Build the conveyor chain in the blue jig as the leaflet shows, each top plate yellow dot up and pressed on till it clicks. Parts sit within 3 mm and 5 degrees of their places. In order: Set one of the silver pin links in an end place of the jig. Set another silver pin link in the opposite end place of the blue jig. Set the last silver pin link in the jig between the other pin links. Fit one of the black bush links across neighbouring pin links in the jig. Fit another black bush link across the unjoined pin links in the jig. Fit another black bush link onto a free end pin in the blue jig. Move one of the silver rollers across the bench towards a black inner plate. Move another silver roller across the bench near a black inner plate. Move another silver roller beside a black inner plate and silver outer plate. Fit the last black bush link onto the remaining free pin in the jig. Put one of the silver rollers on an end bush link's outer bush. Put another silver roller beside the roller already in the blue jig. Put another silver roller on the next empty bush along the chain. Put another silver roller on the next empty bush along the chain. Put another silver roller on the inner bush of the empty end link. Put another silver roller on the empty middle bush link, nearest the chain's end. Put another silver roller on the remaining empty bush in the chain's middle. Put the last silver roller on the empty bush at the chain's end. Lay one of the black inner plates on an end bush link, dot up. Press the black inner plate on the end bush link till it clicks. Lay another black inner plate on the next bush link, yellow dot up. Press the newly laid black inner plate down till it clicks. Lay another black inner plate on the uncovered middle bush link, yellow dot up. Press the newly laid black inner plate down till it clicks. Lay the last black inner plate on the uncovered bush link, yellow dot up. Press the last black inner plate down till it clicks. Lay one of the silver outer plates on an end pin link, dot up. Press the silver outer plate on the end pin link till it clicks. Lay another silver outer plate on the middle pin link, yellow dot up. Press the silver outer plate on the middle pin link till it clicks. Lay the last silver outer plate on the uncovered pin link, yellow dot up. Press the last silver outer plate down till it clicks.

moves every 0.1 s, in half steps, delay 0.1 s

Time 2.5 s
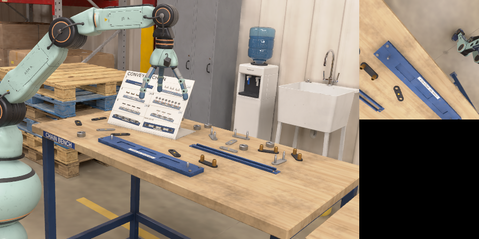C514 R487559590500600499407501536142t500418647i571541647m429541647e405516609

hold
R500498500
Re505516497
Re507532495
Re511544491
Re514546490
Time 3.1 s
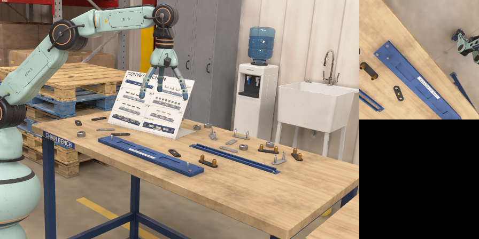C514 R487559590501600499407501536142t500418647i571541647m429541647e405520608

R500500500e514544490
Re511536491
R500502500
hold
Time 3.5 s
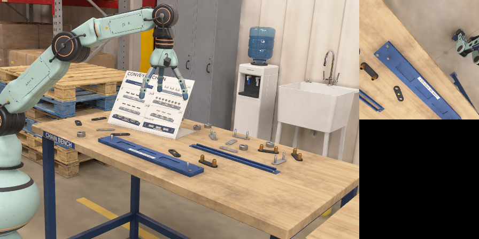C514 R487559590501600499407501536142t500418647i571541647m429541647e408529606

hold
hold
hold
R489504509t500504500i496498500m504498500
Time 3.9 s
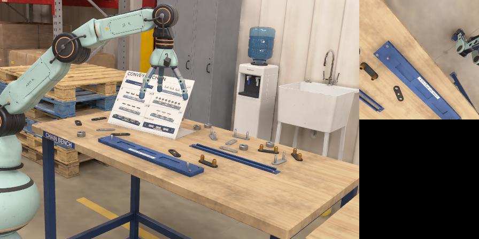C514 R487559590500600499407501536142t500418647i571541647m429541647e408529606

R473510518t500512500i490494500m510494500
R456516528i490494500m510494500
R442522536500498500500t500510499i491495499m509495499
R431528545500496500500t500506500i491495500m509495500
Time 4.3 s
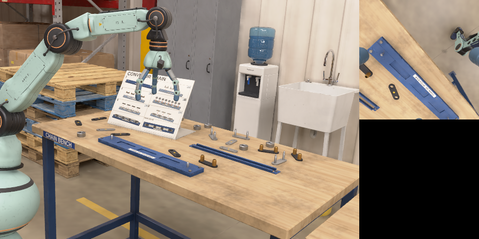C514 R480562594500600499407501536124t500430647i561535647m439535647e400522611

R424532552500496500500t500505500i490495500m510495500
R418534555500494500500t500505500i490494500m510494500
R415536559500492500500t500507500i490494500m510494500
R419536559500490502500t500508500i490494500m510494500
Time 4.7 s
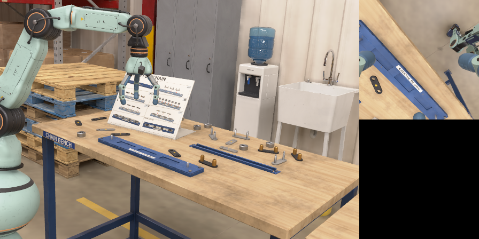C514 R464570606501600499405501532102t500437647i549529647m451529647e380511620

R421536560500488502500t500508500i490494500m510494500
R425536562500486502500t500508500i490494500m510494500
R422536566500484502500t500509500i490494500m510494500
R424536568502480500500t500509500i489494500m511494500
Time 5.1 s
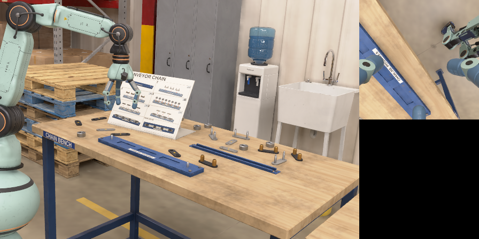C514 R447578619501600499403501522077t500447647i538522647m462522647e362506626

R424534568502478500500t500511500i489494500m511494500
R426532566502478502500t500512500i489494500m511494500
R426532566502476502500t500512500i489494500m511494500
R424534568502474502500t500512500i495497500m505497500
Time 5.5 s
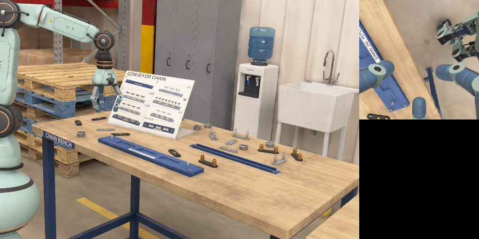C514 R430585634501600499400501506049t500461647i525515647m475515647e347504627

R424534568502474500500t500512500i496497500m504497500
R426532565502474500500t500509500
R424532564500472502500t500505498i491495496m509495496
R424532566500470502500t500505500i499500500m501500500
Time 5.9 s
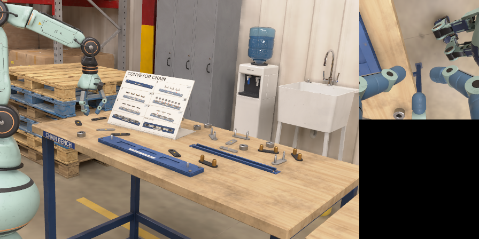C514 R413593649501600499401501486031t500474647i520511647m480511647e336504622

R429530563502472502500t500507498i492496497m508496497
R457518536502484502500t500513495i486492492m514492492
R486506512t500500501i503502501m497502501
hold
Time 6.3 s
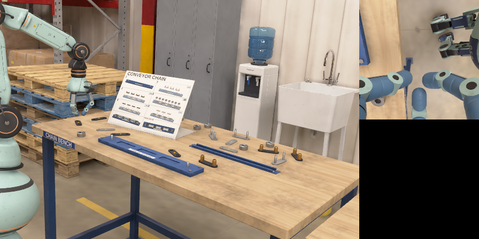C514 R401598659501600498405500470007t500484643i508505642m492505642e333503616

R502500500502500500500
hold
Rt500499500
Ri501500500m499500500
B501498499
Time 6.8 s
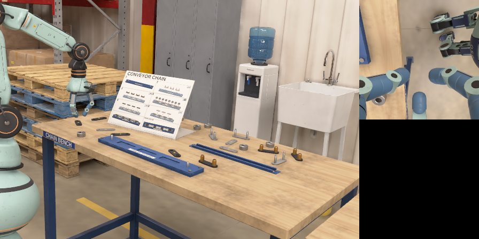C514 R401598659500600499405500470027t500478647i518511646m482511646e333503616

B502496498
B503493497
B505489495
B506486493
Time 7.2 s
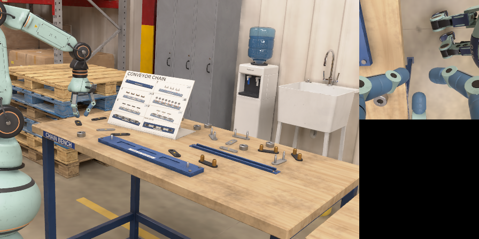C514 R403598659500600499404500470028t500478647i519511646m481511646e335503616

B507484492
B509481491
B510478489
B511475488
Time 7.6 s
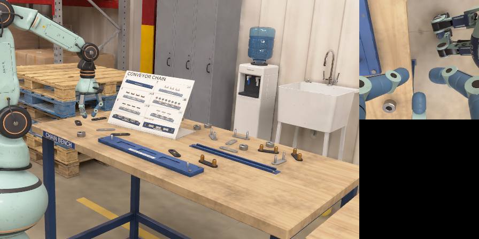C514 R412598658501600499404500473028t500478647i519511646m481511646e343503617

B512473487
B513471486
B513469485
B514467485
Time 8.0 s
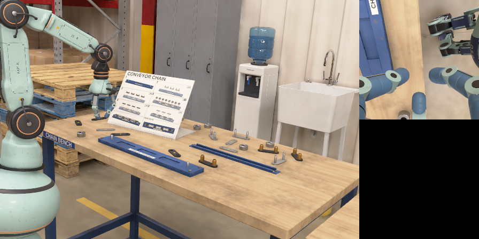C514 R426598656500600499403500477028t500478647i519511646m481511646e355503618

B515466484
B516464483
R500500502 B516463482
B517461481
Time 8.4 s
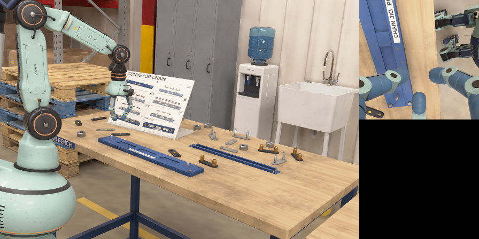C514 R444598653500600499402500481028t500478647i519511646m481511646e371503618

B517461481
B517461481
B517461481
B517461481
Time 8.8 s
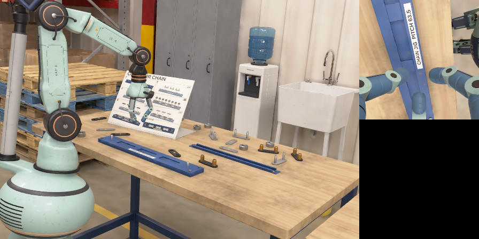C514 R465598648500600499401500487028t500478647i519511646m481511646e390503617

B517461482
B517461481
B517462481
B516463482
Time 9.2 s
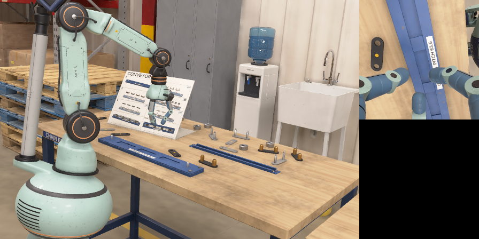C514 R485598642500600499400500493028t500478647i519511646m481511646e408503616

B516464483
B515465484
B514467485
B513470486
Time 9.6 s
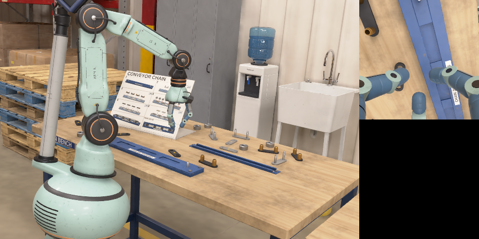C514 R503598636500600499400500498028t500478647i519511646m481511646e425503613

B512472486
B511474487
B511477489
B510479490
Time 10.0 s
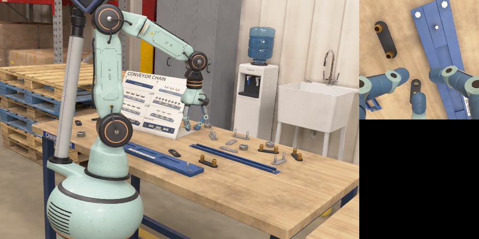C514 R517598630500600499400500502028t500478647i519511646m481511646e439503610

B508482491
B507484492
B506487494
B504491496
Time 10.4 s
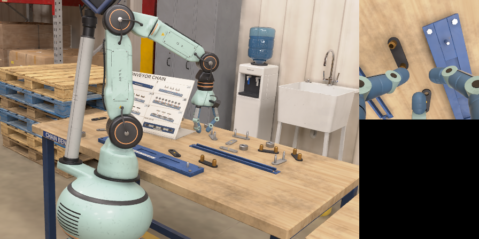C514 R526598625500600499400500505028t500478647i519511646m481511646e447503608

B503494497
B501497498
hold
hold
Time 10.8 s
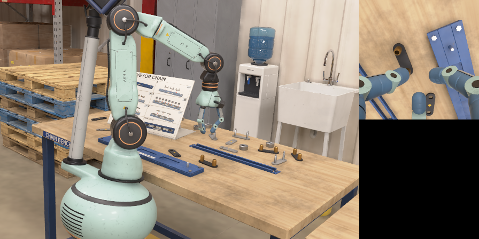C514 R530598624500600499400500506028t500478647i519511646m481511646e451503608

hold
hold
hold
hold
R500494512500504500500
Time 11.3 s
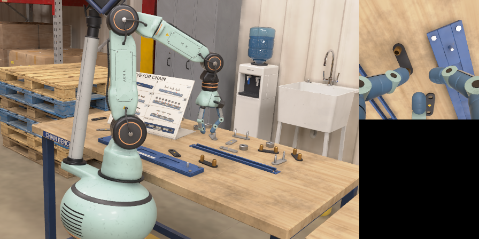C514 R530598624500600499400500506028t500478647i519511646m481511646e450503608

R504490527500510500500
R508496547500516500500
R509504566500522500500
R513512585500530500500
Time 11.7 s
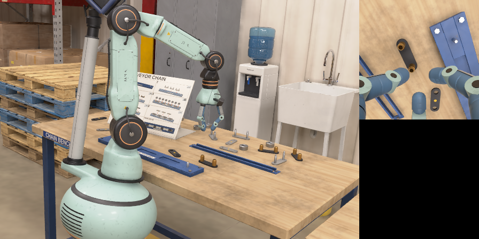C514 R530597629500600499401500513028t500478647i519511646m481511646e453503607

R513518595500534500500
R516522603502536500500
R516522603502536500500
R514520601502536500500
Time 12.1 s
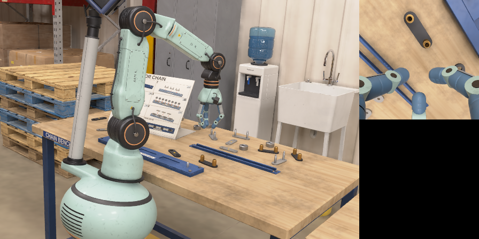C514 R533600650500600498407501536028t500478647i519511646m481511646e465504610

R514520601502536498500
R514522601502536498500
R516522603502536500500
R516522603502536500500
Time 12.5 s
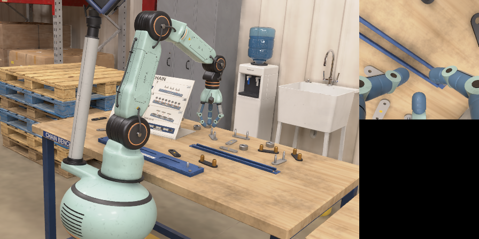C514 R536604669500600498418501557028t500478647i519511646m481511646e477507620

R516522605502536498500
R516522603502536498500
R516522603502536500500
R516522603502536500500
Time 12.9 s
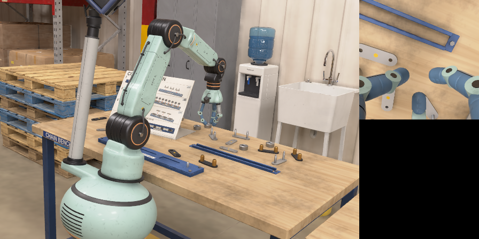C514 R540609694500600499439501579028t500478647i519511646m481511646e487514634

R516522601502536498500
R516522603502536498500
R516522601502534498500
R516524589502532498500
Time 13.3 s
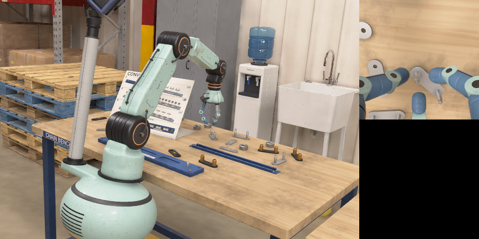C514 R543614717500600499463501593028t500478647i519511646m481511646e495526650

R514524577502528500500
R509524554502518500500
R506524533502512498500
R504514517
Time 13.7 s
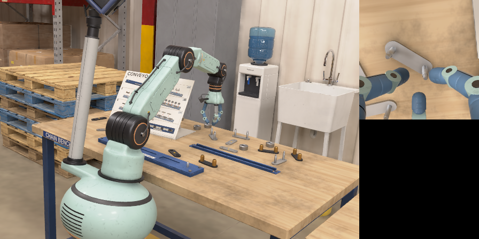C514 R545618732500600499481501598028t500478647i519511646m481511646e500540662

hold
hold
hold
R502516500
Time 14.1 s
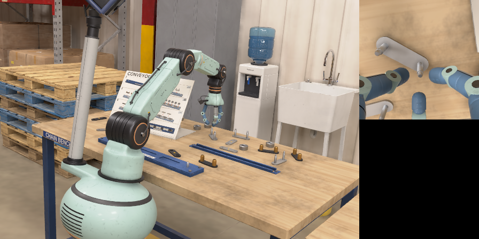C514 R546621736500600500484500599028t500478647i519511646m481511646e500541664

R502530502502502502500
R500538502
R500540502
R500536500
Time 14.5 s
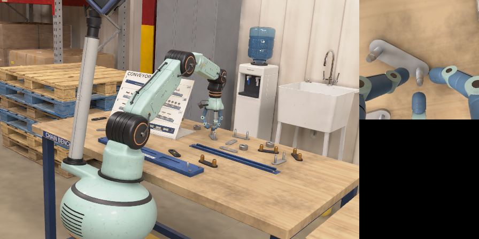C514 R546627736499600500485500599028t500478647i519511646m481511646e501543664

R500528500
R500514500
R500504500
hold
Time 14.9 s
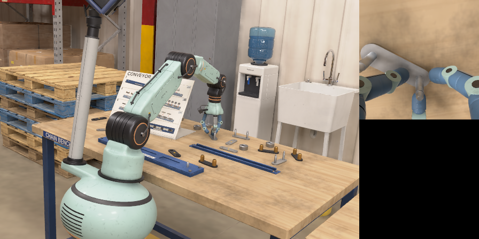C514 R546632736499600500485500599028t500478647i519511646m481511646e502545665

hold
Rt500505500i496498500m504498500
hold
Rt500505500i496498500m504498500
Rt500505500i496498500m504498500
Rt500505500i496498500m504498500
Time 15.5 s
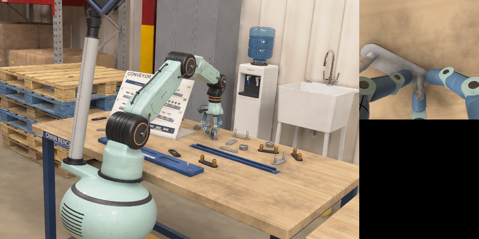C514 R546632736499600500485499599021t500482647i516509647m484509647e501545665

Rt500505500i496498500m504498500
Rt500505500i496497500m504497500
Rt500505500i496497500m504497500
Rt500501500i496497500m504497500
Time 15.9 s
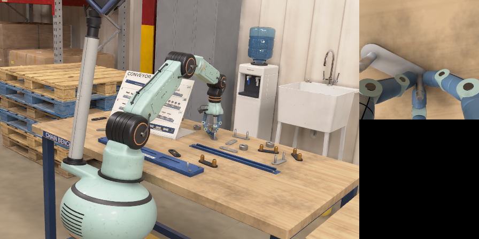C514 R546632736499600500485499599011t500488647i512507647m488507647e501545665

Rt500502499i498499499m501499499
Rt500509495i489494493m511494493
Rt500518490i480489486m520489486
Rt500522486i474485480m526486480
hold
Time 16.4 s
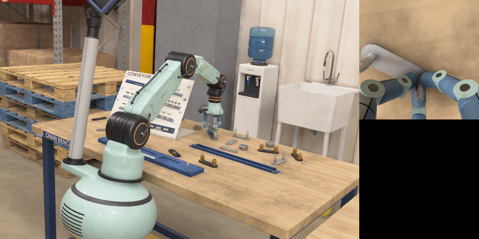C514 R546632736499600500485499599004t500491646i509505646m491505646e501545665

Rt500519488
hold
R500492500
R500478500
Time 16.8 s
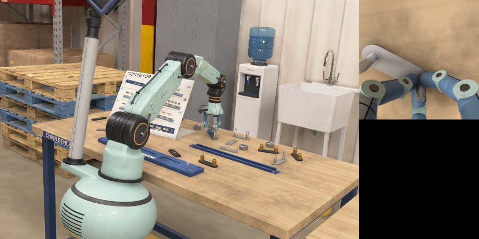C514 R546632736499600500485499599003t500492646i509505646m491505646e501545665

R497464495
R490458484500498500500
R478462467498494498500
R461472446498490498500
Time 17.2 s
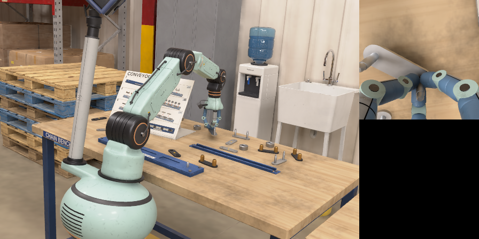C514 R545626735500600501485499599003t500492646i509505646m491505646e500541663

R445480430498486500500
R434484420496484499500
R428488421496482499500
R420488424496482497500
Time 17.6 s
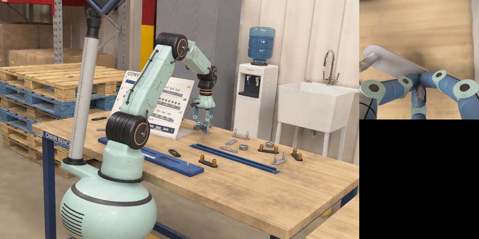C514 R532621718501600500473501596003t500492646i509505646m491505646e492526652

R415490430496482497500
R408496435496480499500
R407500441496480499500
R404500446496482499500
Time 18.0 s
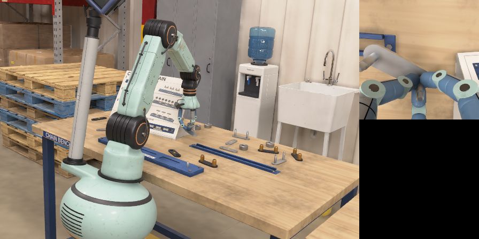C514 R513620703504600499460503591003t500492646i509505646m491505646e481514638

R402500450496482499500
R401500454494482501500
R399500460494482501500
R398500464496482499500
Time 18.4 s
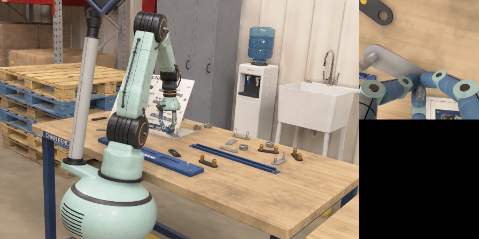C514 R492620693505600496448506585003t500492646i509505646m491505646e473508627

R396500465496482499500
R394500467496482501500
R395500471496482501500i474486480m525488482
R393500471496482499500
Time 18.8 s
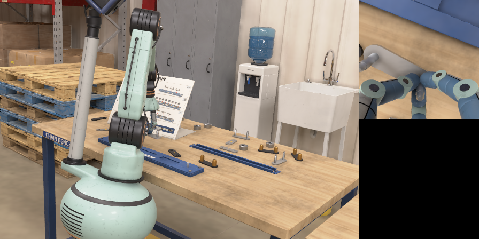C514 R472620686507600495438508578003t500492646i509505646m491505646e469505619

R399502474496482499500
R410506477496484501500
R430510484496488501500
R449514489498492502500
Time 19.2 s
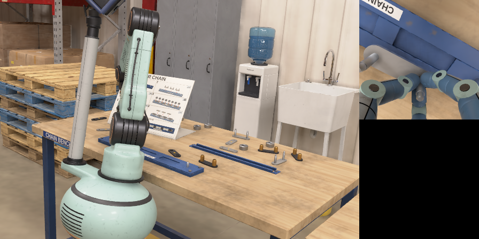C514 R448621679509599494427511568003t500492646i509505646m491505646e467505619

R471514494498496502500
R488506498
hold
R500500500500500502500
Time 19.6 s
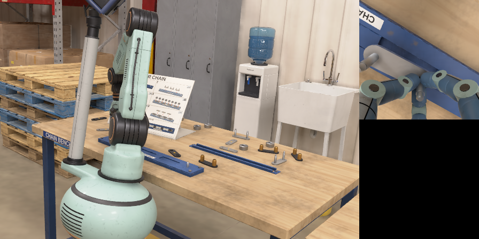C514 R443624678509599493425511566003t500492646i509505646m491505646e466506622

R500500500
hold
R500502502500500502500
R500510502501504506500
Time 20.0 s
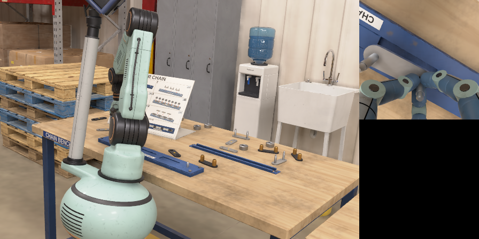C514 R443624678508599493425510566003t500492646i509505646m491505646e466506622

R498516502503504508500
R500516502501504506500
R500512502503502506500
R500508500507500507500
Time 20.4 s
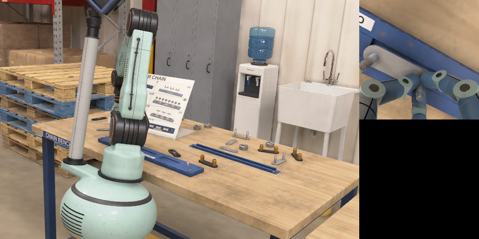C514 R443627678503600494427506568003t500492646i509505646m491505646e466506623

R502504498507500507500
R503504496
R502506498502500502500
R500506498
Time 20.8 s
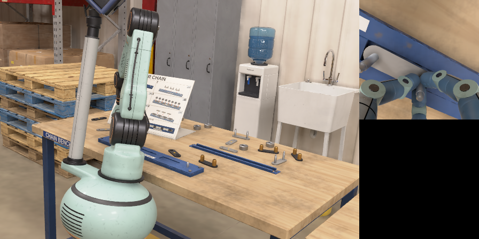C514 R443628678498600498427500568003t500492646i509505646m491505646e467506621

R500506500
R500506500
hold
hold
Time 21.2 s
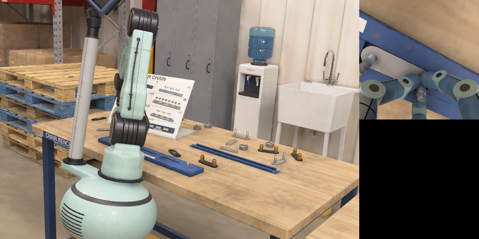C514 R443630678498600498427499568003t500492646i509505646m491505646e466506622

Rt500514492i479489485m520491487
Rt500505498i492496496m507497497
R500498500t500499500i501500500m499500500
R500496500t500497500i503501500m497501500
R500486500t500495499i504502499m496502499
R500470500t500487500i509505500m490506500
R500454500t500489500i508505500m492505500
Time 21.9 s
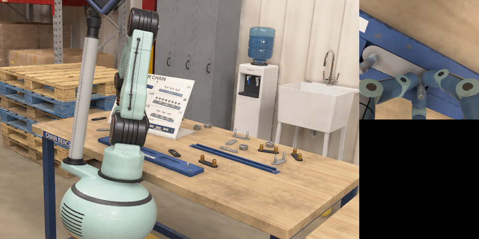C514 R443628678498600498427500568010t500489646i512507646m488506646e467505621

R504446501t500493501i505503501m495503501
R520456505
R541472510500498500500
R566484517
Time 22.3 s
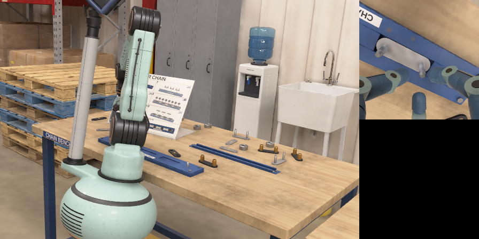C514 R445618678498600499427499568028t500478647i519511647m481511647e469504613

R584494522500496498500
R595500525502496498500
R601502530503496496500
R603504530
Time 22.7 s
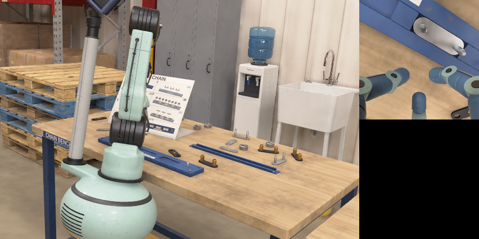C514 R462616683498600499425499566028t500478647i519511647m481511647e469504612

R601504532503496496500
R602502534503496496500
R602502536503496496500
R600504538503496496500
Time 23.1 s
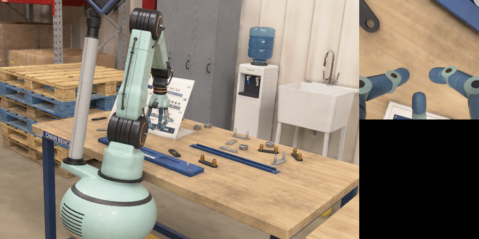C514 R481616689499600500423499564028t500478647i519511647m481511647e470505619

R599504540503496496500
R599504542501496496500
R599502544501496496500
R597504546503496496500
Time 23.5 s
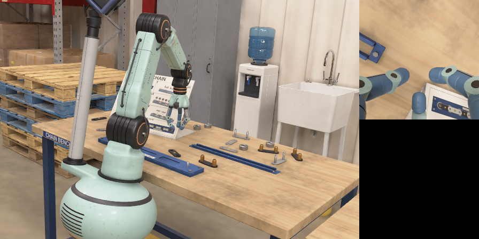C514 R506617698500600501421499561028t500478647i519511647m481511647e477509629

R597504546
R594504547503496496500
R596504552503496496500
R594504551503496496500
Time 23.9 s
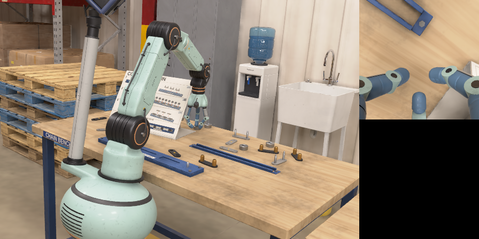C514 R527617708501600502419499559028t500478647i519511647m481511647e486516640

R594504553503496496500
R593504555503496496500
R593504557503496496500
R591504557503496496500
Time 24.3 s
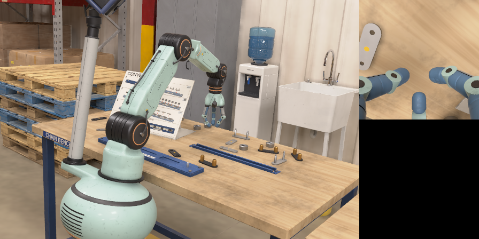C514 R547617720502600503418500557028t500478647i519511647m481511647e497528651

R589504559
R579508555503498496500
R566512548503496496500
R548516535
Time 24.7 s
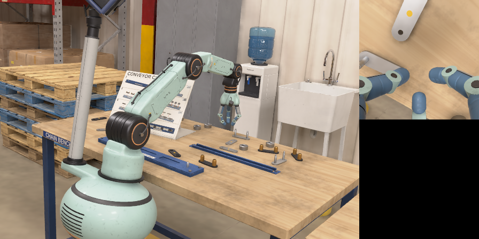C514 R566618732504600504416501555028t500478647i519511647m481511647e509548662

R531518524
R514512512
hold
R500500502
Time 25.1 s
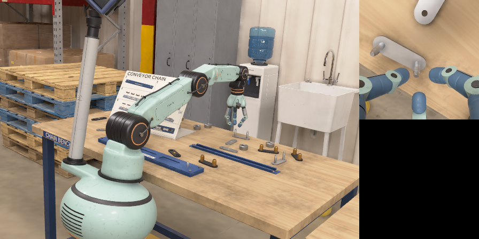C514 R574621737504600505416501554028t500478647i519511647m481511647e515564668

hold
hold
R504514501
R508528501
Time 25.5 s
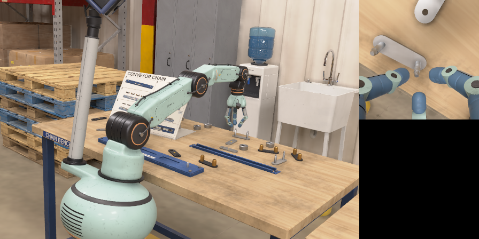C514 R574621737505600505416501554028t500478647i519511647m481511647e515564668

R506538503
R502540502
R502536502
R502526500
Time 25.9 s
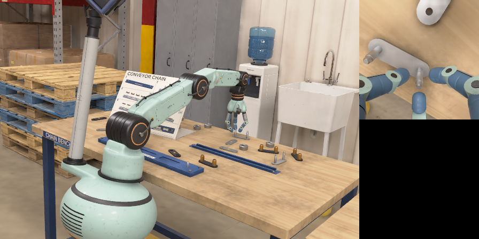C514 R575629737505600505416501554028t500478647i519511647m481511647e516566668

R502514500
R500504500
hold
hold
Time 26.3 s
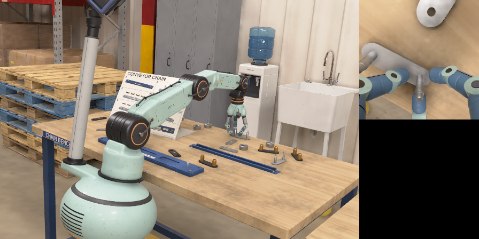C514 R575632738505600505416501554028t500478647i519511647m481511647e516567668

Rt500505500i495497500m505497500
hold
Rt500506500i495497500
Rt500505500i495497500m505497500
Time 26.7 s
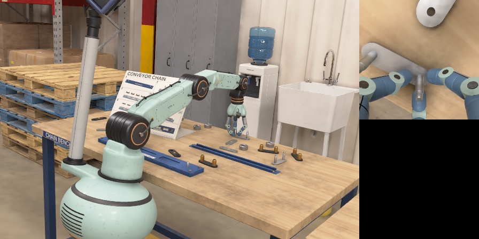C514 R575632738505600505416501554019t500483647i515509647m485509647e516567668

Rt500505500i495497500m505497500
Rt500505500i495497500m505497500
Rt500505500i494497500m505497500
Rt500506500i499499499m505497500
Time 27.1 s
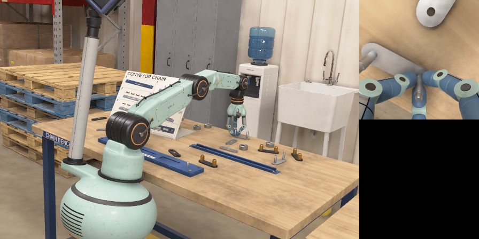C514 R575632738505600505416501554008t500488647i511506648m490506647e516567668

Rt500502499i496498498m502499499
Rt500509494i487492491m512493492
Rt500515491i479488486m519489486
Rt500515491i479488486m519489486
hold
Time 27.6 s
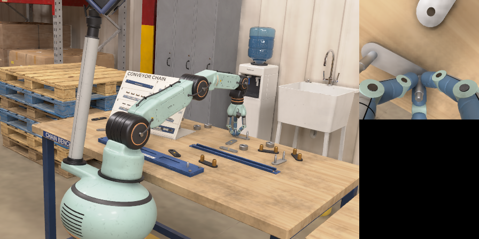C514 R575632738505600505416501554004t500490646i509505647m492505647e516567668

hold
R500492500i480488487m518490488
R500480500
R496468497
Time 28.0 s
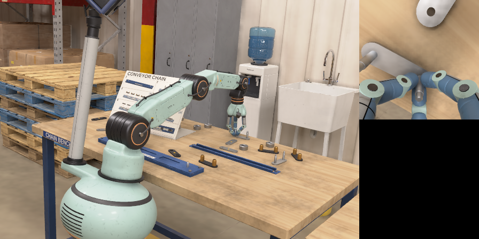C514 R575632738505600505416501554004t500490646i509505647m492505646e516567668

R487462494500498502500
R472464486500496502500t500516491i479487486m519489487
R451474473500494500500t500518489i477486483m521488484
R431482460498492500500t500520488i475485481m524487482
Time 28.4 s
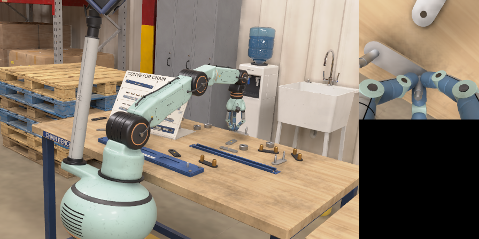C514 R572625736504600505415500553004t500490646i509505647m492504646e514560666

R418486450498490502500t500521487i474484479m525486481
R415490444496488501500
R415492444496488501500
R413492444496490501500
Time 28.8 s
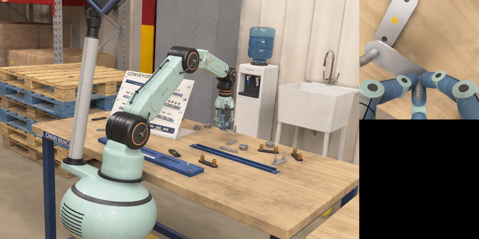C514 R556622726504600505411501546003t500490646i509505647m492504646e502536657

R415492444496490501500
R413492445497488504500
R412492447497488504500
R410492449496490501500
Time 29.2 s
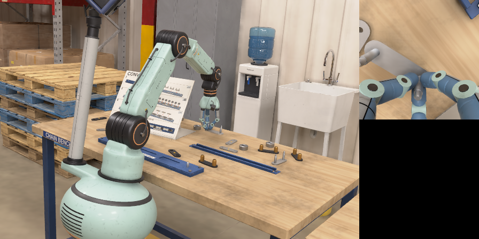C514 R537620714503600504408501539003t500490646i509505647m492504646e491522646

R408492453496490501500
R409492457495488503500
R408492463495488503500
R411494470497490504500
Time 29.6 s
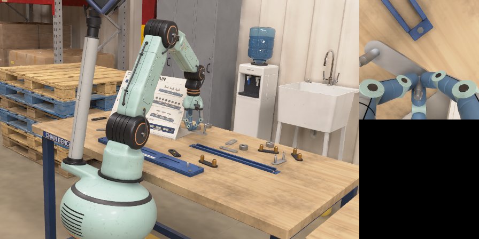C514 R517619704502600502405501531003t500490646i509505647m492504646e481513636

R422498477498492502500
R437504485498492502500
R454512494
R476512497498498502500
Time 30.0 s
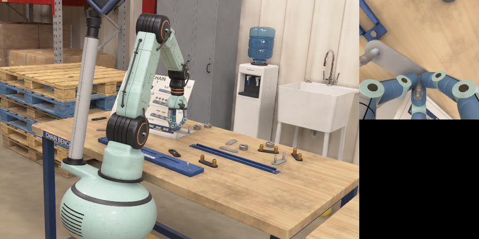C514 R499619698501600501403501524003t500490646i509505647m492504646e475509629

R490506499
Ri475483480m524487482
hold
hold
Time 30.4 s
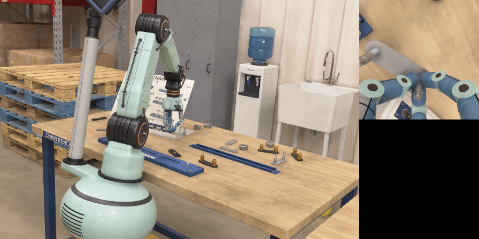C514 R496620698500600500403500523003t500490646i509505647m492504646e475509629

B500499500
B500495500
B499490500
B499484500
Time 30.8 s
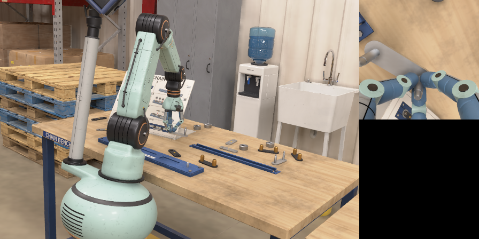C514 R497620697500600500403500523003t500490646i509505647m492504646e475509629

B498479499
B498475499
B498471499
B498469499
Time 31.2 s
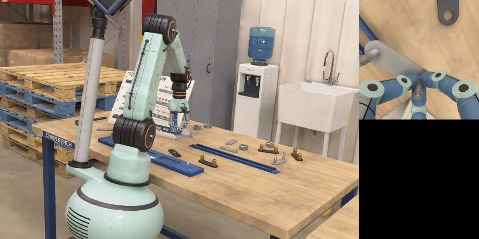C514 R504620690500600500403500523003t500490646i509505647m492504646e481509623

B498467499
B498465499
B498463500
B497464500
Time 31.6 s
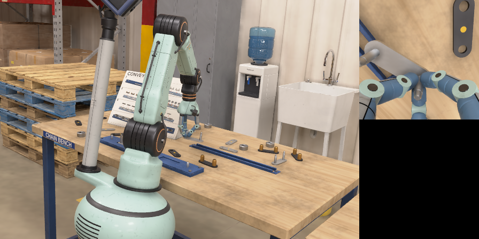C514 R513620681500600500403500524003t500490646i509505647m492504646e492509612

B497465499
B498467499
B498469499
B498474499
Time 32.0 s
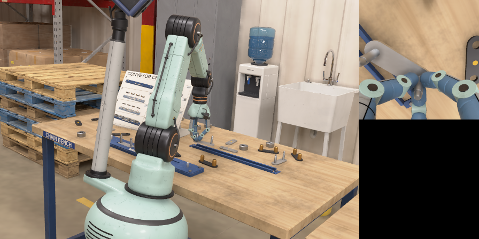C514 R526620668500600500403500524003t500490646i509505647m492504646e503509601

B499477499
B499482500
B499487500
B499492500
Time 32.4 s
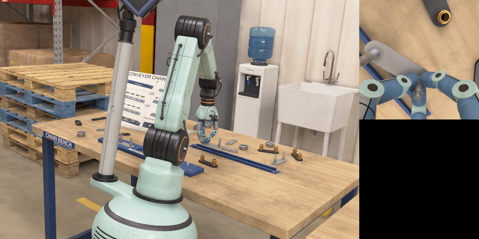C514 R533620662500600500403500524003t500490646i509505647m492504646e510509594

hold
hold
R498498500
R491494495500504498500
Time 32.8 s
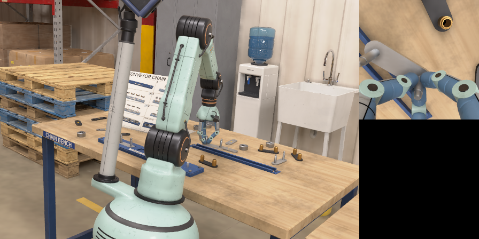C514 R533620661500600500403500524003t500490646i509505647m492504646e511509592

R479490489500506498500
R464490481498512498500t501521486i476482480m524488482
R449492473499516496500
R436494465499520494500
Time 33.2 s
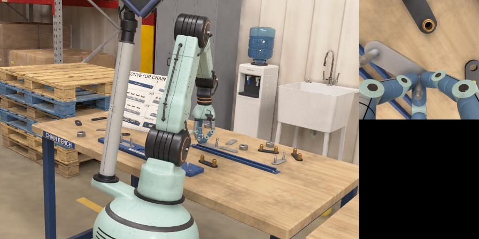C514 R529619658501600500404501529003t500490646i509505647m492504646e509508589

R425496459499524494500
R419500456499526494500
R419504456499526494500
R419508456499526494500
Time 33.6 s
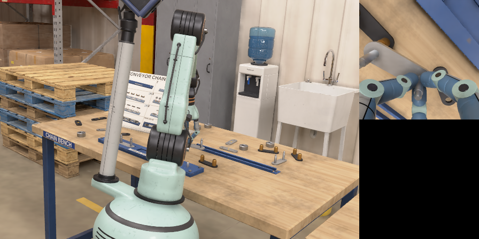C514 R513618650506600499411506545003t500491646i509505647m493504646e506505580

R421512457499526494500
R429514462501524494500
R442514470501520496500
R457514476500514498500
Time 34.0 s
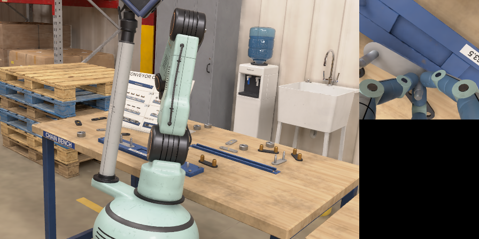C514 R495621640512599498423510563003t500491646i509505647m493504646e505504576

R470514484498508498500
R485508492498504500500
hold
R500500500
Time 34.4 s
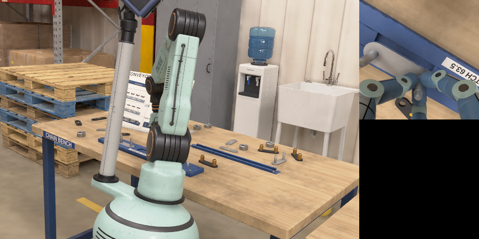C514 R489623637513599497427512567003t500491646i509505647m493504646e505504578

hold
hold
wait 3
R502508498497500506500
R504514499496498512500
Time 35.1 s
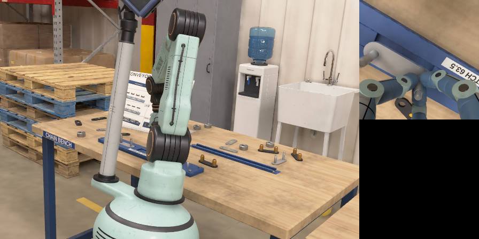C514 R489624637513599497426512567003t500491646i509505647m493504646e505504578

R504516501496498512500
R504514501499498508500
R502512500503500506500
R500508498505500509500
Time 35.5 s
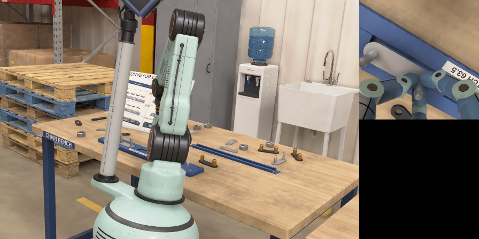C514 R490627637505600495425507566003t500491646i509505647m493504646e504505580

R502504498505500507500
R502504498504500503500
R502504498t501521487i475483480m523487483
R500506498
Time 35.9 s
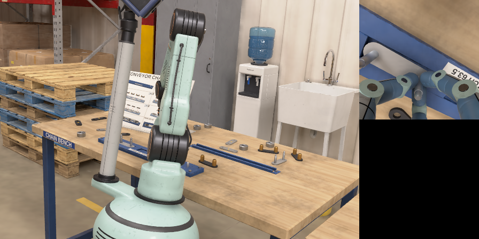C514 R490629637501600498425502566003t500491646i509505647m493504646e505505578

R500506500t501521487
R500506500t501521487
Rt501521487
Rt501521487
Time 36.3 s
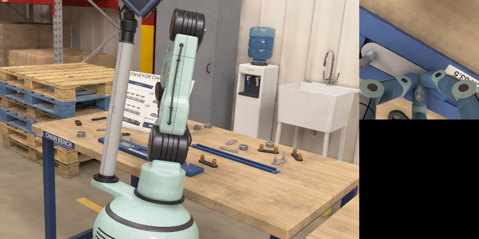C514 R490630637501600498425502566003t500491646i509505647m493504646e505505579

Rt501521487
Rt501521487
Rt501516491i480487486m518490488
Rt500506497i493495496m506496496
R500500500t500499500i501500500m499500500
R500498500t500497500i503501500m498501500
R500496500t500495500i504502500m496502500
R500484500t500488500i510506499m490506500
R500468500t500490500i508505499
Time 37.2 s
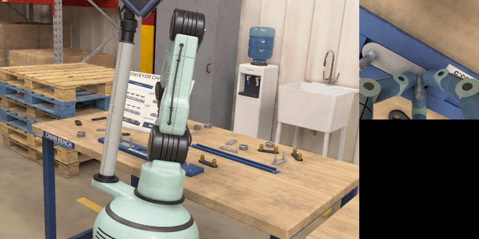C514 R490629637501600498425502566012t500486646i513507647m489506646e505505579

R500454500t500494500i505504500
R504446501
R522454503500508500500m499500500
R541470508500516500500
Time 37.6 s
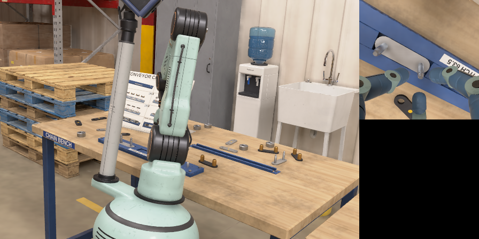C514 R491620637501600499425502566029t500478646i519511647m481511646e506504571

R565484513500524500500i500499500
R583496516500532500500
R595500515500536500500
R595502515500536498500
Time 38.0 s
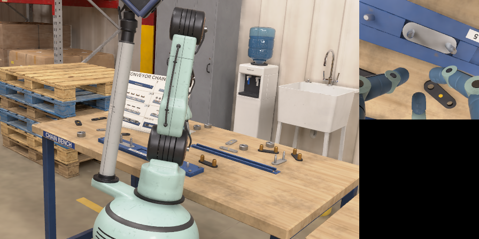C514 R506616639500600499440501580029t500478647i519511647m481511646e505504568

R599504518500538498500
R600504518500538498500
R600504518501538496500
R599502518501538496500
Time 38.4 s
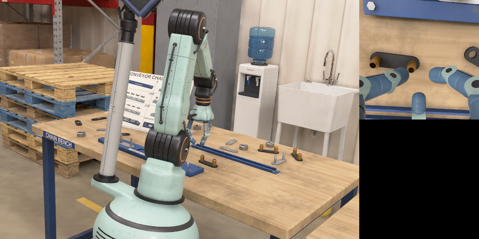C514 R528616643499600499465501594029t500478647i519511647m481511646e505504575

R599502518500538498500
R599504518500538498500
R600504518500538498500
R602504518500538498500
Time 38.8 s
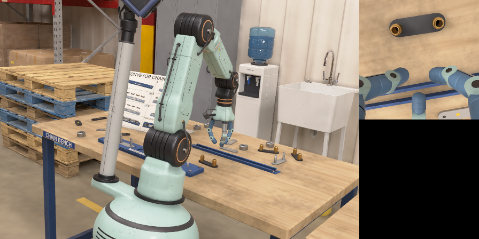C514 R550617647499600499493501600029t500478647i519511647m481511646e510506584

R599504518501538496500
R600504518501538496500
R600504518500538498500
R600504518500538498500
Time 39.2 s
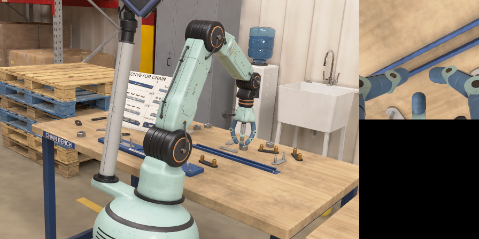C514 R572617650499600500521500598029t500478647i519511647m481511646e520511593

R597504517500536498500
R597504517500536498500
R599504518500538498500
R597504517500536498500
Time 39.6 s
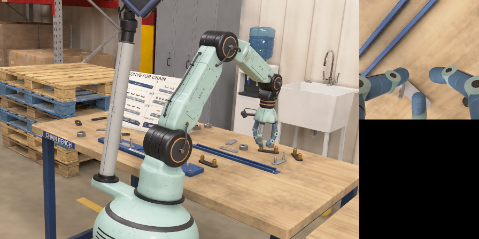C514 R593618654499600500548501588029t500478647i519511647m481511646e532519601

R589506516500532498500
R577510515500528498500
R555516510500522498500
R535518507500514498500
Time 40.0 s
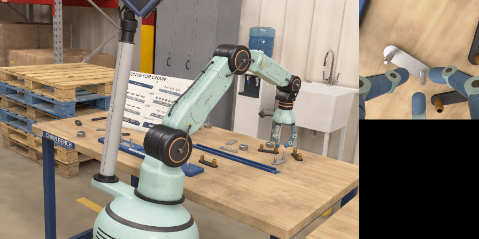C514 R611619657499600500567501574029t500478646i519511647m481511646e545530606

R518510502
R506504501502502500500
hold
hold
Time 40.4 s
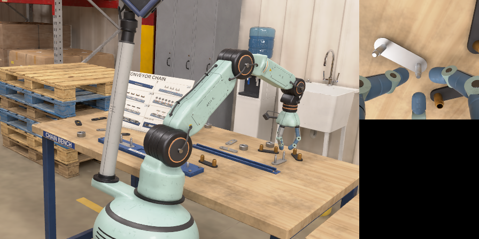C514 R615621658499600500571500571029t500478647i519511647m481511646e549534608

R500512498498500498500
R503526496
R502538498
R502540498
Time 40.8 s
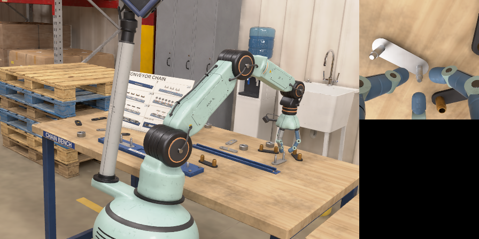C514 R615625657500600500571500571029t500478647i519511647m481511646e549535608

R500536500
R500526500
R500514500
hold
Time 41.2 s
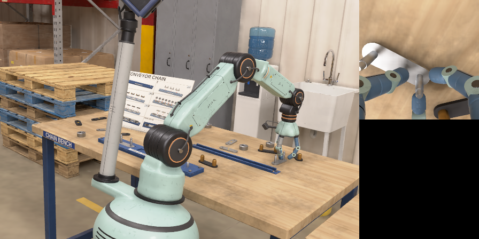C514 R615632657500600500571500571029t500478647i519511647m481511646e551537609

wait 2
Rt500505500i495498500m504498500
hold
Rt500505500i495498500m504498500
Rt500505500i495497500m504498500
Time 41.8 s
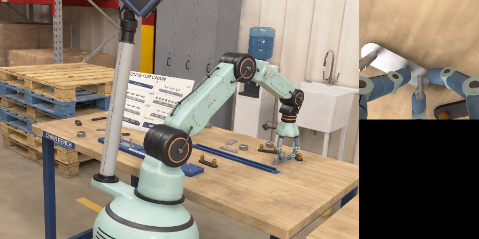C514 R615632657500600500571500571022t500481647i516509647m483510647e551537609

Rt500505500i495497500m504498500
Rt500505500i495497500m504498500
Rt500505500i495497500m504498500
Rt500505500i495497499m504498500
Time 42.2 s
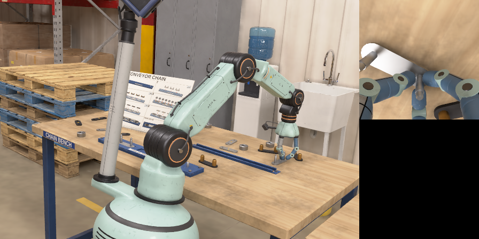C514 R615632657500600500571500571011t500487647i511507647m487507647e551537609

Rt500501500i500500499m504497500
Rt500499500m503499500
Rt500509495i488493493m510494494
Rt500516492i480488488m517490488
Rt500517491i479487487m518490487
hold
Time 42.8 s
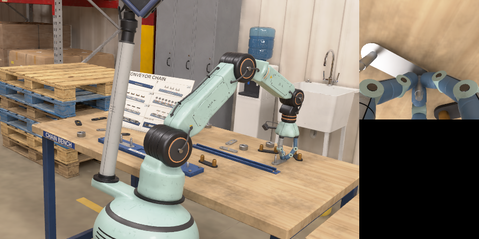C514 R615632657500600500571500571004t500490646i508505646m491505646e551537609

R500492500i481488487
R500478500
R494464501500498500500m517490488
R482458500500494500500
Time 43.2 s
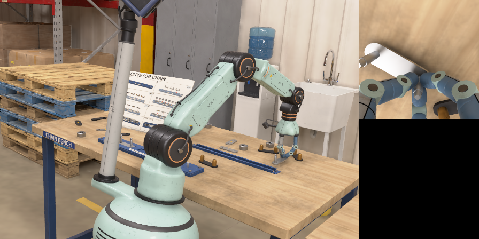C514 R615629657500600500570500571004t500490647i508505647m491505646e550537609

R460458500500488500500t500517490i480487486m518489487
R434466499498480500500t500519489i478486484m521488485
R411474500498474498500t500521487i476485481m523487482
R397480500498468500500i475484480m524486481
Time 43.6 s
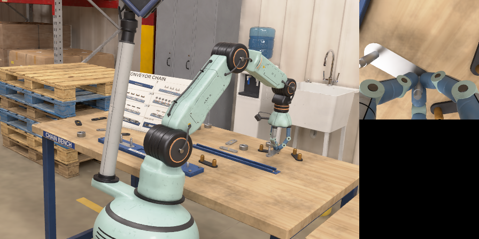C514 R604621657501600499562500579004t500490647i508505646m491505646e543529606

R393486501498466500500
R395492502498466500500
R393494499496466501500
R391494499496466501500
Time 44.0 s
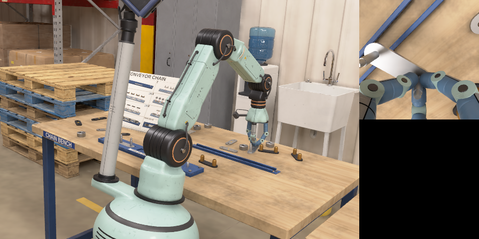C514 R581619658503600499540500592003t500490647i508505646m492505646e529518601

R393494501498466502500
R393494501498468502500
R391494501498466502500
R393494499496466501500
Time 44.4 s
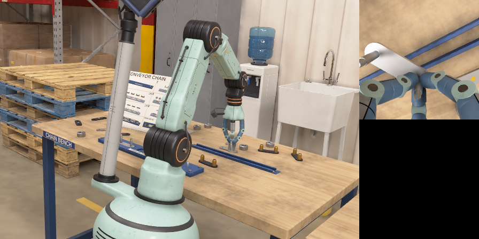C514 R560618658504600498518502598003t500490647i508505646m492505646e518512596

R393494501496466501500
R393494501496466501500
R393494501498466502500t500522486m523487482
R393494501498468502500
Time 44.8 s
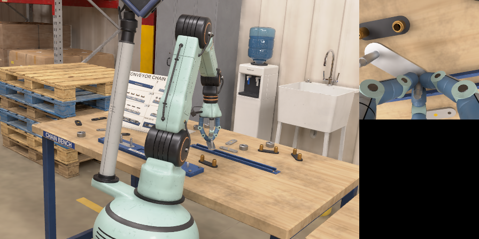C514 R533617658505600496489504599003t500490647i508505646m492505646e510508590

R393494501496468501500
R391494501496466501500
R393494501496466501500
R393494501495466503500
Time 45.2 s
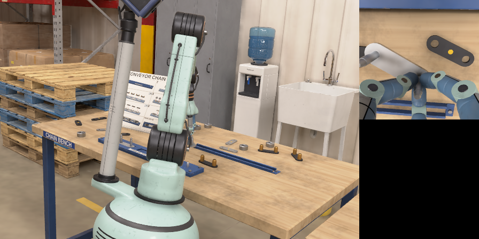C514 R510616658507600495464507593003t500490647i508505646m492505646e506507587

R395496504495468503500
R395496504496468501500
R403500503496470501500i476484481m523486482
R413506502495474503500
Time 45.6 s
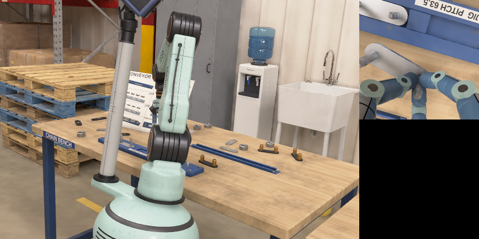C514 R487615658508599494442509581003t500490647i508505646m492505646e502507590

R423518501497476504500
R429530502498478502500
R441534502498482502500
R460532500498488502500
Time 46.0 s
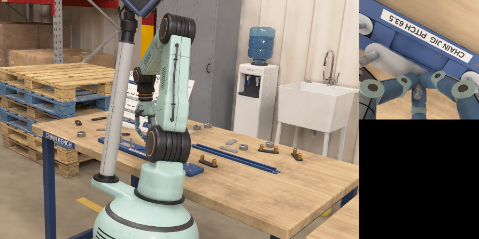C514 R470620658509599494429511570003t500490647i508505646m492505646e497509596

R478522499498494502500
hold
hold
R500500500
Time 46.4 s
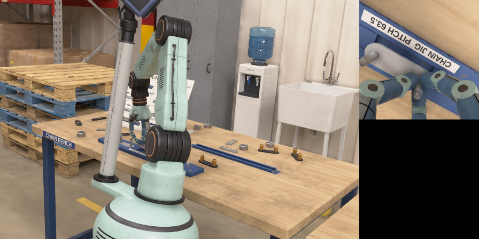C514 R466624658508599493426511566003t500490647i508505646m492505646e494510600

hold
R500506500498500502500
R500518500493498505500
R502524500495498507500
R502516500503500510500
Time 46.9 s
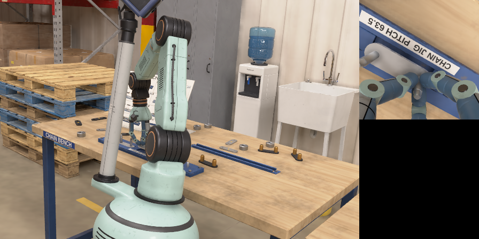C514 R466626658506599491425511566003t500490647i508505646m492505646e494511602

R502506498505500509500
R502502498503500505500t501522485i477483481
R502504498
R500506498
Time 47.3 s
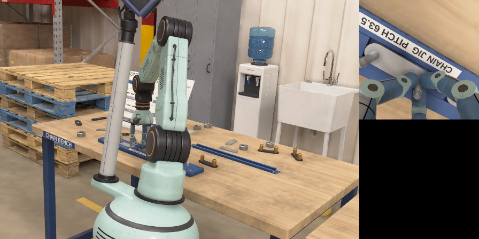C514 R466628658501600493425505566003t500490646i508504646m492505646e495511602

R500506498
R500506500
hold
hold
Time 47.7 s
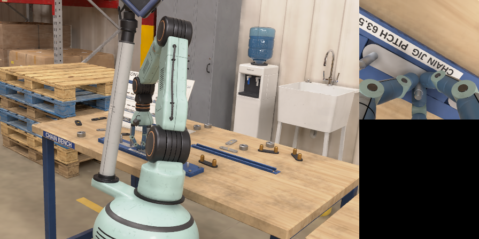C514 R466630658501600493425505566003t500491646i508504646m492505646e495511602

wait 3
Rt500512494i487491492m512492492
Rt500501500i499500500m501500500
R500498500t500498500i502501500m498501500
R500496500t500496500i503502500m497502500
R500484500t500490499i510505499m491505499
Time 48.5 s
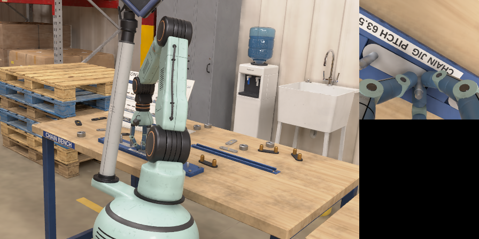C514 R466629658501600493425505566008t500488647i510506647m490506646e495511602

R500470500t500485500i513507499m487507500
R500454500t500490500i510506500m491505501
R504446501i505503500m495503501
R522456503500502500500
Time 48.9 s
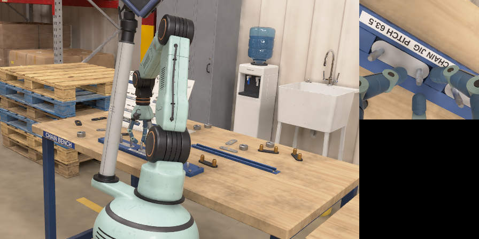C514 R466621658501600493425505566033t500475646i521512646m479512646e496510599

R545472508502506500500
R571488514502510500500
R589496514500512500500
R601502516500512498500
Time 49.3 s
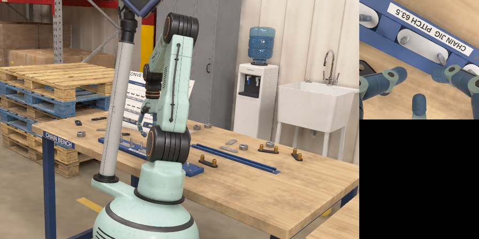C514 R478616660500600494428504570034t500475646i522512646m479512647e500508593

R606502519502512498500
R606504519502512498500
R608504519503514496500
R606504519503514496500
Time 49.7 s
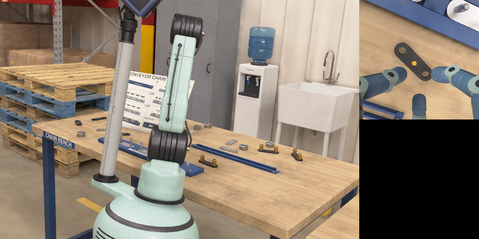C514 R501617664499600495435503576034t500475646i522512646m479513647e505508593

R606504519500512498500
R608504519500512498500
R608504519503514496500
R606504519503514496500
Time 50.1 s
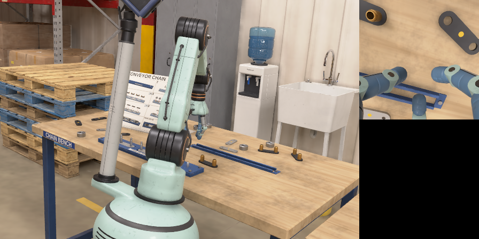C514 R525617668499600496443503582034t500475646i522512646m479513647e509510597

R606504519502512498500
R608504521502512498500
R610504521502514498500
R606504519502514498500
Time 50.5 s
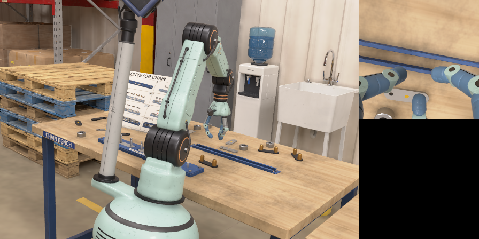C514 R548618672499600497452502587034t500475646i522512646m479513647e517514602

R608504519503512496500
R608504519503512496500
R608506519502514498500
R606506519502514498500
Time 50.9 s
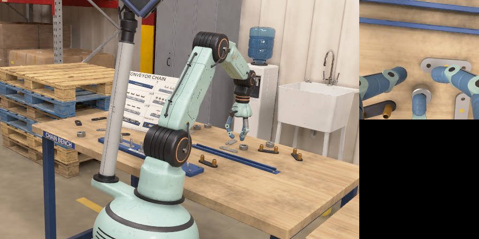C514 R572619676499600498460501592034t500475646i522512646m479513647e527521609

R606504519502512498500
R606504519502512498500
R602506518502514498500
R597508517500512498500
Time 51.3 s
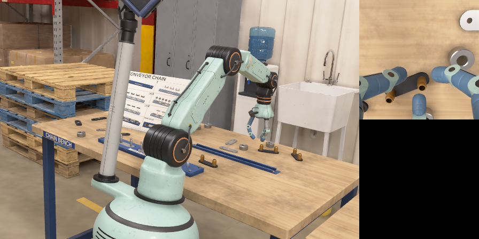C514 R596619680499600499470500595034t500475646i522512646m479513647e539533616

R581510515500510498500
R559516510502508498500
R540518505
R520512505
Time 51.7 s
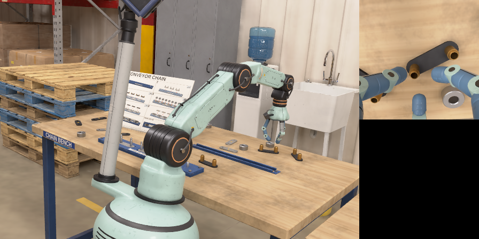C514 R611622682499600500477500597034t500475646i522512646m479513647e550548621

hold
R500500500
hold
hold
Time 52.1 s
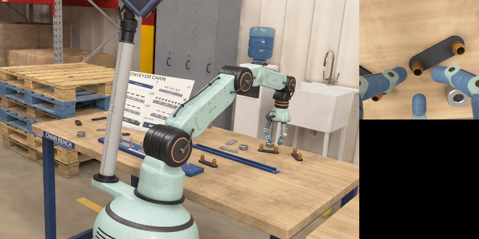C514 R613623683500600500476500597034t500475646i522512646m479513647e552550622

hold
R500514498500502500500
R499526496
R501532496498502500500
R500532498
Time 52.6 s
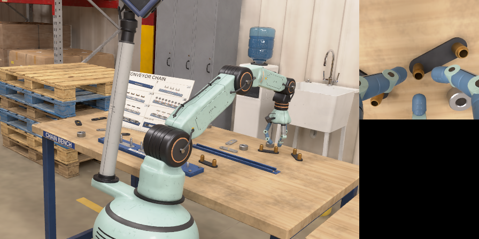C514 R613626682500600500477500597034t500475646i522512646m479513647e552550622

R500528500
R500522500
R500512500
hold
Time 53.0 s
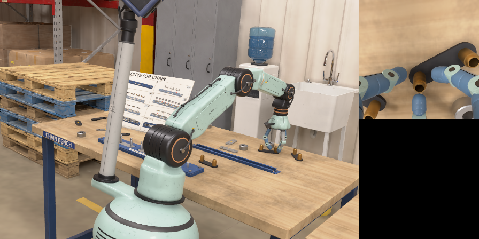C514 R613632682500600499478501598034t500475646i522512646m479513647e552552622

hold
Rt500505500i496498500m504497500
hold
Rt500505500m505497500
Rt500505500i496498500m505498500
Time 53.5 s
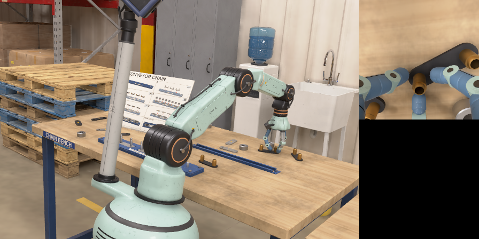C514 R613632682500600500478500598028t500479646i519511646m481511647e552552622

Rt500505500i496498500m505498500
Rt500505500i496498500m505497500
Rt500505500i496498500m505497500
Rt500505500i496498500m505497500
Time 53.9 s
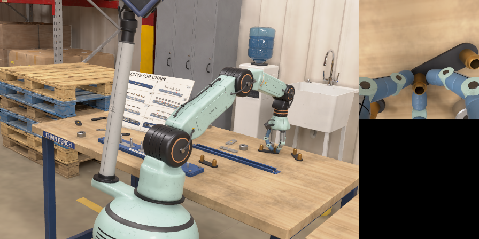C514 R613632682500600500478500598017t500485646i515509646m486508647e552552622

Rt500499500i496497500m501499499
Rt500505497i494496497m507496496
Rt500515492i483490489m519489488
R500502500t500520490i479488485m524487484
Rt500518490
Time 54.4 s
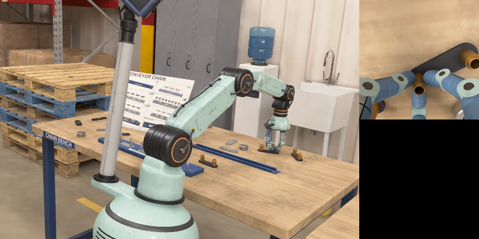C514 R613632682500600499478500598011t500487646i512507646m489506647e552552622

Rm522487485
R500498500i480487486
R500486500
R498470500
R487460494
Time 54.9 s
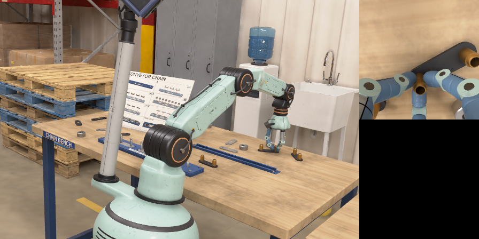C514 R613631682500600499478501598010t500488646i512507646m489506646e552552622

R473456490502502500500t500518489i478486484m523487483
R448458481502506502500t500520488i476485482m526485481
R427464472502508502500t500523486i473483479m528484478
R412474466500508502500t500523485i472483477m529483476
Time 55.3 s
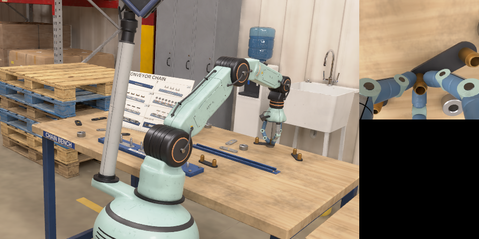C514 R604622679500600501481499598010t500488646i512507646m490506646e547542619

R404484464500510502500
R400488464501510504500i472482477m528483477
R400490462501510504500
R400492462499510504500
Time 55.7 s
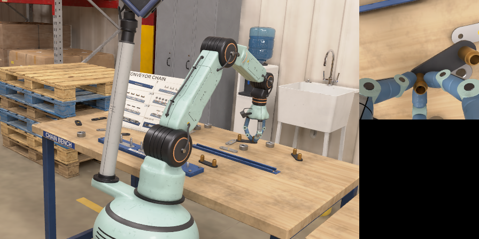C514 R583619671499600502488498599009t500488646i511508646m490506646e534525609

R400492462499510504500
R400492464501510504500
R400490462501510504500
R400490462499510504500
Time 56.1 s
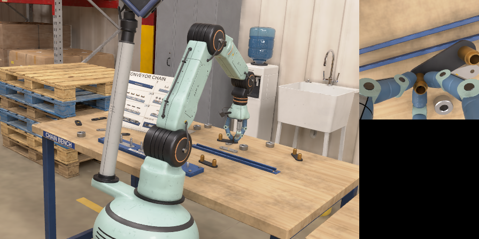C514 R564618664498600503495497600009t500488646i511508646m490506646e522514599

R398492462499510504500
R398492464501510504500i473480477
R402492464501510504500
R402492464499510504500
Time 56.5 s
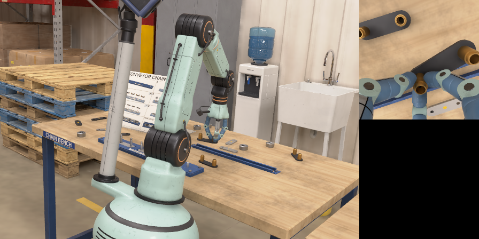C514 R539616655496600505503495600009t500488646i512508646m491506646e511507587

R400492462499510504500
R400490464501510504500i472481476m527483478
R398490464501510506500
R400492464499510506500
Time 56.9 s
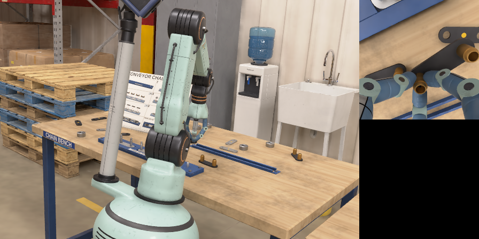C514 R517614646495600506511494599009t500488646i512507646m491506646e505504573

R402492464499508504500
R410496467501508504500
R423502473501508504500
R442510480499506504500
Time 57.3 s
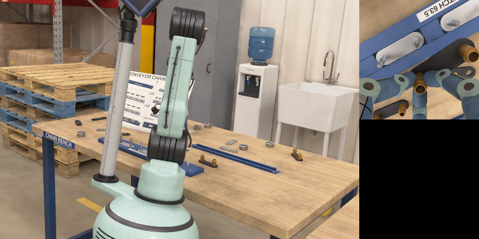C514 R497613639494600508518494598009t500488646i512507646m491506646e505503562

R463514489
R482508498m526483479
R494502499
hold
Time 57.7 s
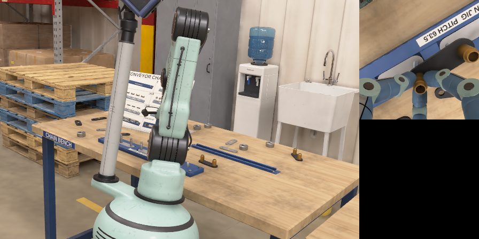C514 R490616636493600507520494598009t500488646i512507646m491506646e506504561

R500500500500500502500
hold
hold
R502504502498508500500
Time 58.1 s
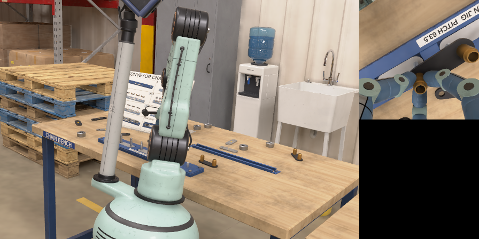C514 R490616636492599507520495598009t500488646i512507646m491506646e506504562

R504508503494514501500
R504510503494512501500
R502510500
R502512500500502500500i472480475m525482479
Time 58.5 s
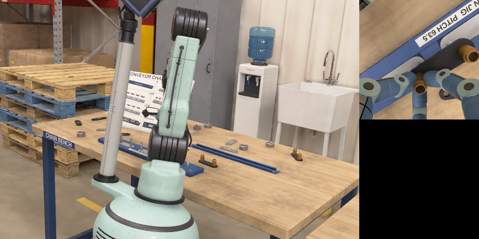C514 R490618637492600504527498596009t500488646i512507646m491506646e506504565

R500514500498502498500
R500516500495502495500
R498520502491500491500
R498524502489500488500
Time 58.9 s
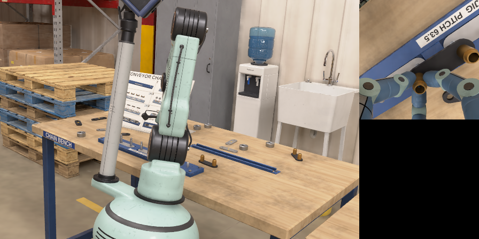C514 R491621637495600502528500596009t500487646i512507646m490505646e506504568

R498528502491500489500
R500528502495500493500
R500524500
R500514500
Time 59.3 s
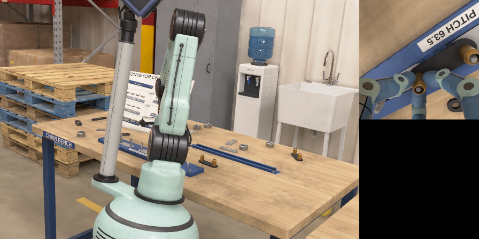C514 R490627637502600496528503596009t500487646i512506645m490505646e505505578

hold
Ri473481477m525483480
hold
Rt500519489i479485484m520487486
Rt500507497i492494496m507495496
Rt500499500i501500500m499500500
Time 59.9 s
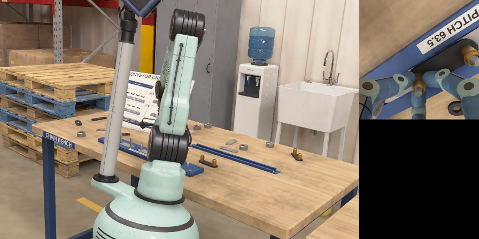C514 R490628637502600496528503596009t500487646i512506645m490505646e505505579

R500498500t500497500i502501500m497501500
R500494500t500496499i504502499m496502499
R500484500t500490500i509506500m489507500
R500470500t500491500i509506500
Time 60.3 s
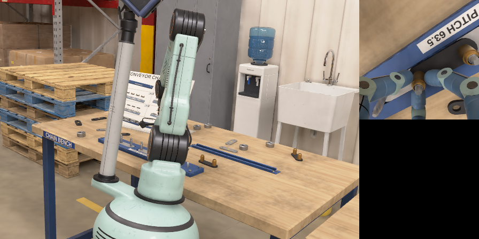C514 R490627637502600496528503596017t500482646i515508645m487507646e505505579

R502458500t500494500i505503501m493505501
R506452501t500499500
R526462504500504500500i500500501
R549476509500508500500
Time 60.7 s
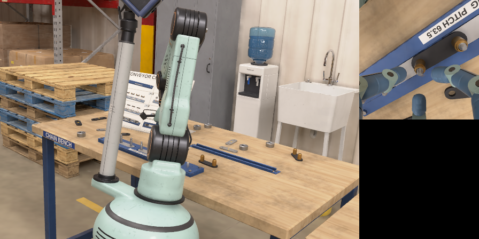C514 R492618637502600496529503596034t500475646i522512646m478512647e506504572

R573490514500510500500
R588496518500512498500
R598502520500514498500
R602504520500514498500
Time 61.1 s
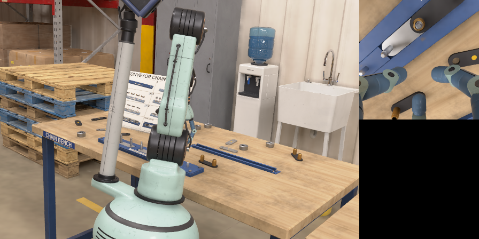C514 R508616640501600496537503593034t500475646i522513647m478513647e505504571

R604504519500514498500
R606502519502514498500
R606504521503516496500
R604504521501516496500
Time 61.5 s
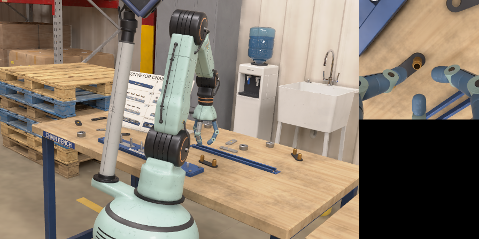C514 R531616644500600497546503589034t500475646i522513647m478513647e506505578

R606504521500514498500
R606504521502514498500
R604504521503514496500
R604504519501514496500
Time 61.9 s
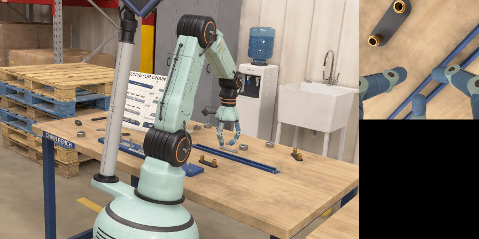C514 R554617648500600498556502583034t500475646i522513647m478513647e513508587

R604506521500516498500
R606506521500516498500
R606504521502514498500
R604504521502514498500
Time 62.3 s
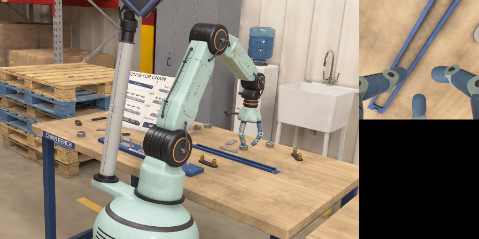C514 R577618653500600498565501576034t500475646i522513647m478513647e523514596

R604504519500514498500
R604506521500514498500
R604506521502516498500
R604504521502516498500
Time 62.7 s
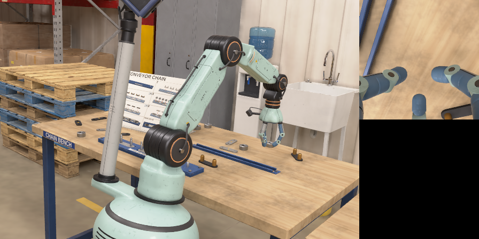C514 R600618657500600499573501569034t500475646i522513647m478513647e537523604

R604504519500514498500
R600506518500514498500
R592508519502512498500
R580510517502510498500
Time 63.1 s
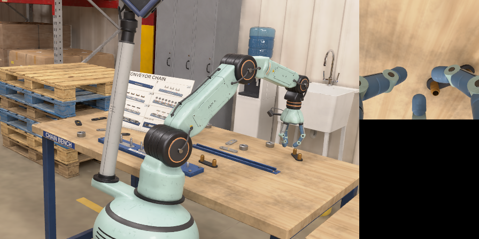C514 R622619661500600499580501560034t500475646i522513647m478513647e552539610

R559516512502508498500
R537518507500506498500
R516512504
R504504503
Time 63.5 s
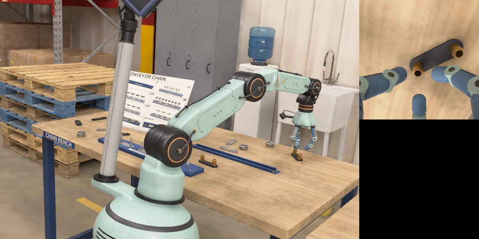C514 R633622663500600500583500556034t500475646i522513647m478513647e562554613

hold
R500500500
R500502500
R499516496502502500500
R499532494502504502500
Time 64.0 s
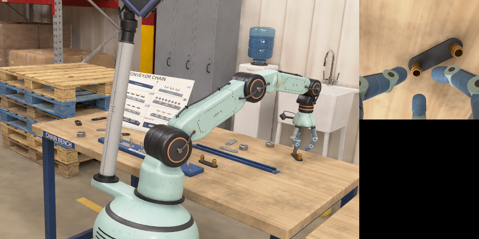C514 R633623663501600500583500556034t500475646i522513647m478513647e562555614

R501536494
R502534498
R500528500
R498522500
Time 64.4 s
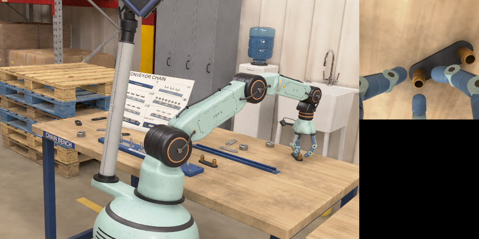C514 R633630662499600500584500554034t500475646i522513647m478513647e563556613

R500512500
hold
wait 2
Rt500505500i495497500m504497500
hold
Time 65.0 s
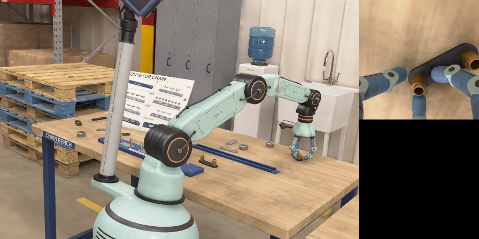C514 R633633662500600500584500554034t500475646i522513647m478513647e563556613

Rt500505500i495497500m505497500
Rt500505500i495497500m505498500
Rt500505500i495497500m505498500
Rt500505500i495497500m505497500
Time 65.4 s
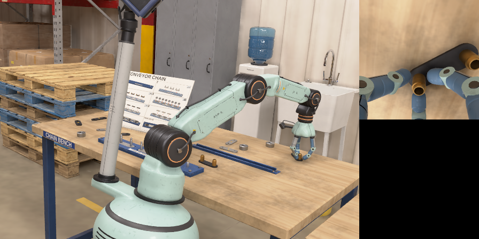C514 R633633662500600500584500554022t500481647i516509647m483510647e563556613

Rt500505500i495497500m505497500
Rt500505500i497498500m505497500
Rt500501500i497498499m502499499
Rt500510494i486492491m513492491
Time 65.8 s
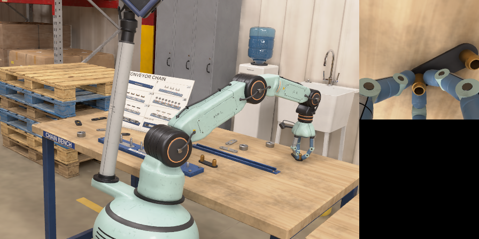C514 R633632662500600500584500554013t500486648i513507648m488507648e563556613

Rt500519488i475485481m524486482
Rt500525484i469482474m530483476
Rt500524485
hold
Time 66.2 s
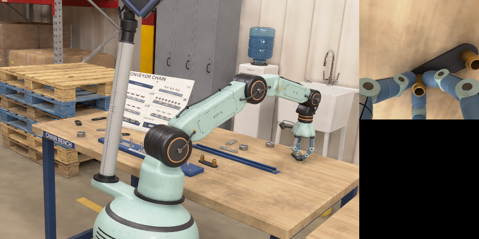C514 R633633662500600500584500554010t500487646i511506646m489506646e563556613

R500490500
R500476500
R499464494500498500500
R499458482500494500500
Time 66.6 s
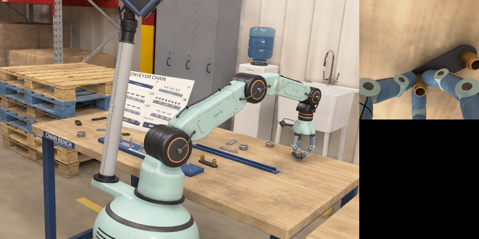C514 R633629662499600500584500554009t500488645i512505646m489506646e563556613

R500460458502488500500t500522487i468486476
R500468429502480502500
R498474411504472503500
R496476398504468503500t500521487i467487475
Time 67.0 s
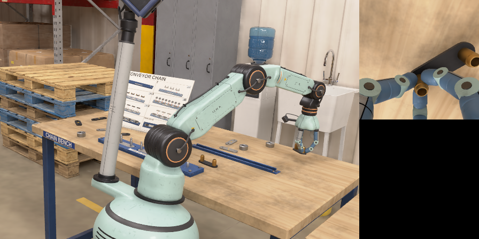C514 R633622651499600501577500564009t500489645i513504646m489507646e560547608

R497478393504468503500
R497480393504468503500
R497480393504466503500i466488475m528482477
R498480395504466503500t500518488i465490475
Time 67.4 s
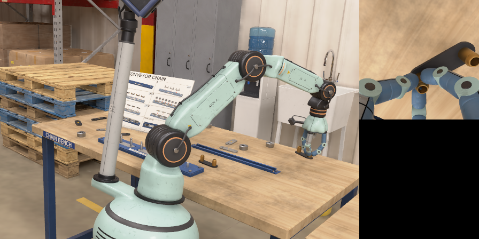C514 R632617627497600504559498581000t500496642i508501644m494503643e556534596

R499480393502468502500t500514491i474487479m523486480
R498482395504468503500t500495505i500501503m498500503
R497488433502480502500m499500503
Rt500497504i498501502
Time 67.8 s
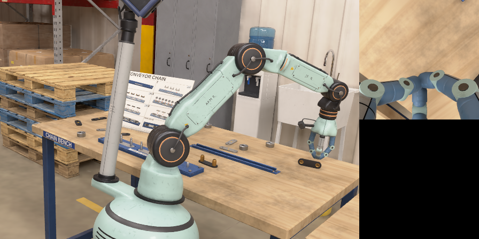C514 R632613605494600506538496592000t500494644i509503646m492504645e554527585

Rt500501502i494499500m504498501
R500500502500500500500t500504501m504497500
R500500498t500491500i507505499m493504499
Rt500484499i513508498m487507498
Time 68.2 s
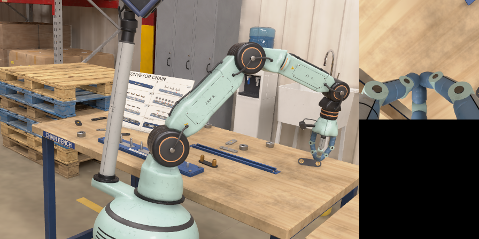C514 R632613604494600506537496593000t500493648i507504648m493504648e553527584

hold
Rm491505500
hold
hold
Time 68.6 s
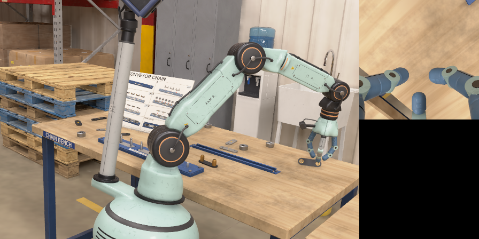C514 R632613604494600506537496593028t500477646i519511646m481511646e553527584

hold
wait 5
R501496506500504500500t500504500i496498500m504498500
R502494514498508500500
R504498527498514500500t500504500i496498500
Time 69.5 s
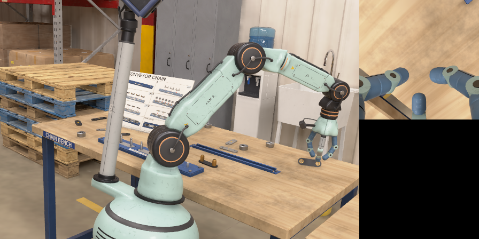C514 R632612605494600506539497592028t500479646i519511646m481511646e553527584

R507502535498520500500t500504500i496498500m504498500
R508504546496526499500t500504500i496498500m504498500
R509506552496530499500t500504500i496497500m504498500
R511510554498532500500t500504500i496497500m504498500
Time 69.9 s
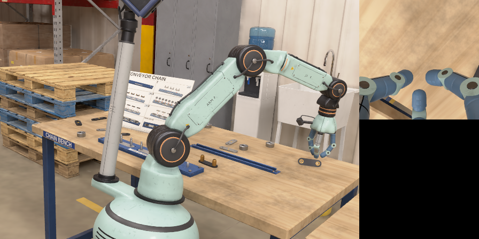C514 R633613613495600504554499584017t500484646i514509646m485509646e555529588

R511512554498532500500t500504500i496497500m504498500
R510512556496532499500t500504500i496498500m504498500
R510512556496532499500t500504500i496498500m504497500
R510512556498532498500t500504500i496498500m504497500
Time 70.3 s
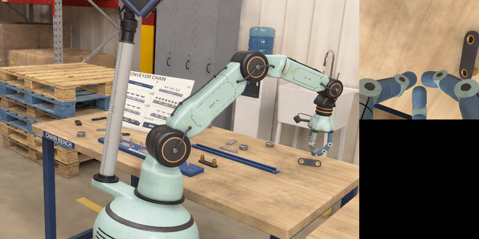C514 R636615625496600503573501569007t500489646i510506647m490506647e558534593

R510510556498532498500t500504500i495497500m504497500
R510510556498532498500t500505500i495497500m505497500
R510512556498532498500t500502500i498499499m501499499
R509512554498532500500t500505498i494496497m506497497
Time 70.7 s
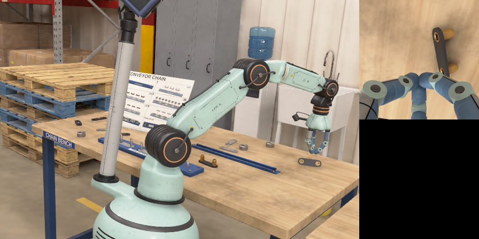C514 R638618638498600502587501549000t500492647i507504648m493504648e561541599

R509512554498530498500i493496496m507496496
R510514548498528498500
R508514542498524498500t500505498
R508514529498518498500
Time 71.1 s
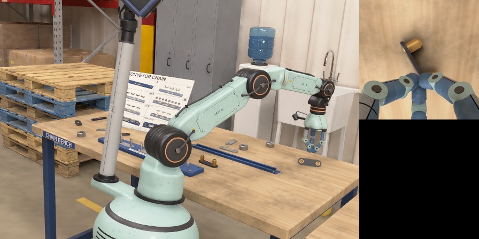C514 R640620649499600500596501528000t500493647i506504647m493504647e564550606

R505514523500512500500
R500510512500506500500
hold
hold
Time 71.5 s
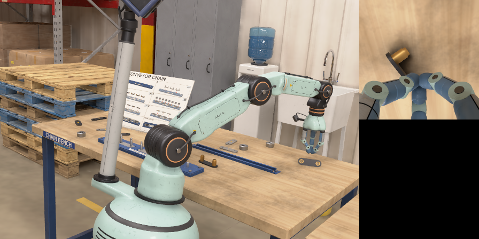C514 R641623653500600500598500521000t500493647i506504647m493504647e566556609

R502498498
hold
Rt500504498i494497497m506497497
R500502500
R500510500
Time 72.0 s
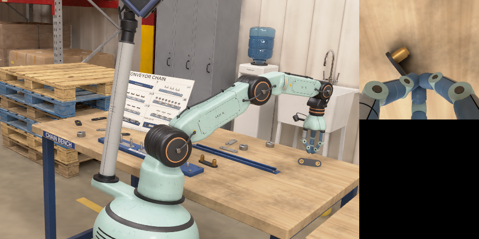C514 R641623652500600500598500521000t500493647i506504647m493504647e566556609

R500520500502500500500
R500526500
R500526500
R498524500
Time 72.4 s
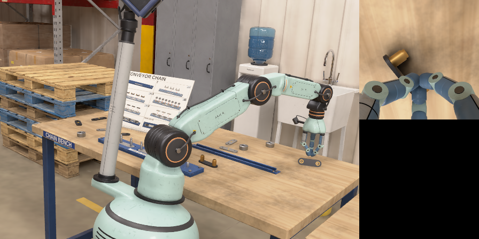C514 R641626652500600501598500521000t500493647i506504648m493504647e566556609

R498522500
R497514494
R496506487
R496500485
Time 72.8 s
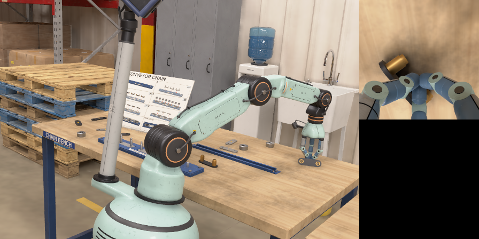C514 R641631652500600500598500521000t500493647i506504648m493504647e566556609

R494498485
R494500485
R494500485
R496500485
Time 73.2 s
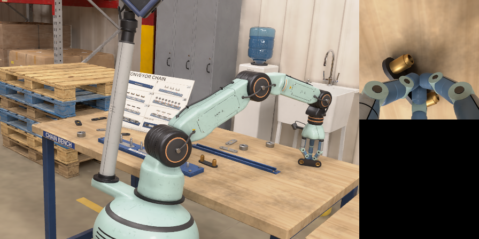C514 R639631649500600501598500521000t500493647i506504648m493504647e565552607

R496500483
R494498483t500503498
R494498483
R496500485t500511493i485492490m514491490
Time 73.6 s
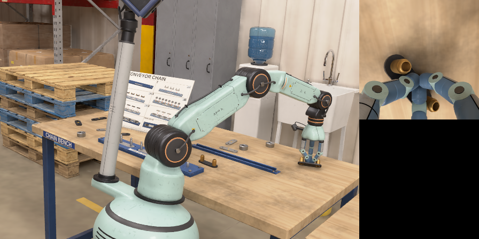C514 R638631645500600501598500521000t500493647i506504648m493504647e564549605

R496500487t500519488i476486481m523486482
R497496492t500521486i473484477m527485478
R499490496t500521487
R500488500
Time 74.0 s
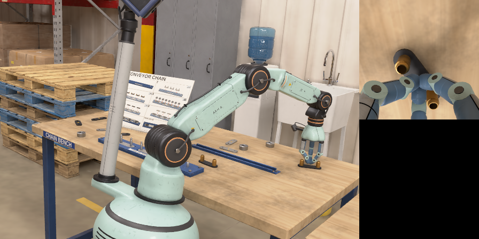C514 R638630642500600501598500521000t500494646i505503647m494503646e563546604

R500486500m526485479
R500476500t500515491i480488485m520489486
R500464500t500508495i488493492m512494492
R500454500t500502499i496498498m504498498
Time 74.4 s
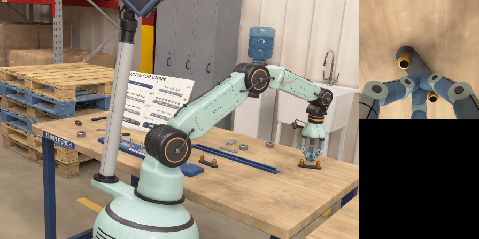C514 R637627642500600501598500521000t500494646i505503647m494503646e562545603

R500452500t500502499
R500470500t500502498
R500490500m504498497
Rt500503498
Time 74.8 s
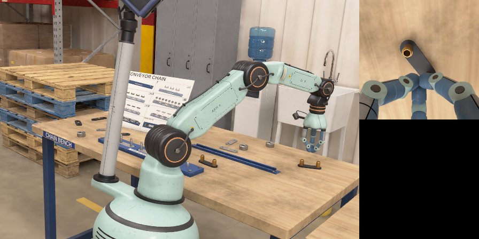C514 R637618642500600501598500521000t500492647i506504647m493504647e561543602

hold
Ri496498497m504498498
R504502501500506500500t500498499i501501498m499501499
R508504499500510500500t500488501i510506500m490506501
R512506498500518500500t500482500i516510500m485510500
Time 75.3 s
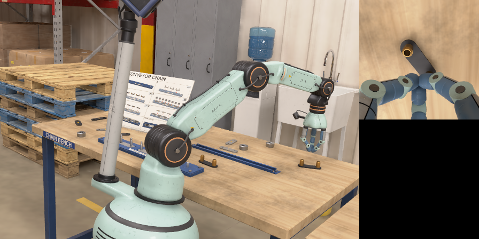C514 R638618642500600501598500519000t500492646i507504647m493504646e561544603

R517510496498524500500t500485501m486509501
R521512497498530500500i509505500
R523514497500534500500t500498500m496502500
R523512495500532500500m499500500
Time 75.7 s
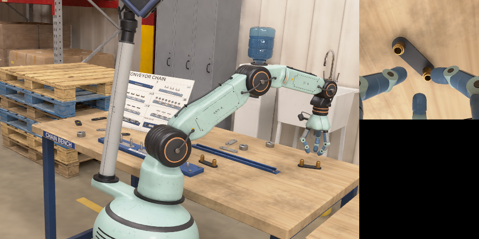C514 R641620642500600500600500502034t500474647i521513646m479513647e564548603

R521512495500528500500
R514510498500520500500t500501500i500499500m501499500
R510508499500514500500
hold
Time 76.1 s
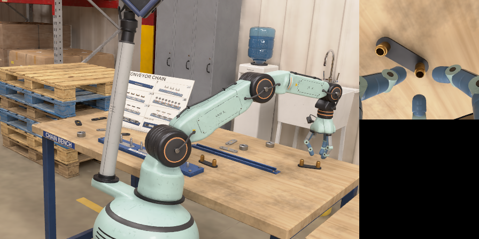C514 R645622641500600500598500481036t500474646i522513646m478513647e568553603

hold
hold
R498514498500502498500
R499528496
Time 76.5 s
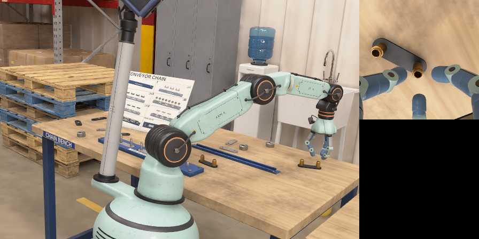C514 R646623641500600500598500478034t500475646i522512646m478513647e568554603

R499534496
R500534498
R500530500
R500522500
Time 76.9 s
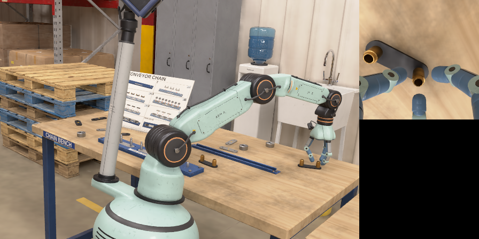C514 R646629640500600500597500477034t500475646i522512646m478513647e568554603

hold
hold
R498500500
hold
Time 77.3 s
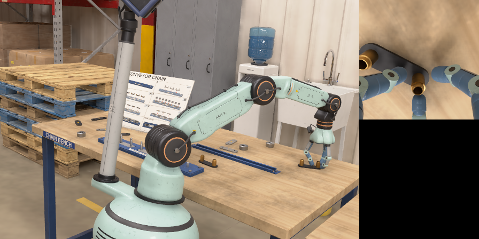C514 R646632640500600500597500477034t500475646i522512646m478513647e568555603

R500500500
Rt500504500i496498500m504497500
hold
Rt500504500i496498500m505497500
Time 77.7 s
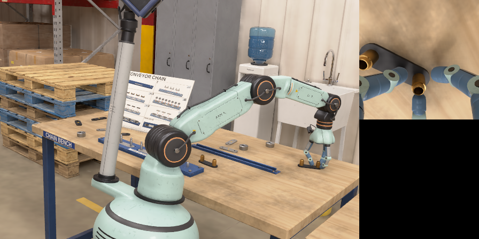C514 R646632640501600500597500477031t500477646i521512646m480511647e568555603

Rt500504500i496498500m505498500
Rt500504500i496498500m505498500
Rt500504500i496498500m505497500
Rt500504500i496498500m505497500
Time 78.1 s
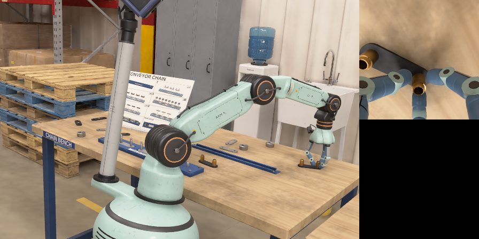C514 R646632640500600500597500477020t500482646i516509646m486509647e568555603

Rt500504500i496498500m505497500
Rt500502500i496498500m501499499
Rt500499500i496497500
Rt500506497i493496496m509495495
Rt500515492i483490489m520488488
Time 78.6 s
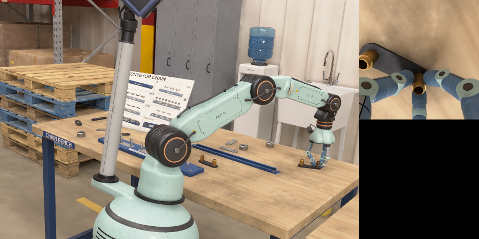C514 R646632640501600500597500477014t500484647i512507647m488507647e568555603

Rt500519490i479488485m525486484
Rm523487485
R500498500m521487485
R500486500
R500474500
R494466497500502500500
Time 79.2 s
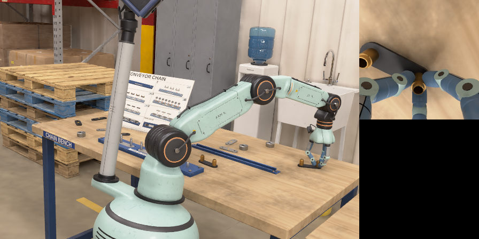C514 R646631640500600500597500477010t500486646i511506646m491506646e568554603

R485462492500506502500
R466464481502512502500t500520488i477486482m524487483
R448470471502516502500t500523487i475484480m526485481
R431472460501522504500t500525484i473482477m529484477
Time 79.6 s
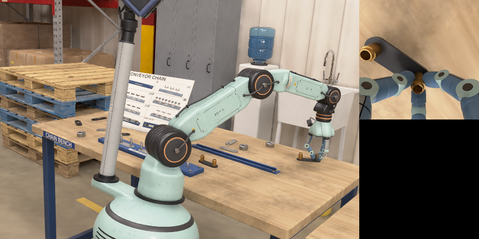C514 R644625639500600500597500474010t500486646i511507646m490505646e565547601

R423474455503526506500
R419474455503526506500m528485478
R419474455503526506500
R419472455501528506500
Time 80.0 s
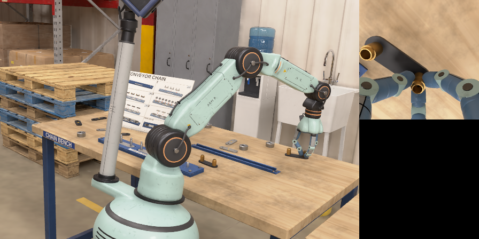C514 R626619629497600503590504456009t500486646i511507646m491504646e552529595

R421474455501526508500
R431480460501522508500
R440486467501520506500
R457494476501516504500t500525485i474479477m525487481
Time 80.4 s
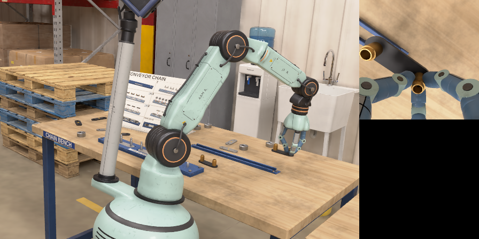C514 R609614619494600506579508440008t500486646i510508646m493504645e538517588

R470502484499510504500t500519488i478485481m521489482
R485502492t500498503i502499503m497503505
R496502497t500499503
Rt500501502m498503504
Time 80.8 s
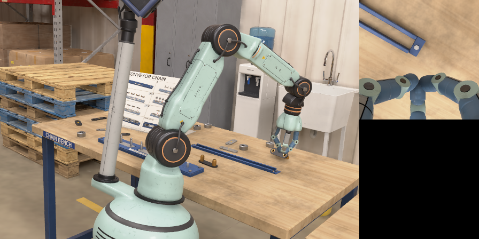C514 R602613616493600507574510434000t500490645i506506644m497500642e532514585

R500500500t500505500i497497500m501501502
Rt500492500i508505500m488508501
Rt500487500i512507500m485509500
hold
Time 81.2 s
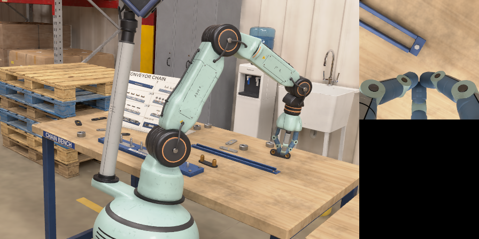C514 R602613615492599506574510434004t500489647i509505647m493504647e532514585

hold
hold
hold
hold
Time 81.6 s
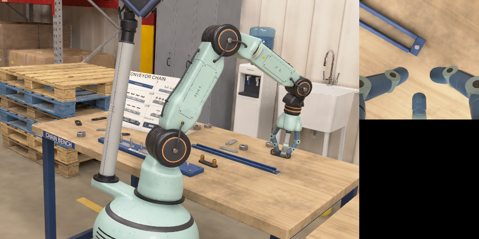C514 R602613616492599506574510434031t500477647i520512647m480512647e532514585

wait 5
R503496510500498498500t500506500i495497500m504497500
R507492523500494498500
R511494540500488498500t500506500i495497500m505497500
R516500557498484498500t500506500i495497500m505498500
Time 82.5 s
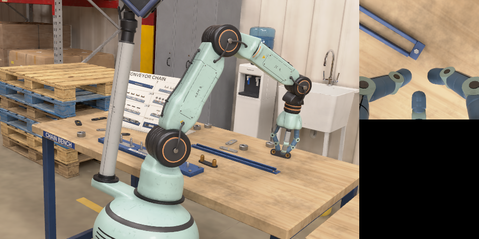C514 R602612618493600506576509435024t500481647i517510647m482510647e533514586

R520508571499480496500t500506500i495497500m505498500
R523514584499476496500t500506500i495497500m505497500
R526514590501476496500t500507499i495497499m505497499
R528514593501474496500t500506499i495497499m505497499
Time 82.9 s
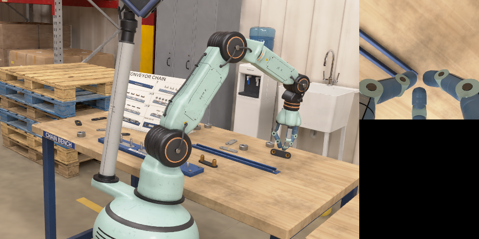C514 R607614635495600504586506449009t500489647i511507647m488507647e538519593

R526516592499474494500t500506500i495497500m505497500
R526516590499474494500t500504500i496497500
R526514592501474496500i495497500m504497500
R526516590499476496500t500504498i497498498m503498498
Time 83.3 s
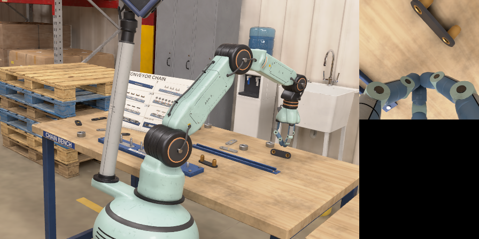C514 R613617656497600502594503467000t500494648i508505648m492505647e546530604

R522516578499478496500t500506497i494496496m506496497
R517518565501482496500i494496496
R514518546500486498500
R510518532500492498500
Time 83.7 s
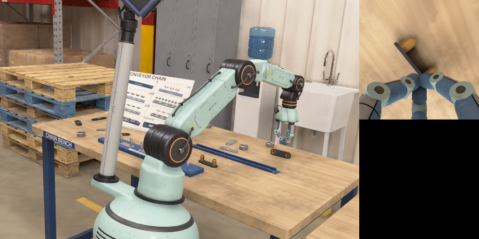C514 R618621672500600500598500482000t500494647i507504647m493504647e552543615

R504510515500496498500
R501504504
hold
Rt500505497m505497497
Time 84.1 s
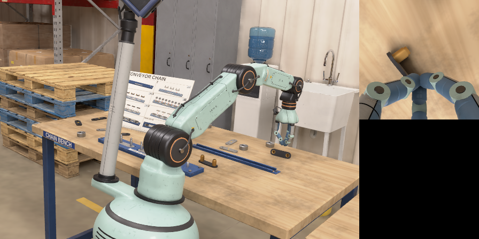C514 R619623674500600500599500485000t500494647i507504647m493504647e554548618

Ri494497497
R500510500
R500520500502500500500
R500524500i495497497
R500524498t500504498
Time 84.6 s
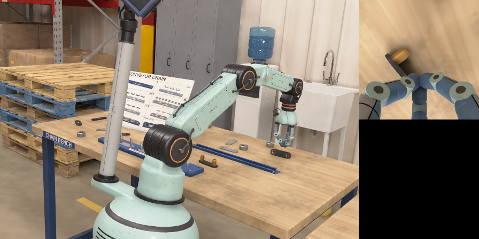C514 R619625675500600500599500485000t500494647i507505647m493505647e554549618

R498526500
R498524500m504497497
R495514495
R491504489m504498497
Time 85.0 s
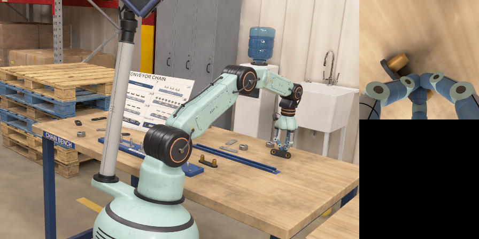C514 R618630674500600501599500485000t500494647i507505647m493505647e554549618

R490500486
R490500486
R490500486
R490498486
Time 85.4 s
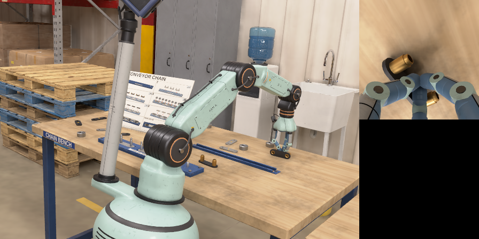C514 R616631672500600501599500485000t500494647i507505647m493505646e553546616

R490498486
R491500489
R489500488
R490500486
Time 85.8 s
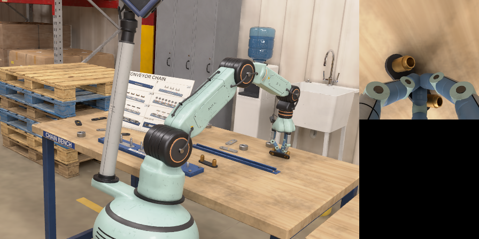C514 R614631669500600501599500485000t500494647i507505647m493505646e551542615

R490500486t500503498i496498497
R489500488
R493496493
R498490498
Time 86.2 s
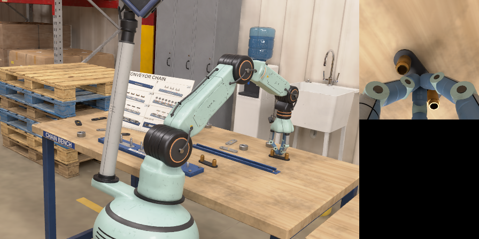C514 R612631666500600501599500485000t500494647i507505647m493505646e549539613

R500488500
R500486500
R500476500
R500464500
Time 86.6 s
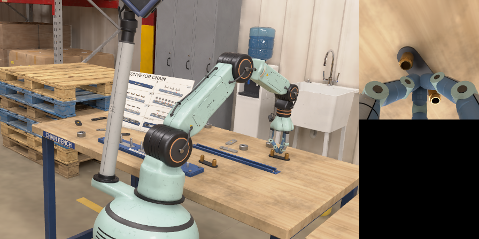C514 R612629666500600501599500485000t500494647i507505647m493505646e549538612

R502454500
R500452500
R500468500
hold
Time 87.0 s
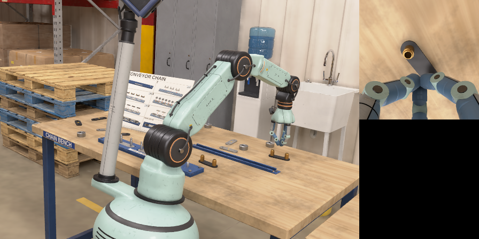C514 R612619666500600501599500485000t500494647i507505647m493505646e547535611

hold
hold
R502502498500504500500t500503498
R506504497500510500500t500497499i501501499m499500499
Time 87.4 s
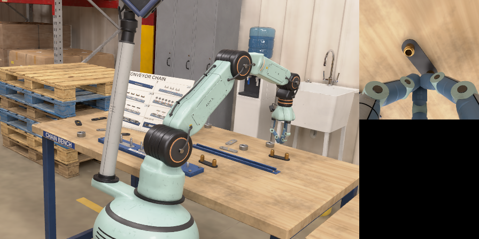C514 R612618666500600501599500485000t500494647i507505647m493505646e547535611

R511506495498518502500t500487500i510506500m491505500
R515510494498524502500t500481500i515509500m486508500
R519512491500528500500t500483500i514508501m487508501
R520514489500532500500t500491500
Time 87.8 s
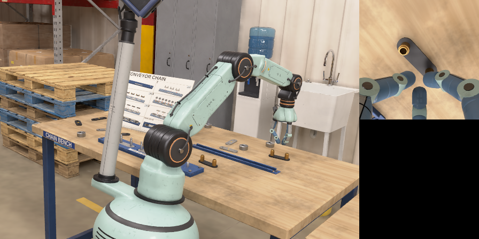C514 R614619665499600500596500473018t500483646i514509646m486508646e549537611

R520514489500530500500i504501500
R517512492500528500500i501500500
R513510494498522500500t500501500m499500500
R509508495498514500500
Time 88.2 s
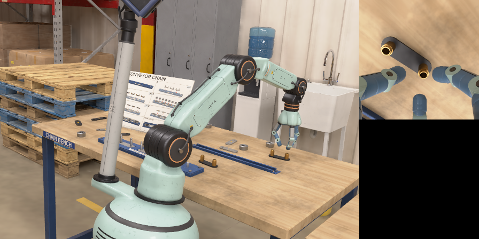C514 R618622663499600500588501452036t500474646i522513647m478513647e552539611

R505504497500506498500i499499500m500499500
R502500498
hold
hold
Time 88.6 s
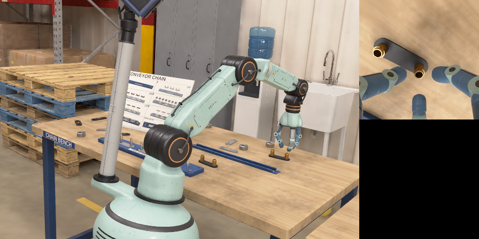C514 R619623662500600500584500446035t500475646i522513647m478513647e552540611

R500514498500502500500
R499528496
R499534496
R500534498
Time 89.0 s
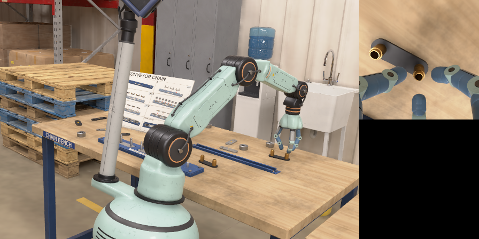C514 R619626661500600500584500445034t500475646i521513647m478513647e553541611

R500528500
R500522500
R500512500
hold
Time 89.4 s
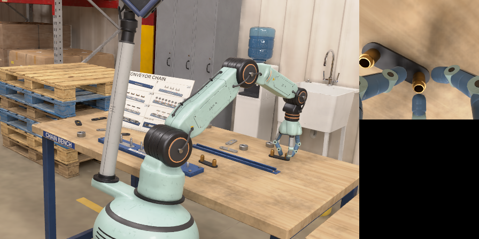C514 R619632661500600500584500445034t500475646i521513647m478513647e554542612

R500500500
hold
Rt500504500i496497500m504497500
hold
Rt500504500i496497500m505498500
Rt500504500i495498500m505498500
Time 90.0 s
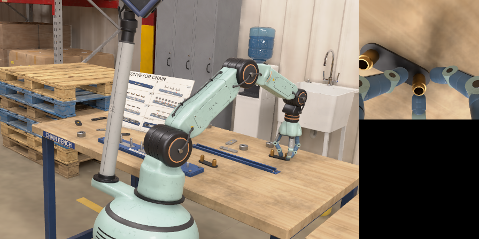C514 R619633661500600500584500445031t500477646i520511647m480511647e554542612

Rt500504500i496498500m505498500
Rt500504500i495498500m505497500
Rt500504500i495497500m505497500
Rt500504500m505497500
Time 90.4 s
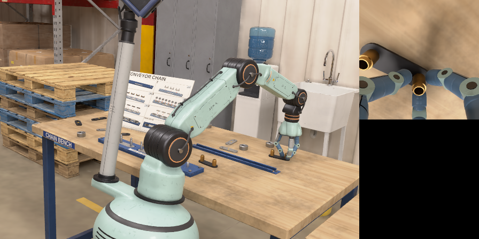C514 R619632661500600500584500445018t500482646i514508647m486508647e554542612

Rt500504501m501499500
Rt500501500i498498499m503498499
Rt500509495i486492492m514492491
Rt500518489i475485482m525485482
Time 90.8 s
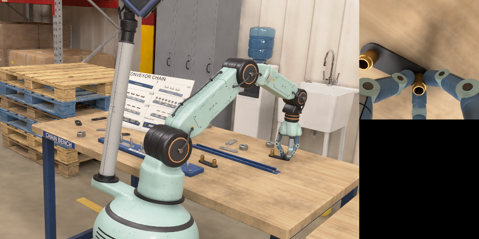C514 R619632661500600500584500445013t500485647i512507647m488507648e554542612

Rt500524484i469482474m531482474
Ri470483476m530483476
Rm529483476
R500494500t500523486
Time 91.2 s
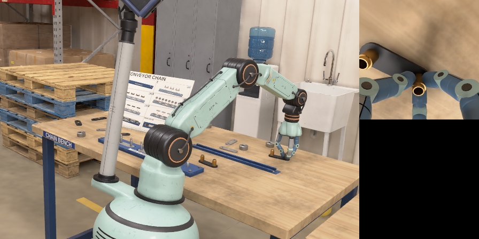C514 R619633661500600500584500445009t500487646i510507646m490506646e554542612

R500488500
R500480500
R500476500
R500474500
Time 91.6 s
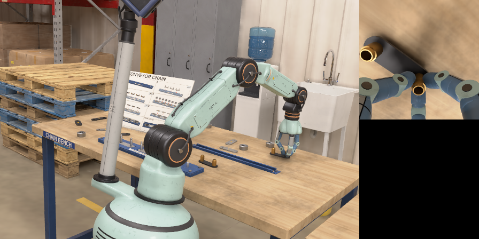C514 R619630661500600500584500445009t500487645i510508646m490505646e553542611

R500478500i472480476m530485477
R500486500
hold
hold
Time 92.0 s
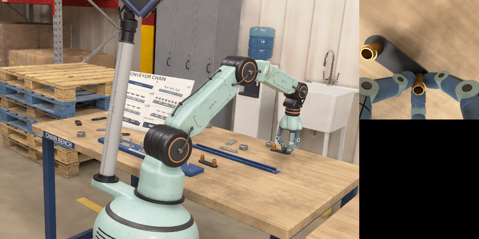C514 R619626661500600500584500445009t500487646i510508646m490505646e553540611

hold
R501492490i473479476m529486478
R503482478
R505478460502502502500
R510480445
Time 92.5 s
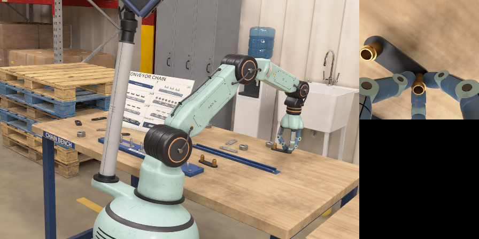C514 R620624658500600500584500445009t500486646i510507646m490505646e552539609

R515480423502500500500
R514482411
R513482405502500502500
R515484405502500502500i473479475m529487478
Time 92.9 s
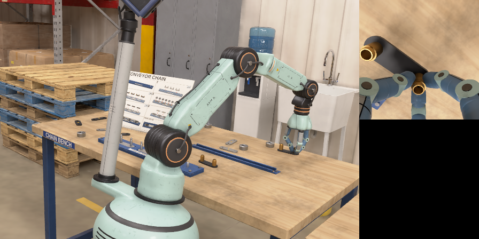C514 R623620643500600501583501445009t500486646i510507646m490505646e551532601

R515484403502500500500
R515482403502500500500
R516482401
R515484403502500502500
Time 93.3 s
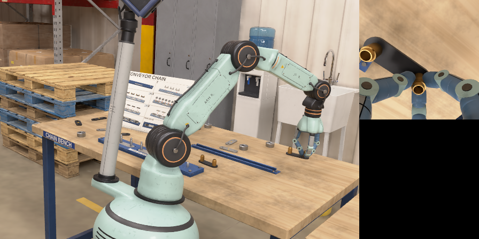C514 R626616619499600504583503445009t500486646i511507646m490505646e549526591

R515484405
R515484407502498500500
R514488417
R512496429
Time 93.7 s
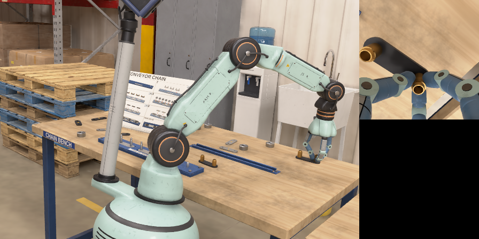C514 R629613599498600505584504446009t500486646i511507646m491505646e549523583

R509504449i473478476m529487479
R505510466500500502500
R502506484
R501502496t500523485i471479475m527487480
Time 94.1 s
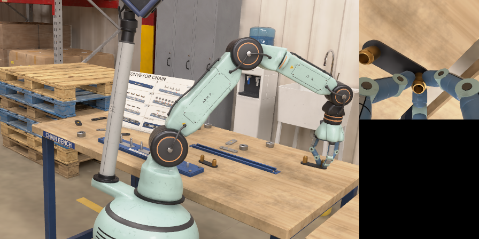C514 R631614588498600506584505446009t500486646i512505647m492506645e551523579

hold
Ri468482474m522485482
Rm519484483
B499502500
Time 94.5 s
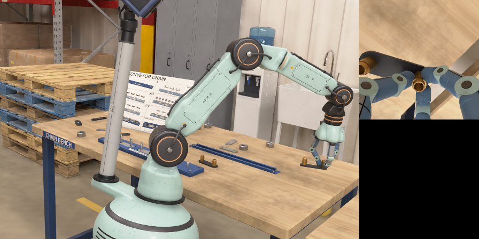C514 R631614588498600505584505446010t500486646i515503647m496508644e551523579

Rt501524485i466485474m518482484 B498504500
R498498500 B496507500
B494511500
Rt501524485m518482484 B493514501
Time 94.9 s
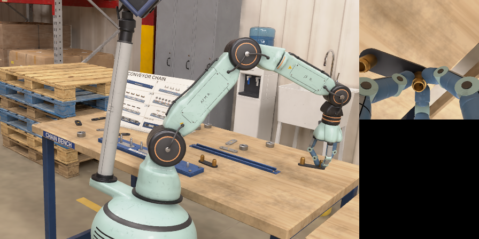C514 R629614589497600505584505446009t500486646i514504647m495507645e549523579

B491517501
Rt501524485i466484473m518481484 B490519501
Rt501524485m518481484 B488522501
Rt502524484i466484472 B487524501
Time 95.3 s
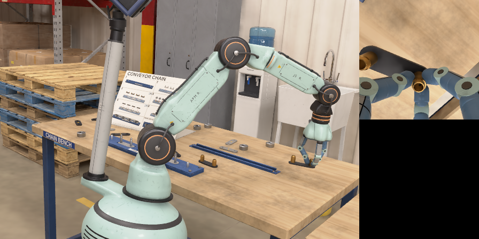C514 R620614591497600505584505446009t500486646i513505647m494507645e541523581

Rt502524485m519482483 B486527500
Rt502524485m521482482 B485529500
Rt502525484i470482474 B483531501
Rt502525484i473480476m524485481 B482533502
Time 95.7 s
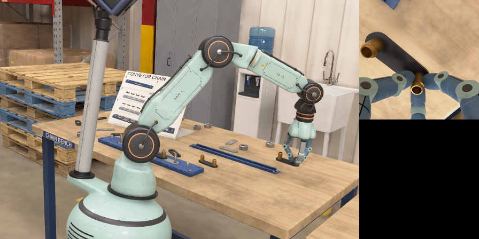C514 R609614594497600505584505446009t500485646i509507645m490504646e528523584

Rt501525485m527488481 B482535502
Rt501525485i478477478m529491481 B482535501
Rt501525484i479476478m530492481 B480537501
B480538501
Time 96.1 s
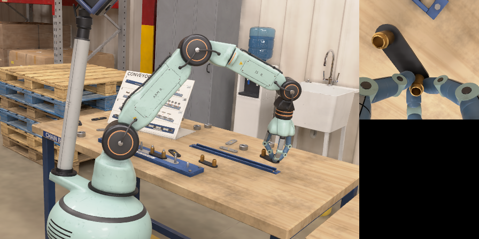C514 R590614600497600505584505447010t500486646i504510644m487500646e512523589

Rt501525484i480474478m530493481 B479539501
B479539501
Ri480473478m530494481 B479539501
B480539501
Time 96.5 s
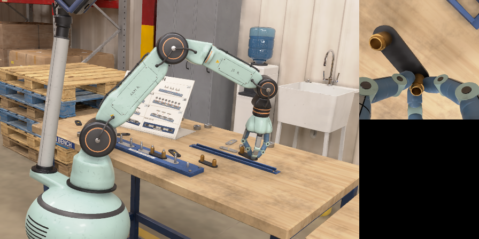C514 R571614604497600505585505447009t500486646i505509644m487501647e493523593

Ri481473478m530494481 B480538502
B480538502
B480538501
Ri479473477m529493481 B480537501
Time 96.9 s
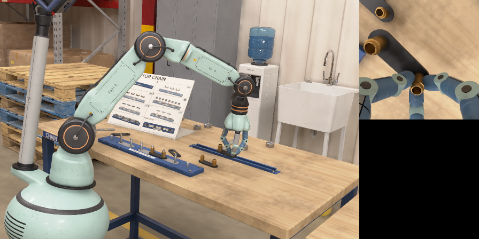C514 R552614609497600505585505447009t500486646i508508645m489503647e474523598

B481535501
B482534501
B483532501
Rm522488484 B484530501
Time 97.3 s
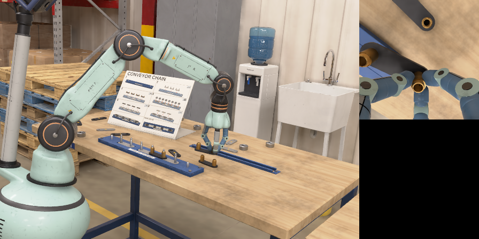C514 R535614614497600505585505447009t500486646i514504647m495508645e457523602

Ri469480475m517486486 B485528501
Rt501520486i473498484m508475488 B486526501
Rt500505498i478510492m511478485 B488523501
B490520501
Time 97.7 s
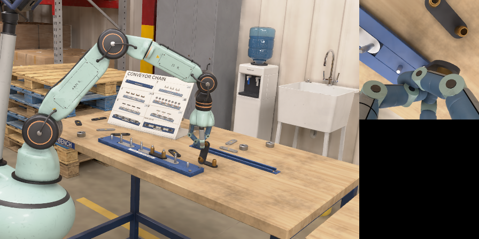C514 R522614617497600505585505448008t500505635i503482634m510508637e443523605

Rt500504500i477506490m509480488 B491518501
Rt500506499i471501483m510477488 B503495500
Rt500500505i480507494m499483500
Rt500488510i498517506m479495513
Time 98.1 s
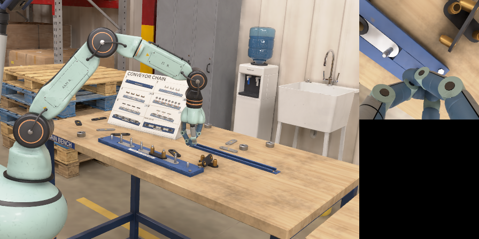C514 R515613619498600505585504448012t500507637i505485641m517507634e437523607

Rt500489509
hold
hold
hold
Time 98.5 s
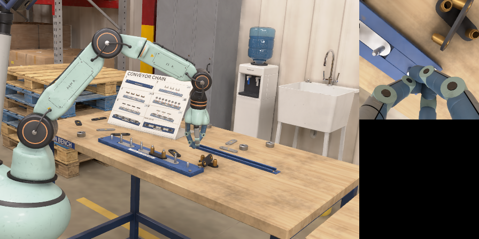C514 R519613618498600505585505448004t500502644i510490646m512506640e440523606

Rt500494502
Ri493511500
hold
Ri494511501m484497507
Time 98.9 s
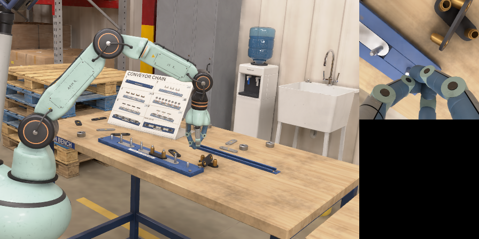C514 R520614618497600505585505448003t500501644i511490646m512506640e440523606

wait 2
Ri493510500
hold
Rt500496502i496505500m488502506
Rt500493502i498506500m486503506
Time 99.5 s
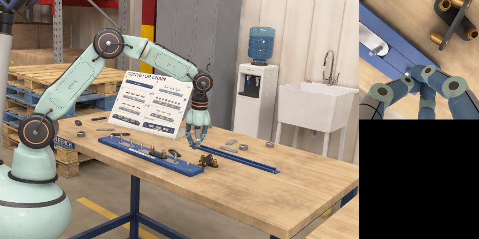C514 R520614618497600505585505448002t500499645i512491647m510506640e440523606

Rt500486503i504510501m480507506
Rt500480502i510513501m476510505
Rt500482501i511512500m477504502
Ri506512500m485501501
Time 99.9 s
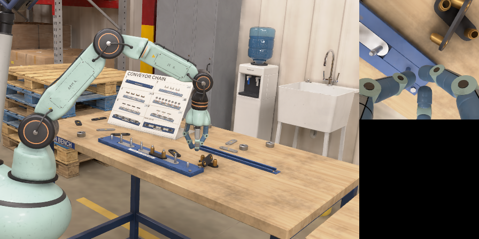C514 R520614618497600505585505448018t500483647i517501648m490514646e440523606

Rm492499500
Ri500505500m498499500
Ri500502499
Ri499501499
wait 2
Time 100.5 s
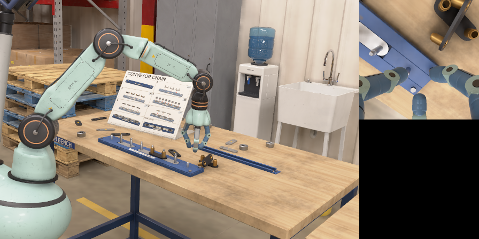C514 R520614618497600505585505448031t500476647i520511647m479512646e440523606

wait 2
R509502509500498500500t500502500i499500500
R520506519498496500500t500505498i494497498m505497498
R530514530496494497500t500501500i499500500m502499500
R539520540496492497500t500504498i495497498m505497498
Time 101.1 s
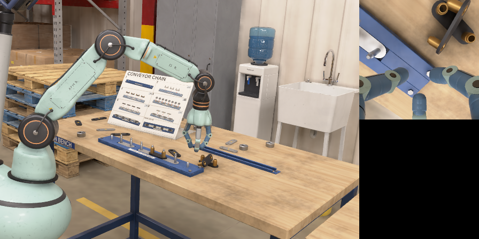C514 R522614620497600505586505449028t500478646i519511646m480512646e442525607

R544522545494490497500t500499501i502501501m499500501
R542524544494492497500
R534522535497494495500
R523516523499494496500
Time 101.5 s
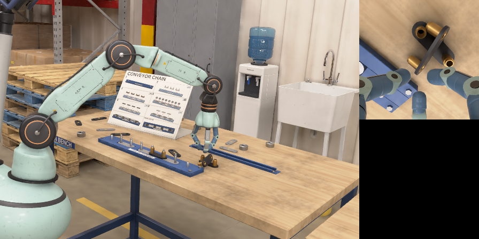C514 R531619629498600500589502454025t500479646i518510646m482510646e450534612

R512508512
hold
hold
hold
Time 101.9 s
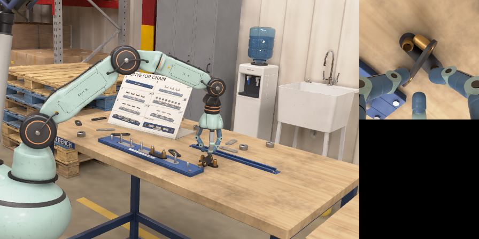C514 R534621632500600500590500457027t500478647i519511647m481511646e452537614

R500514502500502500500
R501526504502504500500
R501530504
R500528500500502500500
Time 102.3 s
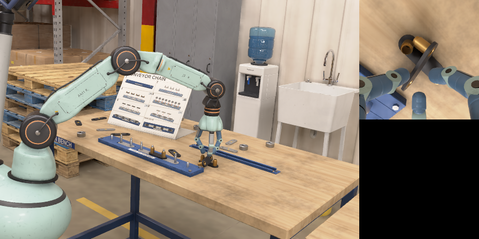C514 R534623632500600500590500456027t500478647i519511647m481511646e453538614

R500526500
R500522500
R500518500
R500514500
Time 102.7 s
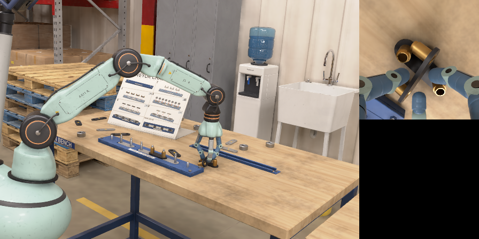C514 R534630633500600500589500455027t500478647i519511647m481511646e454539614

R500508500
hold
hold
Rt500505500i496498500m504498500
hold
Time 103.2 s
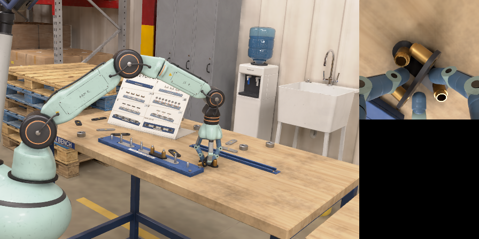C514 R534632633500600500589500455027t500478647i519511647m481511646e454540614

Rt500505500i496497500
Rt500505500i496497500m504498500
Rt500505500i496497500m504498500
Rt500505500i495497500
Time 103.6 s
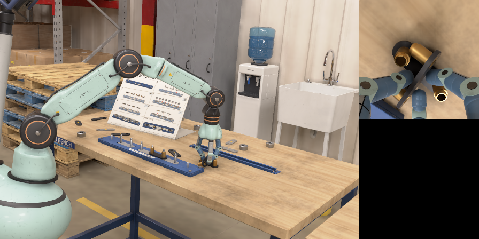C514 R534632633500600500589500455017t500485647i515509647m485509646e454540614

Rt500506499i495497499m504498500
Rt500500499i494496499m504497500
Ri494496499m504497500
Ri495496499m505496499
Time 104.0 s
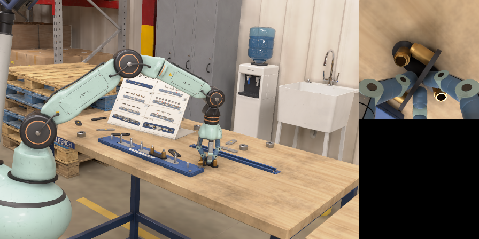C514 R534632633500600500589500455009t500488647i510507647m489508647e454540614

Ri495496500m505496500
Rt500501500i496496499m505497500
Rt500504498i496496496m504497497
Rt500509496i490493492m509494493
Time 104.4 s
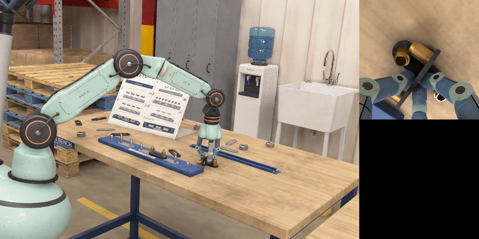C514 R534632633500600500589500455005t500485647i507505648m493505648e454540614

Rt500514493i484490488m515491488
hold
hold
Rt500513494
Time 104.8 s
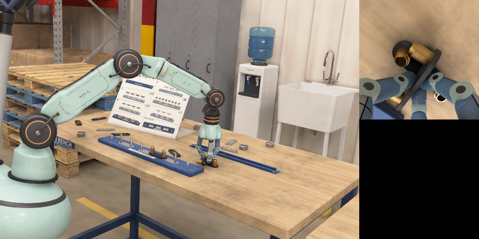C514 R534632633500600500589500455001t500487646i505504646m494503646e454540614

R500498500
R500494500
R500488500i485490489
R500482500
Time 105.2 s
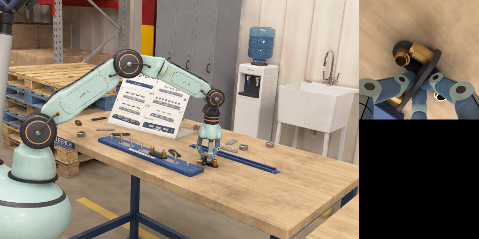C514 R534631633500600500589500455001t500488646i505504646m494504646e454540614

R500476500
R500470500
R500468500
R500470500
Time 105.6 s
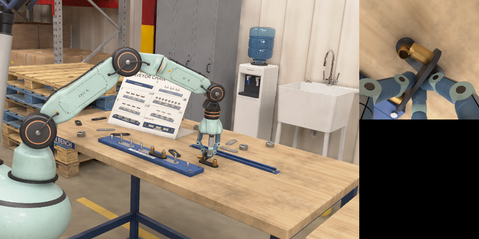C514 R534627633500600500589500455001t500488646i505504646m494503646e453538614

R502476500
R500488500
R500496500
hold
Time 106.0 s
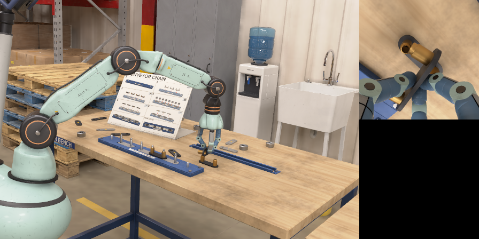C514 R534622633500600500589500455001t500488646i505504646m494503646e452537614

hold
R497498510
R491498523
R487498539
R483500550
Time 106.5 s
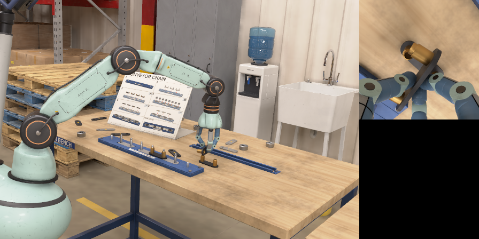C514 R533621636500600500589500455001t500488646i505504646m494504646e452537615

R478502559
R475506565
R477510561
R480518556
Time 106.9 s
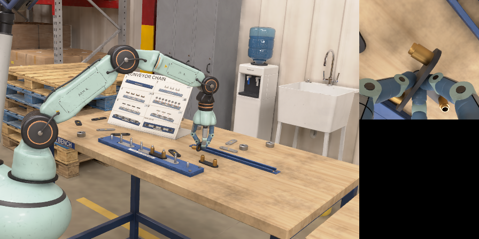C514 R528622649500600500589500455001t500488646i505504646m494504646e450537620

R484524544
R488528531
R494528517
R497528508
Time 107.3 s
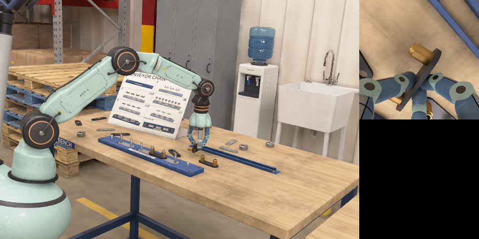C514 R525628658500600500589500455001t500488646i505504646m494503646e449539625

R500522502
R500516502
R500510500
R500508500
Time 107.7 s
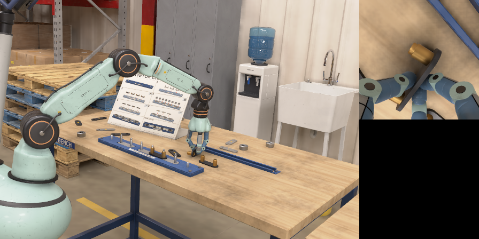C514 R525633659500600500589500455001t500488646i505504646m494504646e450541626

hold
hold
Rt500509496i488493493m511493493
Rt500503499i496497498m504498498
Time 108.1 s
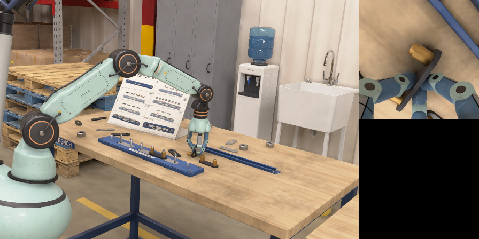C514 R525633659500600500589500455001t500488646i505504646m494504646e450541626

Rt500499500i501500500m499501500
Rt500497500i503501500m497502500
Rt500495499i504502499m496502499
Rt500488499i512506500m489506500
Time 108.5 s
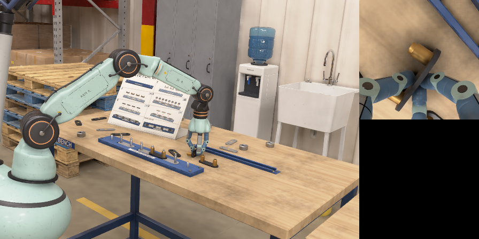C514 R525633659500600500589500455007t500485647i507505646m492505646e450541626

Rt500488499
Rt500494500m491505501
Rt500501501
Rt500504500i502501500
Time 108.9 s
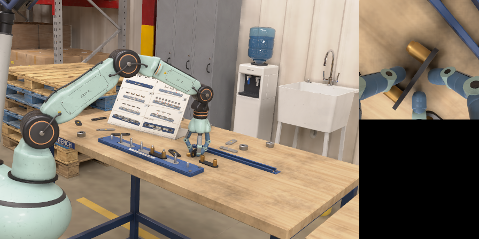C514 R525633659500600500589500455029t500474646i517510646m483510646e450541626

Rt500503500
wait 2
R500498500
hold
R500494500
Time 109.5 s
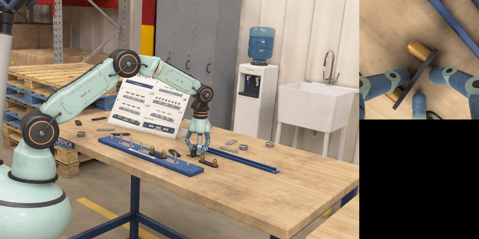C514 R525633659500600500589500455029t500477646i519511646m480511646e450541626

R500486498
R500478498498500502500
R500472500
R500468502500500500500
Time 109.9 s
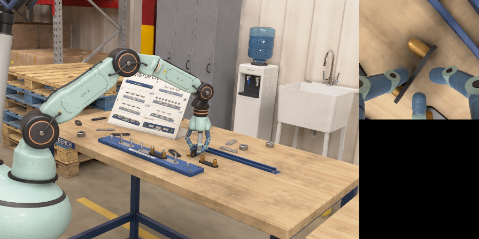C514 R525630658500600500589500455029t500477646i519511646m480511646e450540625

R500468500
R500480500
hold
hold
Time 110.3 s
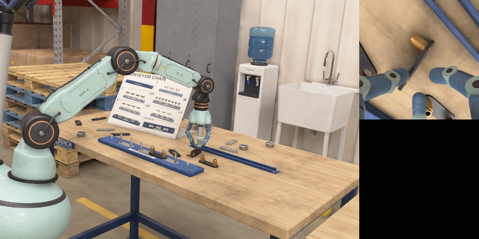C514 R525624659500600500589500455029t500477646i519511646m480511646e449539625

R498500502t500504500i496498500m504498500
R495498503
R493496507500502500500t500505500i496498500m504497500
R490496511t500505500i496497500m504497500
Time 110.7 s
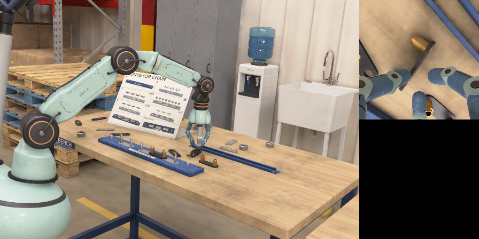C514 R525624659500600500589500455024t500480646i517510646m483510647e448538625

R488496512500502500500t500504500i496498500m504497500
R486496512500504500500t500505500i496497500m504498500
R486496512t500505500i496498500m505498500
R488498511500502500500t500505500i496497500m505498500
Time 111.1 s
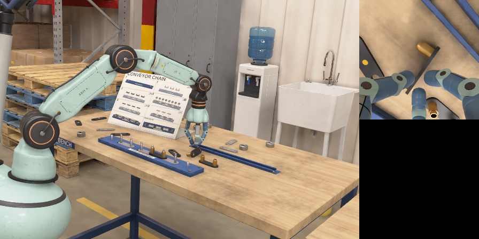C514 R522623661500600500588500453013t500486646i513507647m487507647e447537626

R491498509500502500500t500505500i496498500m505497500
R491498507500502500500t500505500i496497500m505497500
Rt500505500i495497500m505497500
Rt500504500i495497500
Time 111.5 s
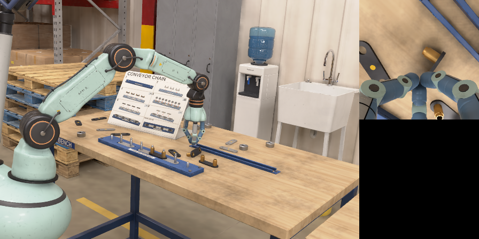C514 R520623663500600500587500451002t500492647i508505647m492505647e445536626

Rt500504498i494497497m506496497
Rt500506497i493496496m507495496
hold
R500510502
R500524502500502500500m507496496
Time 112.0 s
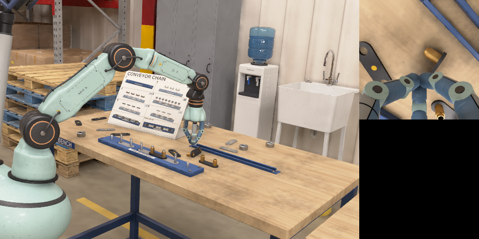C514 R520623664500600500587500451000t500493647i507504647m494504648e445536626

R500534502
R500536500
R502528498
R509512495
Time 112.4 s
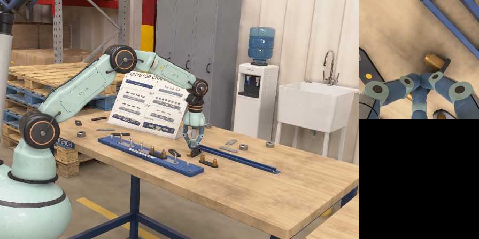C514 R520629664500600500587500450000t500493647i507504647m494504648e446538627

R513502492
R516500490i494497497
R515500492t500505498
R515500492
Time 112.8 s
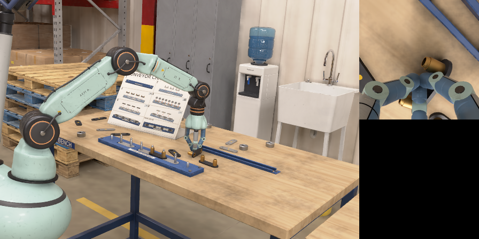C514 R522631662500600500587500451000t500493647i507504647m494504648e448540627

R515500492
R515500492
R513502492m506496496
R513500492
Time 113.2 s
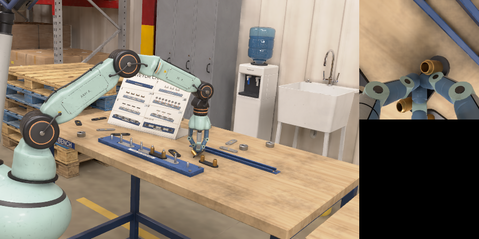C514 R525631661500600500587500450000t500493647i507504648m494504648e450542626

R513500492m506497496
R513500492t500504497
R511498493
R506492497i495497497
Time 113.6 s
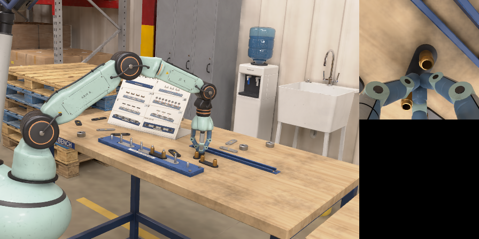C514 R528631659500600500587500451000t500493647i507504648m494504647e452543626

R502490500
R500488500
R500482500
R500470500m506497497
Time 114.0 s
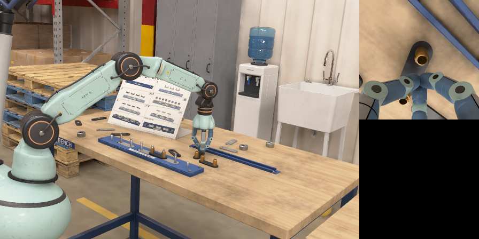C514 R529629658500600500587500451000t500493647i507504647m494504647e452543625

R500458500
R500450500
R500460500
R500482500
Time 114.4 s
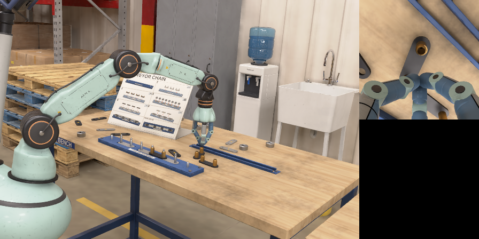C514 R529620658500600500587500451000t500493647i507504647m494504647e451541625

hold
hold
R498502498500504500500t500504498i495498497
R495502495500510500500t500498499i500501498m500500498
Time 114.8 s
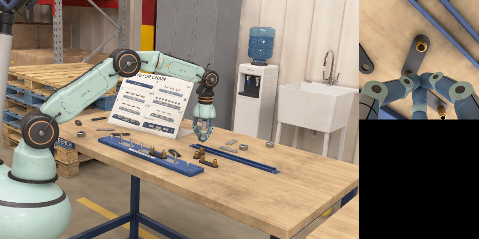C514 R529618658500600500587500450000t500493647i507504647m494504647e450541625

R493506491500516500500t500488500i509506499m491506499
R490508486500522500500t500482500i515509500m485509500
R488510484500526500500t500484501m485508501
R486512482500530500500t500491500
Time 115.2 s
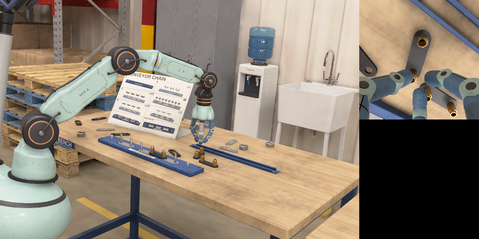C514 R527619656500600500579500439023t500479647i516510646m484510646e449539624

R486514482500528500500t500497500m496502500
R488512484500524500500
R492510487500518500500
R495506491500514500500t500501500i500499500m500499500
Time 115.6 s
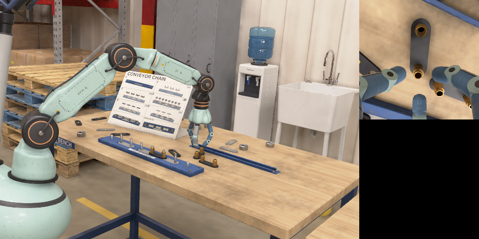C514 R525622653500600500567500426036t500474647i522513647m478513647e447535622

R499502496
R498502500500502500500
hold
R500500500
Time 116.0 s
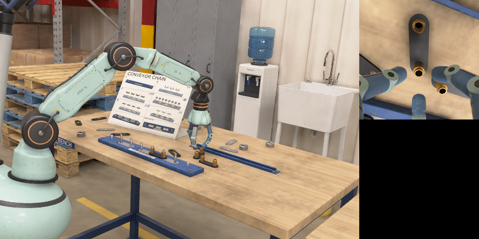C514 R524623652500600500562500421035t500475647i522513647m478512647e447535621

R500502500
R500512500
R500524500
R500532500
R500534500
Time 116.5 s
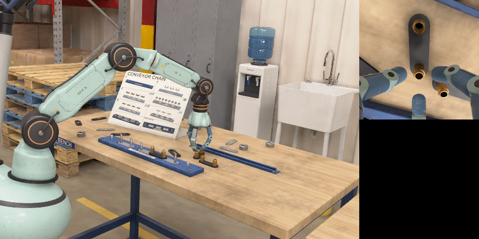C514 R524625652500600500562500421034t500475647i522512647m478512647e447535622

R500528500
R500522500
R500512500
hold
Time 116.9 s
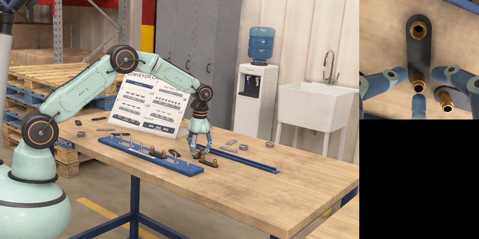C514 R524632652500600500562500421034t500475647i522512647m478512647e449537622

hold
Rt500506500i494497500m506497500
Rt500504500i497498499m503499499
Rt500508497i489494495m511494495
Rt500505500i495497500m505497500
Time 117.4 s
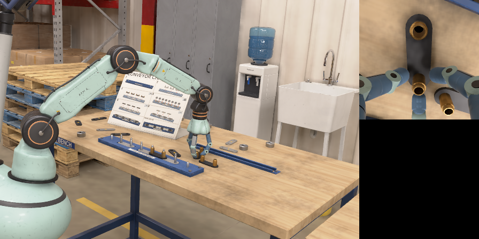C514 R524632652500600500562500421029t500478647i520511647m480511647e449537622

Ri498499501m502499501
Ri500500502m496502502
Ri499500500m501500500
Rt500508497i489494495m511494495
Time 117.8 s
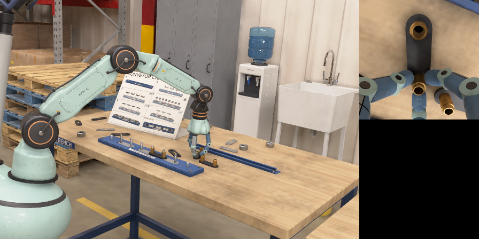C514 R524632652500600500562500421018t500484647i514508646m484509646e449537622

Rt500503500i498499500m504498500
Rt500501500i499499500m501499500
Rt500508496i491495495m509494495
Rt500515491i482489488m518489488
Rt500517490i479488485m521488485
hold
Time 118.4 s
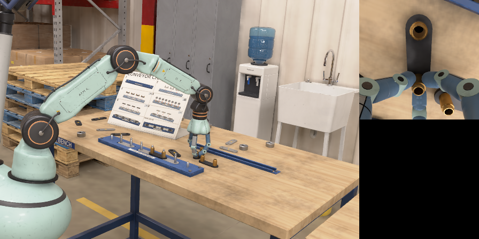C514 R524632652500600500562500421011t500487646i511506645m488507645e449537622

Rt500516491m520487486
R500494500
R500488500t500511494i487493492m513490492
R500480500
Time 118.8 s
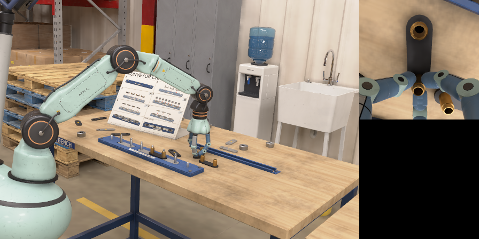C514 R524632652500600500562500421010t500487645i510506645m489508645e449537622

R500476500
R500474500m513491492
R500478500t500514493i485492490m515490490
R500488500t500516492i483490489m517489489
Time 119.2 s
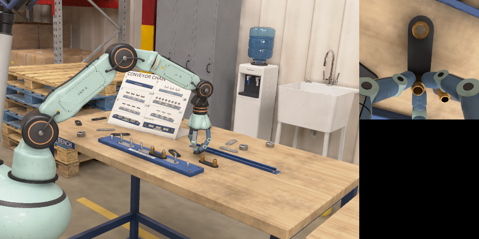C514 R524627652500600500562500421010t500486646i510506645m488507645e448536622

Rt500517491i481489487m519487487
Rt500517490
hold
R498498500
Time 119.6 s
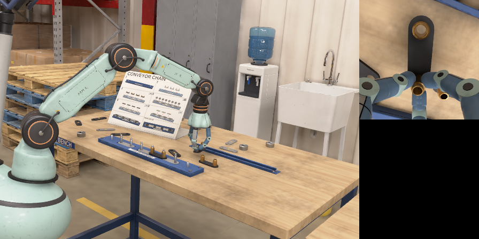C514 R524626652500600500562500421010t500487646i510506645m488507645e447536622

R492492501500496500500
R484486502500490500500
R471484502500482502500
R461484503500476502500
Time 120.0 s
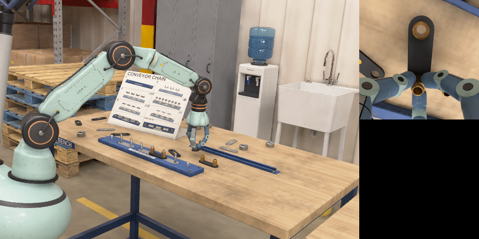C514 R522624652500600500566500425010t500487646i510506645m488507645e446534622

R453484504500470502500
R445484504502466502500
R443486506502464502500
R443486506500464502500
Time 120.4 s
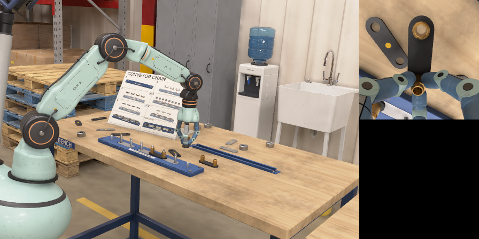C514 R511621653499600500582501442010t500487646i510506645m488507645e439527621

R443488504499464504500
R443488504501464504500
R445486504501464504500
R443486506502464502500
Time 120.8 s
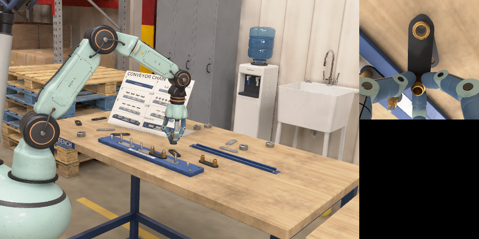C514 R498618654497600500594503467010t500487646i510506645m488507645e430521619

R443488506502464502500
R443488504501464504500
R443486504501464504500
R445486504501464504500
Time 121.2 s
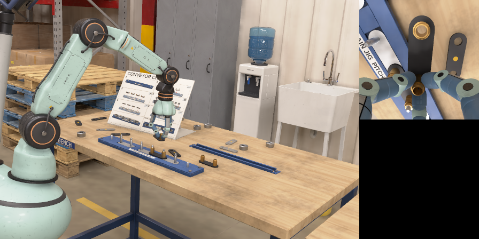C514 R486616655496600500600504494010t500487646i510506645m488507645e421515617

R445488504502464502500
R445490504502466502500
R449494505501468504500
R455500504501472504500
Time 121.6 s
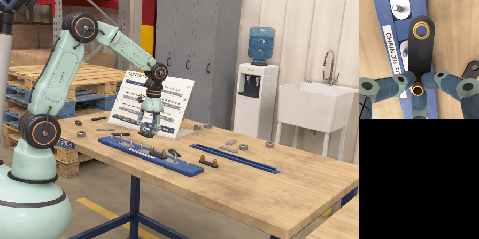C514 R475613656495600499598505518010t500487646i510506645m488507645e413511614

R467508502502480502500
R478510501502486502500
R488506502
R496502501t500517490m519486486
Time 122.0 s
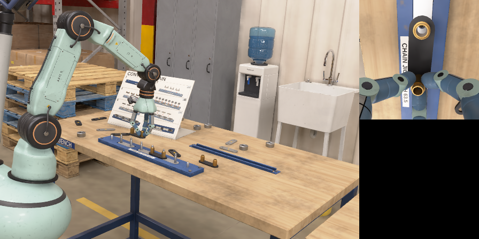C514 R467615657493600499594506534010t500487646i510506645m488507645e410510613

hold
hold
R500512500502498500500
R502522500504496501500
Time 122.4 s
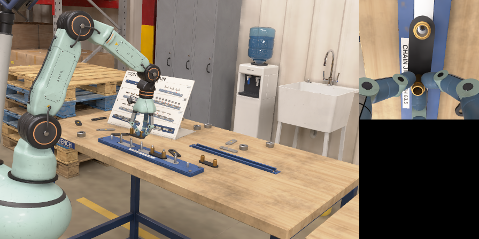C514 R467615657493600499594507535010t500487646i510506645m488507645e410510613

R502522500
R500516500500498498500
R498516500495500493500
R498518502491500489500
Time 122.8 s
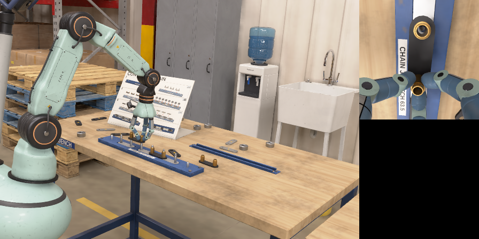C514 R467620657494600500593506537010t500487646i510506645m488507645e411510614

R498524502489500488500
R498528502491500489500
R500528500495500493500
R500524498
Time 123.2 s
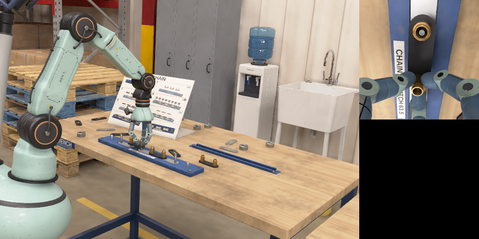C514 R466626657502600493593501536010t500487646i510506645m488507645e411511616

R500514498
hold
Ri482489488
hold
R500502500498500500500t500513493i487492492m515489491
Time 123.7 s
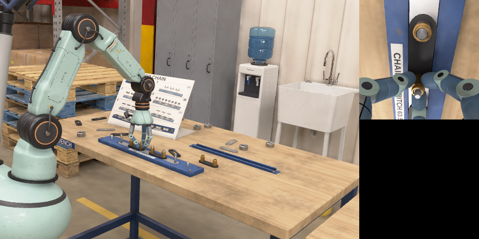C514 R467628657502600493593500536010t500487645i510506645m488507645e413512618

Rt500505498i495497498m505496498
R500500500t500499500i501500500m499500500
Rt500497500i503501500m498501499
Rt500496500i504502500m497502499
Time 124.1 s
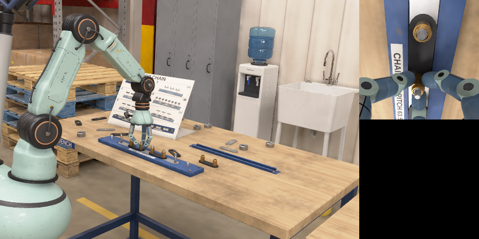C514 R467628657502600492593501536012t500486646i510506645m487508646e413512618

hold
Rt500498500
Rt500498500i503502501m499501501
Rt500497500i503502501m498501501
R500498500i503502501m498501501
Rt500498501i503501501
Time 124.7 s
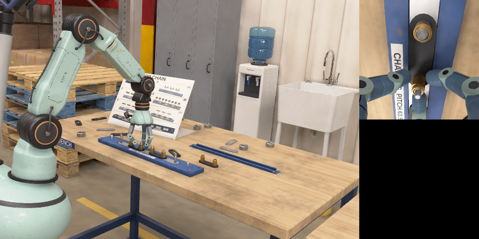C514 R467628657502600492593501536022t500481646i516509646m483510646e413512618

R500498500
hold
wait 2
R500486500t500506500i496498500m503498501
R500472500
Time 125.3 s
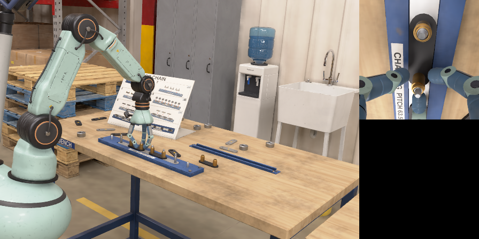C514 R467628657502600492593501536026t500478647i518510647m482510646e413512618

R500460500t500506500i495498500m504498500
R498454502t500506500i495498500m505497500
R486462512502500500500t500506500i495497500m505497500
R474476525506500501500t500506500i495497500m505497500
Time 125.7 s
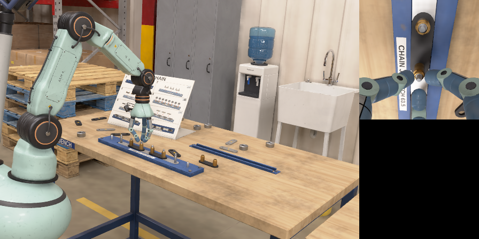C514 R466620657502600492593500536015t500486647i513508647m486508647e409510615

R463484533508500503500t500506500i495497500m505497500
R457486536508500503500t500506500i495497500m505497500
R461490533508500503500i495497500m505497500
R470496524506500503500t500503498i496498498m504498498
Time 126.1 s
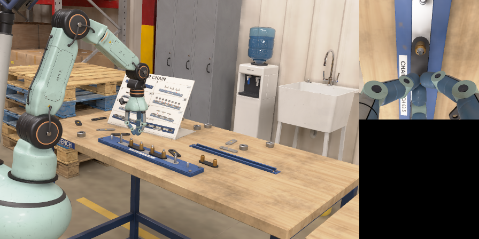C514 R459615664501600497593500536002t500493647i508505647m491505647e405508613

R484498512t500506497i494496496m507496496
Ri494496496
hold
hold
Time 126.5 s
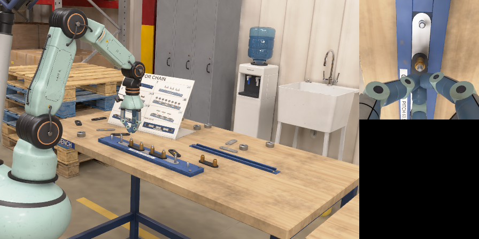C514 R455615667500600500593500536000t500494647i507504647m493504647e404508612

R500514500
R500526500
R502528500502500500500
R500528500
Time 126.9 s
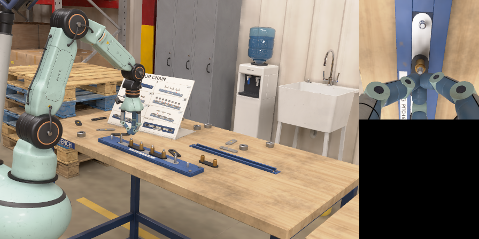C514 R455617667500600500593500536000t500494647i507505647m493505647e405508613

R500522500
R500512500
R500508500t500508496i491494495m509494495
R500510500
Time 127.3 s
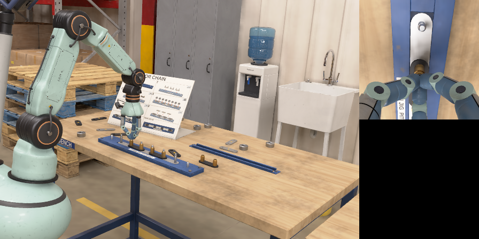C514 R455622667500600501593500536000t500494647i506504647m493505647e406509615

R500514500i493495496
R500516500m506495496
R500512500m507495496
R502506500
R502502500
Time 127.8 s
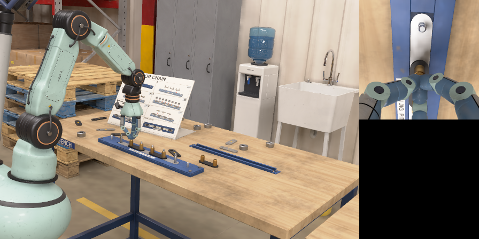C514 R455622667500600501593499536000t500495647i505504646m495504646e406509615

R500496500
R500482500
R500466500
R500452500i491494495m509494495
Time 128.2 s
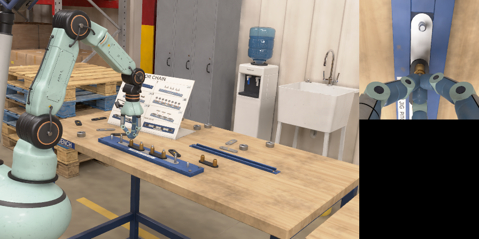C514 R455620667500600501593500536000t500494647i506505647m494505647e406509614

R500452500t500509496i490493494m510493494
R502468500t500510495i489492493m511493493
Rt500511494i488492492m512492492
Rt500512493i487491491m513491491
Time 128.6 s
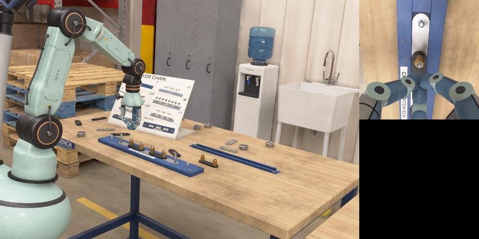C514 R455611667500600501593500536000t500494647i506504647m494504647e403507611

Rt500513493i486491491m514491490
R498502500t500506497i493495496m507495496
R498508500t500504497i495497497m504497497
R500514502
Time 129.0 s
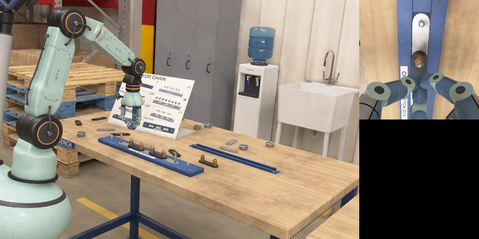C514 R455611667500600501593500536000t500494647i506505647m494504647e403507611

R500520502498500500500t500505497i495497497
R500520502m505497497
R500512500t500505498
hold
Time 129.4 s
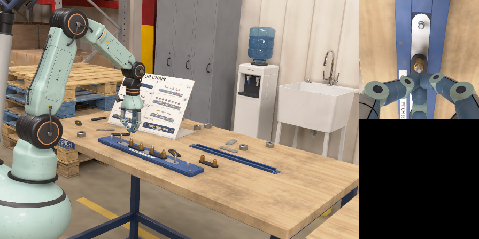C514 R455615668500600500593500536000t500494647i506505647m493504647e404508613

hold
hold
R500512500
R500524500
R500530502i496497497
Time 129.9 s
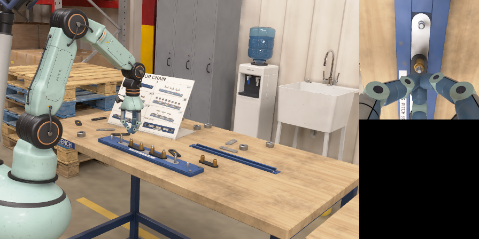C514 R455616667500600500593500536000t500494647i506505647m493505647e405508613

R500528502
R498522500
R498514498
R500512500t500506497i492495496m507496496
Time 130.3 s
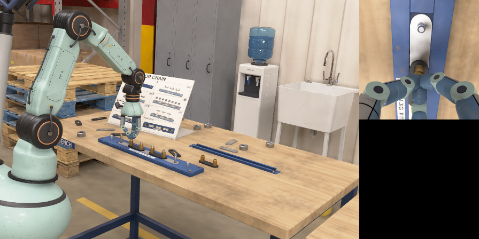C514 R455622668500600500593500536000t500494647i507505647m494504647e407509615

R500514500500500502500m507495496
R500510500
R500506500t500506498
R500502500t500507497i492494495
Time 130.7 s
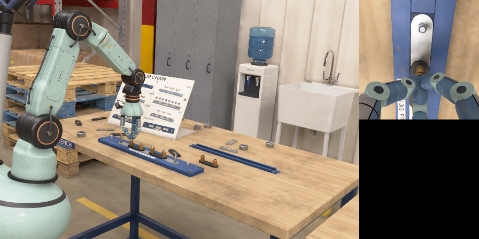C514 R455622667500600500593500536000t500495646i506505647m495504646e407509616

R500496500
R500482500
R502464500m507495496
R500452500i491493494m508494495
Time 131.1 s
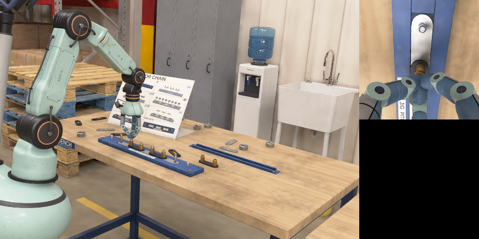C514 R455620668499600500593501536000t500495647i507505647m494504646e406509615

R500452500t500509496i489493494m510493495
R500468500t500510495i488492493m511493494
Rt500511494i487492492m512492492
Ri486491491m513491491
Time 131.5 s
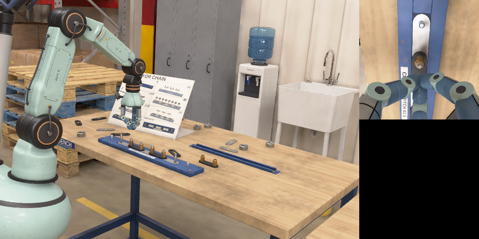C514 R455611667500600500593500536000t500495647i506505647m494504647e403507611

Rt500512493i485491490m514491491
Rt500506497i493495496m506495497
R507502495t500504497i495496497m504497497
R516502488i495497497m504497497
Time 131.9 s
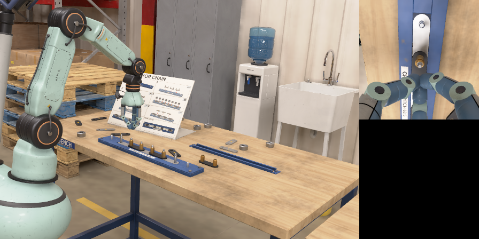C514 R455611667499600500593501536000t500494647i507505647m494504647e403507611

R527506480
R534510470
R537512467502498498500t500504498
R534514470
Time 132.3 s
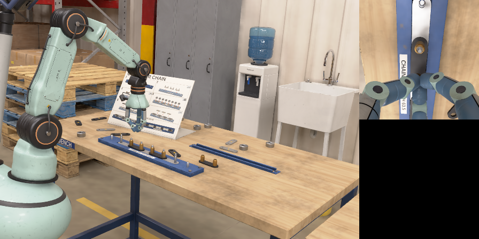C514 R461613662499600500593501536000t500494647i507505647m494504647e405508612

R530512476m504498498
R521510483
R512506489
hold
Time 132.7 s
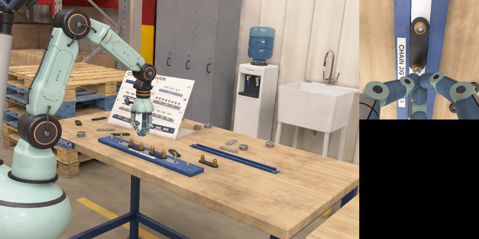C514 R467615657500600501593500537000t500494647i507505647m494505647e407508612

hold
hold
R500512500498502500500
R498524500
R498528502
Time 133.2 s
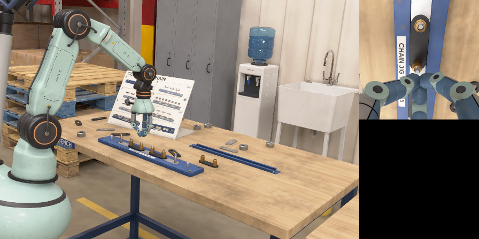C514 R467616657500600500593500537000t500494647i507505647m494505647e407509612

R498526500
R500520500
R500512500
R500508500t500507496i491494494m508496495
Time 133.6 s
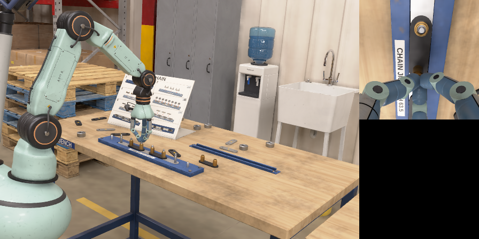C514 R467622657500600500593500536000t500494647i507505647m494504646e410510614

R500512500t500515491i481489487m518490488
R500514500t500522486i473484478m525485480
R500516500t500520487i475485480m523486482
R500512502t500516491i480488486m519488487
R500506502t500512494i485490490m514491491
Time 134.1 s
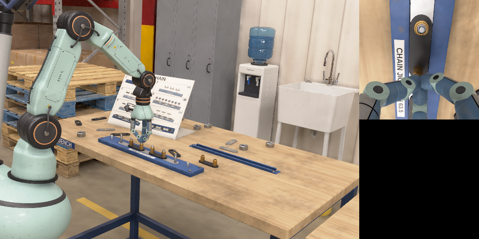C514 R467622657501600500593500536000t500496646i506505646m495504645e410510614

R500502500t500508497i491493494m509493495
R500496500t500507498i492494496m507494497
R500482500t500507497
R500466500i491494495
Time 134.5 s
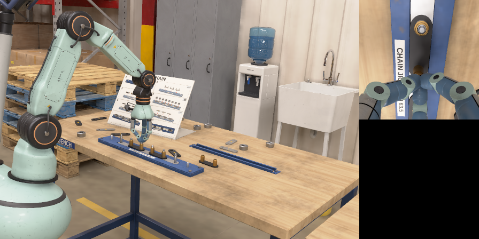C514 R466621657500600500593500536000t500495647i506505647m494505647e409510614

R500452500t500508495i490493493m510493494
R500450500t500509495i489493493
R500470500t500510494i488492492m512492492
Rt500511494i487492491m513492491
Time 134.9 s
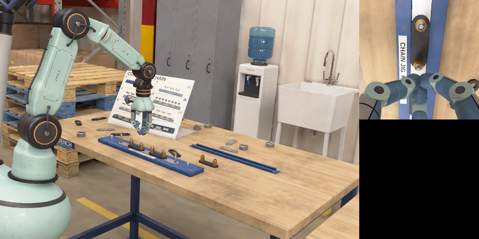C514 R466612657500600500593500536000t500494647i506505647m494504647e406508611

Rt500512494i486491491m514491491
Rt500510495i489492493m511493493
R502498500t500505497i494496496m506496496
R510494497500496500500t500499498i499499497m500499498
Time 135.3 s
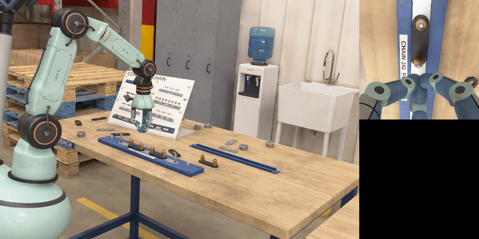C514 R466611657500600500593500536000t500495647i506504647m494504647e405508611

R525490491500492500500t500488499i508505499m491505499
R545492484500484500500t500481500i515508500m485509500
R562500478500478500500i514508501m485509501
R581508473500472500500
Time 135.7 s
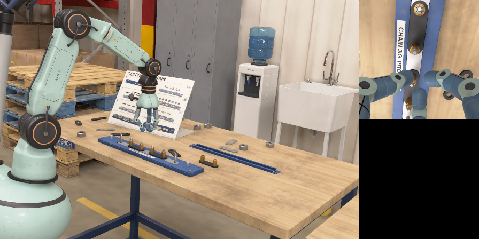C514 R474609655500600500590500544022t500480647i515509646m485510646e408509611

R593514469500468500500m496502500
R598516465500466500500m499500500
R598516465500464498500m500499500
R600516463500464498500
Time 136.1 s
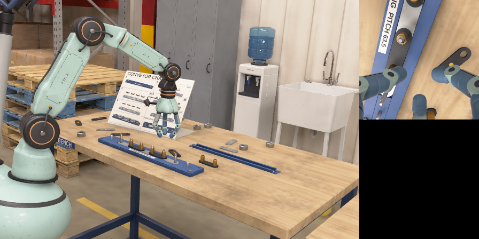C514 R494612648499600500576501565035t500475647i522513647m478513646e420514614

R598516465500466498500
R597516467500466498500
R598516465500466498500
R600516465500466498500
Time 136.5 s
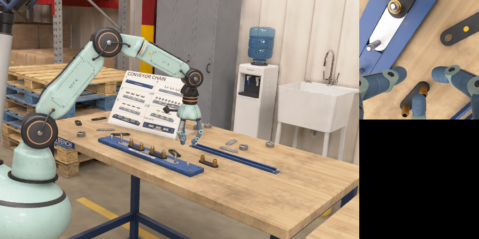C514 R515616640499600500556500583035t500475647i522513647m478513647e436523615

R597516467500466498500
R587518470500468498500
R574520474500474498500
R551522481500482498500
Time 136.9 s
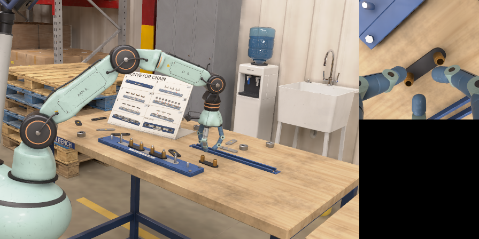C514 R533619633499600500537500593035t500475647i522513647m478513647e451536614

R532520488500488498500
R515512496
hold
hold
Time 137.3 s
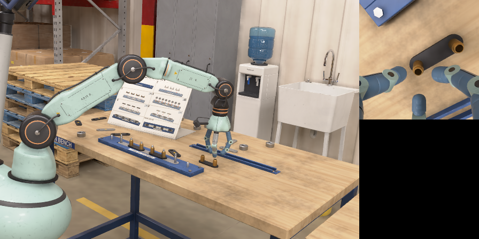C514 R541623630499600500527500596035t500475647i522513647m478513647e458544613

hold
R498514498498494498500
R498530498498490498500
R498536498
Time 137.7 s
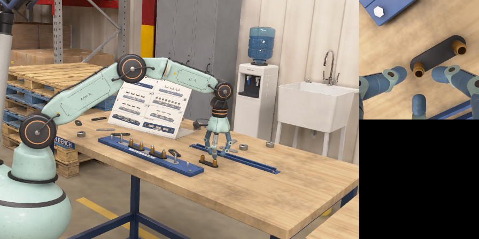C514 R541625630501600499525500597035t500475647i522513647m478513647e458544613

R500534500500498500500
R500528500
R500522500
R500512500
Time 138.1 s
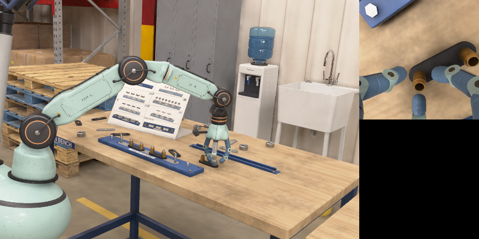C514 R541631630501600499523501597035t500475647i522513647m478513647e459545613

hold
hold
Rt500507500i494496500m505497500
Rt500505499i497498499m503499499
Rt500509497i489493495m510494496
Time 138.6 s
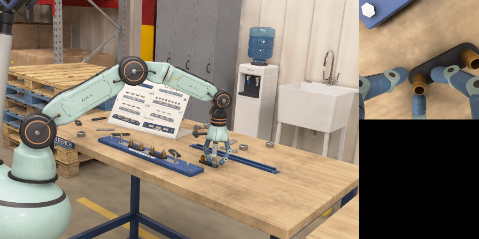C514 R541632630501600499523501597029t500478647i520512647m480511647e459546613

Rt500505500i495497500m504498500
Ri498499501
Rt500502501i504502502m501500502
Rt500503500m503498500
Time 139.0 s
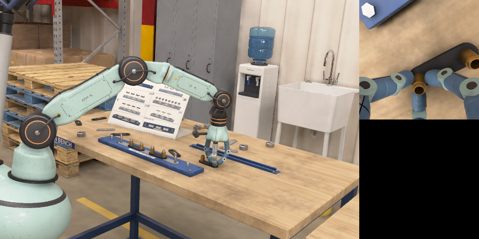C514 R541632630501600499523501597018t500484647i514508646m485509646e459546613

Rt500502499i497498499m502499499
Rt500509496i487492494m510494494
Rt500515492i478488488m518490489
Rt500512494i484491491m515491491
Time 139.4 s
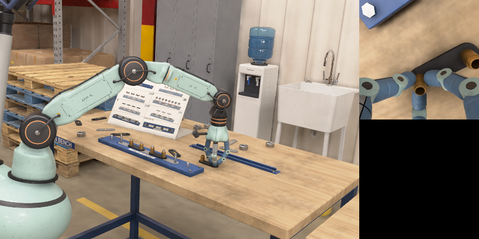C514 R541632630501600499523501597012t500487645i513507646m488507645e459546613

Rm514492492
R500498500
R500486500t500511494i484492491
R498474500i483491490m515492491
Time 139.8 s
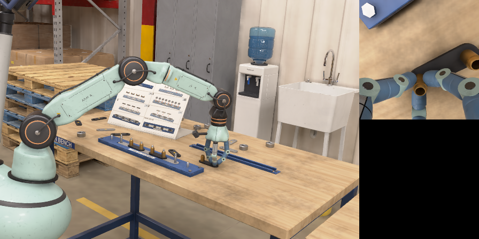C514 R541632630501600499523501597011t500488645i513507645m488506645e459546613

R491464495502500500500t500512494
R481460489502500502500i482490489m516491490
R465460479503498505500t500513493i481490488m517491489
R448460469505498505500t500514492i479488486m519490487
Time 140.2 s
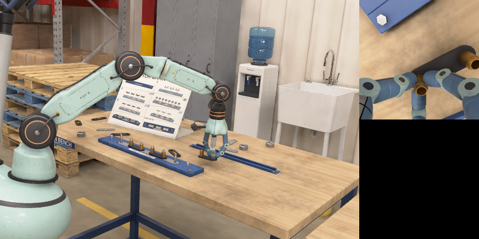C514 R539625629500600500523500597010t500488645i512507646m488506645e456542612

R433460458505498507500t500515491m520490486
R427460456505498509500m520490487
R431466458505498509500i478488485
R438476465505498507500
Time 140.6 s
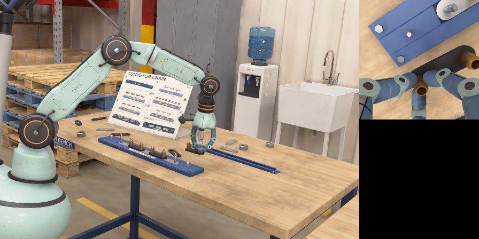C514 R524616620496600504521497598010t500489645i513507645m489506644e446529608

R453492473505498505500
R468504481503498505500
R485506490
hold
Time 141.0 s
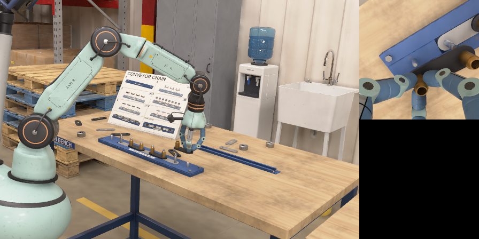C514 R514615614493599507520494598010t500489645i513507645m489506644e438522605

R500498500
hold
R500500500
R500506498500496500500
R499512496500492500500
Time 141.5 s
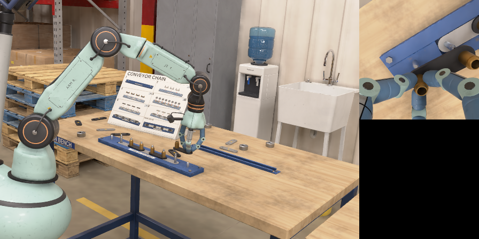C514 R514615614492599507520494598010t500489645i512507645m489506644e438522605

R499514496
R498514498502496500500
R498516500t500514492i477489485
R500516500
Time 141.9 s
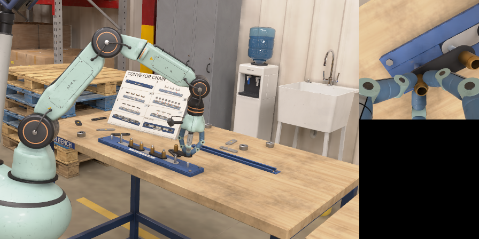C514 R514618614492599508515494599010t500489645i512507645m489506644e439522605

R500516500495500495500
R498518502489500490500
R497524504489500488500
R498528502491500489500
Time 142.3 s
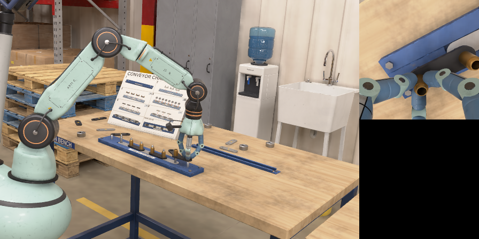C514 R514623614497600503515498599010t500489645i512507645m489506644e439522606

R498528500493500493500
R498524500
R500514500
hold
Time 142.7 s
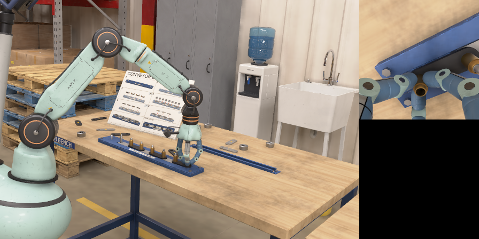C514 R514628614501600499515501599010t500489645i512507645m488506645e438522607

hold
Rt500511494i483492489m516493491
Rt500504498i494497497m506497497
R500498500t500499500i501500500m499500500
R500496500t500497500i503501500m498501500
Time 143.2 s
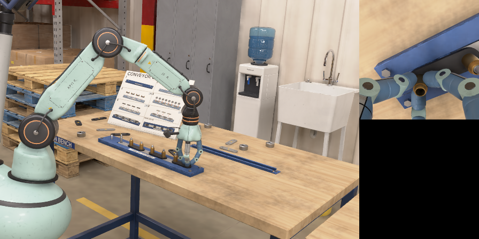C514 R514628614501600499515501599011t500488645i512507645m487506645e438522607

R500492500t500495500i504502500m496502500
R500488500t500490500i507504500m493505500
R500482500t500491501i506504501m493505501
R500476500m496503501
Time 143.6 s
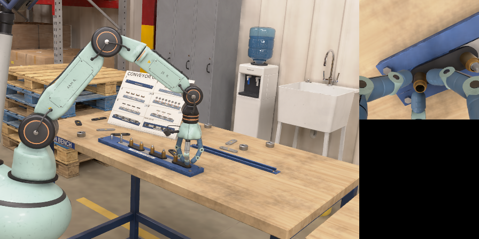C514 R514627614501600499515501599021t500482645i517509645m484509645e438522607

R500470500t500498501
R500470500
R500482498
hold
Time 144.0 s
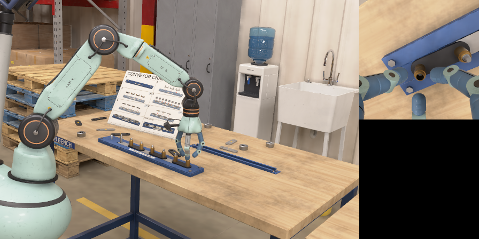C514 R514620614501600499515501599032t500476646i520512646m479512646e436520607

hold
hold
R500494502t500505500i496498500m503498500
R500486500
R502484500t500505500i496498500m504498500
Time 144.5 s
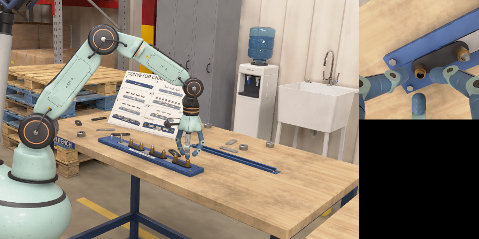C514 R514619614501600499515501599028t500479647i519511646m481511646e435520607

R500486500t500505500i496498500m504498500
R500490500i496498500
Ri497498500m504498500
Rt500505498i494496497m506497497
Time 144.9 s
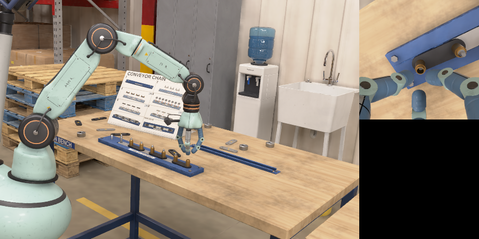C514 R514616614501600499515501599018t500484646i514509646m485509646e434519606

Rt500501500i499499500m502499500
Rt500506498i493496497m506496497
Rt500501500i498499500m501499500 B500501500
Rt500498501i502501501m498501501 B500503500
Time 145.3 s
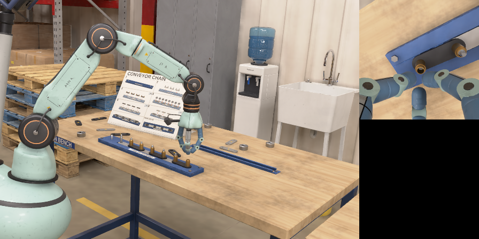C514 R514617614501600499515501599007t500489645i510505645m490506644e434519606

B500506500
Rt500497501 B500509500
Rm499501501 B500512499
B499514499
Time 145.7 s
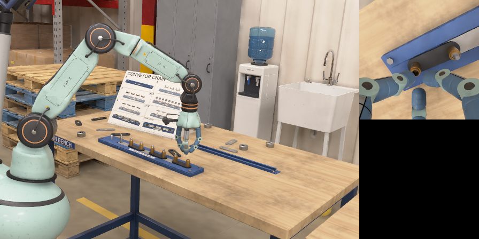C514 R512617615501600499515501599013t500486646i512507646m487507646e432519608

B499516499
B500518500
B500521500
B499523499
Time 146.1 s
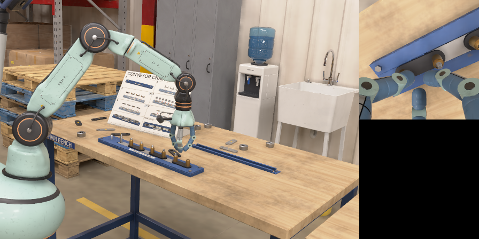C514 R506617620501600499515501599014t500485647i513507646m487508646e427519612

B499525499
B499527499
B499528499
B500530498
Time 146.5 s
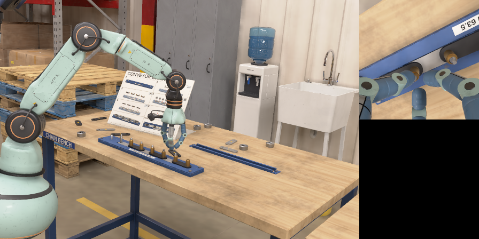C514 R497617627501600499516501599014t500485647i513507646m487508646e419519619

B500532499
B499534499
B499535499
B499536498
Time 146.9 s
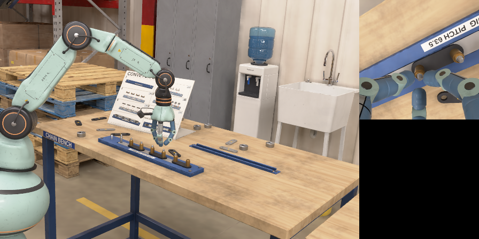C514 R486617635501600499516501599014t500485647i513507646m487508646e408519627

B499536498
B499538499
B499539499
B499539498
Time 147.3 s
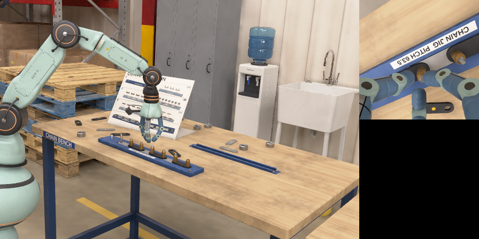C514 R474617645501600499517501599014t500485647i513507646m487508646e396519638

B499539498
B499540499
B499540499
B499539498
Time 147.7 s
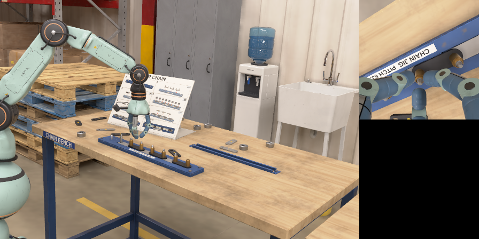C514 R462617654501600499517501599014t500485647i513507646m487508646e382519649

B499540498
B499540499
B499538499
B499538498
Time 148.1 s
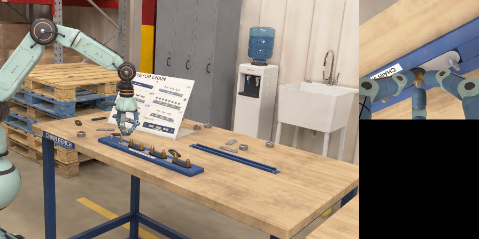C514 R449616665501600499517501598014t500485647i513507646m487508646e369519659

B499536498
B499535499
B499534499
B499533499
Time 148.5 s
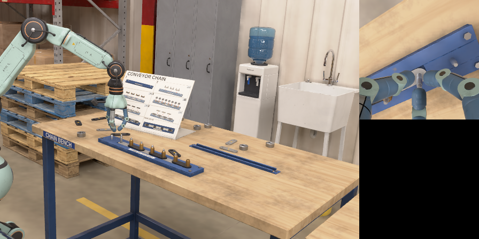C514 R435617676501600499518501598014t500485647i513507646m487508646e357519670

B499531499
B499531499
B499529499
B500527499
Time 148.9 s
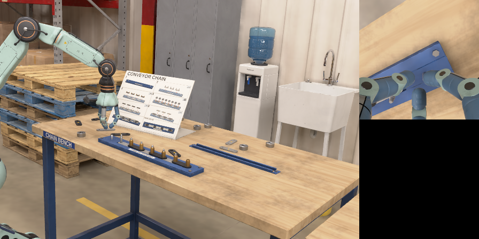C514 R425617685501600499518501598014t500485647i513507646m487508646e346519679

B500524499
B499522499
B499520499
B500517499
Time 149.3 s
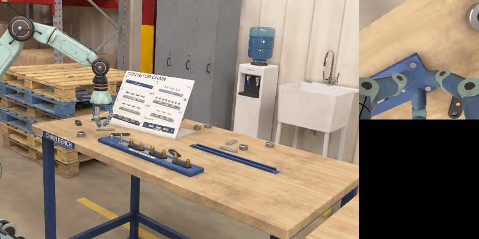C514 R417617691501600499519501598014t500485647i513507646m487508646e338519686

B500515499
B500513500
B499511500
B499509500
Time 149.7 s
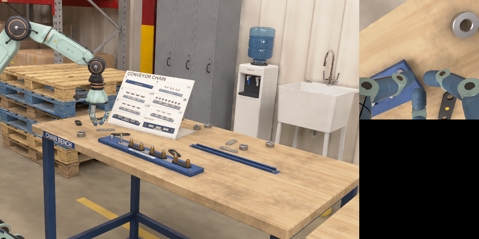C514 R412617695501600499519501598014t500485647i513507646m487508646e333519690

B500506500
hold
hold
hold
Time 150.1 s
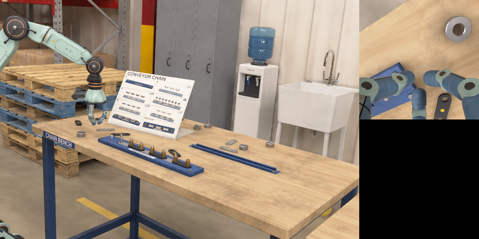C514 R410617697501600499519501598014t500485647i513507646m487508646e331519692

hold
hold
hold
hold
B500500499
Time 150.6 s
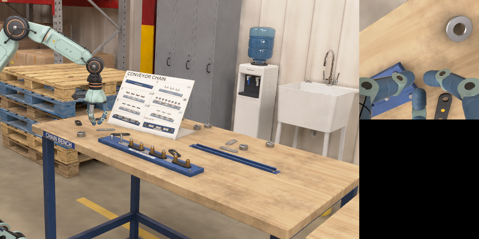C514 R411617696501600499519501598014t500485647i513507646m487508646e331519692

B500502496
B500505492
B500508488
B500510483
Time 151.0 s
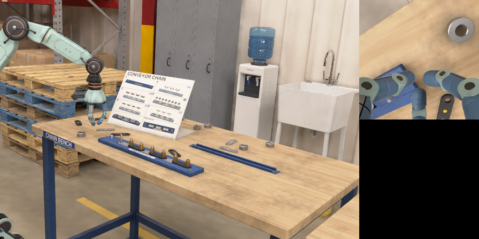C514 R410617695501600499520501598014t500485647i513507646m487508646e330519692

B500513479
B500515475
B500517470
B501520466
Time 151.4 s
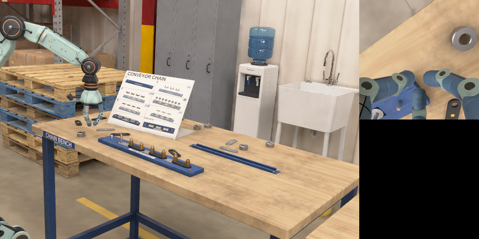C514 R406617691501600499527501596014t500485647i513507646m487508646e327519693

B501522462
B501524459
B501526456
B501528452
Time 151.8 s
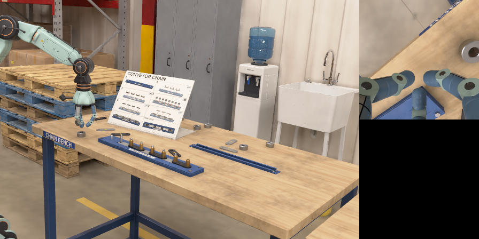C514 R399617683500600499538501592014t500485647i513507646m487508646e321519695

B501530449
B501532446
B501533444
B502534442
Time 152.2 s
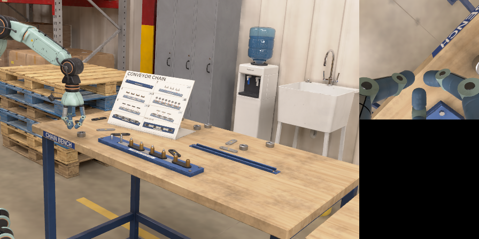C514 R388617675500600499552501585014t500485647i513507646m487508646e313519699

B502535440
B502537438
B502538436
B502539434
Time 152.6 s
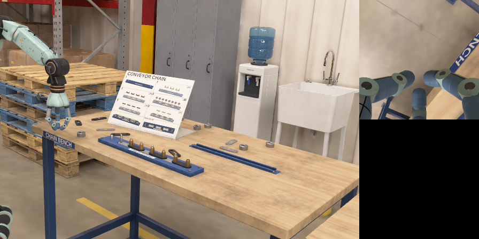C514 R375617668500600499567501574014t500485647i513507646m487508646e305519705

B502539433
B502540432
B502540431
B502540431
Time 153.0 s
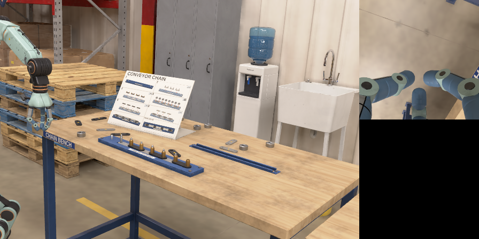C514 R358617663500600499581501559014t500485647i513507646m487508646e298519713

B502540432
B502539434
B503539433
B502538435
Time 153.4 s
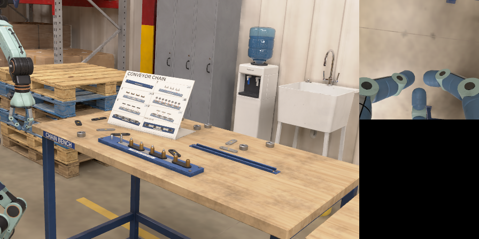C514 R340617661499600499591501541014t500485647i513507646m487508646e292519723

B502537437
B502537437
B502535440
B501534442
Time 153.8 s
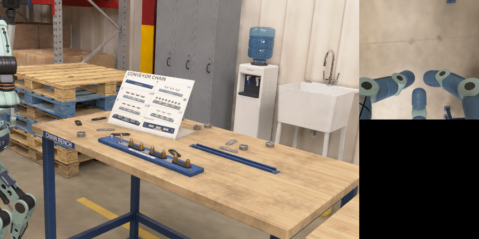C514 R324616663499600499597501522014t500485647i513507646m487508646e288519733

B501532446
B501531448
B501530450
B501528453
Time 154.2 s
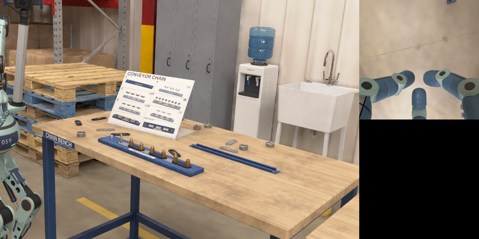C514 R311617667499600499600501506014t500485647i513507646m487508646e287519743

B501525457
B501523460
B501521465
B500519469
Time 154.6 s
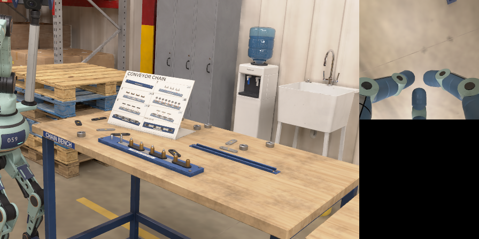C514 R301617672499600499600501493014t500485647i513507646m487508646e287519750

B500516472
B500514476
B500511480
B500509484
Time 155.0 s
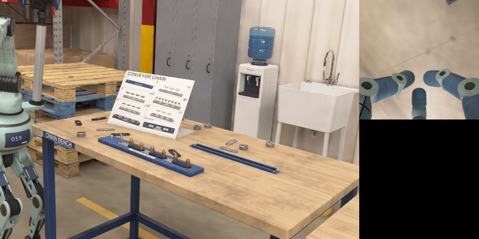C514 R295617676499600499599501485014t500485647i513507646m487508646e288519755

B500506489
B500504494
hold
hold
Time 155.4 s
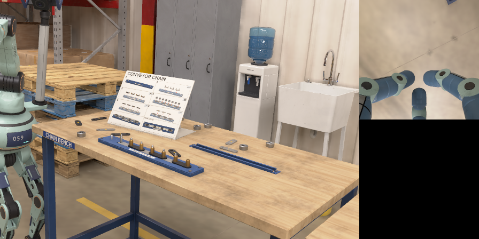C514 R293617677499600499598501482014t500485647i513507646m487508646e288519757

hold
hold
B500503500
B500507499
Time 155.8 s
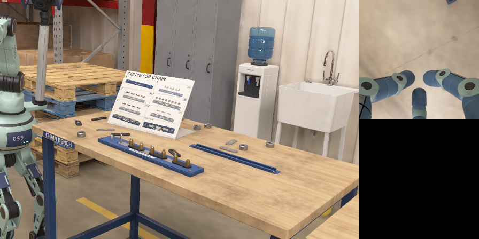C514 R293617677499600499598501482014t500485647i513507646m487508646e288519757

B500512499
B500516499
B500520499
B500523499
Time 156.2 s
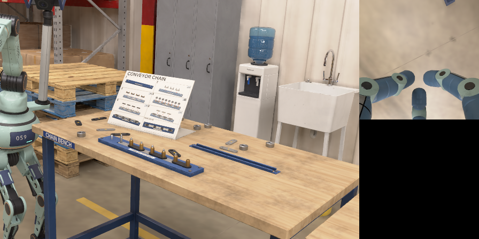C514 R297617681499600499598501482014t500485647i513507646m487508646e291519760

B500527499
B499529499
B499532499
B500534499
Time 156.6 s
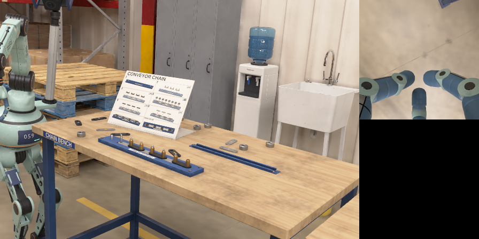C514 R304617690499600499598501482014t500485647i513507646m487508646e298519769

B500536498
B500537498
B500538498
B500537498
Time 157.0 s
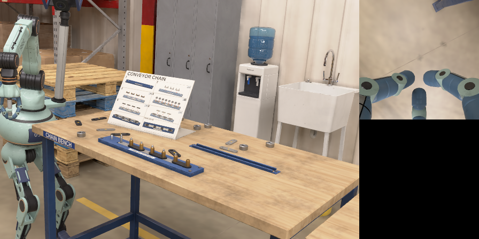C514 R314616702499600499598501481014t500485647i513507646m487508646e309519780

B500537498
B499536499
B499535499
B500533499
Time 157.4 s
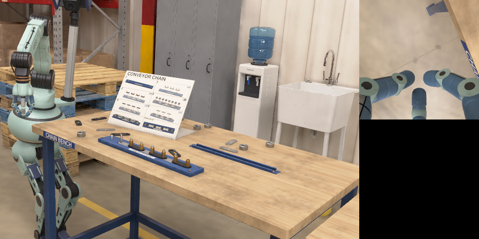C514 R325617714499600499598501481014t500485647i513507646m487508646e319519792

B500531498
B500528499
B500525499
B500521499
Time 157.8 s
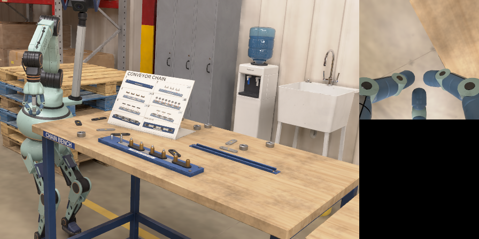C514 R333617723499600499598501480014t500485647i513507646m487508646e328519802

B500517499
B500513499
B500509500
B500505500
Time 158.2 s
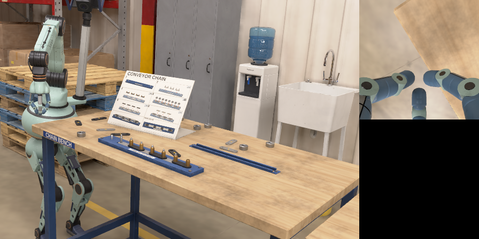C514 R337616729499600499598501480014t500485647i513507646m487508646e334519808

hold
hold
hold
hold
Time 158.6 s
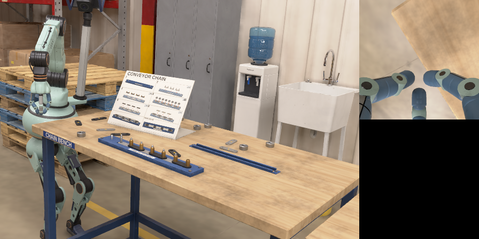C514 R338617729499600499598501480014t500485647i513507646m487508646e334519809

hold
B504501500
B514504500
B528507500
B542511500
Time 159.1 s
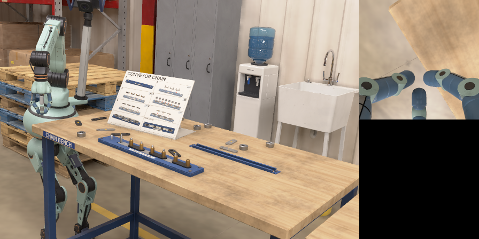C514 R341616727499600499598501480014t500485647i513507646m487508646e337519808

B552513500
B555514500
B554514500
B549512500
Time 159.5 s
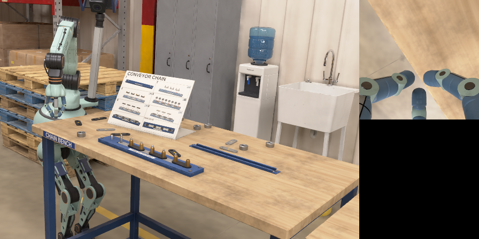C514 R362617716499600499598501480014t500485647i513507646m487508646e355519798

B538509500
B524506500
B509503500
hold
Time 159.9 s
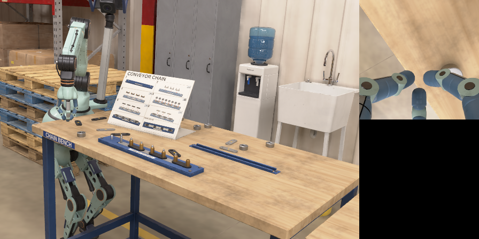C514 R375617708498600500598502480014t500485647i513507646m487508646e371519789

hold
hold
hold
hold
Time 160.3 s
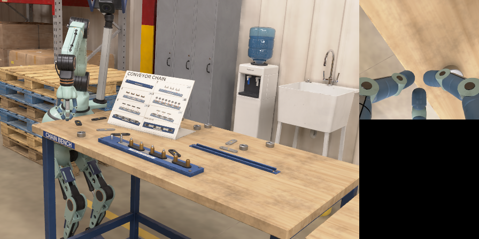C514 R374617709499600499598501480014t500485647i513507646m487508646e371519789

hold
R500482500
R502464500
R506446503
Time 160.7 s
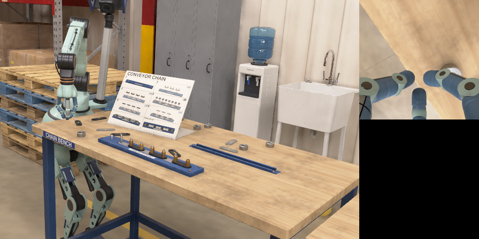C514 R374615709499600499598501480014t500485647i513507646m487508646e371519789

R510430503
R517416506498502498500
R525404510
R536400515498504498500
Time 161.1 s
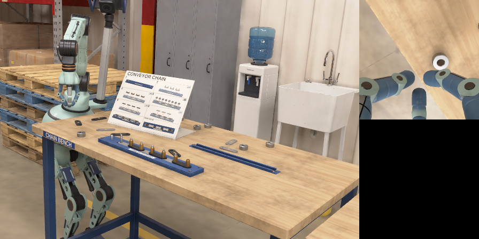C514 R377598710500600498598500479014t500485647i513507646m487508646e371516794

R544402518499504496500
R551408523499504496500
R559412528497506495500
R564418533497508495500
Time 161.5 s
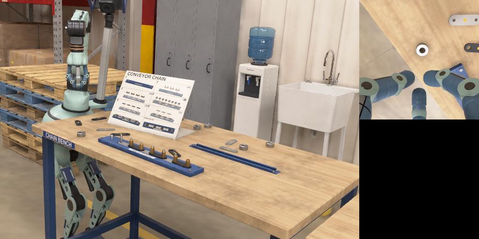C514 R388577715502600496597497476014t500485647i513507646m487508646e372512802

R567426538497506494500
R571430544497506494500
R572434548497508494500
R576440551497508492500
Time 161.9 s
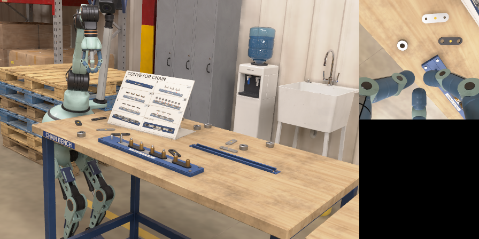C514 R403560723505600492595493471014t500485647i513507646m487508646e373510809

R575450553497508492500
R577456557497508492500
R581460560497508492500
R582466562495508491500
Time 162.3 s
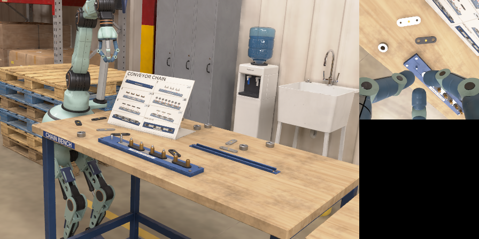C514 R420549736511599489593486465014t500485647i513507646m487508646e374507817

R584474562495508491500
R586482562497508492500
R587490560497510490500
R589498559495510489500
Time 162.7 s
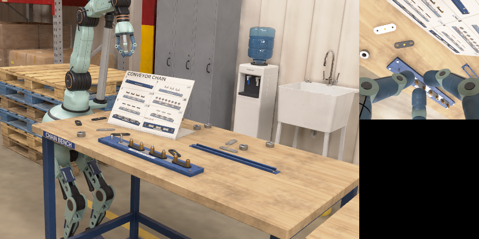C514 R439544749515598485589480460014t500485647i513507646m487508646e374506822

R593504559495508489500
R595512556497508490500
R594520549497508490500
R597530542497508490500
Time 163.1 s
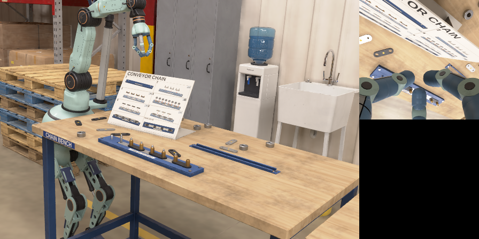C514 R459545762521596480584472454014t500485647i513507646m487508646e377507823

R596538536497508490500
R595544529497508490500
R594550523495508489500
R593556515495508491500
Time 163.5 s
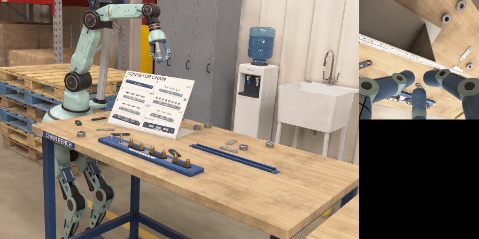C514 R480553769526594476579465449014t500485647i513507646m487508646e385509821

R590562506497506492500
R589568500497506492500
R584570493497506492500
R582572489497506492500
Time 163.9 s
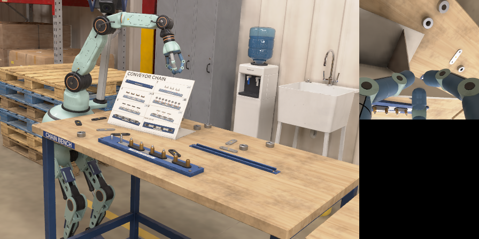C514 R500567771529592473574460446014t500485647i513507646m487508646e399515819

R579578485497506492500
R575582480499504492500
R570584477499504492500
R562590476497504494500
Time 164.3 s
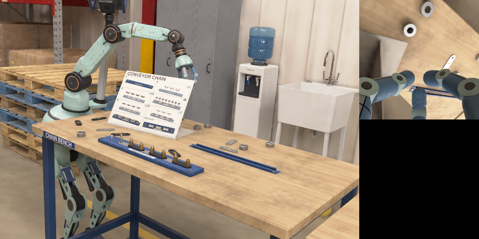C514 R517583768533590471570456444014t500485647i513507646m487508646e413525815

R556594475497504494500
R548598476
R537598479499502496500
R525592483
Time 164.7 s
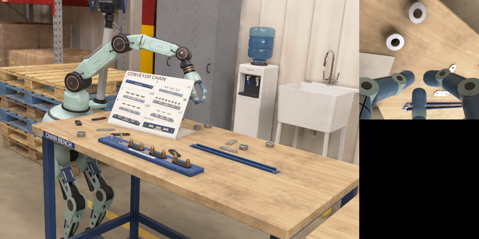C514 R529603763535588469567453442014t500485647i513507646m487508646e424538812

R514582490
R507566493
R503550496
R500526498
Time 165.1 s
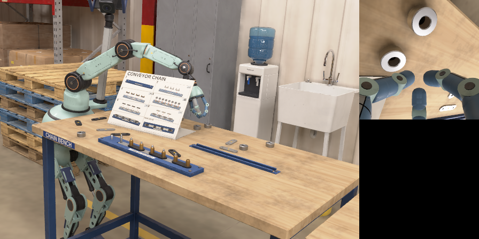C514 R532618762536588468566452442014t500485647i513507646m487508646e429545810

hold
hold
hold
R497510495
R493520491
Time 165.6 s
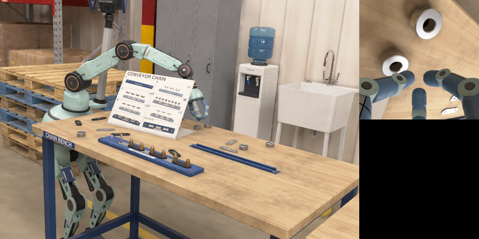C514 R532621761536588468566452442014t500485647i513507646m487508646e430546810

R491522491
R491522493
R495520495
R498520498
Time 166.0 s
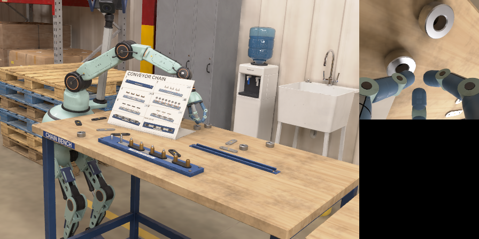C514 R530626759536588468566452442014t500485647i513507646m487508646e430547808

R500516498
R500508500
R500504500
hold
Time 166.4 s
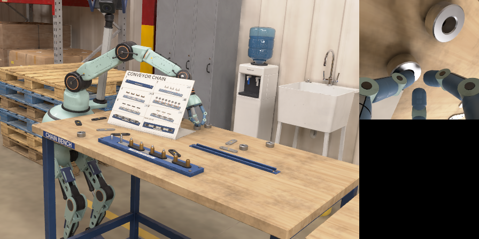C514 R530629759536588468566452442014t500485647i513507646m487508646e430548808

hold
R495500503
R489500509
R482500516
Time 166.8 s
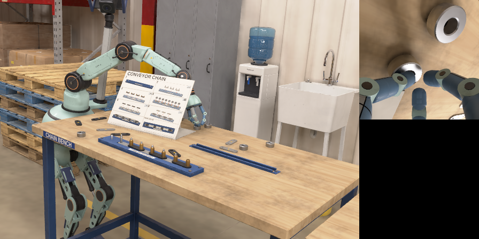C514 R530630759536588468566452442014t500486646i513507646m487508646e430547808

R477500521t500498501
R472500526t500497501
R468502530
R463502533
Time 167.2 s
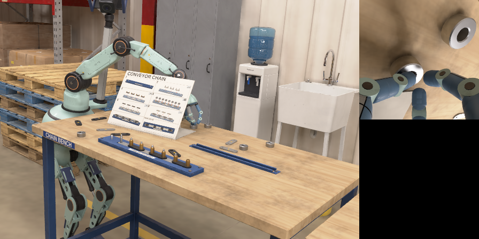C514 R524629764536587468566452442013t500487646i513507646m487508646e426541810

R459502537t500496502
R456502538500502500500t500495502
R454502542
R452502544t500495502
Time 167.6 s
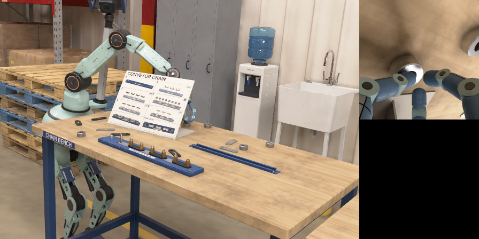C514 R515629773537587468565451442013t500487646i513507646m487508646e420533814

R450502543t500495502
R450502543t500495502
R454502542t500494502
R456504540
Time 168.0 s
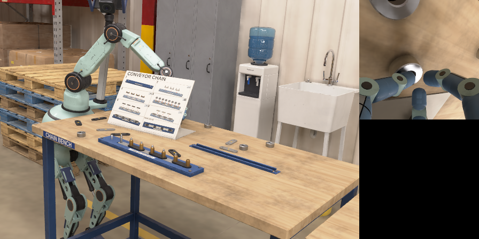C514 R506629781537587468565451442014t500486646i513507646m487508646e413525818

R456504538t500495502
R461504535t500494503
R465504532
R470504526
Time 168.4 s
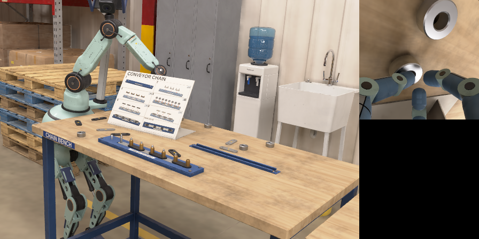C514 R495629790537587468565451442013t500486646i513507646m487508646e407520821

R475504521
R482504516
R488502511t500493502
R495498507
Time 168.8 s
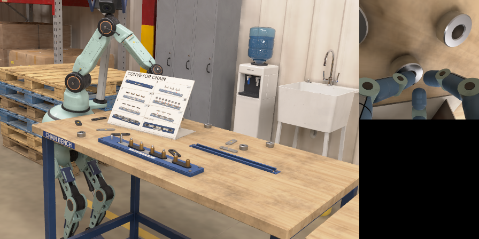C514 R490629794537587468565451442013t500486646i513507646m487508646e403517823

R500494502t500493502
R502490500t500494502
R502484498t500497501
R502478500t500501500
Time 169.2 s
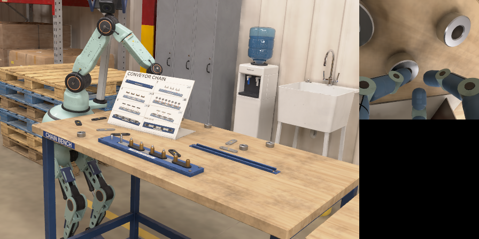C514 R490628795536588468565452442018t500479648i513507646m487508646e402516823

R500474500t500505498
R500470500t500505498
R500470500
R500480500
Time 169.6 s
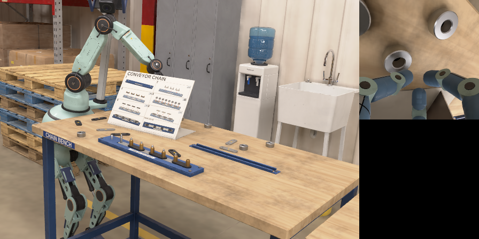C514 R490622795536587468565451442015t500484647i513507646m487508646e399515824

Rt500501500
hold
hold
R500500500502502500500t500488500i511507500m489506500
R500500500506504503500t500482500i516509500m485509500
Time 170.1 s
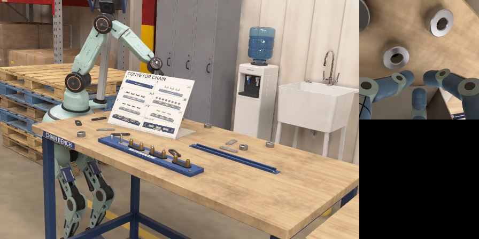C514 R490620795536587468565452442014t500485647i513507646m487508646e398514824

R500502500509508505500
R500504500511512506500
R500504500515514506500
R498502500517516508500
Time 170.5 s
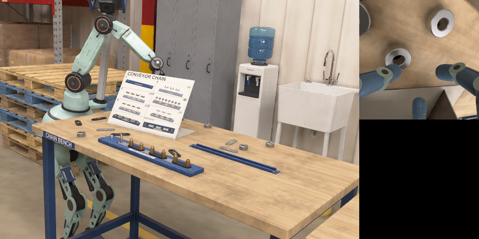C514 R490620795532590471563457435048t500467647i527516646m473516646e399515824

R498504500517518510500
R500506502517518510500
R500504502517518510500
R498504502517518510500
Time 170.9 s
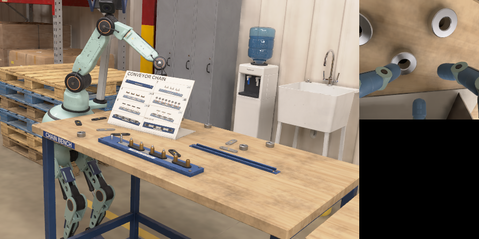C514 R489621796522595480556470423050t500467647i529516646m472517647e402517822

R498504502517518510500
R500504502514520512500
R500506500514518512500
R500504500514518512500
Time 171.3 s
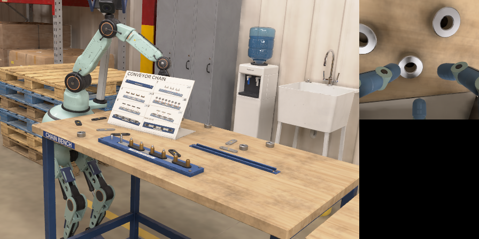C514 R488622796512599489546485413050t500467647i529516646m472517647e406520820

R498504500512516512500
R498504500509514509500
R500504500507512507500
R500502500505508507500
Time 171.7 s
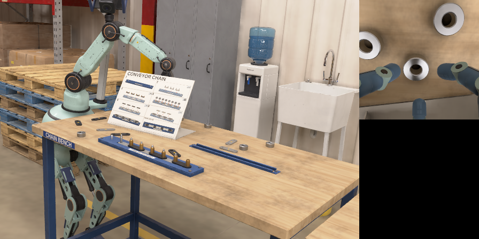C514 R488623796503600497536496407050t500467647i529516646m472517647e411523818

hold
hold
hold
R498514502
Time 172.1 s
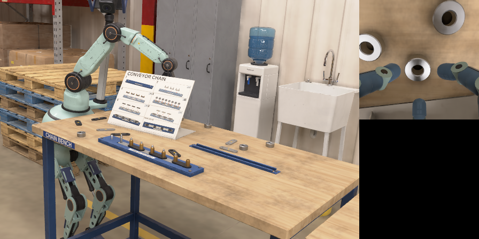C514 R488624796500600500532500405050t500467647i529516646m472517647e412524817

R495530503
R498536502502502500500
R500536500
R500532500
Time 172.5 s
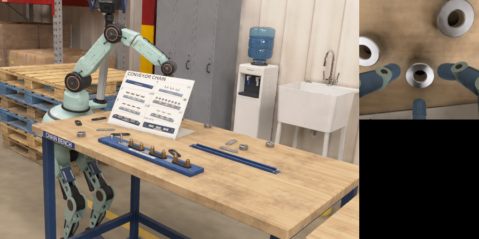C514 R487629797500600500532500405050t500467647i529516646m472517647e413526817

R500524500
R500512500
hold
hold
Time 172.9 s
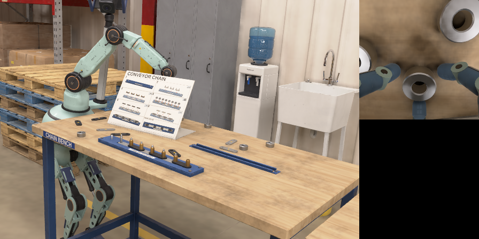C514 R488634797500600500532501405050t500467647i529516646m472517647e415527816

hold
Rt500505500i496498500m504497500
hold
Rt500505500m504497500
Rt500505500i496498500m504498500
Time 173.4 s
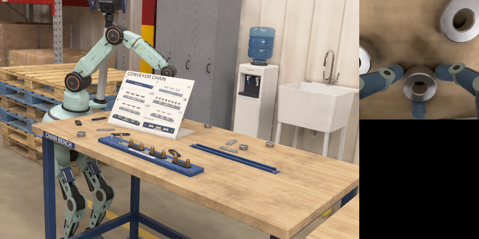C514 R487634797500600500532501405043t500471647i526515646m475514647e415527816

Rt500505500m504498500
Rt500505500i496498500m504498500
Rt500501500i499500500m500500499
Rt500512495i486492494m515491493
Rt500523488i472484484m528483483
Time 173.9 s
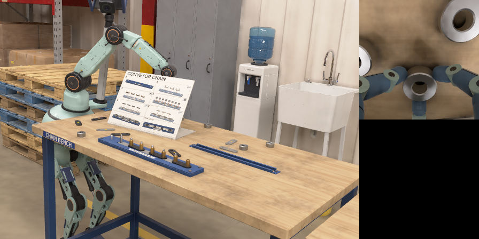C514 R487634797500600500532501405036t500475647i523513647m477513647e415527816

Rt500527485i468481479m533481478
Rt500522489i474485484m527485484
Rt500521490
R500492500
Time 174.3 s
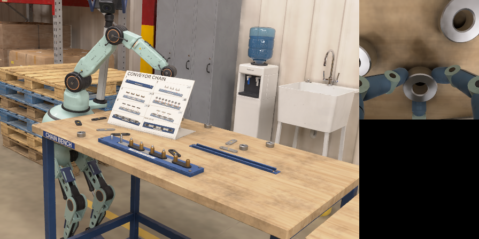C514 R487634797500600500532501405032t500477646i521513646m479512646e415527816

R498478500
R487464506
R469456518500502500500
R447462531500506500500t500524488i471482481m530483481
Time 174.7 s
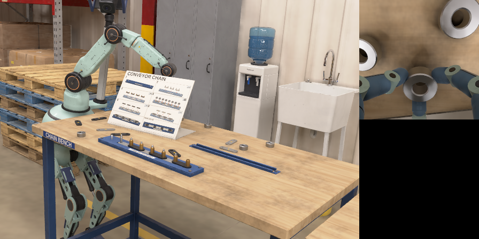C514 R486630797500600500532500405032t500477646i521513646m479512646e413525817

R428476540500508500500t500526485i468480477m533481477
R415488547500508500500t500529483i465479474m536479473
R408496550500508500500
R404498553500510502500
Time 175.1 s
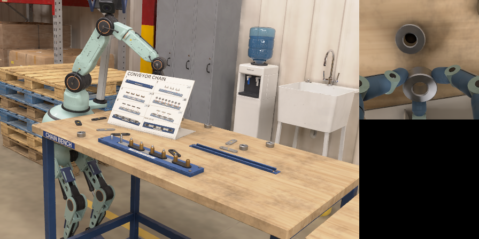C514 R472624806501600500527500404032t500478646i521513646m479512646e400515821

R406498554500510502500
R406498550502508502500
R407496546502508502500
R414496535500508500500
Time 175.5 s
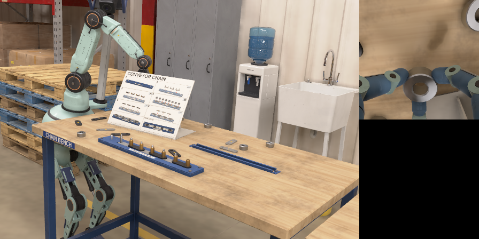C514 R451624817501600500520500402032t500478645i521513646m479512646e383508826

R419498517500508500500
R422498497502508502500
R428498478502508502500
R433498458500506502500
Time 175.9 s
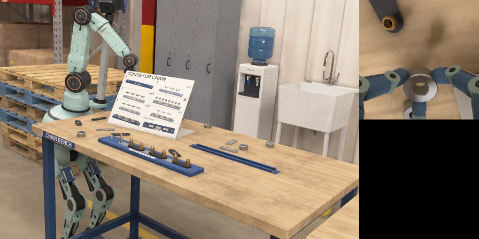C514 R435624822501600500515499401032t500478645i521513646m479512646e367504829

R434498440500508502500
R433498428500508502500
R430500422500508502500
R431500418500510500500
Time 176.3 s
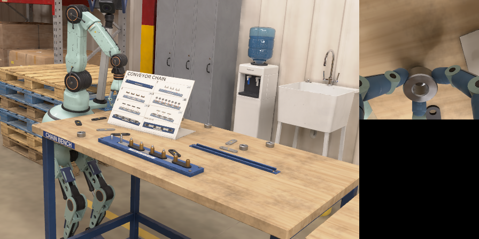C514 R420624811501600500509500400032t500478645i521513646m479512646e358503834

R429502415498510502500
R429502415498510502500
R429502415498508502500
R431502412498508502500
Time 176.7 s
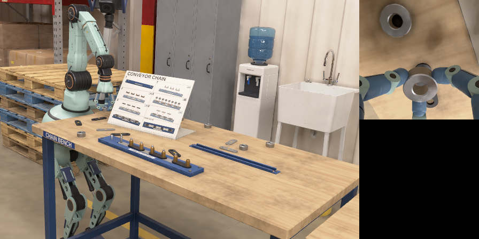C514 R402624792501600501501501400032t500478645i521513646m479512646e359503839

R438502409498510502500t500528484i466478473m536480473
R449502404498510502500
R461502400498508502500
R470502393497508504500
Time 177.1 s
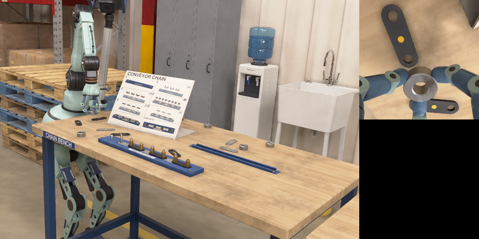C514 R390625775502600501495501400031t500478645i522512646m479513646e367504833

R475504388497510504500
R477504388498510502500
R479502390498508500500
R480504398498508500500
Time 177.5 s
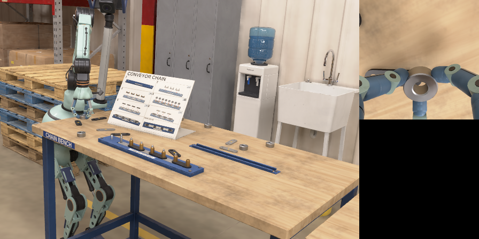C514 R383625749501600500487501401031t500478645i522512646m480513645e371507815

R483508407498508502500
R486512425498506502500i464480473m535479474
R491516448498504500500
R494514471
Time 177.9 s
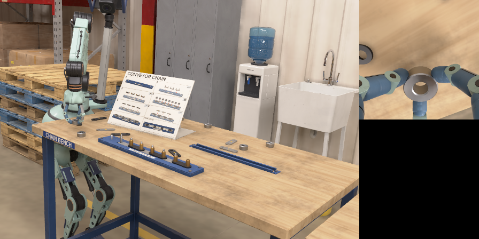C514 R379627731500600500482500402031t500478645i522512646m480513645e372513800

R498508488
hold
hold
hold
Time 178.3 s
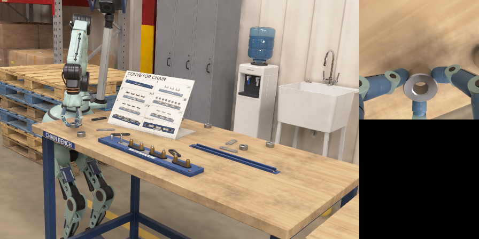C514 R378629726501600500481500402031t500478645i521512646m479512646e372515796

R500506500
R500514500
R500518500
R500518500
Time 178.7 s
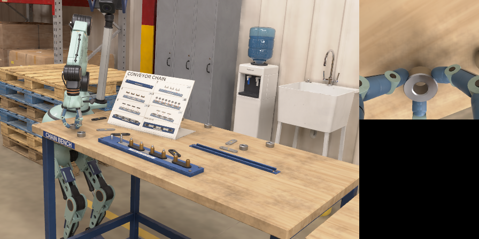C514 R378631726501600500481500402031t500478645i521512646m479512646e372516795

R500514500
R500510500
hold
hold
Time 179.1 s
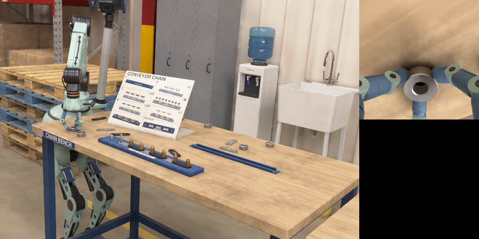C514 R378634726501600500481500402031t500478645i521512646m479512645e373517793

Rt500527485i464481473
hold
R500500500t500521490i471484482m529484483
Rt500507497i489494496m511494496
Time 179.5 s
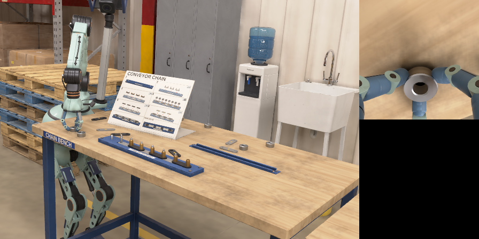C514 R378634726501600500481500402032t500478645i521513646m479512646e373517793

R500498500t500499500i501500500m500501500
Rt500497500i503501500m498502500
R500496500t500496500i504502500m496502500
R500484500t500492500i506503500m494503500
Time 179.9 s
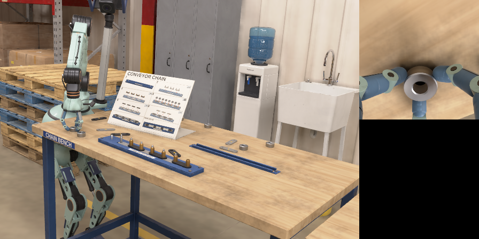C514 R378634726501600500481500402037t500475646i524514646m477514646e373517793

R500470502i504503500
R503464510
R505462523500496500500
R510472548500488500500
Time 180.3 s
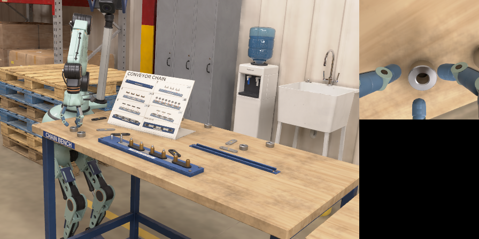C514 R378627727501600499481500402050t500468646i528517646m472516646e372515797

R514482571500482500500t500500501
R520492590502478500500
R522496600502476500500
R522498604502476500500
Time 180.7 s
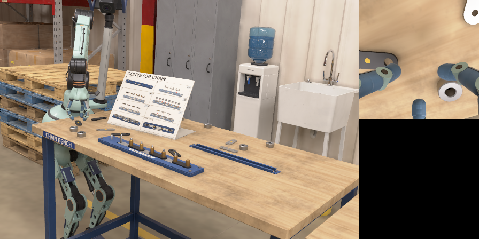C514 R382624744501600499495499400050t500467647i528517646m471516646e372509810

R520498604500476500500
R522496606502474500500
R526496605502474500500
R535498598502476500500
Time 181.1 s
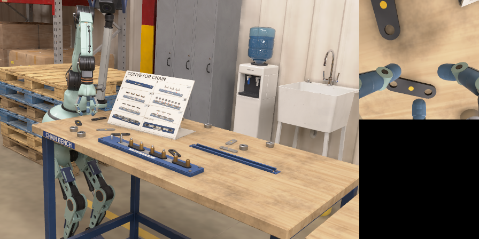C514 R387623767500600499514499401050t500467647i528517646m471516646e369504828

R544498589502476500500
R557498585502476500500
R564498580502476498500
R570498578502474498500
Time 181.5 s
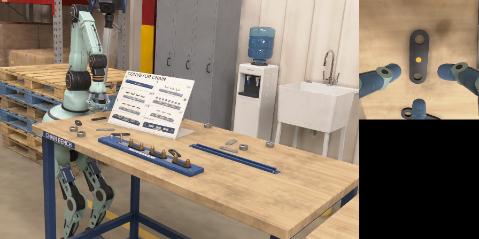C514 R397623786499600499532499405050t500467647i528517646m471516646e361503840

R572498581502474498500
R572498579502476498500
R574498581502474498500
R574498581504474499500
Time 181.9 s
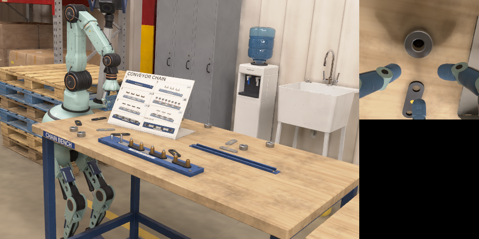C514 R412623803500600498549499413050t500467647i528517646m471516646e356503837

R572498577504476499500
R572498562502478498500
R572498550502480498500
R572500532502482498500
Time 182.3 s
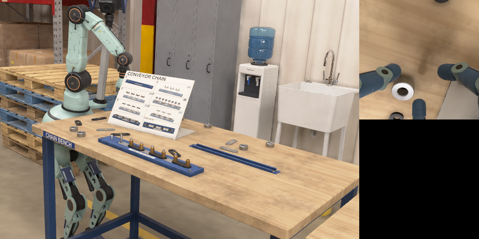C514 R428622819500600499564499423050t500467647i528517646m471516646e361503831

R575500512502482498500
R585498496502480500500
R593498485502478500500
R598500475500476498500
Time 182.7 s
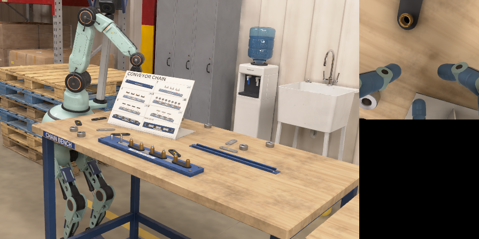C514 R445622821499600500575500434050t500467647i528517646m471516646e375505828

R603500472500474498500
R603498470500476498500
R603498470500476498500
R603500470500474498500
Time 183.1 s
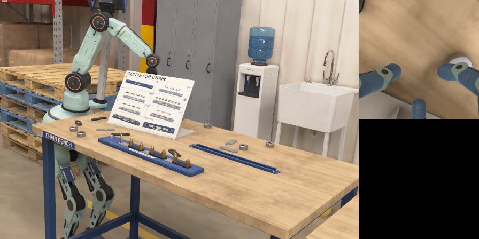C514 R468621814499600500586501449050t500467647i528517646m471516646e393511825

R603500470500474498500
R603500470500476498500
R603500470498476498500
R591502472498478498500
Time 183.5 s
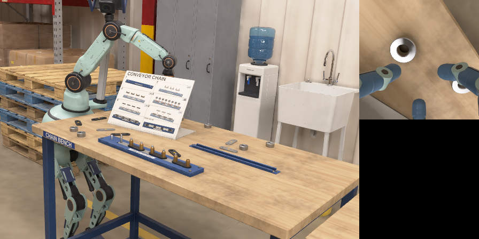C514 R490621808499600501594501466050t500467647i528517646m471516646e410522822

R578506476500482498500
R557512484500486498500
R538516489498490498500
R519510495
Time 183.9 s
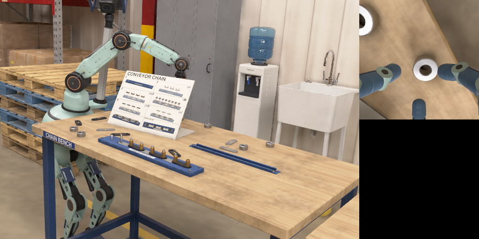C514 R504623804499600501598501478050t500467647i528517646m471516646e423534820

hold
hold
hold
R499516504
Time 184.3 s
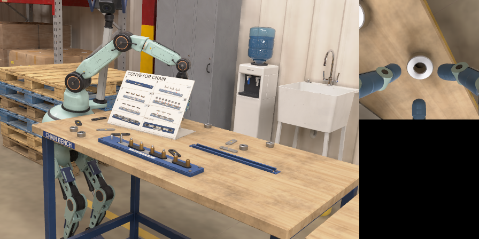C514 R507624803500600500598500480050t500467647i528517646m471516646e425536819

R499530506
R499536504
R500536502
R500530500
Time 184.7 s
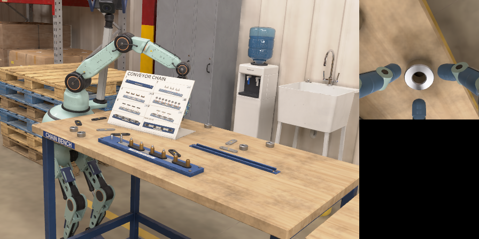C514 R507630804500600500598500480050t500467647i528517646m471516646e426537819

R500524500
hold
R500504500
hold
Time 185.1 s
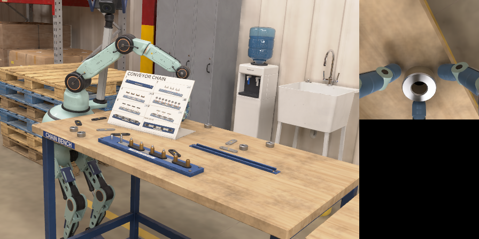C514 R507634804500600500598500480050t500467647i528517646m471516646e428539819

hold
Rt500505500i497498501m504498501
hold
Rt500506500i496497500m504498500
Rt500506500i495497500m505497500
Rt500505500i495497500m505497500
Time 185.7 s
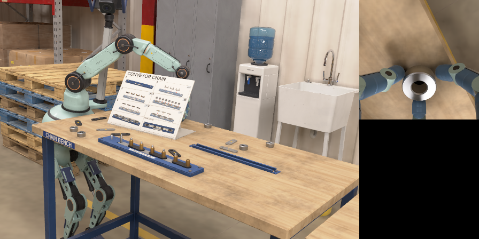C514 R507634804500600500598500480042t500472647i526515647m474515647e427539819

Rt500500499i495497500m505497500
Rt500502499i498499499m502499499
Rt500514494i484491492m516491492
Rt500526488i471483482m529483482
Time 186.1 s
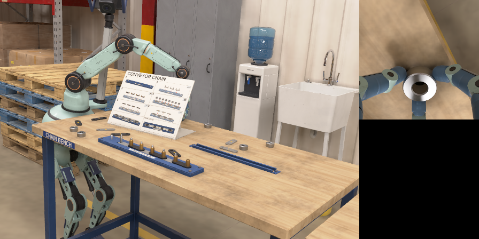C514 R507634804500600500598500480036t500475647i523513647m477513647e427539819

Rt500532482i463478472m537479472
Ri464478473
hold
R500496500m536479474
R500484500
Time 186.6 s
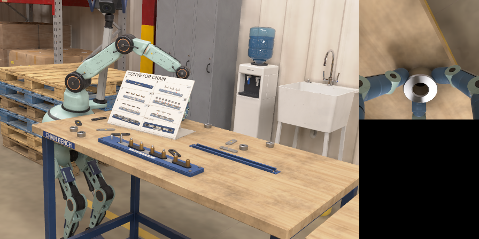C514 R507634804500600500598500480032t500478646i521513646m478512646e428539819

R495472503500498500500
R482468516
R464466529500496500500
R443468545500492500500
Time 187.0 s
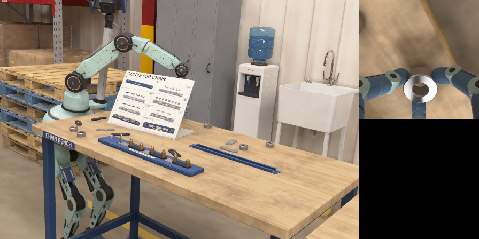C514 R505630805500600500598500480032t500478646i521513646m478512646e425536820

R428472555502490500500
R417480557502490500500
R411486556500488502500
R406492552500488502500
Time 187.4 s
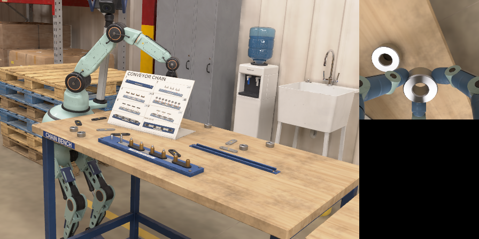C514 R490624816501600500599499487032t500478646i521513646m478512646e412523824

R402496549502486502500
R399498541502486502500
R399498528500484502500t500529483i466477473m537480473
R395498516500482502500
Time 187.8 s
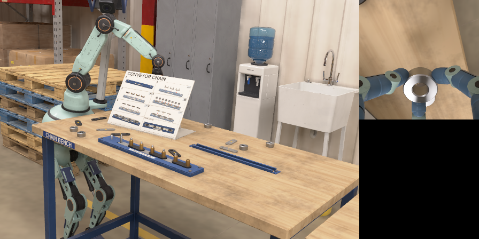C514 R470623827501600500600499497032t500478646i521513646m478512646e397513828

R394498506502482502500
R394498489502482500500
R396500476502482500500
R402500462500480502500
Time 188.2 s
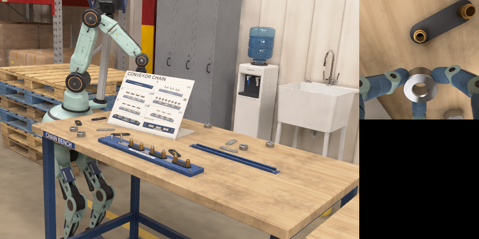C514 R449623829501600500600499509032t500478646i521513646m479513646e378506828

R408498453500480502500
R413498444500482502500
R418500434500482502500
R423500427500482502500
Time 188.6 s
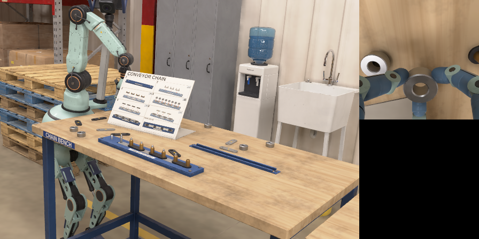C514 R428623820501600501597499524032t500478646i521513646m479513646e361503831

R426500423498482502500
R428500419498482502500
R433502416498484502500
R435502416498484502500
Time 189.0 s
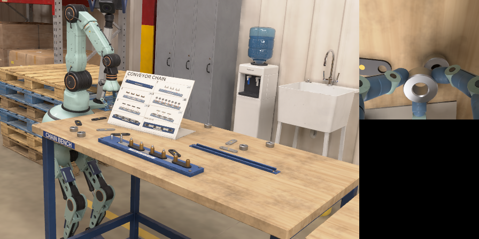C514 R409623802501600501592498539032t500478646i521513646m479513646e355503838

R435502414498482502500
R435502412498482502500
R435502412498484502500
R435504414498484502500
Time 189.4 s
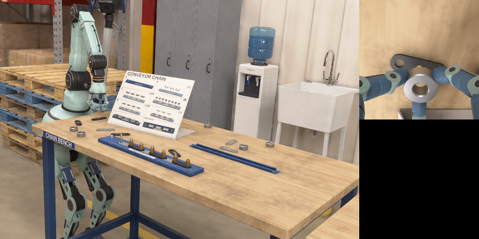C514 R395624784501600501586498550032t500478646i521513646m479513646e362503839

R431502414498482502500
R427502415498482502500
R426504421498484502500
R422504425498482502500
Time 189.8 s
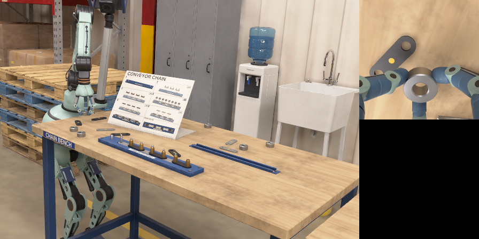C514 R382625768501600501580498560032t500478646i521513646m479513646e368504829

R421504430498482502500
R423506441498484502500
R432508454500486502500
R446514468500488502500
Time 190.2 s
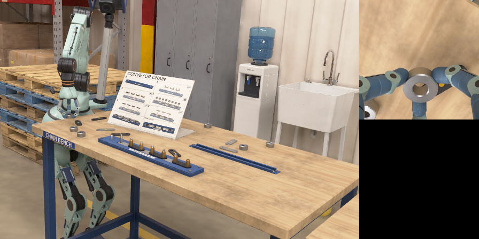C514 R363626752501600501571499571032t500478646i521513646m479513646e368506817

R464518481498492502500
R483510490
R494502497
hold
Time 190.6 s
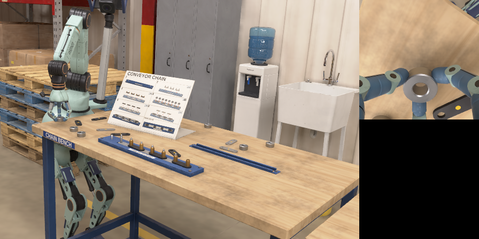C514 R355629747501600500566499575032t500478646i521513646m479513646e367508810

hold
R500508498
R500516498
R500520500
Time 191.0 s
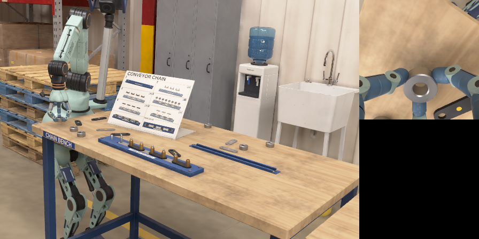C514 R355630747500600500566500575032t500478646i521513646m479513646e367508810

R500518500
R500514500
R500510502
hold
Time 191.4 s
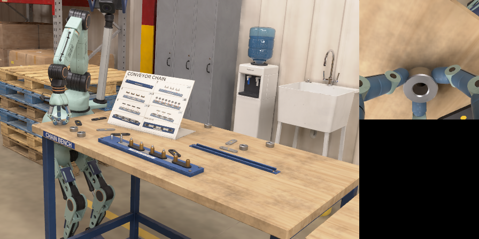C514 R355634747500600500566500575032t500478646i521513646m479513646e366509807

R500502500
hold
Ri465476473
Rt500522489i472481482m529484482
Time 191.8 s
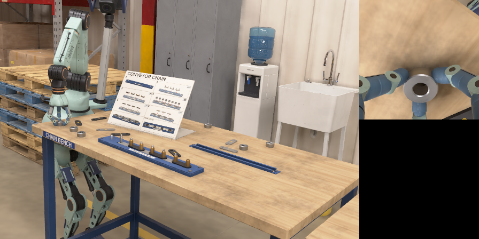C514 R355634747500600500566500575032t500478646i521513646m479513646e366510806

Rt500508497i490493496m511494496
R500498500t500499500i501500500m499500500
Rt500497500i502501500m498501500
R500496500t500496500i504502500m496502500
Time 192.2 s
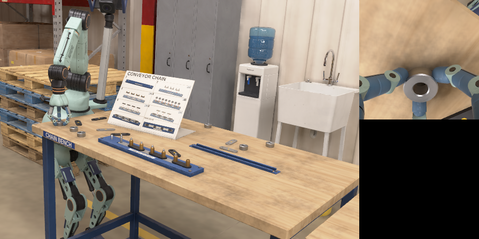C514 R355634747500600500566500575035t500477646i522513647m478513646e366509807

R500484500t500492500i506503500m494503500
R500470500t500492500m494503500
R508462503t500495500i503501500m497501500
R519460511500498500500
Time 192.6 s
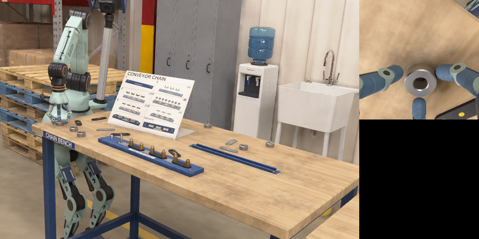C514 R355632747500600500566500575046t500470646i527516647m473516646e367509809

R539468526500494500500
R557482540502492500500
R571492554502490500500
R578496565500490500500
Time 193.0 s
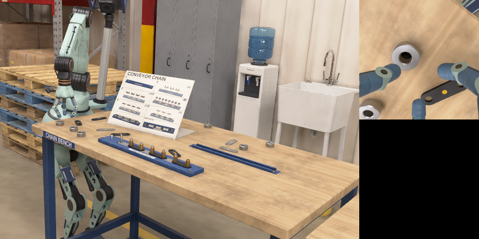C514 R363624752500600500564500577050t500467646i529516647m471516646e368506819

R579496574500488498500
R576496577502488498500
R574498581502490498500
R572498581500490498500
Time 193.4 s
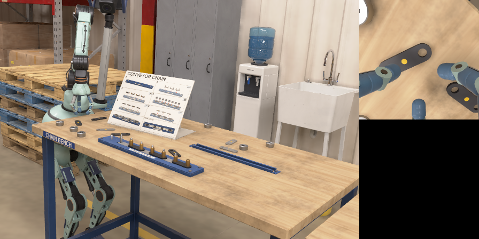C514 R378623766500600500558501582050t500467646i529516647m471516646e367504832

R571498583502488498500
R571498585502488498500
R572498581502490498500
R574496581502490498500
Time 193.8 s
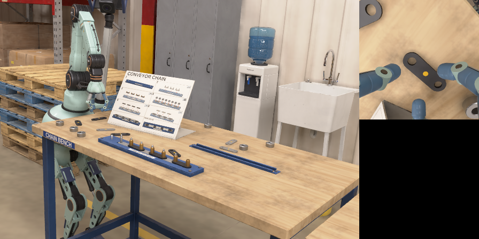C514 R395623785499600499550501587050t500467646i529516647m471516646e360503841

R574496577502490498500
R578498575502488498500
R583498570502488498500
R588498567502488498500
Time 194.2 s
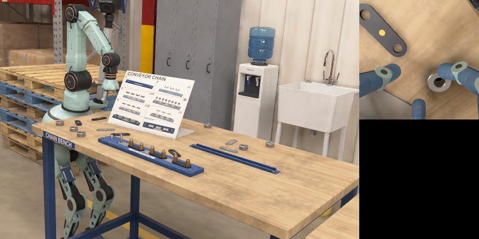C514 R411622802499600499543501590050t500467646i529516647m471516646e356503837

R593498559502488498500
R598498552502488498500
R601498540504490499500
R607500529504490499500
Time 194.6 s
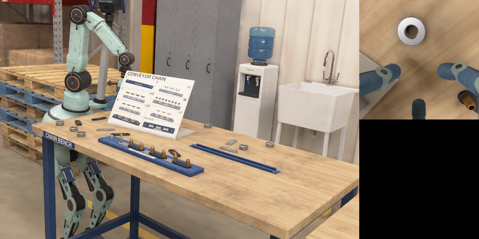C514 R431621815499600499534501594050t500467646i529516647m471516646e366504830

R611500517502488498500
R608500507500490498500
R608500495500490498500
R607500487502490498500
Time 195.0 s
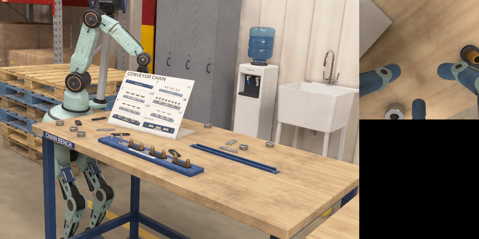C514 R454621820499600500527501596050t500467646i529516647m471516646e385508827

R598502481502492498500
R580508479500494498500
R557514482
R536516487498498498500
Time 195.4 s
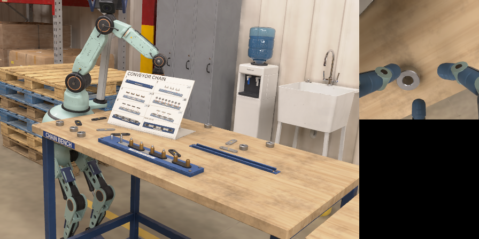C514 R475621816498600501521500598050t500467646i529516647m471516646e401515825

R517510492
R506504497
R500502500500500498500
R500500500
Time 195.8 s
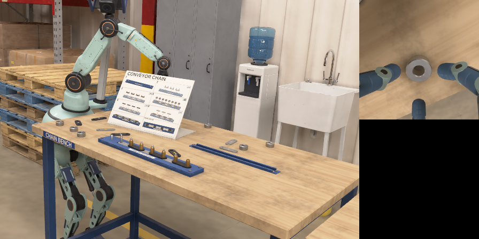C514 R480624815499600500520500598050t500467646i529516647m471516646e406518824

R500502500
R500516498
R500530498
R500534498500500498500
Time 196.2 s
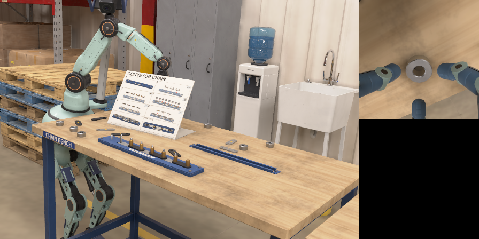C514 R480624815500600500520500598050t500467646i529516647m471516646e406518824

R500534500500500498500
R500530500
R500524500
R500512500
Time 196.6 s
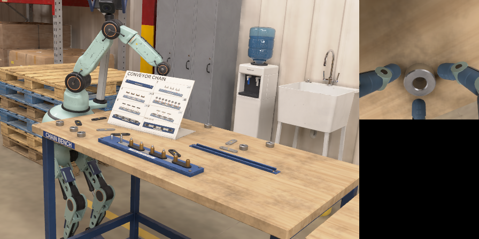C514 R480632814500600500520499598050t500467646i529516647m471516646e409521823

R500504500
hold
hold
Rt500504500i496498500m504498500
hold
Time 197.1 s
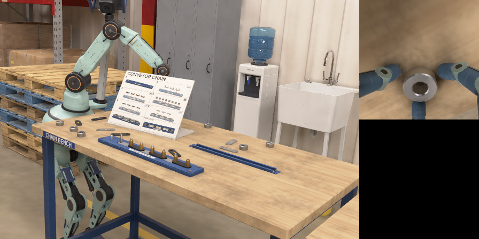C514 R480634814500600500520500598050t500467646i529516647m471516646e410521823

Ri496498500m504498500
Rt500504500i496498500m504498500
Ri496498500m504498500
Rt500504500i496498500m504498500
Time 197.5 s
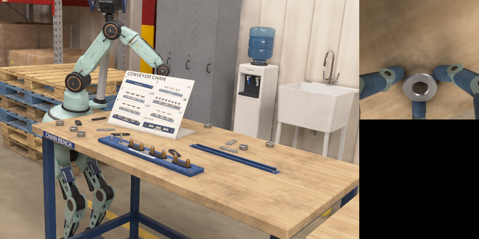C514 R480634814501600500520500598039t500472646i524514647m476514646e410521823

Rt500504501i499500500m501499500
Rm500501500
Rt500505498i491495497m509495497
Rt500516491i476486487m524487487
Rt500526484i464479475m535480475
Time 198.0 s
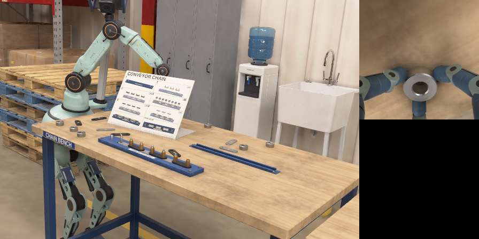C514 R480634814501600500520500598036t500476647i523513647m477513647e410521823

Rt500529483i463479472m537479472
Rt500528484m536479473
hold
R500496500m536480474
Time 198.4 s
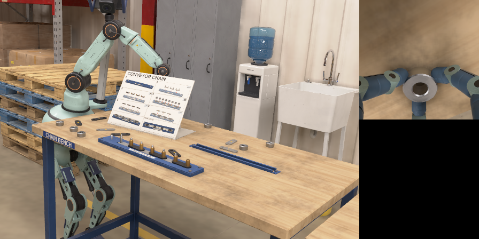C514 R480634814500600500520500598032t500477645i521512646m479512646e410521823

R500484500
R496472501
R475470505
R452474510
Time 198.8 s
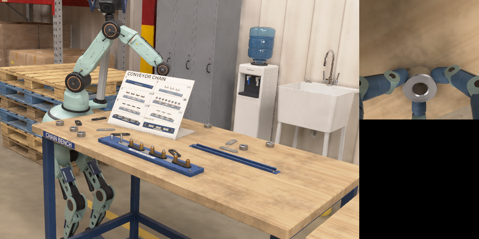C514 R480631814501600500520500598032t500477645i521512646m479512646e408520823

R427478514
R408484520
R400490522
R398492522
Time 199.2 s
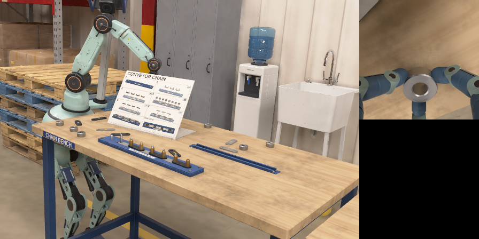C514 R465627817501600500520500598032t500477645i521512646m479512646e395512825

R396492522
R399492518
R406492507
R414492494
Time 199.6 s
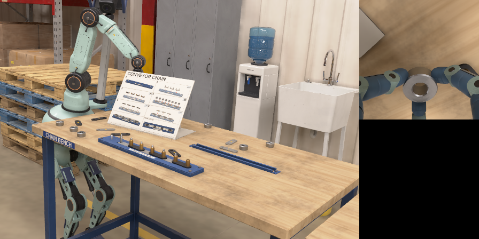C514 R443625822501600500520500598032t500477645i521512646m479512646e376506828

R426492478
R433494462
R440494441
R444494426
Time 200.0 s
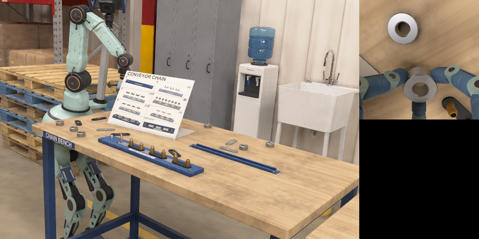C514 R426624818501600501520499598032t500477645i521512646m479512646e361503831

R445498414
R444500409
R444502407
R444502407
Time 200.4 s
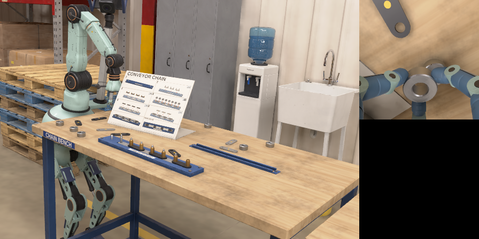C514 R413623800501600501520499598032t500477645i521512646m479512646e359503836

R444502407
R444502407
R450502408
R459502414
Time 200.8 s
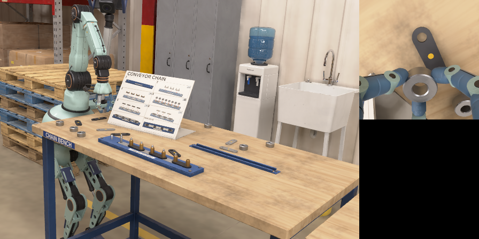C514 R401624780501600501520499598032t500477645i521512646m479512646e365503834

R477502416
R494502412
R513502405
R526502401t500527485m537481474
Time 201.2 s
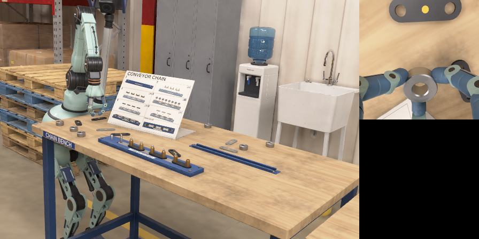C514 R395624762500600501520499598032t500477645i521512646m479512646e371505823

R532502397
R534504398
R534504398
R532504399
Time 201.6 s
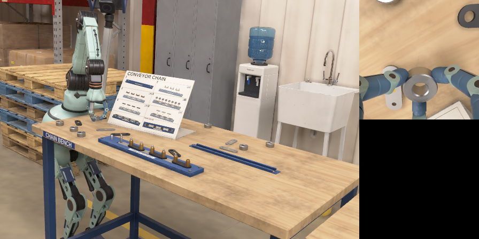C514 R402625740500600501520499598032t500477645i521512646m479512646e378512806

R529506409
R525508423
R520514444
R513516463
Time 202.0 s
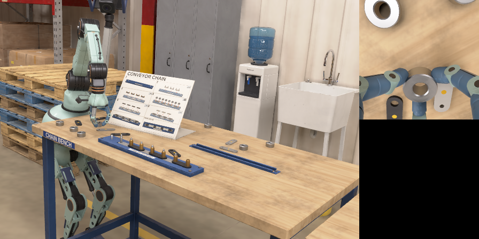C514 R408626720500600501520499598032t500477645i521512646m479512646e383521791

R506510483
hold
hold
hold
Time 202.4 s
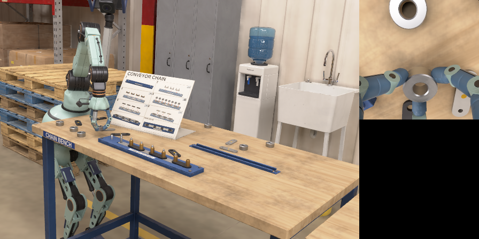C514 R410629715500600500520500598032t500477645i521512646m479512646e384524787

R500510500
R500518500
R500522500
R500520500
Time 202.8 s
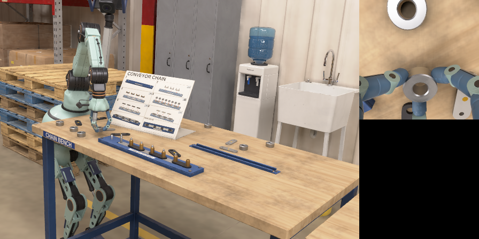C514 R410631715500600500520500598032t500477645i521512646m479512646e384525786

R500516502
R500512500
hold
hold
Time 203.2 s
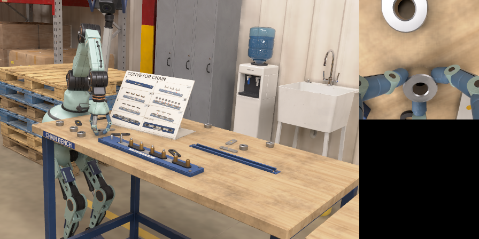C514 R410634715500600500520500598032t500477645i521512646m479512646e385526785

Rt500521489i471483481m529485482
R500500500t500507497i489494496m511494496
R500498500t500499500i501500500m499500500
Rt500497500i502501500m498501500
R500494500t500496500i504502500m496502500
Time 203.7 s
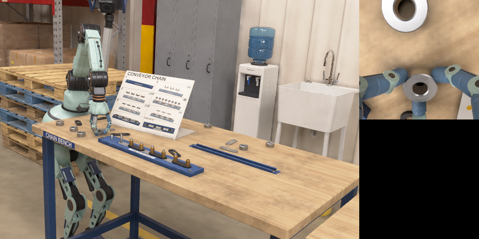C514 R410634715500600500520500598034t500476645i522513646m478513646e385526785

R500488500t500492501i507504500m494504500
R500482500m494504500
R500476500i504502500m496502500
R500470500
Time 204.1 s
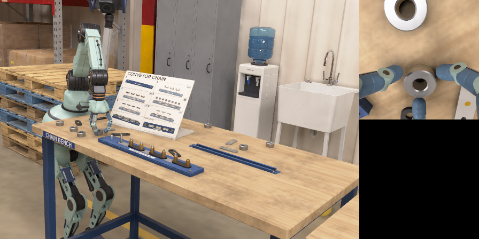C514 R410632715500600500520500598048t500469646i528516647m472516646e385525786

R498470500t500499500
R498480500
hold
hold
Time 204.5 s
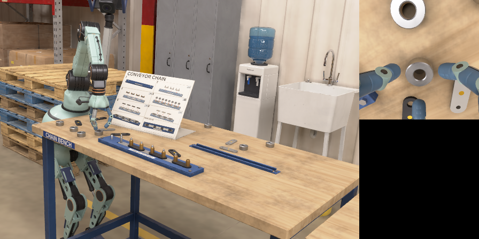C514 R409626715500600500520500598052t500467646i530517646m471517646e384523788

hold
R502482500t500504500i496498500m504498500
R502464502
R501446504500502500500t500504500i496498500
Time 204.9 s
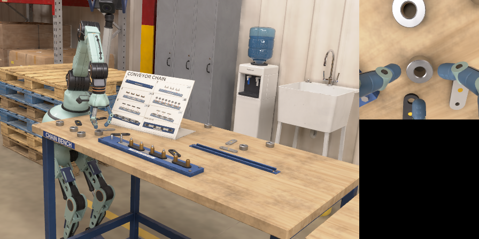C514 R410625715500600500520500598050t500467646i529517646m471516646e383523788

R501432506t500504500i496498500m504498500
R502414512500504500500t500504500i496498500
R505402521500506500500t500501500i499499500m501499500
R508398531500508500500t500505499i493496498m506496498
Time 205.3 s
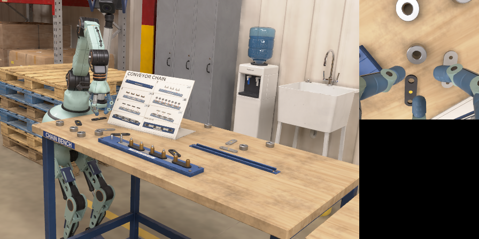C514 R410607717500600499522501597038t500473646i523514646m476514646e381519794

R509398536502512500500t500501500i498499500m502499500
R512402544502514500500t500506498i492495497m508496497
R513408550502516500500t500499501i501501501m499501501
R516408557502518500500i502501501
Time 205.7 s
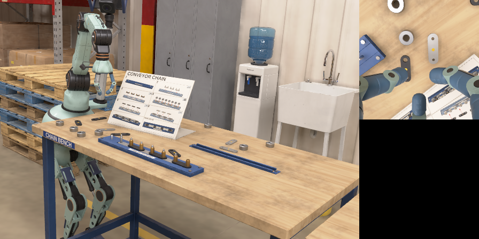C514 R412585726500600499531501595028t500477645i518510645m481511645e378513804

R518412563502518500500
R519420569502520500500
R520424575502524500500
R521430580502524500500
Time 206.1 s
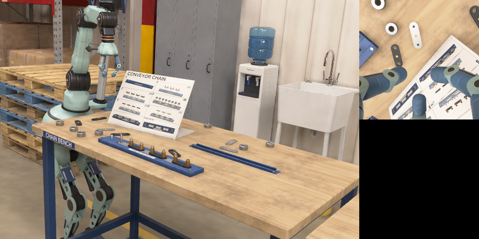C514 R416566741500600499545500589034t500475647i521512646m479512646e375508816

R523436584502526500500
R524446590502528500500
R527454597502530500500
R529466599502530500500
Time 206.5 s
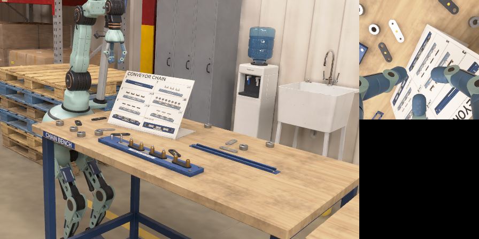C514 R421553760500600499562501578034t500475647i521512646m479513646e370505827

R528478603502532500500
R528492603502532500500
R528506603502532498500
R528520603502532498500
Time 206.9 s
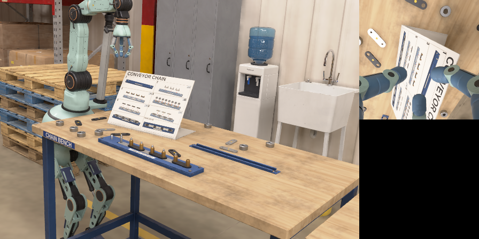C514 R427549782500600499579501561034t500475647i521512646m479513646e361503835

R528532603502530500500
R527546599502528500500
R526554592502528498500
R526564588502528498500
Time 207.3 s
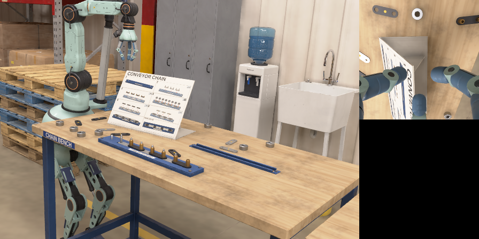C514 R433557803500600499591501542034t500475647i521512646m479513646e353503835

R523572582502526498500
R522580578502524500500
R518582571502520500500
R519588565502518498500
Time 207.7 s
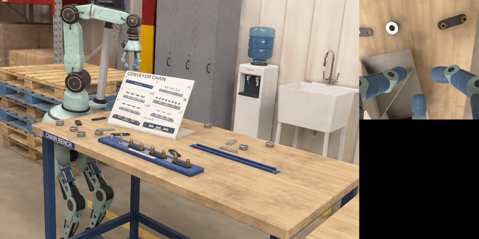C514 R437573821499600499597501524034t500475647i521512646m479513646e351503831

R516594559502518498500
R513600550502516498500
R512602542502512498500
R509606536502510498500
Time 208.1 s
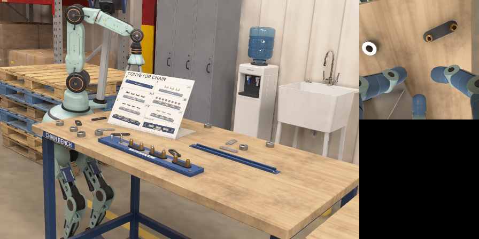C514 R440590832500600499599500513034t500475647i521512646m479513646e357503829

R508604527502508498500
R505596519500506500500
R502584512500504500500
R499566506
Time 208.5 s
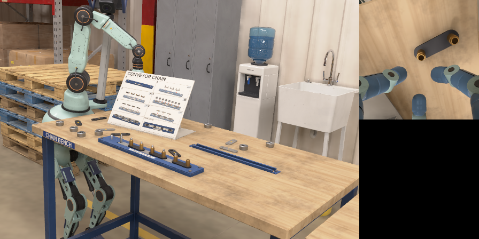C514 R442612838500600499600500507034t500475647i521512646m479513646e369504829

R500548502
R500526502
hold
hold
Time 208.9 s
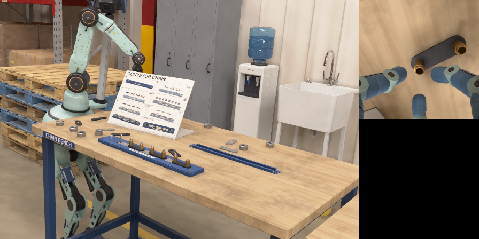C514 R442623839500600500600500506034t500475647i521512646m479513646e376505829

hold
R500516500500502500500
R500532502502504500500
R500536502
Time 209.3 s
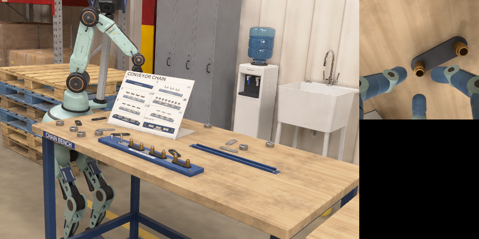C514 R442625839500600500600500505034t500475647i521512646m479513646e376506829

R500532502
R498528500
R500522500
R500512500
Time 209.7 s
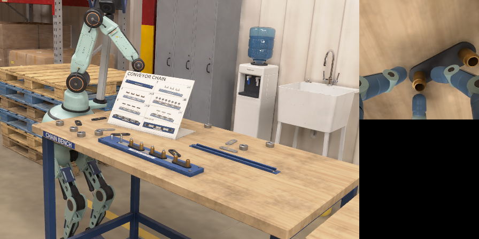C514 R442632839500600501600500504034t500475647i521512646m479513646e382507830

hold
hold
hold
Rt500512500i490494500m509494500
hold
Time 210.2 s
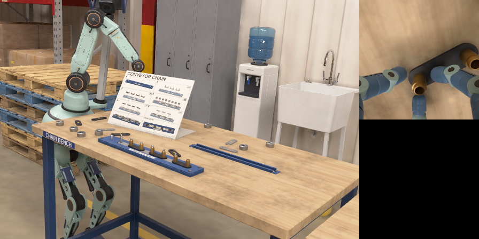C514 R442633839500600501600500504033t500475647i521512647m479512646e383507830

Rt500504499i498499499m503498499
Rt500506497i492495496m508495496
Rt500512494i484491491m515492492
Rt500519491i477487486m522488487
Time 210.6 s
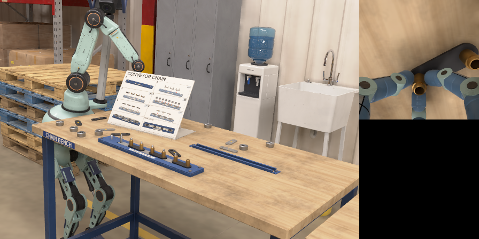C514 R442633839500600501600500504013t500486645i513507645m487507645e383507830

Rt500514493i482490489m517491490
Rt500514493i482490489m517491490
Ri481489489
Ri481489488m518490489
R500492500t500515492i480489487
R500478500m519490488
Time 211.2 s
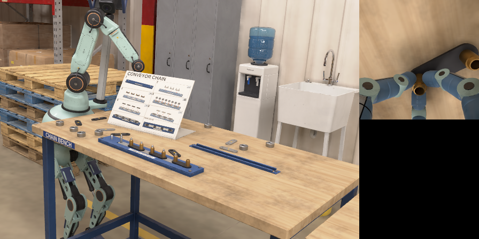C514 R442633839500600501600500504010t500487645i512506645m489506645e383507830

R500458498i479489487
R503438494500502500500i479488486m520489488
R506420487500504500500
R507408479500508500500t500516491i477488484m521489486
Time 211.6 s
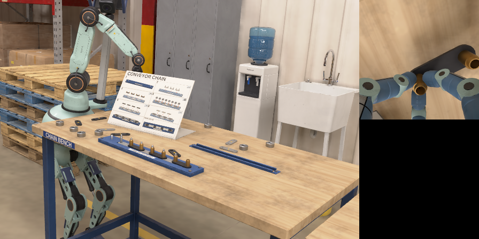C514 R443622838500600500600500503010t500488645i512506646m489506645e376505829

R508402473500510500500
R511400465498512500500
R514404456498514500500
R513408449500518500500
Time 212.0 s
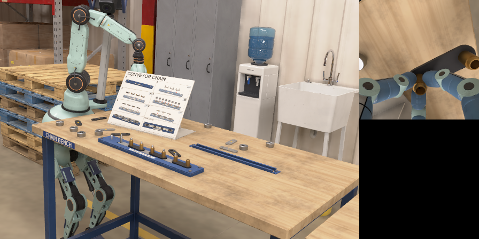C514 R444600831501600500600499495010t500488645i512507646m489506645e365504829

R514410443500520500500
R513414437498522500500
R512418431498522500500
R510422427498524500500
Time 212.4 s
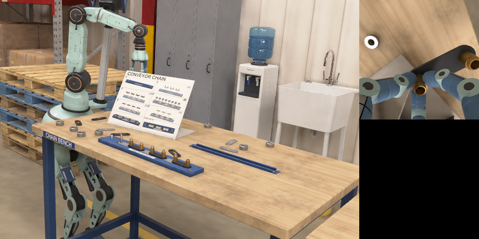C514 R447583820501600500598499482010t500488645i512507646m489506645e361503830

R509426422498526498500
R505430420498528498500
R502434415498530500500
R500440413498530500500
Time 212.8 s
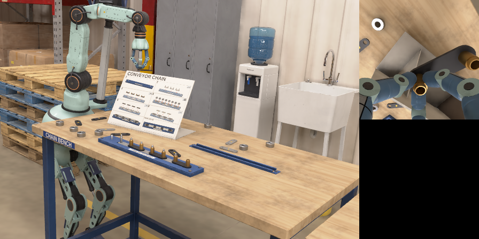C514 R448564801503600499592497461010t500488645i512507646m489506645e364504830

R497446407498532498500
R493452404498534498500
R490458400498534498500
R488468399498534498500
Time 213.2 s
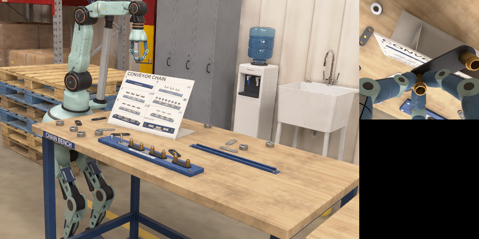C514 R447553781504600498579496439010t500488645i512507646m489506645e371505827

R486476399498536498500
R482484397498536498500m522490486
R482494397498536498500
R480502396498536498500
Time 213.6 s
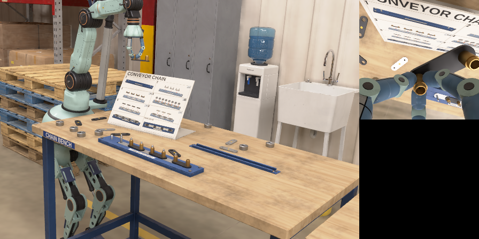C514 R444548762505600498563495423010t500488645i512507646m489506645e379508819

R478512396498536498500
R478520398498536498500
R477530402498534498500
R479538404498534498500
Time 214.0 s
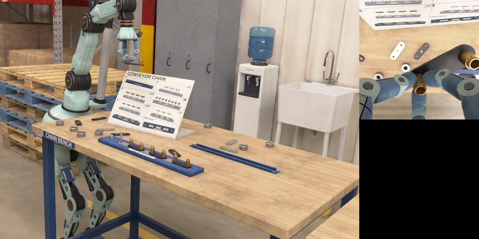C514 R438551736506600496537494407010t500488645i512507646m489506645e385514807

R481546406498532498500
R482554409499530496500
R484562413499530496500
R485568417498530498500
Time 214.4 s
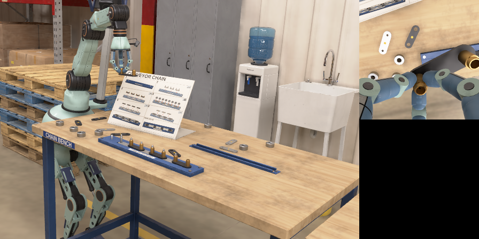C514 R435560718507600495516494402010t500488645i512507646m489506645e388522793

R488574424498528498500
R490580430500524498500
R490586438500522498500t500515492i476488483m522490486
R492592444498520498500
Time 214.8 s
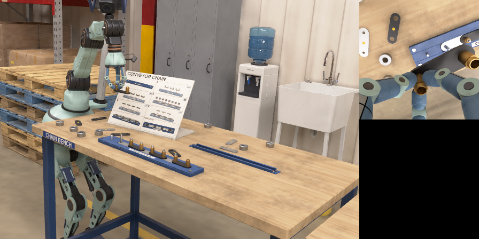C514 R431579699507600494493495400010t500488645i512506646m489506645e390531781

R496592455498516498500
R497598463498512498500
R500596474498508498500
R500584484498506498500
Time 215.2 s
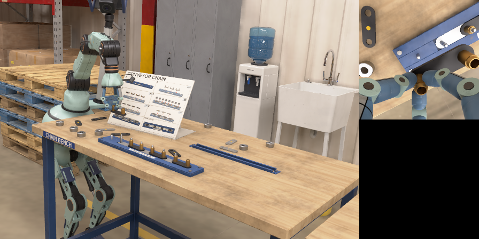C514 R431597691508599494483495402010t500489645i512506646m489507645e390539774

R499568492
R499554496i475489483
R500534500
hold
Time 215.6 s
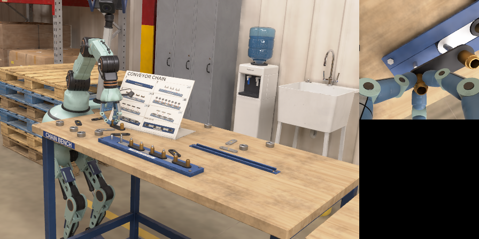C514 R430614688508599493480495402010t500489645i512506646m489507645e391542772

hold
R500498500
hold
R498502500
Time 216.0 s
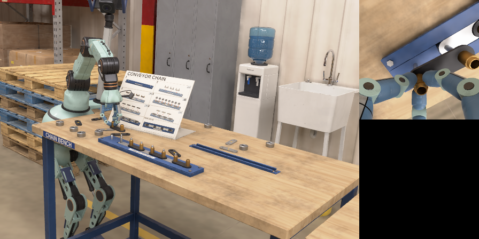C514 R430615688508599493480494402010t500489645i512506646m489507645e391542772

R496508499498496502500
R494512499496494501500t500514492i474490482m523490485
R496514501496494501500
R496514499
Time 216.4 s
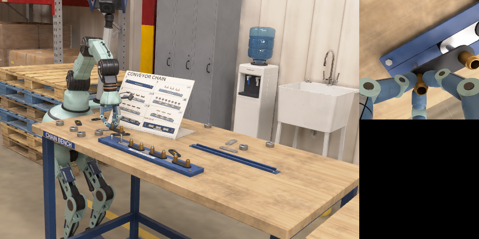C514 R430617688508599491483493402010t500489645i512507646m489507645e391541772

R498514500
R500516500502500502500
R502518500507500507500
R502520498511500512500
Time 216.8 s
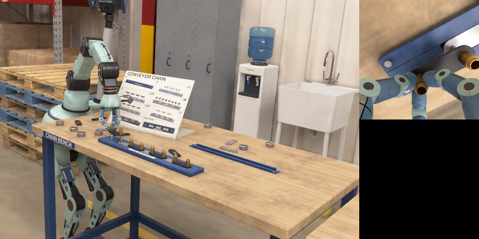C514 R429620688506599492484493401010t500489645i512507646m489507645e391542772

R503526496510500514500
R502530498507500509500
R502528500
R500520500
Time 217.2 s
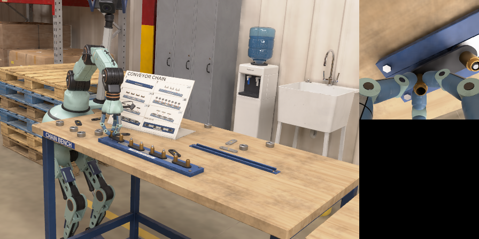C514 R430626688499600498485498401010t500489645i512507645m489507645e394551767

hold
R500502500
hold
hold
R500500500502500500500t500507497i486495493m512495494
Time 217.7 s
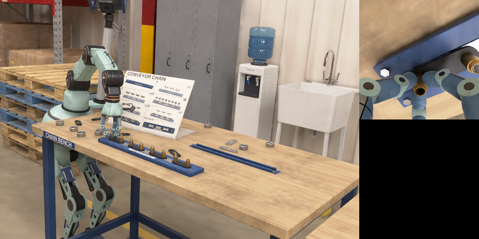C514 R430628688499600498484498401010t500488645i511507645m488507645e395551767

R500498500t500501500i499500500m501500500
Rt500498500i502501500m498501500
R500494500t500496500i503502500m497502500
R500482500t500488500i509505500m491505500
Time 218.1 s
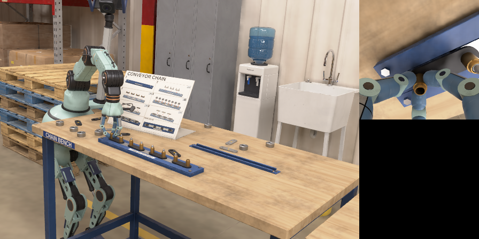C514 R430628688499600499485499401012t500487646i513507646m487507646e395552767

R498470500t500481500i516509500m484509500
R493460505i513508501m487508501
R486458512500502500500t500491500
R466468526500508500500m498502500
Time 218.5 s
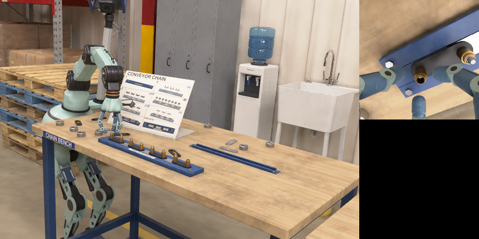C514 R429622688499600499484499401044t500470646i526515646m474515646e394550768

R446484543500512500500
R430492557500516500500
R420498564502518500500
R416502567502520500500
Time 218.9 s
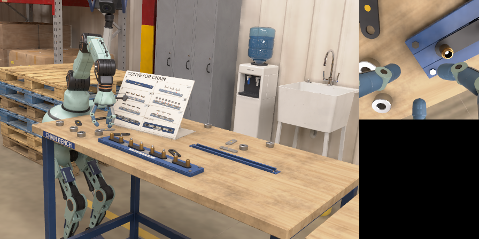C514 R418617697499600498476498403050t500467646i528517647m472517646e388535776

R414504569502520500500
R414502567502518500500
R414502567502518502500
R414502567502520502500
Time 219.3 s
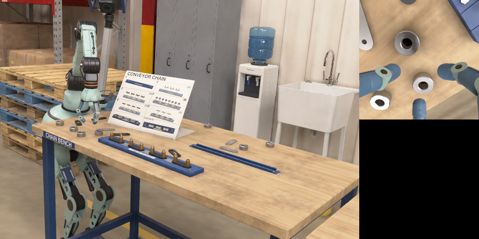C514 R399618711500600499462499407050t500467646i528517647m472517646e379521789

R414502569502520500500
R416502567502518500500
R416502567502518500500
R416502567502518502500
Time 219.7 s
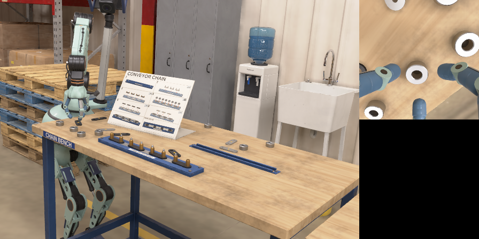C514 R383619724500600499451499413050t500467646i528517647m472517646e372513801

R416504565502518502500
R423506560502518500500
R437508550502516500500
R453514536502510502500
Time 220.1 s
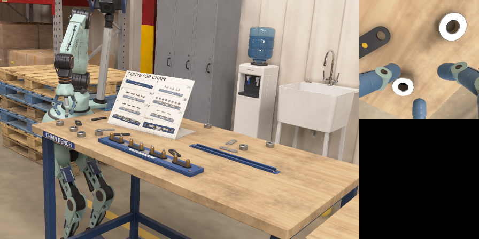C514 R363620741500600500438500422050t500467646i528517647m472517646e368508812

R471516522502506502500
R486512510
hold
R500500500
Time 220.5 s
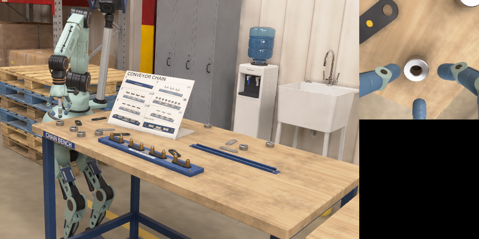C514 R355623746500600500434500425050t500467646i528517647m472517646e367507814

hold
R500502500
R499512506
R497524510498500500500
R497536506
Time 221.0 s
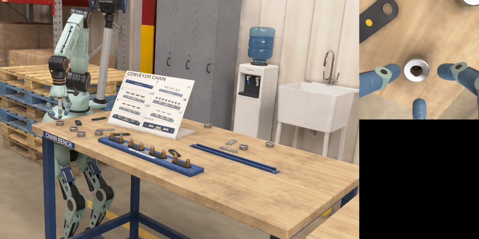C514 R355624747499600501434500425050t500467646i528517647m472517646e367507813

R500540502
R500538500
R500528500
R500516502
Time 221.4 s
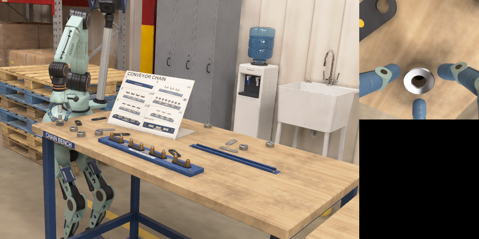C514 R355632747500600500434500425050t500467646i528517647m472517646e367509809

hold
hold
hold
Rt500504500i496497500m504498500
hold
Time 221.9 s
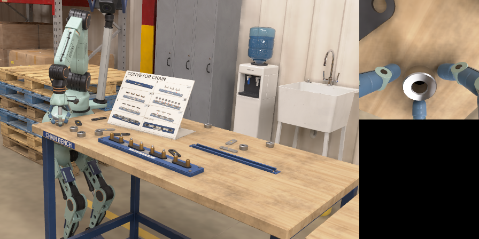C514 R355634748500600500434500425050t500467646i528517647m472517646e367509807

Ri496497500m504498500
Rt500504500i495498500m504497500
Ri495498500
Rt500504500i495498500m504497500
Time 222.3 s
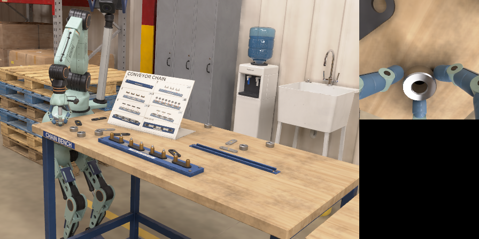C514 R355634748500600500434500425040t500471646i524514647m476514646e367509807

Rt500504501i500500499m499500500
Rt500504499i493496497m506496498
Rt500515493i477487488m521488489
Rt500521489i471483482m529483482
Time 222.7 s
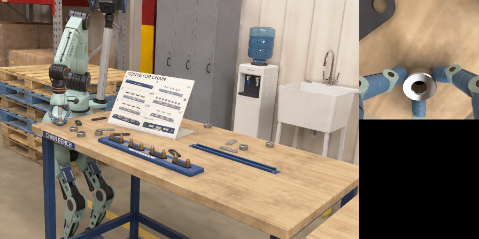C514 R355634748500600500434500425036t500475647i522513647m477513647e367509808

Ri472484483m528485483
Ri473484484
R500492498
R500478498
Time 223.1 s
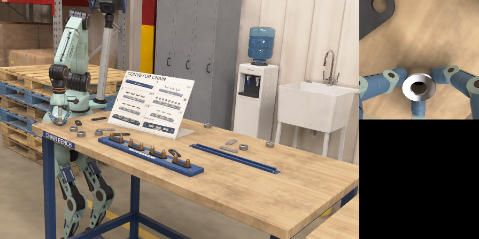C514 R355634748500600500434500425032t500476646i520512646m478512646e367509807

R509470491500496500500i474484484
R527468480500490500500
R546470462500482500500t500523489i470482481m531484481
R561476450500474500500t500525486i467481477m534482477
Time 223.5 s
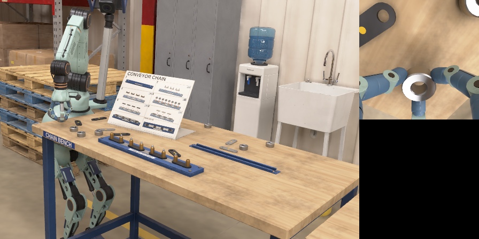C514 R359627744499600500438499422032t500476646i520512646m478512646e367508810

R573480441502470498500t500528484i464479473m537481473
R580482436500468498500
R580484434500468498500
R580484434500468500500
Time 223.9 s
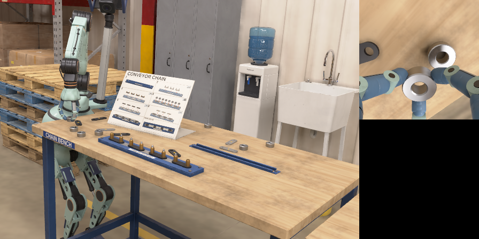C514 R372624733499600500454500411032t500477645i520512646m479512646e370511804

R578486436498468500500
R580488436498468498500
R580488434500468498500
R580488432500468498500
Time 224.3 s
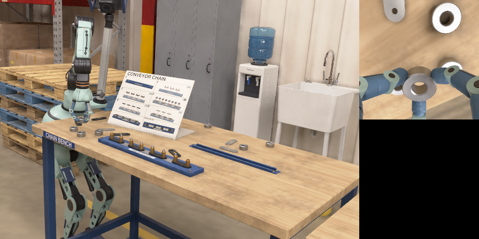C514 R392620717499600500480500402032t500477645i520512646m479512646e376517794

R580488434498468498500
R580486436498468498500
R580486436498468498500
R580488434498468498500
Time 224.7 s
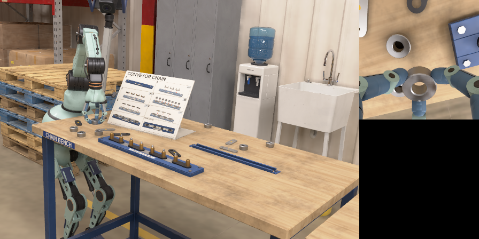C514 R410617703499600500505501400032t500477645i520512646m479512646e383527783

R573492439500470498500
R564494446500472498500
R550500457498478500500
R539510469498486500500
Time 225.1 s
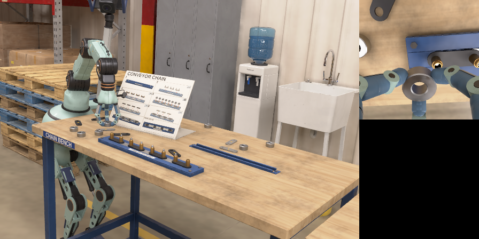C514 R425615690500600501526501404032t500477645i520512646m479512646e391543771

R523510483498492498500
R507504493
hold
hold
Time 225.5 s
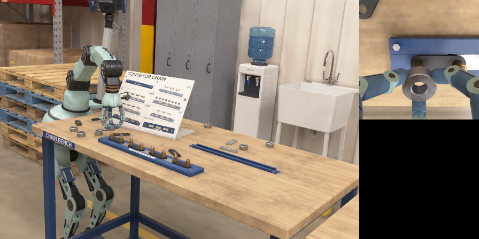C514 R429617687500600500532500405032t500477645i520512646m479512646e394552766

hold
R502508502498500500500
R501516504
R501516504498500500500
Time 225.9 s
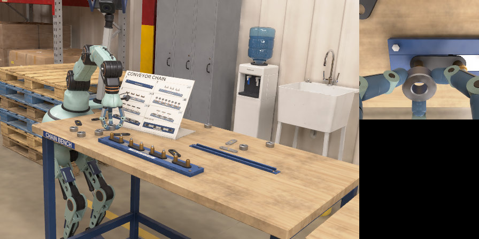C514 R429619687500600500532499405032t500477645i520512646m479512646e394551767

R500514500
R500514500
R500516500m537482473
R500520500
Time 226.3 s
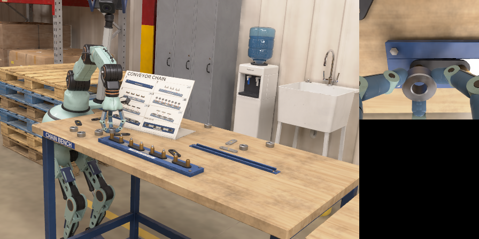C514 R429622688501600499532499405032t500477645i520512646m479512646e394550767

R500524502
R500524502
R500520500
R500512500
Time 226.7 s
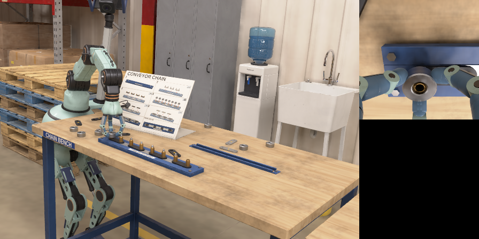C514 R429627688501600499532499405032t500477645i520512646m479513646e394551767

R500504500
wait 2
Rt500514494i480488490m521489490
R500498500t500501500i499500500m501500500
R500496500t500498500i502501500m498501500
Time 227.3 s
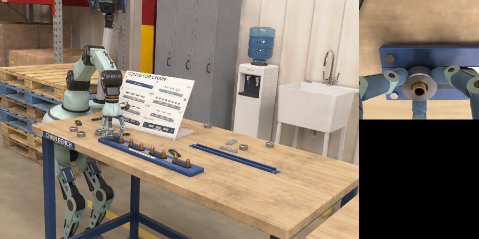C514 R429628688501600499532499405033t500476645i521513646m479513646e394552767

R500494500t500496500i503502500m497502500
R500482500t500493500i506503500m495503500
R502470502t500492501i506503500m495503500
R505462511500504502500t500496501m496502500
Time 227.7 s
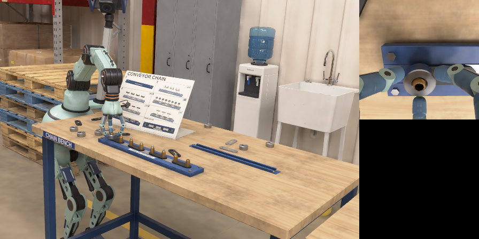C514 R429625688501600499532499405044t500470646i525515647m474515646e394551767

R511456522500510502500
R519450541500518500500
R526448558500526500500t500499500
R533442571500532500500t500499500
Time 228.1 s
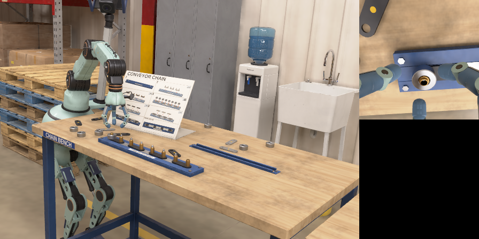C514 R432617693500600498524499403050t500468646i529517647m472517646e394545771

R536440578500534502500
R535436580500534502500
R537436582500536500500
R535436580500534500500
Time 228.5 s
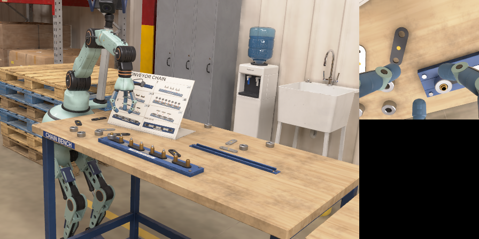C514 R440602711499600497496497400051t500467646i529517647m471517646e395531784

R535436582502534500500
R535438580502534500500
R535438580500536502500
R535438582500536502500
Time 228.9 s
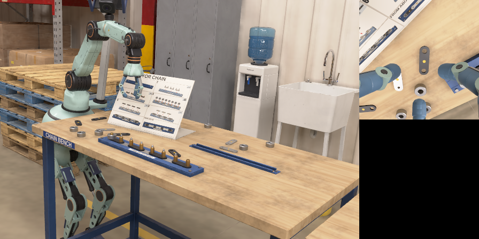C514 R448588729499600497470497405051t500467646i529517647m471517646e394522797

R535440582500534500500
R535438582500534500500
R535438584500534500500
R533440583500532500500
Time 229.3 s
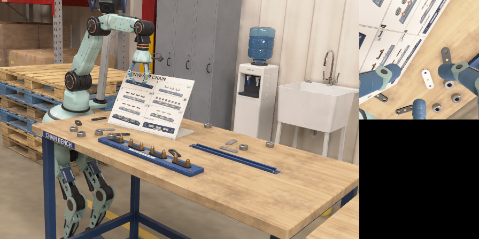C514 R456575747498600497446496416051t500467646i529517647m471517646e393517806

R531444581500532500500
R526454574500528500500
R518466571500522500500
R507480580500516500500
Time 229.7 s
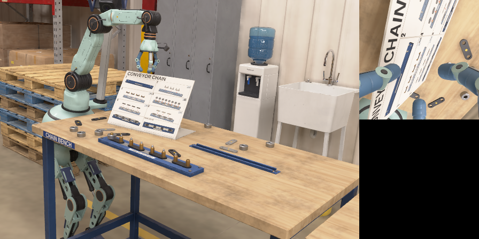C514 R461564763497600496430495429051t500467646i529517647m471517646e392514813

R498496591500512500500
R494502598500512500500
R493506596502514500500
R485520591500520500500
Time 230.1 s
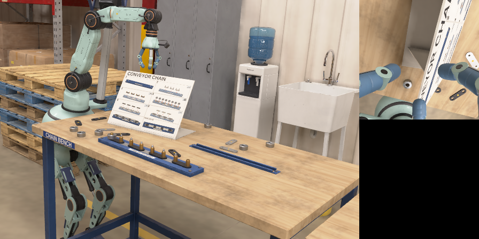C514 R462562782497600495423495437051t500467646i529517647m471517646e386510821

R479534580500524500500
R471546575500526500500
R466554570500528498500
R459560563500526498500
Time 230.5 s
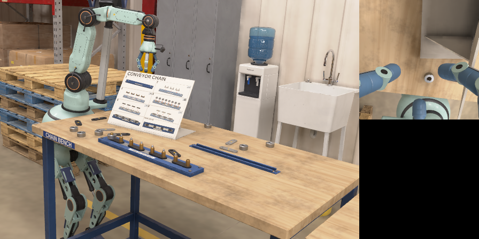C514 R457571802496600495412494453051t500467646i529517647m471517646e377506827

R454564554500524500500
R452568542500518500500
R450566527500510500500
R442572514
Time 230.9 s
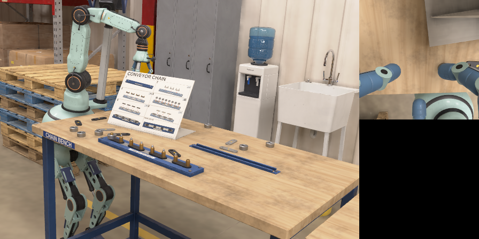C514 R448583812496600495406495467051t500467646i529517647m471517646e367504829

R432578507
R429580504
R429580504
R433578503
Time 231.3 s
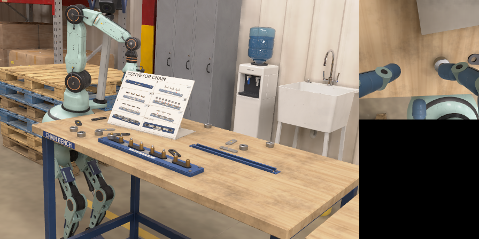C514 R432603815496600495405495468051t500467646i529517647m471517646e358503831

R436574497
R445562486
R457550478
R467540477
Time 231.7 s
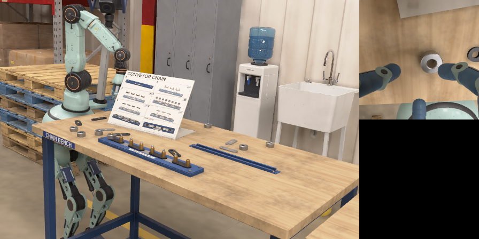C514 R420616813496600496405495468051t500467646i529517647m471517646e355503833

R474530480
R486516488500500500500
hold
hold
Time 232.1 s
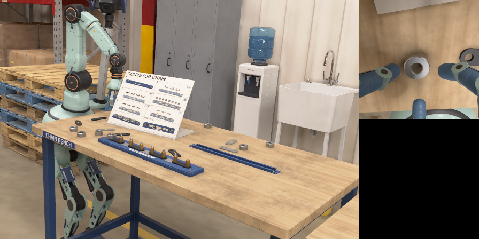C514 R415623809496600496405495468051t500467646i529517647m471517646e356503834

hold
R506508501
R510520501
R508532501
R502540498
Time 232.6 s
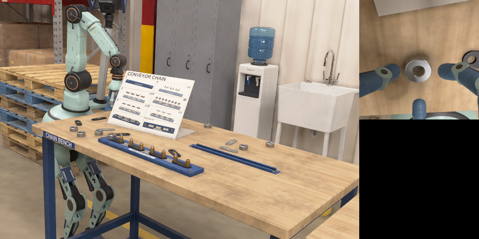C514 R416625809496600496405495468051t500467646i529517647m471517646e359503833

R498538498
R498528500
R498514500
hold
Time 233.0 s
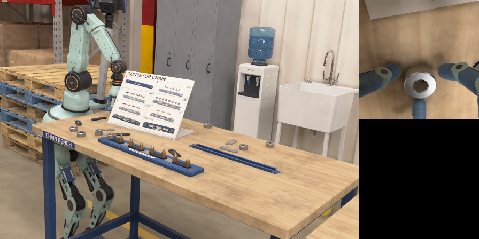C514 R416633809496600496405495468051t500467646i529517647m471517646e366504830

R500500500
R500500500
Rt500505500i496497500m504498500
hold
Ri496497500m504498500
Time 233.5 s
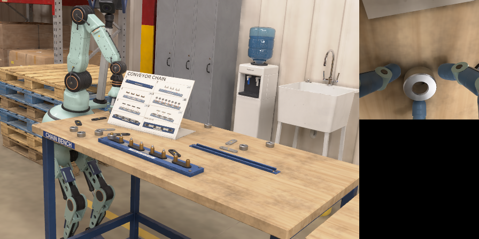C514 R416634809496600496405495468049t500468646i528517647m472516646e366504830

Rt500505500i496497500m504497500
Ri496498500m504497500
Rt500504500i495498500m499500500
Rt500505500i495498500m499501500
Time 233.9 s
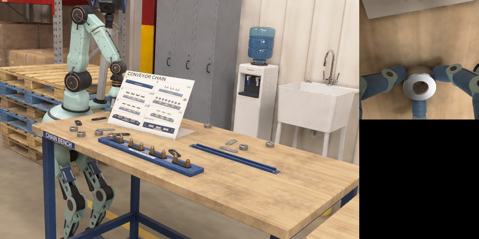C514 R416634809496600496405495468039t500474646i524513647m476514647e366504830

Rt500506498i492496497m509495497
Rt500515493i481488489m521488490
Rt500518491i476485485m526485486
Rt500521489i473484483m528484484
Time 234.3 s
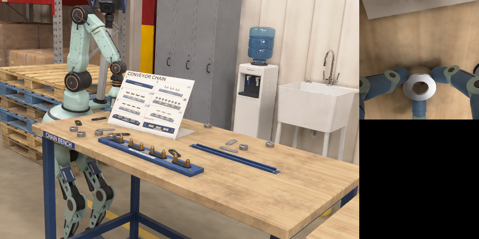C514 R416634809496600496405495468033t500477646i521512647m477513646e366504830

hold
R500496500i474484484
R500484500
R502468502
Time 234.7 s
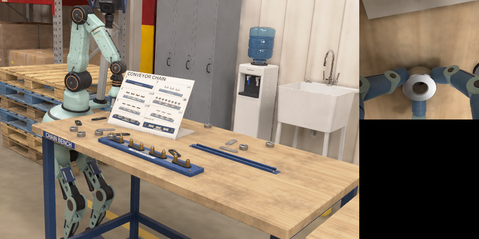C514 R416633809496600496405495468032t500477646i520512646m478513646e366504830

R509450509500504500500
R518432517500506500500t500522489i473483482m529484483
R525414524500506500500t500524486i469481478m532482479
R527406526500508500500t500527485i466479475m535480476
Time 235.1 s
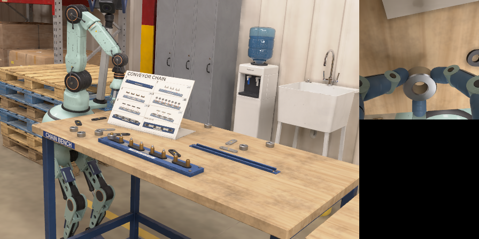C514 R418623811496600496405495471032t500477646i521512646m478513646e357503833

R527404526500508500500t500528483i465479473m536479474
R525410522500508500500
R518418504502510500500
R508416483502512500500
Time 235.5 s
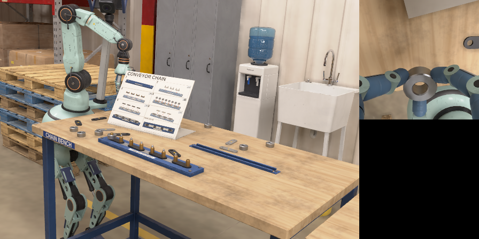C514 R424600817497600495403496477032t500478645i521512646m478513646e348503833

R501412466502514500500
R496406455500516498500
R495406451500518498500
R495412451500518500500
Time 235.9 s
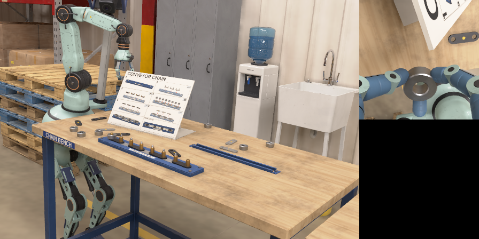C514 R424580809498600497401497488032t500478645i521512646m478513646e344504837

R497422451500518500500
R498442455500514500500
R497474451498514500500
R494506445498514500500
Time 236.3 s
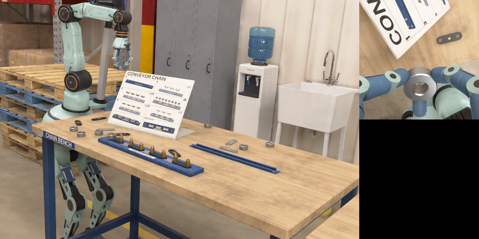C514 R423565799498600498400498500032t500478645i521512646m478513646e346503840

R491534434500516500500
R490550424500516500500
R489562416500518500500
R490566414498518500500
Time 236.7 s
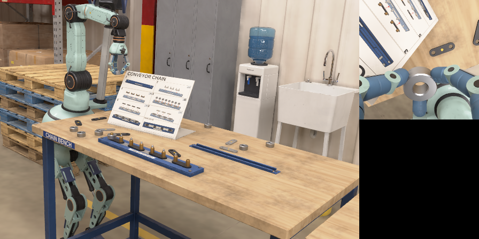C514 R421574783498600499401498513032t500478645i521512646m478513646e354503840

R490566412498518498500
R490566414498518498500
R490568414498520500500
R490568414498518500500
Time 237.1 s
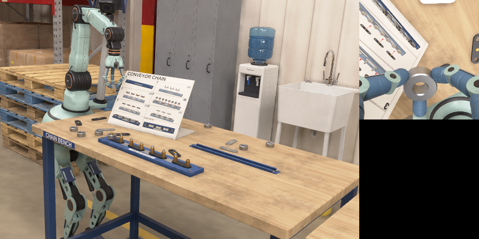C514 R419586766499600499403499525032t500478645i521512646m478513646e366504832

R490570414498518500500
R490568414498518498500
R491568416498518498500
R491566416498518500500
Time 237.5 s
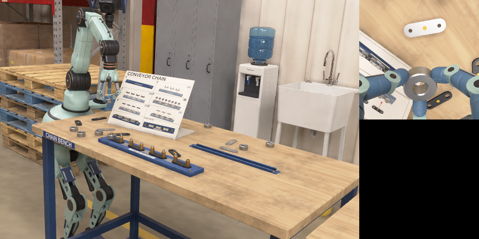C514 R416603745500600500408500540032t500478645i521512646m478513646e375507818

R493562422498516500500
R493556432498514500500
R495542451498510500500t500527485i465478473m535478474
R496528467498508500500
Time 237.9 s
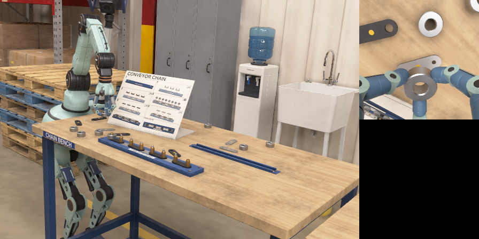C514 R414616729500600500413500550032t500478645i521512646m478513646e381514802

R499514482
hold
hold
hold
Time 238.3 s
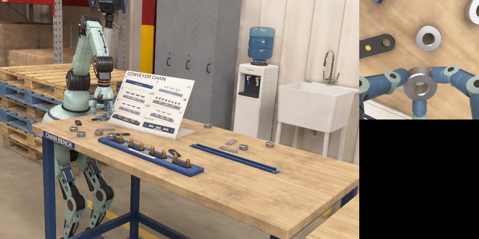C514 R414618726500600499415500552032t500478645i521512646m478513646e383517797

hold
B499500500
B492497501
B479493502
B465489504
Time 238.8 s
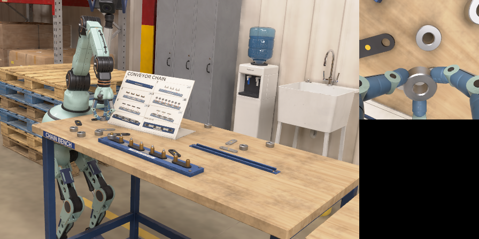C514 R413619726500600499415500552032t500478645i521511646m478513646e381517798

R491496505500500498500 B454486505
R495496503 B447483506
B444483506
B446483506
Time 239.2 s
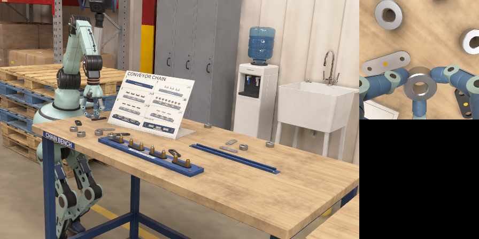C514 R397618736500600500414500551032t500478645i521511646m478513646e364517807

B452485505
B462488504
B474492503
B488496501
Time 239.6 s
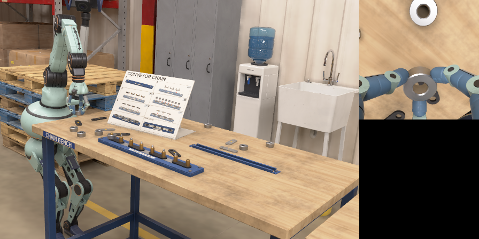C514 R379618745500600499413501550032t500478645i521511646m478513646e345517816

hold
hold
hold
hold
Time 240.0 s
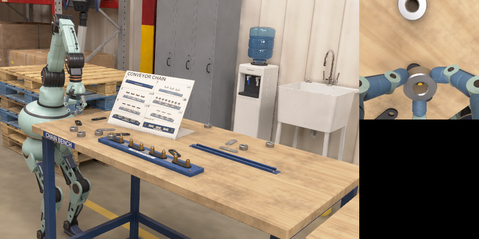C514 R376619747500600500413500549032t500478645i521511646m478513646e342517818

hold
hold
hold
B500498500
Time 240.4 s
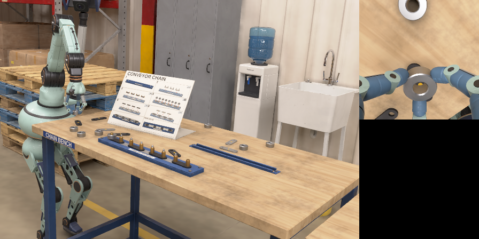C514 R376618747500600500413500549032t500478645i521511646m478513646e342517818

B500495500
Rt501527485i465477472 B500490500
B500485500
B500481500
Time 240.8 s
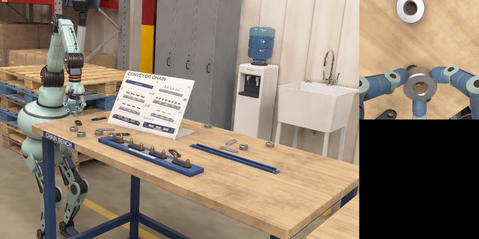C514 R374618746500600499413500549032t500478645i521511646m478513646e341517816

B500477500
B499473500
B499470500
B499468500
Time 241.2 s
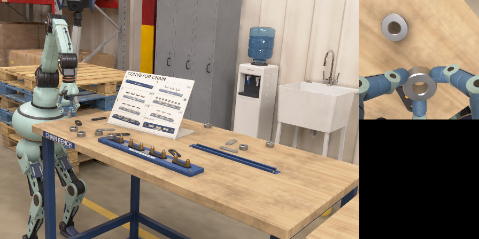C514 R368618738500600500413500549032t500478645i521511646m479513646e334517809

B500466500
B500464500
B500463500
B499463500
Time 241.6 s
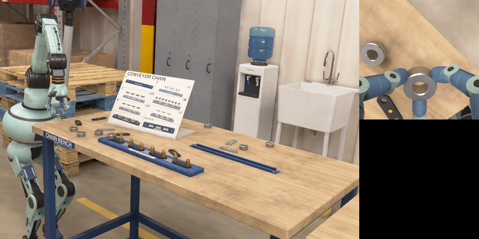C514 R358618727500600499413500549032t500478645i521511646m479513646e324517798

B499463500
B499464500
B500465500
B500467500
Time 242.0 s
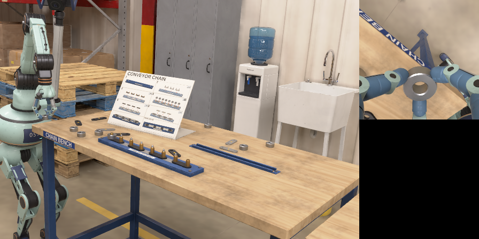C514 R347618715500600500413500549032t500478645i521511646m479513646e313517786

Rt501528485i464478472m534478475 B499469500
B499472500
B500475500
Rt501528484 B500479500
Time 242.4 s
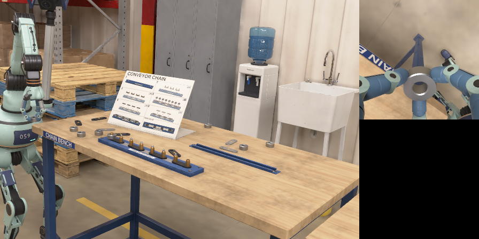C514 R337618705500600500413500549032t500478646i521511646m478513646e304517776

B500484500
B500488500
B500492500
hold
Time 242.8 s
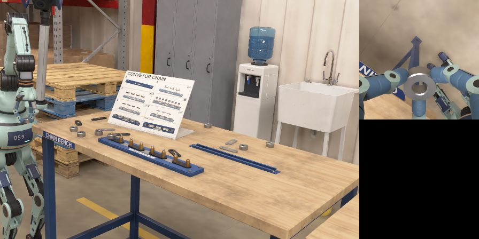C514 R332618699500600500413500549032t500477646i521511646m478512646e299517770

hold
hold
B500499501
B500497503
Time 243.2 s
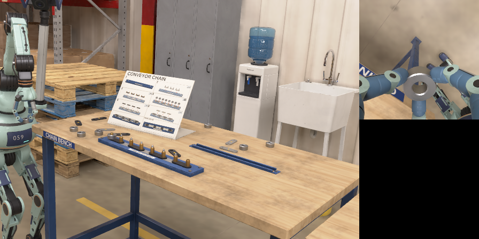C514 R332618699500600500413500549032t500477646i521511646m478512646e298517769

B500495507
B500493511
B500490515
B500488520
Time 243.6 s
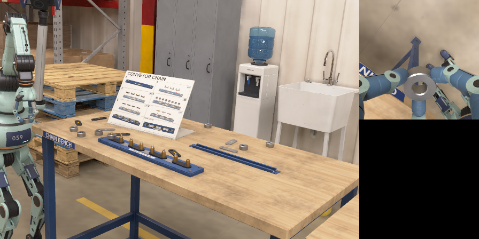C514 R333618699500600500412500548032t500477646i521511646m478512646e298517768

B500486523
B500483527
B501480531
B501478534
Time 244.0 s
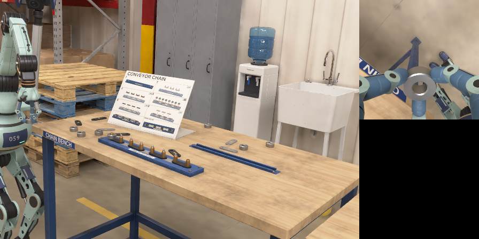C514 R336618698500600499409500541032t500477646i521511646m478512646e296517765

B501477537
B501475540
B501473544
B501471546
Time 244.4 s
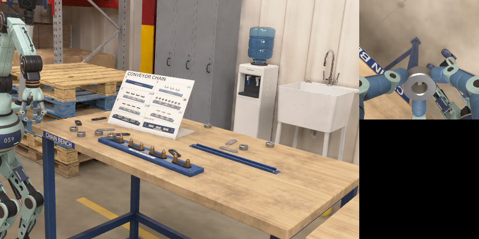C514 R342618697500600499405500531032t500477646i521511646m478512646e295517759

B501469550
Rt501528484m534479476 B501468551
Rt501528484 B501466554
Rt501528484i464478471 B502465556
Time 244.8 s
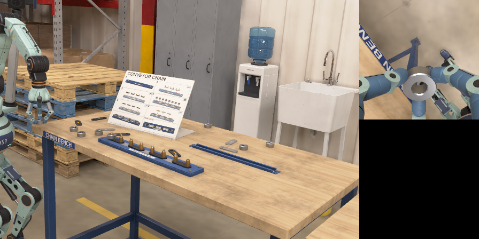C514 R349618697500600500401500516032t500477646i521511646m478512646e293517752

Rt501528484 B502464558
Rt501529484 B502463560
Rt501529484 B502462562
Rt501528484m534479476 B502461562
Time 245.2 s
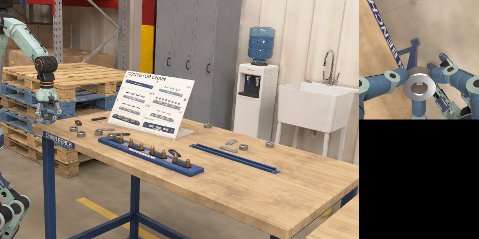C514 R357618699500600500400500499032t500477646i520511646m478512646e293517743

Rt501528484 B502460562
Rt501528484 B502461562
Rt501529484 B502461564
Rt501529484 B502460565
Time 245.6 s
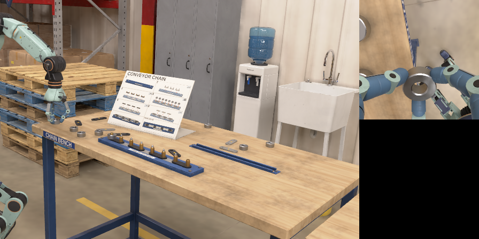C514 R366618702500600500402500480032t500477646i520511646m478512646e294517733

Rt501528484 B502460564
B502461562
Rt501528483i465477471 B502460563
Rt501529483 B502461561
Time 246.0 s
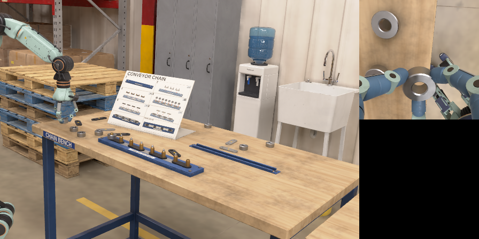C514 R374618707500600500408500461032t500477646i520511646m478512646e297517723

Rt501529483 B502462560
Rt501528484 B502464559
B502465558
B501466555
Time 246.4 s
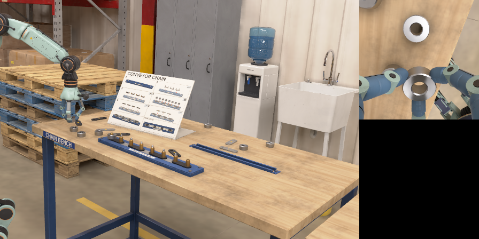C514 R380618712500600500415500447032t500477646i520511646m478512646e302517715

Rt501529484 B501467552
Rt501529484 B501468551
Rt501528484i465477472 B501470548
B501472545
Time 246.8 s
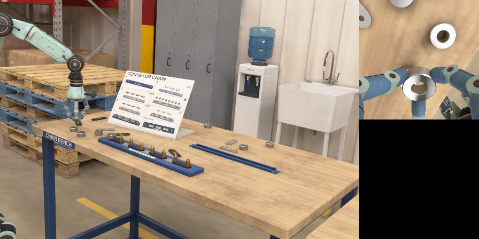C514 R385618719500600500427500432032t500477646i520511646m478512646e308517708

Rt501528484 B501474542
Rt501529484 B501475539
Rt501529484 B501477536
Rt501528484 B501480532
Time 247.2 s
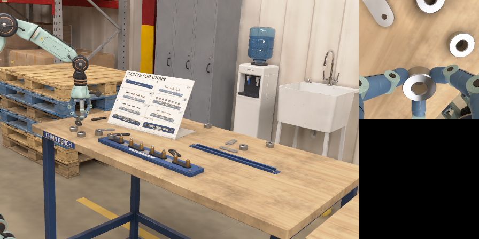C514 R388618724500600500435500424032t500477646i520511646m478512646e313517704

B500482529
Rt501528484m533480477 B500485525
Rt501529484 B500487521
Rt501529484 B500489517
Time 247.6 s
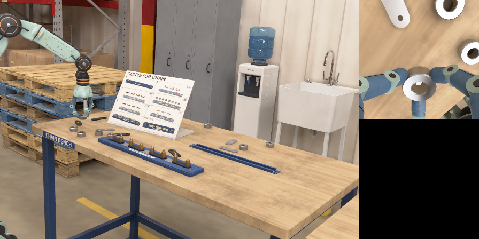C514 R390618728500600500443500418032t500477646i520511646m478512646e317517701

Rt501529484 B500491513
Rt501528484 B500494510
Rt501528484 B500497506
Rt501529484
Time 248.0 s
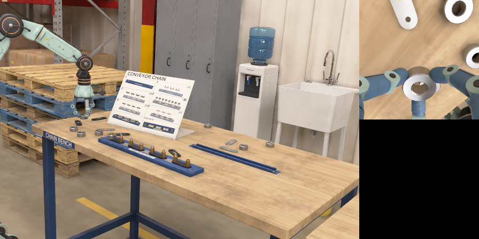C514 R391618730500600500447500415032t500477646i520511646m478512646e319517700

Rt501529484
Rt501529484
Rt501528484
Rt501528484
Rt501529484
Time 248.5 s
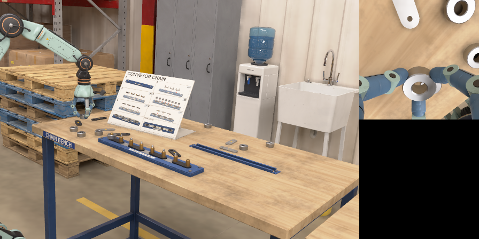C514 R391618731500600500447500415032t500477646i520511646m478512646e319517700

Rt501529484
Rt501529484
Rt501528484
Rt501528484
Rt501529484
Rt501529484 B500497500
Rt501529484 B500493501
Rt501528484 B501488501
Rt501528484 B501484501
Rt501529484 B501480502
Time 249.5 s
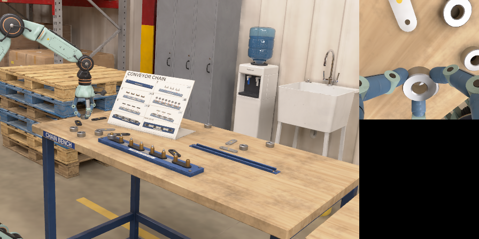C514 R392618730501600500447500415032t500477646i520511646m478512646e321517698

Rt501529483 B501476503
Rt501529484 B502473503
Rt501528484 B502470502
Rt501528484 B502468502
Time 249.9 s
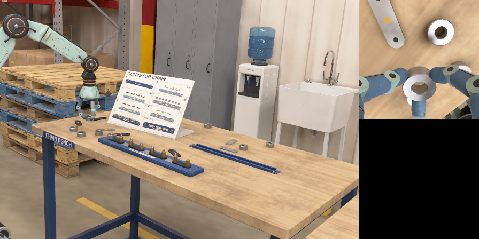C514 R400618723501600500448500415032t500477646i520511646m478512646e328517692

Rt501529483 B502466503
Rt501529483 B502465504
Rt501529483 B502463504
Rt501528484 B502462503
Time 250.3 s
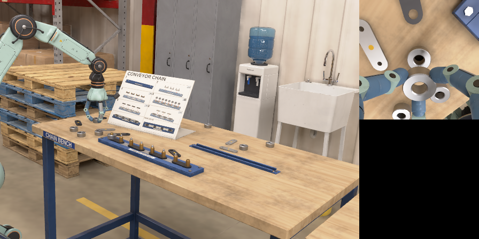C514 R411618715500600500449500414032t500477646i520511646m478512646e339517683

Rt501528484m533481477 B503462503
Rt501529483 B503463503
Rt501529483 B502464504
Rt501529483 B502465504
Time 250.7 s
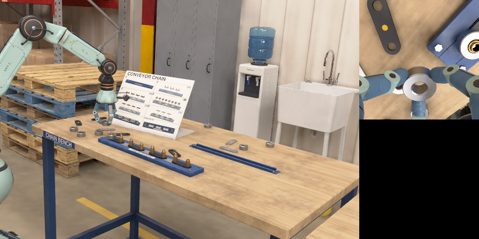C514 R423618705500600500449500414032t500477646i520511646m478512646e352517673

Rt501529483i465476471 B502467503
Rt501529483 B502469502
Rt501529484i465477472 B502471502
Rt501528484m532480477 B501474503
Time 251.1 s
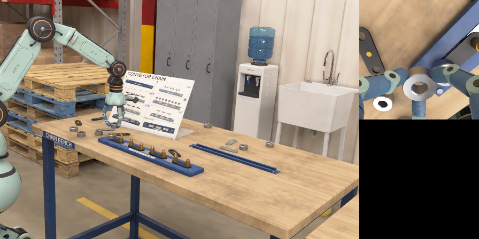C514 R434618697500600500450500413032t500477646i521510646m478512646e363517664

Rt501529484 B501478502
Rt501529483 B501482502
Rt501529484 B501486501
Rt501528484 B501490501
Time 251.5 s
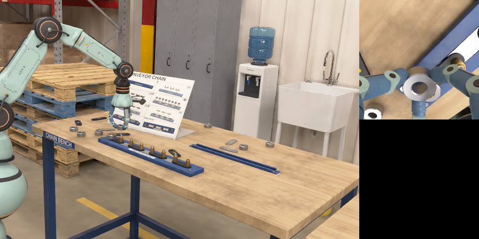C514 R442618692500600500451500413032t500477646i521510646m478512646e371517658

Rt501528484 B500494501
Rt501529484
Rt501529484
Rt501529484
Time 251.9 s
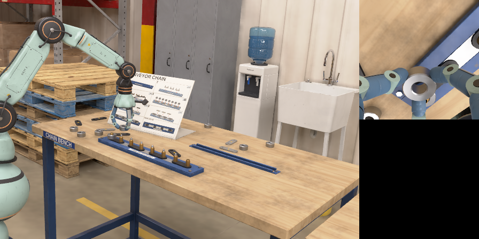C514 R444618690500600500451500413032t500477646i521510646m478512646e374517656

Rt501528484
Rt501528484m532480478
Rt501529484
Rt501529484
Rt501529484
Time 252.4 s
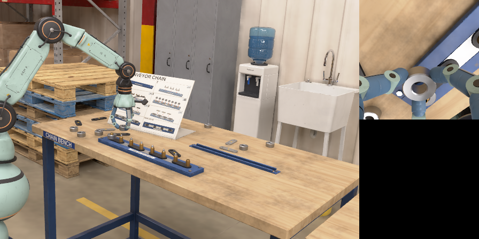C514 R444618690500600500451500413032t500477646i521510646m478512646e373517656

Rt501528484
Rt501528484
R500498500500498500500t501529484
R498498498500494500500t502529484
R499496494500488500500t502529484
R497496490498482500500t502528484
R498496486498476498500t502528484
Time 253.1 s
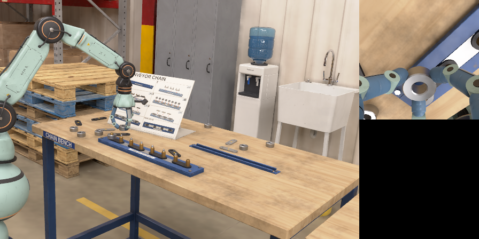C514 R444618690500600500456500410032t500477646i520510646m478512646e373517656

R496496483498470498500t502529484
R496494483498466498500t502529484
R496494483498464500500t502529484
R497496481498464500500t502529484
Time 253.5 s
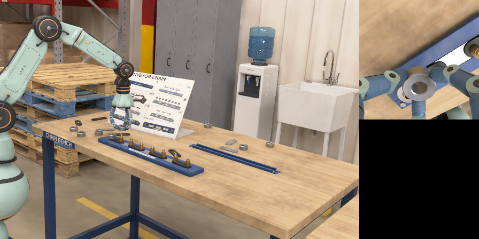C514 R443617686502600499476499403032t500477646i520510646m478512646e371515655

R497496481498466500500t502529484
R497496481498466500500t502529484
R495498481496466499500t502529484
R496500483496466499500t502529484
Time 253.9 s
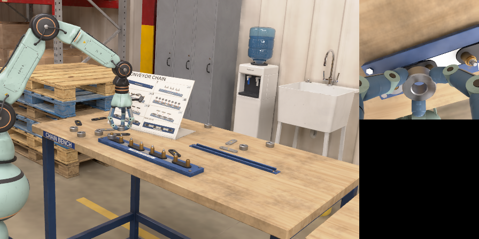C514 R442617682503600498502498400032t500477646i520510646m478512646e370514653

R496500485498470500500t502529484
R496500487498474500500t502529484
R497500490498480500500t502529484
R499500494500486500500t502529483
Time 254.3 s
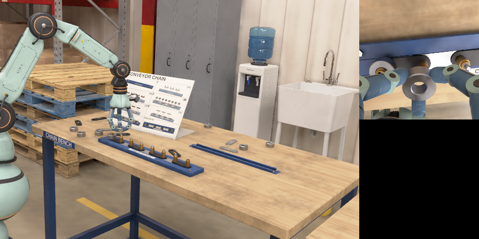C514 R441617679504600496526495403032t500477646i520510646m478512646e368513652

R501500496500494500500t502529483
R500500498t502529484
Rt502529484
Rt502529483
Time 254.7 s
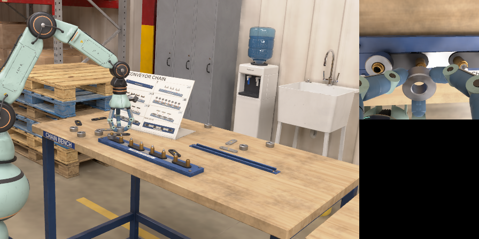C514 R441617678504600496531495405032t500477646i520510646m478512646e368513652

R502500500t502529483
R506504501t502529483
R508508501500500498500t502529483
R508510501t502529483
R504510501t502529483
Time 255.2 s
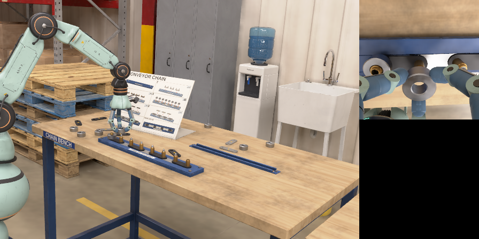C514 R442618678504600496531495405032t500477646i520510646m478512646e369513652

R502510500t502529483
R500512500t502529484
R500514500t502529484
R500518500t502529484
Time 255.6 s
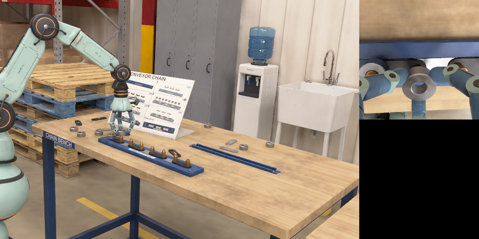C514 R443621678505600496531495405032t500477646i520510646m478512646e370514653

R500522500t502529483m531481478
R500524500t502529483
R500522500t502529483
R500518500t502529484
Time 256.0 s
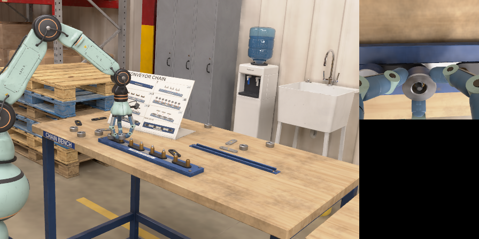C514 R443625678505600496531495405032t500477646i520511646m478512646e372516654

R500510500t502529483
Rt502529484
Rt502529483
Rt502529483
Rt501520490i475483484m522486488
Rt500505498i493496497m506496498
R500498500t500499500i501501500m499501500
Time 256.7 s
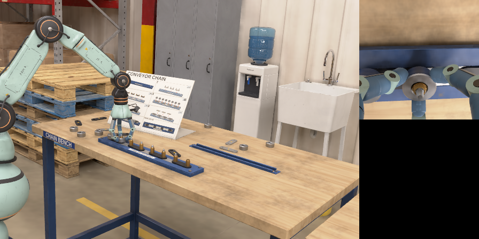C514 R443628678505600496531495405032t500477646i521511646m478512646e373516654

R500496500t500497500i503502500m497502500
R500492500t500494500i506503500m495503500
R500482500t500492500i507504500m494504500
R498470502i505504500m497503500
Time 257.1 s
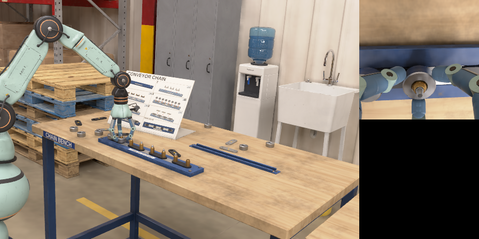C514 R443627678505600496531495405040t500473646i524513646m474514646e373516654

R489458507500498500500t500497500m499501500
R480454515500494502500
R464466527500490502500
R446482539500488502500
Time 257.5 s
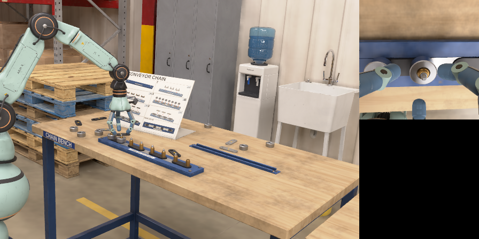C514 R441619679505600496533495406050t500467646i529517646m471517646e368513652

R430496551502484502500
R423502558501480504500
R419504559501480504500
R417506561502480502500
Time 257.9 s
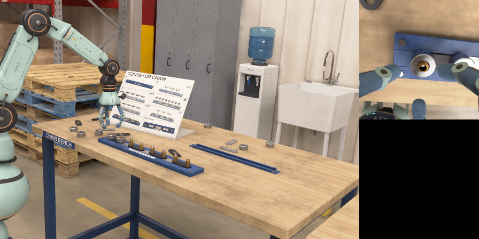C514 R427617690504600497544496410050t500467646i529517646m471516646e360510652

R417506563502480502500
R417508561501480504500
R417508561501480504500
R417506561501480504500
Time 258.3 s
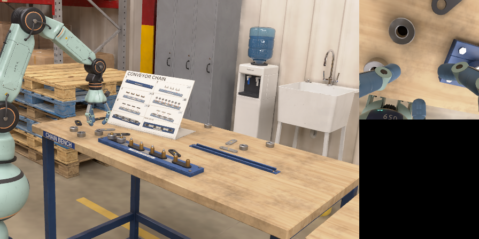C514 R408618704503600498558497418050t500467646i529517646m471516646e355509653

R417506563501480504500
R421508560501482504500
R430510553504484503500
R441512544504486503500
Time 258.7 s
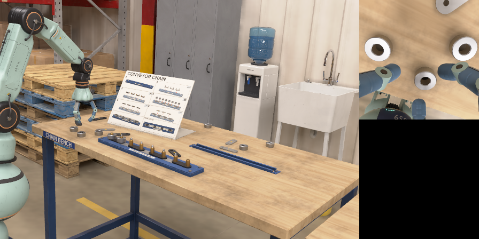C514 R390620717501600498569498428050t500467646i529517646m471516646e352509656

R459516531502490502500
R475518519502494502500
R491512509
R498502502
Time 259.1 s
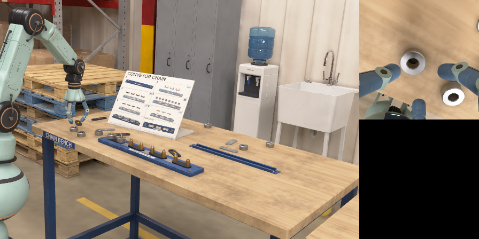C514 R381623724501600500575499433050t500467646i529517646m471516646e351510660

hold
hold
R497512508
R494522513
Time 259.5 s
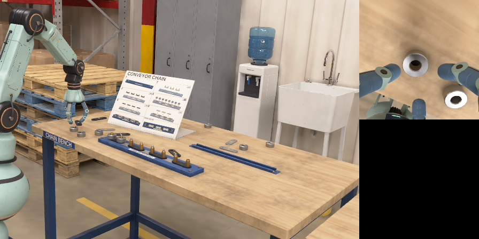C514 R380623724500600500575500433050t500467646i529517646m471516646e351510660

R494534511
R497540504
R500538500
R500528498
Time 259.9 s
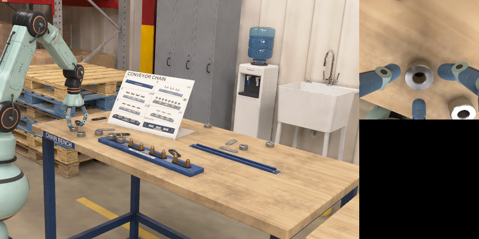C514 R379630727500600500575500433050t500467646i529517646m471516646e353512664

R500516500500500500500
hold
hold
hold
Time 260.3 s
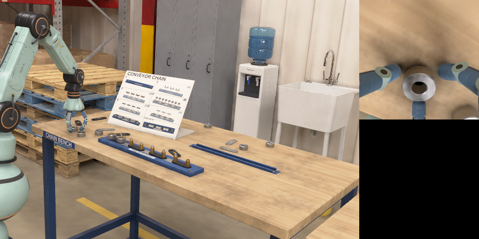C514 R379634726500600500575500433050t500467646i529517646m471516646e354514667

Rt500504500i497498500m504498500
hold
Rm504498500
Rt500504500i497498500m504498500
Ri497498500m504498500
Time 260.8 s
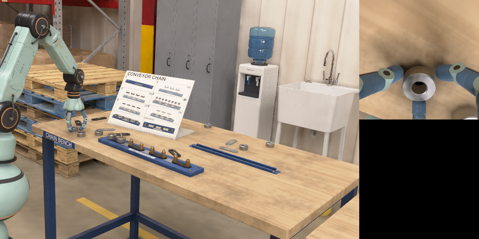C514 R379634727500600500575500433043t500471646i526515646m475515646e354514667

Rt500504500m504498500
Rt500504500i497498500m504498500
Rt500499501i497498501m499500500
Ri497498501m499500500
Rt500506498i493496497m509494496
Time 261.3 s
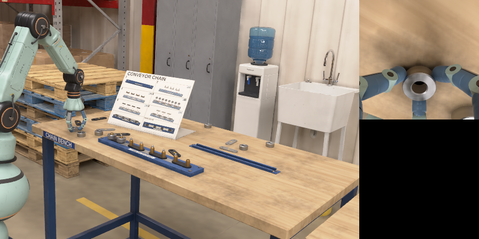C514 R379634726500600500575500433036t500474647i523513646m478513647e354514667

Rt500517493i481489490m522487489
Rt500521491i477487486m526485486
Rt500522489i474486484m528484483
hold
R500492500i475486485
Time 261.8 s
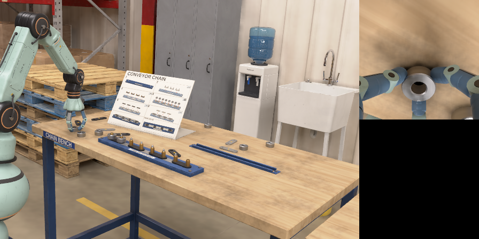C514 R379634727500600500575500433032t500476646i521512646m479512646e354514667

R500478500t500521490
R509468493500502500500
R525464479498504500500
R545466464500508500500t500524488i472484481m531482480
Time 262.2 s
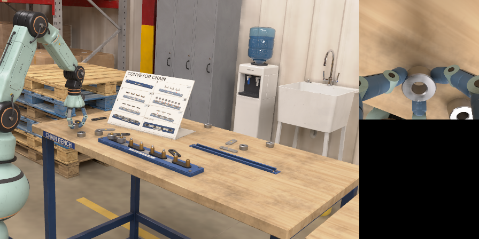C514 R381629725500600500574500433032t500476646i521512646m479512646e353512664

R563470450500512502500t500527486i468482478m534481476
R573474441500516500500t500529483i466480474m536479472
R577478440498516500500
R581480437498516500500t500529484
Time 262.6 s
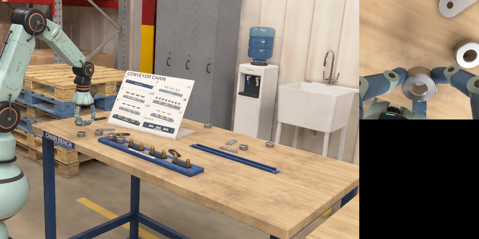C514 R395623714500600500567501426032t500477646i521512646m480512646e354510657

R581482437498516500500
R584482435498516498500
R581482437500516498500
R580484436500516498500
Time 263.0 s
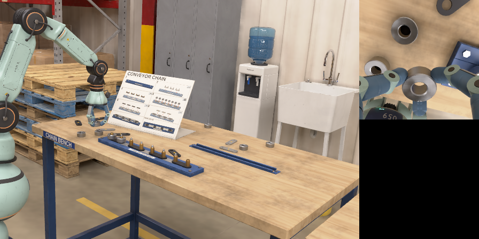C514 R413619700499600500558501418031t500477645i521512646m480512646e356509653

R582484435498516500500
R583484437498516500500
R583486437498516498500
R581490437498516498500
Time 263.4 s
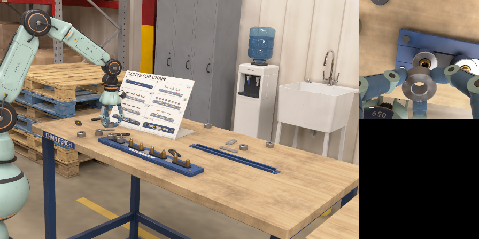C514 R431615686499600501547501412031t500477645i521512646m480512646e362511652

R580492436498516500500
R575498442498516500500
R568504447498514498500i465481475
R554510459498510498500
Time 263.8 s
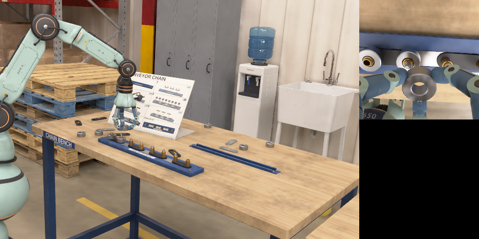C514 R448614673499600500536500407031t500477645i521512646m480512646e372514650

R536516473500506498500
R520514485500504498500
R507506493
hold
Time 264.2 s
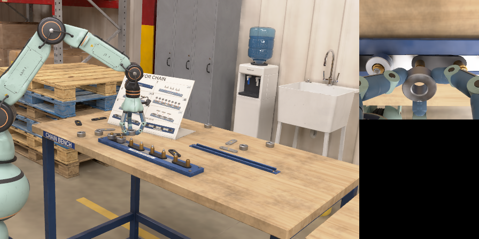C514 R455617667500600500532500405031t500477645i521512646m480512646e378518650

hold
hold
R498512500
R498524500498500502500
R498524500
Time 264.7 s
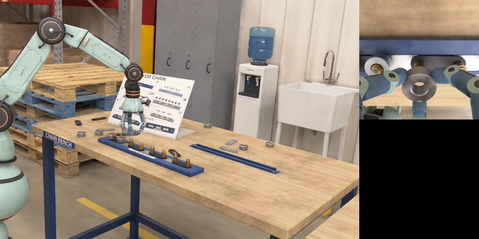C514 R455618667500600500532500405031t500477645i521512646m480512646e378518650

R500516500
R500514500
R500516500
R500520500
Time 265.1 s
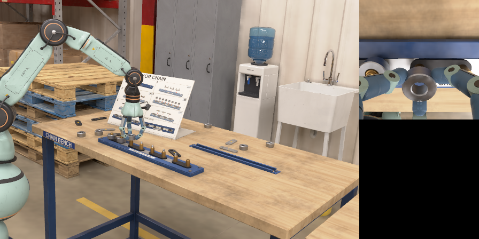C514 R454623667499600499532499405031t500477645i521512646m480512646e380519650

R498522500
R498524500
R500522500
R500512500
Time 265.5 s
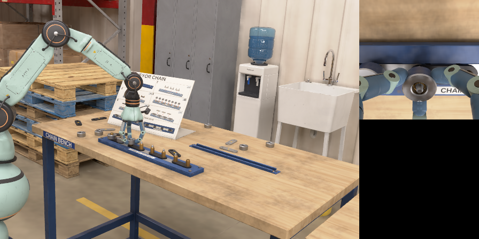C514 R454627667499600499532499405031t500477645i521512646m480512646e382520651

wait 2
Rt500515493i481489490m521488489
R500500500t500499500i499500500m501500500
R500498500t500498500i502501500m498501500
R500496500t500496500i503502500m497502500
R500486500t500494500i505503500m494503500
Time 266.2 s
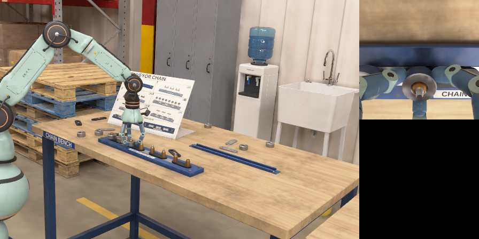C514 R454629667499600499532499405036t500474646i522513646m478513646e382521651

R500472502t500493500i506503500m494503500
R495458505i504502500
R488452512500496500500t500498500m498501500
R476460527500490500500t500500501
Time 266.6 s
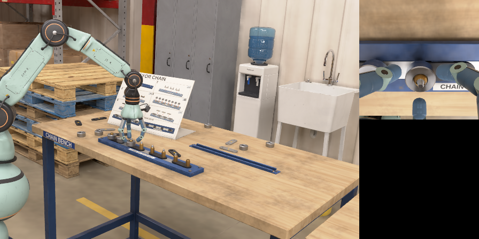C514 R454623667500600499532499405049t500467646i528516646m472516646e380519650

R462476543500486500500
R448490557500482500500
R438500570502478500500
R435504574502478500500
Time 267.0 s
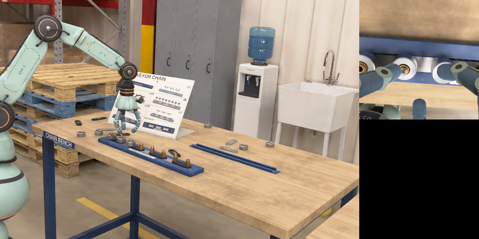C514 R448617674500600499539499408050t500467647i528516646m472517646e373515652

R435506576500478500500
R431508577500476502500
R433508576502476502500
R433510576502476500500
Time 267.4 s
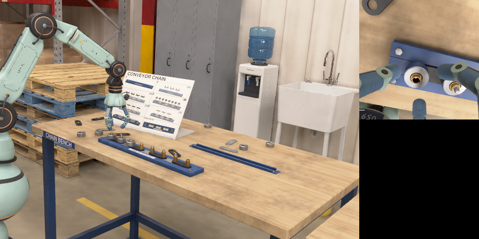C514 R432618693500600499556499417050t500467647i528516646m472517646e366513655

R435510574502476500500
R443512565502480500500
R452514556502482500500
R464516539502486502500
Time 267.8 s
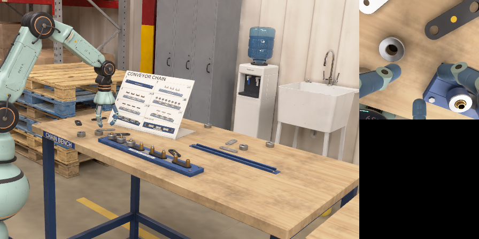C514 R418621709501600499570499428050t500467647i528516646m472517646e362513659

R476518525502492502500
R488512512
hold
hold
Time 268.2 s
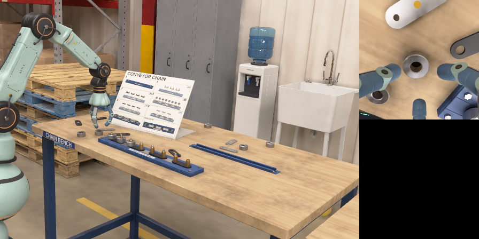C514 R412624715500600500575500433050t500467647i528516646m472517646e362514662

hold
R499508504
R497518510
R497530508498498500500
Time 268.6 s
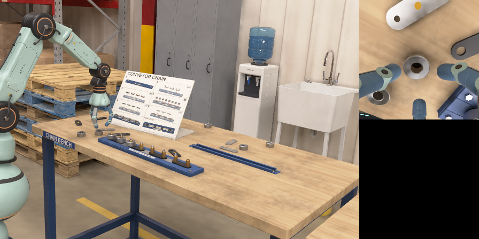C514 R412624715500600500575500433050t500467647i528516646m472517646e362514662

R500540502
R500538500500500500500
R500528500
R498516500
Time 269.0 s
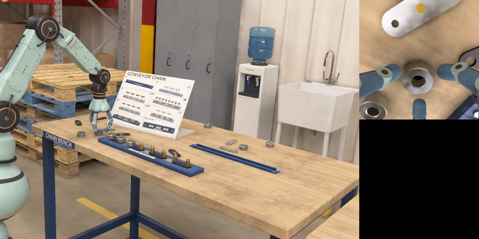C514 R411632716500600500575500434050t500467647i528516646m472517646e365517665

hold
hold
hold
Rt500505500i497498500m504497500
hold
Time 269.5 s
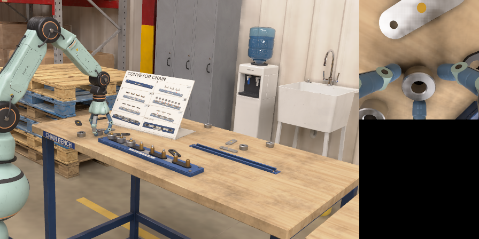C514 R411634716500600500575500434050t500467647i528516646m472517646e365517666

Rt500505500i497498501
Rt500505500i497498501m504498500
Rt500505500i496498500m504498500
Rt500501500i495497500m504498500
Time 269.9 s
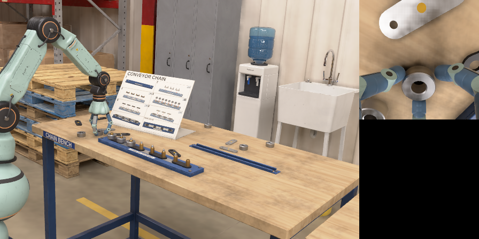C514 R411634716500600500575500434041t500473647i525514647m475514646e365517666

Rt500499500i495497500m499500500
Rt500507497i493496497m507496497
Rt500520492i479489489m521488489
Rt500525488i473485483m529484483
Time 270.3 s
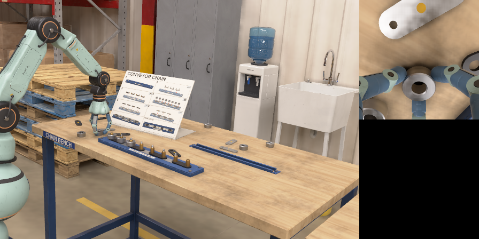C514 R411634716500600500575500434034t500475646i521512647m477513646e365517666

hold
Rt500522489i475484484
R500492500m527483484
R502480500
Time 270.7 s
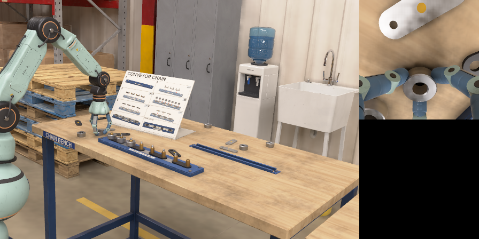C514 R411634716500600500575500434032t500477646i521513646m479513646e365517666

R509468491500502500500
R522462475500506500500
R538460459500510500500t500523488i473483482m529482482
R552460445500514500500t500526486i469481478m532481478
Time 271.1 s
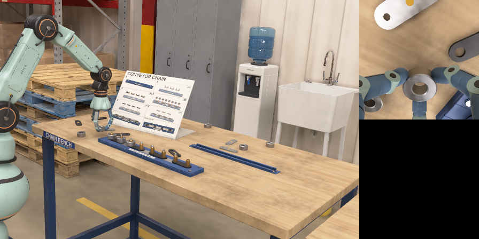C514 R415627713500600500573500432032t500477646i521512646m479513646e364515663

R559462436500516500500t500529484i467480475m535479475
R562464432500518500500t500530483i465479474m536478473
R566468428500518500500
R569474427498518500500
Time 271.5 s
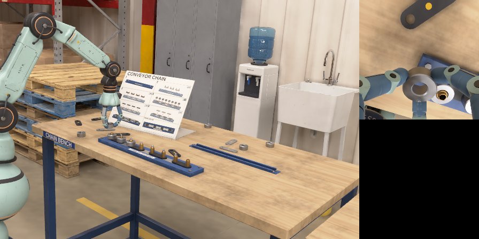C514 R426620700500600501565500424032t500478646i520512646m479513646e365513657

R567480426498518500500
R567484426498518500500
R569488427498518500500
R569496427500520500500
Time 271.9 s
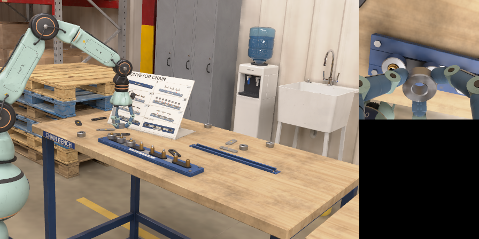C514 R442615682499600500553501415032t500478646i520512646m479513646e369514653

R569500425500520498500
R569500425498518498500
R564502430498518500500
R557506439498516500500
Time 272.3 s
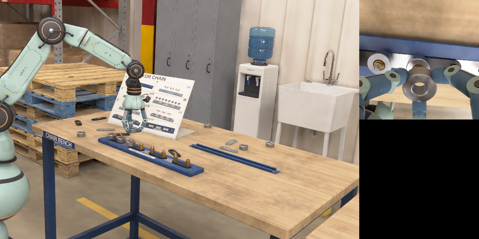C514 R458614666500600501540501408032t500478646i520512646m479513646e378518649

R543510453500512498500
R528514470500508498500
R517512482
R507506493
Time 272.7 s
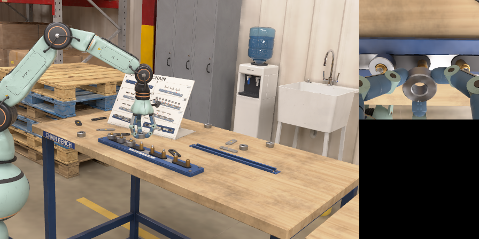C514 R466617657500600501532501405032t500478646i520512646m479513646e386522647

hold
hold
hold
R500508502498500500500
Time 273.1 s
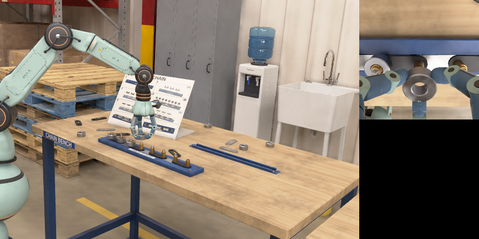C514 R467617656500600500532500405032t500478646i520512646m479513646e387522646

R497518504
R498518502
R500514500
R500514500
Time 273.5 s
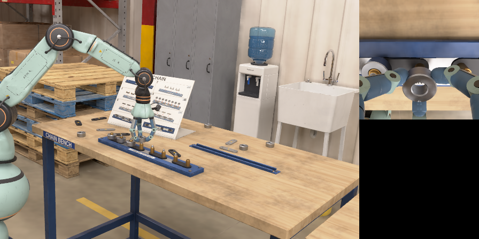C514 R466621657500600500532500405032t500478646i520512646m479513646e387523647

R500518500
R500520500
R500524500
R500524500
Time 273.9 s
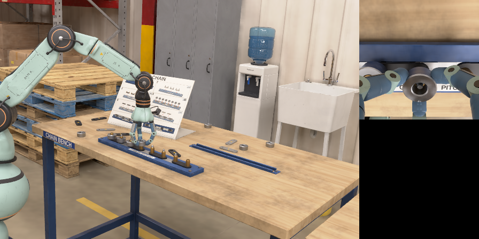C514 R466625657500600500532500405032t500478646i520512646m479513646e389524647

R500520500
R500512500
hold
hold
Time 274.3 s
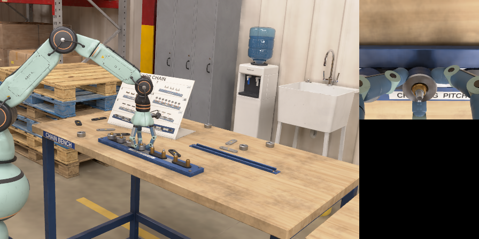C514 R467629657500600500532500405032t500478646i520512646m479513646e390525647

Rt500523488i473483482m528482481
R498498500t500508497i490493496m511493496
R498496500t500499500i501500500m499500500
R500494500t500497500i502502500m498502500
R500484500t500496500i504502500m496502500
R500470500t500492500i506504500m494504500
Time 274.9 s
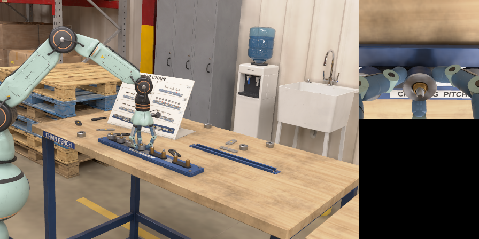C514 R466628657500600500532500405037t500475646i523513647m477514646e390525647

R495456503500498500500i506503500m494503500
R486450510500494500500i504502500m497501500
R469456522500488500500
R449470533500480500500
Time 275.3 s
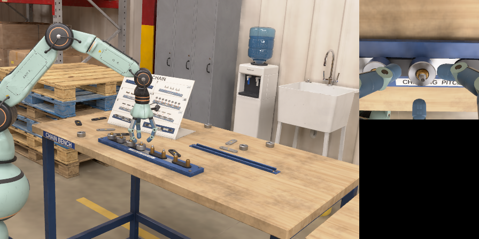C514 R465619657500600500534500406050t500467647i528517646m471517646e386522647

R431484547500472500500
R422494554500468502500
R416498555500466502500
R413500557500464500500
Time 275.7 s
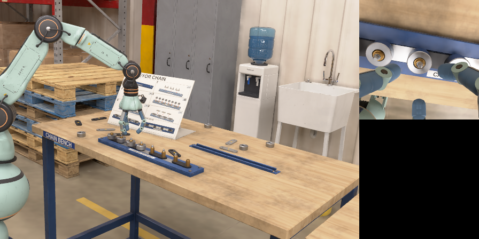C514 R451615667501600500551499414051t500467647i529517647m471516646e374515649

R413502557502466502500
R415504557502466502500
R415508557500466502500
R415510557500464502500
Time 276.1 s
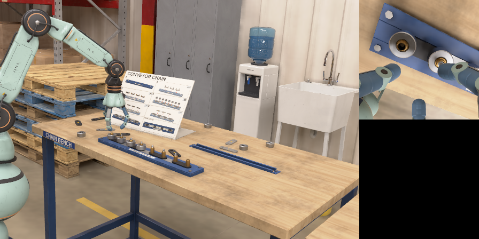C514 R434616678501600500570499428051t500467647i529517647m471516646e362510650

R415510557502466502500
R413510559502466502500
R415510557502466502500
R418510555502466500500
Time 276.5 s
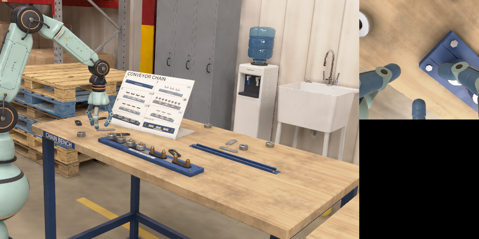C514 R413618692501600499588499452051t500467647i529517647m471516646e354508650

R427512548502470502500
R440516542502474502500
R455518532500480502500
R471518520500488502500
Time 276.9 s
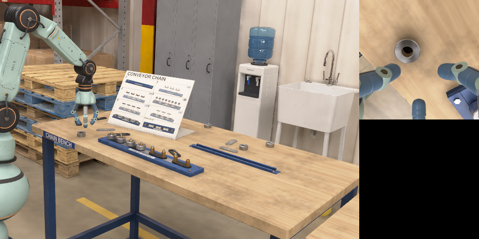C514 R397621703501600500597499474051t500467647i529517647m471516646e350507650

R487512508
R496506501502498500500
hold
hold
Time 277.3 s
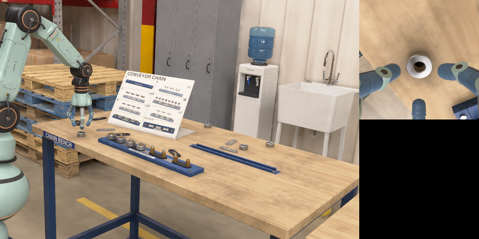C514 R393623706500600500598500480051t500467647i529517647m471516646e351508651

R501514506
R501530510
R499536506500500502500
R500536502
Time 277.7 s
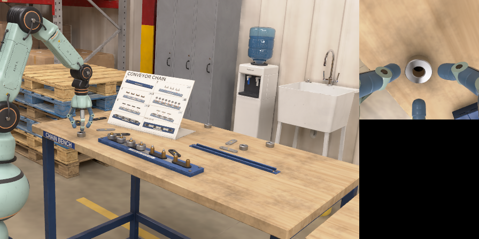C514 R393627707500600500598500480051t500467647i529517647m471516646e352508654

R500530500
R500524500
R498514498
hold
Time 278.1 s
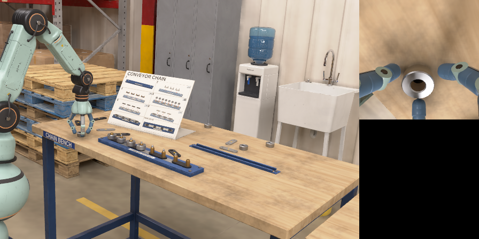C514 R393633707499600500598501480051t500467647i529517647m471516646e355510657

R500500500
hold
Rt500505500i496498500m504498500
hold
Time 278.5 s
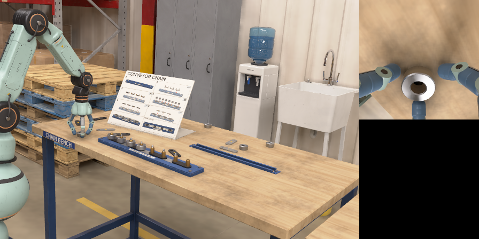C514 R393634707500600500598500480050t500467647i529517647m471516646e355510658

Rt500505500i496498500m504498500
Rt500505500i496497500m504498500
Rt500505500i496497500m504498500
Rt500502500i496497500m504498500
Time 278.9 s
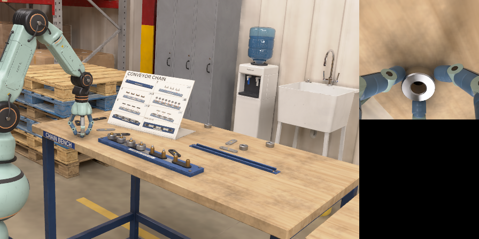C514 R393634707500600500598500480039t500474647i524514647m476514646e355510658

Rt500499500i496498500m499500500
Rt500507498i492496497m508495497
Rt500520492i478488488m522487488
Rt500529485i468482478m534481478
hold
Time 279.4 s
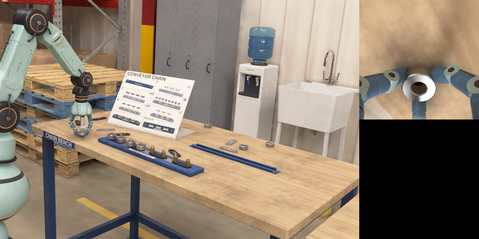C514 R393634707500600500598500480033t500476646i521512646m478513646e355510658

Ri469481478m532481478
R500496500i468481477m533480477
R500484500t500527485i467480476m533479476
R505470497500502500500
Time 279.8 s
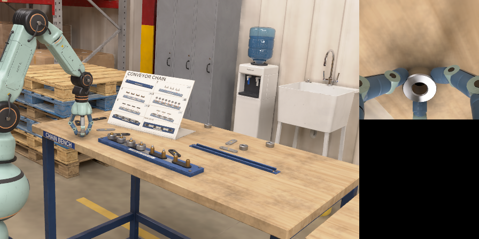C514 R393633707500600500598501480032t500477646i521512646m479513646e355510658

R520464485500506500500t500528484i466480475m534479475
R541462469500512500500t500529483i465479473m535478473
R561464456500516500500
R574466446500520500500
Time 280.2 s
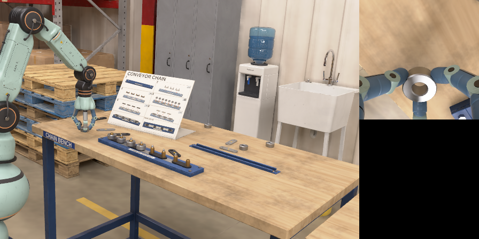C514 R399626703500600501597501474032t500477646i521512646m479513646e353509653

R581470439498522500500
R583470437498524498500
R585472437498524498500
R583476437498522500500
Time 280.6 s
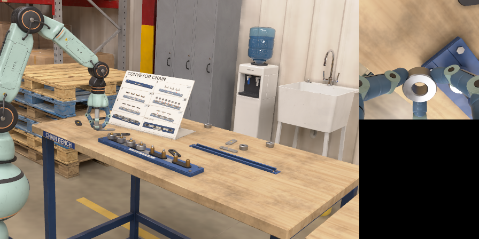C514 R417619689500600501591501458032t500477646i521512646m479513646e355508650

R586480435498524500500
R588484435498524498500
R588490433498524498500
R586494435498524500500
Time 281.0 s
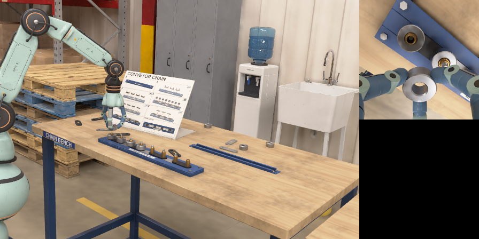C514 R436615675500600501582501443032t500477646i521512646m479513646e363510649

R588496435498524500500
R588498435498524498500
R588498433498524498500
R586498435500524498500
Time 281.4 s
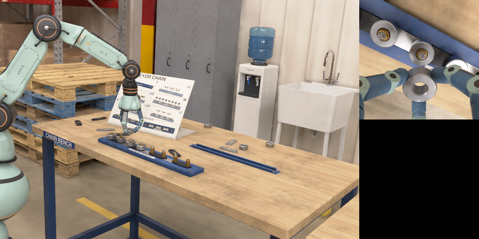C514 R455614660499600500570500428031t500478646i521512646m478512646e375515648

R588498435500524498500
R588500433498524498500i464480474m535479474
R588500433498524498500
R586500435498524498500
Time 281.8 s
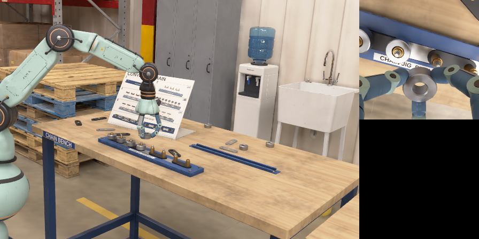C514 R474614646500600500555500417031t500478646i520512646m478512646e389524643

R586500435498522498500
R586500435500522500500
R579504442500522500500
R567508451498518498500
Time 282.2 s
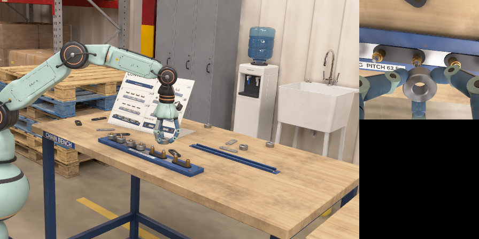C514 R492614632499600500540501408031t500478645i520512646m478512646e405538636

R549512464498514498500
R532516476500510498500
R516510488
R505502497t500528484i465480473m536480474
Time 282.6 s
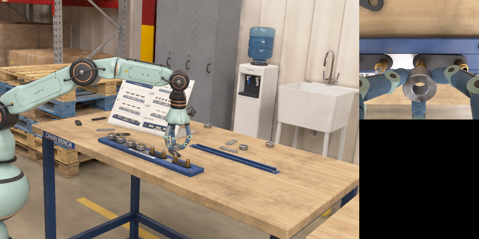C514 R502617625500600500531500405031t500478645i520512646m478512646e415552630

hold
hold
R500512502498500498500
R497522504
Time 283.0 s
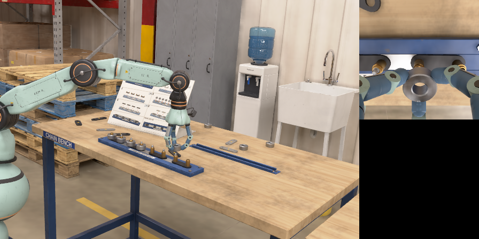C514 R502617624501600500531500405031t500478645i520512646m478512646e415553630

R497520504
R500514502
R500514500
R500516500
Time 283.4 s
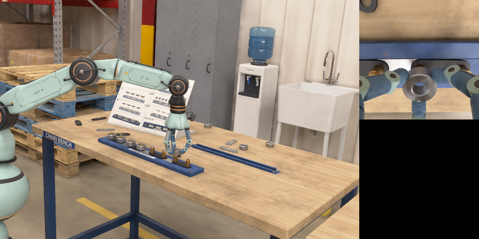C514 R502621625501600499531499405031t500478645i520512646m478512646e415552631

R500520500
R500524500
R500526498
R500522500
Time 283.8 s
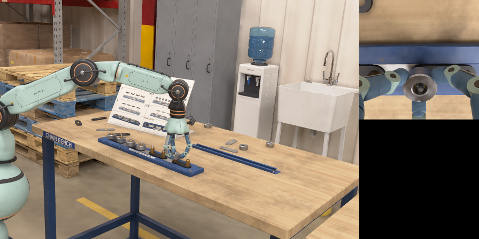C514 R502626625501600499531499405031t500478645i520512646m478512646e415553631

R500510500
hold
Rm537481473
hold
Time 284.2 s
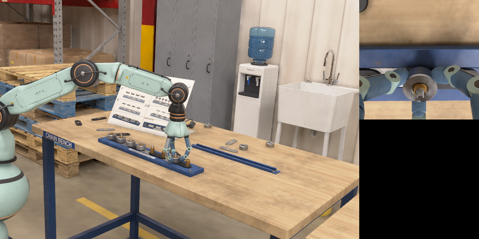C514 R502628625501600499531499405031t500478645i520512646m478512646e415553631

R500500500t500522489i472484482m529484482
Rt500508497i489494496m511494496
R500498500t500499500i500501500m499500500
Rt500497500i502502500m497501500
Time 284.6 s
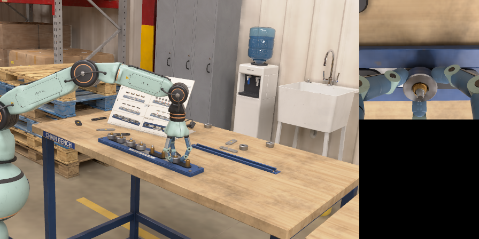C514 R502628625501600499531499405033t500477646i522512646m478513646e415553631

R500494500t500495500i503502500m496502500
R500482500t500492500i506503500m494503500
R498470502
R495460509500498500500m498501500
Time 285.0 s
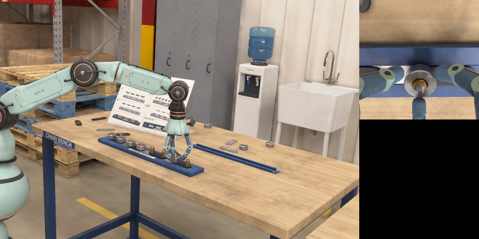C514 R502626625501600499531499405045t500470646i526515646m473516646e415553631

R489456521500494500500
R478462545500490502500
R466472570500486502500
R456482587500482500500
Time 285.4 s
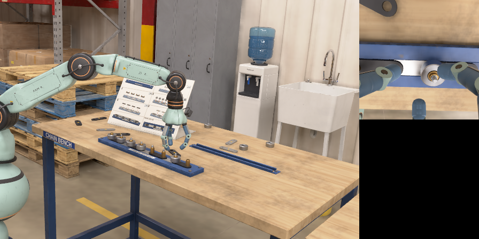C514 R498617632501600499537499407050t500468646i529516647m472516646e412548634

R451492592500478500500
R450498596500478502500
R452502598500478502500
R452504598502480500500
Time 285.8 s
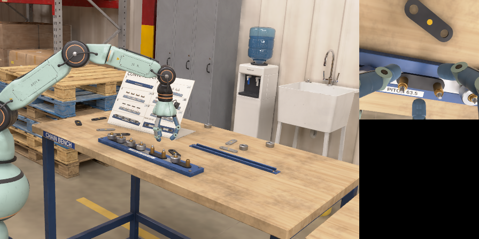C514 R489616650501600499549499413050t500468646i529516647m472516646e403537644

R450504598502480500500
R448504598502478502500
R450504596500478502500
R450502598500478502500
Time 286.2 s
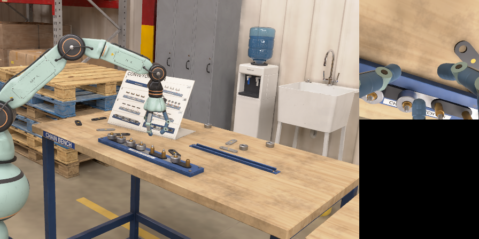C514 R477617674501600499564499423050t500467646i529516647m472516646e396532653

R451504594502480502500
R456506587502480500500
R464510574502484500500
R472516555502488502500
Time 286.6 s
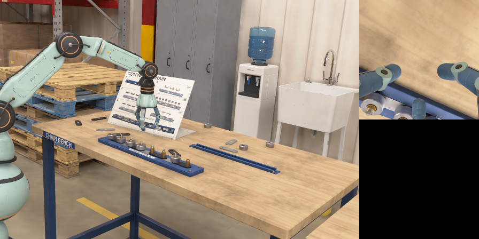C514 R468618692500600499574499433050t500467646i529516647m472516646e390530660

R483518534500492502500
R492510517500496500500
R497504506
hold
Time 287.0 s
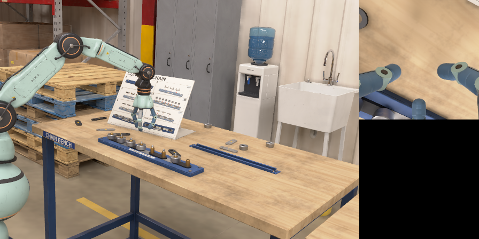C514 R463621701500600499578500438050t500467646i529516647m472516646e389531664

hold
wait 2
B500499500
B501497500
B502495500
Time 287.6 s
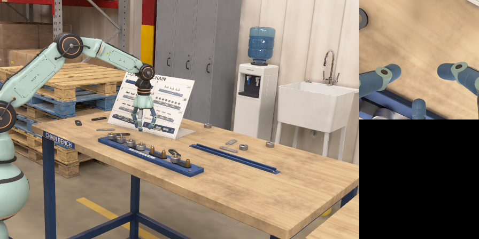C514 R463621701500600500578500438050t500467646i529516647m472516646e390531664

B503493500
R500500500 B504490500
B505488500
B506486500
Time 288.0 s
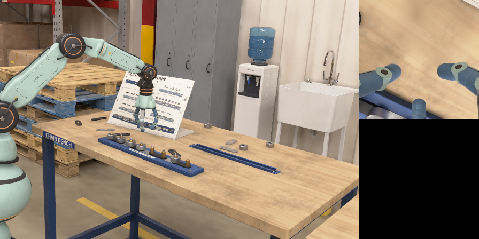C514 R466621700500600500578500438050t500467646i529516647m472516646e393531663

B506484499
B507482499
B508480500
B508479500
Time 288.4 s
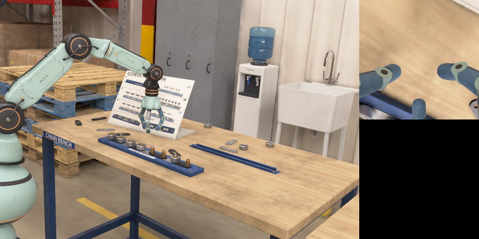C514 R473621697500600500578500438050t500467646i529516647m472516646e400531660

B509477500
B510475499
B510473499
B511471500
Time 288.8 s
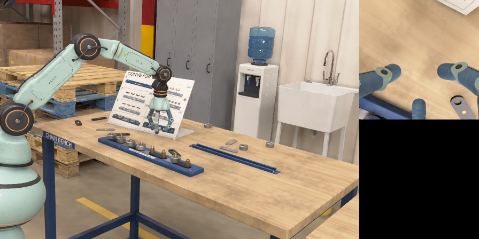C514 R482621694500600500578500438050t500467646i529516647m472516646e410531657

B512470500
B513469500
B513468499
B513466499
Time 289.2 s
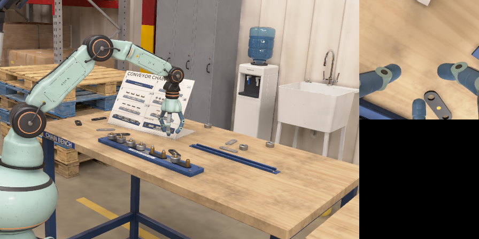C514 R497621688500600500578500438050t500467646i529516647m472516646e423531652

B513464499
B514464500
B515463500
B515463499
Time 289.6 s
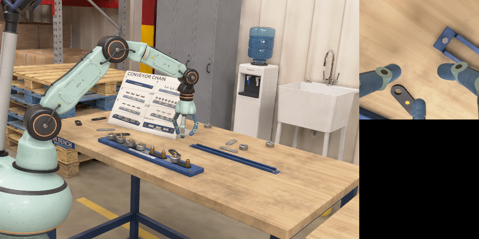C514 R512621682500600500578500437050t500467646i529516647m472516646e438531646

B515462499
B515461499
B516460500
B516460500
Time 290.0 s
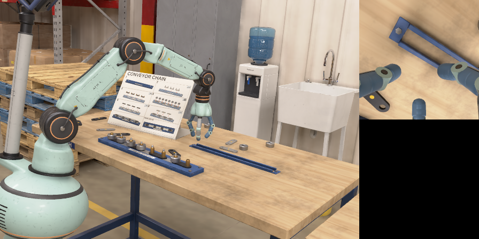C514 R529621676500600500578500437050t500467646i529516647m472516646e455531640

B515460499
B515460499
B516460499
B516460500
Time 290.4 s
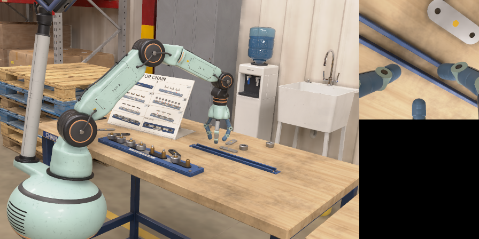C514 R547621669500600500578500437050t500467646i529516647m472516646e473531633

B516460500
B515461499
B515461499
B515461499
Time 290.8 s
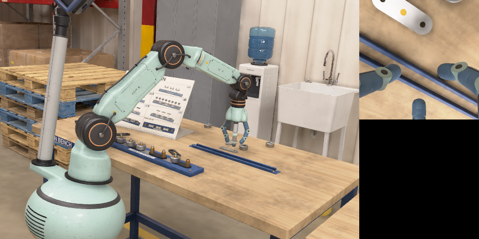C514 R563621663500600500578500437050t500467646i529516647m472516646e491531627

B515462500
B515462500
B515463499
B514464499
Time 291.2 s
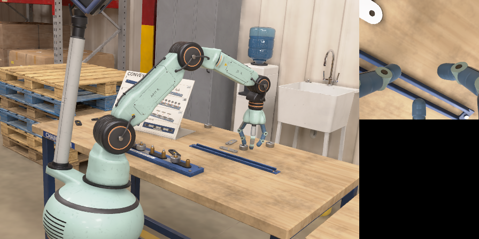C514 R582621656500600500578500437050t500467646i529516647m472516646e508531620

B513466499
B513467500
B513469500
B512470500
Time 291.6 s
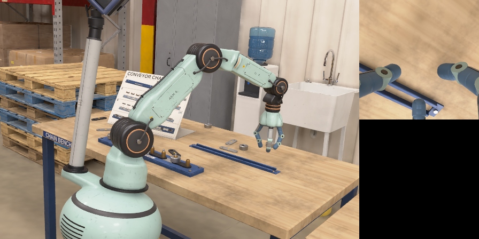C514 R598621650500600500577500437050t500467646i529516647m472516646e523531614

B511471499
B510472499
B510474499
B510476500
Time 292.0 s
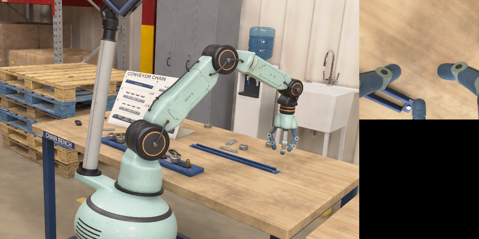C514 R611621645500600500577500437050t500467646i529516647m472516646e536531610

B509478500
B508480500
B507481500
B506483500
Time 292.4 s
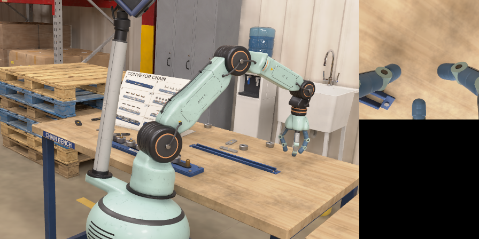C514 R621621641500600500577500436050t500467646i529516647m472516646e546531606

B506486499
B505488499
B504490500
B503492500
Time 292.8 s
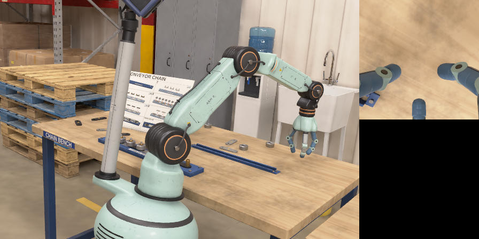C514 R627621639500600500577500436050t500467646i529516647m472516646e553531603

B502494500
B502496500
hold
hold
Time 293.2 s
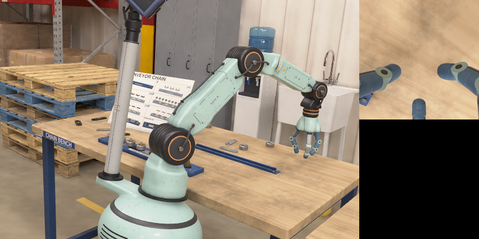C514 R630621637500600500577500436050t500467646i529516647m472516646e556531602

hold
hold
hold
R496494512500498500500
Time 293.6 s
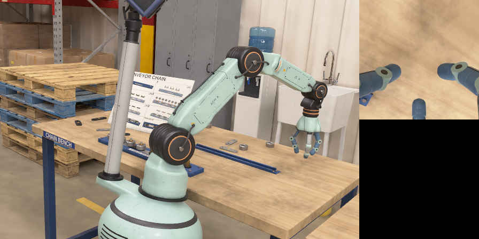C514 R630621638500600500577500436050t500467646i529516647m472516646e556531602

R492488525500494500500
R486488544502490498500
R481494562502488498500
R477498578502484498500
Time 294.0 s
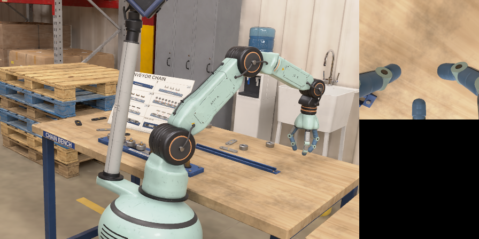C514 R628619643500600500580500440050t500467646i529516647m472516646e555531604

R473504593502480498500
R470506597502478498500
R468504597503478496500
R468504599505478497500
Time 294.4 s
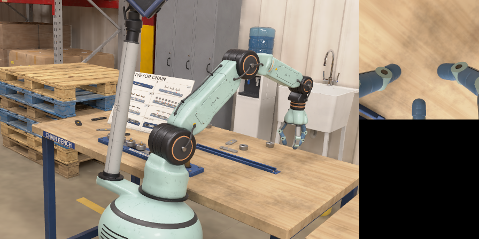C514 R623619662502600501587499452050t500467646i529516647m472516646e553535612

R470504601505480497500
R472506599505480497500
R471506595502480498500
R474508587502480498500
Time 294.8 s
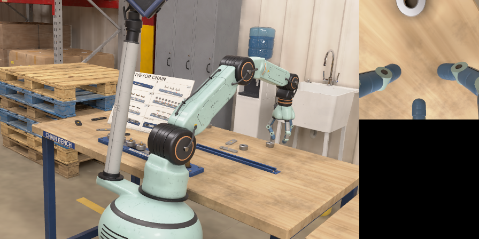C514 R616620684504600504594498466050t500467646i529516647m472516646e552542622

R478510574503484496500
R485514552502488498500
R489516533502492498500
R494512517
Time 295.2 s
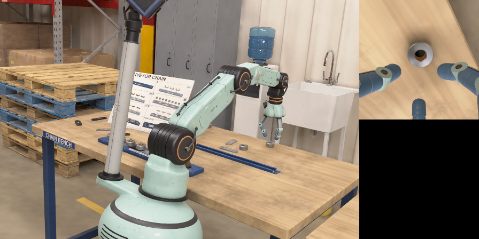C514 R611622700505600505597496478050t500467646i529516647m472516646e552552631

hold
hold
hold
R507508511495500505500
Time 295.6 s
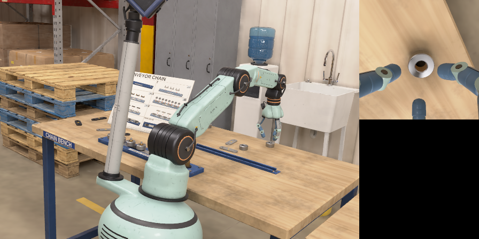C514 R610624702505600506598496479050t500467646i529516647m472516646e551554632

R510518517490500511500
R504536513
R499544504495500503500
R498536498
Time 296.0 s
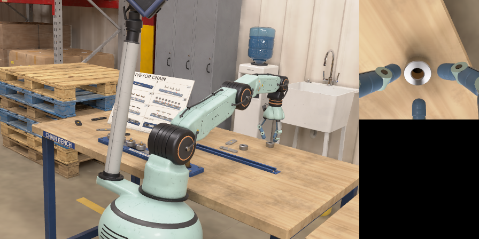C514 R612626704501600502598500479050t500467646i529516646m472516646e555568637

R500530500500500500500
R502516500
R500506500
hold
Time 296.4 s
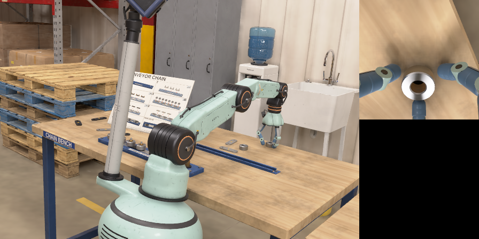C514 R611634704500600501598500479050t500467646i529516646m472516646e555570637

hold
Rt500504500i496498500m504498500
hold
Ri496498500
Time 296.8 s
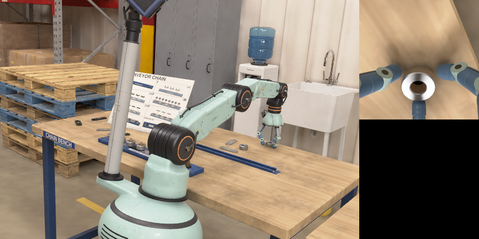C514 R611634704500600501598500479048t500468646i528516646m472516646e555569637

Rt500504500i496498500m504498500
Ri496498500
Rt500504500i496498500m504498500
Rt500498500i496497500m504498500
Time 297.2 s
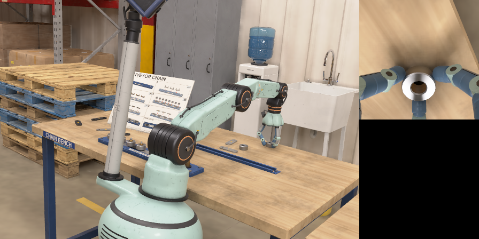C514 R611634704500600501598500479037t500473646i523513647m477513646e555569637

Rt500504499i493496498m506496498
Rt500517493i479488488m520488489
Rt500529486i467481477m532482478
Rt500531483i465480473m535480474
hold
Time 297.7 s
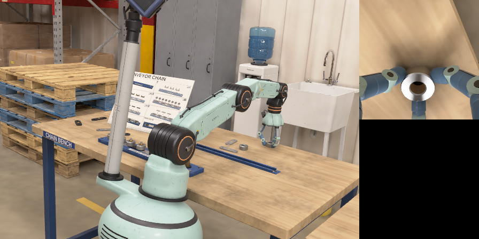C514 R611634704500600501598500479033t500475646i520512646m479512646e555569637

R500496500i466479474
R500484500t500528484m535480474
R496470497500498500500i467478475
R478466487500494500500
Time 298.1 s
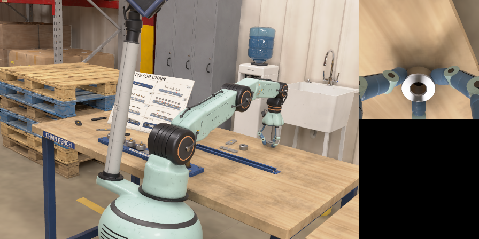C514 R611633704500600501598500479032t500476645i519513645m479512646e555569637

R453468475500488500500
R431470462500484500500
R416476452500480500500
R406480447500478500500
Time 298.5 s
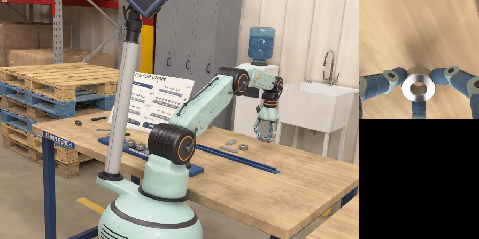C514 R602626699500600501599500487032t500476645i520512645m479512646e548550632

R405484444500476502500
R403486444498476502500
R402488446498476502500
R402490446498476502500
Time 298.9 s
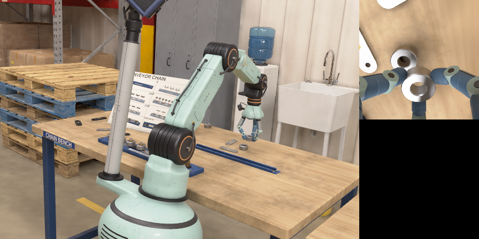C514 R582623688501600502600499505032t500476645i520512645m479512646e536528620

R404490446498476502500
R406490447500476502500
R402490446500476502500
R402490446498476502500
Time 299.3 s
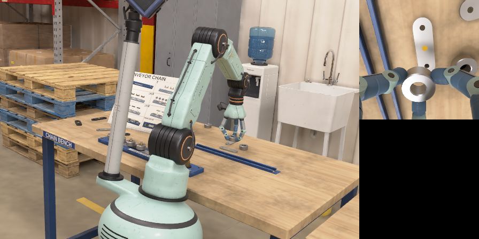C514 R561621676501600502597499523032t500476645i520512645m479512646e524516608

R404490446498476502500
R406490447498476502500
R404490446498476502500
R404490448498476502500
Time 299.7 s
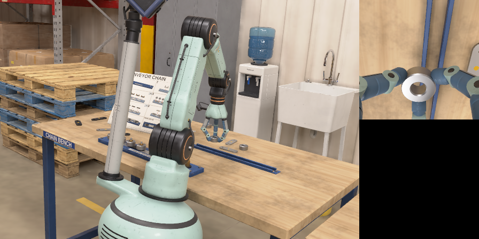C514 R540619664501600502591499540032t500476645i520512645m479512646e514508595

R404490448500478502500
R404490448500478502500i468477475
R406490447498476502500
R404490446498476502500
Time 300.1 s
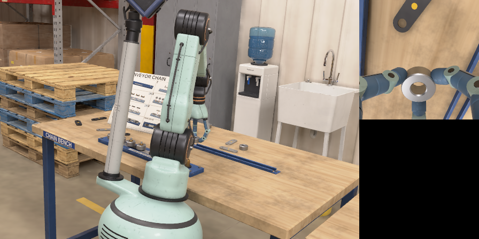C514 R519617653501600502583498556032t500476645i520512645m479512646e509504581

R406490449498476502500
R416494454498478502500
R425498459498482502500
R445508472498486502500
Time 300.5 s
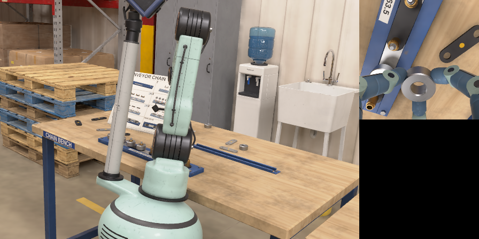C514 R499615641501600502572498570032t500476645i520512645m479512645e509504570

R464514483500492502500
R483510494500496502500
R494502497
hold
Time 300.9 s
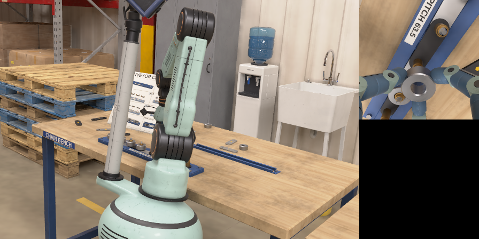C514 R490617637501600501567498574032t500476645i520512645m480512645e511504569

hold
R498508502498500502500
R498518502
R498520502
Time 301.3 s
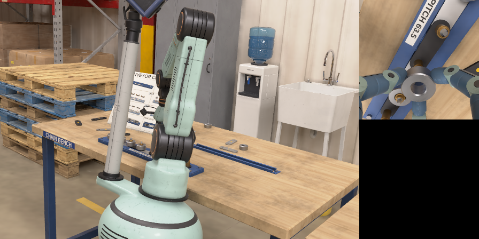C514 R490618637500600501566500575032t500476645i520512645m480512645e511504570

R498514500
R500514498
R500516498
R500520500
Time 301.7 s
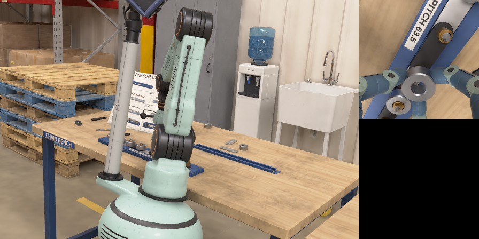C514 R490622637500600500566500575032t500476645i520512645m480512645e510504573

R500524500
R500524500
R500520500
R500512500
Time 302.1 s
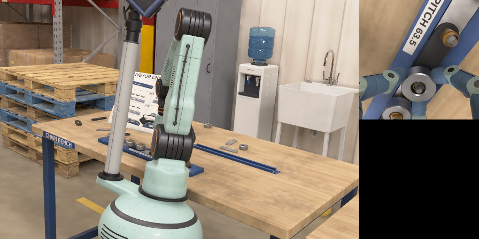C514 R490627637499600500566500575032t500476645i520512645m480512645e509504577

hold
hold
hold
Rt500515493i482487490m519488489
R500498500t500499500i499500500m501500500
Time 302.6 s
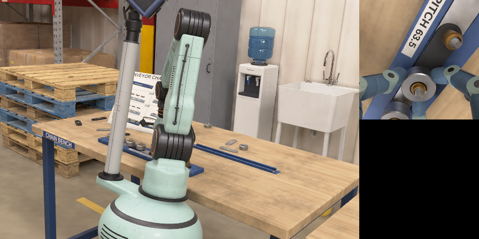C514 R490629637499600500566500575032t500476645i520512645m480512645e509504579

R500496500t500498500i502501500m498501500
R500494500t500497500i503502500m497502500
R500484500t500495500i506503500m495503500
R502470500t500494500i506503500m494504500
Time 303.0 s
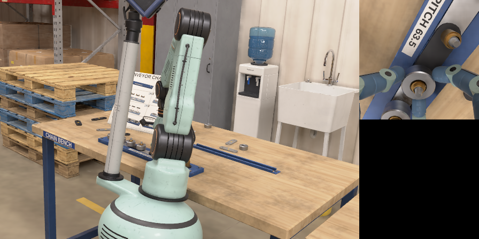C514 R490628637499600500566500575039t500472646i523513646m477513646e509504578

R508454503500504500500t500496501m496503501
R517448510500506500500
R533456521500512500500
R550474531500518500500
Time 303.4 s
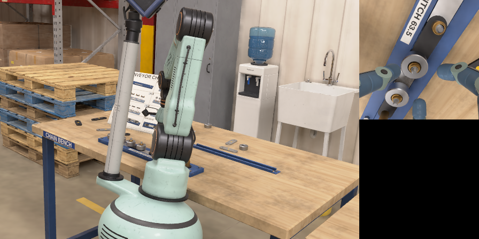C514 R492618638499600501569500573050t500467646i528516646m472517647e510504571

R569490542498524500500
R580502549498528500500
R587506555500530498500
R591508555500530498500
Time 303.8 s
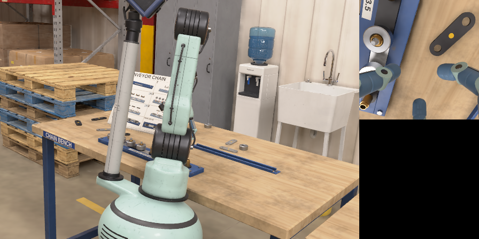C514 R508616648498600500581501558050t500467647i528516646m472517647e508504575

R593508555500532498500
R591508555500532498500
R591508555500532498500
R593508555500532498500
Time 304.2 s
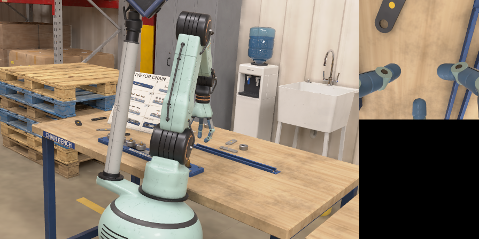C514 R528617660498600500593502537050t500467647i528516646m472517647e510506588

R589508555501530496500
R591508555501530496500
R591508555500532498500
R591508555500532498500
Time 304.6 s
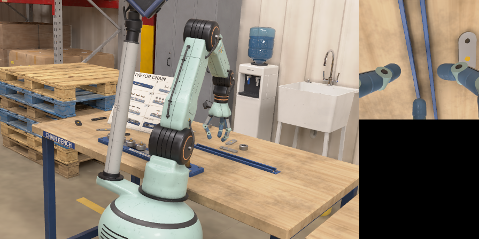C514 R548619671499600500599501515050t500467647i528516646m472517647e518511601

R593508557500532498500
R589508555500530498500
R578510549500528498500
R567514542502524498500
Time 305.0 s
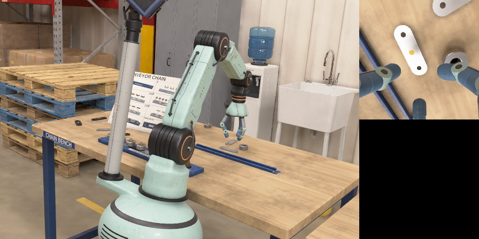C514 R568620683499600499600501491050t500467647i528516646m472517647e528520614

R548518529502516498500
R531518521500510498500
R515512510500506498500
hold
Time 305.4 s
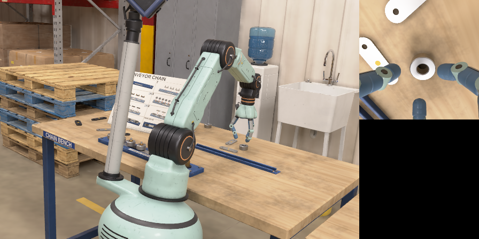C514 R577623689499600500598501480050t500467647i528516646m472517647e534528621

hold
hold
R502516502500498498500
R504532503
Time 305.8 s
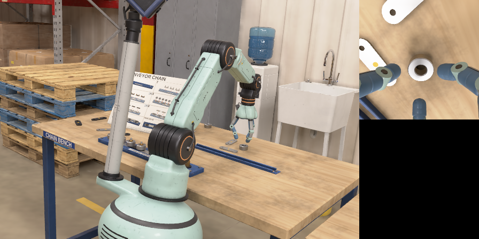C514 R578624689500600500598500480050t500467647i528516646m472517647e534529621

R502538500
R500534500
R500530500
R500524500
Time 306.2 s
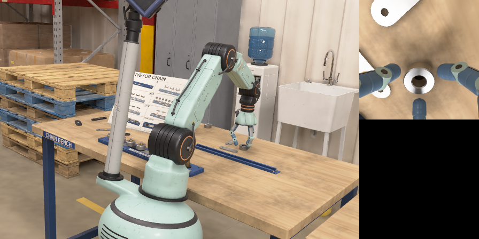C514 R578632689500600500598500480050t500467647i528516646m472517647e536531623

hold
R500504500
R500500500
hold
Rt500505500i497498501m504497500
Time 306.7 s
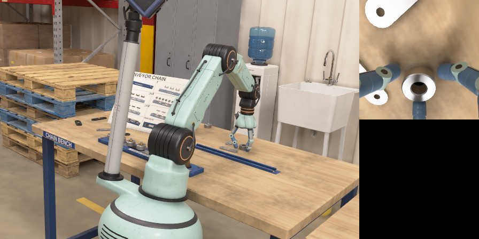C514 R578634689500600500598500480050t500467647i528516646m472517647e536532624

hold
Rt500505500i496498500m505497500
Rt500505500i495497500m505497500
Rt500505500i495497500m505497500
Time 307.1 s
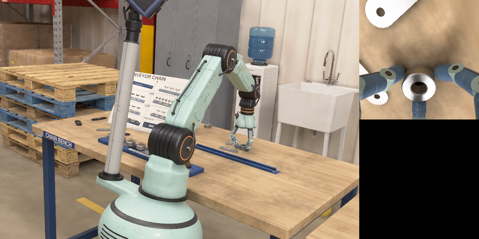C514 R578634689500600500598500480040t500472647i525514647m476514647e536532624

Rt500505500i495498500m505497500
Rt500501499i499500499m502499499
Rt500512495i485491493m516491492
Rt500524488i471483482m530483481
Rt500532482i463478472m538478471
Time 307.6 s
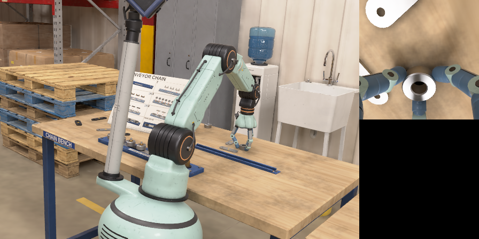C514 R578634689500600500598500480035t500475647i522513647m479513647e536532624

Rm536478472
Rt500525487i468483479m530481479
R500496500t500521490i472486484m526483484
R500486500
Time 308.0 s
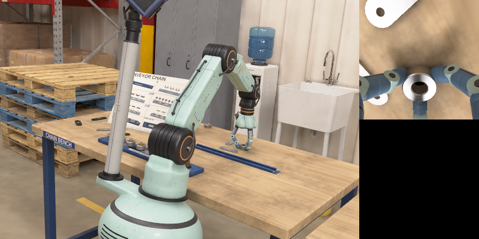C514 R578634689500600500598500480032t500477646i522511646m480513646e536532624

R496472497500498500500
R479468491500494500500
R456470482500488500500t500523489i471484482m528482482
R435474473500480500500t500526486i467482478m531480478
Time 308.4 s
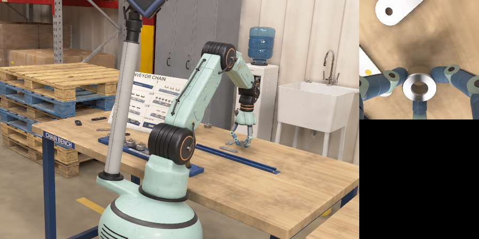C514 R576630689500600500598500482032t500476646i521512646m480513646e534529622

R418478464498476500500t500529484i464480474m534478474
R408482461498472500500t500530483i463480473m535477472
R405486461500472502500
R405486461500472502500
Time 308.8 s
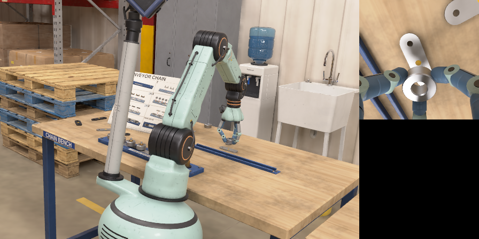C514 R559625681501600500600499500032t500477646i521512646m480512646e525519614

R403484458498470502500
R403484458498470502500
R403486458500472502500
R405486459500472502500
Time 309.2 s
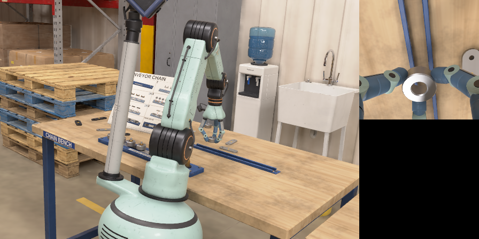C514 R538622672501600500598499522032t500477646i521512646m480512646e516512603

R405486461498470502500
R405486461498470502500
R405486461500472502500
R403486458500472502500
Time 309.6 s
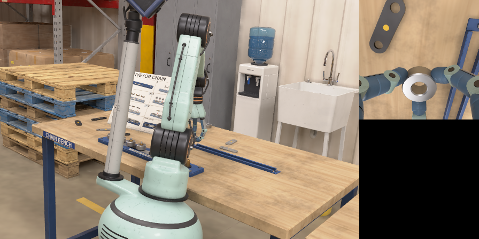C514 R517619664501600500590499543032t500477646i521512646m480512646e510507593

R403486458500470502500
R405486461498472502500
R406486463498472502500
R414492466500474502500
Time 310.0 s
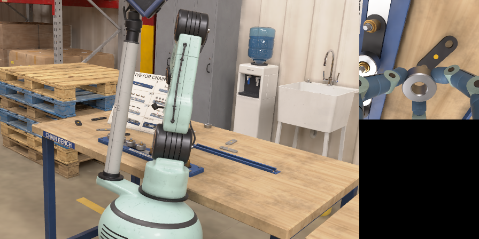C514 R496616654501600500579499561032t500477646i521512646m480512646e508505584

R425498469499478504500
R446506478497484504500
R465512487498490502500
R483510494
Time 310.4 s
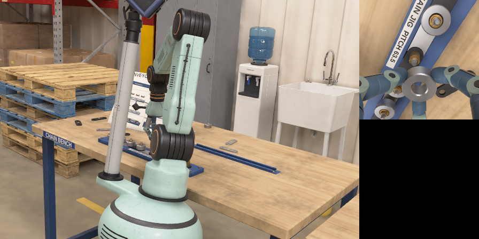C514 R480616648501600500568499574032t500477646i521512646m480512646e508504582

hold
hold
hold
R500510502
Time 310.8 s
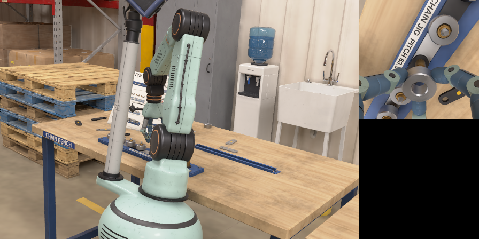C514 R478617647500600500566500575032t500477646i521512646m480512646e507504583

R498522502
R500520500
R500514500
R500514500
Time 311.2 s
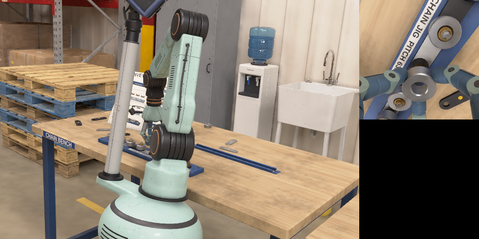C514 R478621647500600500567500575032t500477646i521512646m480512646e507505585

R500516500502500500500
R500520500
R500524500
R500524500i464479473
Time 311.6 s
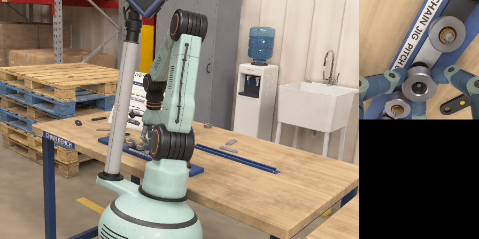C514 R478624647500600500567500575032t500477646i521512646m480512646e506505587

R500520500
R500512500
hold
hold
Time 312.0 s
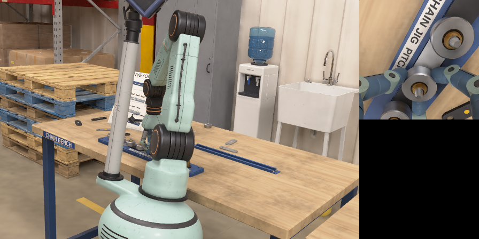C514 R478629647500600500567500575032t500477646i521512646m480512646e505506591

hold
R500498500t500516493i480488489m520487489
Rt500499500i499500500m501500500
R500496500t500498500i502501500m498501500
R500496500t500496500i503502500m497502500
R500492500t500493500i506504500m494504500
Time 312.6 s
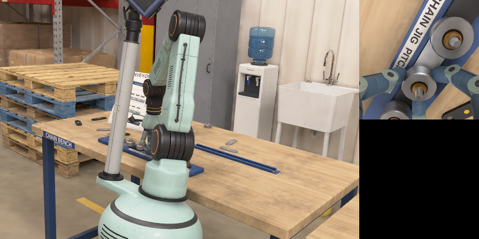C514 R478629647500600500567500575036t500474646i523513647m478513647e505506590

R500488500t500493500i506504500m493504500
R500482500t500496500i504502500m496502500
R500476500
R500470500
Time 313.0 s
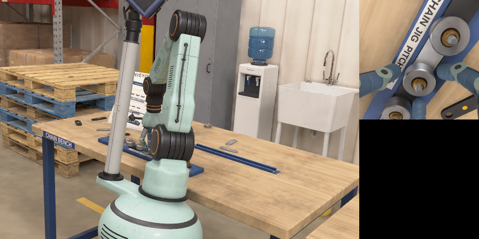C514 R478626647500600500567500575050t500467646i528516647m472517647e506505588

R500470500
R500482500
hold
hold
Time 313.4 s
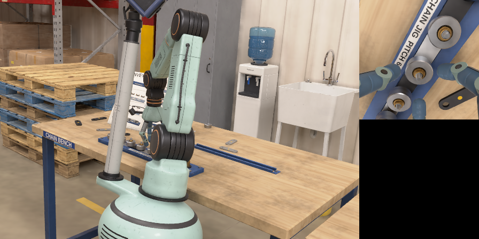C514 R478621647500600501567500575050t500467646i528516647m472516647e507505584

R504486503500498500500t500505500i495497500m506497500
R513474508502496500500t500511500i490494500m511494500
R533476523504492503500t500511500i490494500m511494500
R553484538506486503500t500511500i489494500m511493500
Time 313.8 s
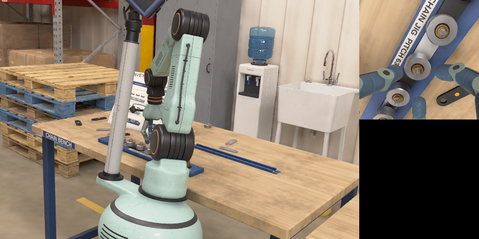C514 R479618648500600501565499576040t500472646i525514647m476514647e508504583

R572494550508482501500t500502499i496498498m504497498
R585500556510478501500t500509496i488493494m512493493
R590502561512478502500t500502500i497499499m504498499
R590504561512478500500t500509497i489494495m511494495
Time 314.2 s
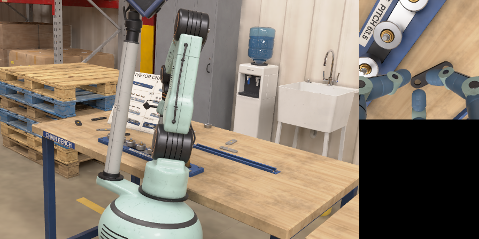C514 R494616658497600506555497583018t500481645i514508645m487507645e508505583

R592504561512478498500t500513494i484491491m516491491
R592504563514476498500t500498501i502501502m498501502
R590504563514476500500t500502500i496498499m504498499
R590504561512478498500t500495504i506505505m493505505
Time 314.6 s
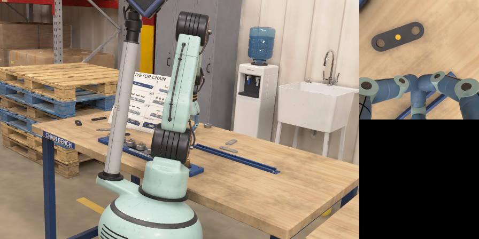C514 R514616672495599514540489591000t500490643i507503642m494502642e510506591

R592504561512478498500t500502500i497499499m503499499
R592504563514478498500t500496503i505504503m494504503
R590504563515478496500
R590504561515478496500
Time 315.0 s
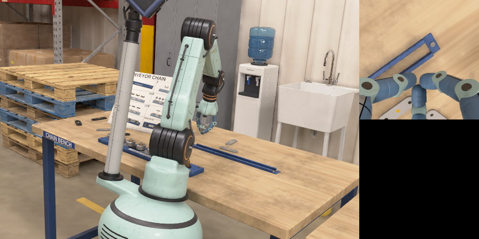C514 R534617686491597522524481595005t500488645i508505644m492504644e516511601

R592504561515478496500t500499500
R592504563513480496500
R590504563513480496500
R592506563515478494500
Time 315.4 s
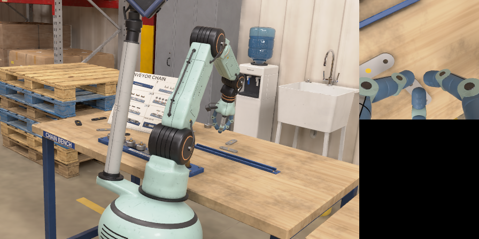C514 R551617697490595529509472596013t500485647i512508646m488507646e525518612

R590504561517480494500
R590504561515480494500
R592504563515480494500
R588506563515480494500
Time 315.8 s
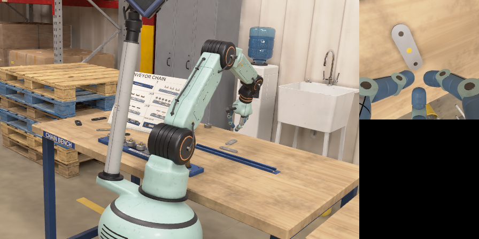C514 R574618713487592537491462592014t500485646i513508646m488507646e536530622

R579508555515482494500
R570510548513486494500
R552514535511490495500
R533518523506492497500
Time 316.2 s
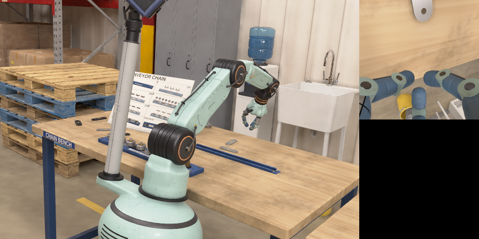C514 R590619724485589543478455586014t500485646i513508646m488507646e548548631

R514512512
hold
hold
R500500500
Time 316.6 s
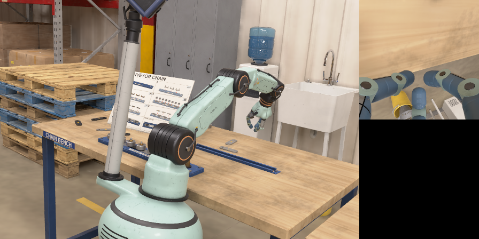C514 R596622728485588545473452584014t500485646i513508646m488507646e551555633

hold
B500502500
B500506500
B500511500
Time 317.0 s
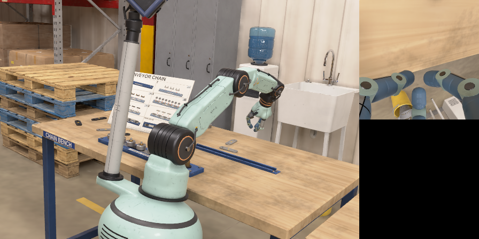C514 R596622728485588545473452584014t500485646i513508646m488507646e551555633

B500516500
B499520501
B499523501
B499527501
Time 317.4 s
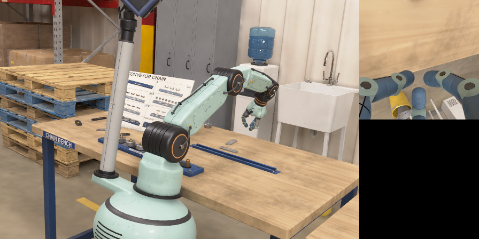C514 R590622733485588545473452584014t500485646i513508646m488507646e546555638

B500530500
B500532500
B499534501
B499536501
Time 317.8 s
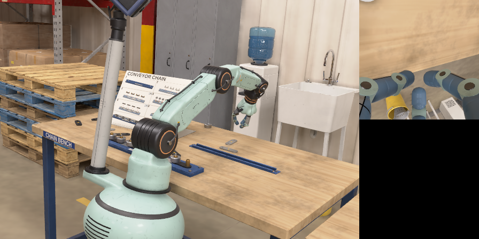C514 R580622742485588545473452584014t500485646i513508646m488507646e536555646

B499537501
B499537501
B499537501
B499536501
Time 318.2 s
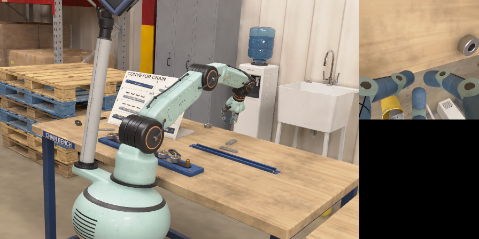C514 R568622752485588545473452583014t500485646i513508646m488507646e524555657

B499536500
B499535500
B500532501
B500528501
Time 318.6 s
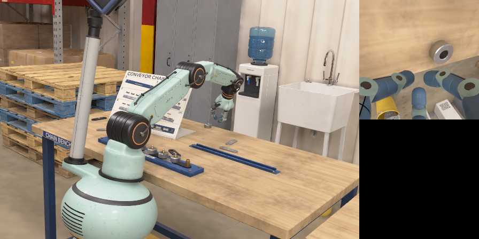C514 R555622763485588545472452583014t500485646i513508646m488507646e512555667

R502500498502500500500 B499525501
B499522500
B500518500
B500514500
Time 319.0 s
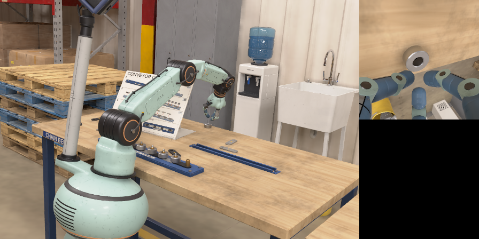C514 R546622770485588546472452583014t500485646i513508646m488507646e503554674

B500510500
B500505500
hold
hold
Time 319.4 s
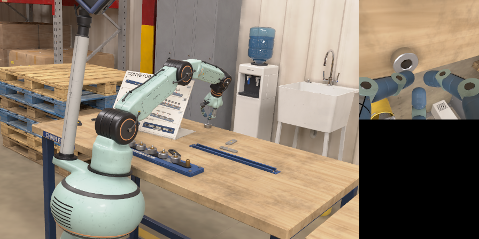C514 R543622773485588546472452583014t500485646i513508646m488507646e499554677

R499508506
R496518514
R496522516
R498520514
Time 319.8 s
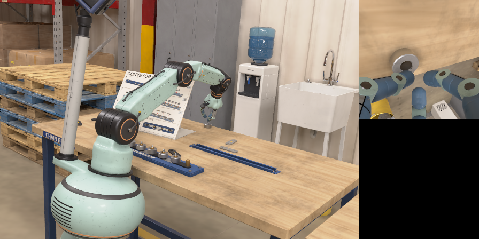C514 R543624774484588546472452583014t500485646i513508646m488507646e500556678

R499520508
R500520502
R500512500
R500508500
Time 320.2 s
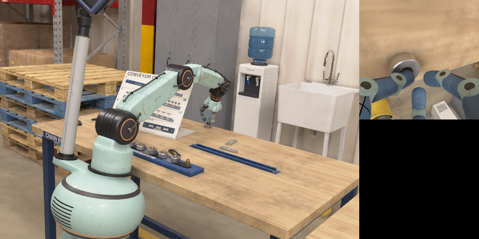C514 R543628776484588546472452583014t500485646i513508646m488507646e500559680

R500506500
hold
hold
hold
R501500494
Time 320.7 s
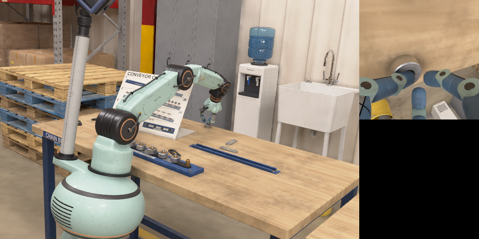C514 R543629776484588546472452583013t500485646i513508646m488507646e500559680

R502500486
R503498478t500499501
R502500472
R501500466
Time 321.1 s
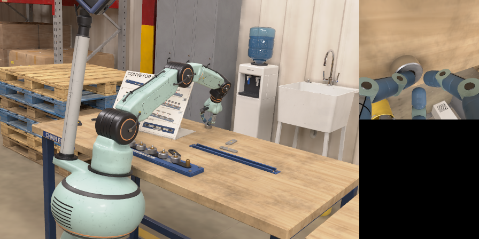C514 R543629773485587546472451583013t500486646i513508646m488507646e500556678

R501500462t500498501
R502500454
R503500450
R503500446t500498501
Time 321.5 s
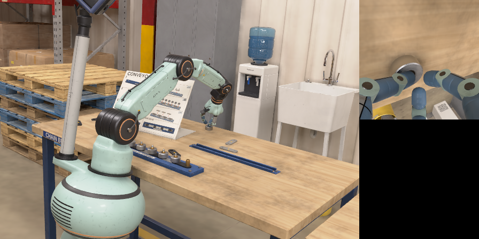C514 R544629763485587546472451583013t500486646i513508646m488507646e499549673

R504500444t500498501
R504500442t500497501
R504500440
R502500442
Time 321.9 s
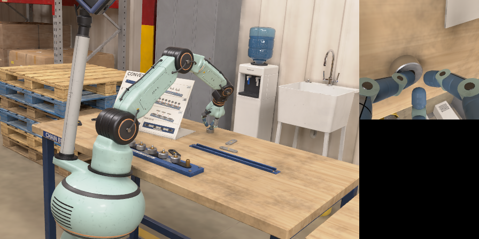C514 R545629753485587546472451583013t500486647i513508646m488507646e498540666

R504500442
R503500446
R503502448
R502502454
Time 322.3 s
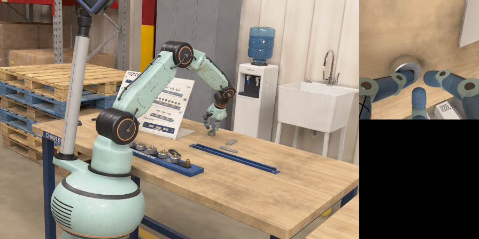C514 R545629740485587546472451583014t500484647i513508646m488507646e497534660

R502500458
R501500464
R502502470
R503502478t500499500
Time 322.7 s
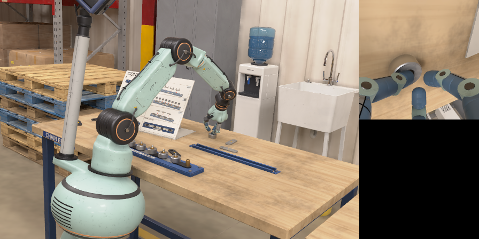C514 R546629730485587546472452583014t500484647i513508646m488507646e497530655

R502500486
R501496492
R500490498
R500486500
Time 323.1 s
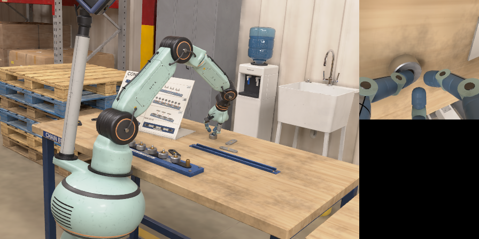C514 R546628727484588546472452583014t500484647i513508646m488507646e496529654

R500484500t500501500
R500478500
R500474500
R500470500
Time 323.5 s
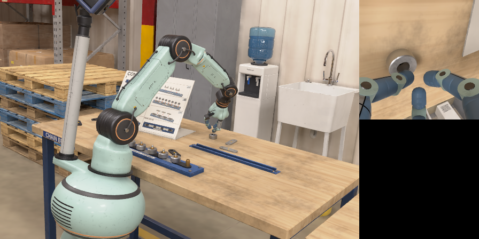C514 R546624727484588546472452583014t500485647i513508646m488507646e495527653

R500470500
R500482500
R500494500
hold
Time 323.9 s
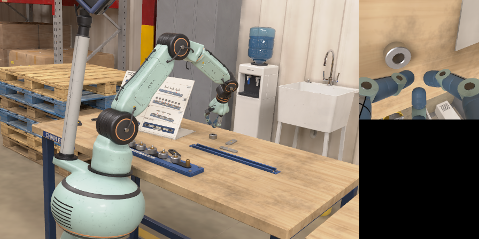C514 R546619727485588546472452583014t500485647i513508646m488507646e494526651

hold
R500500500498498498500t500494500i506503500m494504500
R500502500497496495500t500482500i516509500m484509500
R500502500493492493500m485509500
R500502500489488490500
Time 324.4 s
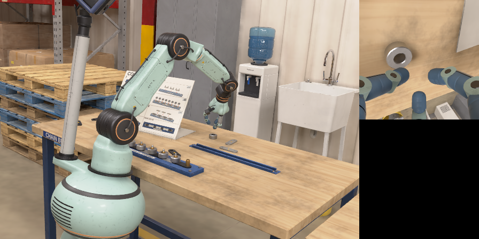C514 R546620727485589544469454583034t500474647i521512646m479512646e493526652

R500504500488486488500
R500506500486484488500
R502504500484482488500
R500504500484482488500
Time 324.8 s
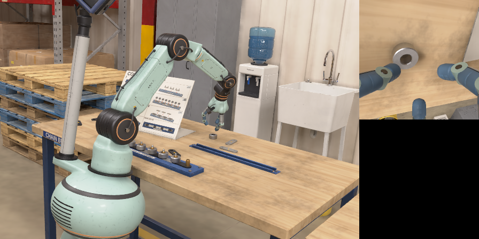C514 R546620726489594533456465583050t500467647i528517646m472516646e493526654

R500506498483482490500
R500506498483482490500
R502504500483480490500
R500504500483480490500
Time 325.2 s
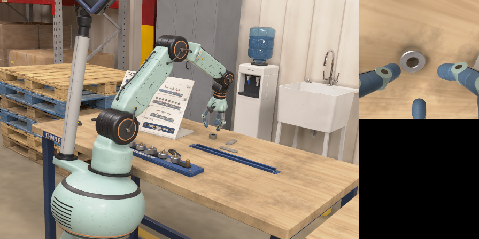C514 R547622726493598520443480579050t500467647i528517646m472516646e492528657

R500506500485482492500
R500506500485482492500
R500504500485484494500
R500504500485486494500
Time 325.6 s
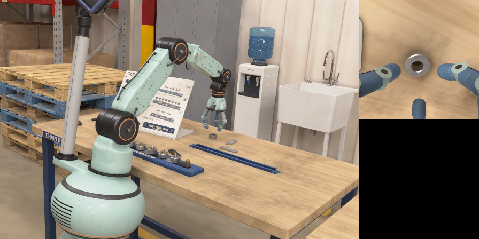C514 R547623725498600508431493572050t500467647i528517646m472516646e492531661

R502504498489488494500
R500502500492492497500
hold
R500502500
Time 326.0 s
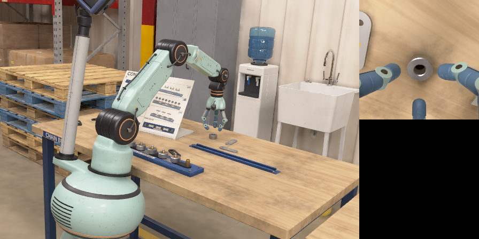C514 R547623725500600500426500567050t500467647i528517646m472516646e492533663

hold
hold
R500516500
R498530502
R498536502
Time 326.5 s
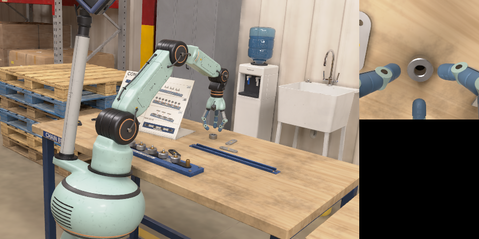C514 R547624725500600500426500567050t500467647i528517646m472516646e493533664

R500536500
R500532500
R500524500
hold
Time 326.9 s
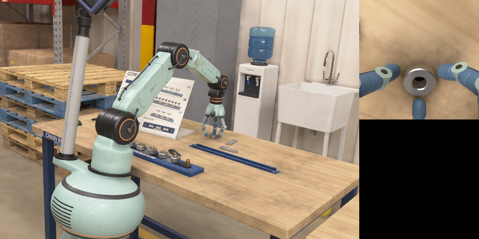C514 R547632725500600500426500567050t500467647i528517646m472516646e494536666

R500504500
R500500500
hold
Rt500505500i496498500m504498500
hold
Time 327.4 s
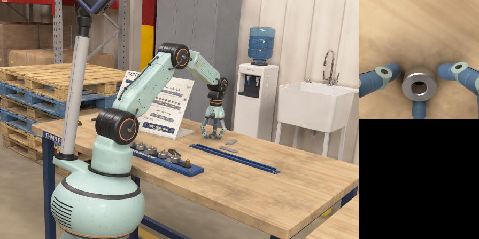C514 R547634725500600500426500567050t500467647i528517646m472516646e494536666

Rt500505500i496498500m504498500
Rt500505500i496497500m504498500
Rt500505500i496497500m504498500
Rt500505500i496498500m504497500
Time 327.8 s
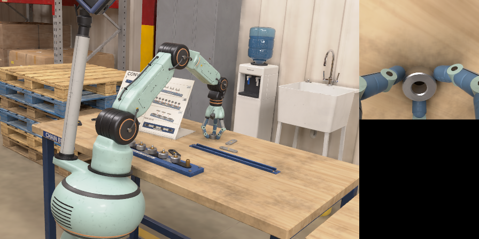C514 R547634725500600500426500567038t500473647i524514646m476514647e494536666

Rt500502500i499499500m501499500
Rt500513495i485491493m515491493
Rt500524487i471483482m529483482
Rt500532481i463478472m537479472
Ri464479473m535479473
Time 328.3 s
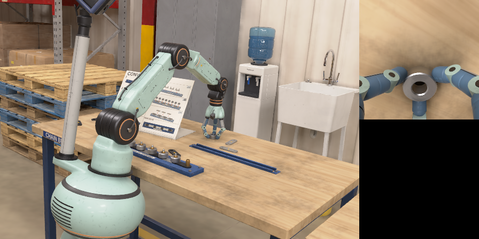C514 R547634725500600500426500567033t500476647i522513646m479513646e494536666

Rt500529483m534478474
R500496500
R500486500
R501474496
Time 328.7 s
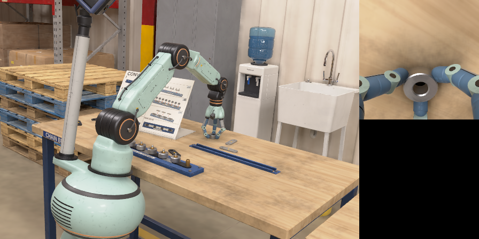C514 R547634725500600500426500567032t500477646i522512646m480514645e494536666

R505470478500508500500
R508472457500516502500
R511476435500524502500
R515482419500530500500
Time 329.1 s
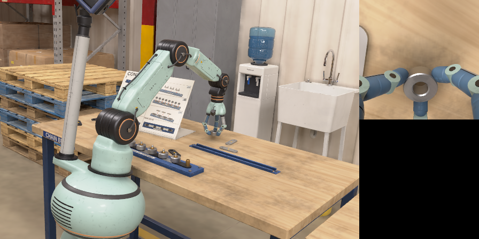C514 R548628721500600500430500571032t500477646i522512646m480514645e493532662

R516486411500534500500i463480473m533477475
R517488407500534500500
R517490407498534500500
R517490403498536500500
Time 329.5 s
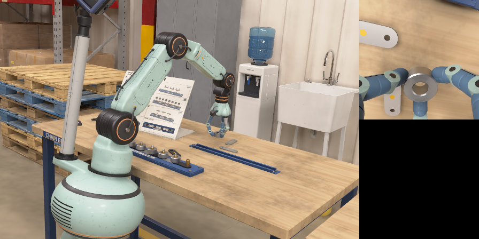C514 R551625702500600501449499586032t500477646i522513646m480513645e491524652

R517488405498536500500
R517488407498536502500
R519488406498536502500
R519490408498534500500
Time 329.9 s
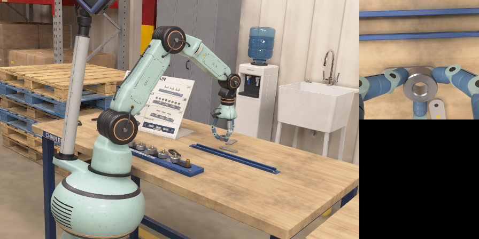C514 R555623681500600501475499597032t500477646i522513646m480513645e489519642

R517488405500536500500
R517488405500536500500
R517488405498536500500
R519490406498536500500
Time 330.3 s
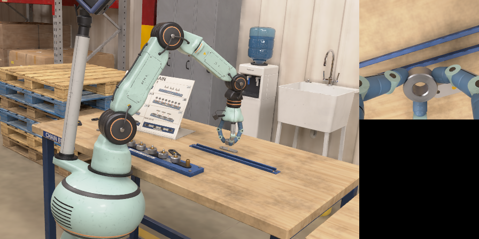C514 R559621660500600501501499600032t500477646i522513646m480513645e488515635

R519490408498534500500
R517490405498536502500
R517490405498536502500
R519490406498536500500
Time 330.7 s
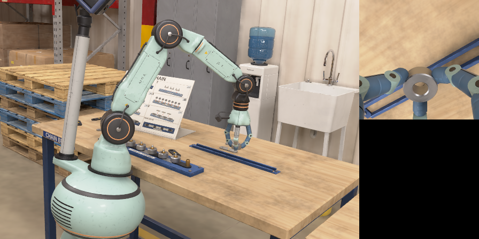C514 R563618640500600501528499596032t500477646i521513646m480513645e488514629

R519488408498534500500
R517490409498534500500
R516494417498532500500
R514500429500528500500
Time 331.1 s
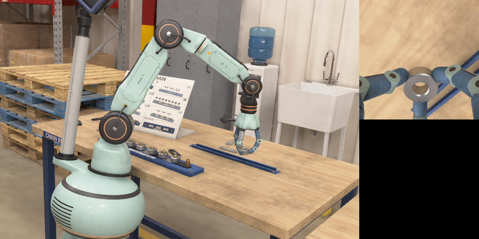C514 R567616619500600501553500585032t500477646i521513646m480513645e490514623

R509506449500520500500
R505510466498512500500
R502508484498506500500
hold
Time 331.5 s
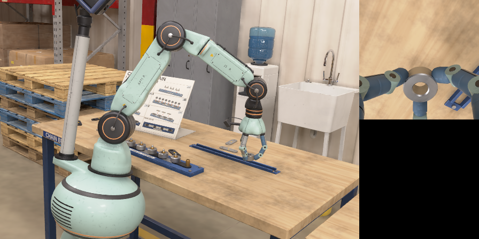C514 R569617607500600501565499576032t500477646i521513646m480513645e493515619

Rt500528484i463480472
hold
B500501500
B498503500
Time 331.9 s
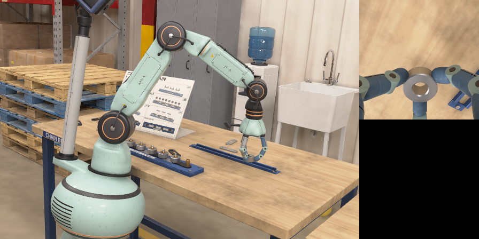C514 R569618607500600501566500575032t500477646i521513646m479513645e493515619

B495508500
B491514500
B487520500
B484525500
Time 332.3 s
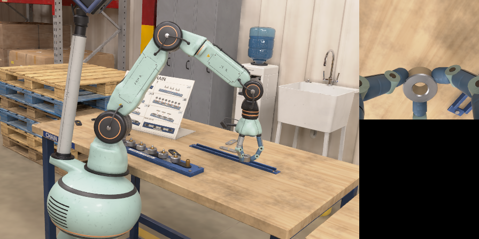C514 R566618607500600501566500575032t500477646i521513646m479513645e489515620

R498498500 B481529499
B480532499
B479534500
B477535500
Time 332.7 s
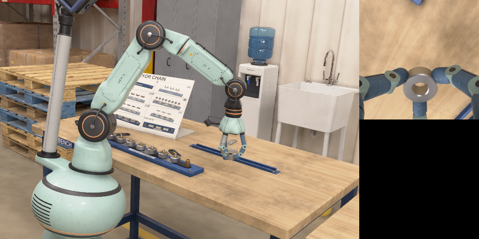C514 R549618609500600501566500575032t500477646i521513646m479513645e475515622

B477536500
B477535499
B479532499
B481530500
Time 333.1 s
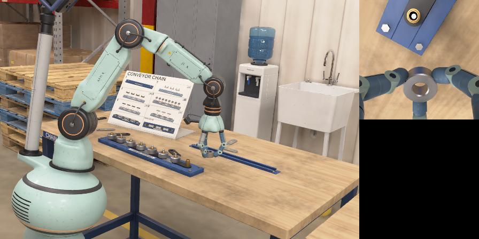C514 R530618612500600500566500575032t500477646i521513646m479513645e457515625

B483527500
B485522500
B489517500
B493512500
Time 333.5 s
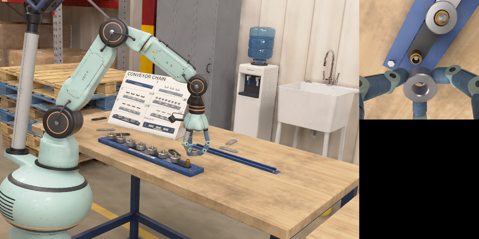C514 R517618614500600500566500575032t500477646i521513646m479513645e443515627

B496506500
hold
hold
hold
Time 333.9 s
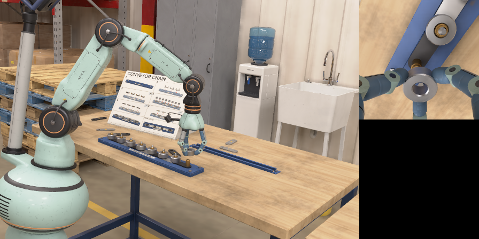C514 R515618615500600501566500575032t500477646i521513646m479513645e439515627

hold
hold
hold
hold
R496504497
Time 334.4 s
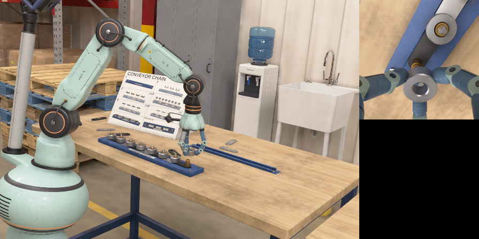C514 R515618615500600501566500575032t500477646i521513646m479513645e439515627

R493508495
R495508495498500498500
R497508495
R498510498
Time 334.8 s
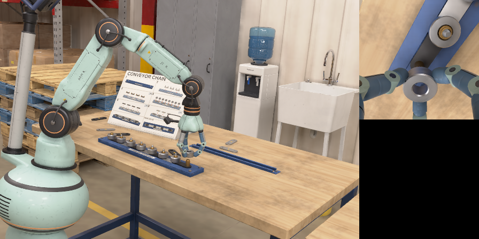C514 R514619614500600500566500575032t500477646i521513646m479513645e439515627

R500512500
R500514500
R500516500
R500520500
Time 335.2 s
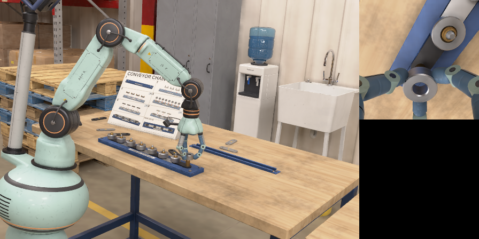C514 R514622614501600500566500575032t500477646i521513646m479513645e440516627

R500524500
R498524500
R500528500i465480474
hold
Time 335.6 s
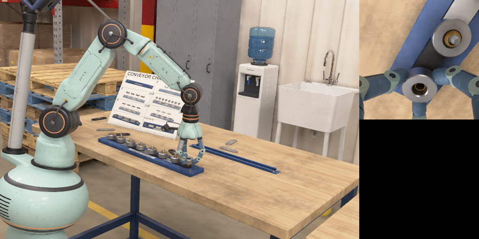C514 R514626614501600500566500575032t500477646i520513645m479512646e442517627

R500502498
hold
hold
Rt500515493i480488490m520488490
Rt500501500i499500500m501500500
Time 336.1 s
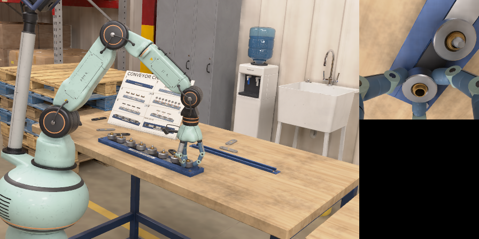C514 R514629614501600500566500575032t500477646i520513645m479512646e443517627

R500496498t500498500i501501500m498501500
R500494500t500496500i502502500m497501500
R500490500t500492500i505503500m494502500
R500482500t500491500i507503500m493503500
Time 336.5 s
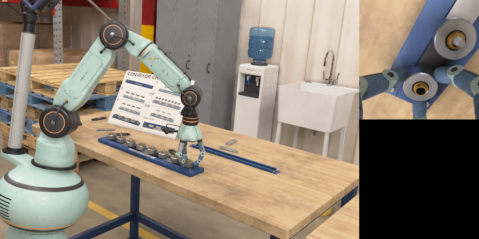C514 R514628614501600500566500575037t500475646i523515646m477514646e442517627

R500472500t500494500i505501500m495502500
R500466500t500498500
R500458500
R500458500
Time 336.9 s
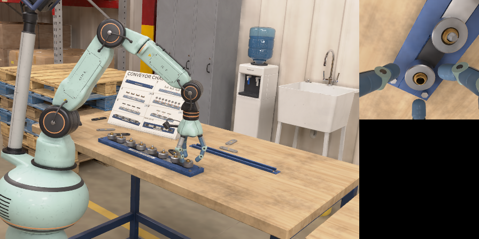C514 R514623614501600500566500575051t500466646i529517646m471516646e440516627

R500474500
hold
hold
R500500500
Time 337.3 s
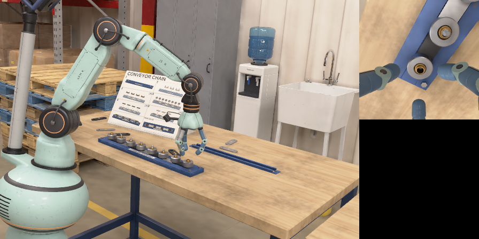C514 R514617614501600500566500575051t500466646i529517646m471517646e437514627

Ri501500501
Rt500493503i506504503m494504503
Rt500477505i520511505m481512505
Rt500464503i532519502m467519502
Rt500461497i534520497m466520497
Rt500473495i524514495m476514495
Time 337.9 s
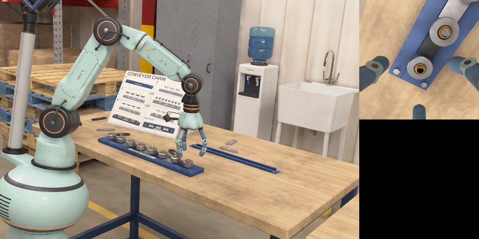C514 R514617614501600500566500575094t500444651i547527651m453527651e437514627

hold
hold
hold
hold
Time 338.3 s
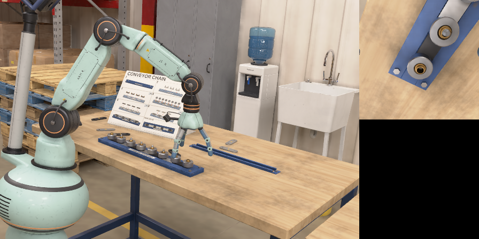C514 R514617614501600500566500575142t500418646i570541647m430541647e437514627

R493492509500496500500t500504500i497498500m503498500
R483486518500492500500t500514500i489494500m511494500
R469486534500486500500i489494500m511494500
R455490548500482500500t500510500i490494500m510494500
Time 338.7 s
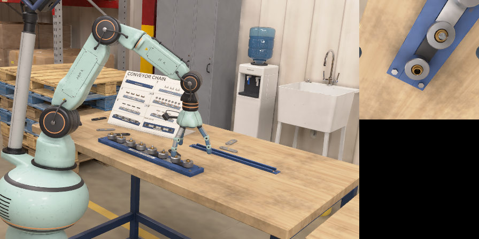C514 R512615615501600500564500577137t500423647i566538647m434538647e435513628

R443496563500476500500t500506500i490494500m510494500
R434500572500470502500t500505500i490494500m510494500
R431500575502468502500t500505500i490494500m510494500
R428500579502468502500t500506500i490494500m510494500
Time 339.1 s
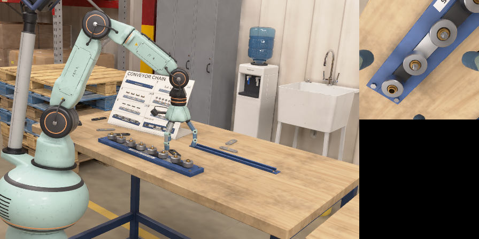C514 R500614628501600499549500587109t500435647i553531647m447531647e424509632

R426502579500470502500t500508500i490494500m510494500
R429502577500470500500t500509500i490494498m510494498
R429500577502468500500t500509500i490494494m510494494
R429500577502468502500t500509500i490494490m510494490
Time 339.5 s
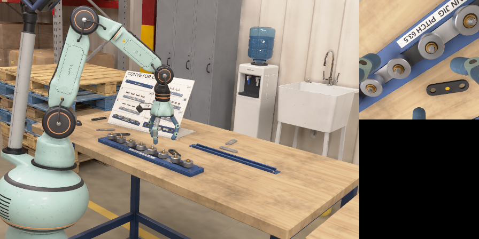C514 R487614643501600499530501595088t500442647i542525647m458524647e411506634

R428502579502468502500t500508500i490494488m510494488
R431502577502468502500t500512494i496498494m504498494
R429502577502468502500t500512491i497498496m503498496
R428500579502468502500t500512488
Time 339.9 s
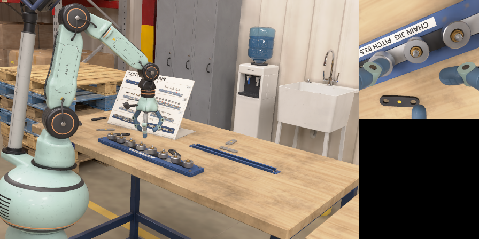C514 R471615660501600499507501600060t500453647i529517635m471517635e403504632

R431500577502470502500t500508494i498499498m503499498
R431502577502470502500t500504502i494497497m506497497
R430504579502468502500t500499502i500500499m500500499
R430504579502468502500t500501496i501500500
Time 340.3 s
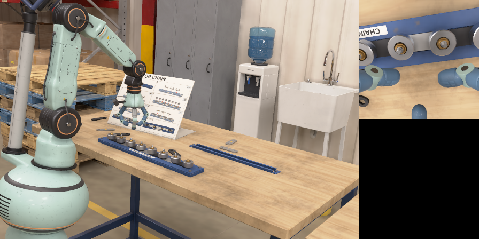C514 R454615679501600499480501598046t500468637i526515632m474515632e401504630

R428506579502468502500t500500496i503501501
R428506579502470502500t500501497
R430508579502470502500t500500499
R430510579502468502500m500500501
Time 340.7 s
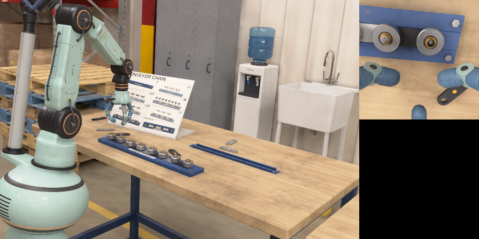C514 R438616696501600499457501590047t500468634i527515632m473515632e404504633

R430510579502468502500t500500499
R431510577502470502500
R428510579502468502500
R428510581502468502500
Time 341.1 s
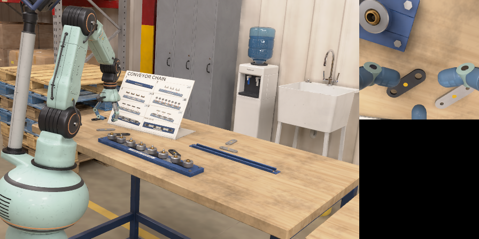C514 R423618713501600500437501578047t500468633i527515632m473516633e406507643

R430510579502470502500
R432512579502470502500
R430512579502468502500
R430510579500468502500
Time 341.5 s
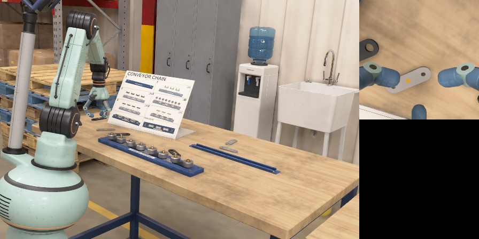C514 R407620731501600500421501561047t500468633i527515632m473515633e405511657

R428510581500468500500
R430512579502470500500
R431512577502470502500
R433510576502470502500
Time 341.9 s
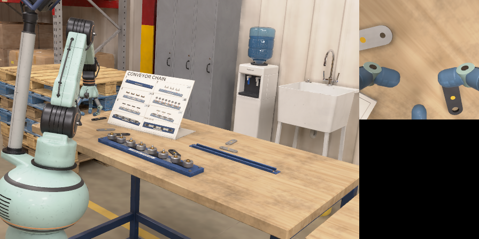C514 R392622748501600499408501540047t500468633i527515632m473515633e400519672

R440512568502472502500
R448516557502476500500
R462520543502484500500
R476520527502490500500
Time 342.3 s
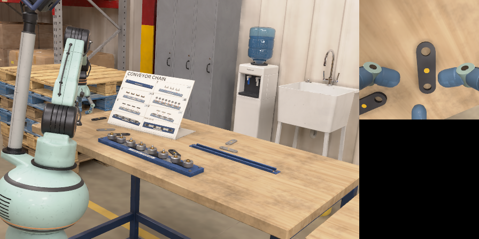C514 R378625762500600499402501520047t500468633i527515632m473515633e393528684

R490512513
hold
R500500500
hold
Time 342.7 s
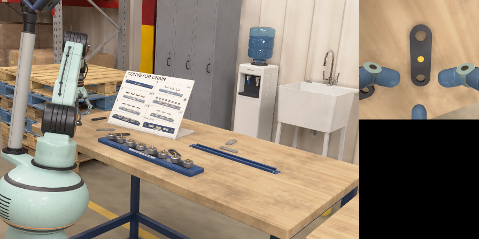C514 R375627766500600500401500516047t500468633i527515632m473515633e391531688

R500502502
R495512505500498502500
R493524509
R495534507
R500540502
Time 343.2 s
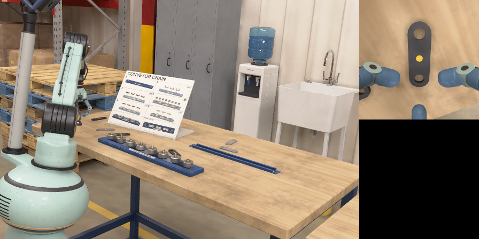C514 R374630767499600500401499515047t500468633i527515632m473515633e391533689

R500536498
R500528500
R500516500
hold
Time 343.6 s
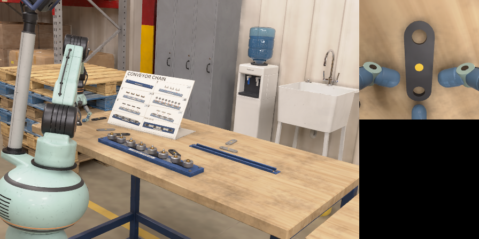C514 R374637767499600500401499515047t500468633i527515632m473515633e390536692

hold
Rt500504500i496498500m504498500
hold
Ri496498500m504498500
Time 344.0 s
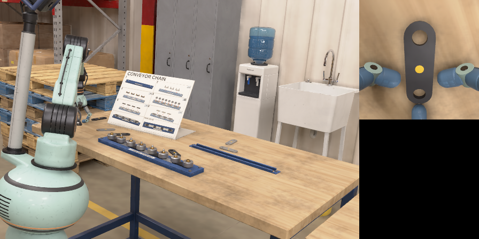C514 R374638767499600500401499515043t500470632i526514632m475515632e390536692

Rt500506500i496498500m504498500
Ri496498500m500500501
Ri496498500
Rt500498500i498499500
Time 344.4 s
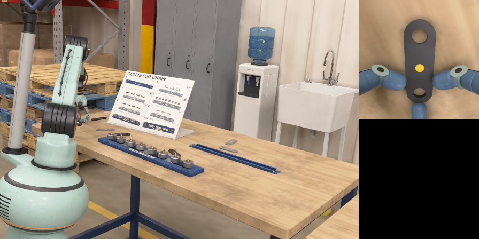C514 R374638767500600500401499515034t500476632i522512633m478513632e390536692

Rt500501499i496498498m504497498
Rt500504497i492495495m509495495
Rt500506497i492495495
Ri491495495
hold
R500498500t500505498i493495496m506497498
R500492500
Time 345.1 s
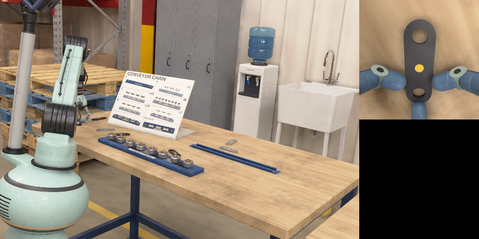C514 R374638767500600500401500515033t500475632i520512632m479512631e390536692

R502482500m505497498
R505472497t500505497
R515470482500498500500
R532472462500494500500
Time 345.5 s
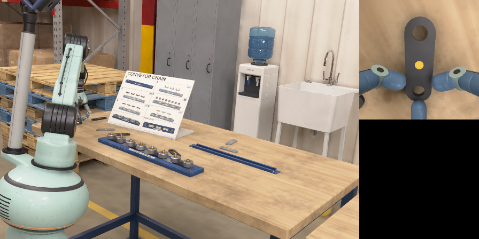C514 R375634766499600500401499515031t500475633i520512632m481511631e391534690

R548476442500490500500
R561480428500488500500t500506496i493493495m504498498
R568484421498486500500t500507496i492492494m505497498
R570486419498486500500i491492493m506497497
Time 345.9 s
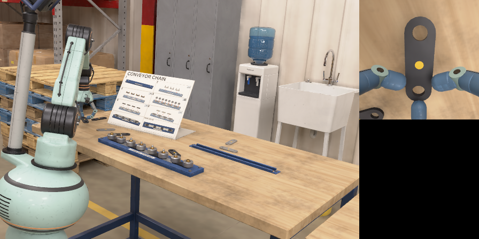C514 R386629753499600501400499507031t500475632i520512632m481511631e396524680

R570486419498486500500
R568484419498486498500t500508495i491491493
R568484419498486498500
R570486417498486500500
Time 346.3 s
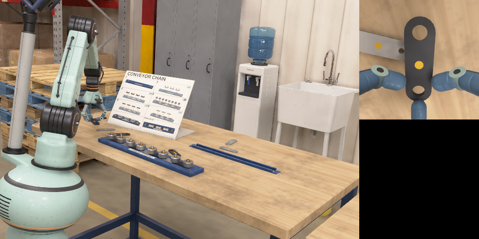C514 R401626735500600501400500496031t500475632i520512632m481511631e403515666

R570486419498486500500
R570486419498486500500
R570486419498486498500
R570486419498486498500i492490493
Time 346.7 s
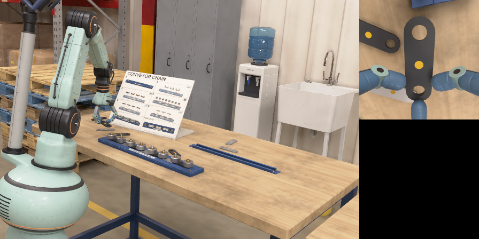C514 R416623717499600501401499486031t500475632i520512632m481511631e406509650

R568484421498486500500
R570484419498486500500
R565488424498488498500
R558492433498488498500m504497498
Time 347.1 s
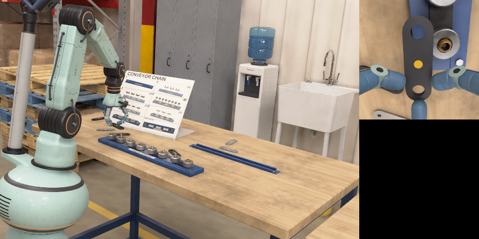C514 R431620699499600501403499475031t500475632i521511632m482511631e405505637

R548500446498490498500
R534508462498494498500
R519510478
R509506493498498500500
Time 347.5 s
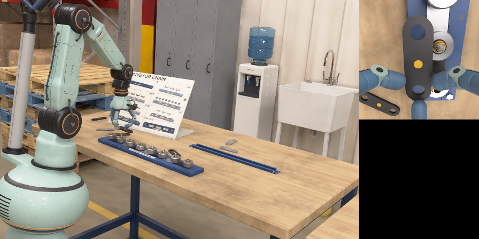C514 R440621689500600500405500469031t500475632i521511632m482511631e403504632

R502502498t500509494m503498499
hold
hold
R480502501499500496500
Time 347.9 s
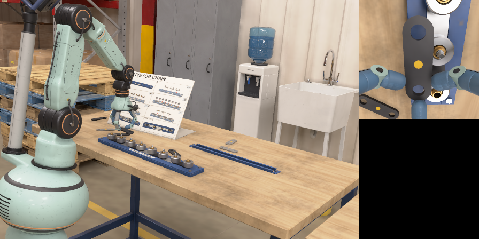C514 R441621688500600500405500469031t500475632i521512632m481511631e403504632

R462504501497500494500
R460506498497500494500
R466506499499500496500
R476506501498500498500
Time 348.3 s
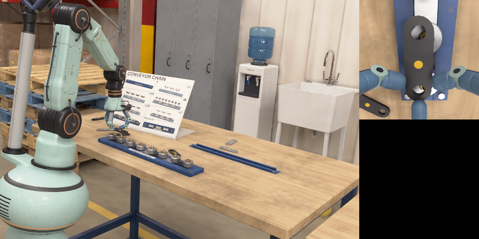C514 R434623688504600498405503469031t500475632i521512632m481511631e402504630

R484506500i491489492m502498499
R492508499
R498508500
R500510500
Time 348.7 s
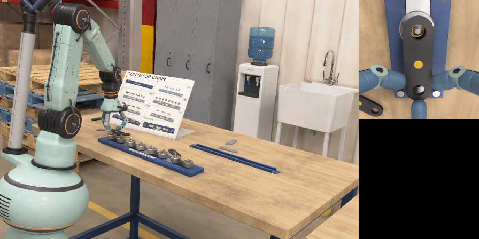C514 R431624688505600497405504469031t500475632i520512632m481511631e402504630

R502512500
R502514500m501498500
R500514500
hold
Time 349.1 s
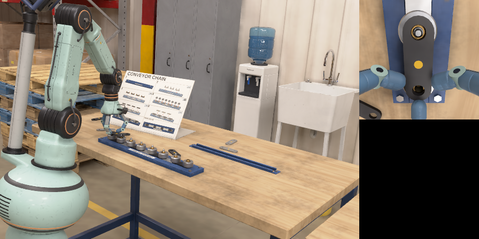C514 R431627688504600497405503469031t500475632i520512632m481511631e403504632

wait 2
Rt500507496i493493495m501499500
Rt500502499i498497499
R500498500t500499500i501500500m499501500
Rt500497500i503502500m497502500
R500492500t500496500i504502500m496502500
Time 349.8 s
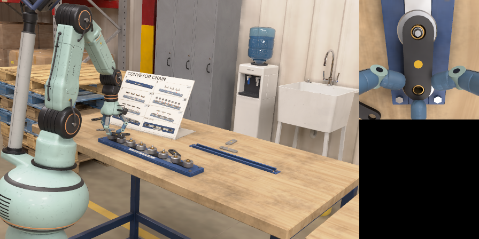C514 R431627688504600497405503469031t500474632i521511632m481510631e404504632

R500486500t500497500i503502500m496503500
R500484500t500499500m497502501
R500486500i501501500
hold
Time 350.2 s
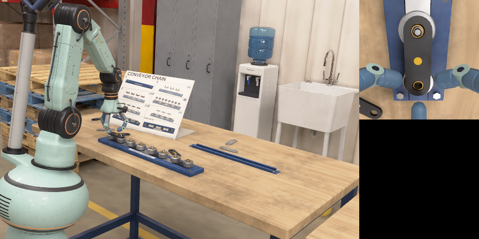C514 R431625688504600497405503469039t500471632i524513632m477513632e403504631

R500498500
Rm499501500
hold
Rt500506500i496498500m504498500
R505500497502510500500
R509500493502522500500i496498500
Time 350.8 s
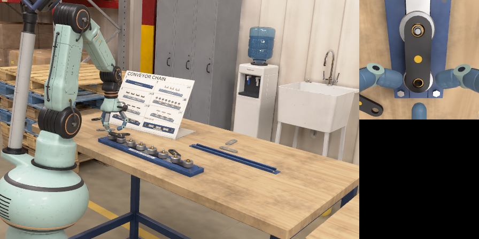C514 R431624688504600497405503469040t500472632i524514632m476514632e402504630

R511500491502528502500t500503500i496498500m504498500
R511500491502528502500i496498500m504498500
R511500491502528502500t500503500i496498500m504498500
R511500491502526502500t500503500i496498500m504498500
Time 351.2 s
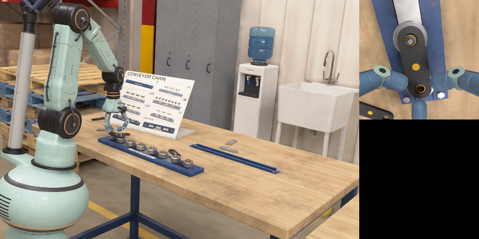C514 R433624687503600498401503485029t500477632i520511632m481511632e402504629

R511500491502526502500t500504500i496498500m504497500
R511500491502526500500t500504500i496497500m504497500
R511500491502528500500t500504500i496497500m504497500
R511500493502526502500t500504500i496497500m504498500
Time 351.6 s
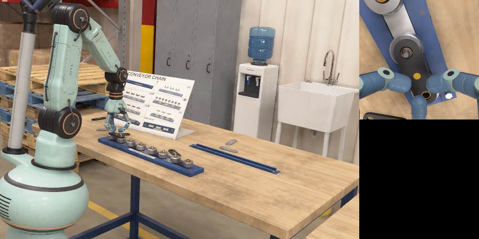C514 R436624685501600500400501507018t500482633i514509632m486508632e401504629

R507506495500514502500t500504500i496498500m504498500
R502512498500504500500t500504500i496498500m504498500
R500514500t500504500i496498500m504498500
R498512500t500505500i496498500m504498500
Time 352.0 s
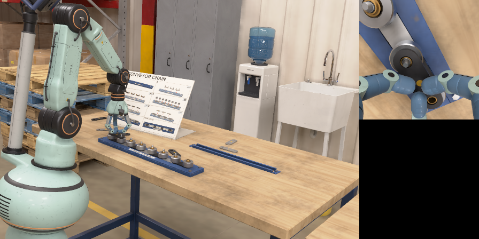C514 R437625684500600500402500519008t500487633i510506633m490505633e402504630

R500512500t500505500i496498500m504498500
R500512500t500505500i496498500m504498500
R500516500t500505500
R500520500t500502499i497498498m503498498
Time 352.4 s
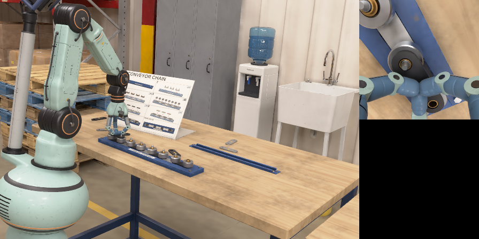C514 R437627684500600501402500519000t500492633i507504633m493504633e403504631

R500524500t500505497i492496495m507495495
R500524498t500507494i489493491m511493491
Rt500508495i488493492
R498522498m511492493
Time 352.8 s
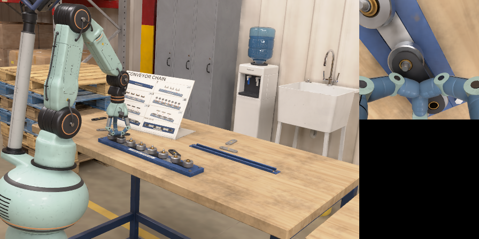C514 R437627684501600501402500519000t500493631i506504631m494505631e403504631

Rt500507497i490494494
hold
R498516498m510493494
R500496500t500499500i498499498m503497498
R499476504t500486502i511506501m489505501
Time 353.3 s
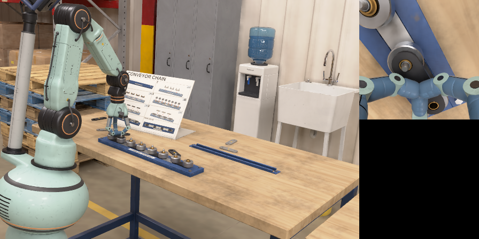C514 R437627684501600501402500519000t500493631i506503631m494504631e403504631

R496466518498506500500t500477503i520512502m480512502
R489470535498510500500t500479503i520512503m480512502
R480484558500516500500
R471494575500522500500t500495500i506504500
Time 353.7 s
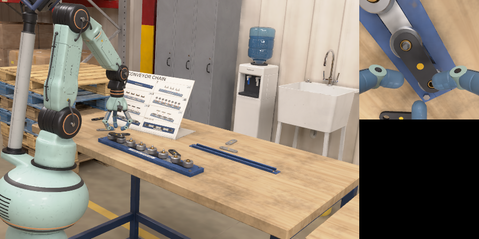C514 R435621689501600500403501525040t500471634i524514633m476514633e402504630

R462502584500526502500
R455504591502528502500t500500499
R453506590502528500500
R451506590500528500500
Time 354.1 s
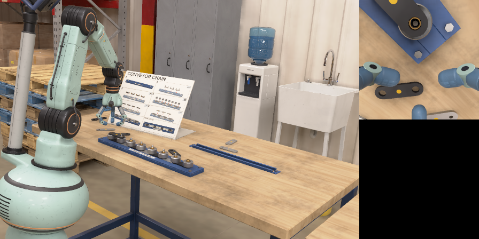C514 R428621705500600499409501541047t500468634i527516633m473516633e406506640

R451506590500530500500t500500499
R451506590502530500500
R453506590502528502500
R453506590502528502500
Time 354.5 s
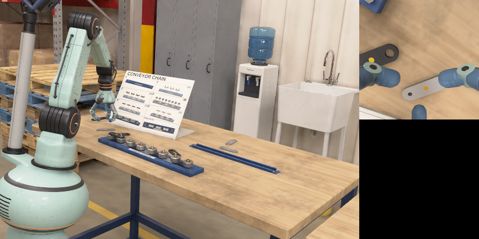C514 R416623728501600499422501562047t500468633i527516633m473516633e407511655

R455506595502528500500
R459506595502530500500
R464506596502530500500
R468506599502528500500
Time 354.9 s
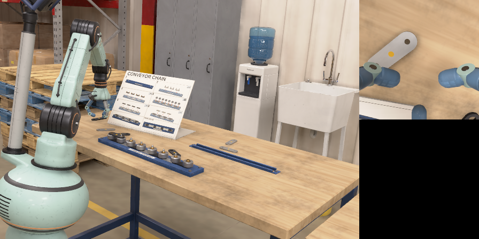C514 R406624748500600499438501578047t500468632i527516633m473516633e405519671

R474506601502528500500
R482506599502528500500
R490506602502528500500
R498506601502528500500
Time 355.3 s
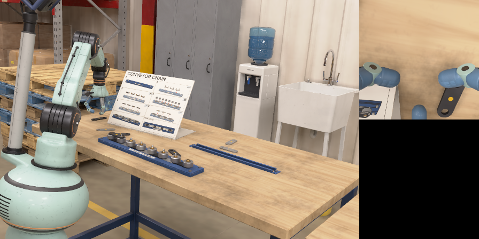C514 R402625767500600499453501588047t500468632i527516633m473516633e402531687

R504510589500524500500
R508512576502518500500
R508516556502514500500
R509518534502508500500
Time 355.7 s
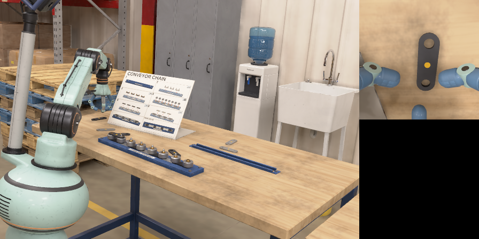C514 R402627788499600498471501596047t500468632i527516633m473516633e400551702

R506512517502504500500
R501504504
hold
hold
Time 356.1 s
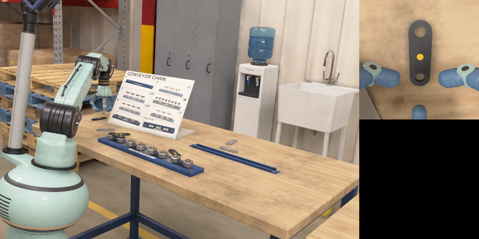C514 R403629791499600499474501597047t500468632i527516633m473516633e400558706

R500510500502500498500
R500522502
R500530502
R500534502
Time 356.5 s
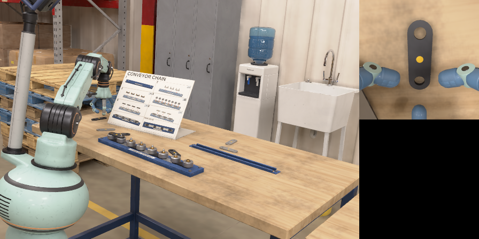C514 R403632791500600500474500597047t500468632i527516633m473516633e400558705

R500530500
R500524498
R500512500
R500504500
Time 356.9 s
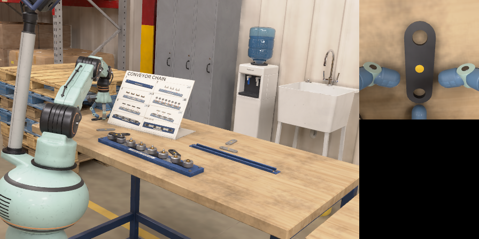C514 R403638792500600500474500597047t500468632i527516633m473516632e400560706

hold
R500502500500502500500
hold
hold
Rt500504500i496497500m504498500
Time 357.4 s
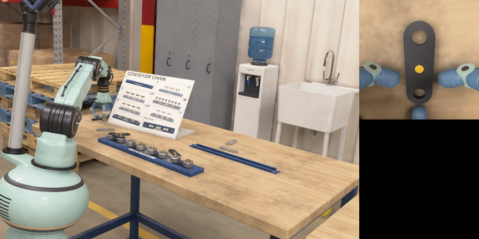C514 R403638792500600500475500597047t500468632i527516632m473516632e400559706

hold
Rm504498500
Rt500506500i496498500m504498500
Ri496498500m504498500
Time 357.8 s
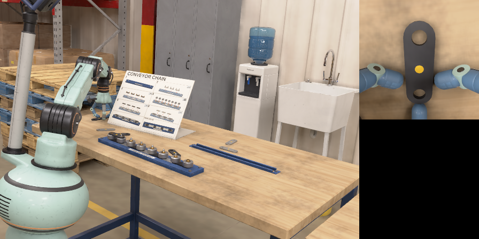C514 R403638792500600500475500597039t500472632i523513632m477514632e400559706

Ri496498500m499500500
Rt500498500i499499500
Rt500501498i496498498m504497498
Rt500504497i493495496m509495496
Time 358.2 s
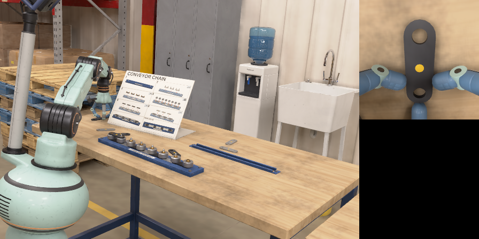C514 R403638792500600500475500597035t500475632i521512632m477513632e400560706

Rt500504498i495497497m507496497
Ri494496497
Rt500505498i493495496
R500500500m506497498
R500494500
R500486498m506496497
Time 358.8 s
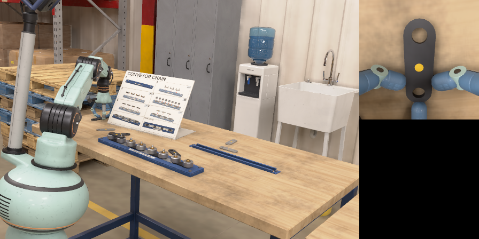C514 R403638792500600500475500597032t500475632i520512632m480512631e400560706

R499478494t500506496i493495495
R494474485500504500500i492494495
R487474464500512500500t500507496m506497497
R480476439500518500500i491493494m507497497
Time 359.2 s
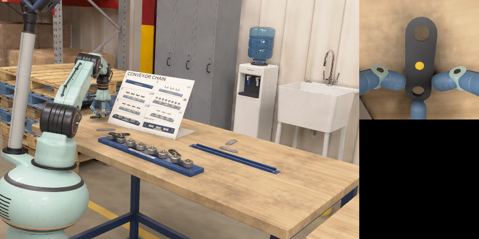C514 R402634790500600500476500597031t500475632i520512632m480511631e400556704

R473480416500524500500t500508496i491492494
R471486403500530500500
R480488400498530500500
R497488407498528500500
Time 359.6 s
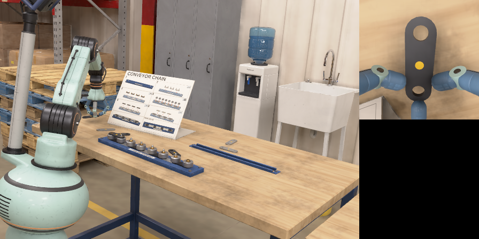C514 R396630771501600501497499600031t500475632i521512632m481511631e400536692

R518490412498528500500
R540490413498528502500
R556488415498530502500
R564488414498530500500
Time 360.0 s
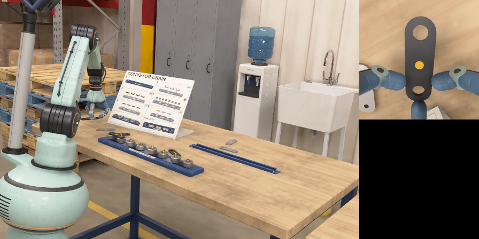C514 R402628751500600501518499598031t500475632i521512632m481511631e402523678

R566488414498530500500
R566488414498532500500i491491493
R566488416498532500500
R566490416498532500500
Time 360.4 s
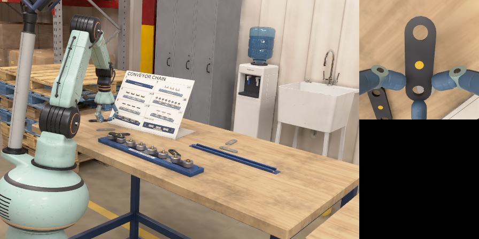C514 R416626733500600501541499591031t500475632i521512632m481511631e407514663

R566490416498530500500
R566488414498530500500
R566488414498532500500
R566488416498532500500t500508495m505497498
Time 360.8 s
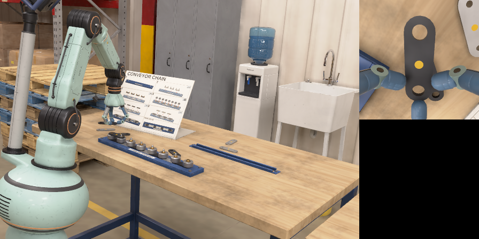C514 R430623714500600501561499580031t500475633i521512632m481511631e409509649

R568488417498530500500
R566488416498530500500
R566488416498530498500
R568488417498532498500
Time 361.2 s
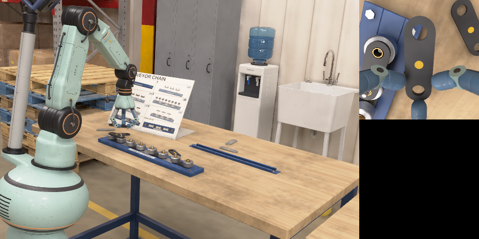C514 R445621695500600501578500563031t500475633i521512632m481511631e407506638

R568490417498532500500
R566494418498530500500i490490492m504498498
R559498425498528500500
R553502435498524498500
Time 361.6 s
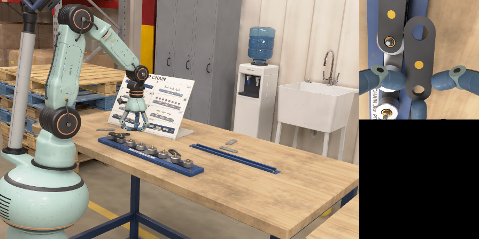C514 R459619677500600501590500543031t500475633i521512632m481511631e405505633

R541508453498516498500
R526514469498510500500
R514510486498506500500
R505502497
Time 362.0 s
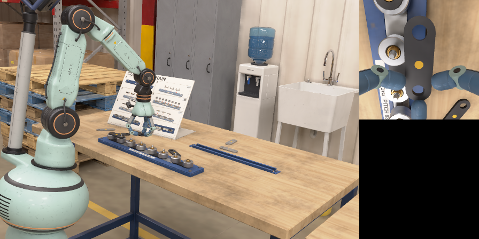C514 R466622668500600501595500533031t500475633i521512632m481511631e406505634

hold
Rt500509494m503498499
hold
hold
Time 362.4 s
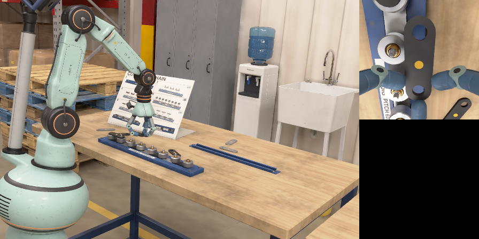C514 R466622667500600500595500532031t500475632i521512632m481511631e407505634

hold
hold
R500502486
R500504470500498502500
R499504465
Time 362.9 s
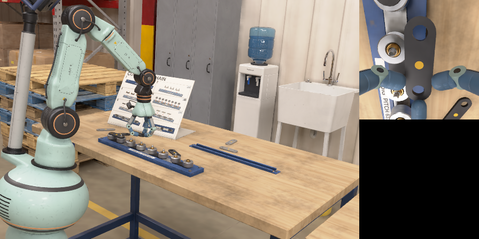C514 R467622667500600500595500532031t500475632i521512632m481511632e407505634

R498506469t500508495i491489492m503499499
R500506474
R499504478498498502500
R498504484
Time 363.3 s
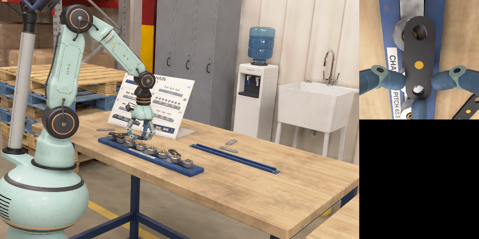C514 R466623660499600500594500533031t500475632i521512632m481511632e405505633

R499504490
R501506496
R500508500
R500510500
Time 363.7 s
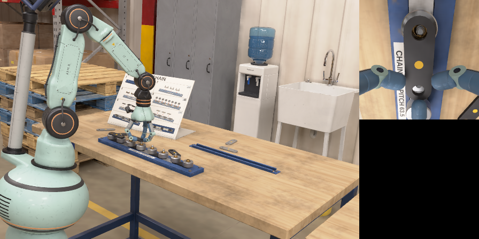C514 R466624657499600499594501534031t500475632i521511632m482511632e406505633

R500510500
R500512500
R500514500
hold
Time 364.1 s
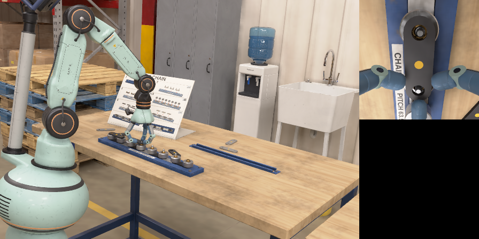C514 R466627657499600499594502534031t500475632i521511632m482511632e408505634

R500502500
hold
R500502500
Rt500506497i493493495m501499499
Rt500502499i498497499m501500500
R500500500t500499500i501500500m499501500
Rt500496500i503502500m497502500
R500498500t500496500i504502500m496502500
R500492500i503502500m496502500
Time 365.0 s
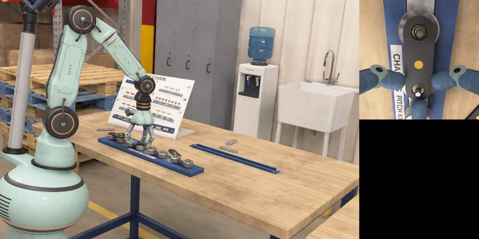C514 R466627657499600499594501534033t500474632i522512632m481511632e408505634

R500486500m497502500
R500484500m497501501
R500484500m498501501
Rt500501500i500501500
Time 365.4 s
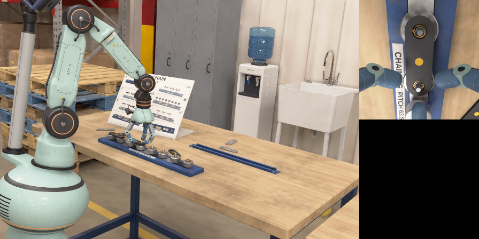C514 R466625657499600499594501534041t500471632i525513632m477514632e407505634

hold
hold
R495500503500490500500t500505500i496498500m504498500
R491500509500478500500
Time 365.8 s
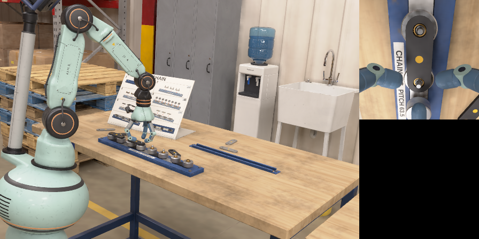C514 R466624657499600499594501534041t500472632i525514632m475514633e406505633

R490500511502474500500t500504500m504498500
R491500509502474500500t500503500i496498500m504498500
R491500509500474498500i496498500m504498500
R489500509500472498500t500503500i496498500m504497500
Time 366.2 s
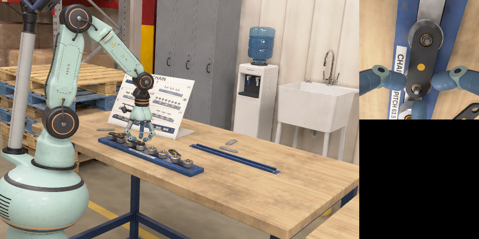C514 R464624659499600500587501550031t500477632i521512632m480512633e405504633

R489500509502474500500t500503500i496498500m504497500
R489500509502474500500t500503500i496498500m504497500
R491500509500474500500t500504500i496497500m505498500
R491500507500476500500t500504500i496497500m505498500
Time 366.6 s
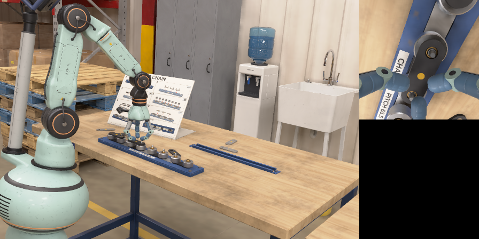C514 R462624661500600500575500567022t500480632i516510632m484509633e403504632

R495504505500486500500t500504500i496497500m505498500
R498510502t500504500i496498500m504497500
R500514500t500504500i496498500m504497500
R500514500t500504500i496498500m504497500
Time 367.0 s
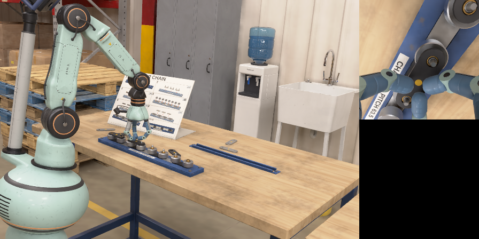C514 R461624662500600500567500575012t500484633i512507632m489506633e403504632

R500512500t500504500i496498500m505497500
R500512500t500505500i496498500m504498500
R498516500i496498500
R498520500t500504500
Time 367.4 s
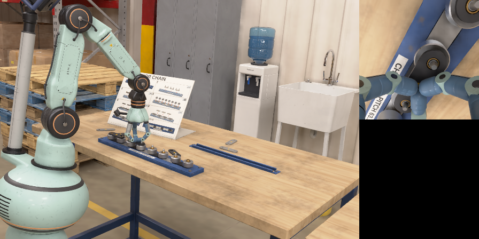C514 R461627662500600500567500575001t500490632i508504632m494503632e405504633

R498522500t500504500i496498500
R498524500t500504500
hold
Ri500500501m500500501
Rt500504500
R498524500
R500520500t500499500i499499500m501499500
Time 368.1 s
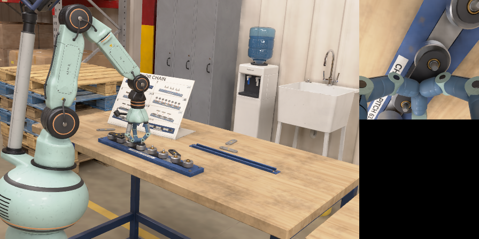C514 R461627662500600500567500575000t500492632i507505632m494504632e405504633

R502498502t500494501i504501501m496502501
R501474504500498502500t500484502i513507502m486507502
R495462520500496500500t500479502i519510501m480511501
R487468539500492500500t500482501i516509500
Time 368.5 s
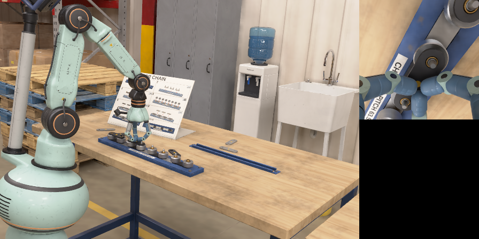C514 R461625662500600500566500575011t500486633i511507633m490506633e404504632

R481482564500486500500
R476492584500482500500
R473502595500480500500t500500499
R470508597502478502500
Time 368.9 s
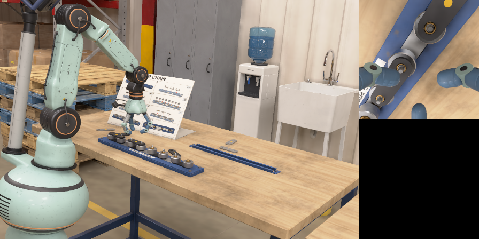C514 R457620675500600499559500581046t500468634i527515633m474515633e404504632

R470512599502478502500
R470514601502478500500
R470514601502478500500
R470514599502478502500
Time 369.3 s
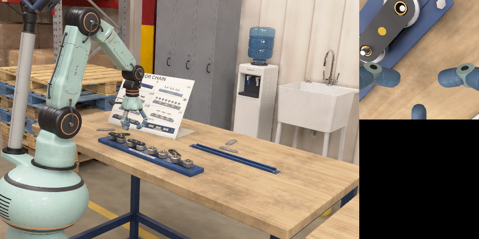C514 R451622697500600499545501590047t500469633i527516633m473515633e410507641

R473516589502480502500
R477518576502484500500
R482520554502488500500
R489518535502492500500
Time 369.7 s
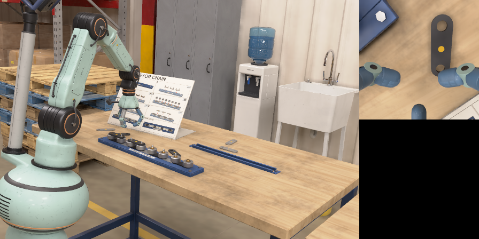C514 R445626716500600499531501595047t500469633i527516633m473515633e414512654

R496510518
hold
hold
hold
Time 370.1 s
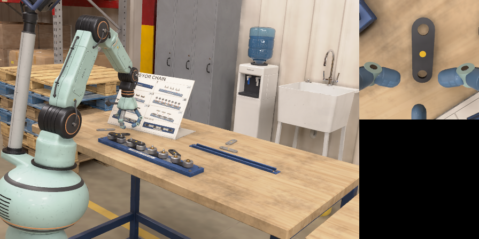C514 R443628721500600499528501596047t500469633i527516633m473515633e415514658

R497516504502500500500
R495532507
R495536505
R498534502
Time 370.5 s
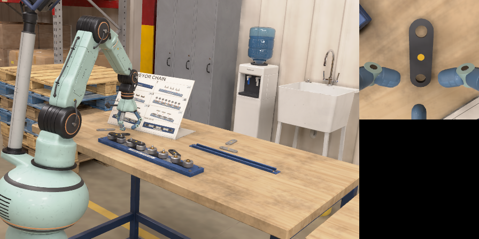C514 R442631722500600500528500596047t500469633i527516633m473515633e416515659

R500530498
R500524498502502500500
R500514500
R500504500500500500500
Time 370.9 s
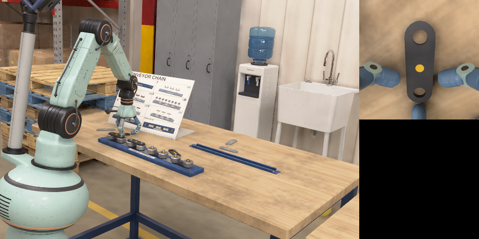C514 R442638722500600501528500596046t500469633i527516633m473515633e417517663

Rm499501500
hold
Rt500504500i496498500m504498500
hold
hold
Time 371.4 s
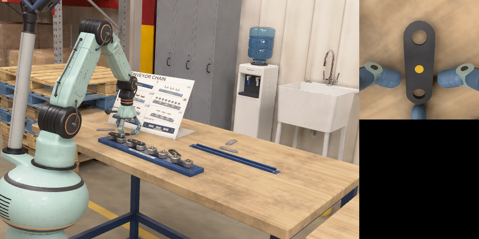C514 R442638722500600501528499596043t500471632i526515632m475514632e417517663

Rt500505500i496498500m504498500
Ri496498500
Rt500504500i496498500m499501500
Rt500498501i496498501m498501501
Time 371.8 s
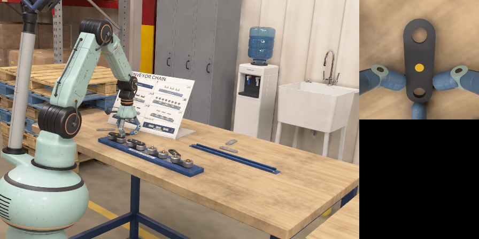C514 R442638722500600501528499596034t500475632i522513632m478512632e417517663

Rt500499500i499499500m502499500
Rt500503498i495496497m507496497
Rt500507496i491495494m511494494
Rt500508496i490494494
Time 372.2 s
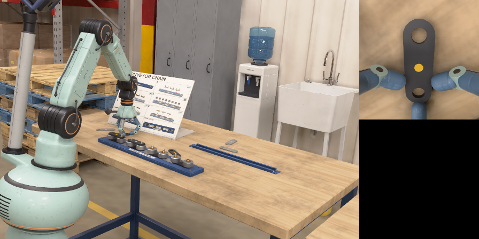C514 R442638722500600501528499596033t500475632i520512632m479512631e417517663

Rm509495496
Ri491493494m508495496
R500494500
R500486498
R503478496500502500500t500506497i493493495m505497498
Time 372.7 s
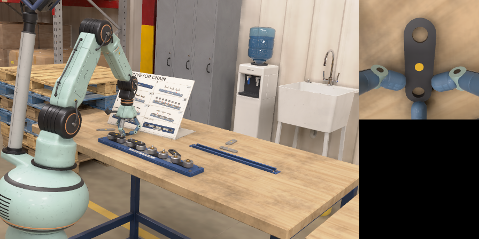C514 R442638722500600501528500596031t500475632i520512632m480511631e417517663

R508472489500504500500t500505497i495494496m503498499
R520470471500510500500
R531472448500518500500t500506496i493493495m504497498
R544476429500526500500t500507496m505497498
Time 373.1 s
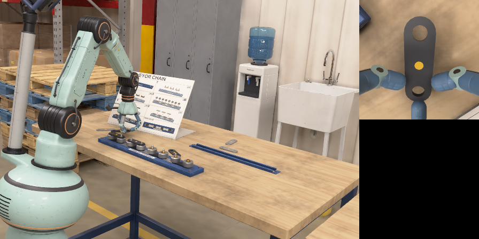C514 R444632719500600501532499595031t500475632i520512632m481511631e416514658

R552480418498530500500t500508495i491492494m506496497
R555480413498532500500
R555480411498534500500
R555482413498532500500i492491493
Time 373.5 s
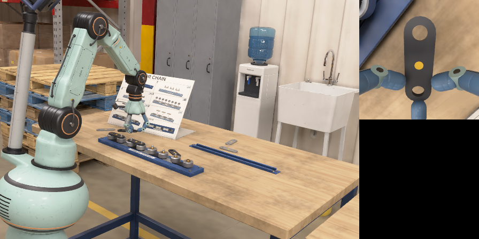C514 R455628702500600501552499586031t500475632i520512632m481511631e415510647

R555482413498532500500
R557482411498534500500
R557482411498532500500
R557482411498532500500
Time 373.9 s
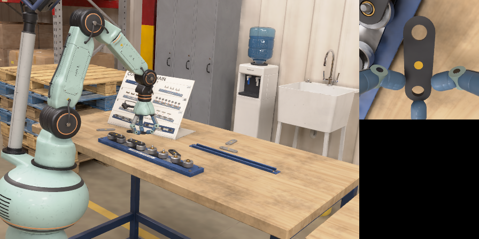C514 R467624682499600501571500570031t500475632i520512632m481510631e413507640

R555482411498532500500
R555486411496534499500
R556490413496532499500t500509495i492491494m504497498
R551496420498530500500
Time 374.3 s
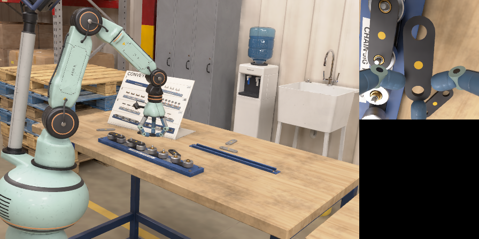C514 R479620663499600501586500551031t500475632i520511632m481510631e414507637

R544502431498526498500
R531510450498518498500
R521514469498512500500
R512508486i492490493
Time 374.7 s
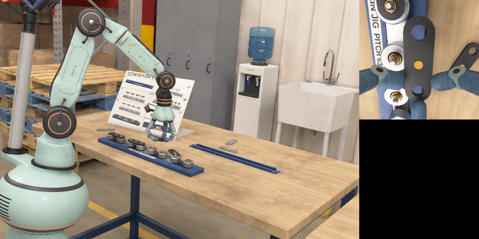C514 R488620648500600501594500534031t500475633i520512632m481510631e418508636

hold
R500500500
Rm503497499
R499500496
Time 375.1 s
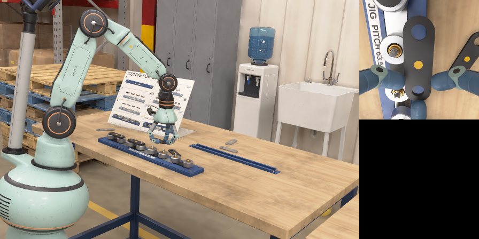C514 R490622646500600500595500532031t500475633i520511632m481510631e420508636

R501502480
R501504466500500502500
R501506462
R501506466500498502500
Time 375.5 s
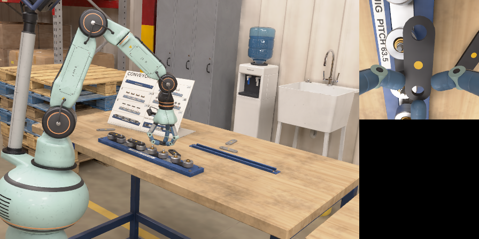C514 R490622642499600500595501532031t500475633i520511632m481510631e421508635

R499506476
R500506486500500502500
R501506494
R500506498
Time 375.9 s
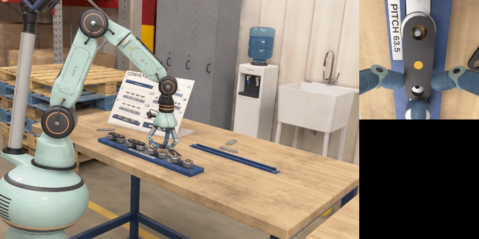C514 R490624636498600500595502532031t500475633i520511632m481510631e422509634

R500510500t500509494m502497499
R500512500
R500514500
R500514500
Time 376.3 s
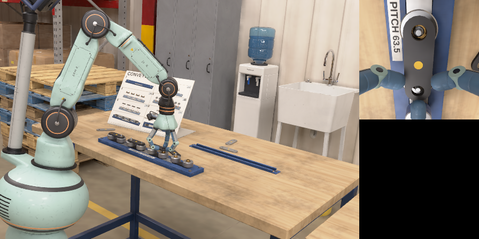C514 R490626636498600500595502532031t500475633i520511632m481510632e423509634

R500508500
hold
hold
Rt500505497i496495497m501499500
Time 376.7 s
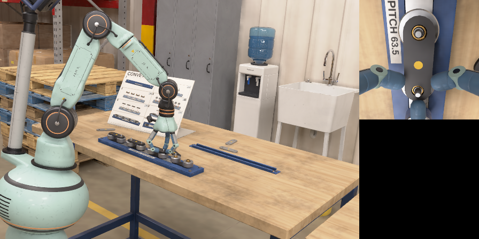C514 R490628636498600500595502532031t500475632i520511632m481510632e425510634

R500498500t500499500i499500500m501500500
Rt500498500i502501500m498501500
R500496500t500495500i504502500m496502500
R500490500t500496500
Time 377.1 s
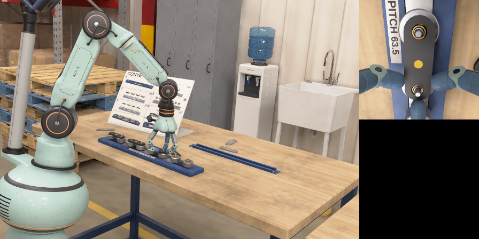C514 R490627636498600500595502532033t500473632i521512632m480510632e424509634

R500486500t500498500i503502500m496503500
R500484500t500501500
R500484500m498502500
R500490500m499501501
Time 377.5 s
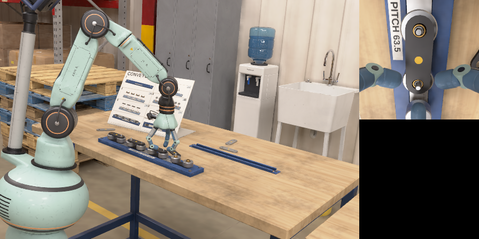C514 R490624636498600500595502532041t500471632i524514632m476513632e423509634

hold
hold
R495500505500512500500t500506500i496498500m504498500
R491500509500524500500
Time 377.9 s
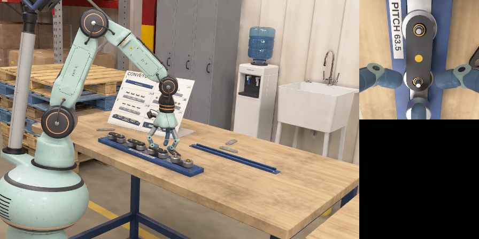C514 R490623636498600500595502531041t500472632i524514632m475514633e422509634

R489500509500528500500m505498500
R489500509500528498500t500503500i496498500m504498500
R489500509498528498500t500502500m504498500
R489500509498528500500t500503500i496498500m504498500
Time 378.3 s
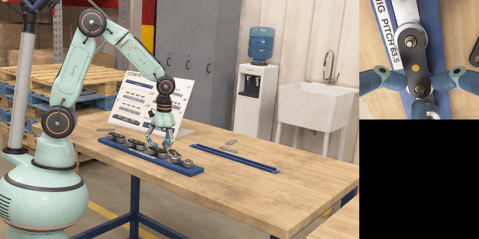C514 R488623638499600500599501511029t500478633i520512632m481511633e420508634

R488500511500528500500t500503500i496498500m504498500
R488500511500528498500t500503500i496498500m504498500
R489500509500526498500t500504500i496498500m504497500
R491500507500524500500t500504500i496498500m504497500
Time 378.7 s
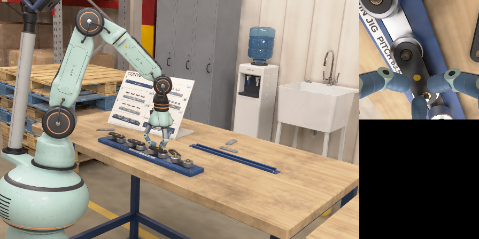C514 R485623640500600500599500489020t500481633i515509632m485509633e417507634

R495506505500516500500t500504500i496497500m504497500
R498512502t500504500i496497500m505498500
R500514500t500504500i496497500m505498500
R500514500t500504500i496498500m505498500
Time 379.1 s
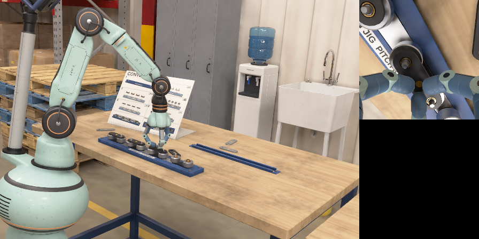C514 R484625641500600500598500480009t500486633i511506632m490506633e417507634

R500512500t500505500i496498500m504497500
R500510500t500505500i496498500m504497500
R500514500t500505500i496498500
R500518502t500505500i496498500
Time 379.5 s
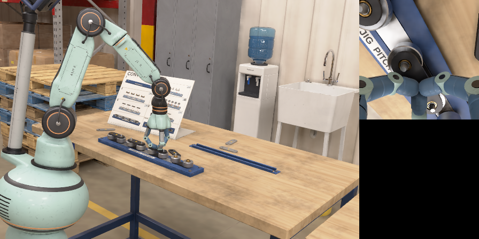C514 R484626641500600500598500480001t500491632i508504632m494504632e418508635

R500520502t500502499i497499498m503498498
R500522502t500505497i493496495m508495495
R500522502t500508495i489494492m511493492
Rt500508495m512494492
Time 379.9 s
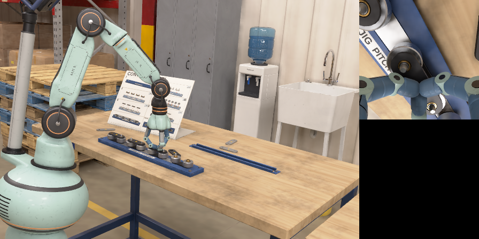C514 R484627641501600500598500480000t500493631i507504631m493503631e419508635

R498520502t500507496i489494493
hold
R498514500t500506497m510494494
R500496500t500499500i498499498m503499498
R502474502t500486503i511506501m489507501
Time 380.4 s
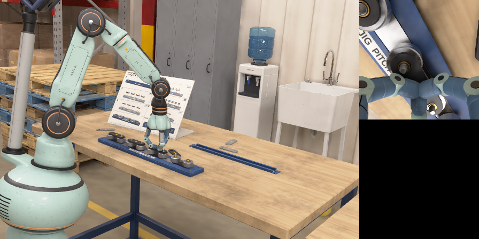C514 R484627641500600500598500480000t500493631i506504631m494503631e419508635

R513464510t500477502i520512502m480512502
R526472520500498500500t500479501i520511502m480512502
R544494534500494500500
R558512546500492500500
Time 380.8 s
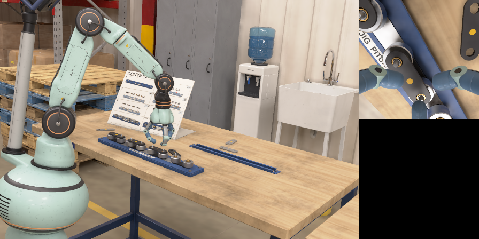C514 R488621644500600500598500481040t500471633i524514632m476514633e418507635

R562522549500492502500
R556526544500494500500
R543524536500494498500
R529518524
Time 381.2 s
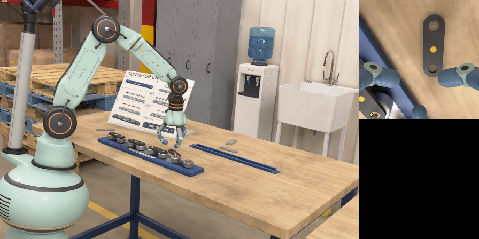C514 R501626654499600499599501487047t500469633i527515632m473516633e430513639

R514510512
hold
hold
hold
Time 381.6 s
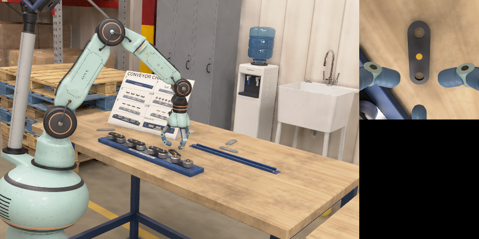C514 R503628657499600499599501488047t500469633i527515632m473516633e435515641

R500516498502498500500
R501530496
R501536496
R500534500
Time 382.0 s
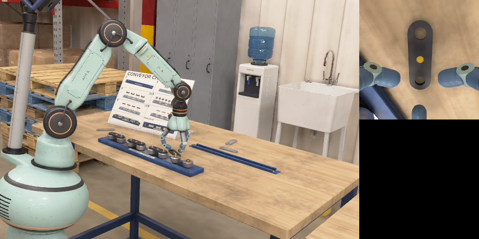C514 R503632656499600500599501488047t500469633i527515632m473516633e436516641

R500530500
R500522500
R500514500
hold
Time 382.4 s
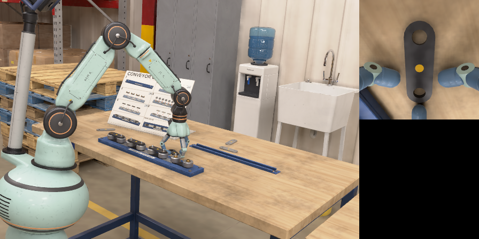C514 R504638656499600500599501489047t500469633i527515632m473516633e440518642

hold
Rt500504500i496498500m504498500
hold
Ri496498500
Rt500506500i496498501m504498501
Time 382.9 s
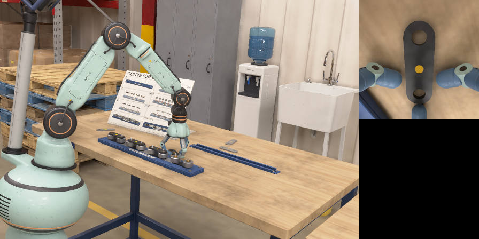C514 R504638656500600500599500488042t500471633i525514632m475514632e440518642

Ri496498501
Ri496498501m499500501
Rt500498500i498499500
Rt500501498i496498498m504497498
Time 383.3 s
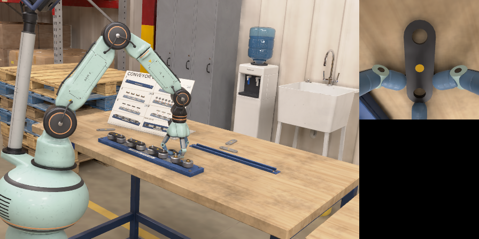C514 R504638656500600500599500489034t500476633i522512633m478513633e440518642

Rt500504496i492495495m509495495
Rt500508496i489494494m512493494
Ri490494494m510494495
hold
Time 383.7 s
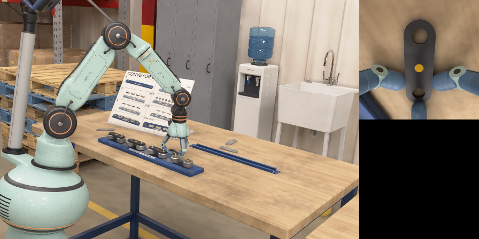C514 R504638656500600500599500489033t500475632i520512632m479512631e440518642

R500500500i490493494m508495496
R500494500
R500486500t500506497i492493495m507496497
R501480496500498498500i493493495m506497497
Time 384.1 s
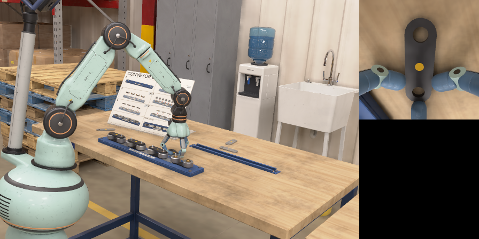C514 R503638656499600500599501489032t500475632i520513632m480511631e440518642

R503474490500496498500
R508470475500490500500t500507496i492493494m506497497
R514468459500482500500t500508495i491492493m507496496
R520466442500476500500
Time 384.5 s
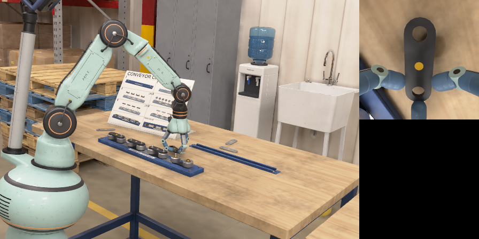C514 R504632653500600500600500492031t500475633i520512632m480511631e437516640

R522462432500472500500
R522464426500470500500m507496497
R522470426498472500500
R521476434498474500500i492491494
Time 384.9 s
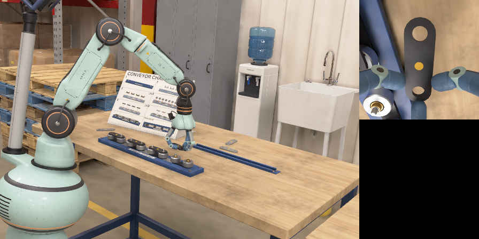C514 R508625641500600501599500510031t500475633i520512632m480511631e436515635

R518484446500478500500
R514494458500484500500
R508500469498488500500
R504500486
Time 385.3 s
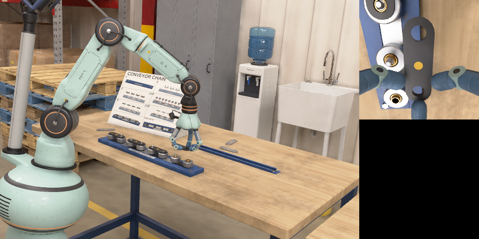C514 R513621627500600501596500529031t500475633i520512632m481511631e438515631

hold
R500500500
hold
R500500498
R502502482500500502500t500509494i491491493m505496497
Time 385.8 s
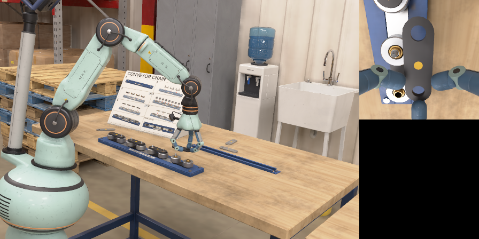C514 R513621625500600500595500532031t500475633i520511632m481511631e438515631

R503506464
R504508458500502502500
R501508464499502504500
R501506476
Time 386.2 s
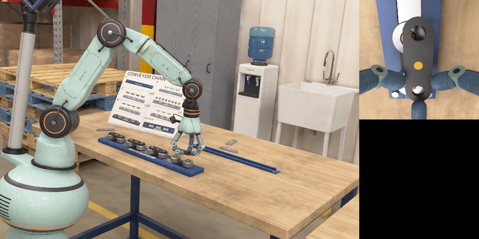C514 R514622617499600500595501531031t500475633i520511632m481511631e440516629

R500506486i492490493m504497498
R499508494
R500510498
R500510500
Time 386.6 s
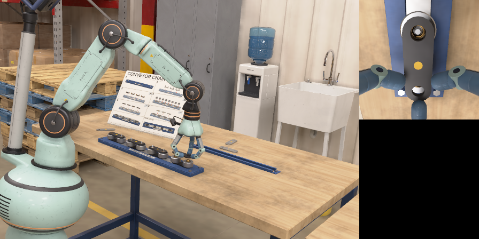C514 R514624615498600499595502531031t500475633i520511632m481511631e441517627

R500512500
R500514500
R500514500
hold
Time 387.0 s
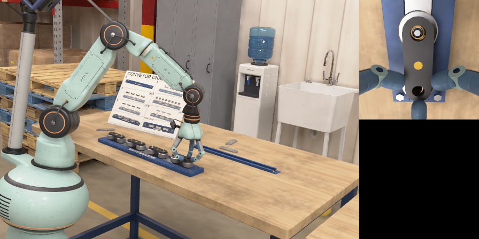C514 R514627615498600499595502531031t500475633i520511632m481511631e443518627

Rm503497499
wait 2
Rt500505498i495495497m501499500
R500500500t500500499i499500500m501500500
Rt500498500i502501500m498501500
R500498500t500496500i504502500m496502500
R500492500
R500486500m497502500
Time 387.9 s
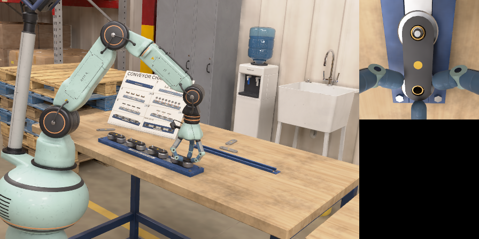C514 R514627615498600499595502531037t500472632i523512632m479512632e443518627

R500484500i501501500
R500484500t500501500m498501501
R500490500
Ri500501500m499501501
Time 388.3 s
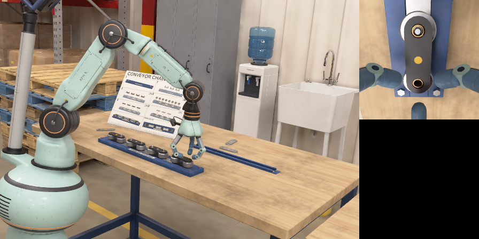C514 R514624615498600499595502531040t500471633i524513632m476513632e442517627

hold
hold
R495500503500512500500t500505500i496498500m504498500
R491500507500524500500
R489500509500528500500t500505500i496497500m504497500
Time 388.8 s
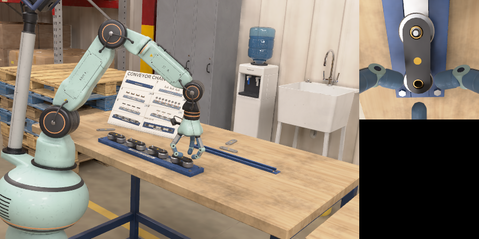C514 R513624615498600499596502528039t500473633i524514632m476514633e441517628

R491500509500528498500t500503500i496497500m504497500
R491500509500528498500t500503500i496497500m504497500
R489500509500526500500t500503500i496498500m504498500
R489500509500528500500t500503500i496498500m505498500
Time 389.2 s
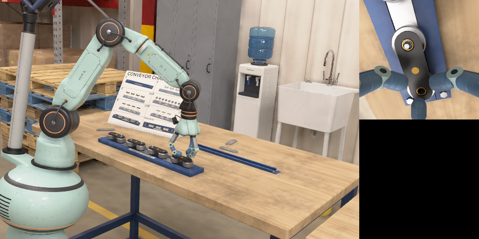C514 R511624617499600500600501504026t500479633i518510632m482510633e439515628

R491500509500528498500t500504500i496498500m505498500
R489500509500526498500t500504500i496498500m504498500
R489500509500524500500t500504500i496498500m504497500
R493506505500516500500t500504500i496498500m504497500
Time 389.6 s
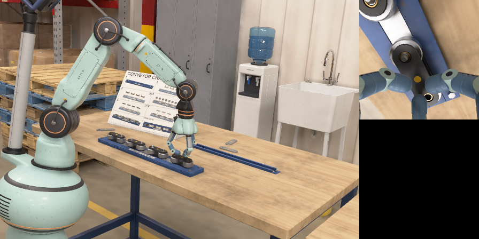C514 R509624619500600500599500484016t500483633i513508633m487508633e437514629

R498512502500506500500t500504500i496497500m504497500
R500514500t500505500i496497500m505498500
R502512500t500505500i496497500m505498500
R500512500t500505500i495498500m505497500
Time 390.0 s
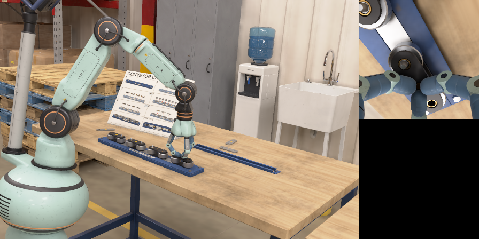C514 R508626619500600500598500479005t500488633i509505633m492505633e437514629

R500512500t500505500i495498500
R500516500t500505500
R500522500t500501499i497499498m503499498
R500524500t500504497i493497495m507496495
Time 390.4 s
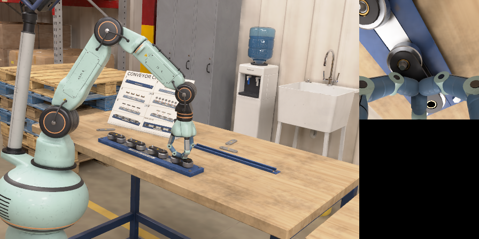C514 R508626619500600500598500479000t500492633i507504633m494504633e437515629

R500526500t500507495i489494492m511494492
Rt500509495i488494492m512493492
hold
Rt500507497
hold
R500518500i490495494m510494494
R500496500t500500499i497499497m503498497
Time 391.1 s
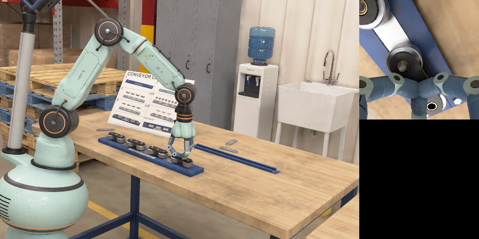C514 R508627619500600500598500479000t500493630i506503630m495503630e438515629

R500474502t500487502i510507501m489506501
R490458515500494500500t500477503i520512502m479512502
R476460531500488500500t500478503i519512502m479512502
R462474553500480500500
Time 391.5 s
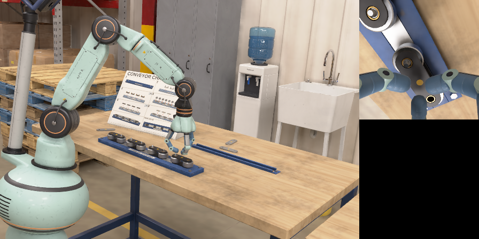C514 R507622621500600501598500481018t500481633i514508631m486508631e435513630

R450488572500474500500
R440496583500468500500
R438498584500468500500t500500498
R437500588502466502500i501500500
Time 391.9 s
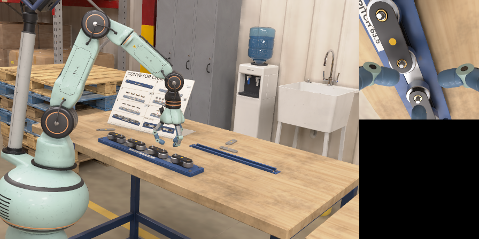C514 R495619637501600500600499503047t500468634i527516632m473516632e424509634

R437502590502466502500t500501499
R437502588502466502500
R435504588502466500500
R435504588502466500500
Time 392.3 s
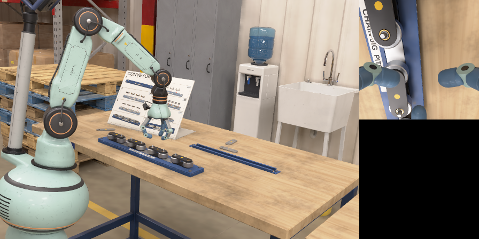C514 R482619657500600500596500528047t500469632i527516633m472516632e415507636

R437506588502468502500
R439506588502468502500
R439506588502466502500
R437506588502466502500
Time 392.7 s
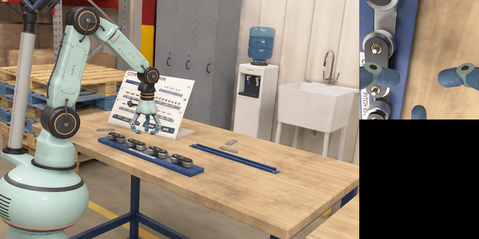C514 R468620676500600499586500551047t500469632i527516633m472516632e410506637

R437506588502468500500
R437506588502468500500
R437506590502466502500
R437508590502466502500
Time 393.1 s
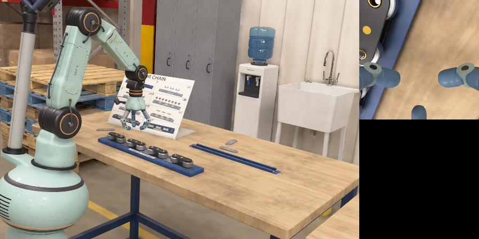C514 R454622695500600499571500571047t500469632i527516633m472516632e410507640

R439508588502468502500
R440508587502468502500
R439506588502466502500
R437506588502466502500
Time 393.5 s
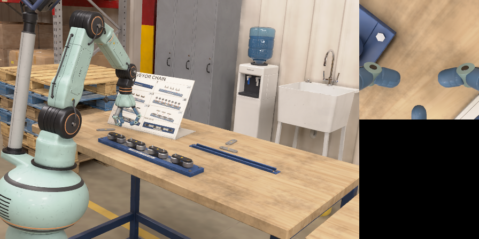C514 R440623714500600499551501586047t500469632i527516633m472516632e412509649

R440508587502468502500
R444510581502470500500
R452514568502474500500
R465518552502482502500
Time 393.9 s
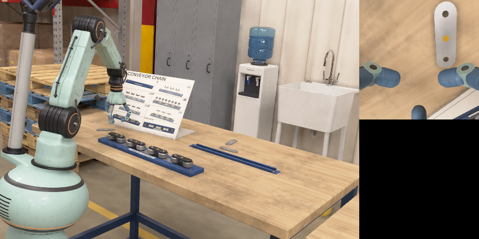C514 R427625732500600499530501596047t500469632i527516633m472516632e411514660

R479518533502490502500
R490512515502494500500
hold
R500500500
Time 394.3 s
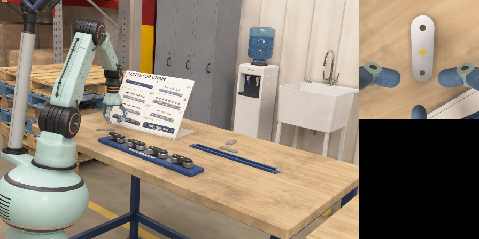C514 R423628738500600499522501597047t500469632i527516633m472516632e410517667

hold
hold
hold
R495512503
R491524505
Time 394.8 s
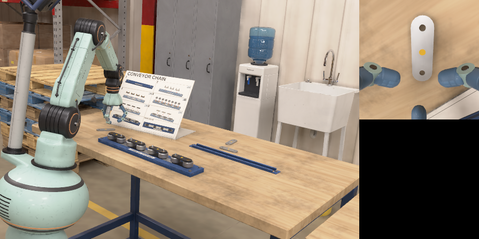C514 R423628738500600500522500597047t500469632i527516633m472516632e410517667

R493534505
R498538502
R500536498
R500528500
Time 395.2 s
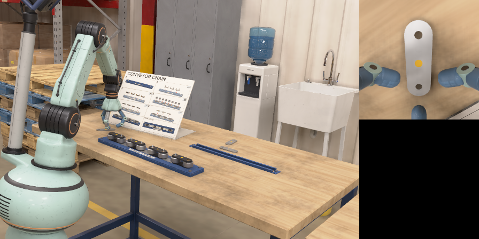C514 R422636739500600500522500597047t500469632i527516633m472516632e411520671

R500516500
hold
Rm500500501
hold
Rt500504500i496498501m504498501
hold
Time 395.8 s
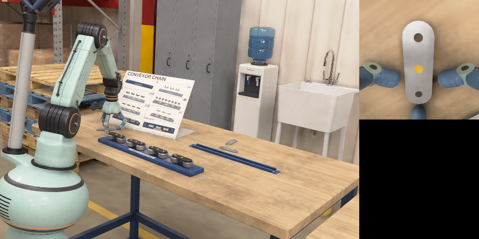C514 R422638739500600500522500597047t500469632i527515632m473515632e411521672

hold
Rt500505500i496498500m504498500
Rt500505500i496498500m504498500
Ri496498500
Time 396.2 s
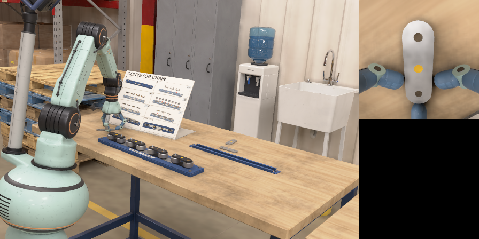C514 R422638739500600500522500597039t500473632i524514632m476514632e411521672

Rt500498500i496498500m499501500
Rt500500499i498499499m502499499
Rt500503498i494496497m506496497
Rt500507497i491494495m510494495
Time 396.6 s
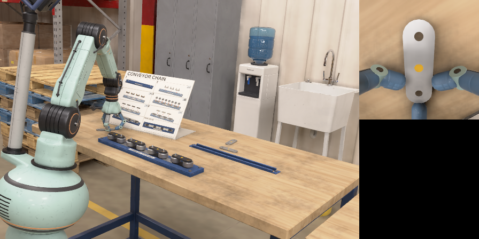C514 R422638739500600500522500597034t500475632i521512632m478513632e411521672

Rt500508496i490494494m510494495
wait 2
R500496500
R500488500
R500478498
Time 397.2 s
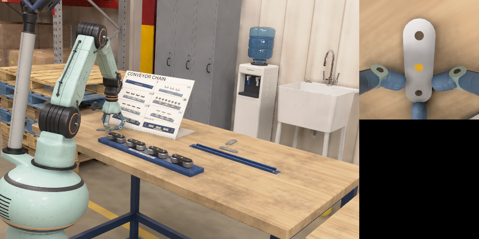C514 R422638739500600500522500597032t500475632i520512632m480511631e411521672

R503470490500504500500i491492494m506497497
R513470476500512500500
R524472459500520500500
R530476444500526500500
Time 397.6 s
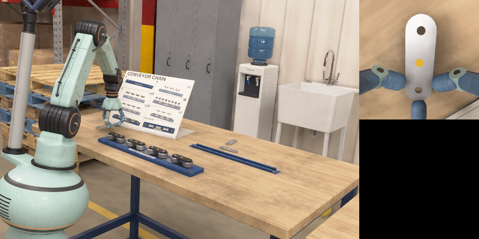C514 R423633736500600500526500596030t500475632i519513632m482510630e411518668

R533478434500532500500
R536480430498534500500i492491493m505499498
R538480429498534500500
R538480427498536500500
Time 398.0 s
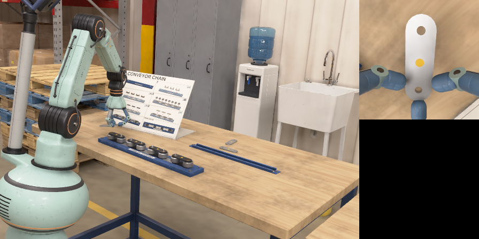C514 R430628723500600501547500588029t500475632i519513632m482510630e411512656

R538482429498536500500i492490493m504499499
R538482429498536500500
R538480429498534500500
R538482429498534500500
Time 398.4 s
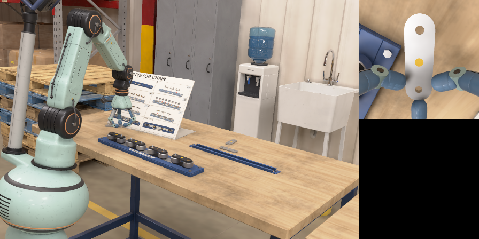C514 R438624709500600500567500574029t500475632i520512632m483510630e410508645

R538486429498534500500
R538490429498534500500
R538490431498534498500t500508495i492489493m503499499
R533494440498530498500
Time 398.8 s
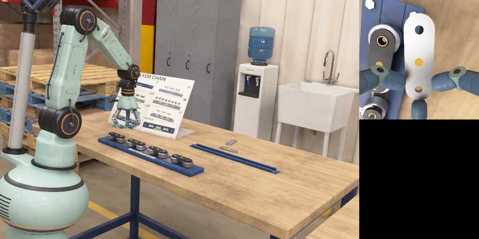C514 R448621691499600500586500552029t500475633i520512632m483510630e406505636

R528498447498526500500
R522506461498520500500m502500500
R516510472500514500500
R508506487
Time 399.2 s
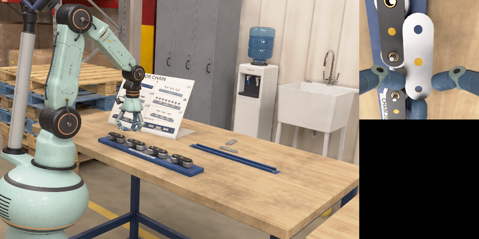C514 R454620679500600500594500534029t500475633i520512632m483510630e404504633

hold
R500500500498500498500t500509494m501500500
hold
hold
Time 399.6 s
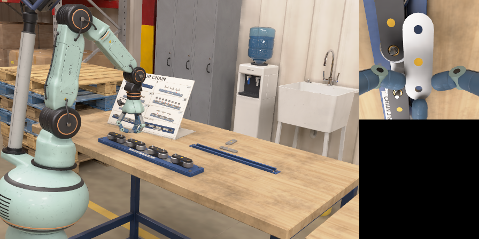C514 R455621677500600500595500531029t500475633i520512632m484510631e404504633

R500502486504500503500
R500504472505500507500
R501504466505500507500t500508495i492489493m500499500
R500504470505500505500
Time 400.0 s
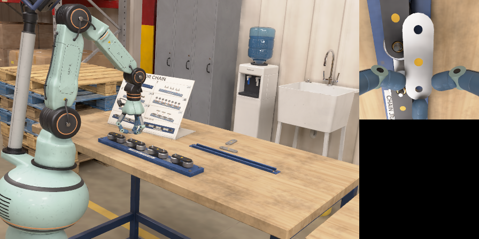C514 R455622674498600502595501531029t500475632i520512632m484510631e403504632

R500504474505500505500
R501504478503500505500
R502504486i491489492m499500501
R499506492500500502500
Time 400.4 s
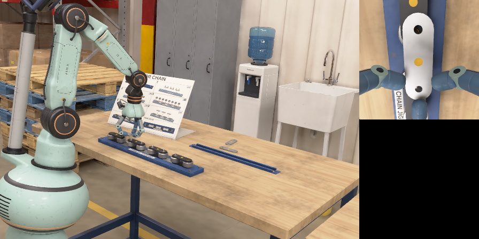C514 R455623669495600505595503531029t500475632i520512632m483510631e402504631

R499506496
R500506498
R500506500
R500508500
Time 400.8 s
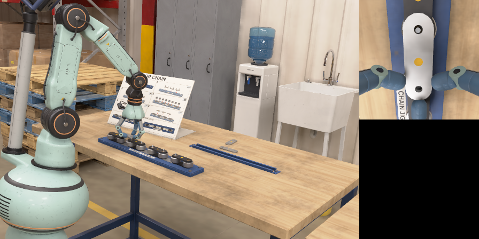C514 R455624667494600506595504531030t500475632i520512632m482510632e402504632

R500508500
R500508500
hold
Rt500508496i492491494m507496495
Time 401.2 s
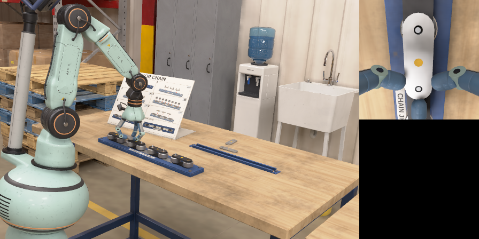C514 R455626667494600506595504531030t500475632i520512632m482510632e404504632

Ri492490494m504498497
Rt500508495i491489492m502499497
Rt500507496i492493494m501499498
Rt500502499i498497499m501500500
Rt500499500i501501500m499500501
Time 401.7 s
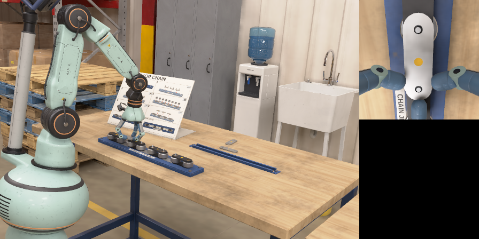C514 R455626667494600506595504531030t500475632i520512632m483510630e404504632

R500498500t500497500i503502500m497502501
R500496500t500495500i504502500m496502501
R500488500t500497500m495503501
R500480500m495503501
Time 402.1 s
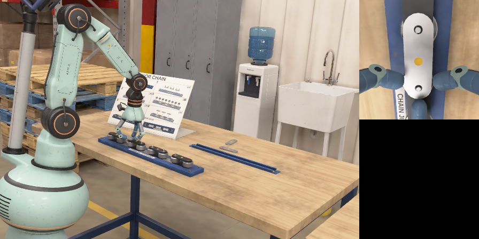C514 R455626667494600506595504531035t500472632i522513632m481511631e403504632

R500486500
hold
hold
R500500500
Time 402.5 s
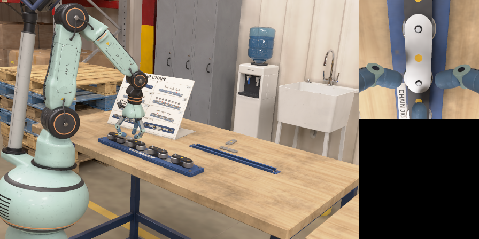C514 R455623667494600506595504531041t500471632i524514632m476514632e402504631

R498500500500498500500t500506500i496498500m504498500
R495500503500488498500
R493500509501476496500t500505500i496498500
R488500511499472496500t500503500i496497500m504498500
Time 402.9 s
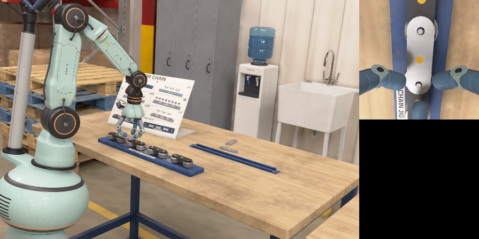C514 R454623668494600505593503537033t500476632i521512632m479512632e401504631

R488500511497472495500t500503500i496497500m504498500
R489500509499474496500i496498500m504498500
R489500509499474496500t500503500i496498500m504498500
R488500511499472496500t500503500i496498500m504498500
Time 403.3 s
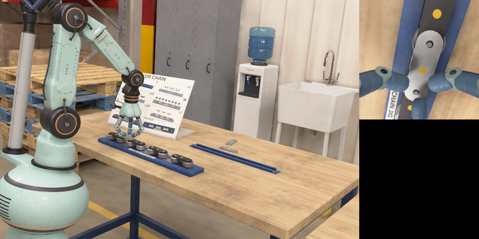C514 R452623670497600503585501553025t500479632i517510632m483510632e400504630

R490500511498472498500t500504500i496498500m504498500
R490500511498472498500t500504500i496498500m504497500
R491500509499474496500t500504500i496497500m504497500
R493504505498484498500t500504500i496497500m504497500
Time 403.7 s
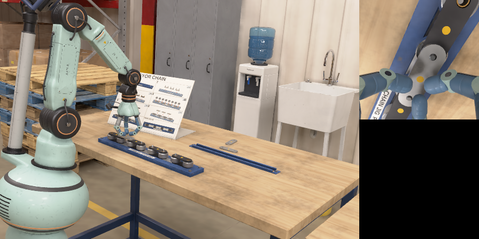C514 R450623672499600501571500570016t500483633i513508633m487508632e400504629

R498506502t500504500i496497500m504498500
R500510500t500504500i495498500m504498500
R500512500t500505500i495498500m504498500
R500512500t500505500i495498500m504498500
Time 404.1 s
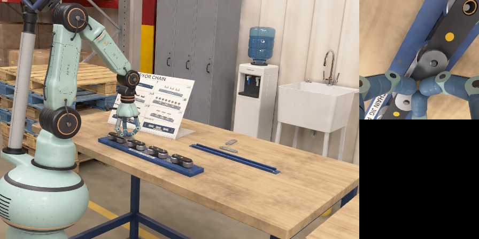C514 R449625673500600500566500575004t500489633i507504633m492505632e401504630

R498512500t500505500m504498500
R498514498t500505500m504498500
R498518498500500500500t500503498i496498497m504498497
R500522500t500506496i491495494m509495494
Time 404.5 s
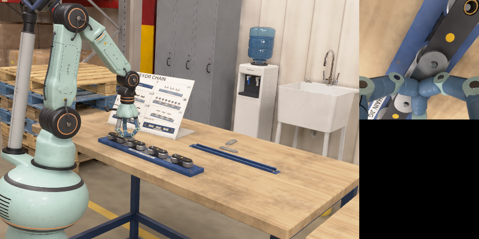C514 R449625673500600500566499575000t500492633i506504633m493504633e401504630

R500524500t500508494i488493491m512493491
hold
hold
R500496500m510495494
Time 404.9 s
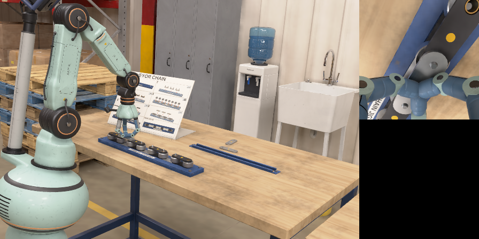C514 R449626673501600501566499575000t500493630i506503630m494503630e402504631

R504472501500502502500t500499499i496499497m503499497
R520464501500510500500t500486501i511507501m489507501
R536472501500518500500t500477501i521512501m480512501
R552482501500526500500t500479503i520512502m480512502
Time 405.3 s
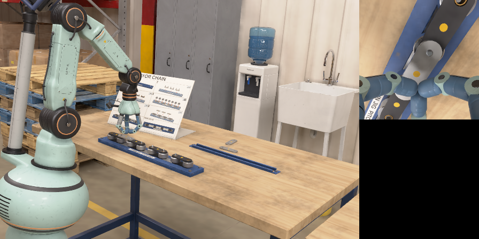C514 R452621673500600501570499572009t500485632i510505631m490506631e400504629

R563490501500532500500
R569498499500536500500
R571502500498538500500t500499500
R572504502498538500500t500500499
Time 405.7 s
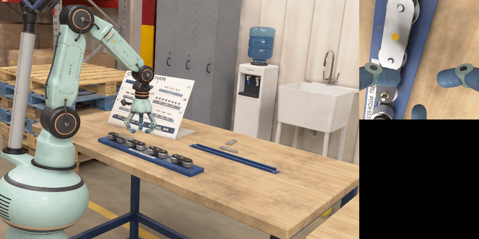C514 R465619673499600501585500552046t500468634i527515633m473515632e406505634

R572506502500538498500
R573506500500536498500t500500499
R571506500498536498500
R571506500498536498500
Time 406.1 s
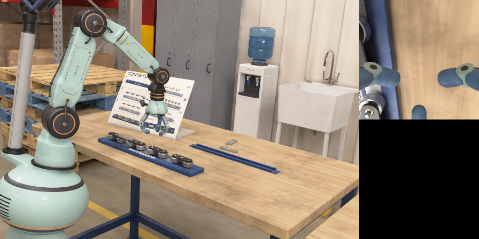C514 R481620673499600500596501526047t500469633i527515633m473516632e417508640

R573506500500538500500
R571506500500538500500
R571504500500536498500
R570504502500536498500
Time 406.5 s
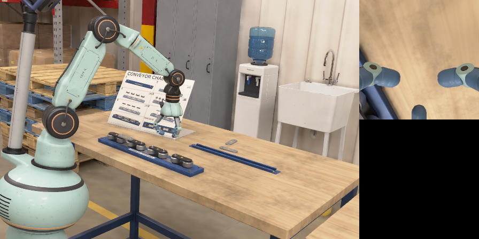C514 R497621673499600500600501498047t500468633i527515633m473516632e428513644

R571506500500538498500
R571506500500536498500
R571506500498536500500
R572506502498536500500
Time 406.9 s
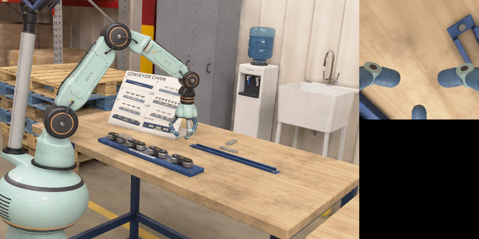C514 R511622673499600500596501473047t500468633i527515633m473516632e439519646

R571506500500536498500
R571506500500538498500
R573506500500538498500
R573506500500536498500
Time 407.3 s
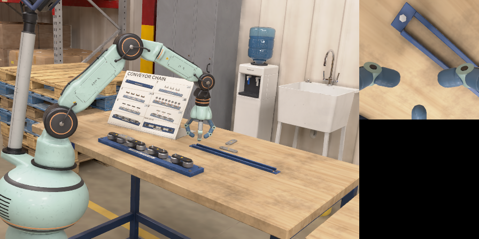C514 R529623673499600500583501444047t500468633i527515633m473516632e451528648

R573506500500536498500
R570506502500536498500
R568508501498536500500
R564510501498534500500
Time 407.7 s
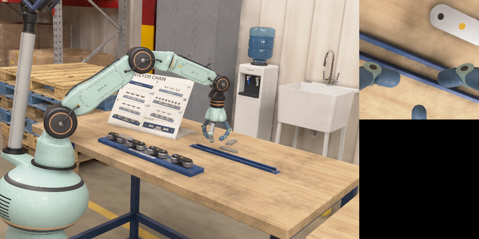C514 R544624673499600500564500424047t500468633i527515633m473516632e462540649

R557512500500528498500
R542516500500522498500
R528518500500514498500
R514512500500506498500
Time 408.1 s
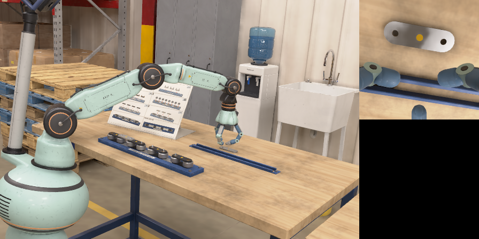C514 R555627673499600500548500412047t500468633i527515633m473516632e472555649

hold
R500500500500500500500
hold
hold
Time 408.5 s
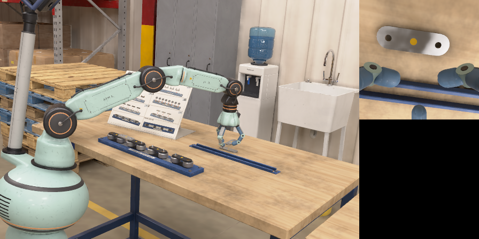C514 R556628673500600500547500412047t500468633i527515633m473516632e473558649

B501500500
B508504500
B521511500
B535518500
B544523500
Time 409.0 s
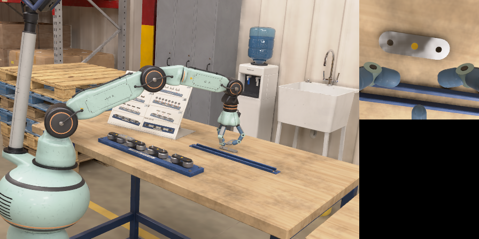C514 R557628674500600500547500412047t500468633i527515633m473516632e474558653

B547525500
B544524500
B536519500
B525513501
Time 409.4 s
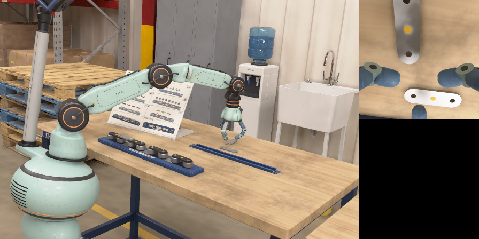C514 R563629699500600500547500412047t500468633i527515633m473516632e480558675

hold
hold
hold
R495506493 B501501500
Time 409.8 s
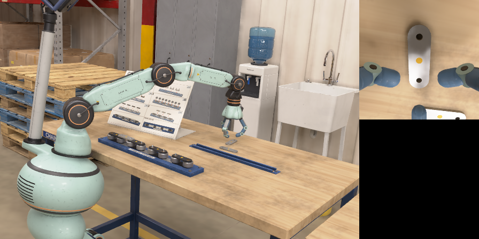C514 R565629707499600499547500412047t500468633i527515633m473516632e482558682

R493516491502502500500
R495528493
R499536494500500498500
R501536496
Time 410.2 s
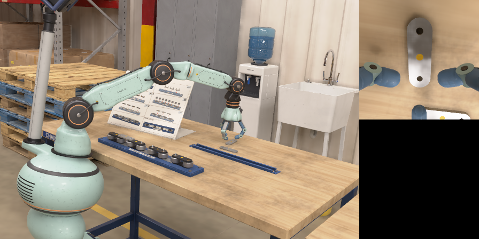C514 R563632705500600501546501411047t500468633i527515633m473516632e481556681

R500528502
R500516502
hold
hold
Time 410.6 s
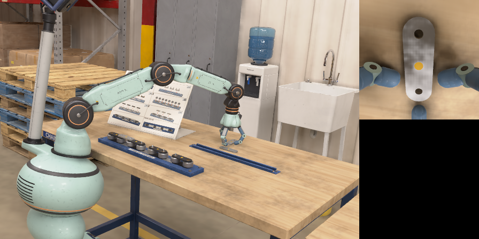C514 R563638705500600500546500411047t500468633i527515633m473516632e481557682

R500502500i501501500
hold
hold
R500502500
hold
Ri501501501m500500501
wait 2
Rt500504500i496498501m504497501
Ri496498500m504497500
R500504500i496498500m504497500
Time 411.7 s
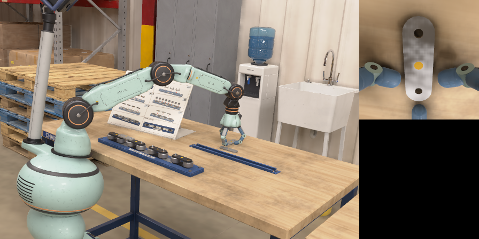C514 R563638705500600500546500411046t500469633i527515633m473515633e481557682

Rt500506500i496497500m505498500
Ri496498500m504498500
Ri496498500m504498500
Rt500498500i496498500m504498500
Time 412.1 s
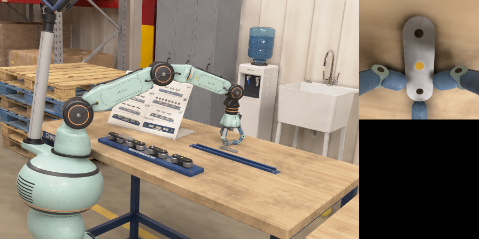C514 R563638705500600500546500411033t500476633i522513632m480512632e481557682

Rt500499500i500499500m500499500
Rt500502498i496497498m504498498
Rt500506497i492496495m508496495
Rt500508496i490494494m510494494
Rm509495495
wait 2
R500498500
R500492500
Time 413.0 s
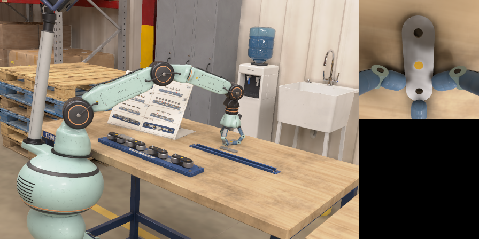C514 R563638705500600500546500411031t500475632i521512632m482510631e481557682

R498482500t500506497i491494495m507496496
R493476495500496500500t500505497i493495496m504498498
R478474487500490500500
R459476476500482500500i494494496m502499499
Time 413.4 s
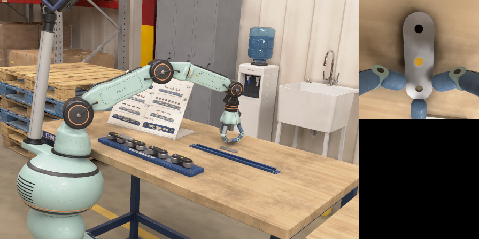C514 R562634704500600500548500412029t500476632i520513632m484509630e480555681

R442476468500472500500t500506497i493494495m503499499
R429480462500466500500t500506496i492493494m504499498
R423484459500464502500t500507496i491492494m505498498
R421486457500464502500t500508495i491491493
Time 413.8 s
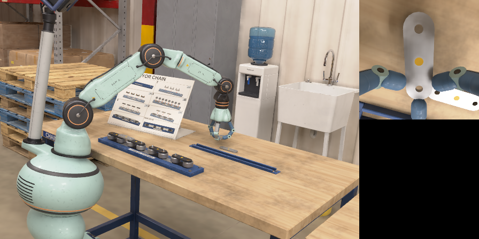C514 R549630697501600500566500425029t500476632i520513632m484509630e471539679

R423488455500464500500
R421486455500462500500
R421486457500464502500
R421486457500464502500
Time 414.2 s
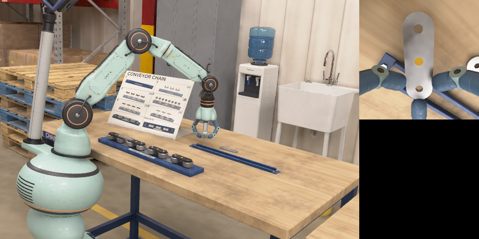C514 R531627687501600501584499446029t500476632i520512632m484509631e457525674

R421486455500462502500
R421486455500462502500
R421486457500464502500
R423488457500464502500
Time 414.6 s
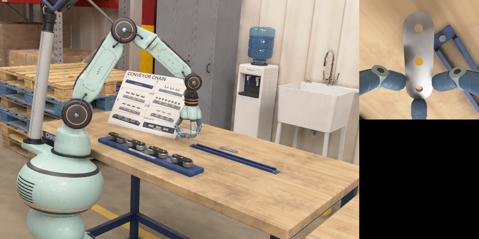C514 R514625677501600501596500472029t500476632i520512632m484509631e443515670

R423488457500464502500
R423486457500464502500i491490492
R423486457498464502500
R421486455498462502500
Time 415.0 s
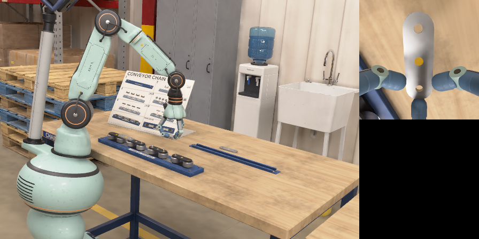C514 R497622667500600501600500500029t500476632i520512632m484509631e429508667

R427488460500464502500i491490492m504499499
R436494463500470502500
R450500471500476502500
R463508479500482502500
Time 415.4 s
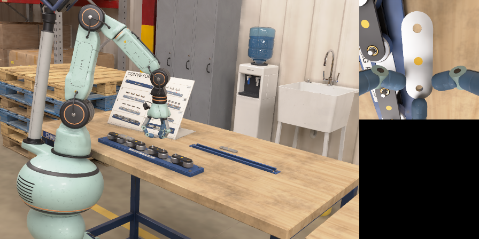C514 R483620660500600500597499522029t500475632i521512632m484509631e414505665

R480510487500490502500
R493506495
hold
Ri490489492m502499500
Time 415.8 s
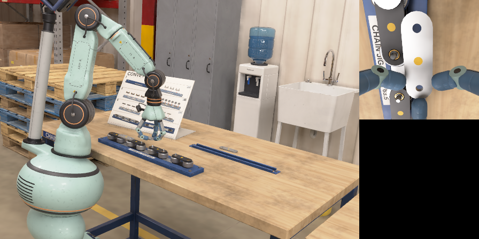C514 R477622656500600501595500531029t500475632i521512632m485509631e411504665

hold
hold
hold
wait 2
R502500484502500500500
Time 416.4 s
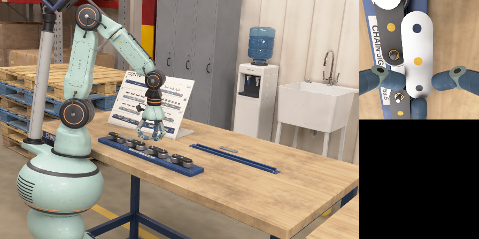C514 R477622657499600500595500531029t500475632i521512632m484509632e411504665

R504502468
R505504464504500503500
R505504466504502503500
R504504470m501500500
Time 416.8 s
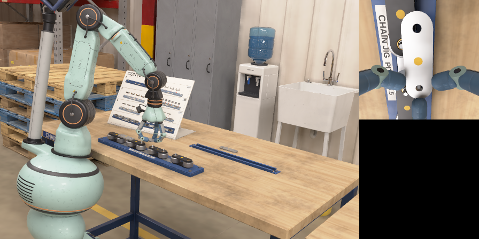C514 R478622651499600502595501531029t500475632i521512632m485509632e414504665

R503504478502502500500
R502504486
R501504490
hold
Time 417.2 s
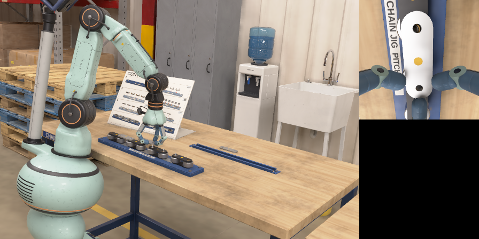C514 R479623646498600504596501530029t500475632i521512632m484509632e417505664

R500504498
R500506500
R500508500
R500508500
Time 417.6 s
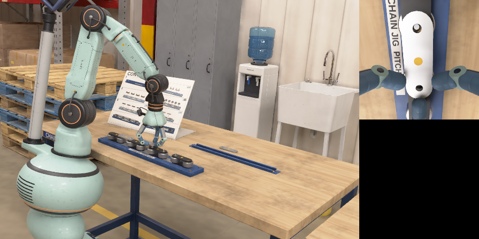C514 R479624645498600504596501530029t500475632i521512632m484509632e418505664

R500508500
R500506500
hold
hold
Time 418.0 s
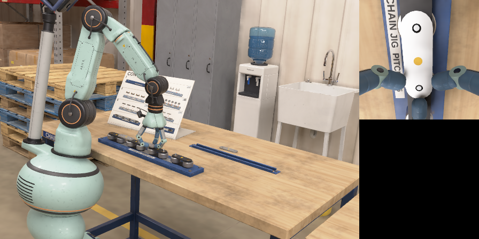C514 R479626646498600504596501530029t500475632i521512632m484509632e419505664

Rt500507496i492492494m500499500
R500498500t500502499i497497498m500499500
Rt500499500i501500500m499501500
R500496500t500497500i503502500m497502500
R500488500t500494500i505503500m495503500
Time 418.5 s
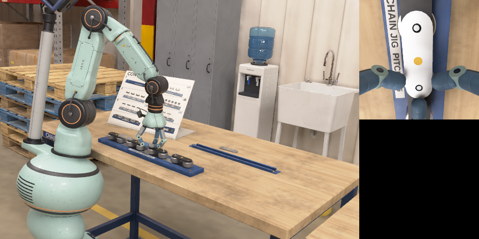C514 R479626646498600504596501530029t500475633i521512632m484509632e419505664

R500480500t500496500i503502500m493504500
R500486500t500499500
R500496500m496502501
hold
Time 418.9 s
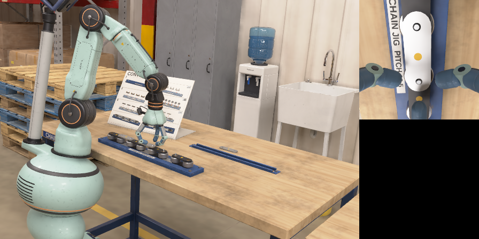C514 R479623646498600504596501530040t500470633i525514632m478513632e417505664

hold
R495500505500510500500t500506500i496498500m504498500
R491500509498522500500
R488500511498526500500t500505500i496498500m504498500
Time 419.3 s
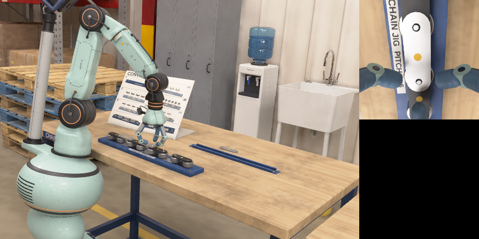C514 R478623646498600504596501527039t500472633i524514632m477513633e416505664

R488500511498526500500t500503500i496498500m504498500
R488500511498526500500t500503500i496498500m504497500
R486500510498526502500t500503500i496498500m504497500
R486500510498526502500t500503500i496498500m504497500
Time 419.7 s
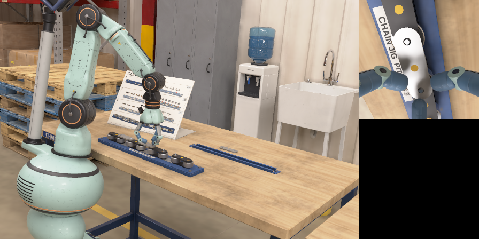C514 R476623648499600503600501507027t500478633i519511632m482511633e413504665

R488500511498526500500t500504500i496498500m504498500
R488500511498526500500t500504500i496498500m505498500
R488502511498524500500t500504500i496497500m505498500
R493504505498516500500t500504500i496497500m504498500
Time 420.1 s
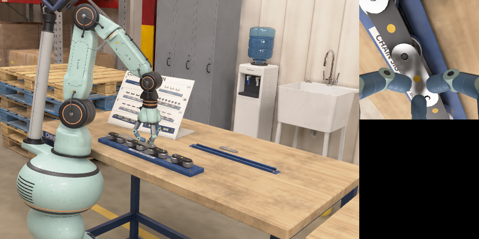C514 R473623650499600501599501488017t500483633i514509632m487508633e409504666

R498506502t500504500i496497500m504497500
R500510500t500505500i496498500m504497500
R500512500t500505500i496498500m504497500
R500512500t500505500i496498500m505497500
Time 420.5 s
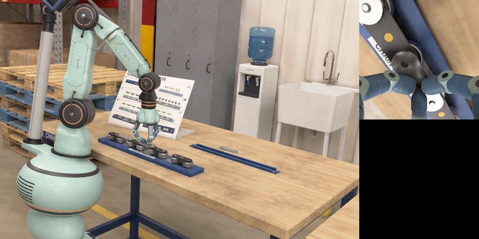C514 R472624651500600500598501480006t500488633i510505633m491505633e409504666

R500512500t500505500i496498500
R500516500t500505500i496498500
R500520500t500501499i498499499m503499499
R500522500t500505497i494496495m507496495
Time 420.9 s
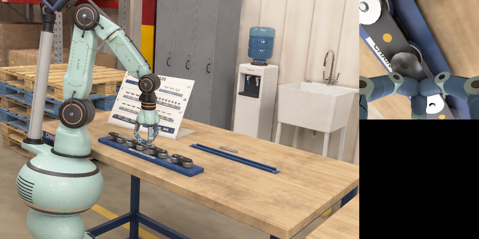C514 R472625651500600500598500481000t500492633i507504633m494504633e410504665

R500524500t500508495i490494492m511494492
Rt500508495i489494492m512494492
hold
Rt500507497i490495494m511494494
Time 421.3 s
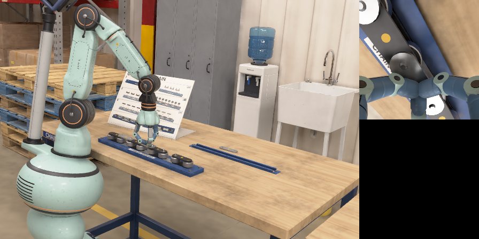C514 R472626651500600500598500481000t500493630i506503630m494503630e411504665

hold
R500516502
R500496500t500500499i497499498m503499498
R504474501t500487502i511507501m489507501
R521464507500496500500t500477503i520512502m479512502
R542468514500492500500t500478503i519512502m480512502
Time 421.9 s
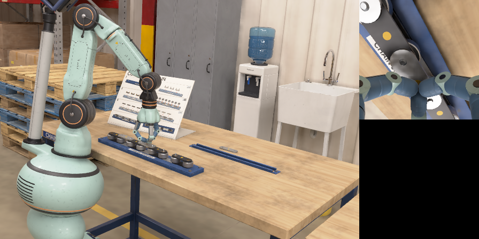C514 R473622651500600500598500481009t500486632i511506631m490505630e409504666

R566486519500490500500
R587498524500486500500
R597504530500484500500
R599508530500484500500t500500499
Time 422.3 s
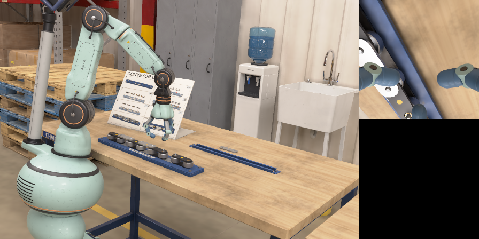C514 R486620655499600500599501489046t500468634i526515633m474515632e418505665

R601508530500484498500i501500500
R603508530502482498500t500501499
R603508530502482498500
R601508528500484498500
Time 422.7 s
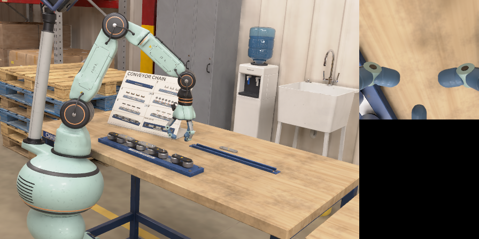C514 R508621662498600500600502501047t500468633i527516633m473515632e437511666

R603508530500484498500
R601508530500484498500
R601508530500482498500
R603508530502482498500
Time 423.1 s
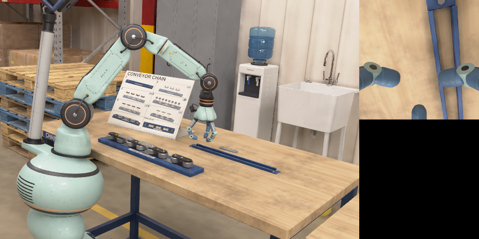C514 R533623669498600499599502515047t500468633i527516633m473516632e454520667

R601510530502484498500
R601510528501484496500
R589510525501486496500
R576512523500488498500
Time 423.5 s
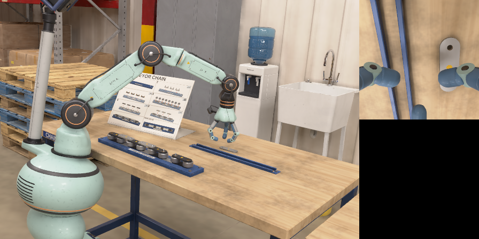C514 R555625676499600500596501527047t500468633i527516633m473516632e471536669

R556518518500490498500
R535520511500494498500
R516512504
hold
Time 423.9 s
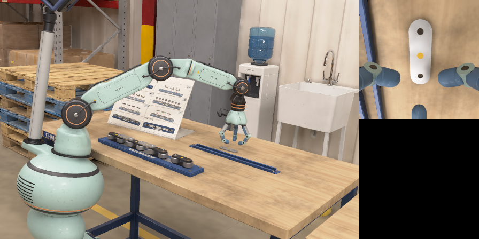C514 R565628679499600499594501533047t500468633i527516633m473516632e481550670

hold
hold
R500512500502498498500
R498526500
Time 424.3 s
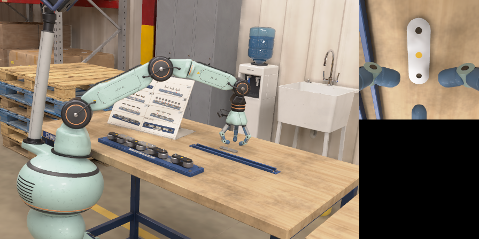C514 R566629679500600500594501533047t500468633i527516633m473516632e481550670

R498534500
R498534500
R500530500
R500524500
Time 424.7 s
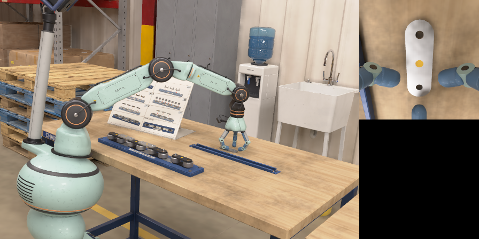C514 R565636679500600501594500534047t500468633i527516633m473516632e481551670

R500514500
hold
hold
Rt500504500i496498500m504498500
hold
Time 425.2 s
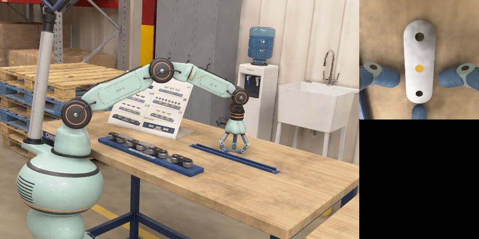C514 R565638679500600501594499534047t500469633i527516632m473516632e482552670

Ri496498500
Rt500505500i496498500m504498500
Rt500505500i496498500
Ri496498500m501499500
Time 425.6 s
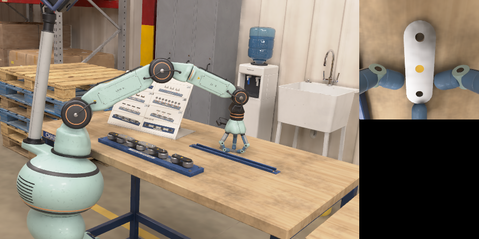C514 R565638679500600501594499534036t500475632i522513632m478513632e482552670

Rt500500501i496498501m498501501
Rt500500499i498498499m502499499
Rt500503498i494496497m506496497
Rt500506496i491494494m511494494
Rt500507496i490494494m510494495
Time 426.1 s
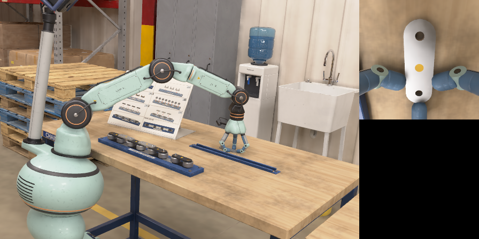C514 R565638679500600501594499534033t500475632i521512632m479512632e482552670

Rm509495496
R500498500m508495496
R500492500i490493494
R498482500t500507496
R496470497
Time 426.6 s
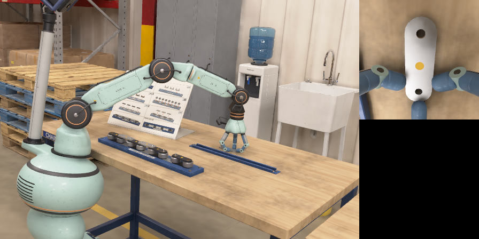C514 R565637679500600501594500534031t500476632i520513632m481511631e482552670

R486464488
R467460475
R445466462i492492494m506496497
R426474451
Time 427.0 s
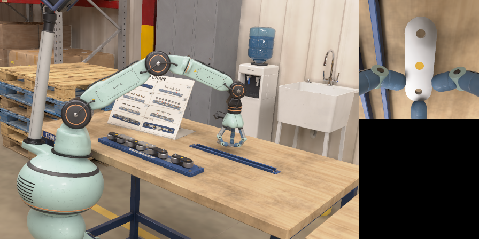C514 R562630676500600501594499534031t500476632i520513632m481511631e478545669

R415480442500502502500
R413482440
R413484442t500508495i492491493
R411484441
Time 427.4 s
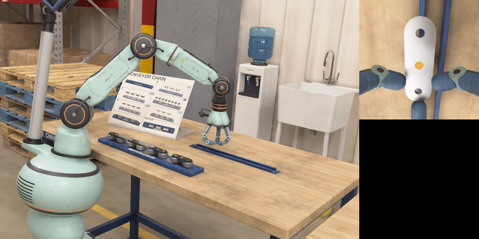C514 R542625663501600501594499533031t500475633i520512632m481511631e465529665

R412484439498502502500
R413484440
R413484440
R413482440
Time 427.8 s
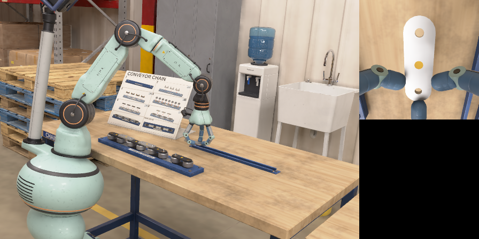C514 R523622650501600500595499532031t500475633i520512632m481510631e450517662

R419486444
R428492452i492490493m505497498
R443498460500502502500
R461506472
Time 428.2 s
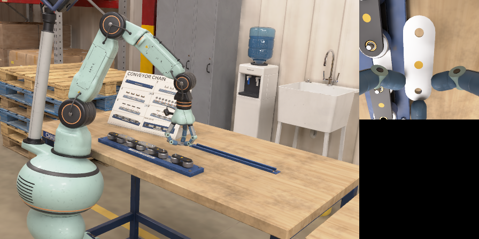C514 R506620638501600500595499532031t500475633i520512632m482510631e437510660

R478510485
R491506493
Rt500509494m503497498
hold
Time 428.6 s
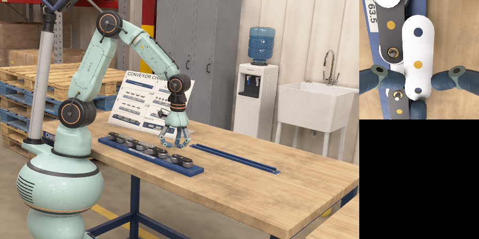C514 R501621635500600500595500532031t500475633i521511632m482510631e434509659

hold
hold
R500502482500498502500i492490493m503498499
R501504464
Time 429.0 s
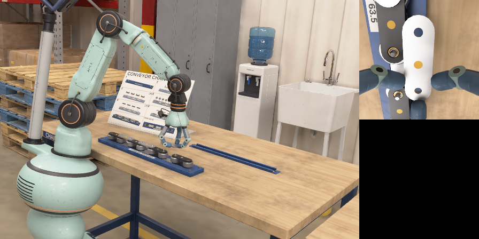C514 R501621635500600500595500532031t500475632i520511632m482510631e434509659

R504506458
R503508466500498502500
R501506476
R500506486500500500500
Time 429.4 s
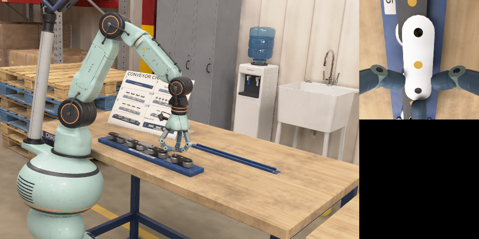C514 R502623627498600500594501533031t500475632i521511632m482510631e438510656

R499506494m502498500
R500506498
R500506500
R500506500
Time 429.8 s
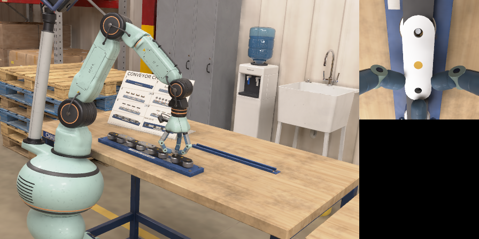C514 R502624625499600500594501533031t500475632i521511632m482510632e439511655

R500508500
R500508500
hold
hold
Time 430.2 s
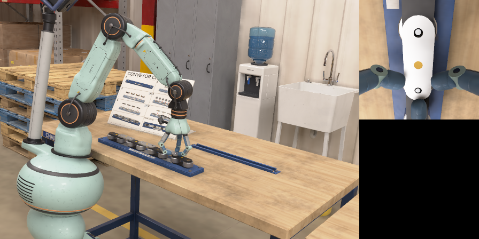C514 R502626625499600500594501533031t500475632i521511632m482510632e440511655

R500500500
Rm501497499
Rt500507496i493493495m501498499
Rt500502499i498497499m500499500
R500498500t500499500i501501500m499501500
Rt500497500i503502500m497502500
R500496500t500495500i504502500m496503500
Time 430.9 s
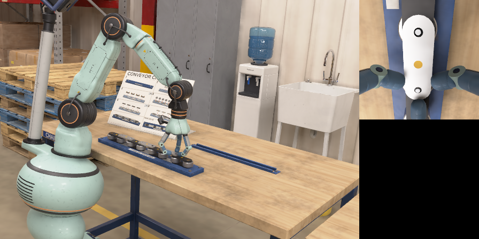C514 R502626625499600500594501533032t500474633i521511632m481510632e440511655

R500488500t500497500i503502500m495503500
R500482500t500499500
R500486500t500501500i501501500m498502500
hold
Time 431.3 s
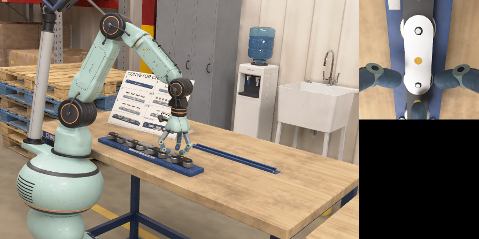C514 R502623625499600500594501533040t500470633i524513632m476513632e439511655

hold
hold
R495500503500512500500t500506500i496498500m504498500
R491500509500524500500
R488500511500528500500t500505500i496498500m504498500
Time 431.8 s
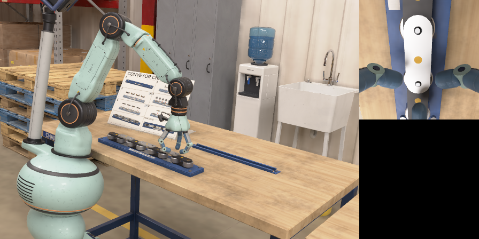C514 R502623625499600500595501530039t500473633i524514632m476514632e438510656

R489500509500528500500t500503500i496498500m504497500
R489500509500528500500t500503500i496498500m504497500
R489500509500528498500i496498500
R489500509500528498500t500503500i496498500m504498500
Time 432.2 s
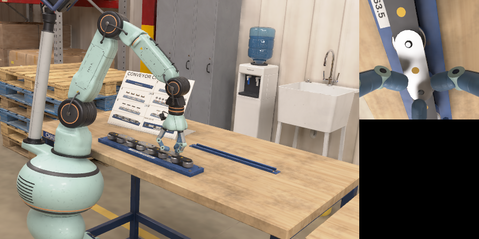C514 R499623627499600500600501509027t500478633i519511632m482511632e436510657

R489500509500528500500t500503500i496498500m504498500
R489500509500528500500t500504500i496498500m504498500
R489500509500526500500t500504500i496497500m504498500
R493502505500516500500t500504500i496497500m504498500
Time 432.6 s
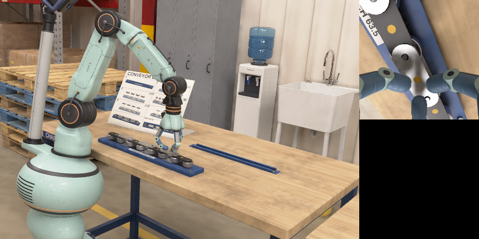C514 R497623629500600500600500490020t500481633i515509632m485509632e433509658

R498506502t500504500i496497500m504498500
R500510500t500505500i496498500m504498500
R500514500t500505500i496498500m504497500
R500514500t500505500i496498500m504497500
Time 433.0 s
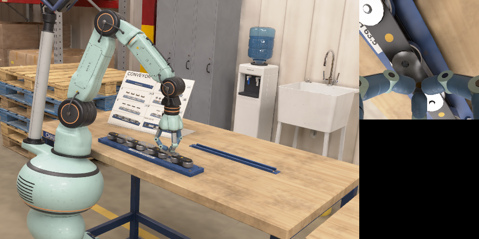C514 R496624630500600501598500480008t500487633i510505633m490506632e433509658

R500512500t500505500i496498500m504497500
R500514500t500504500i496498500m504498500
R500518500t500502500i498499500m502499500
R500522500t500503498i496497497m504498497
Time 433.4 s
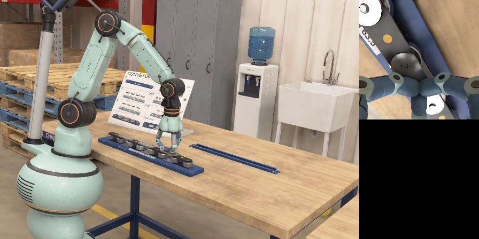C514 R496625630500600500598500480000t500492632i507504633m493504632e434509658

R500524500t500506496i492495494m508495494
R500524500t500508495i489494492m511494492
hold
hold
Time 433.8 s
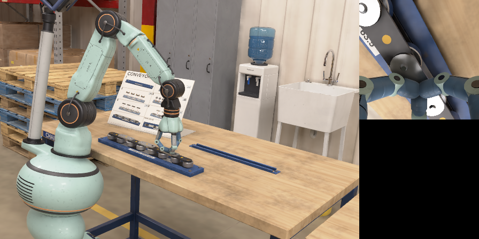C514 R496626630501600500598499480000t500493630i507504630m494503630e434509658

R500498500t500504499i493496497m506496497
R500478500t500491505i505503504m494504504
R500456500t500476508i521512508m479512508
R500442502t500472507i526515508m474516508
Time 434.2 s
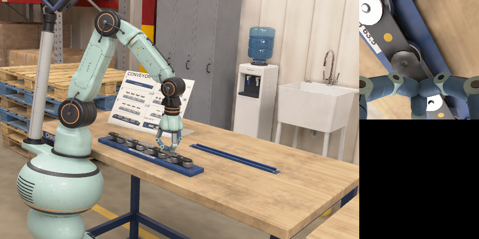C514 R496623630500600501598500480004t500489633i508504633m492504632e433509658

R502432500t500479504
R502426500
R500428500
R500438500
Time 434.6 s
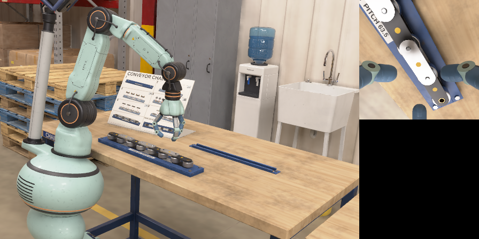C514 R496608630500600500598500480057t500463639i532518640m469519639e425506660

R502452500i501501500
R502468500
R500482500t500499500
hold
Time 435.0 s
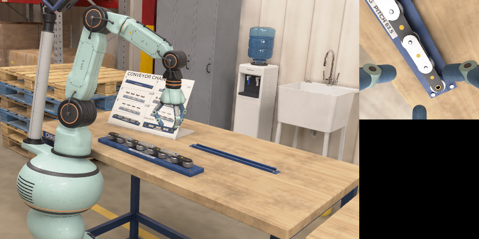C514 R496598630500600500598500480059t500463639i533519640m468519639e421505662

hold
hold
hold
hold
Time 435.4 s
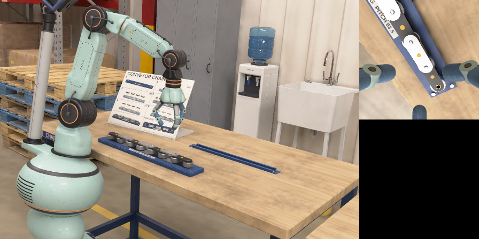C514 R496598630500600500598500480060t500462639i533519640m468519639e421505662

hold
hold
hold
hold
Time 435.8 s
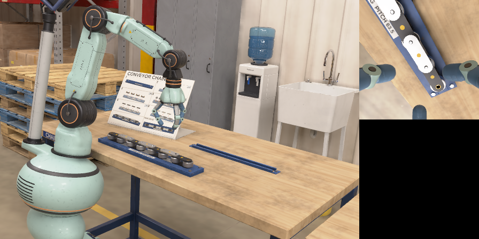C514 R496598630500600500598500480060t500462639i533519640m468519639e421505662

done
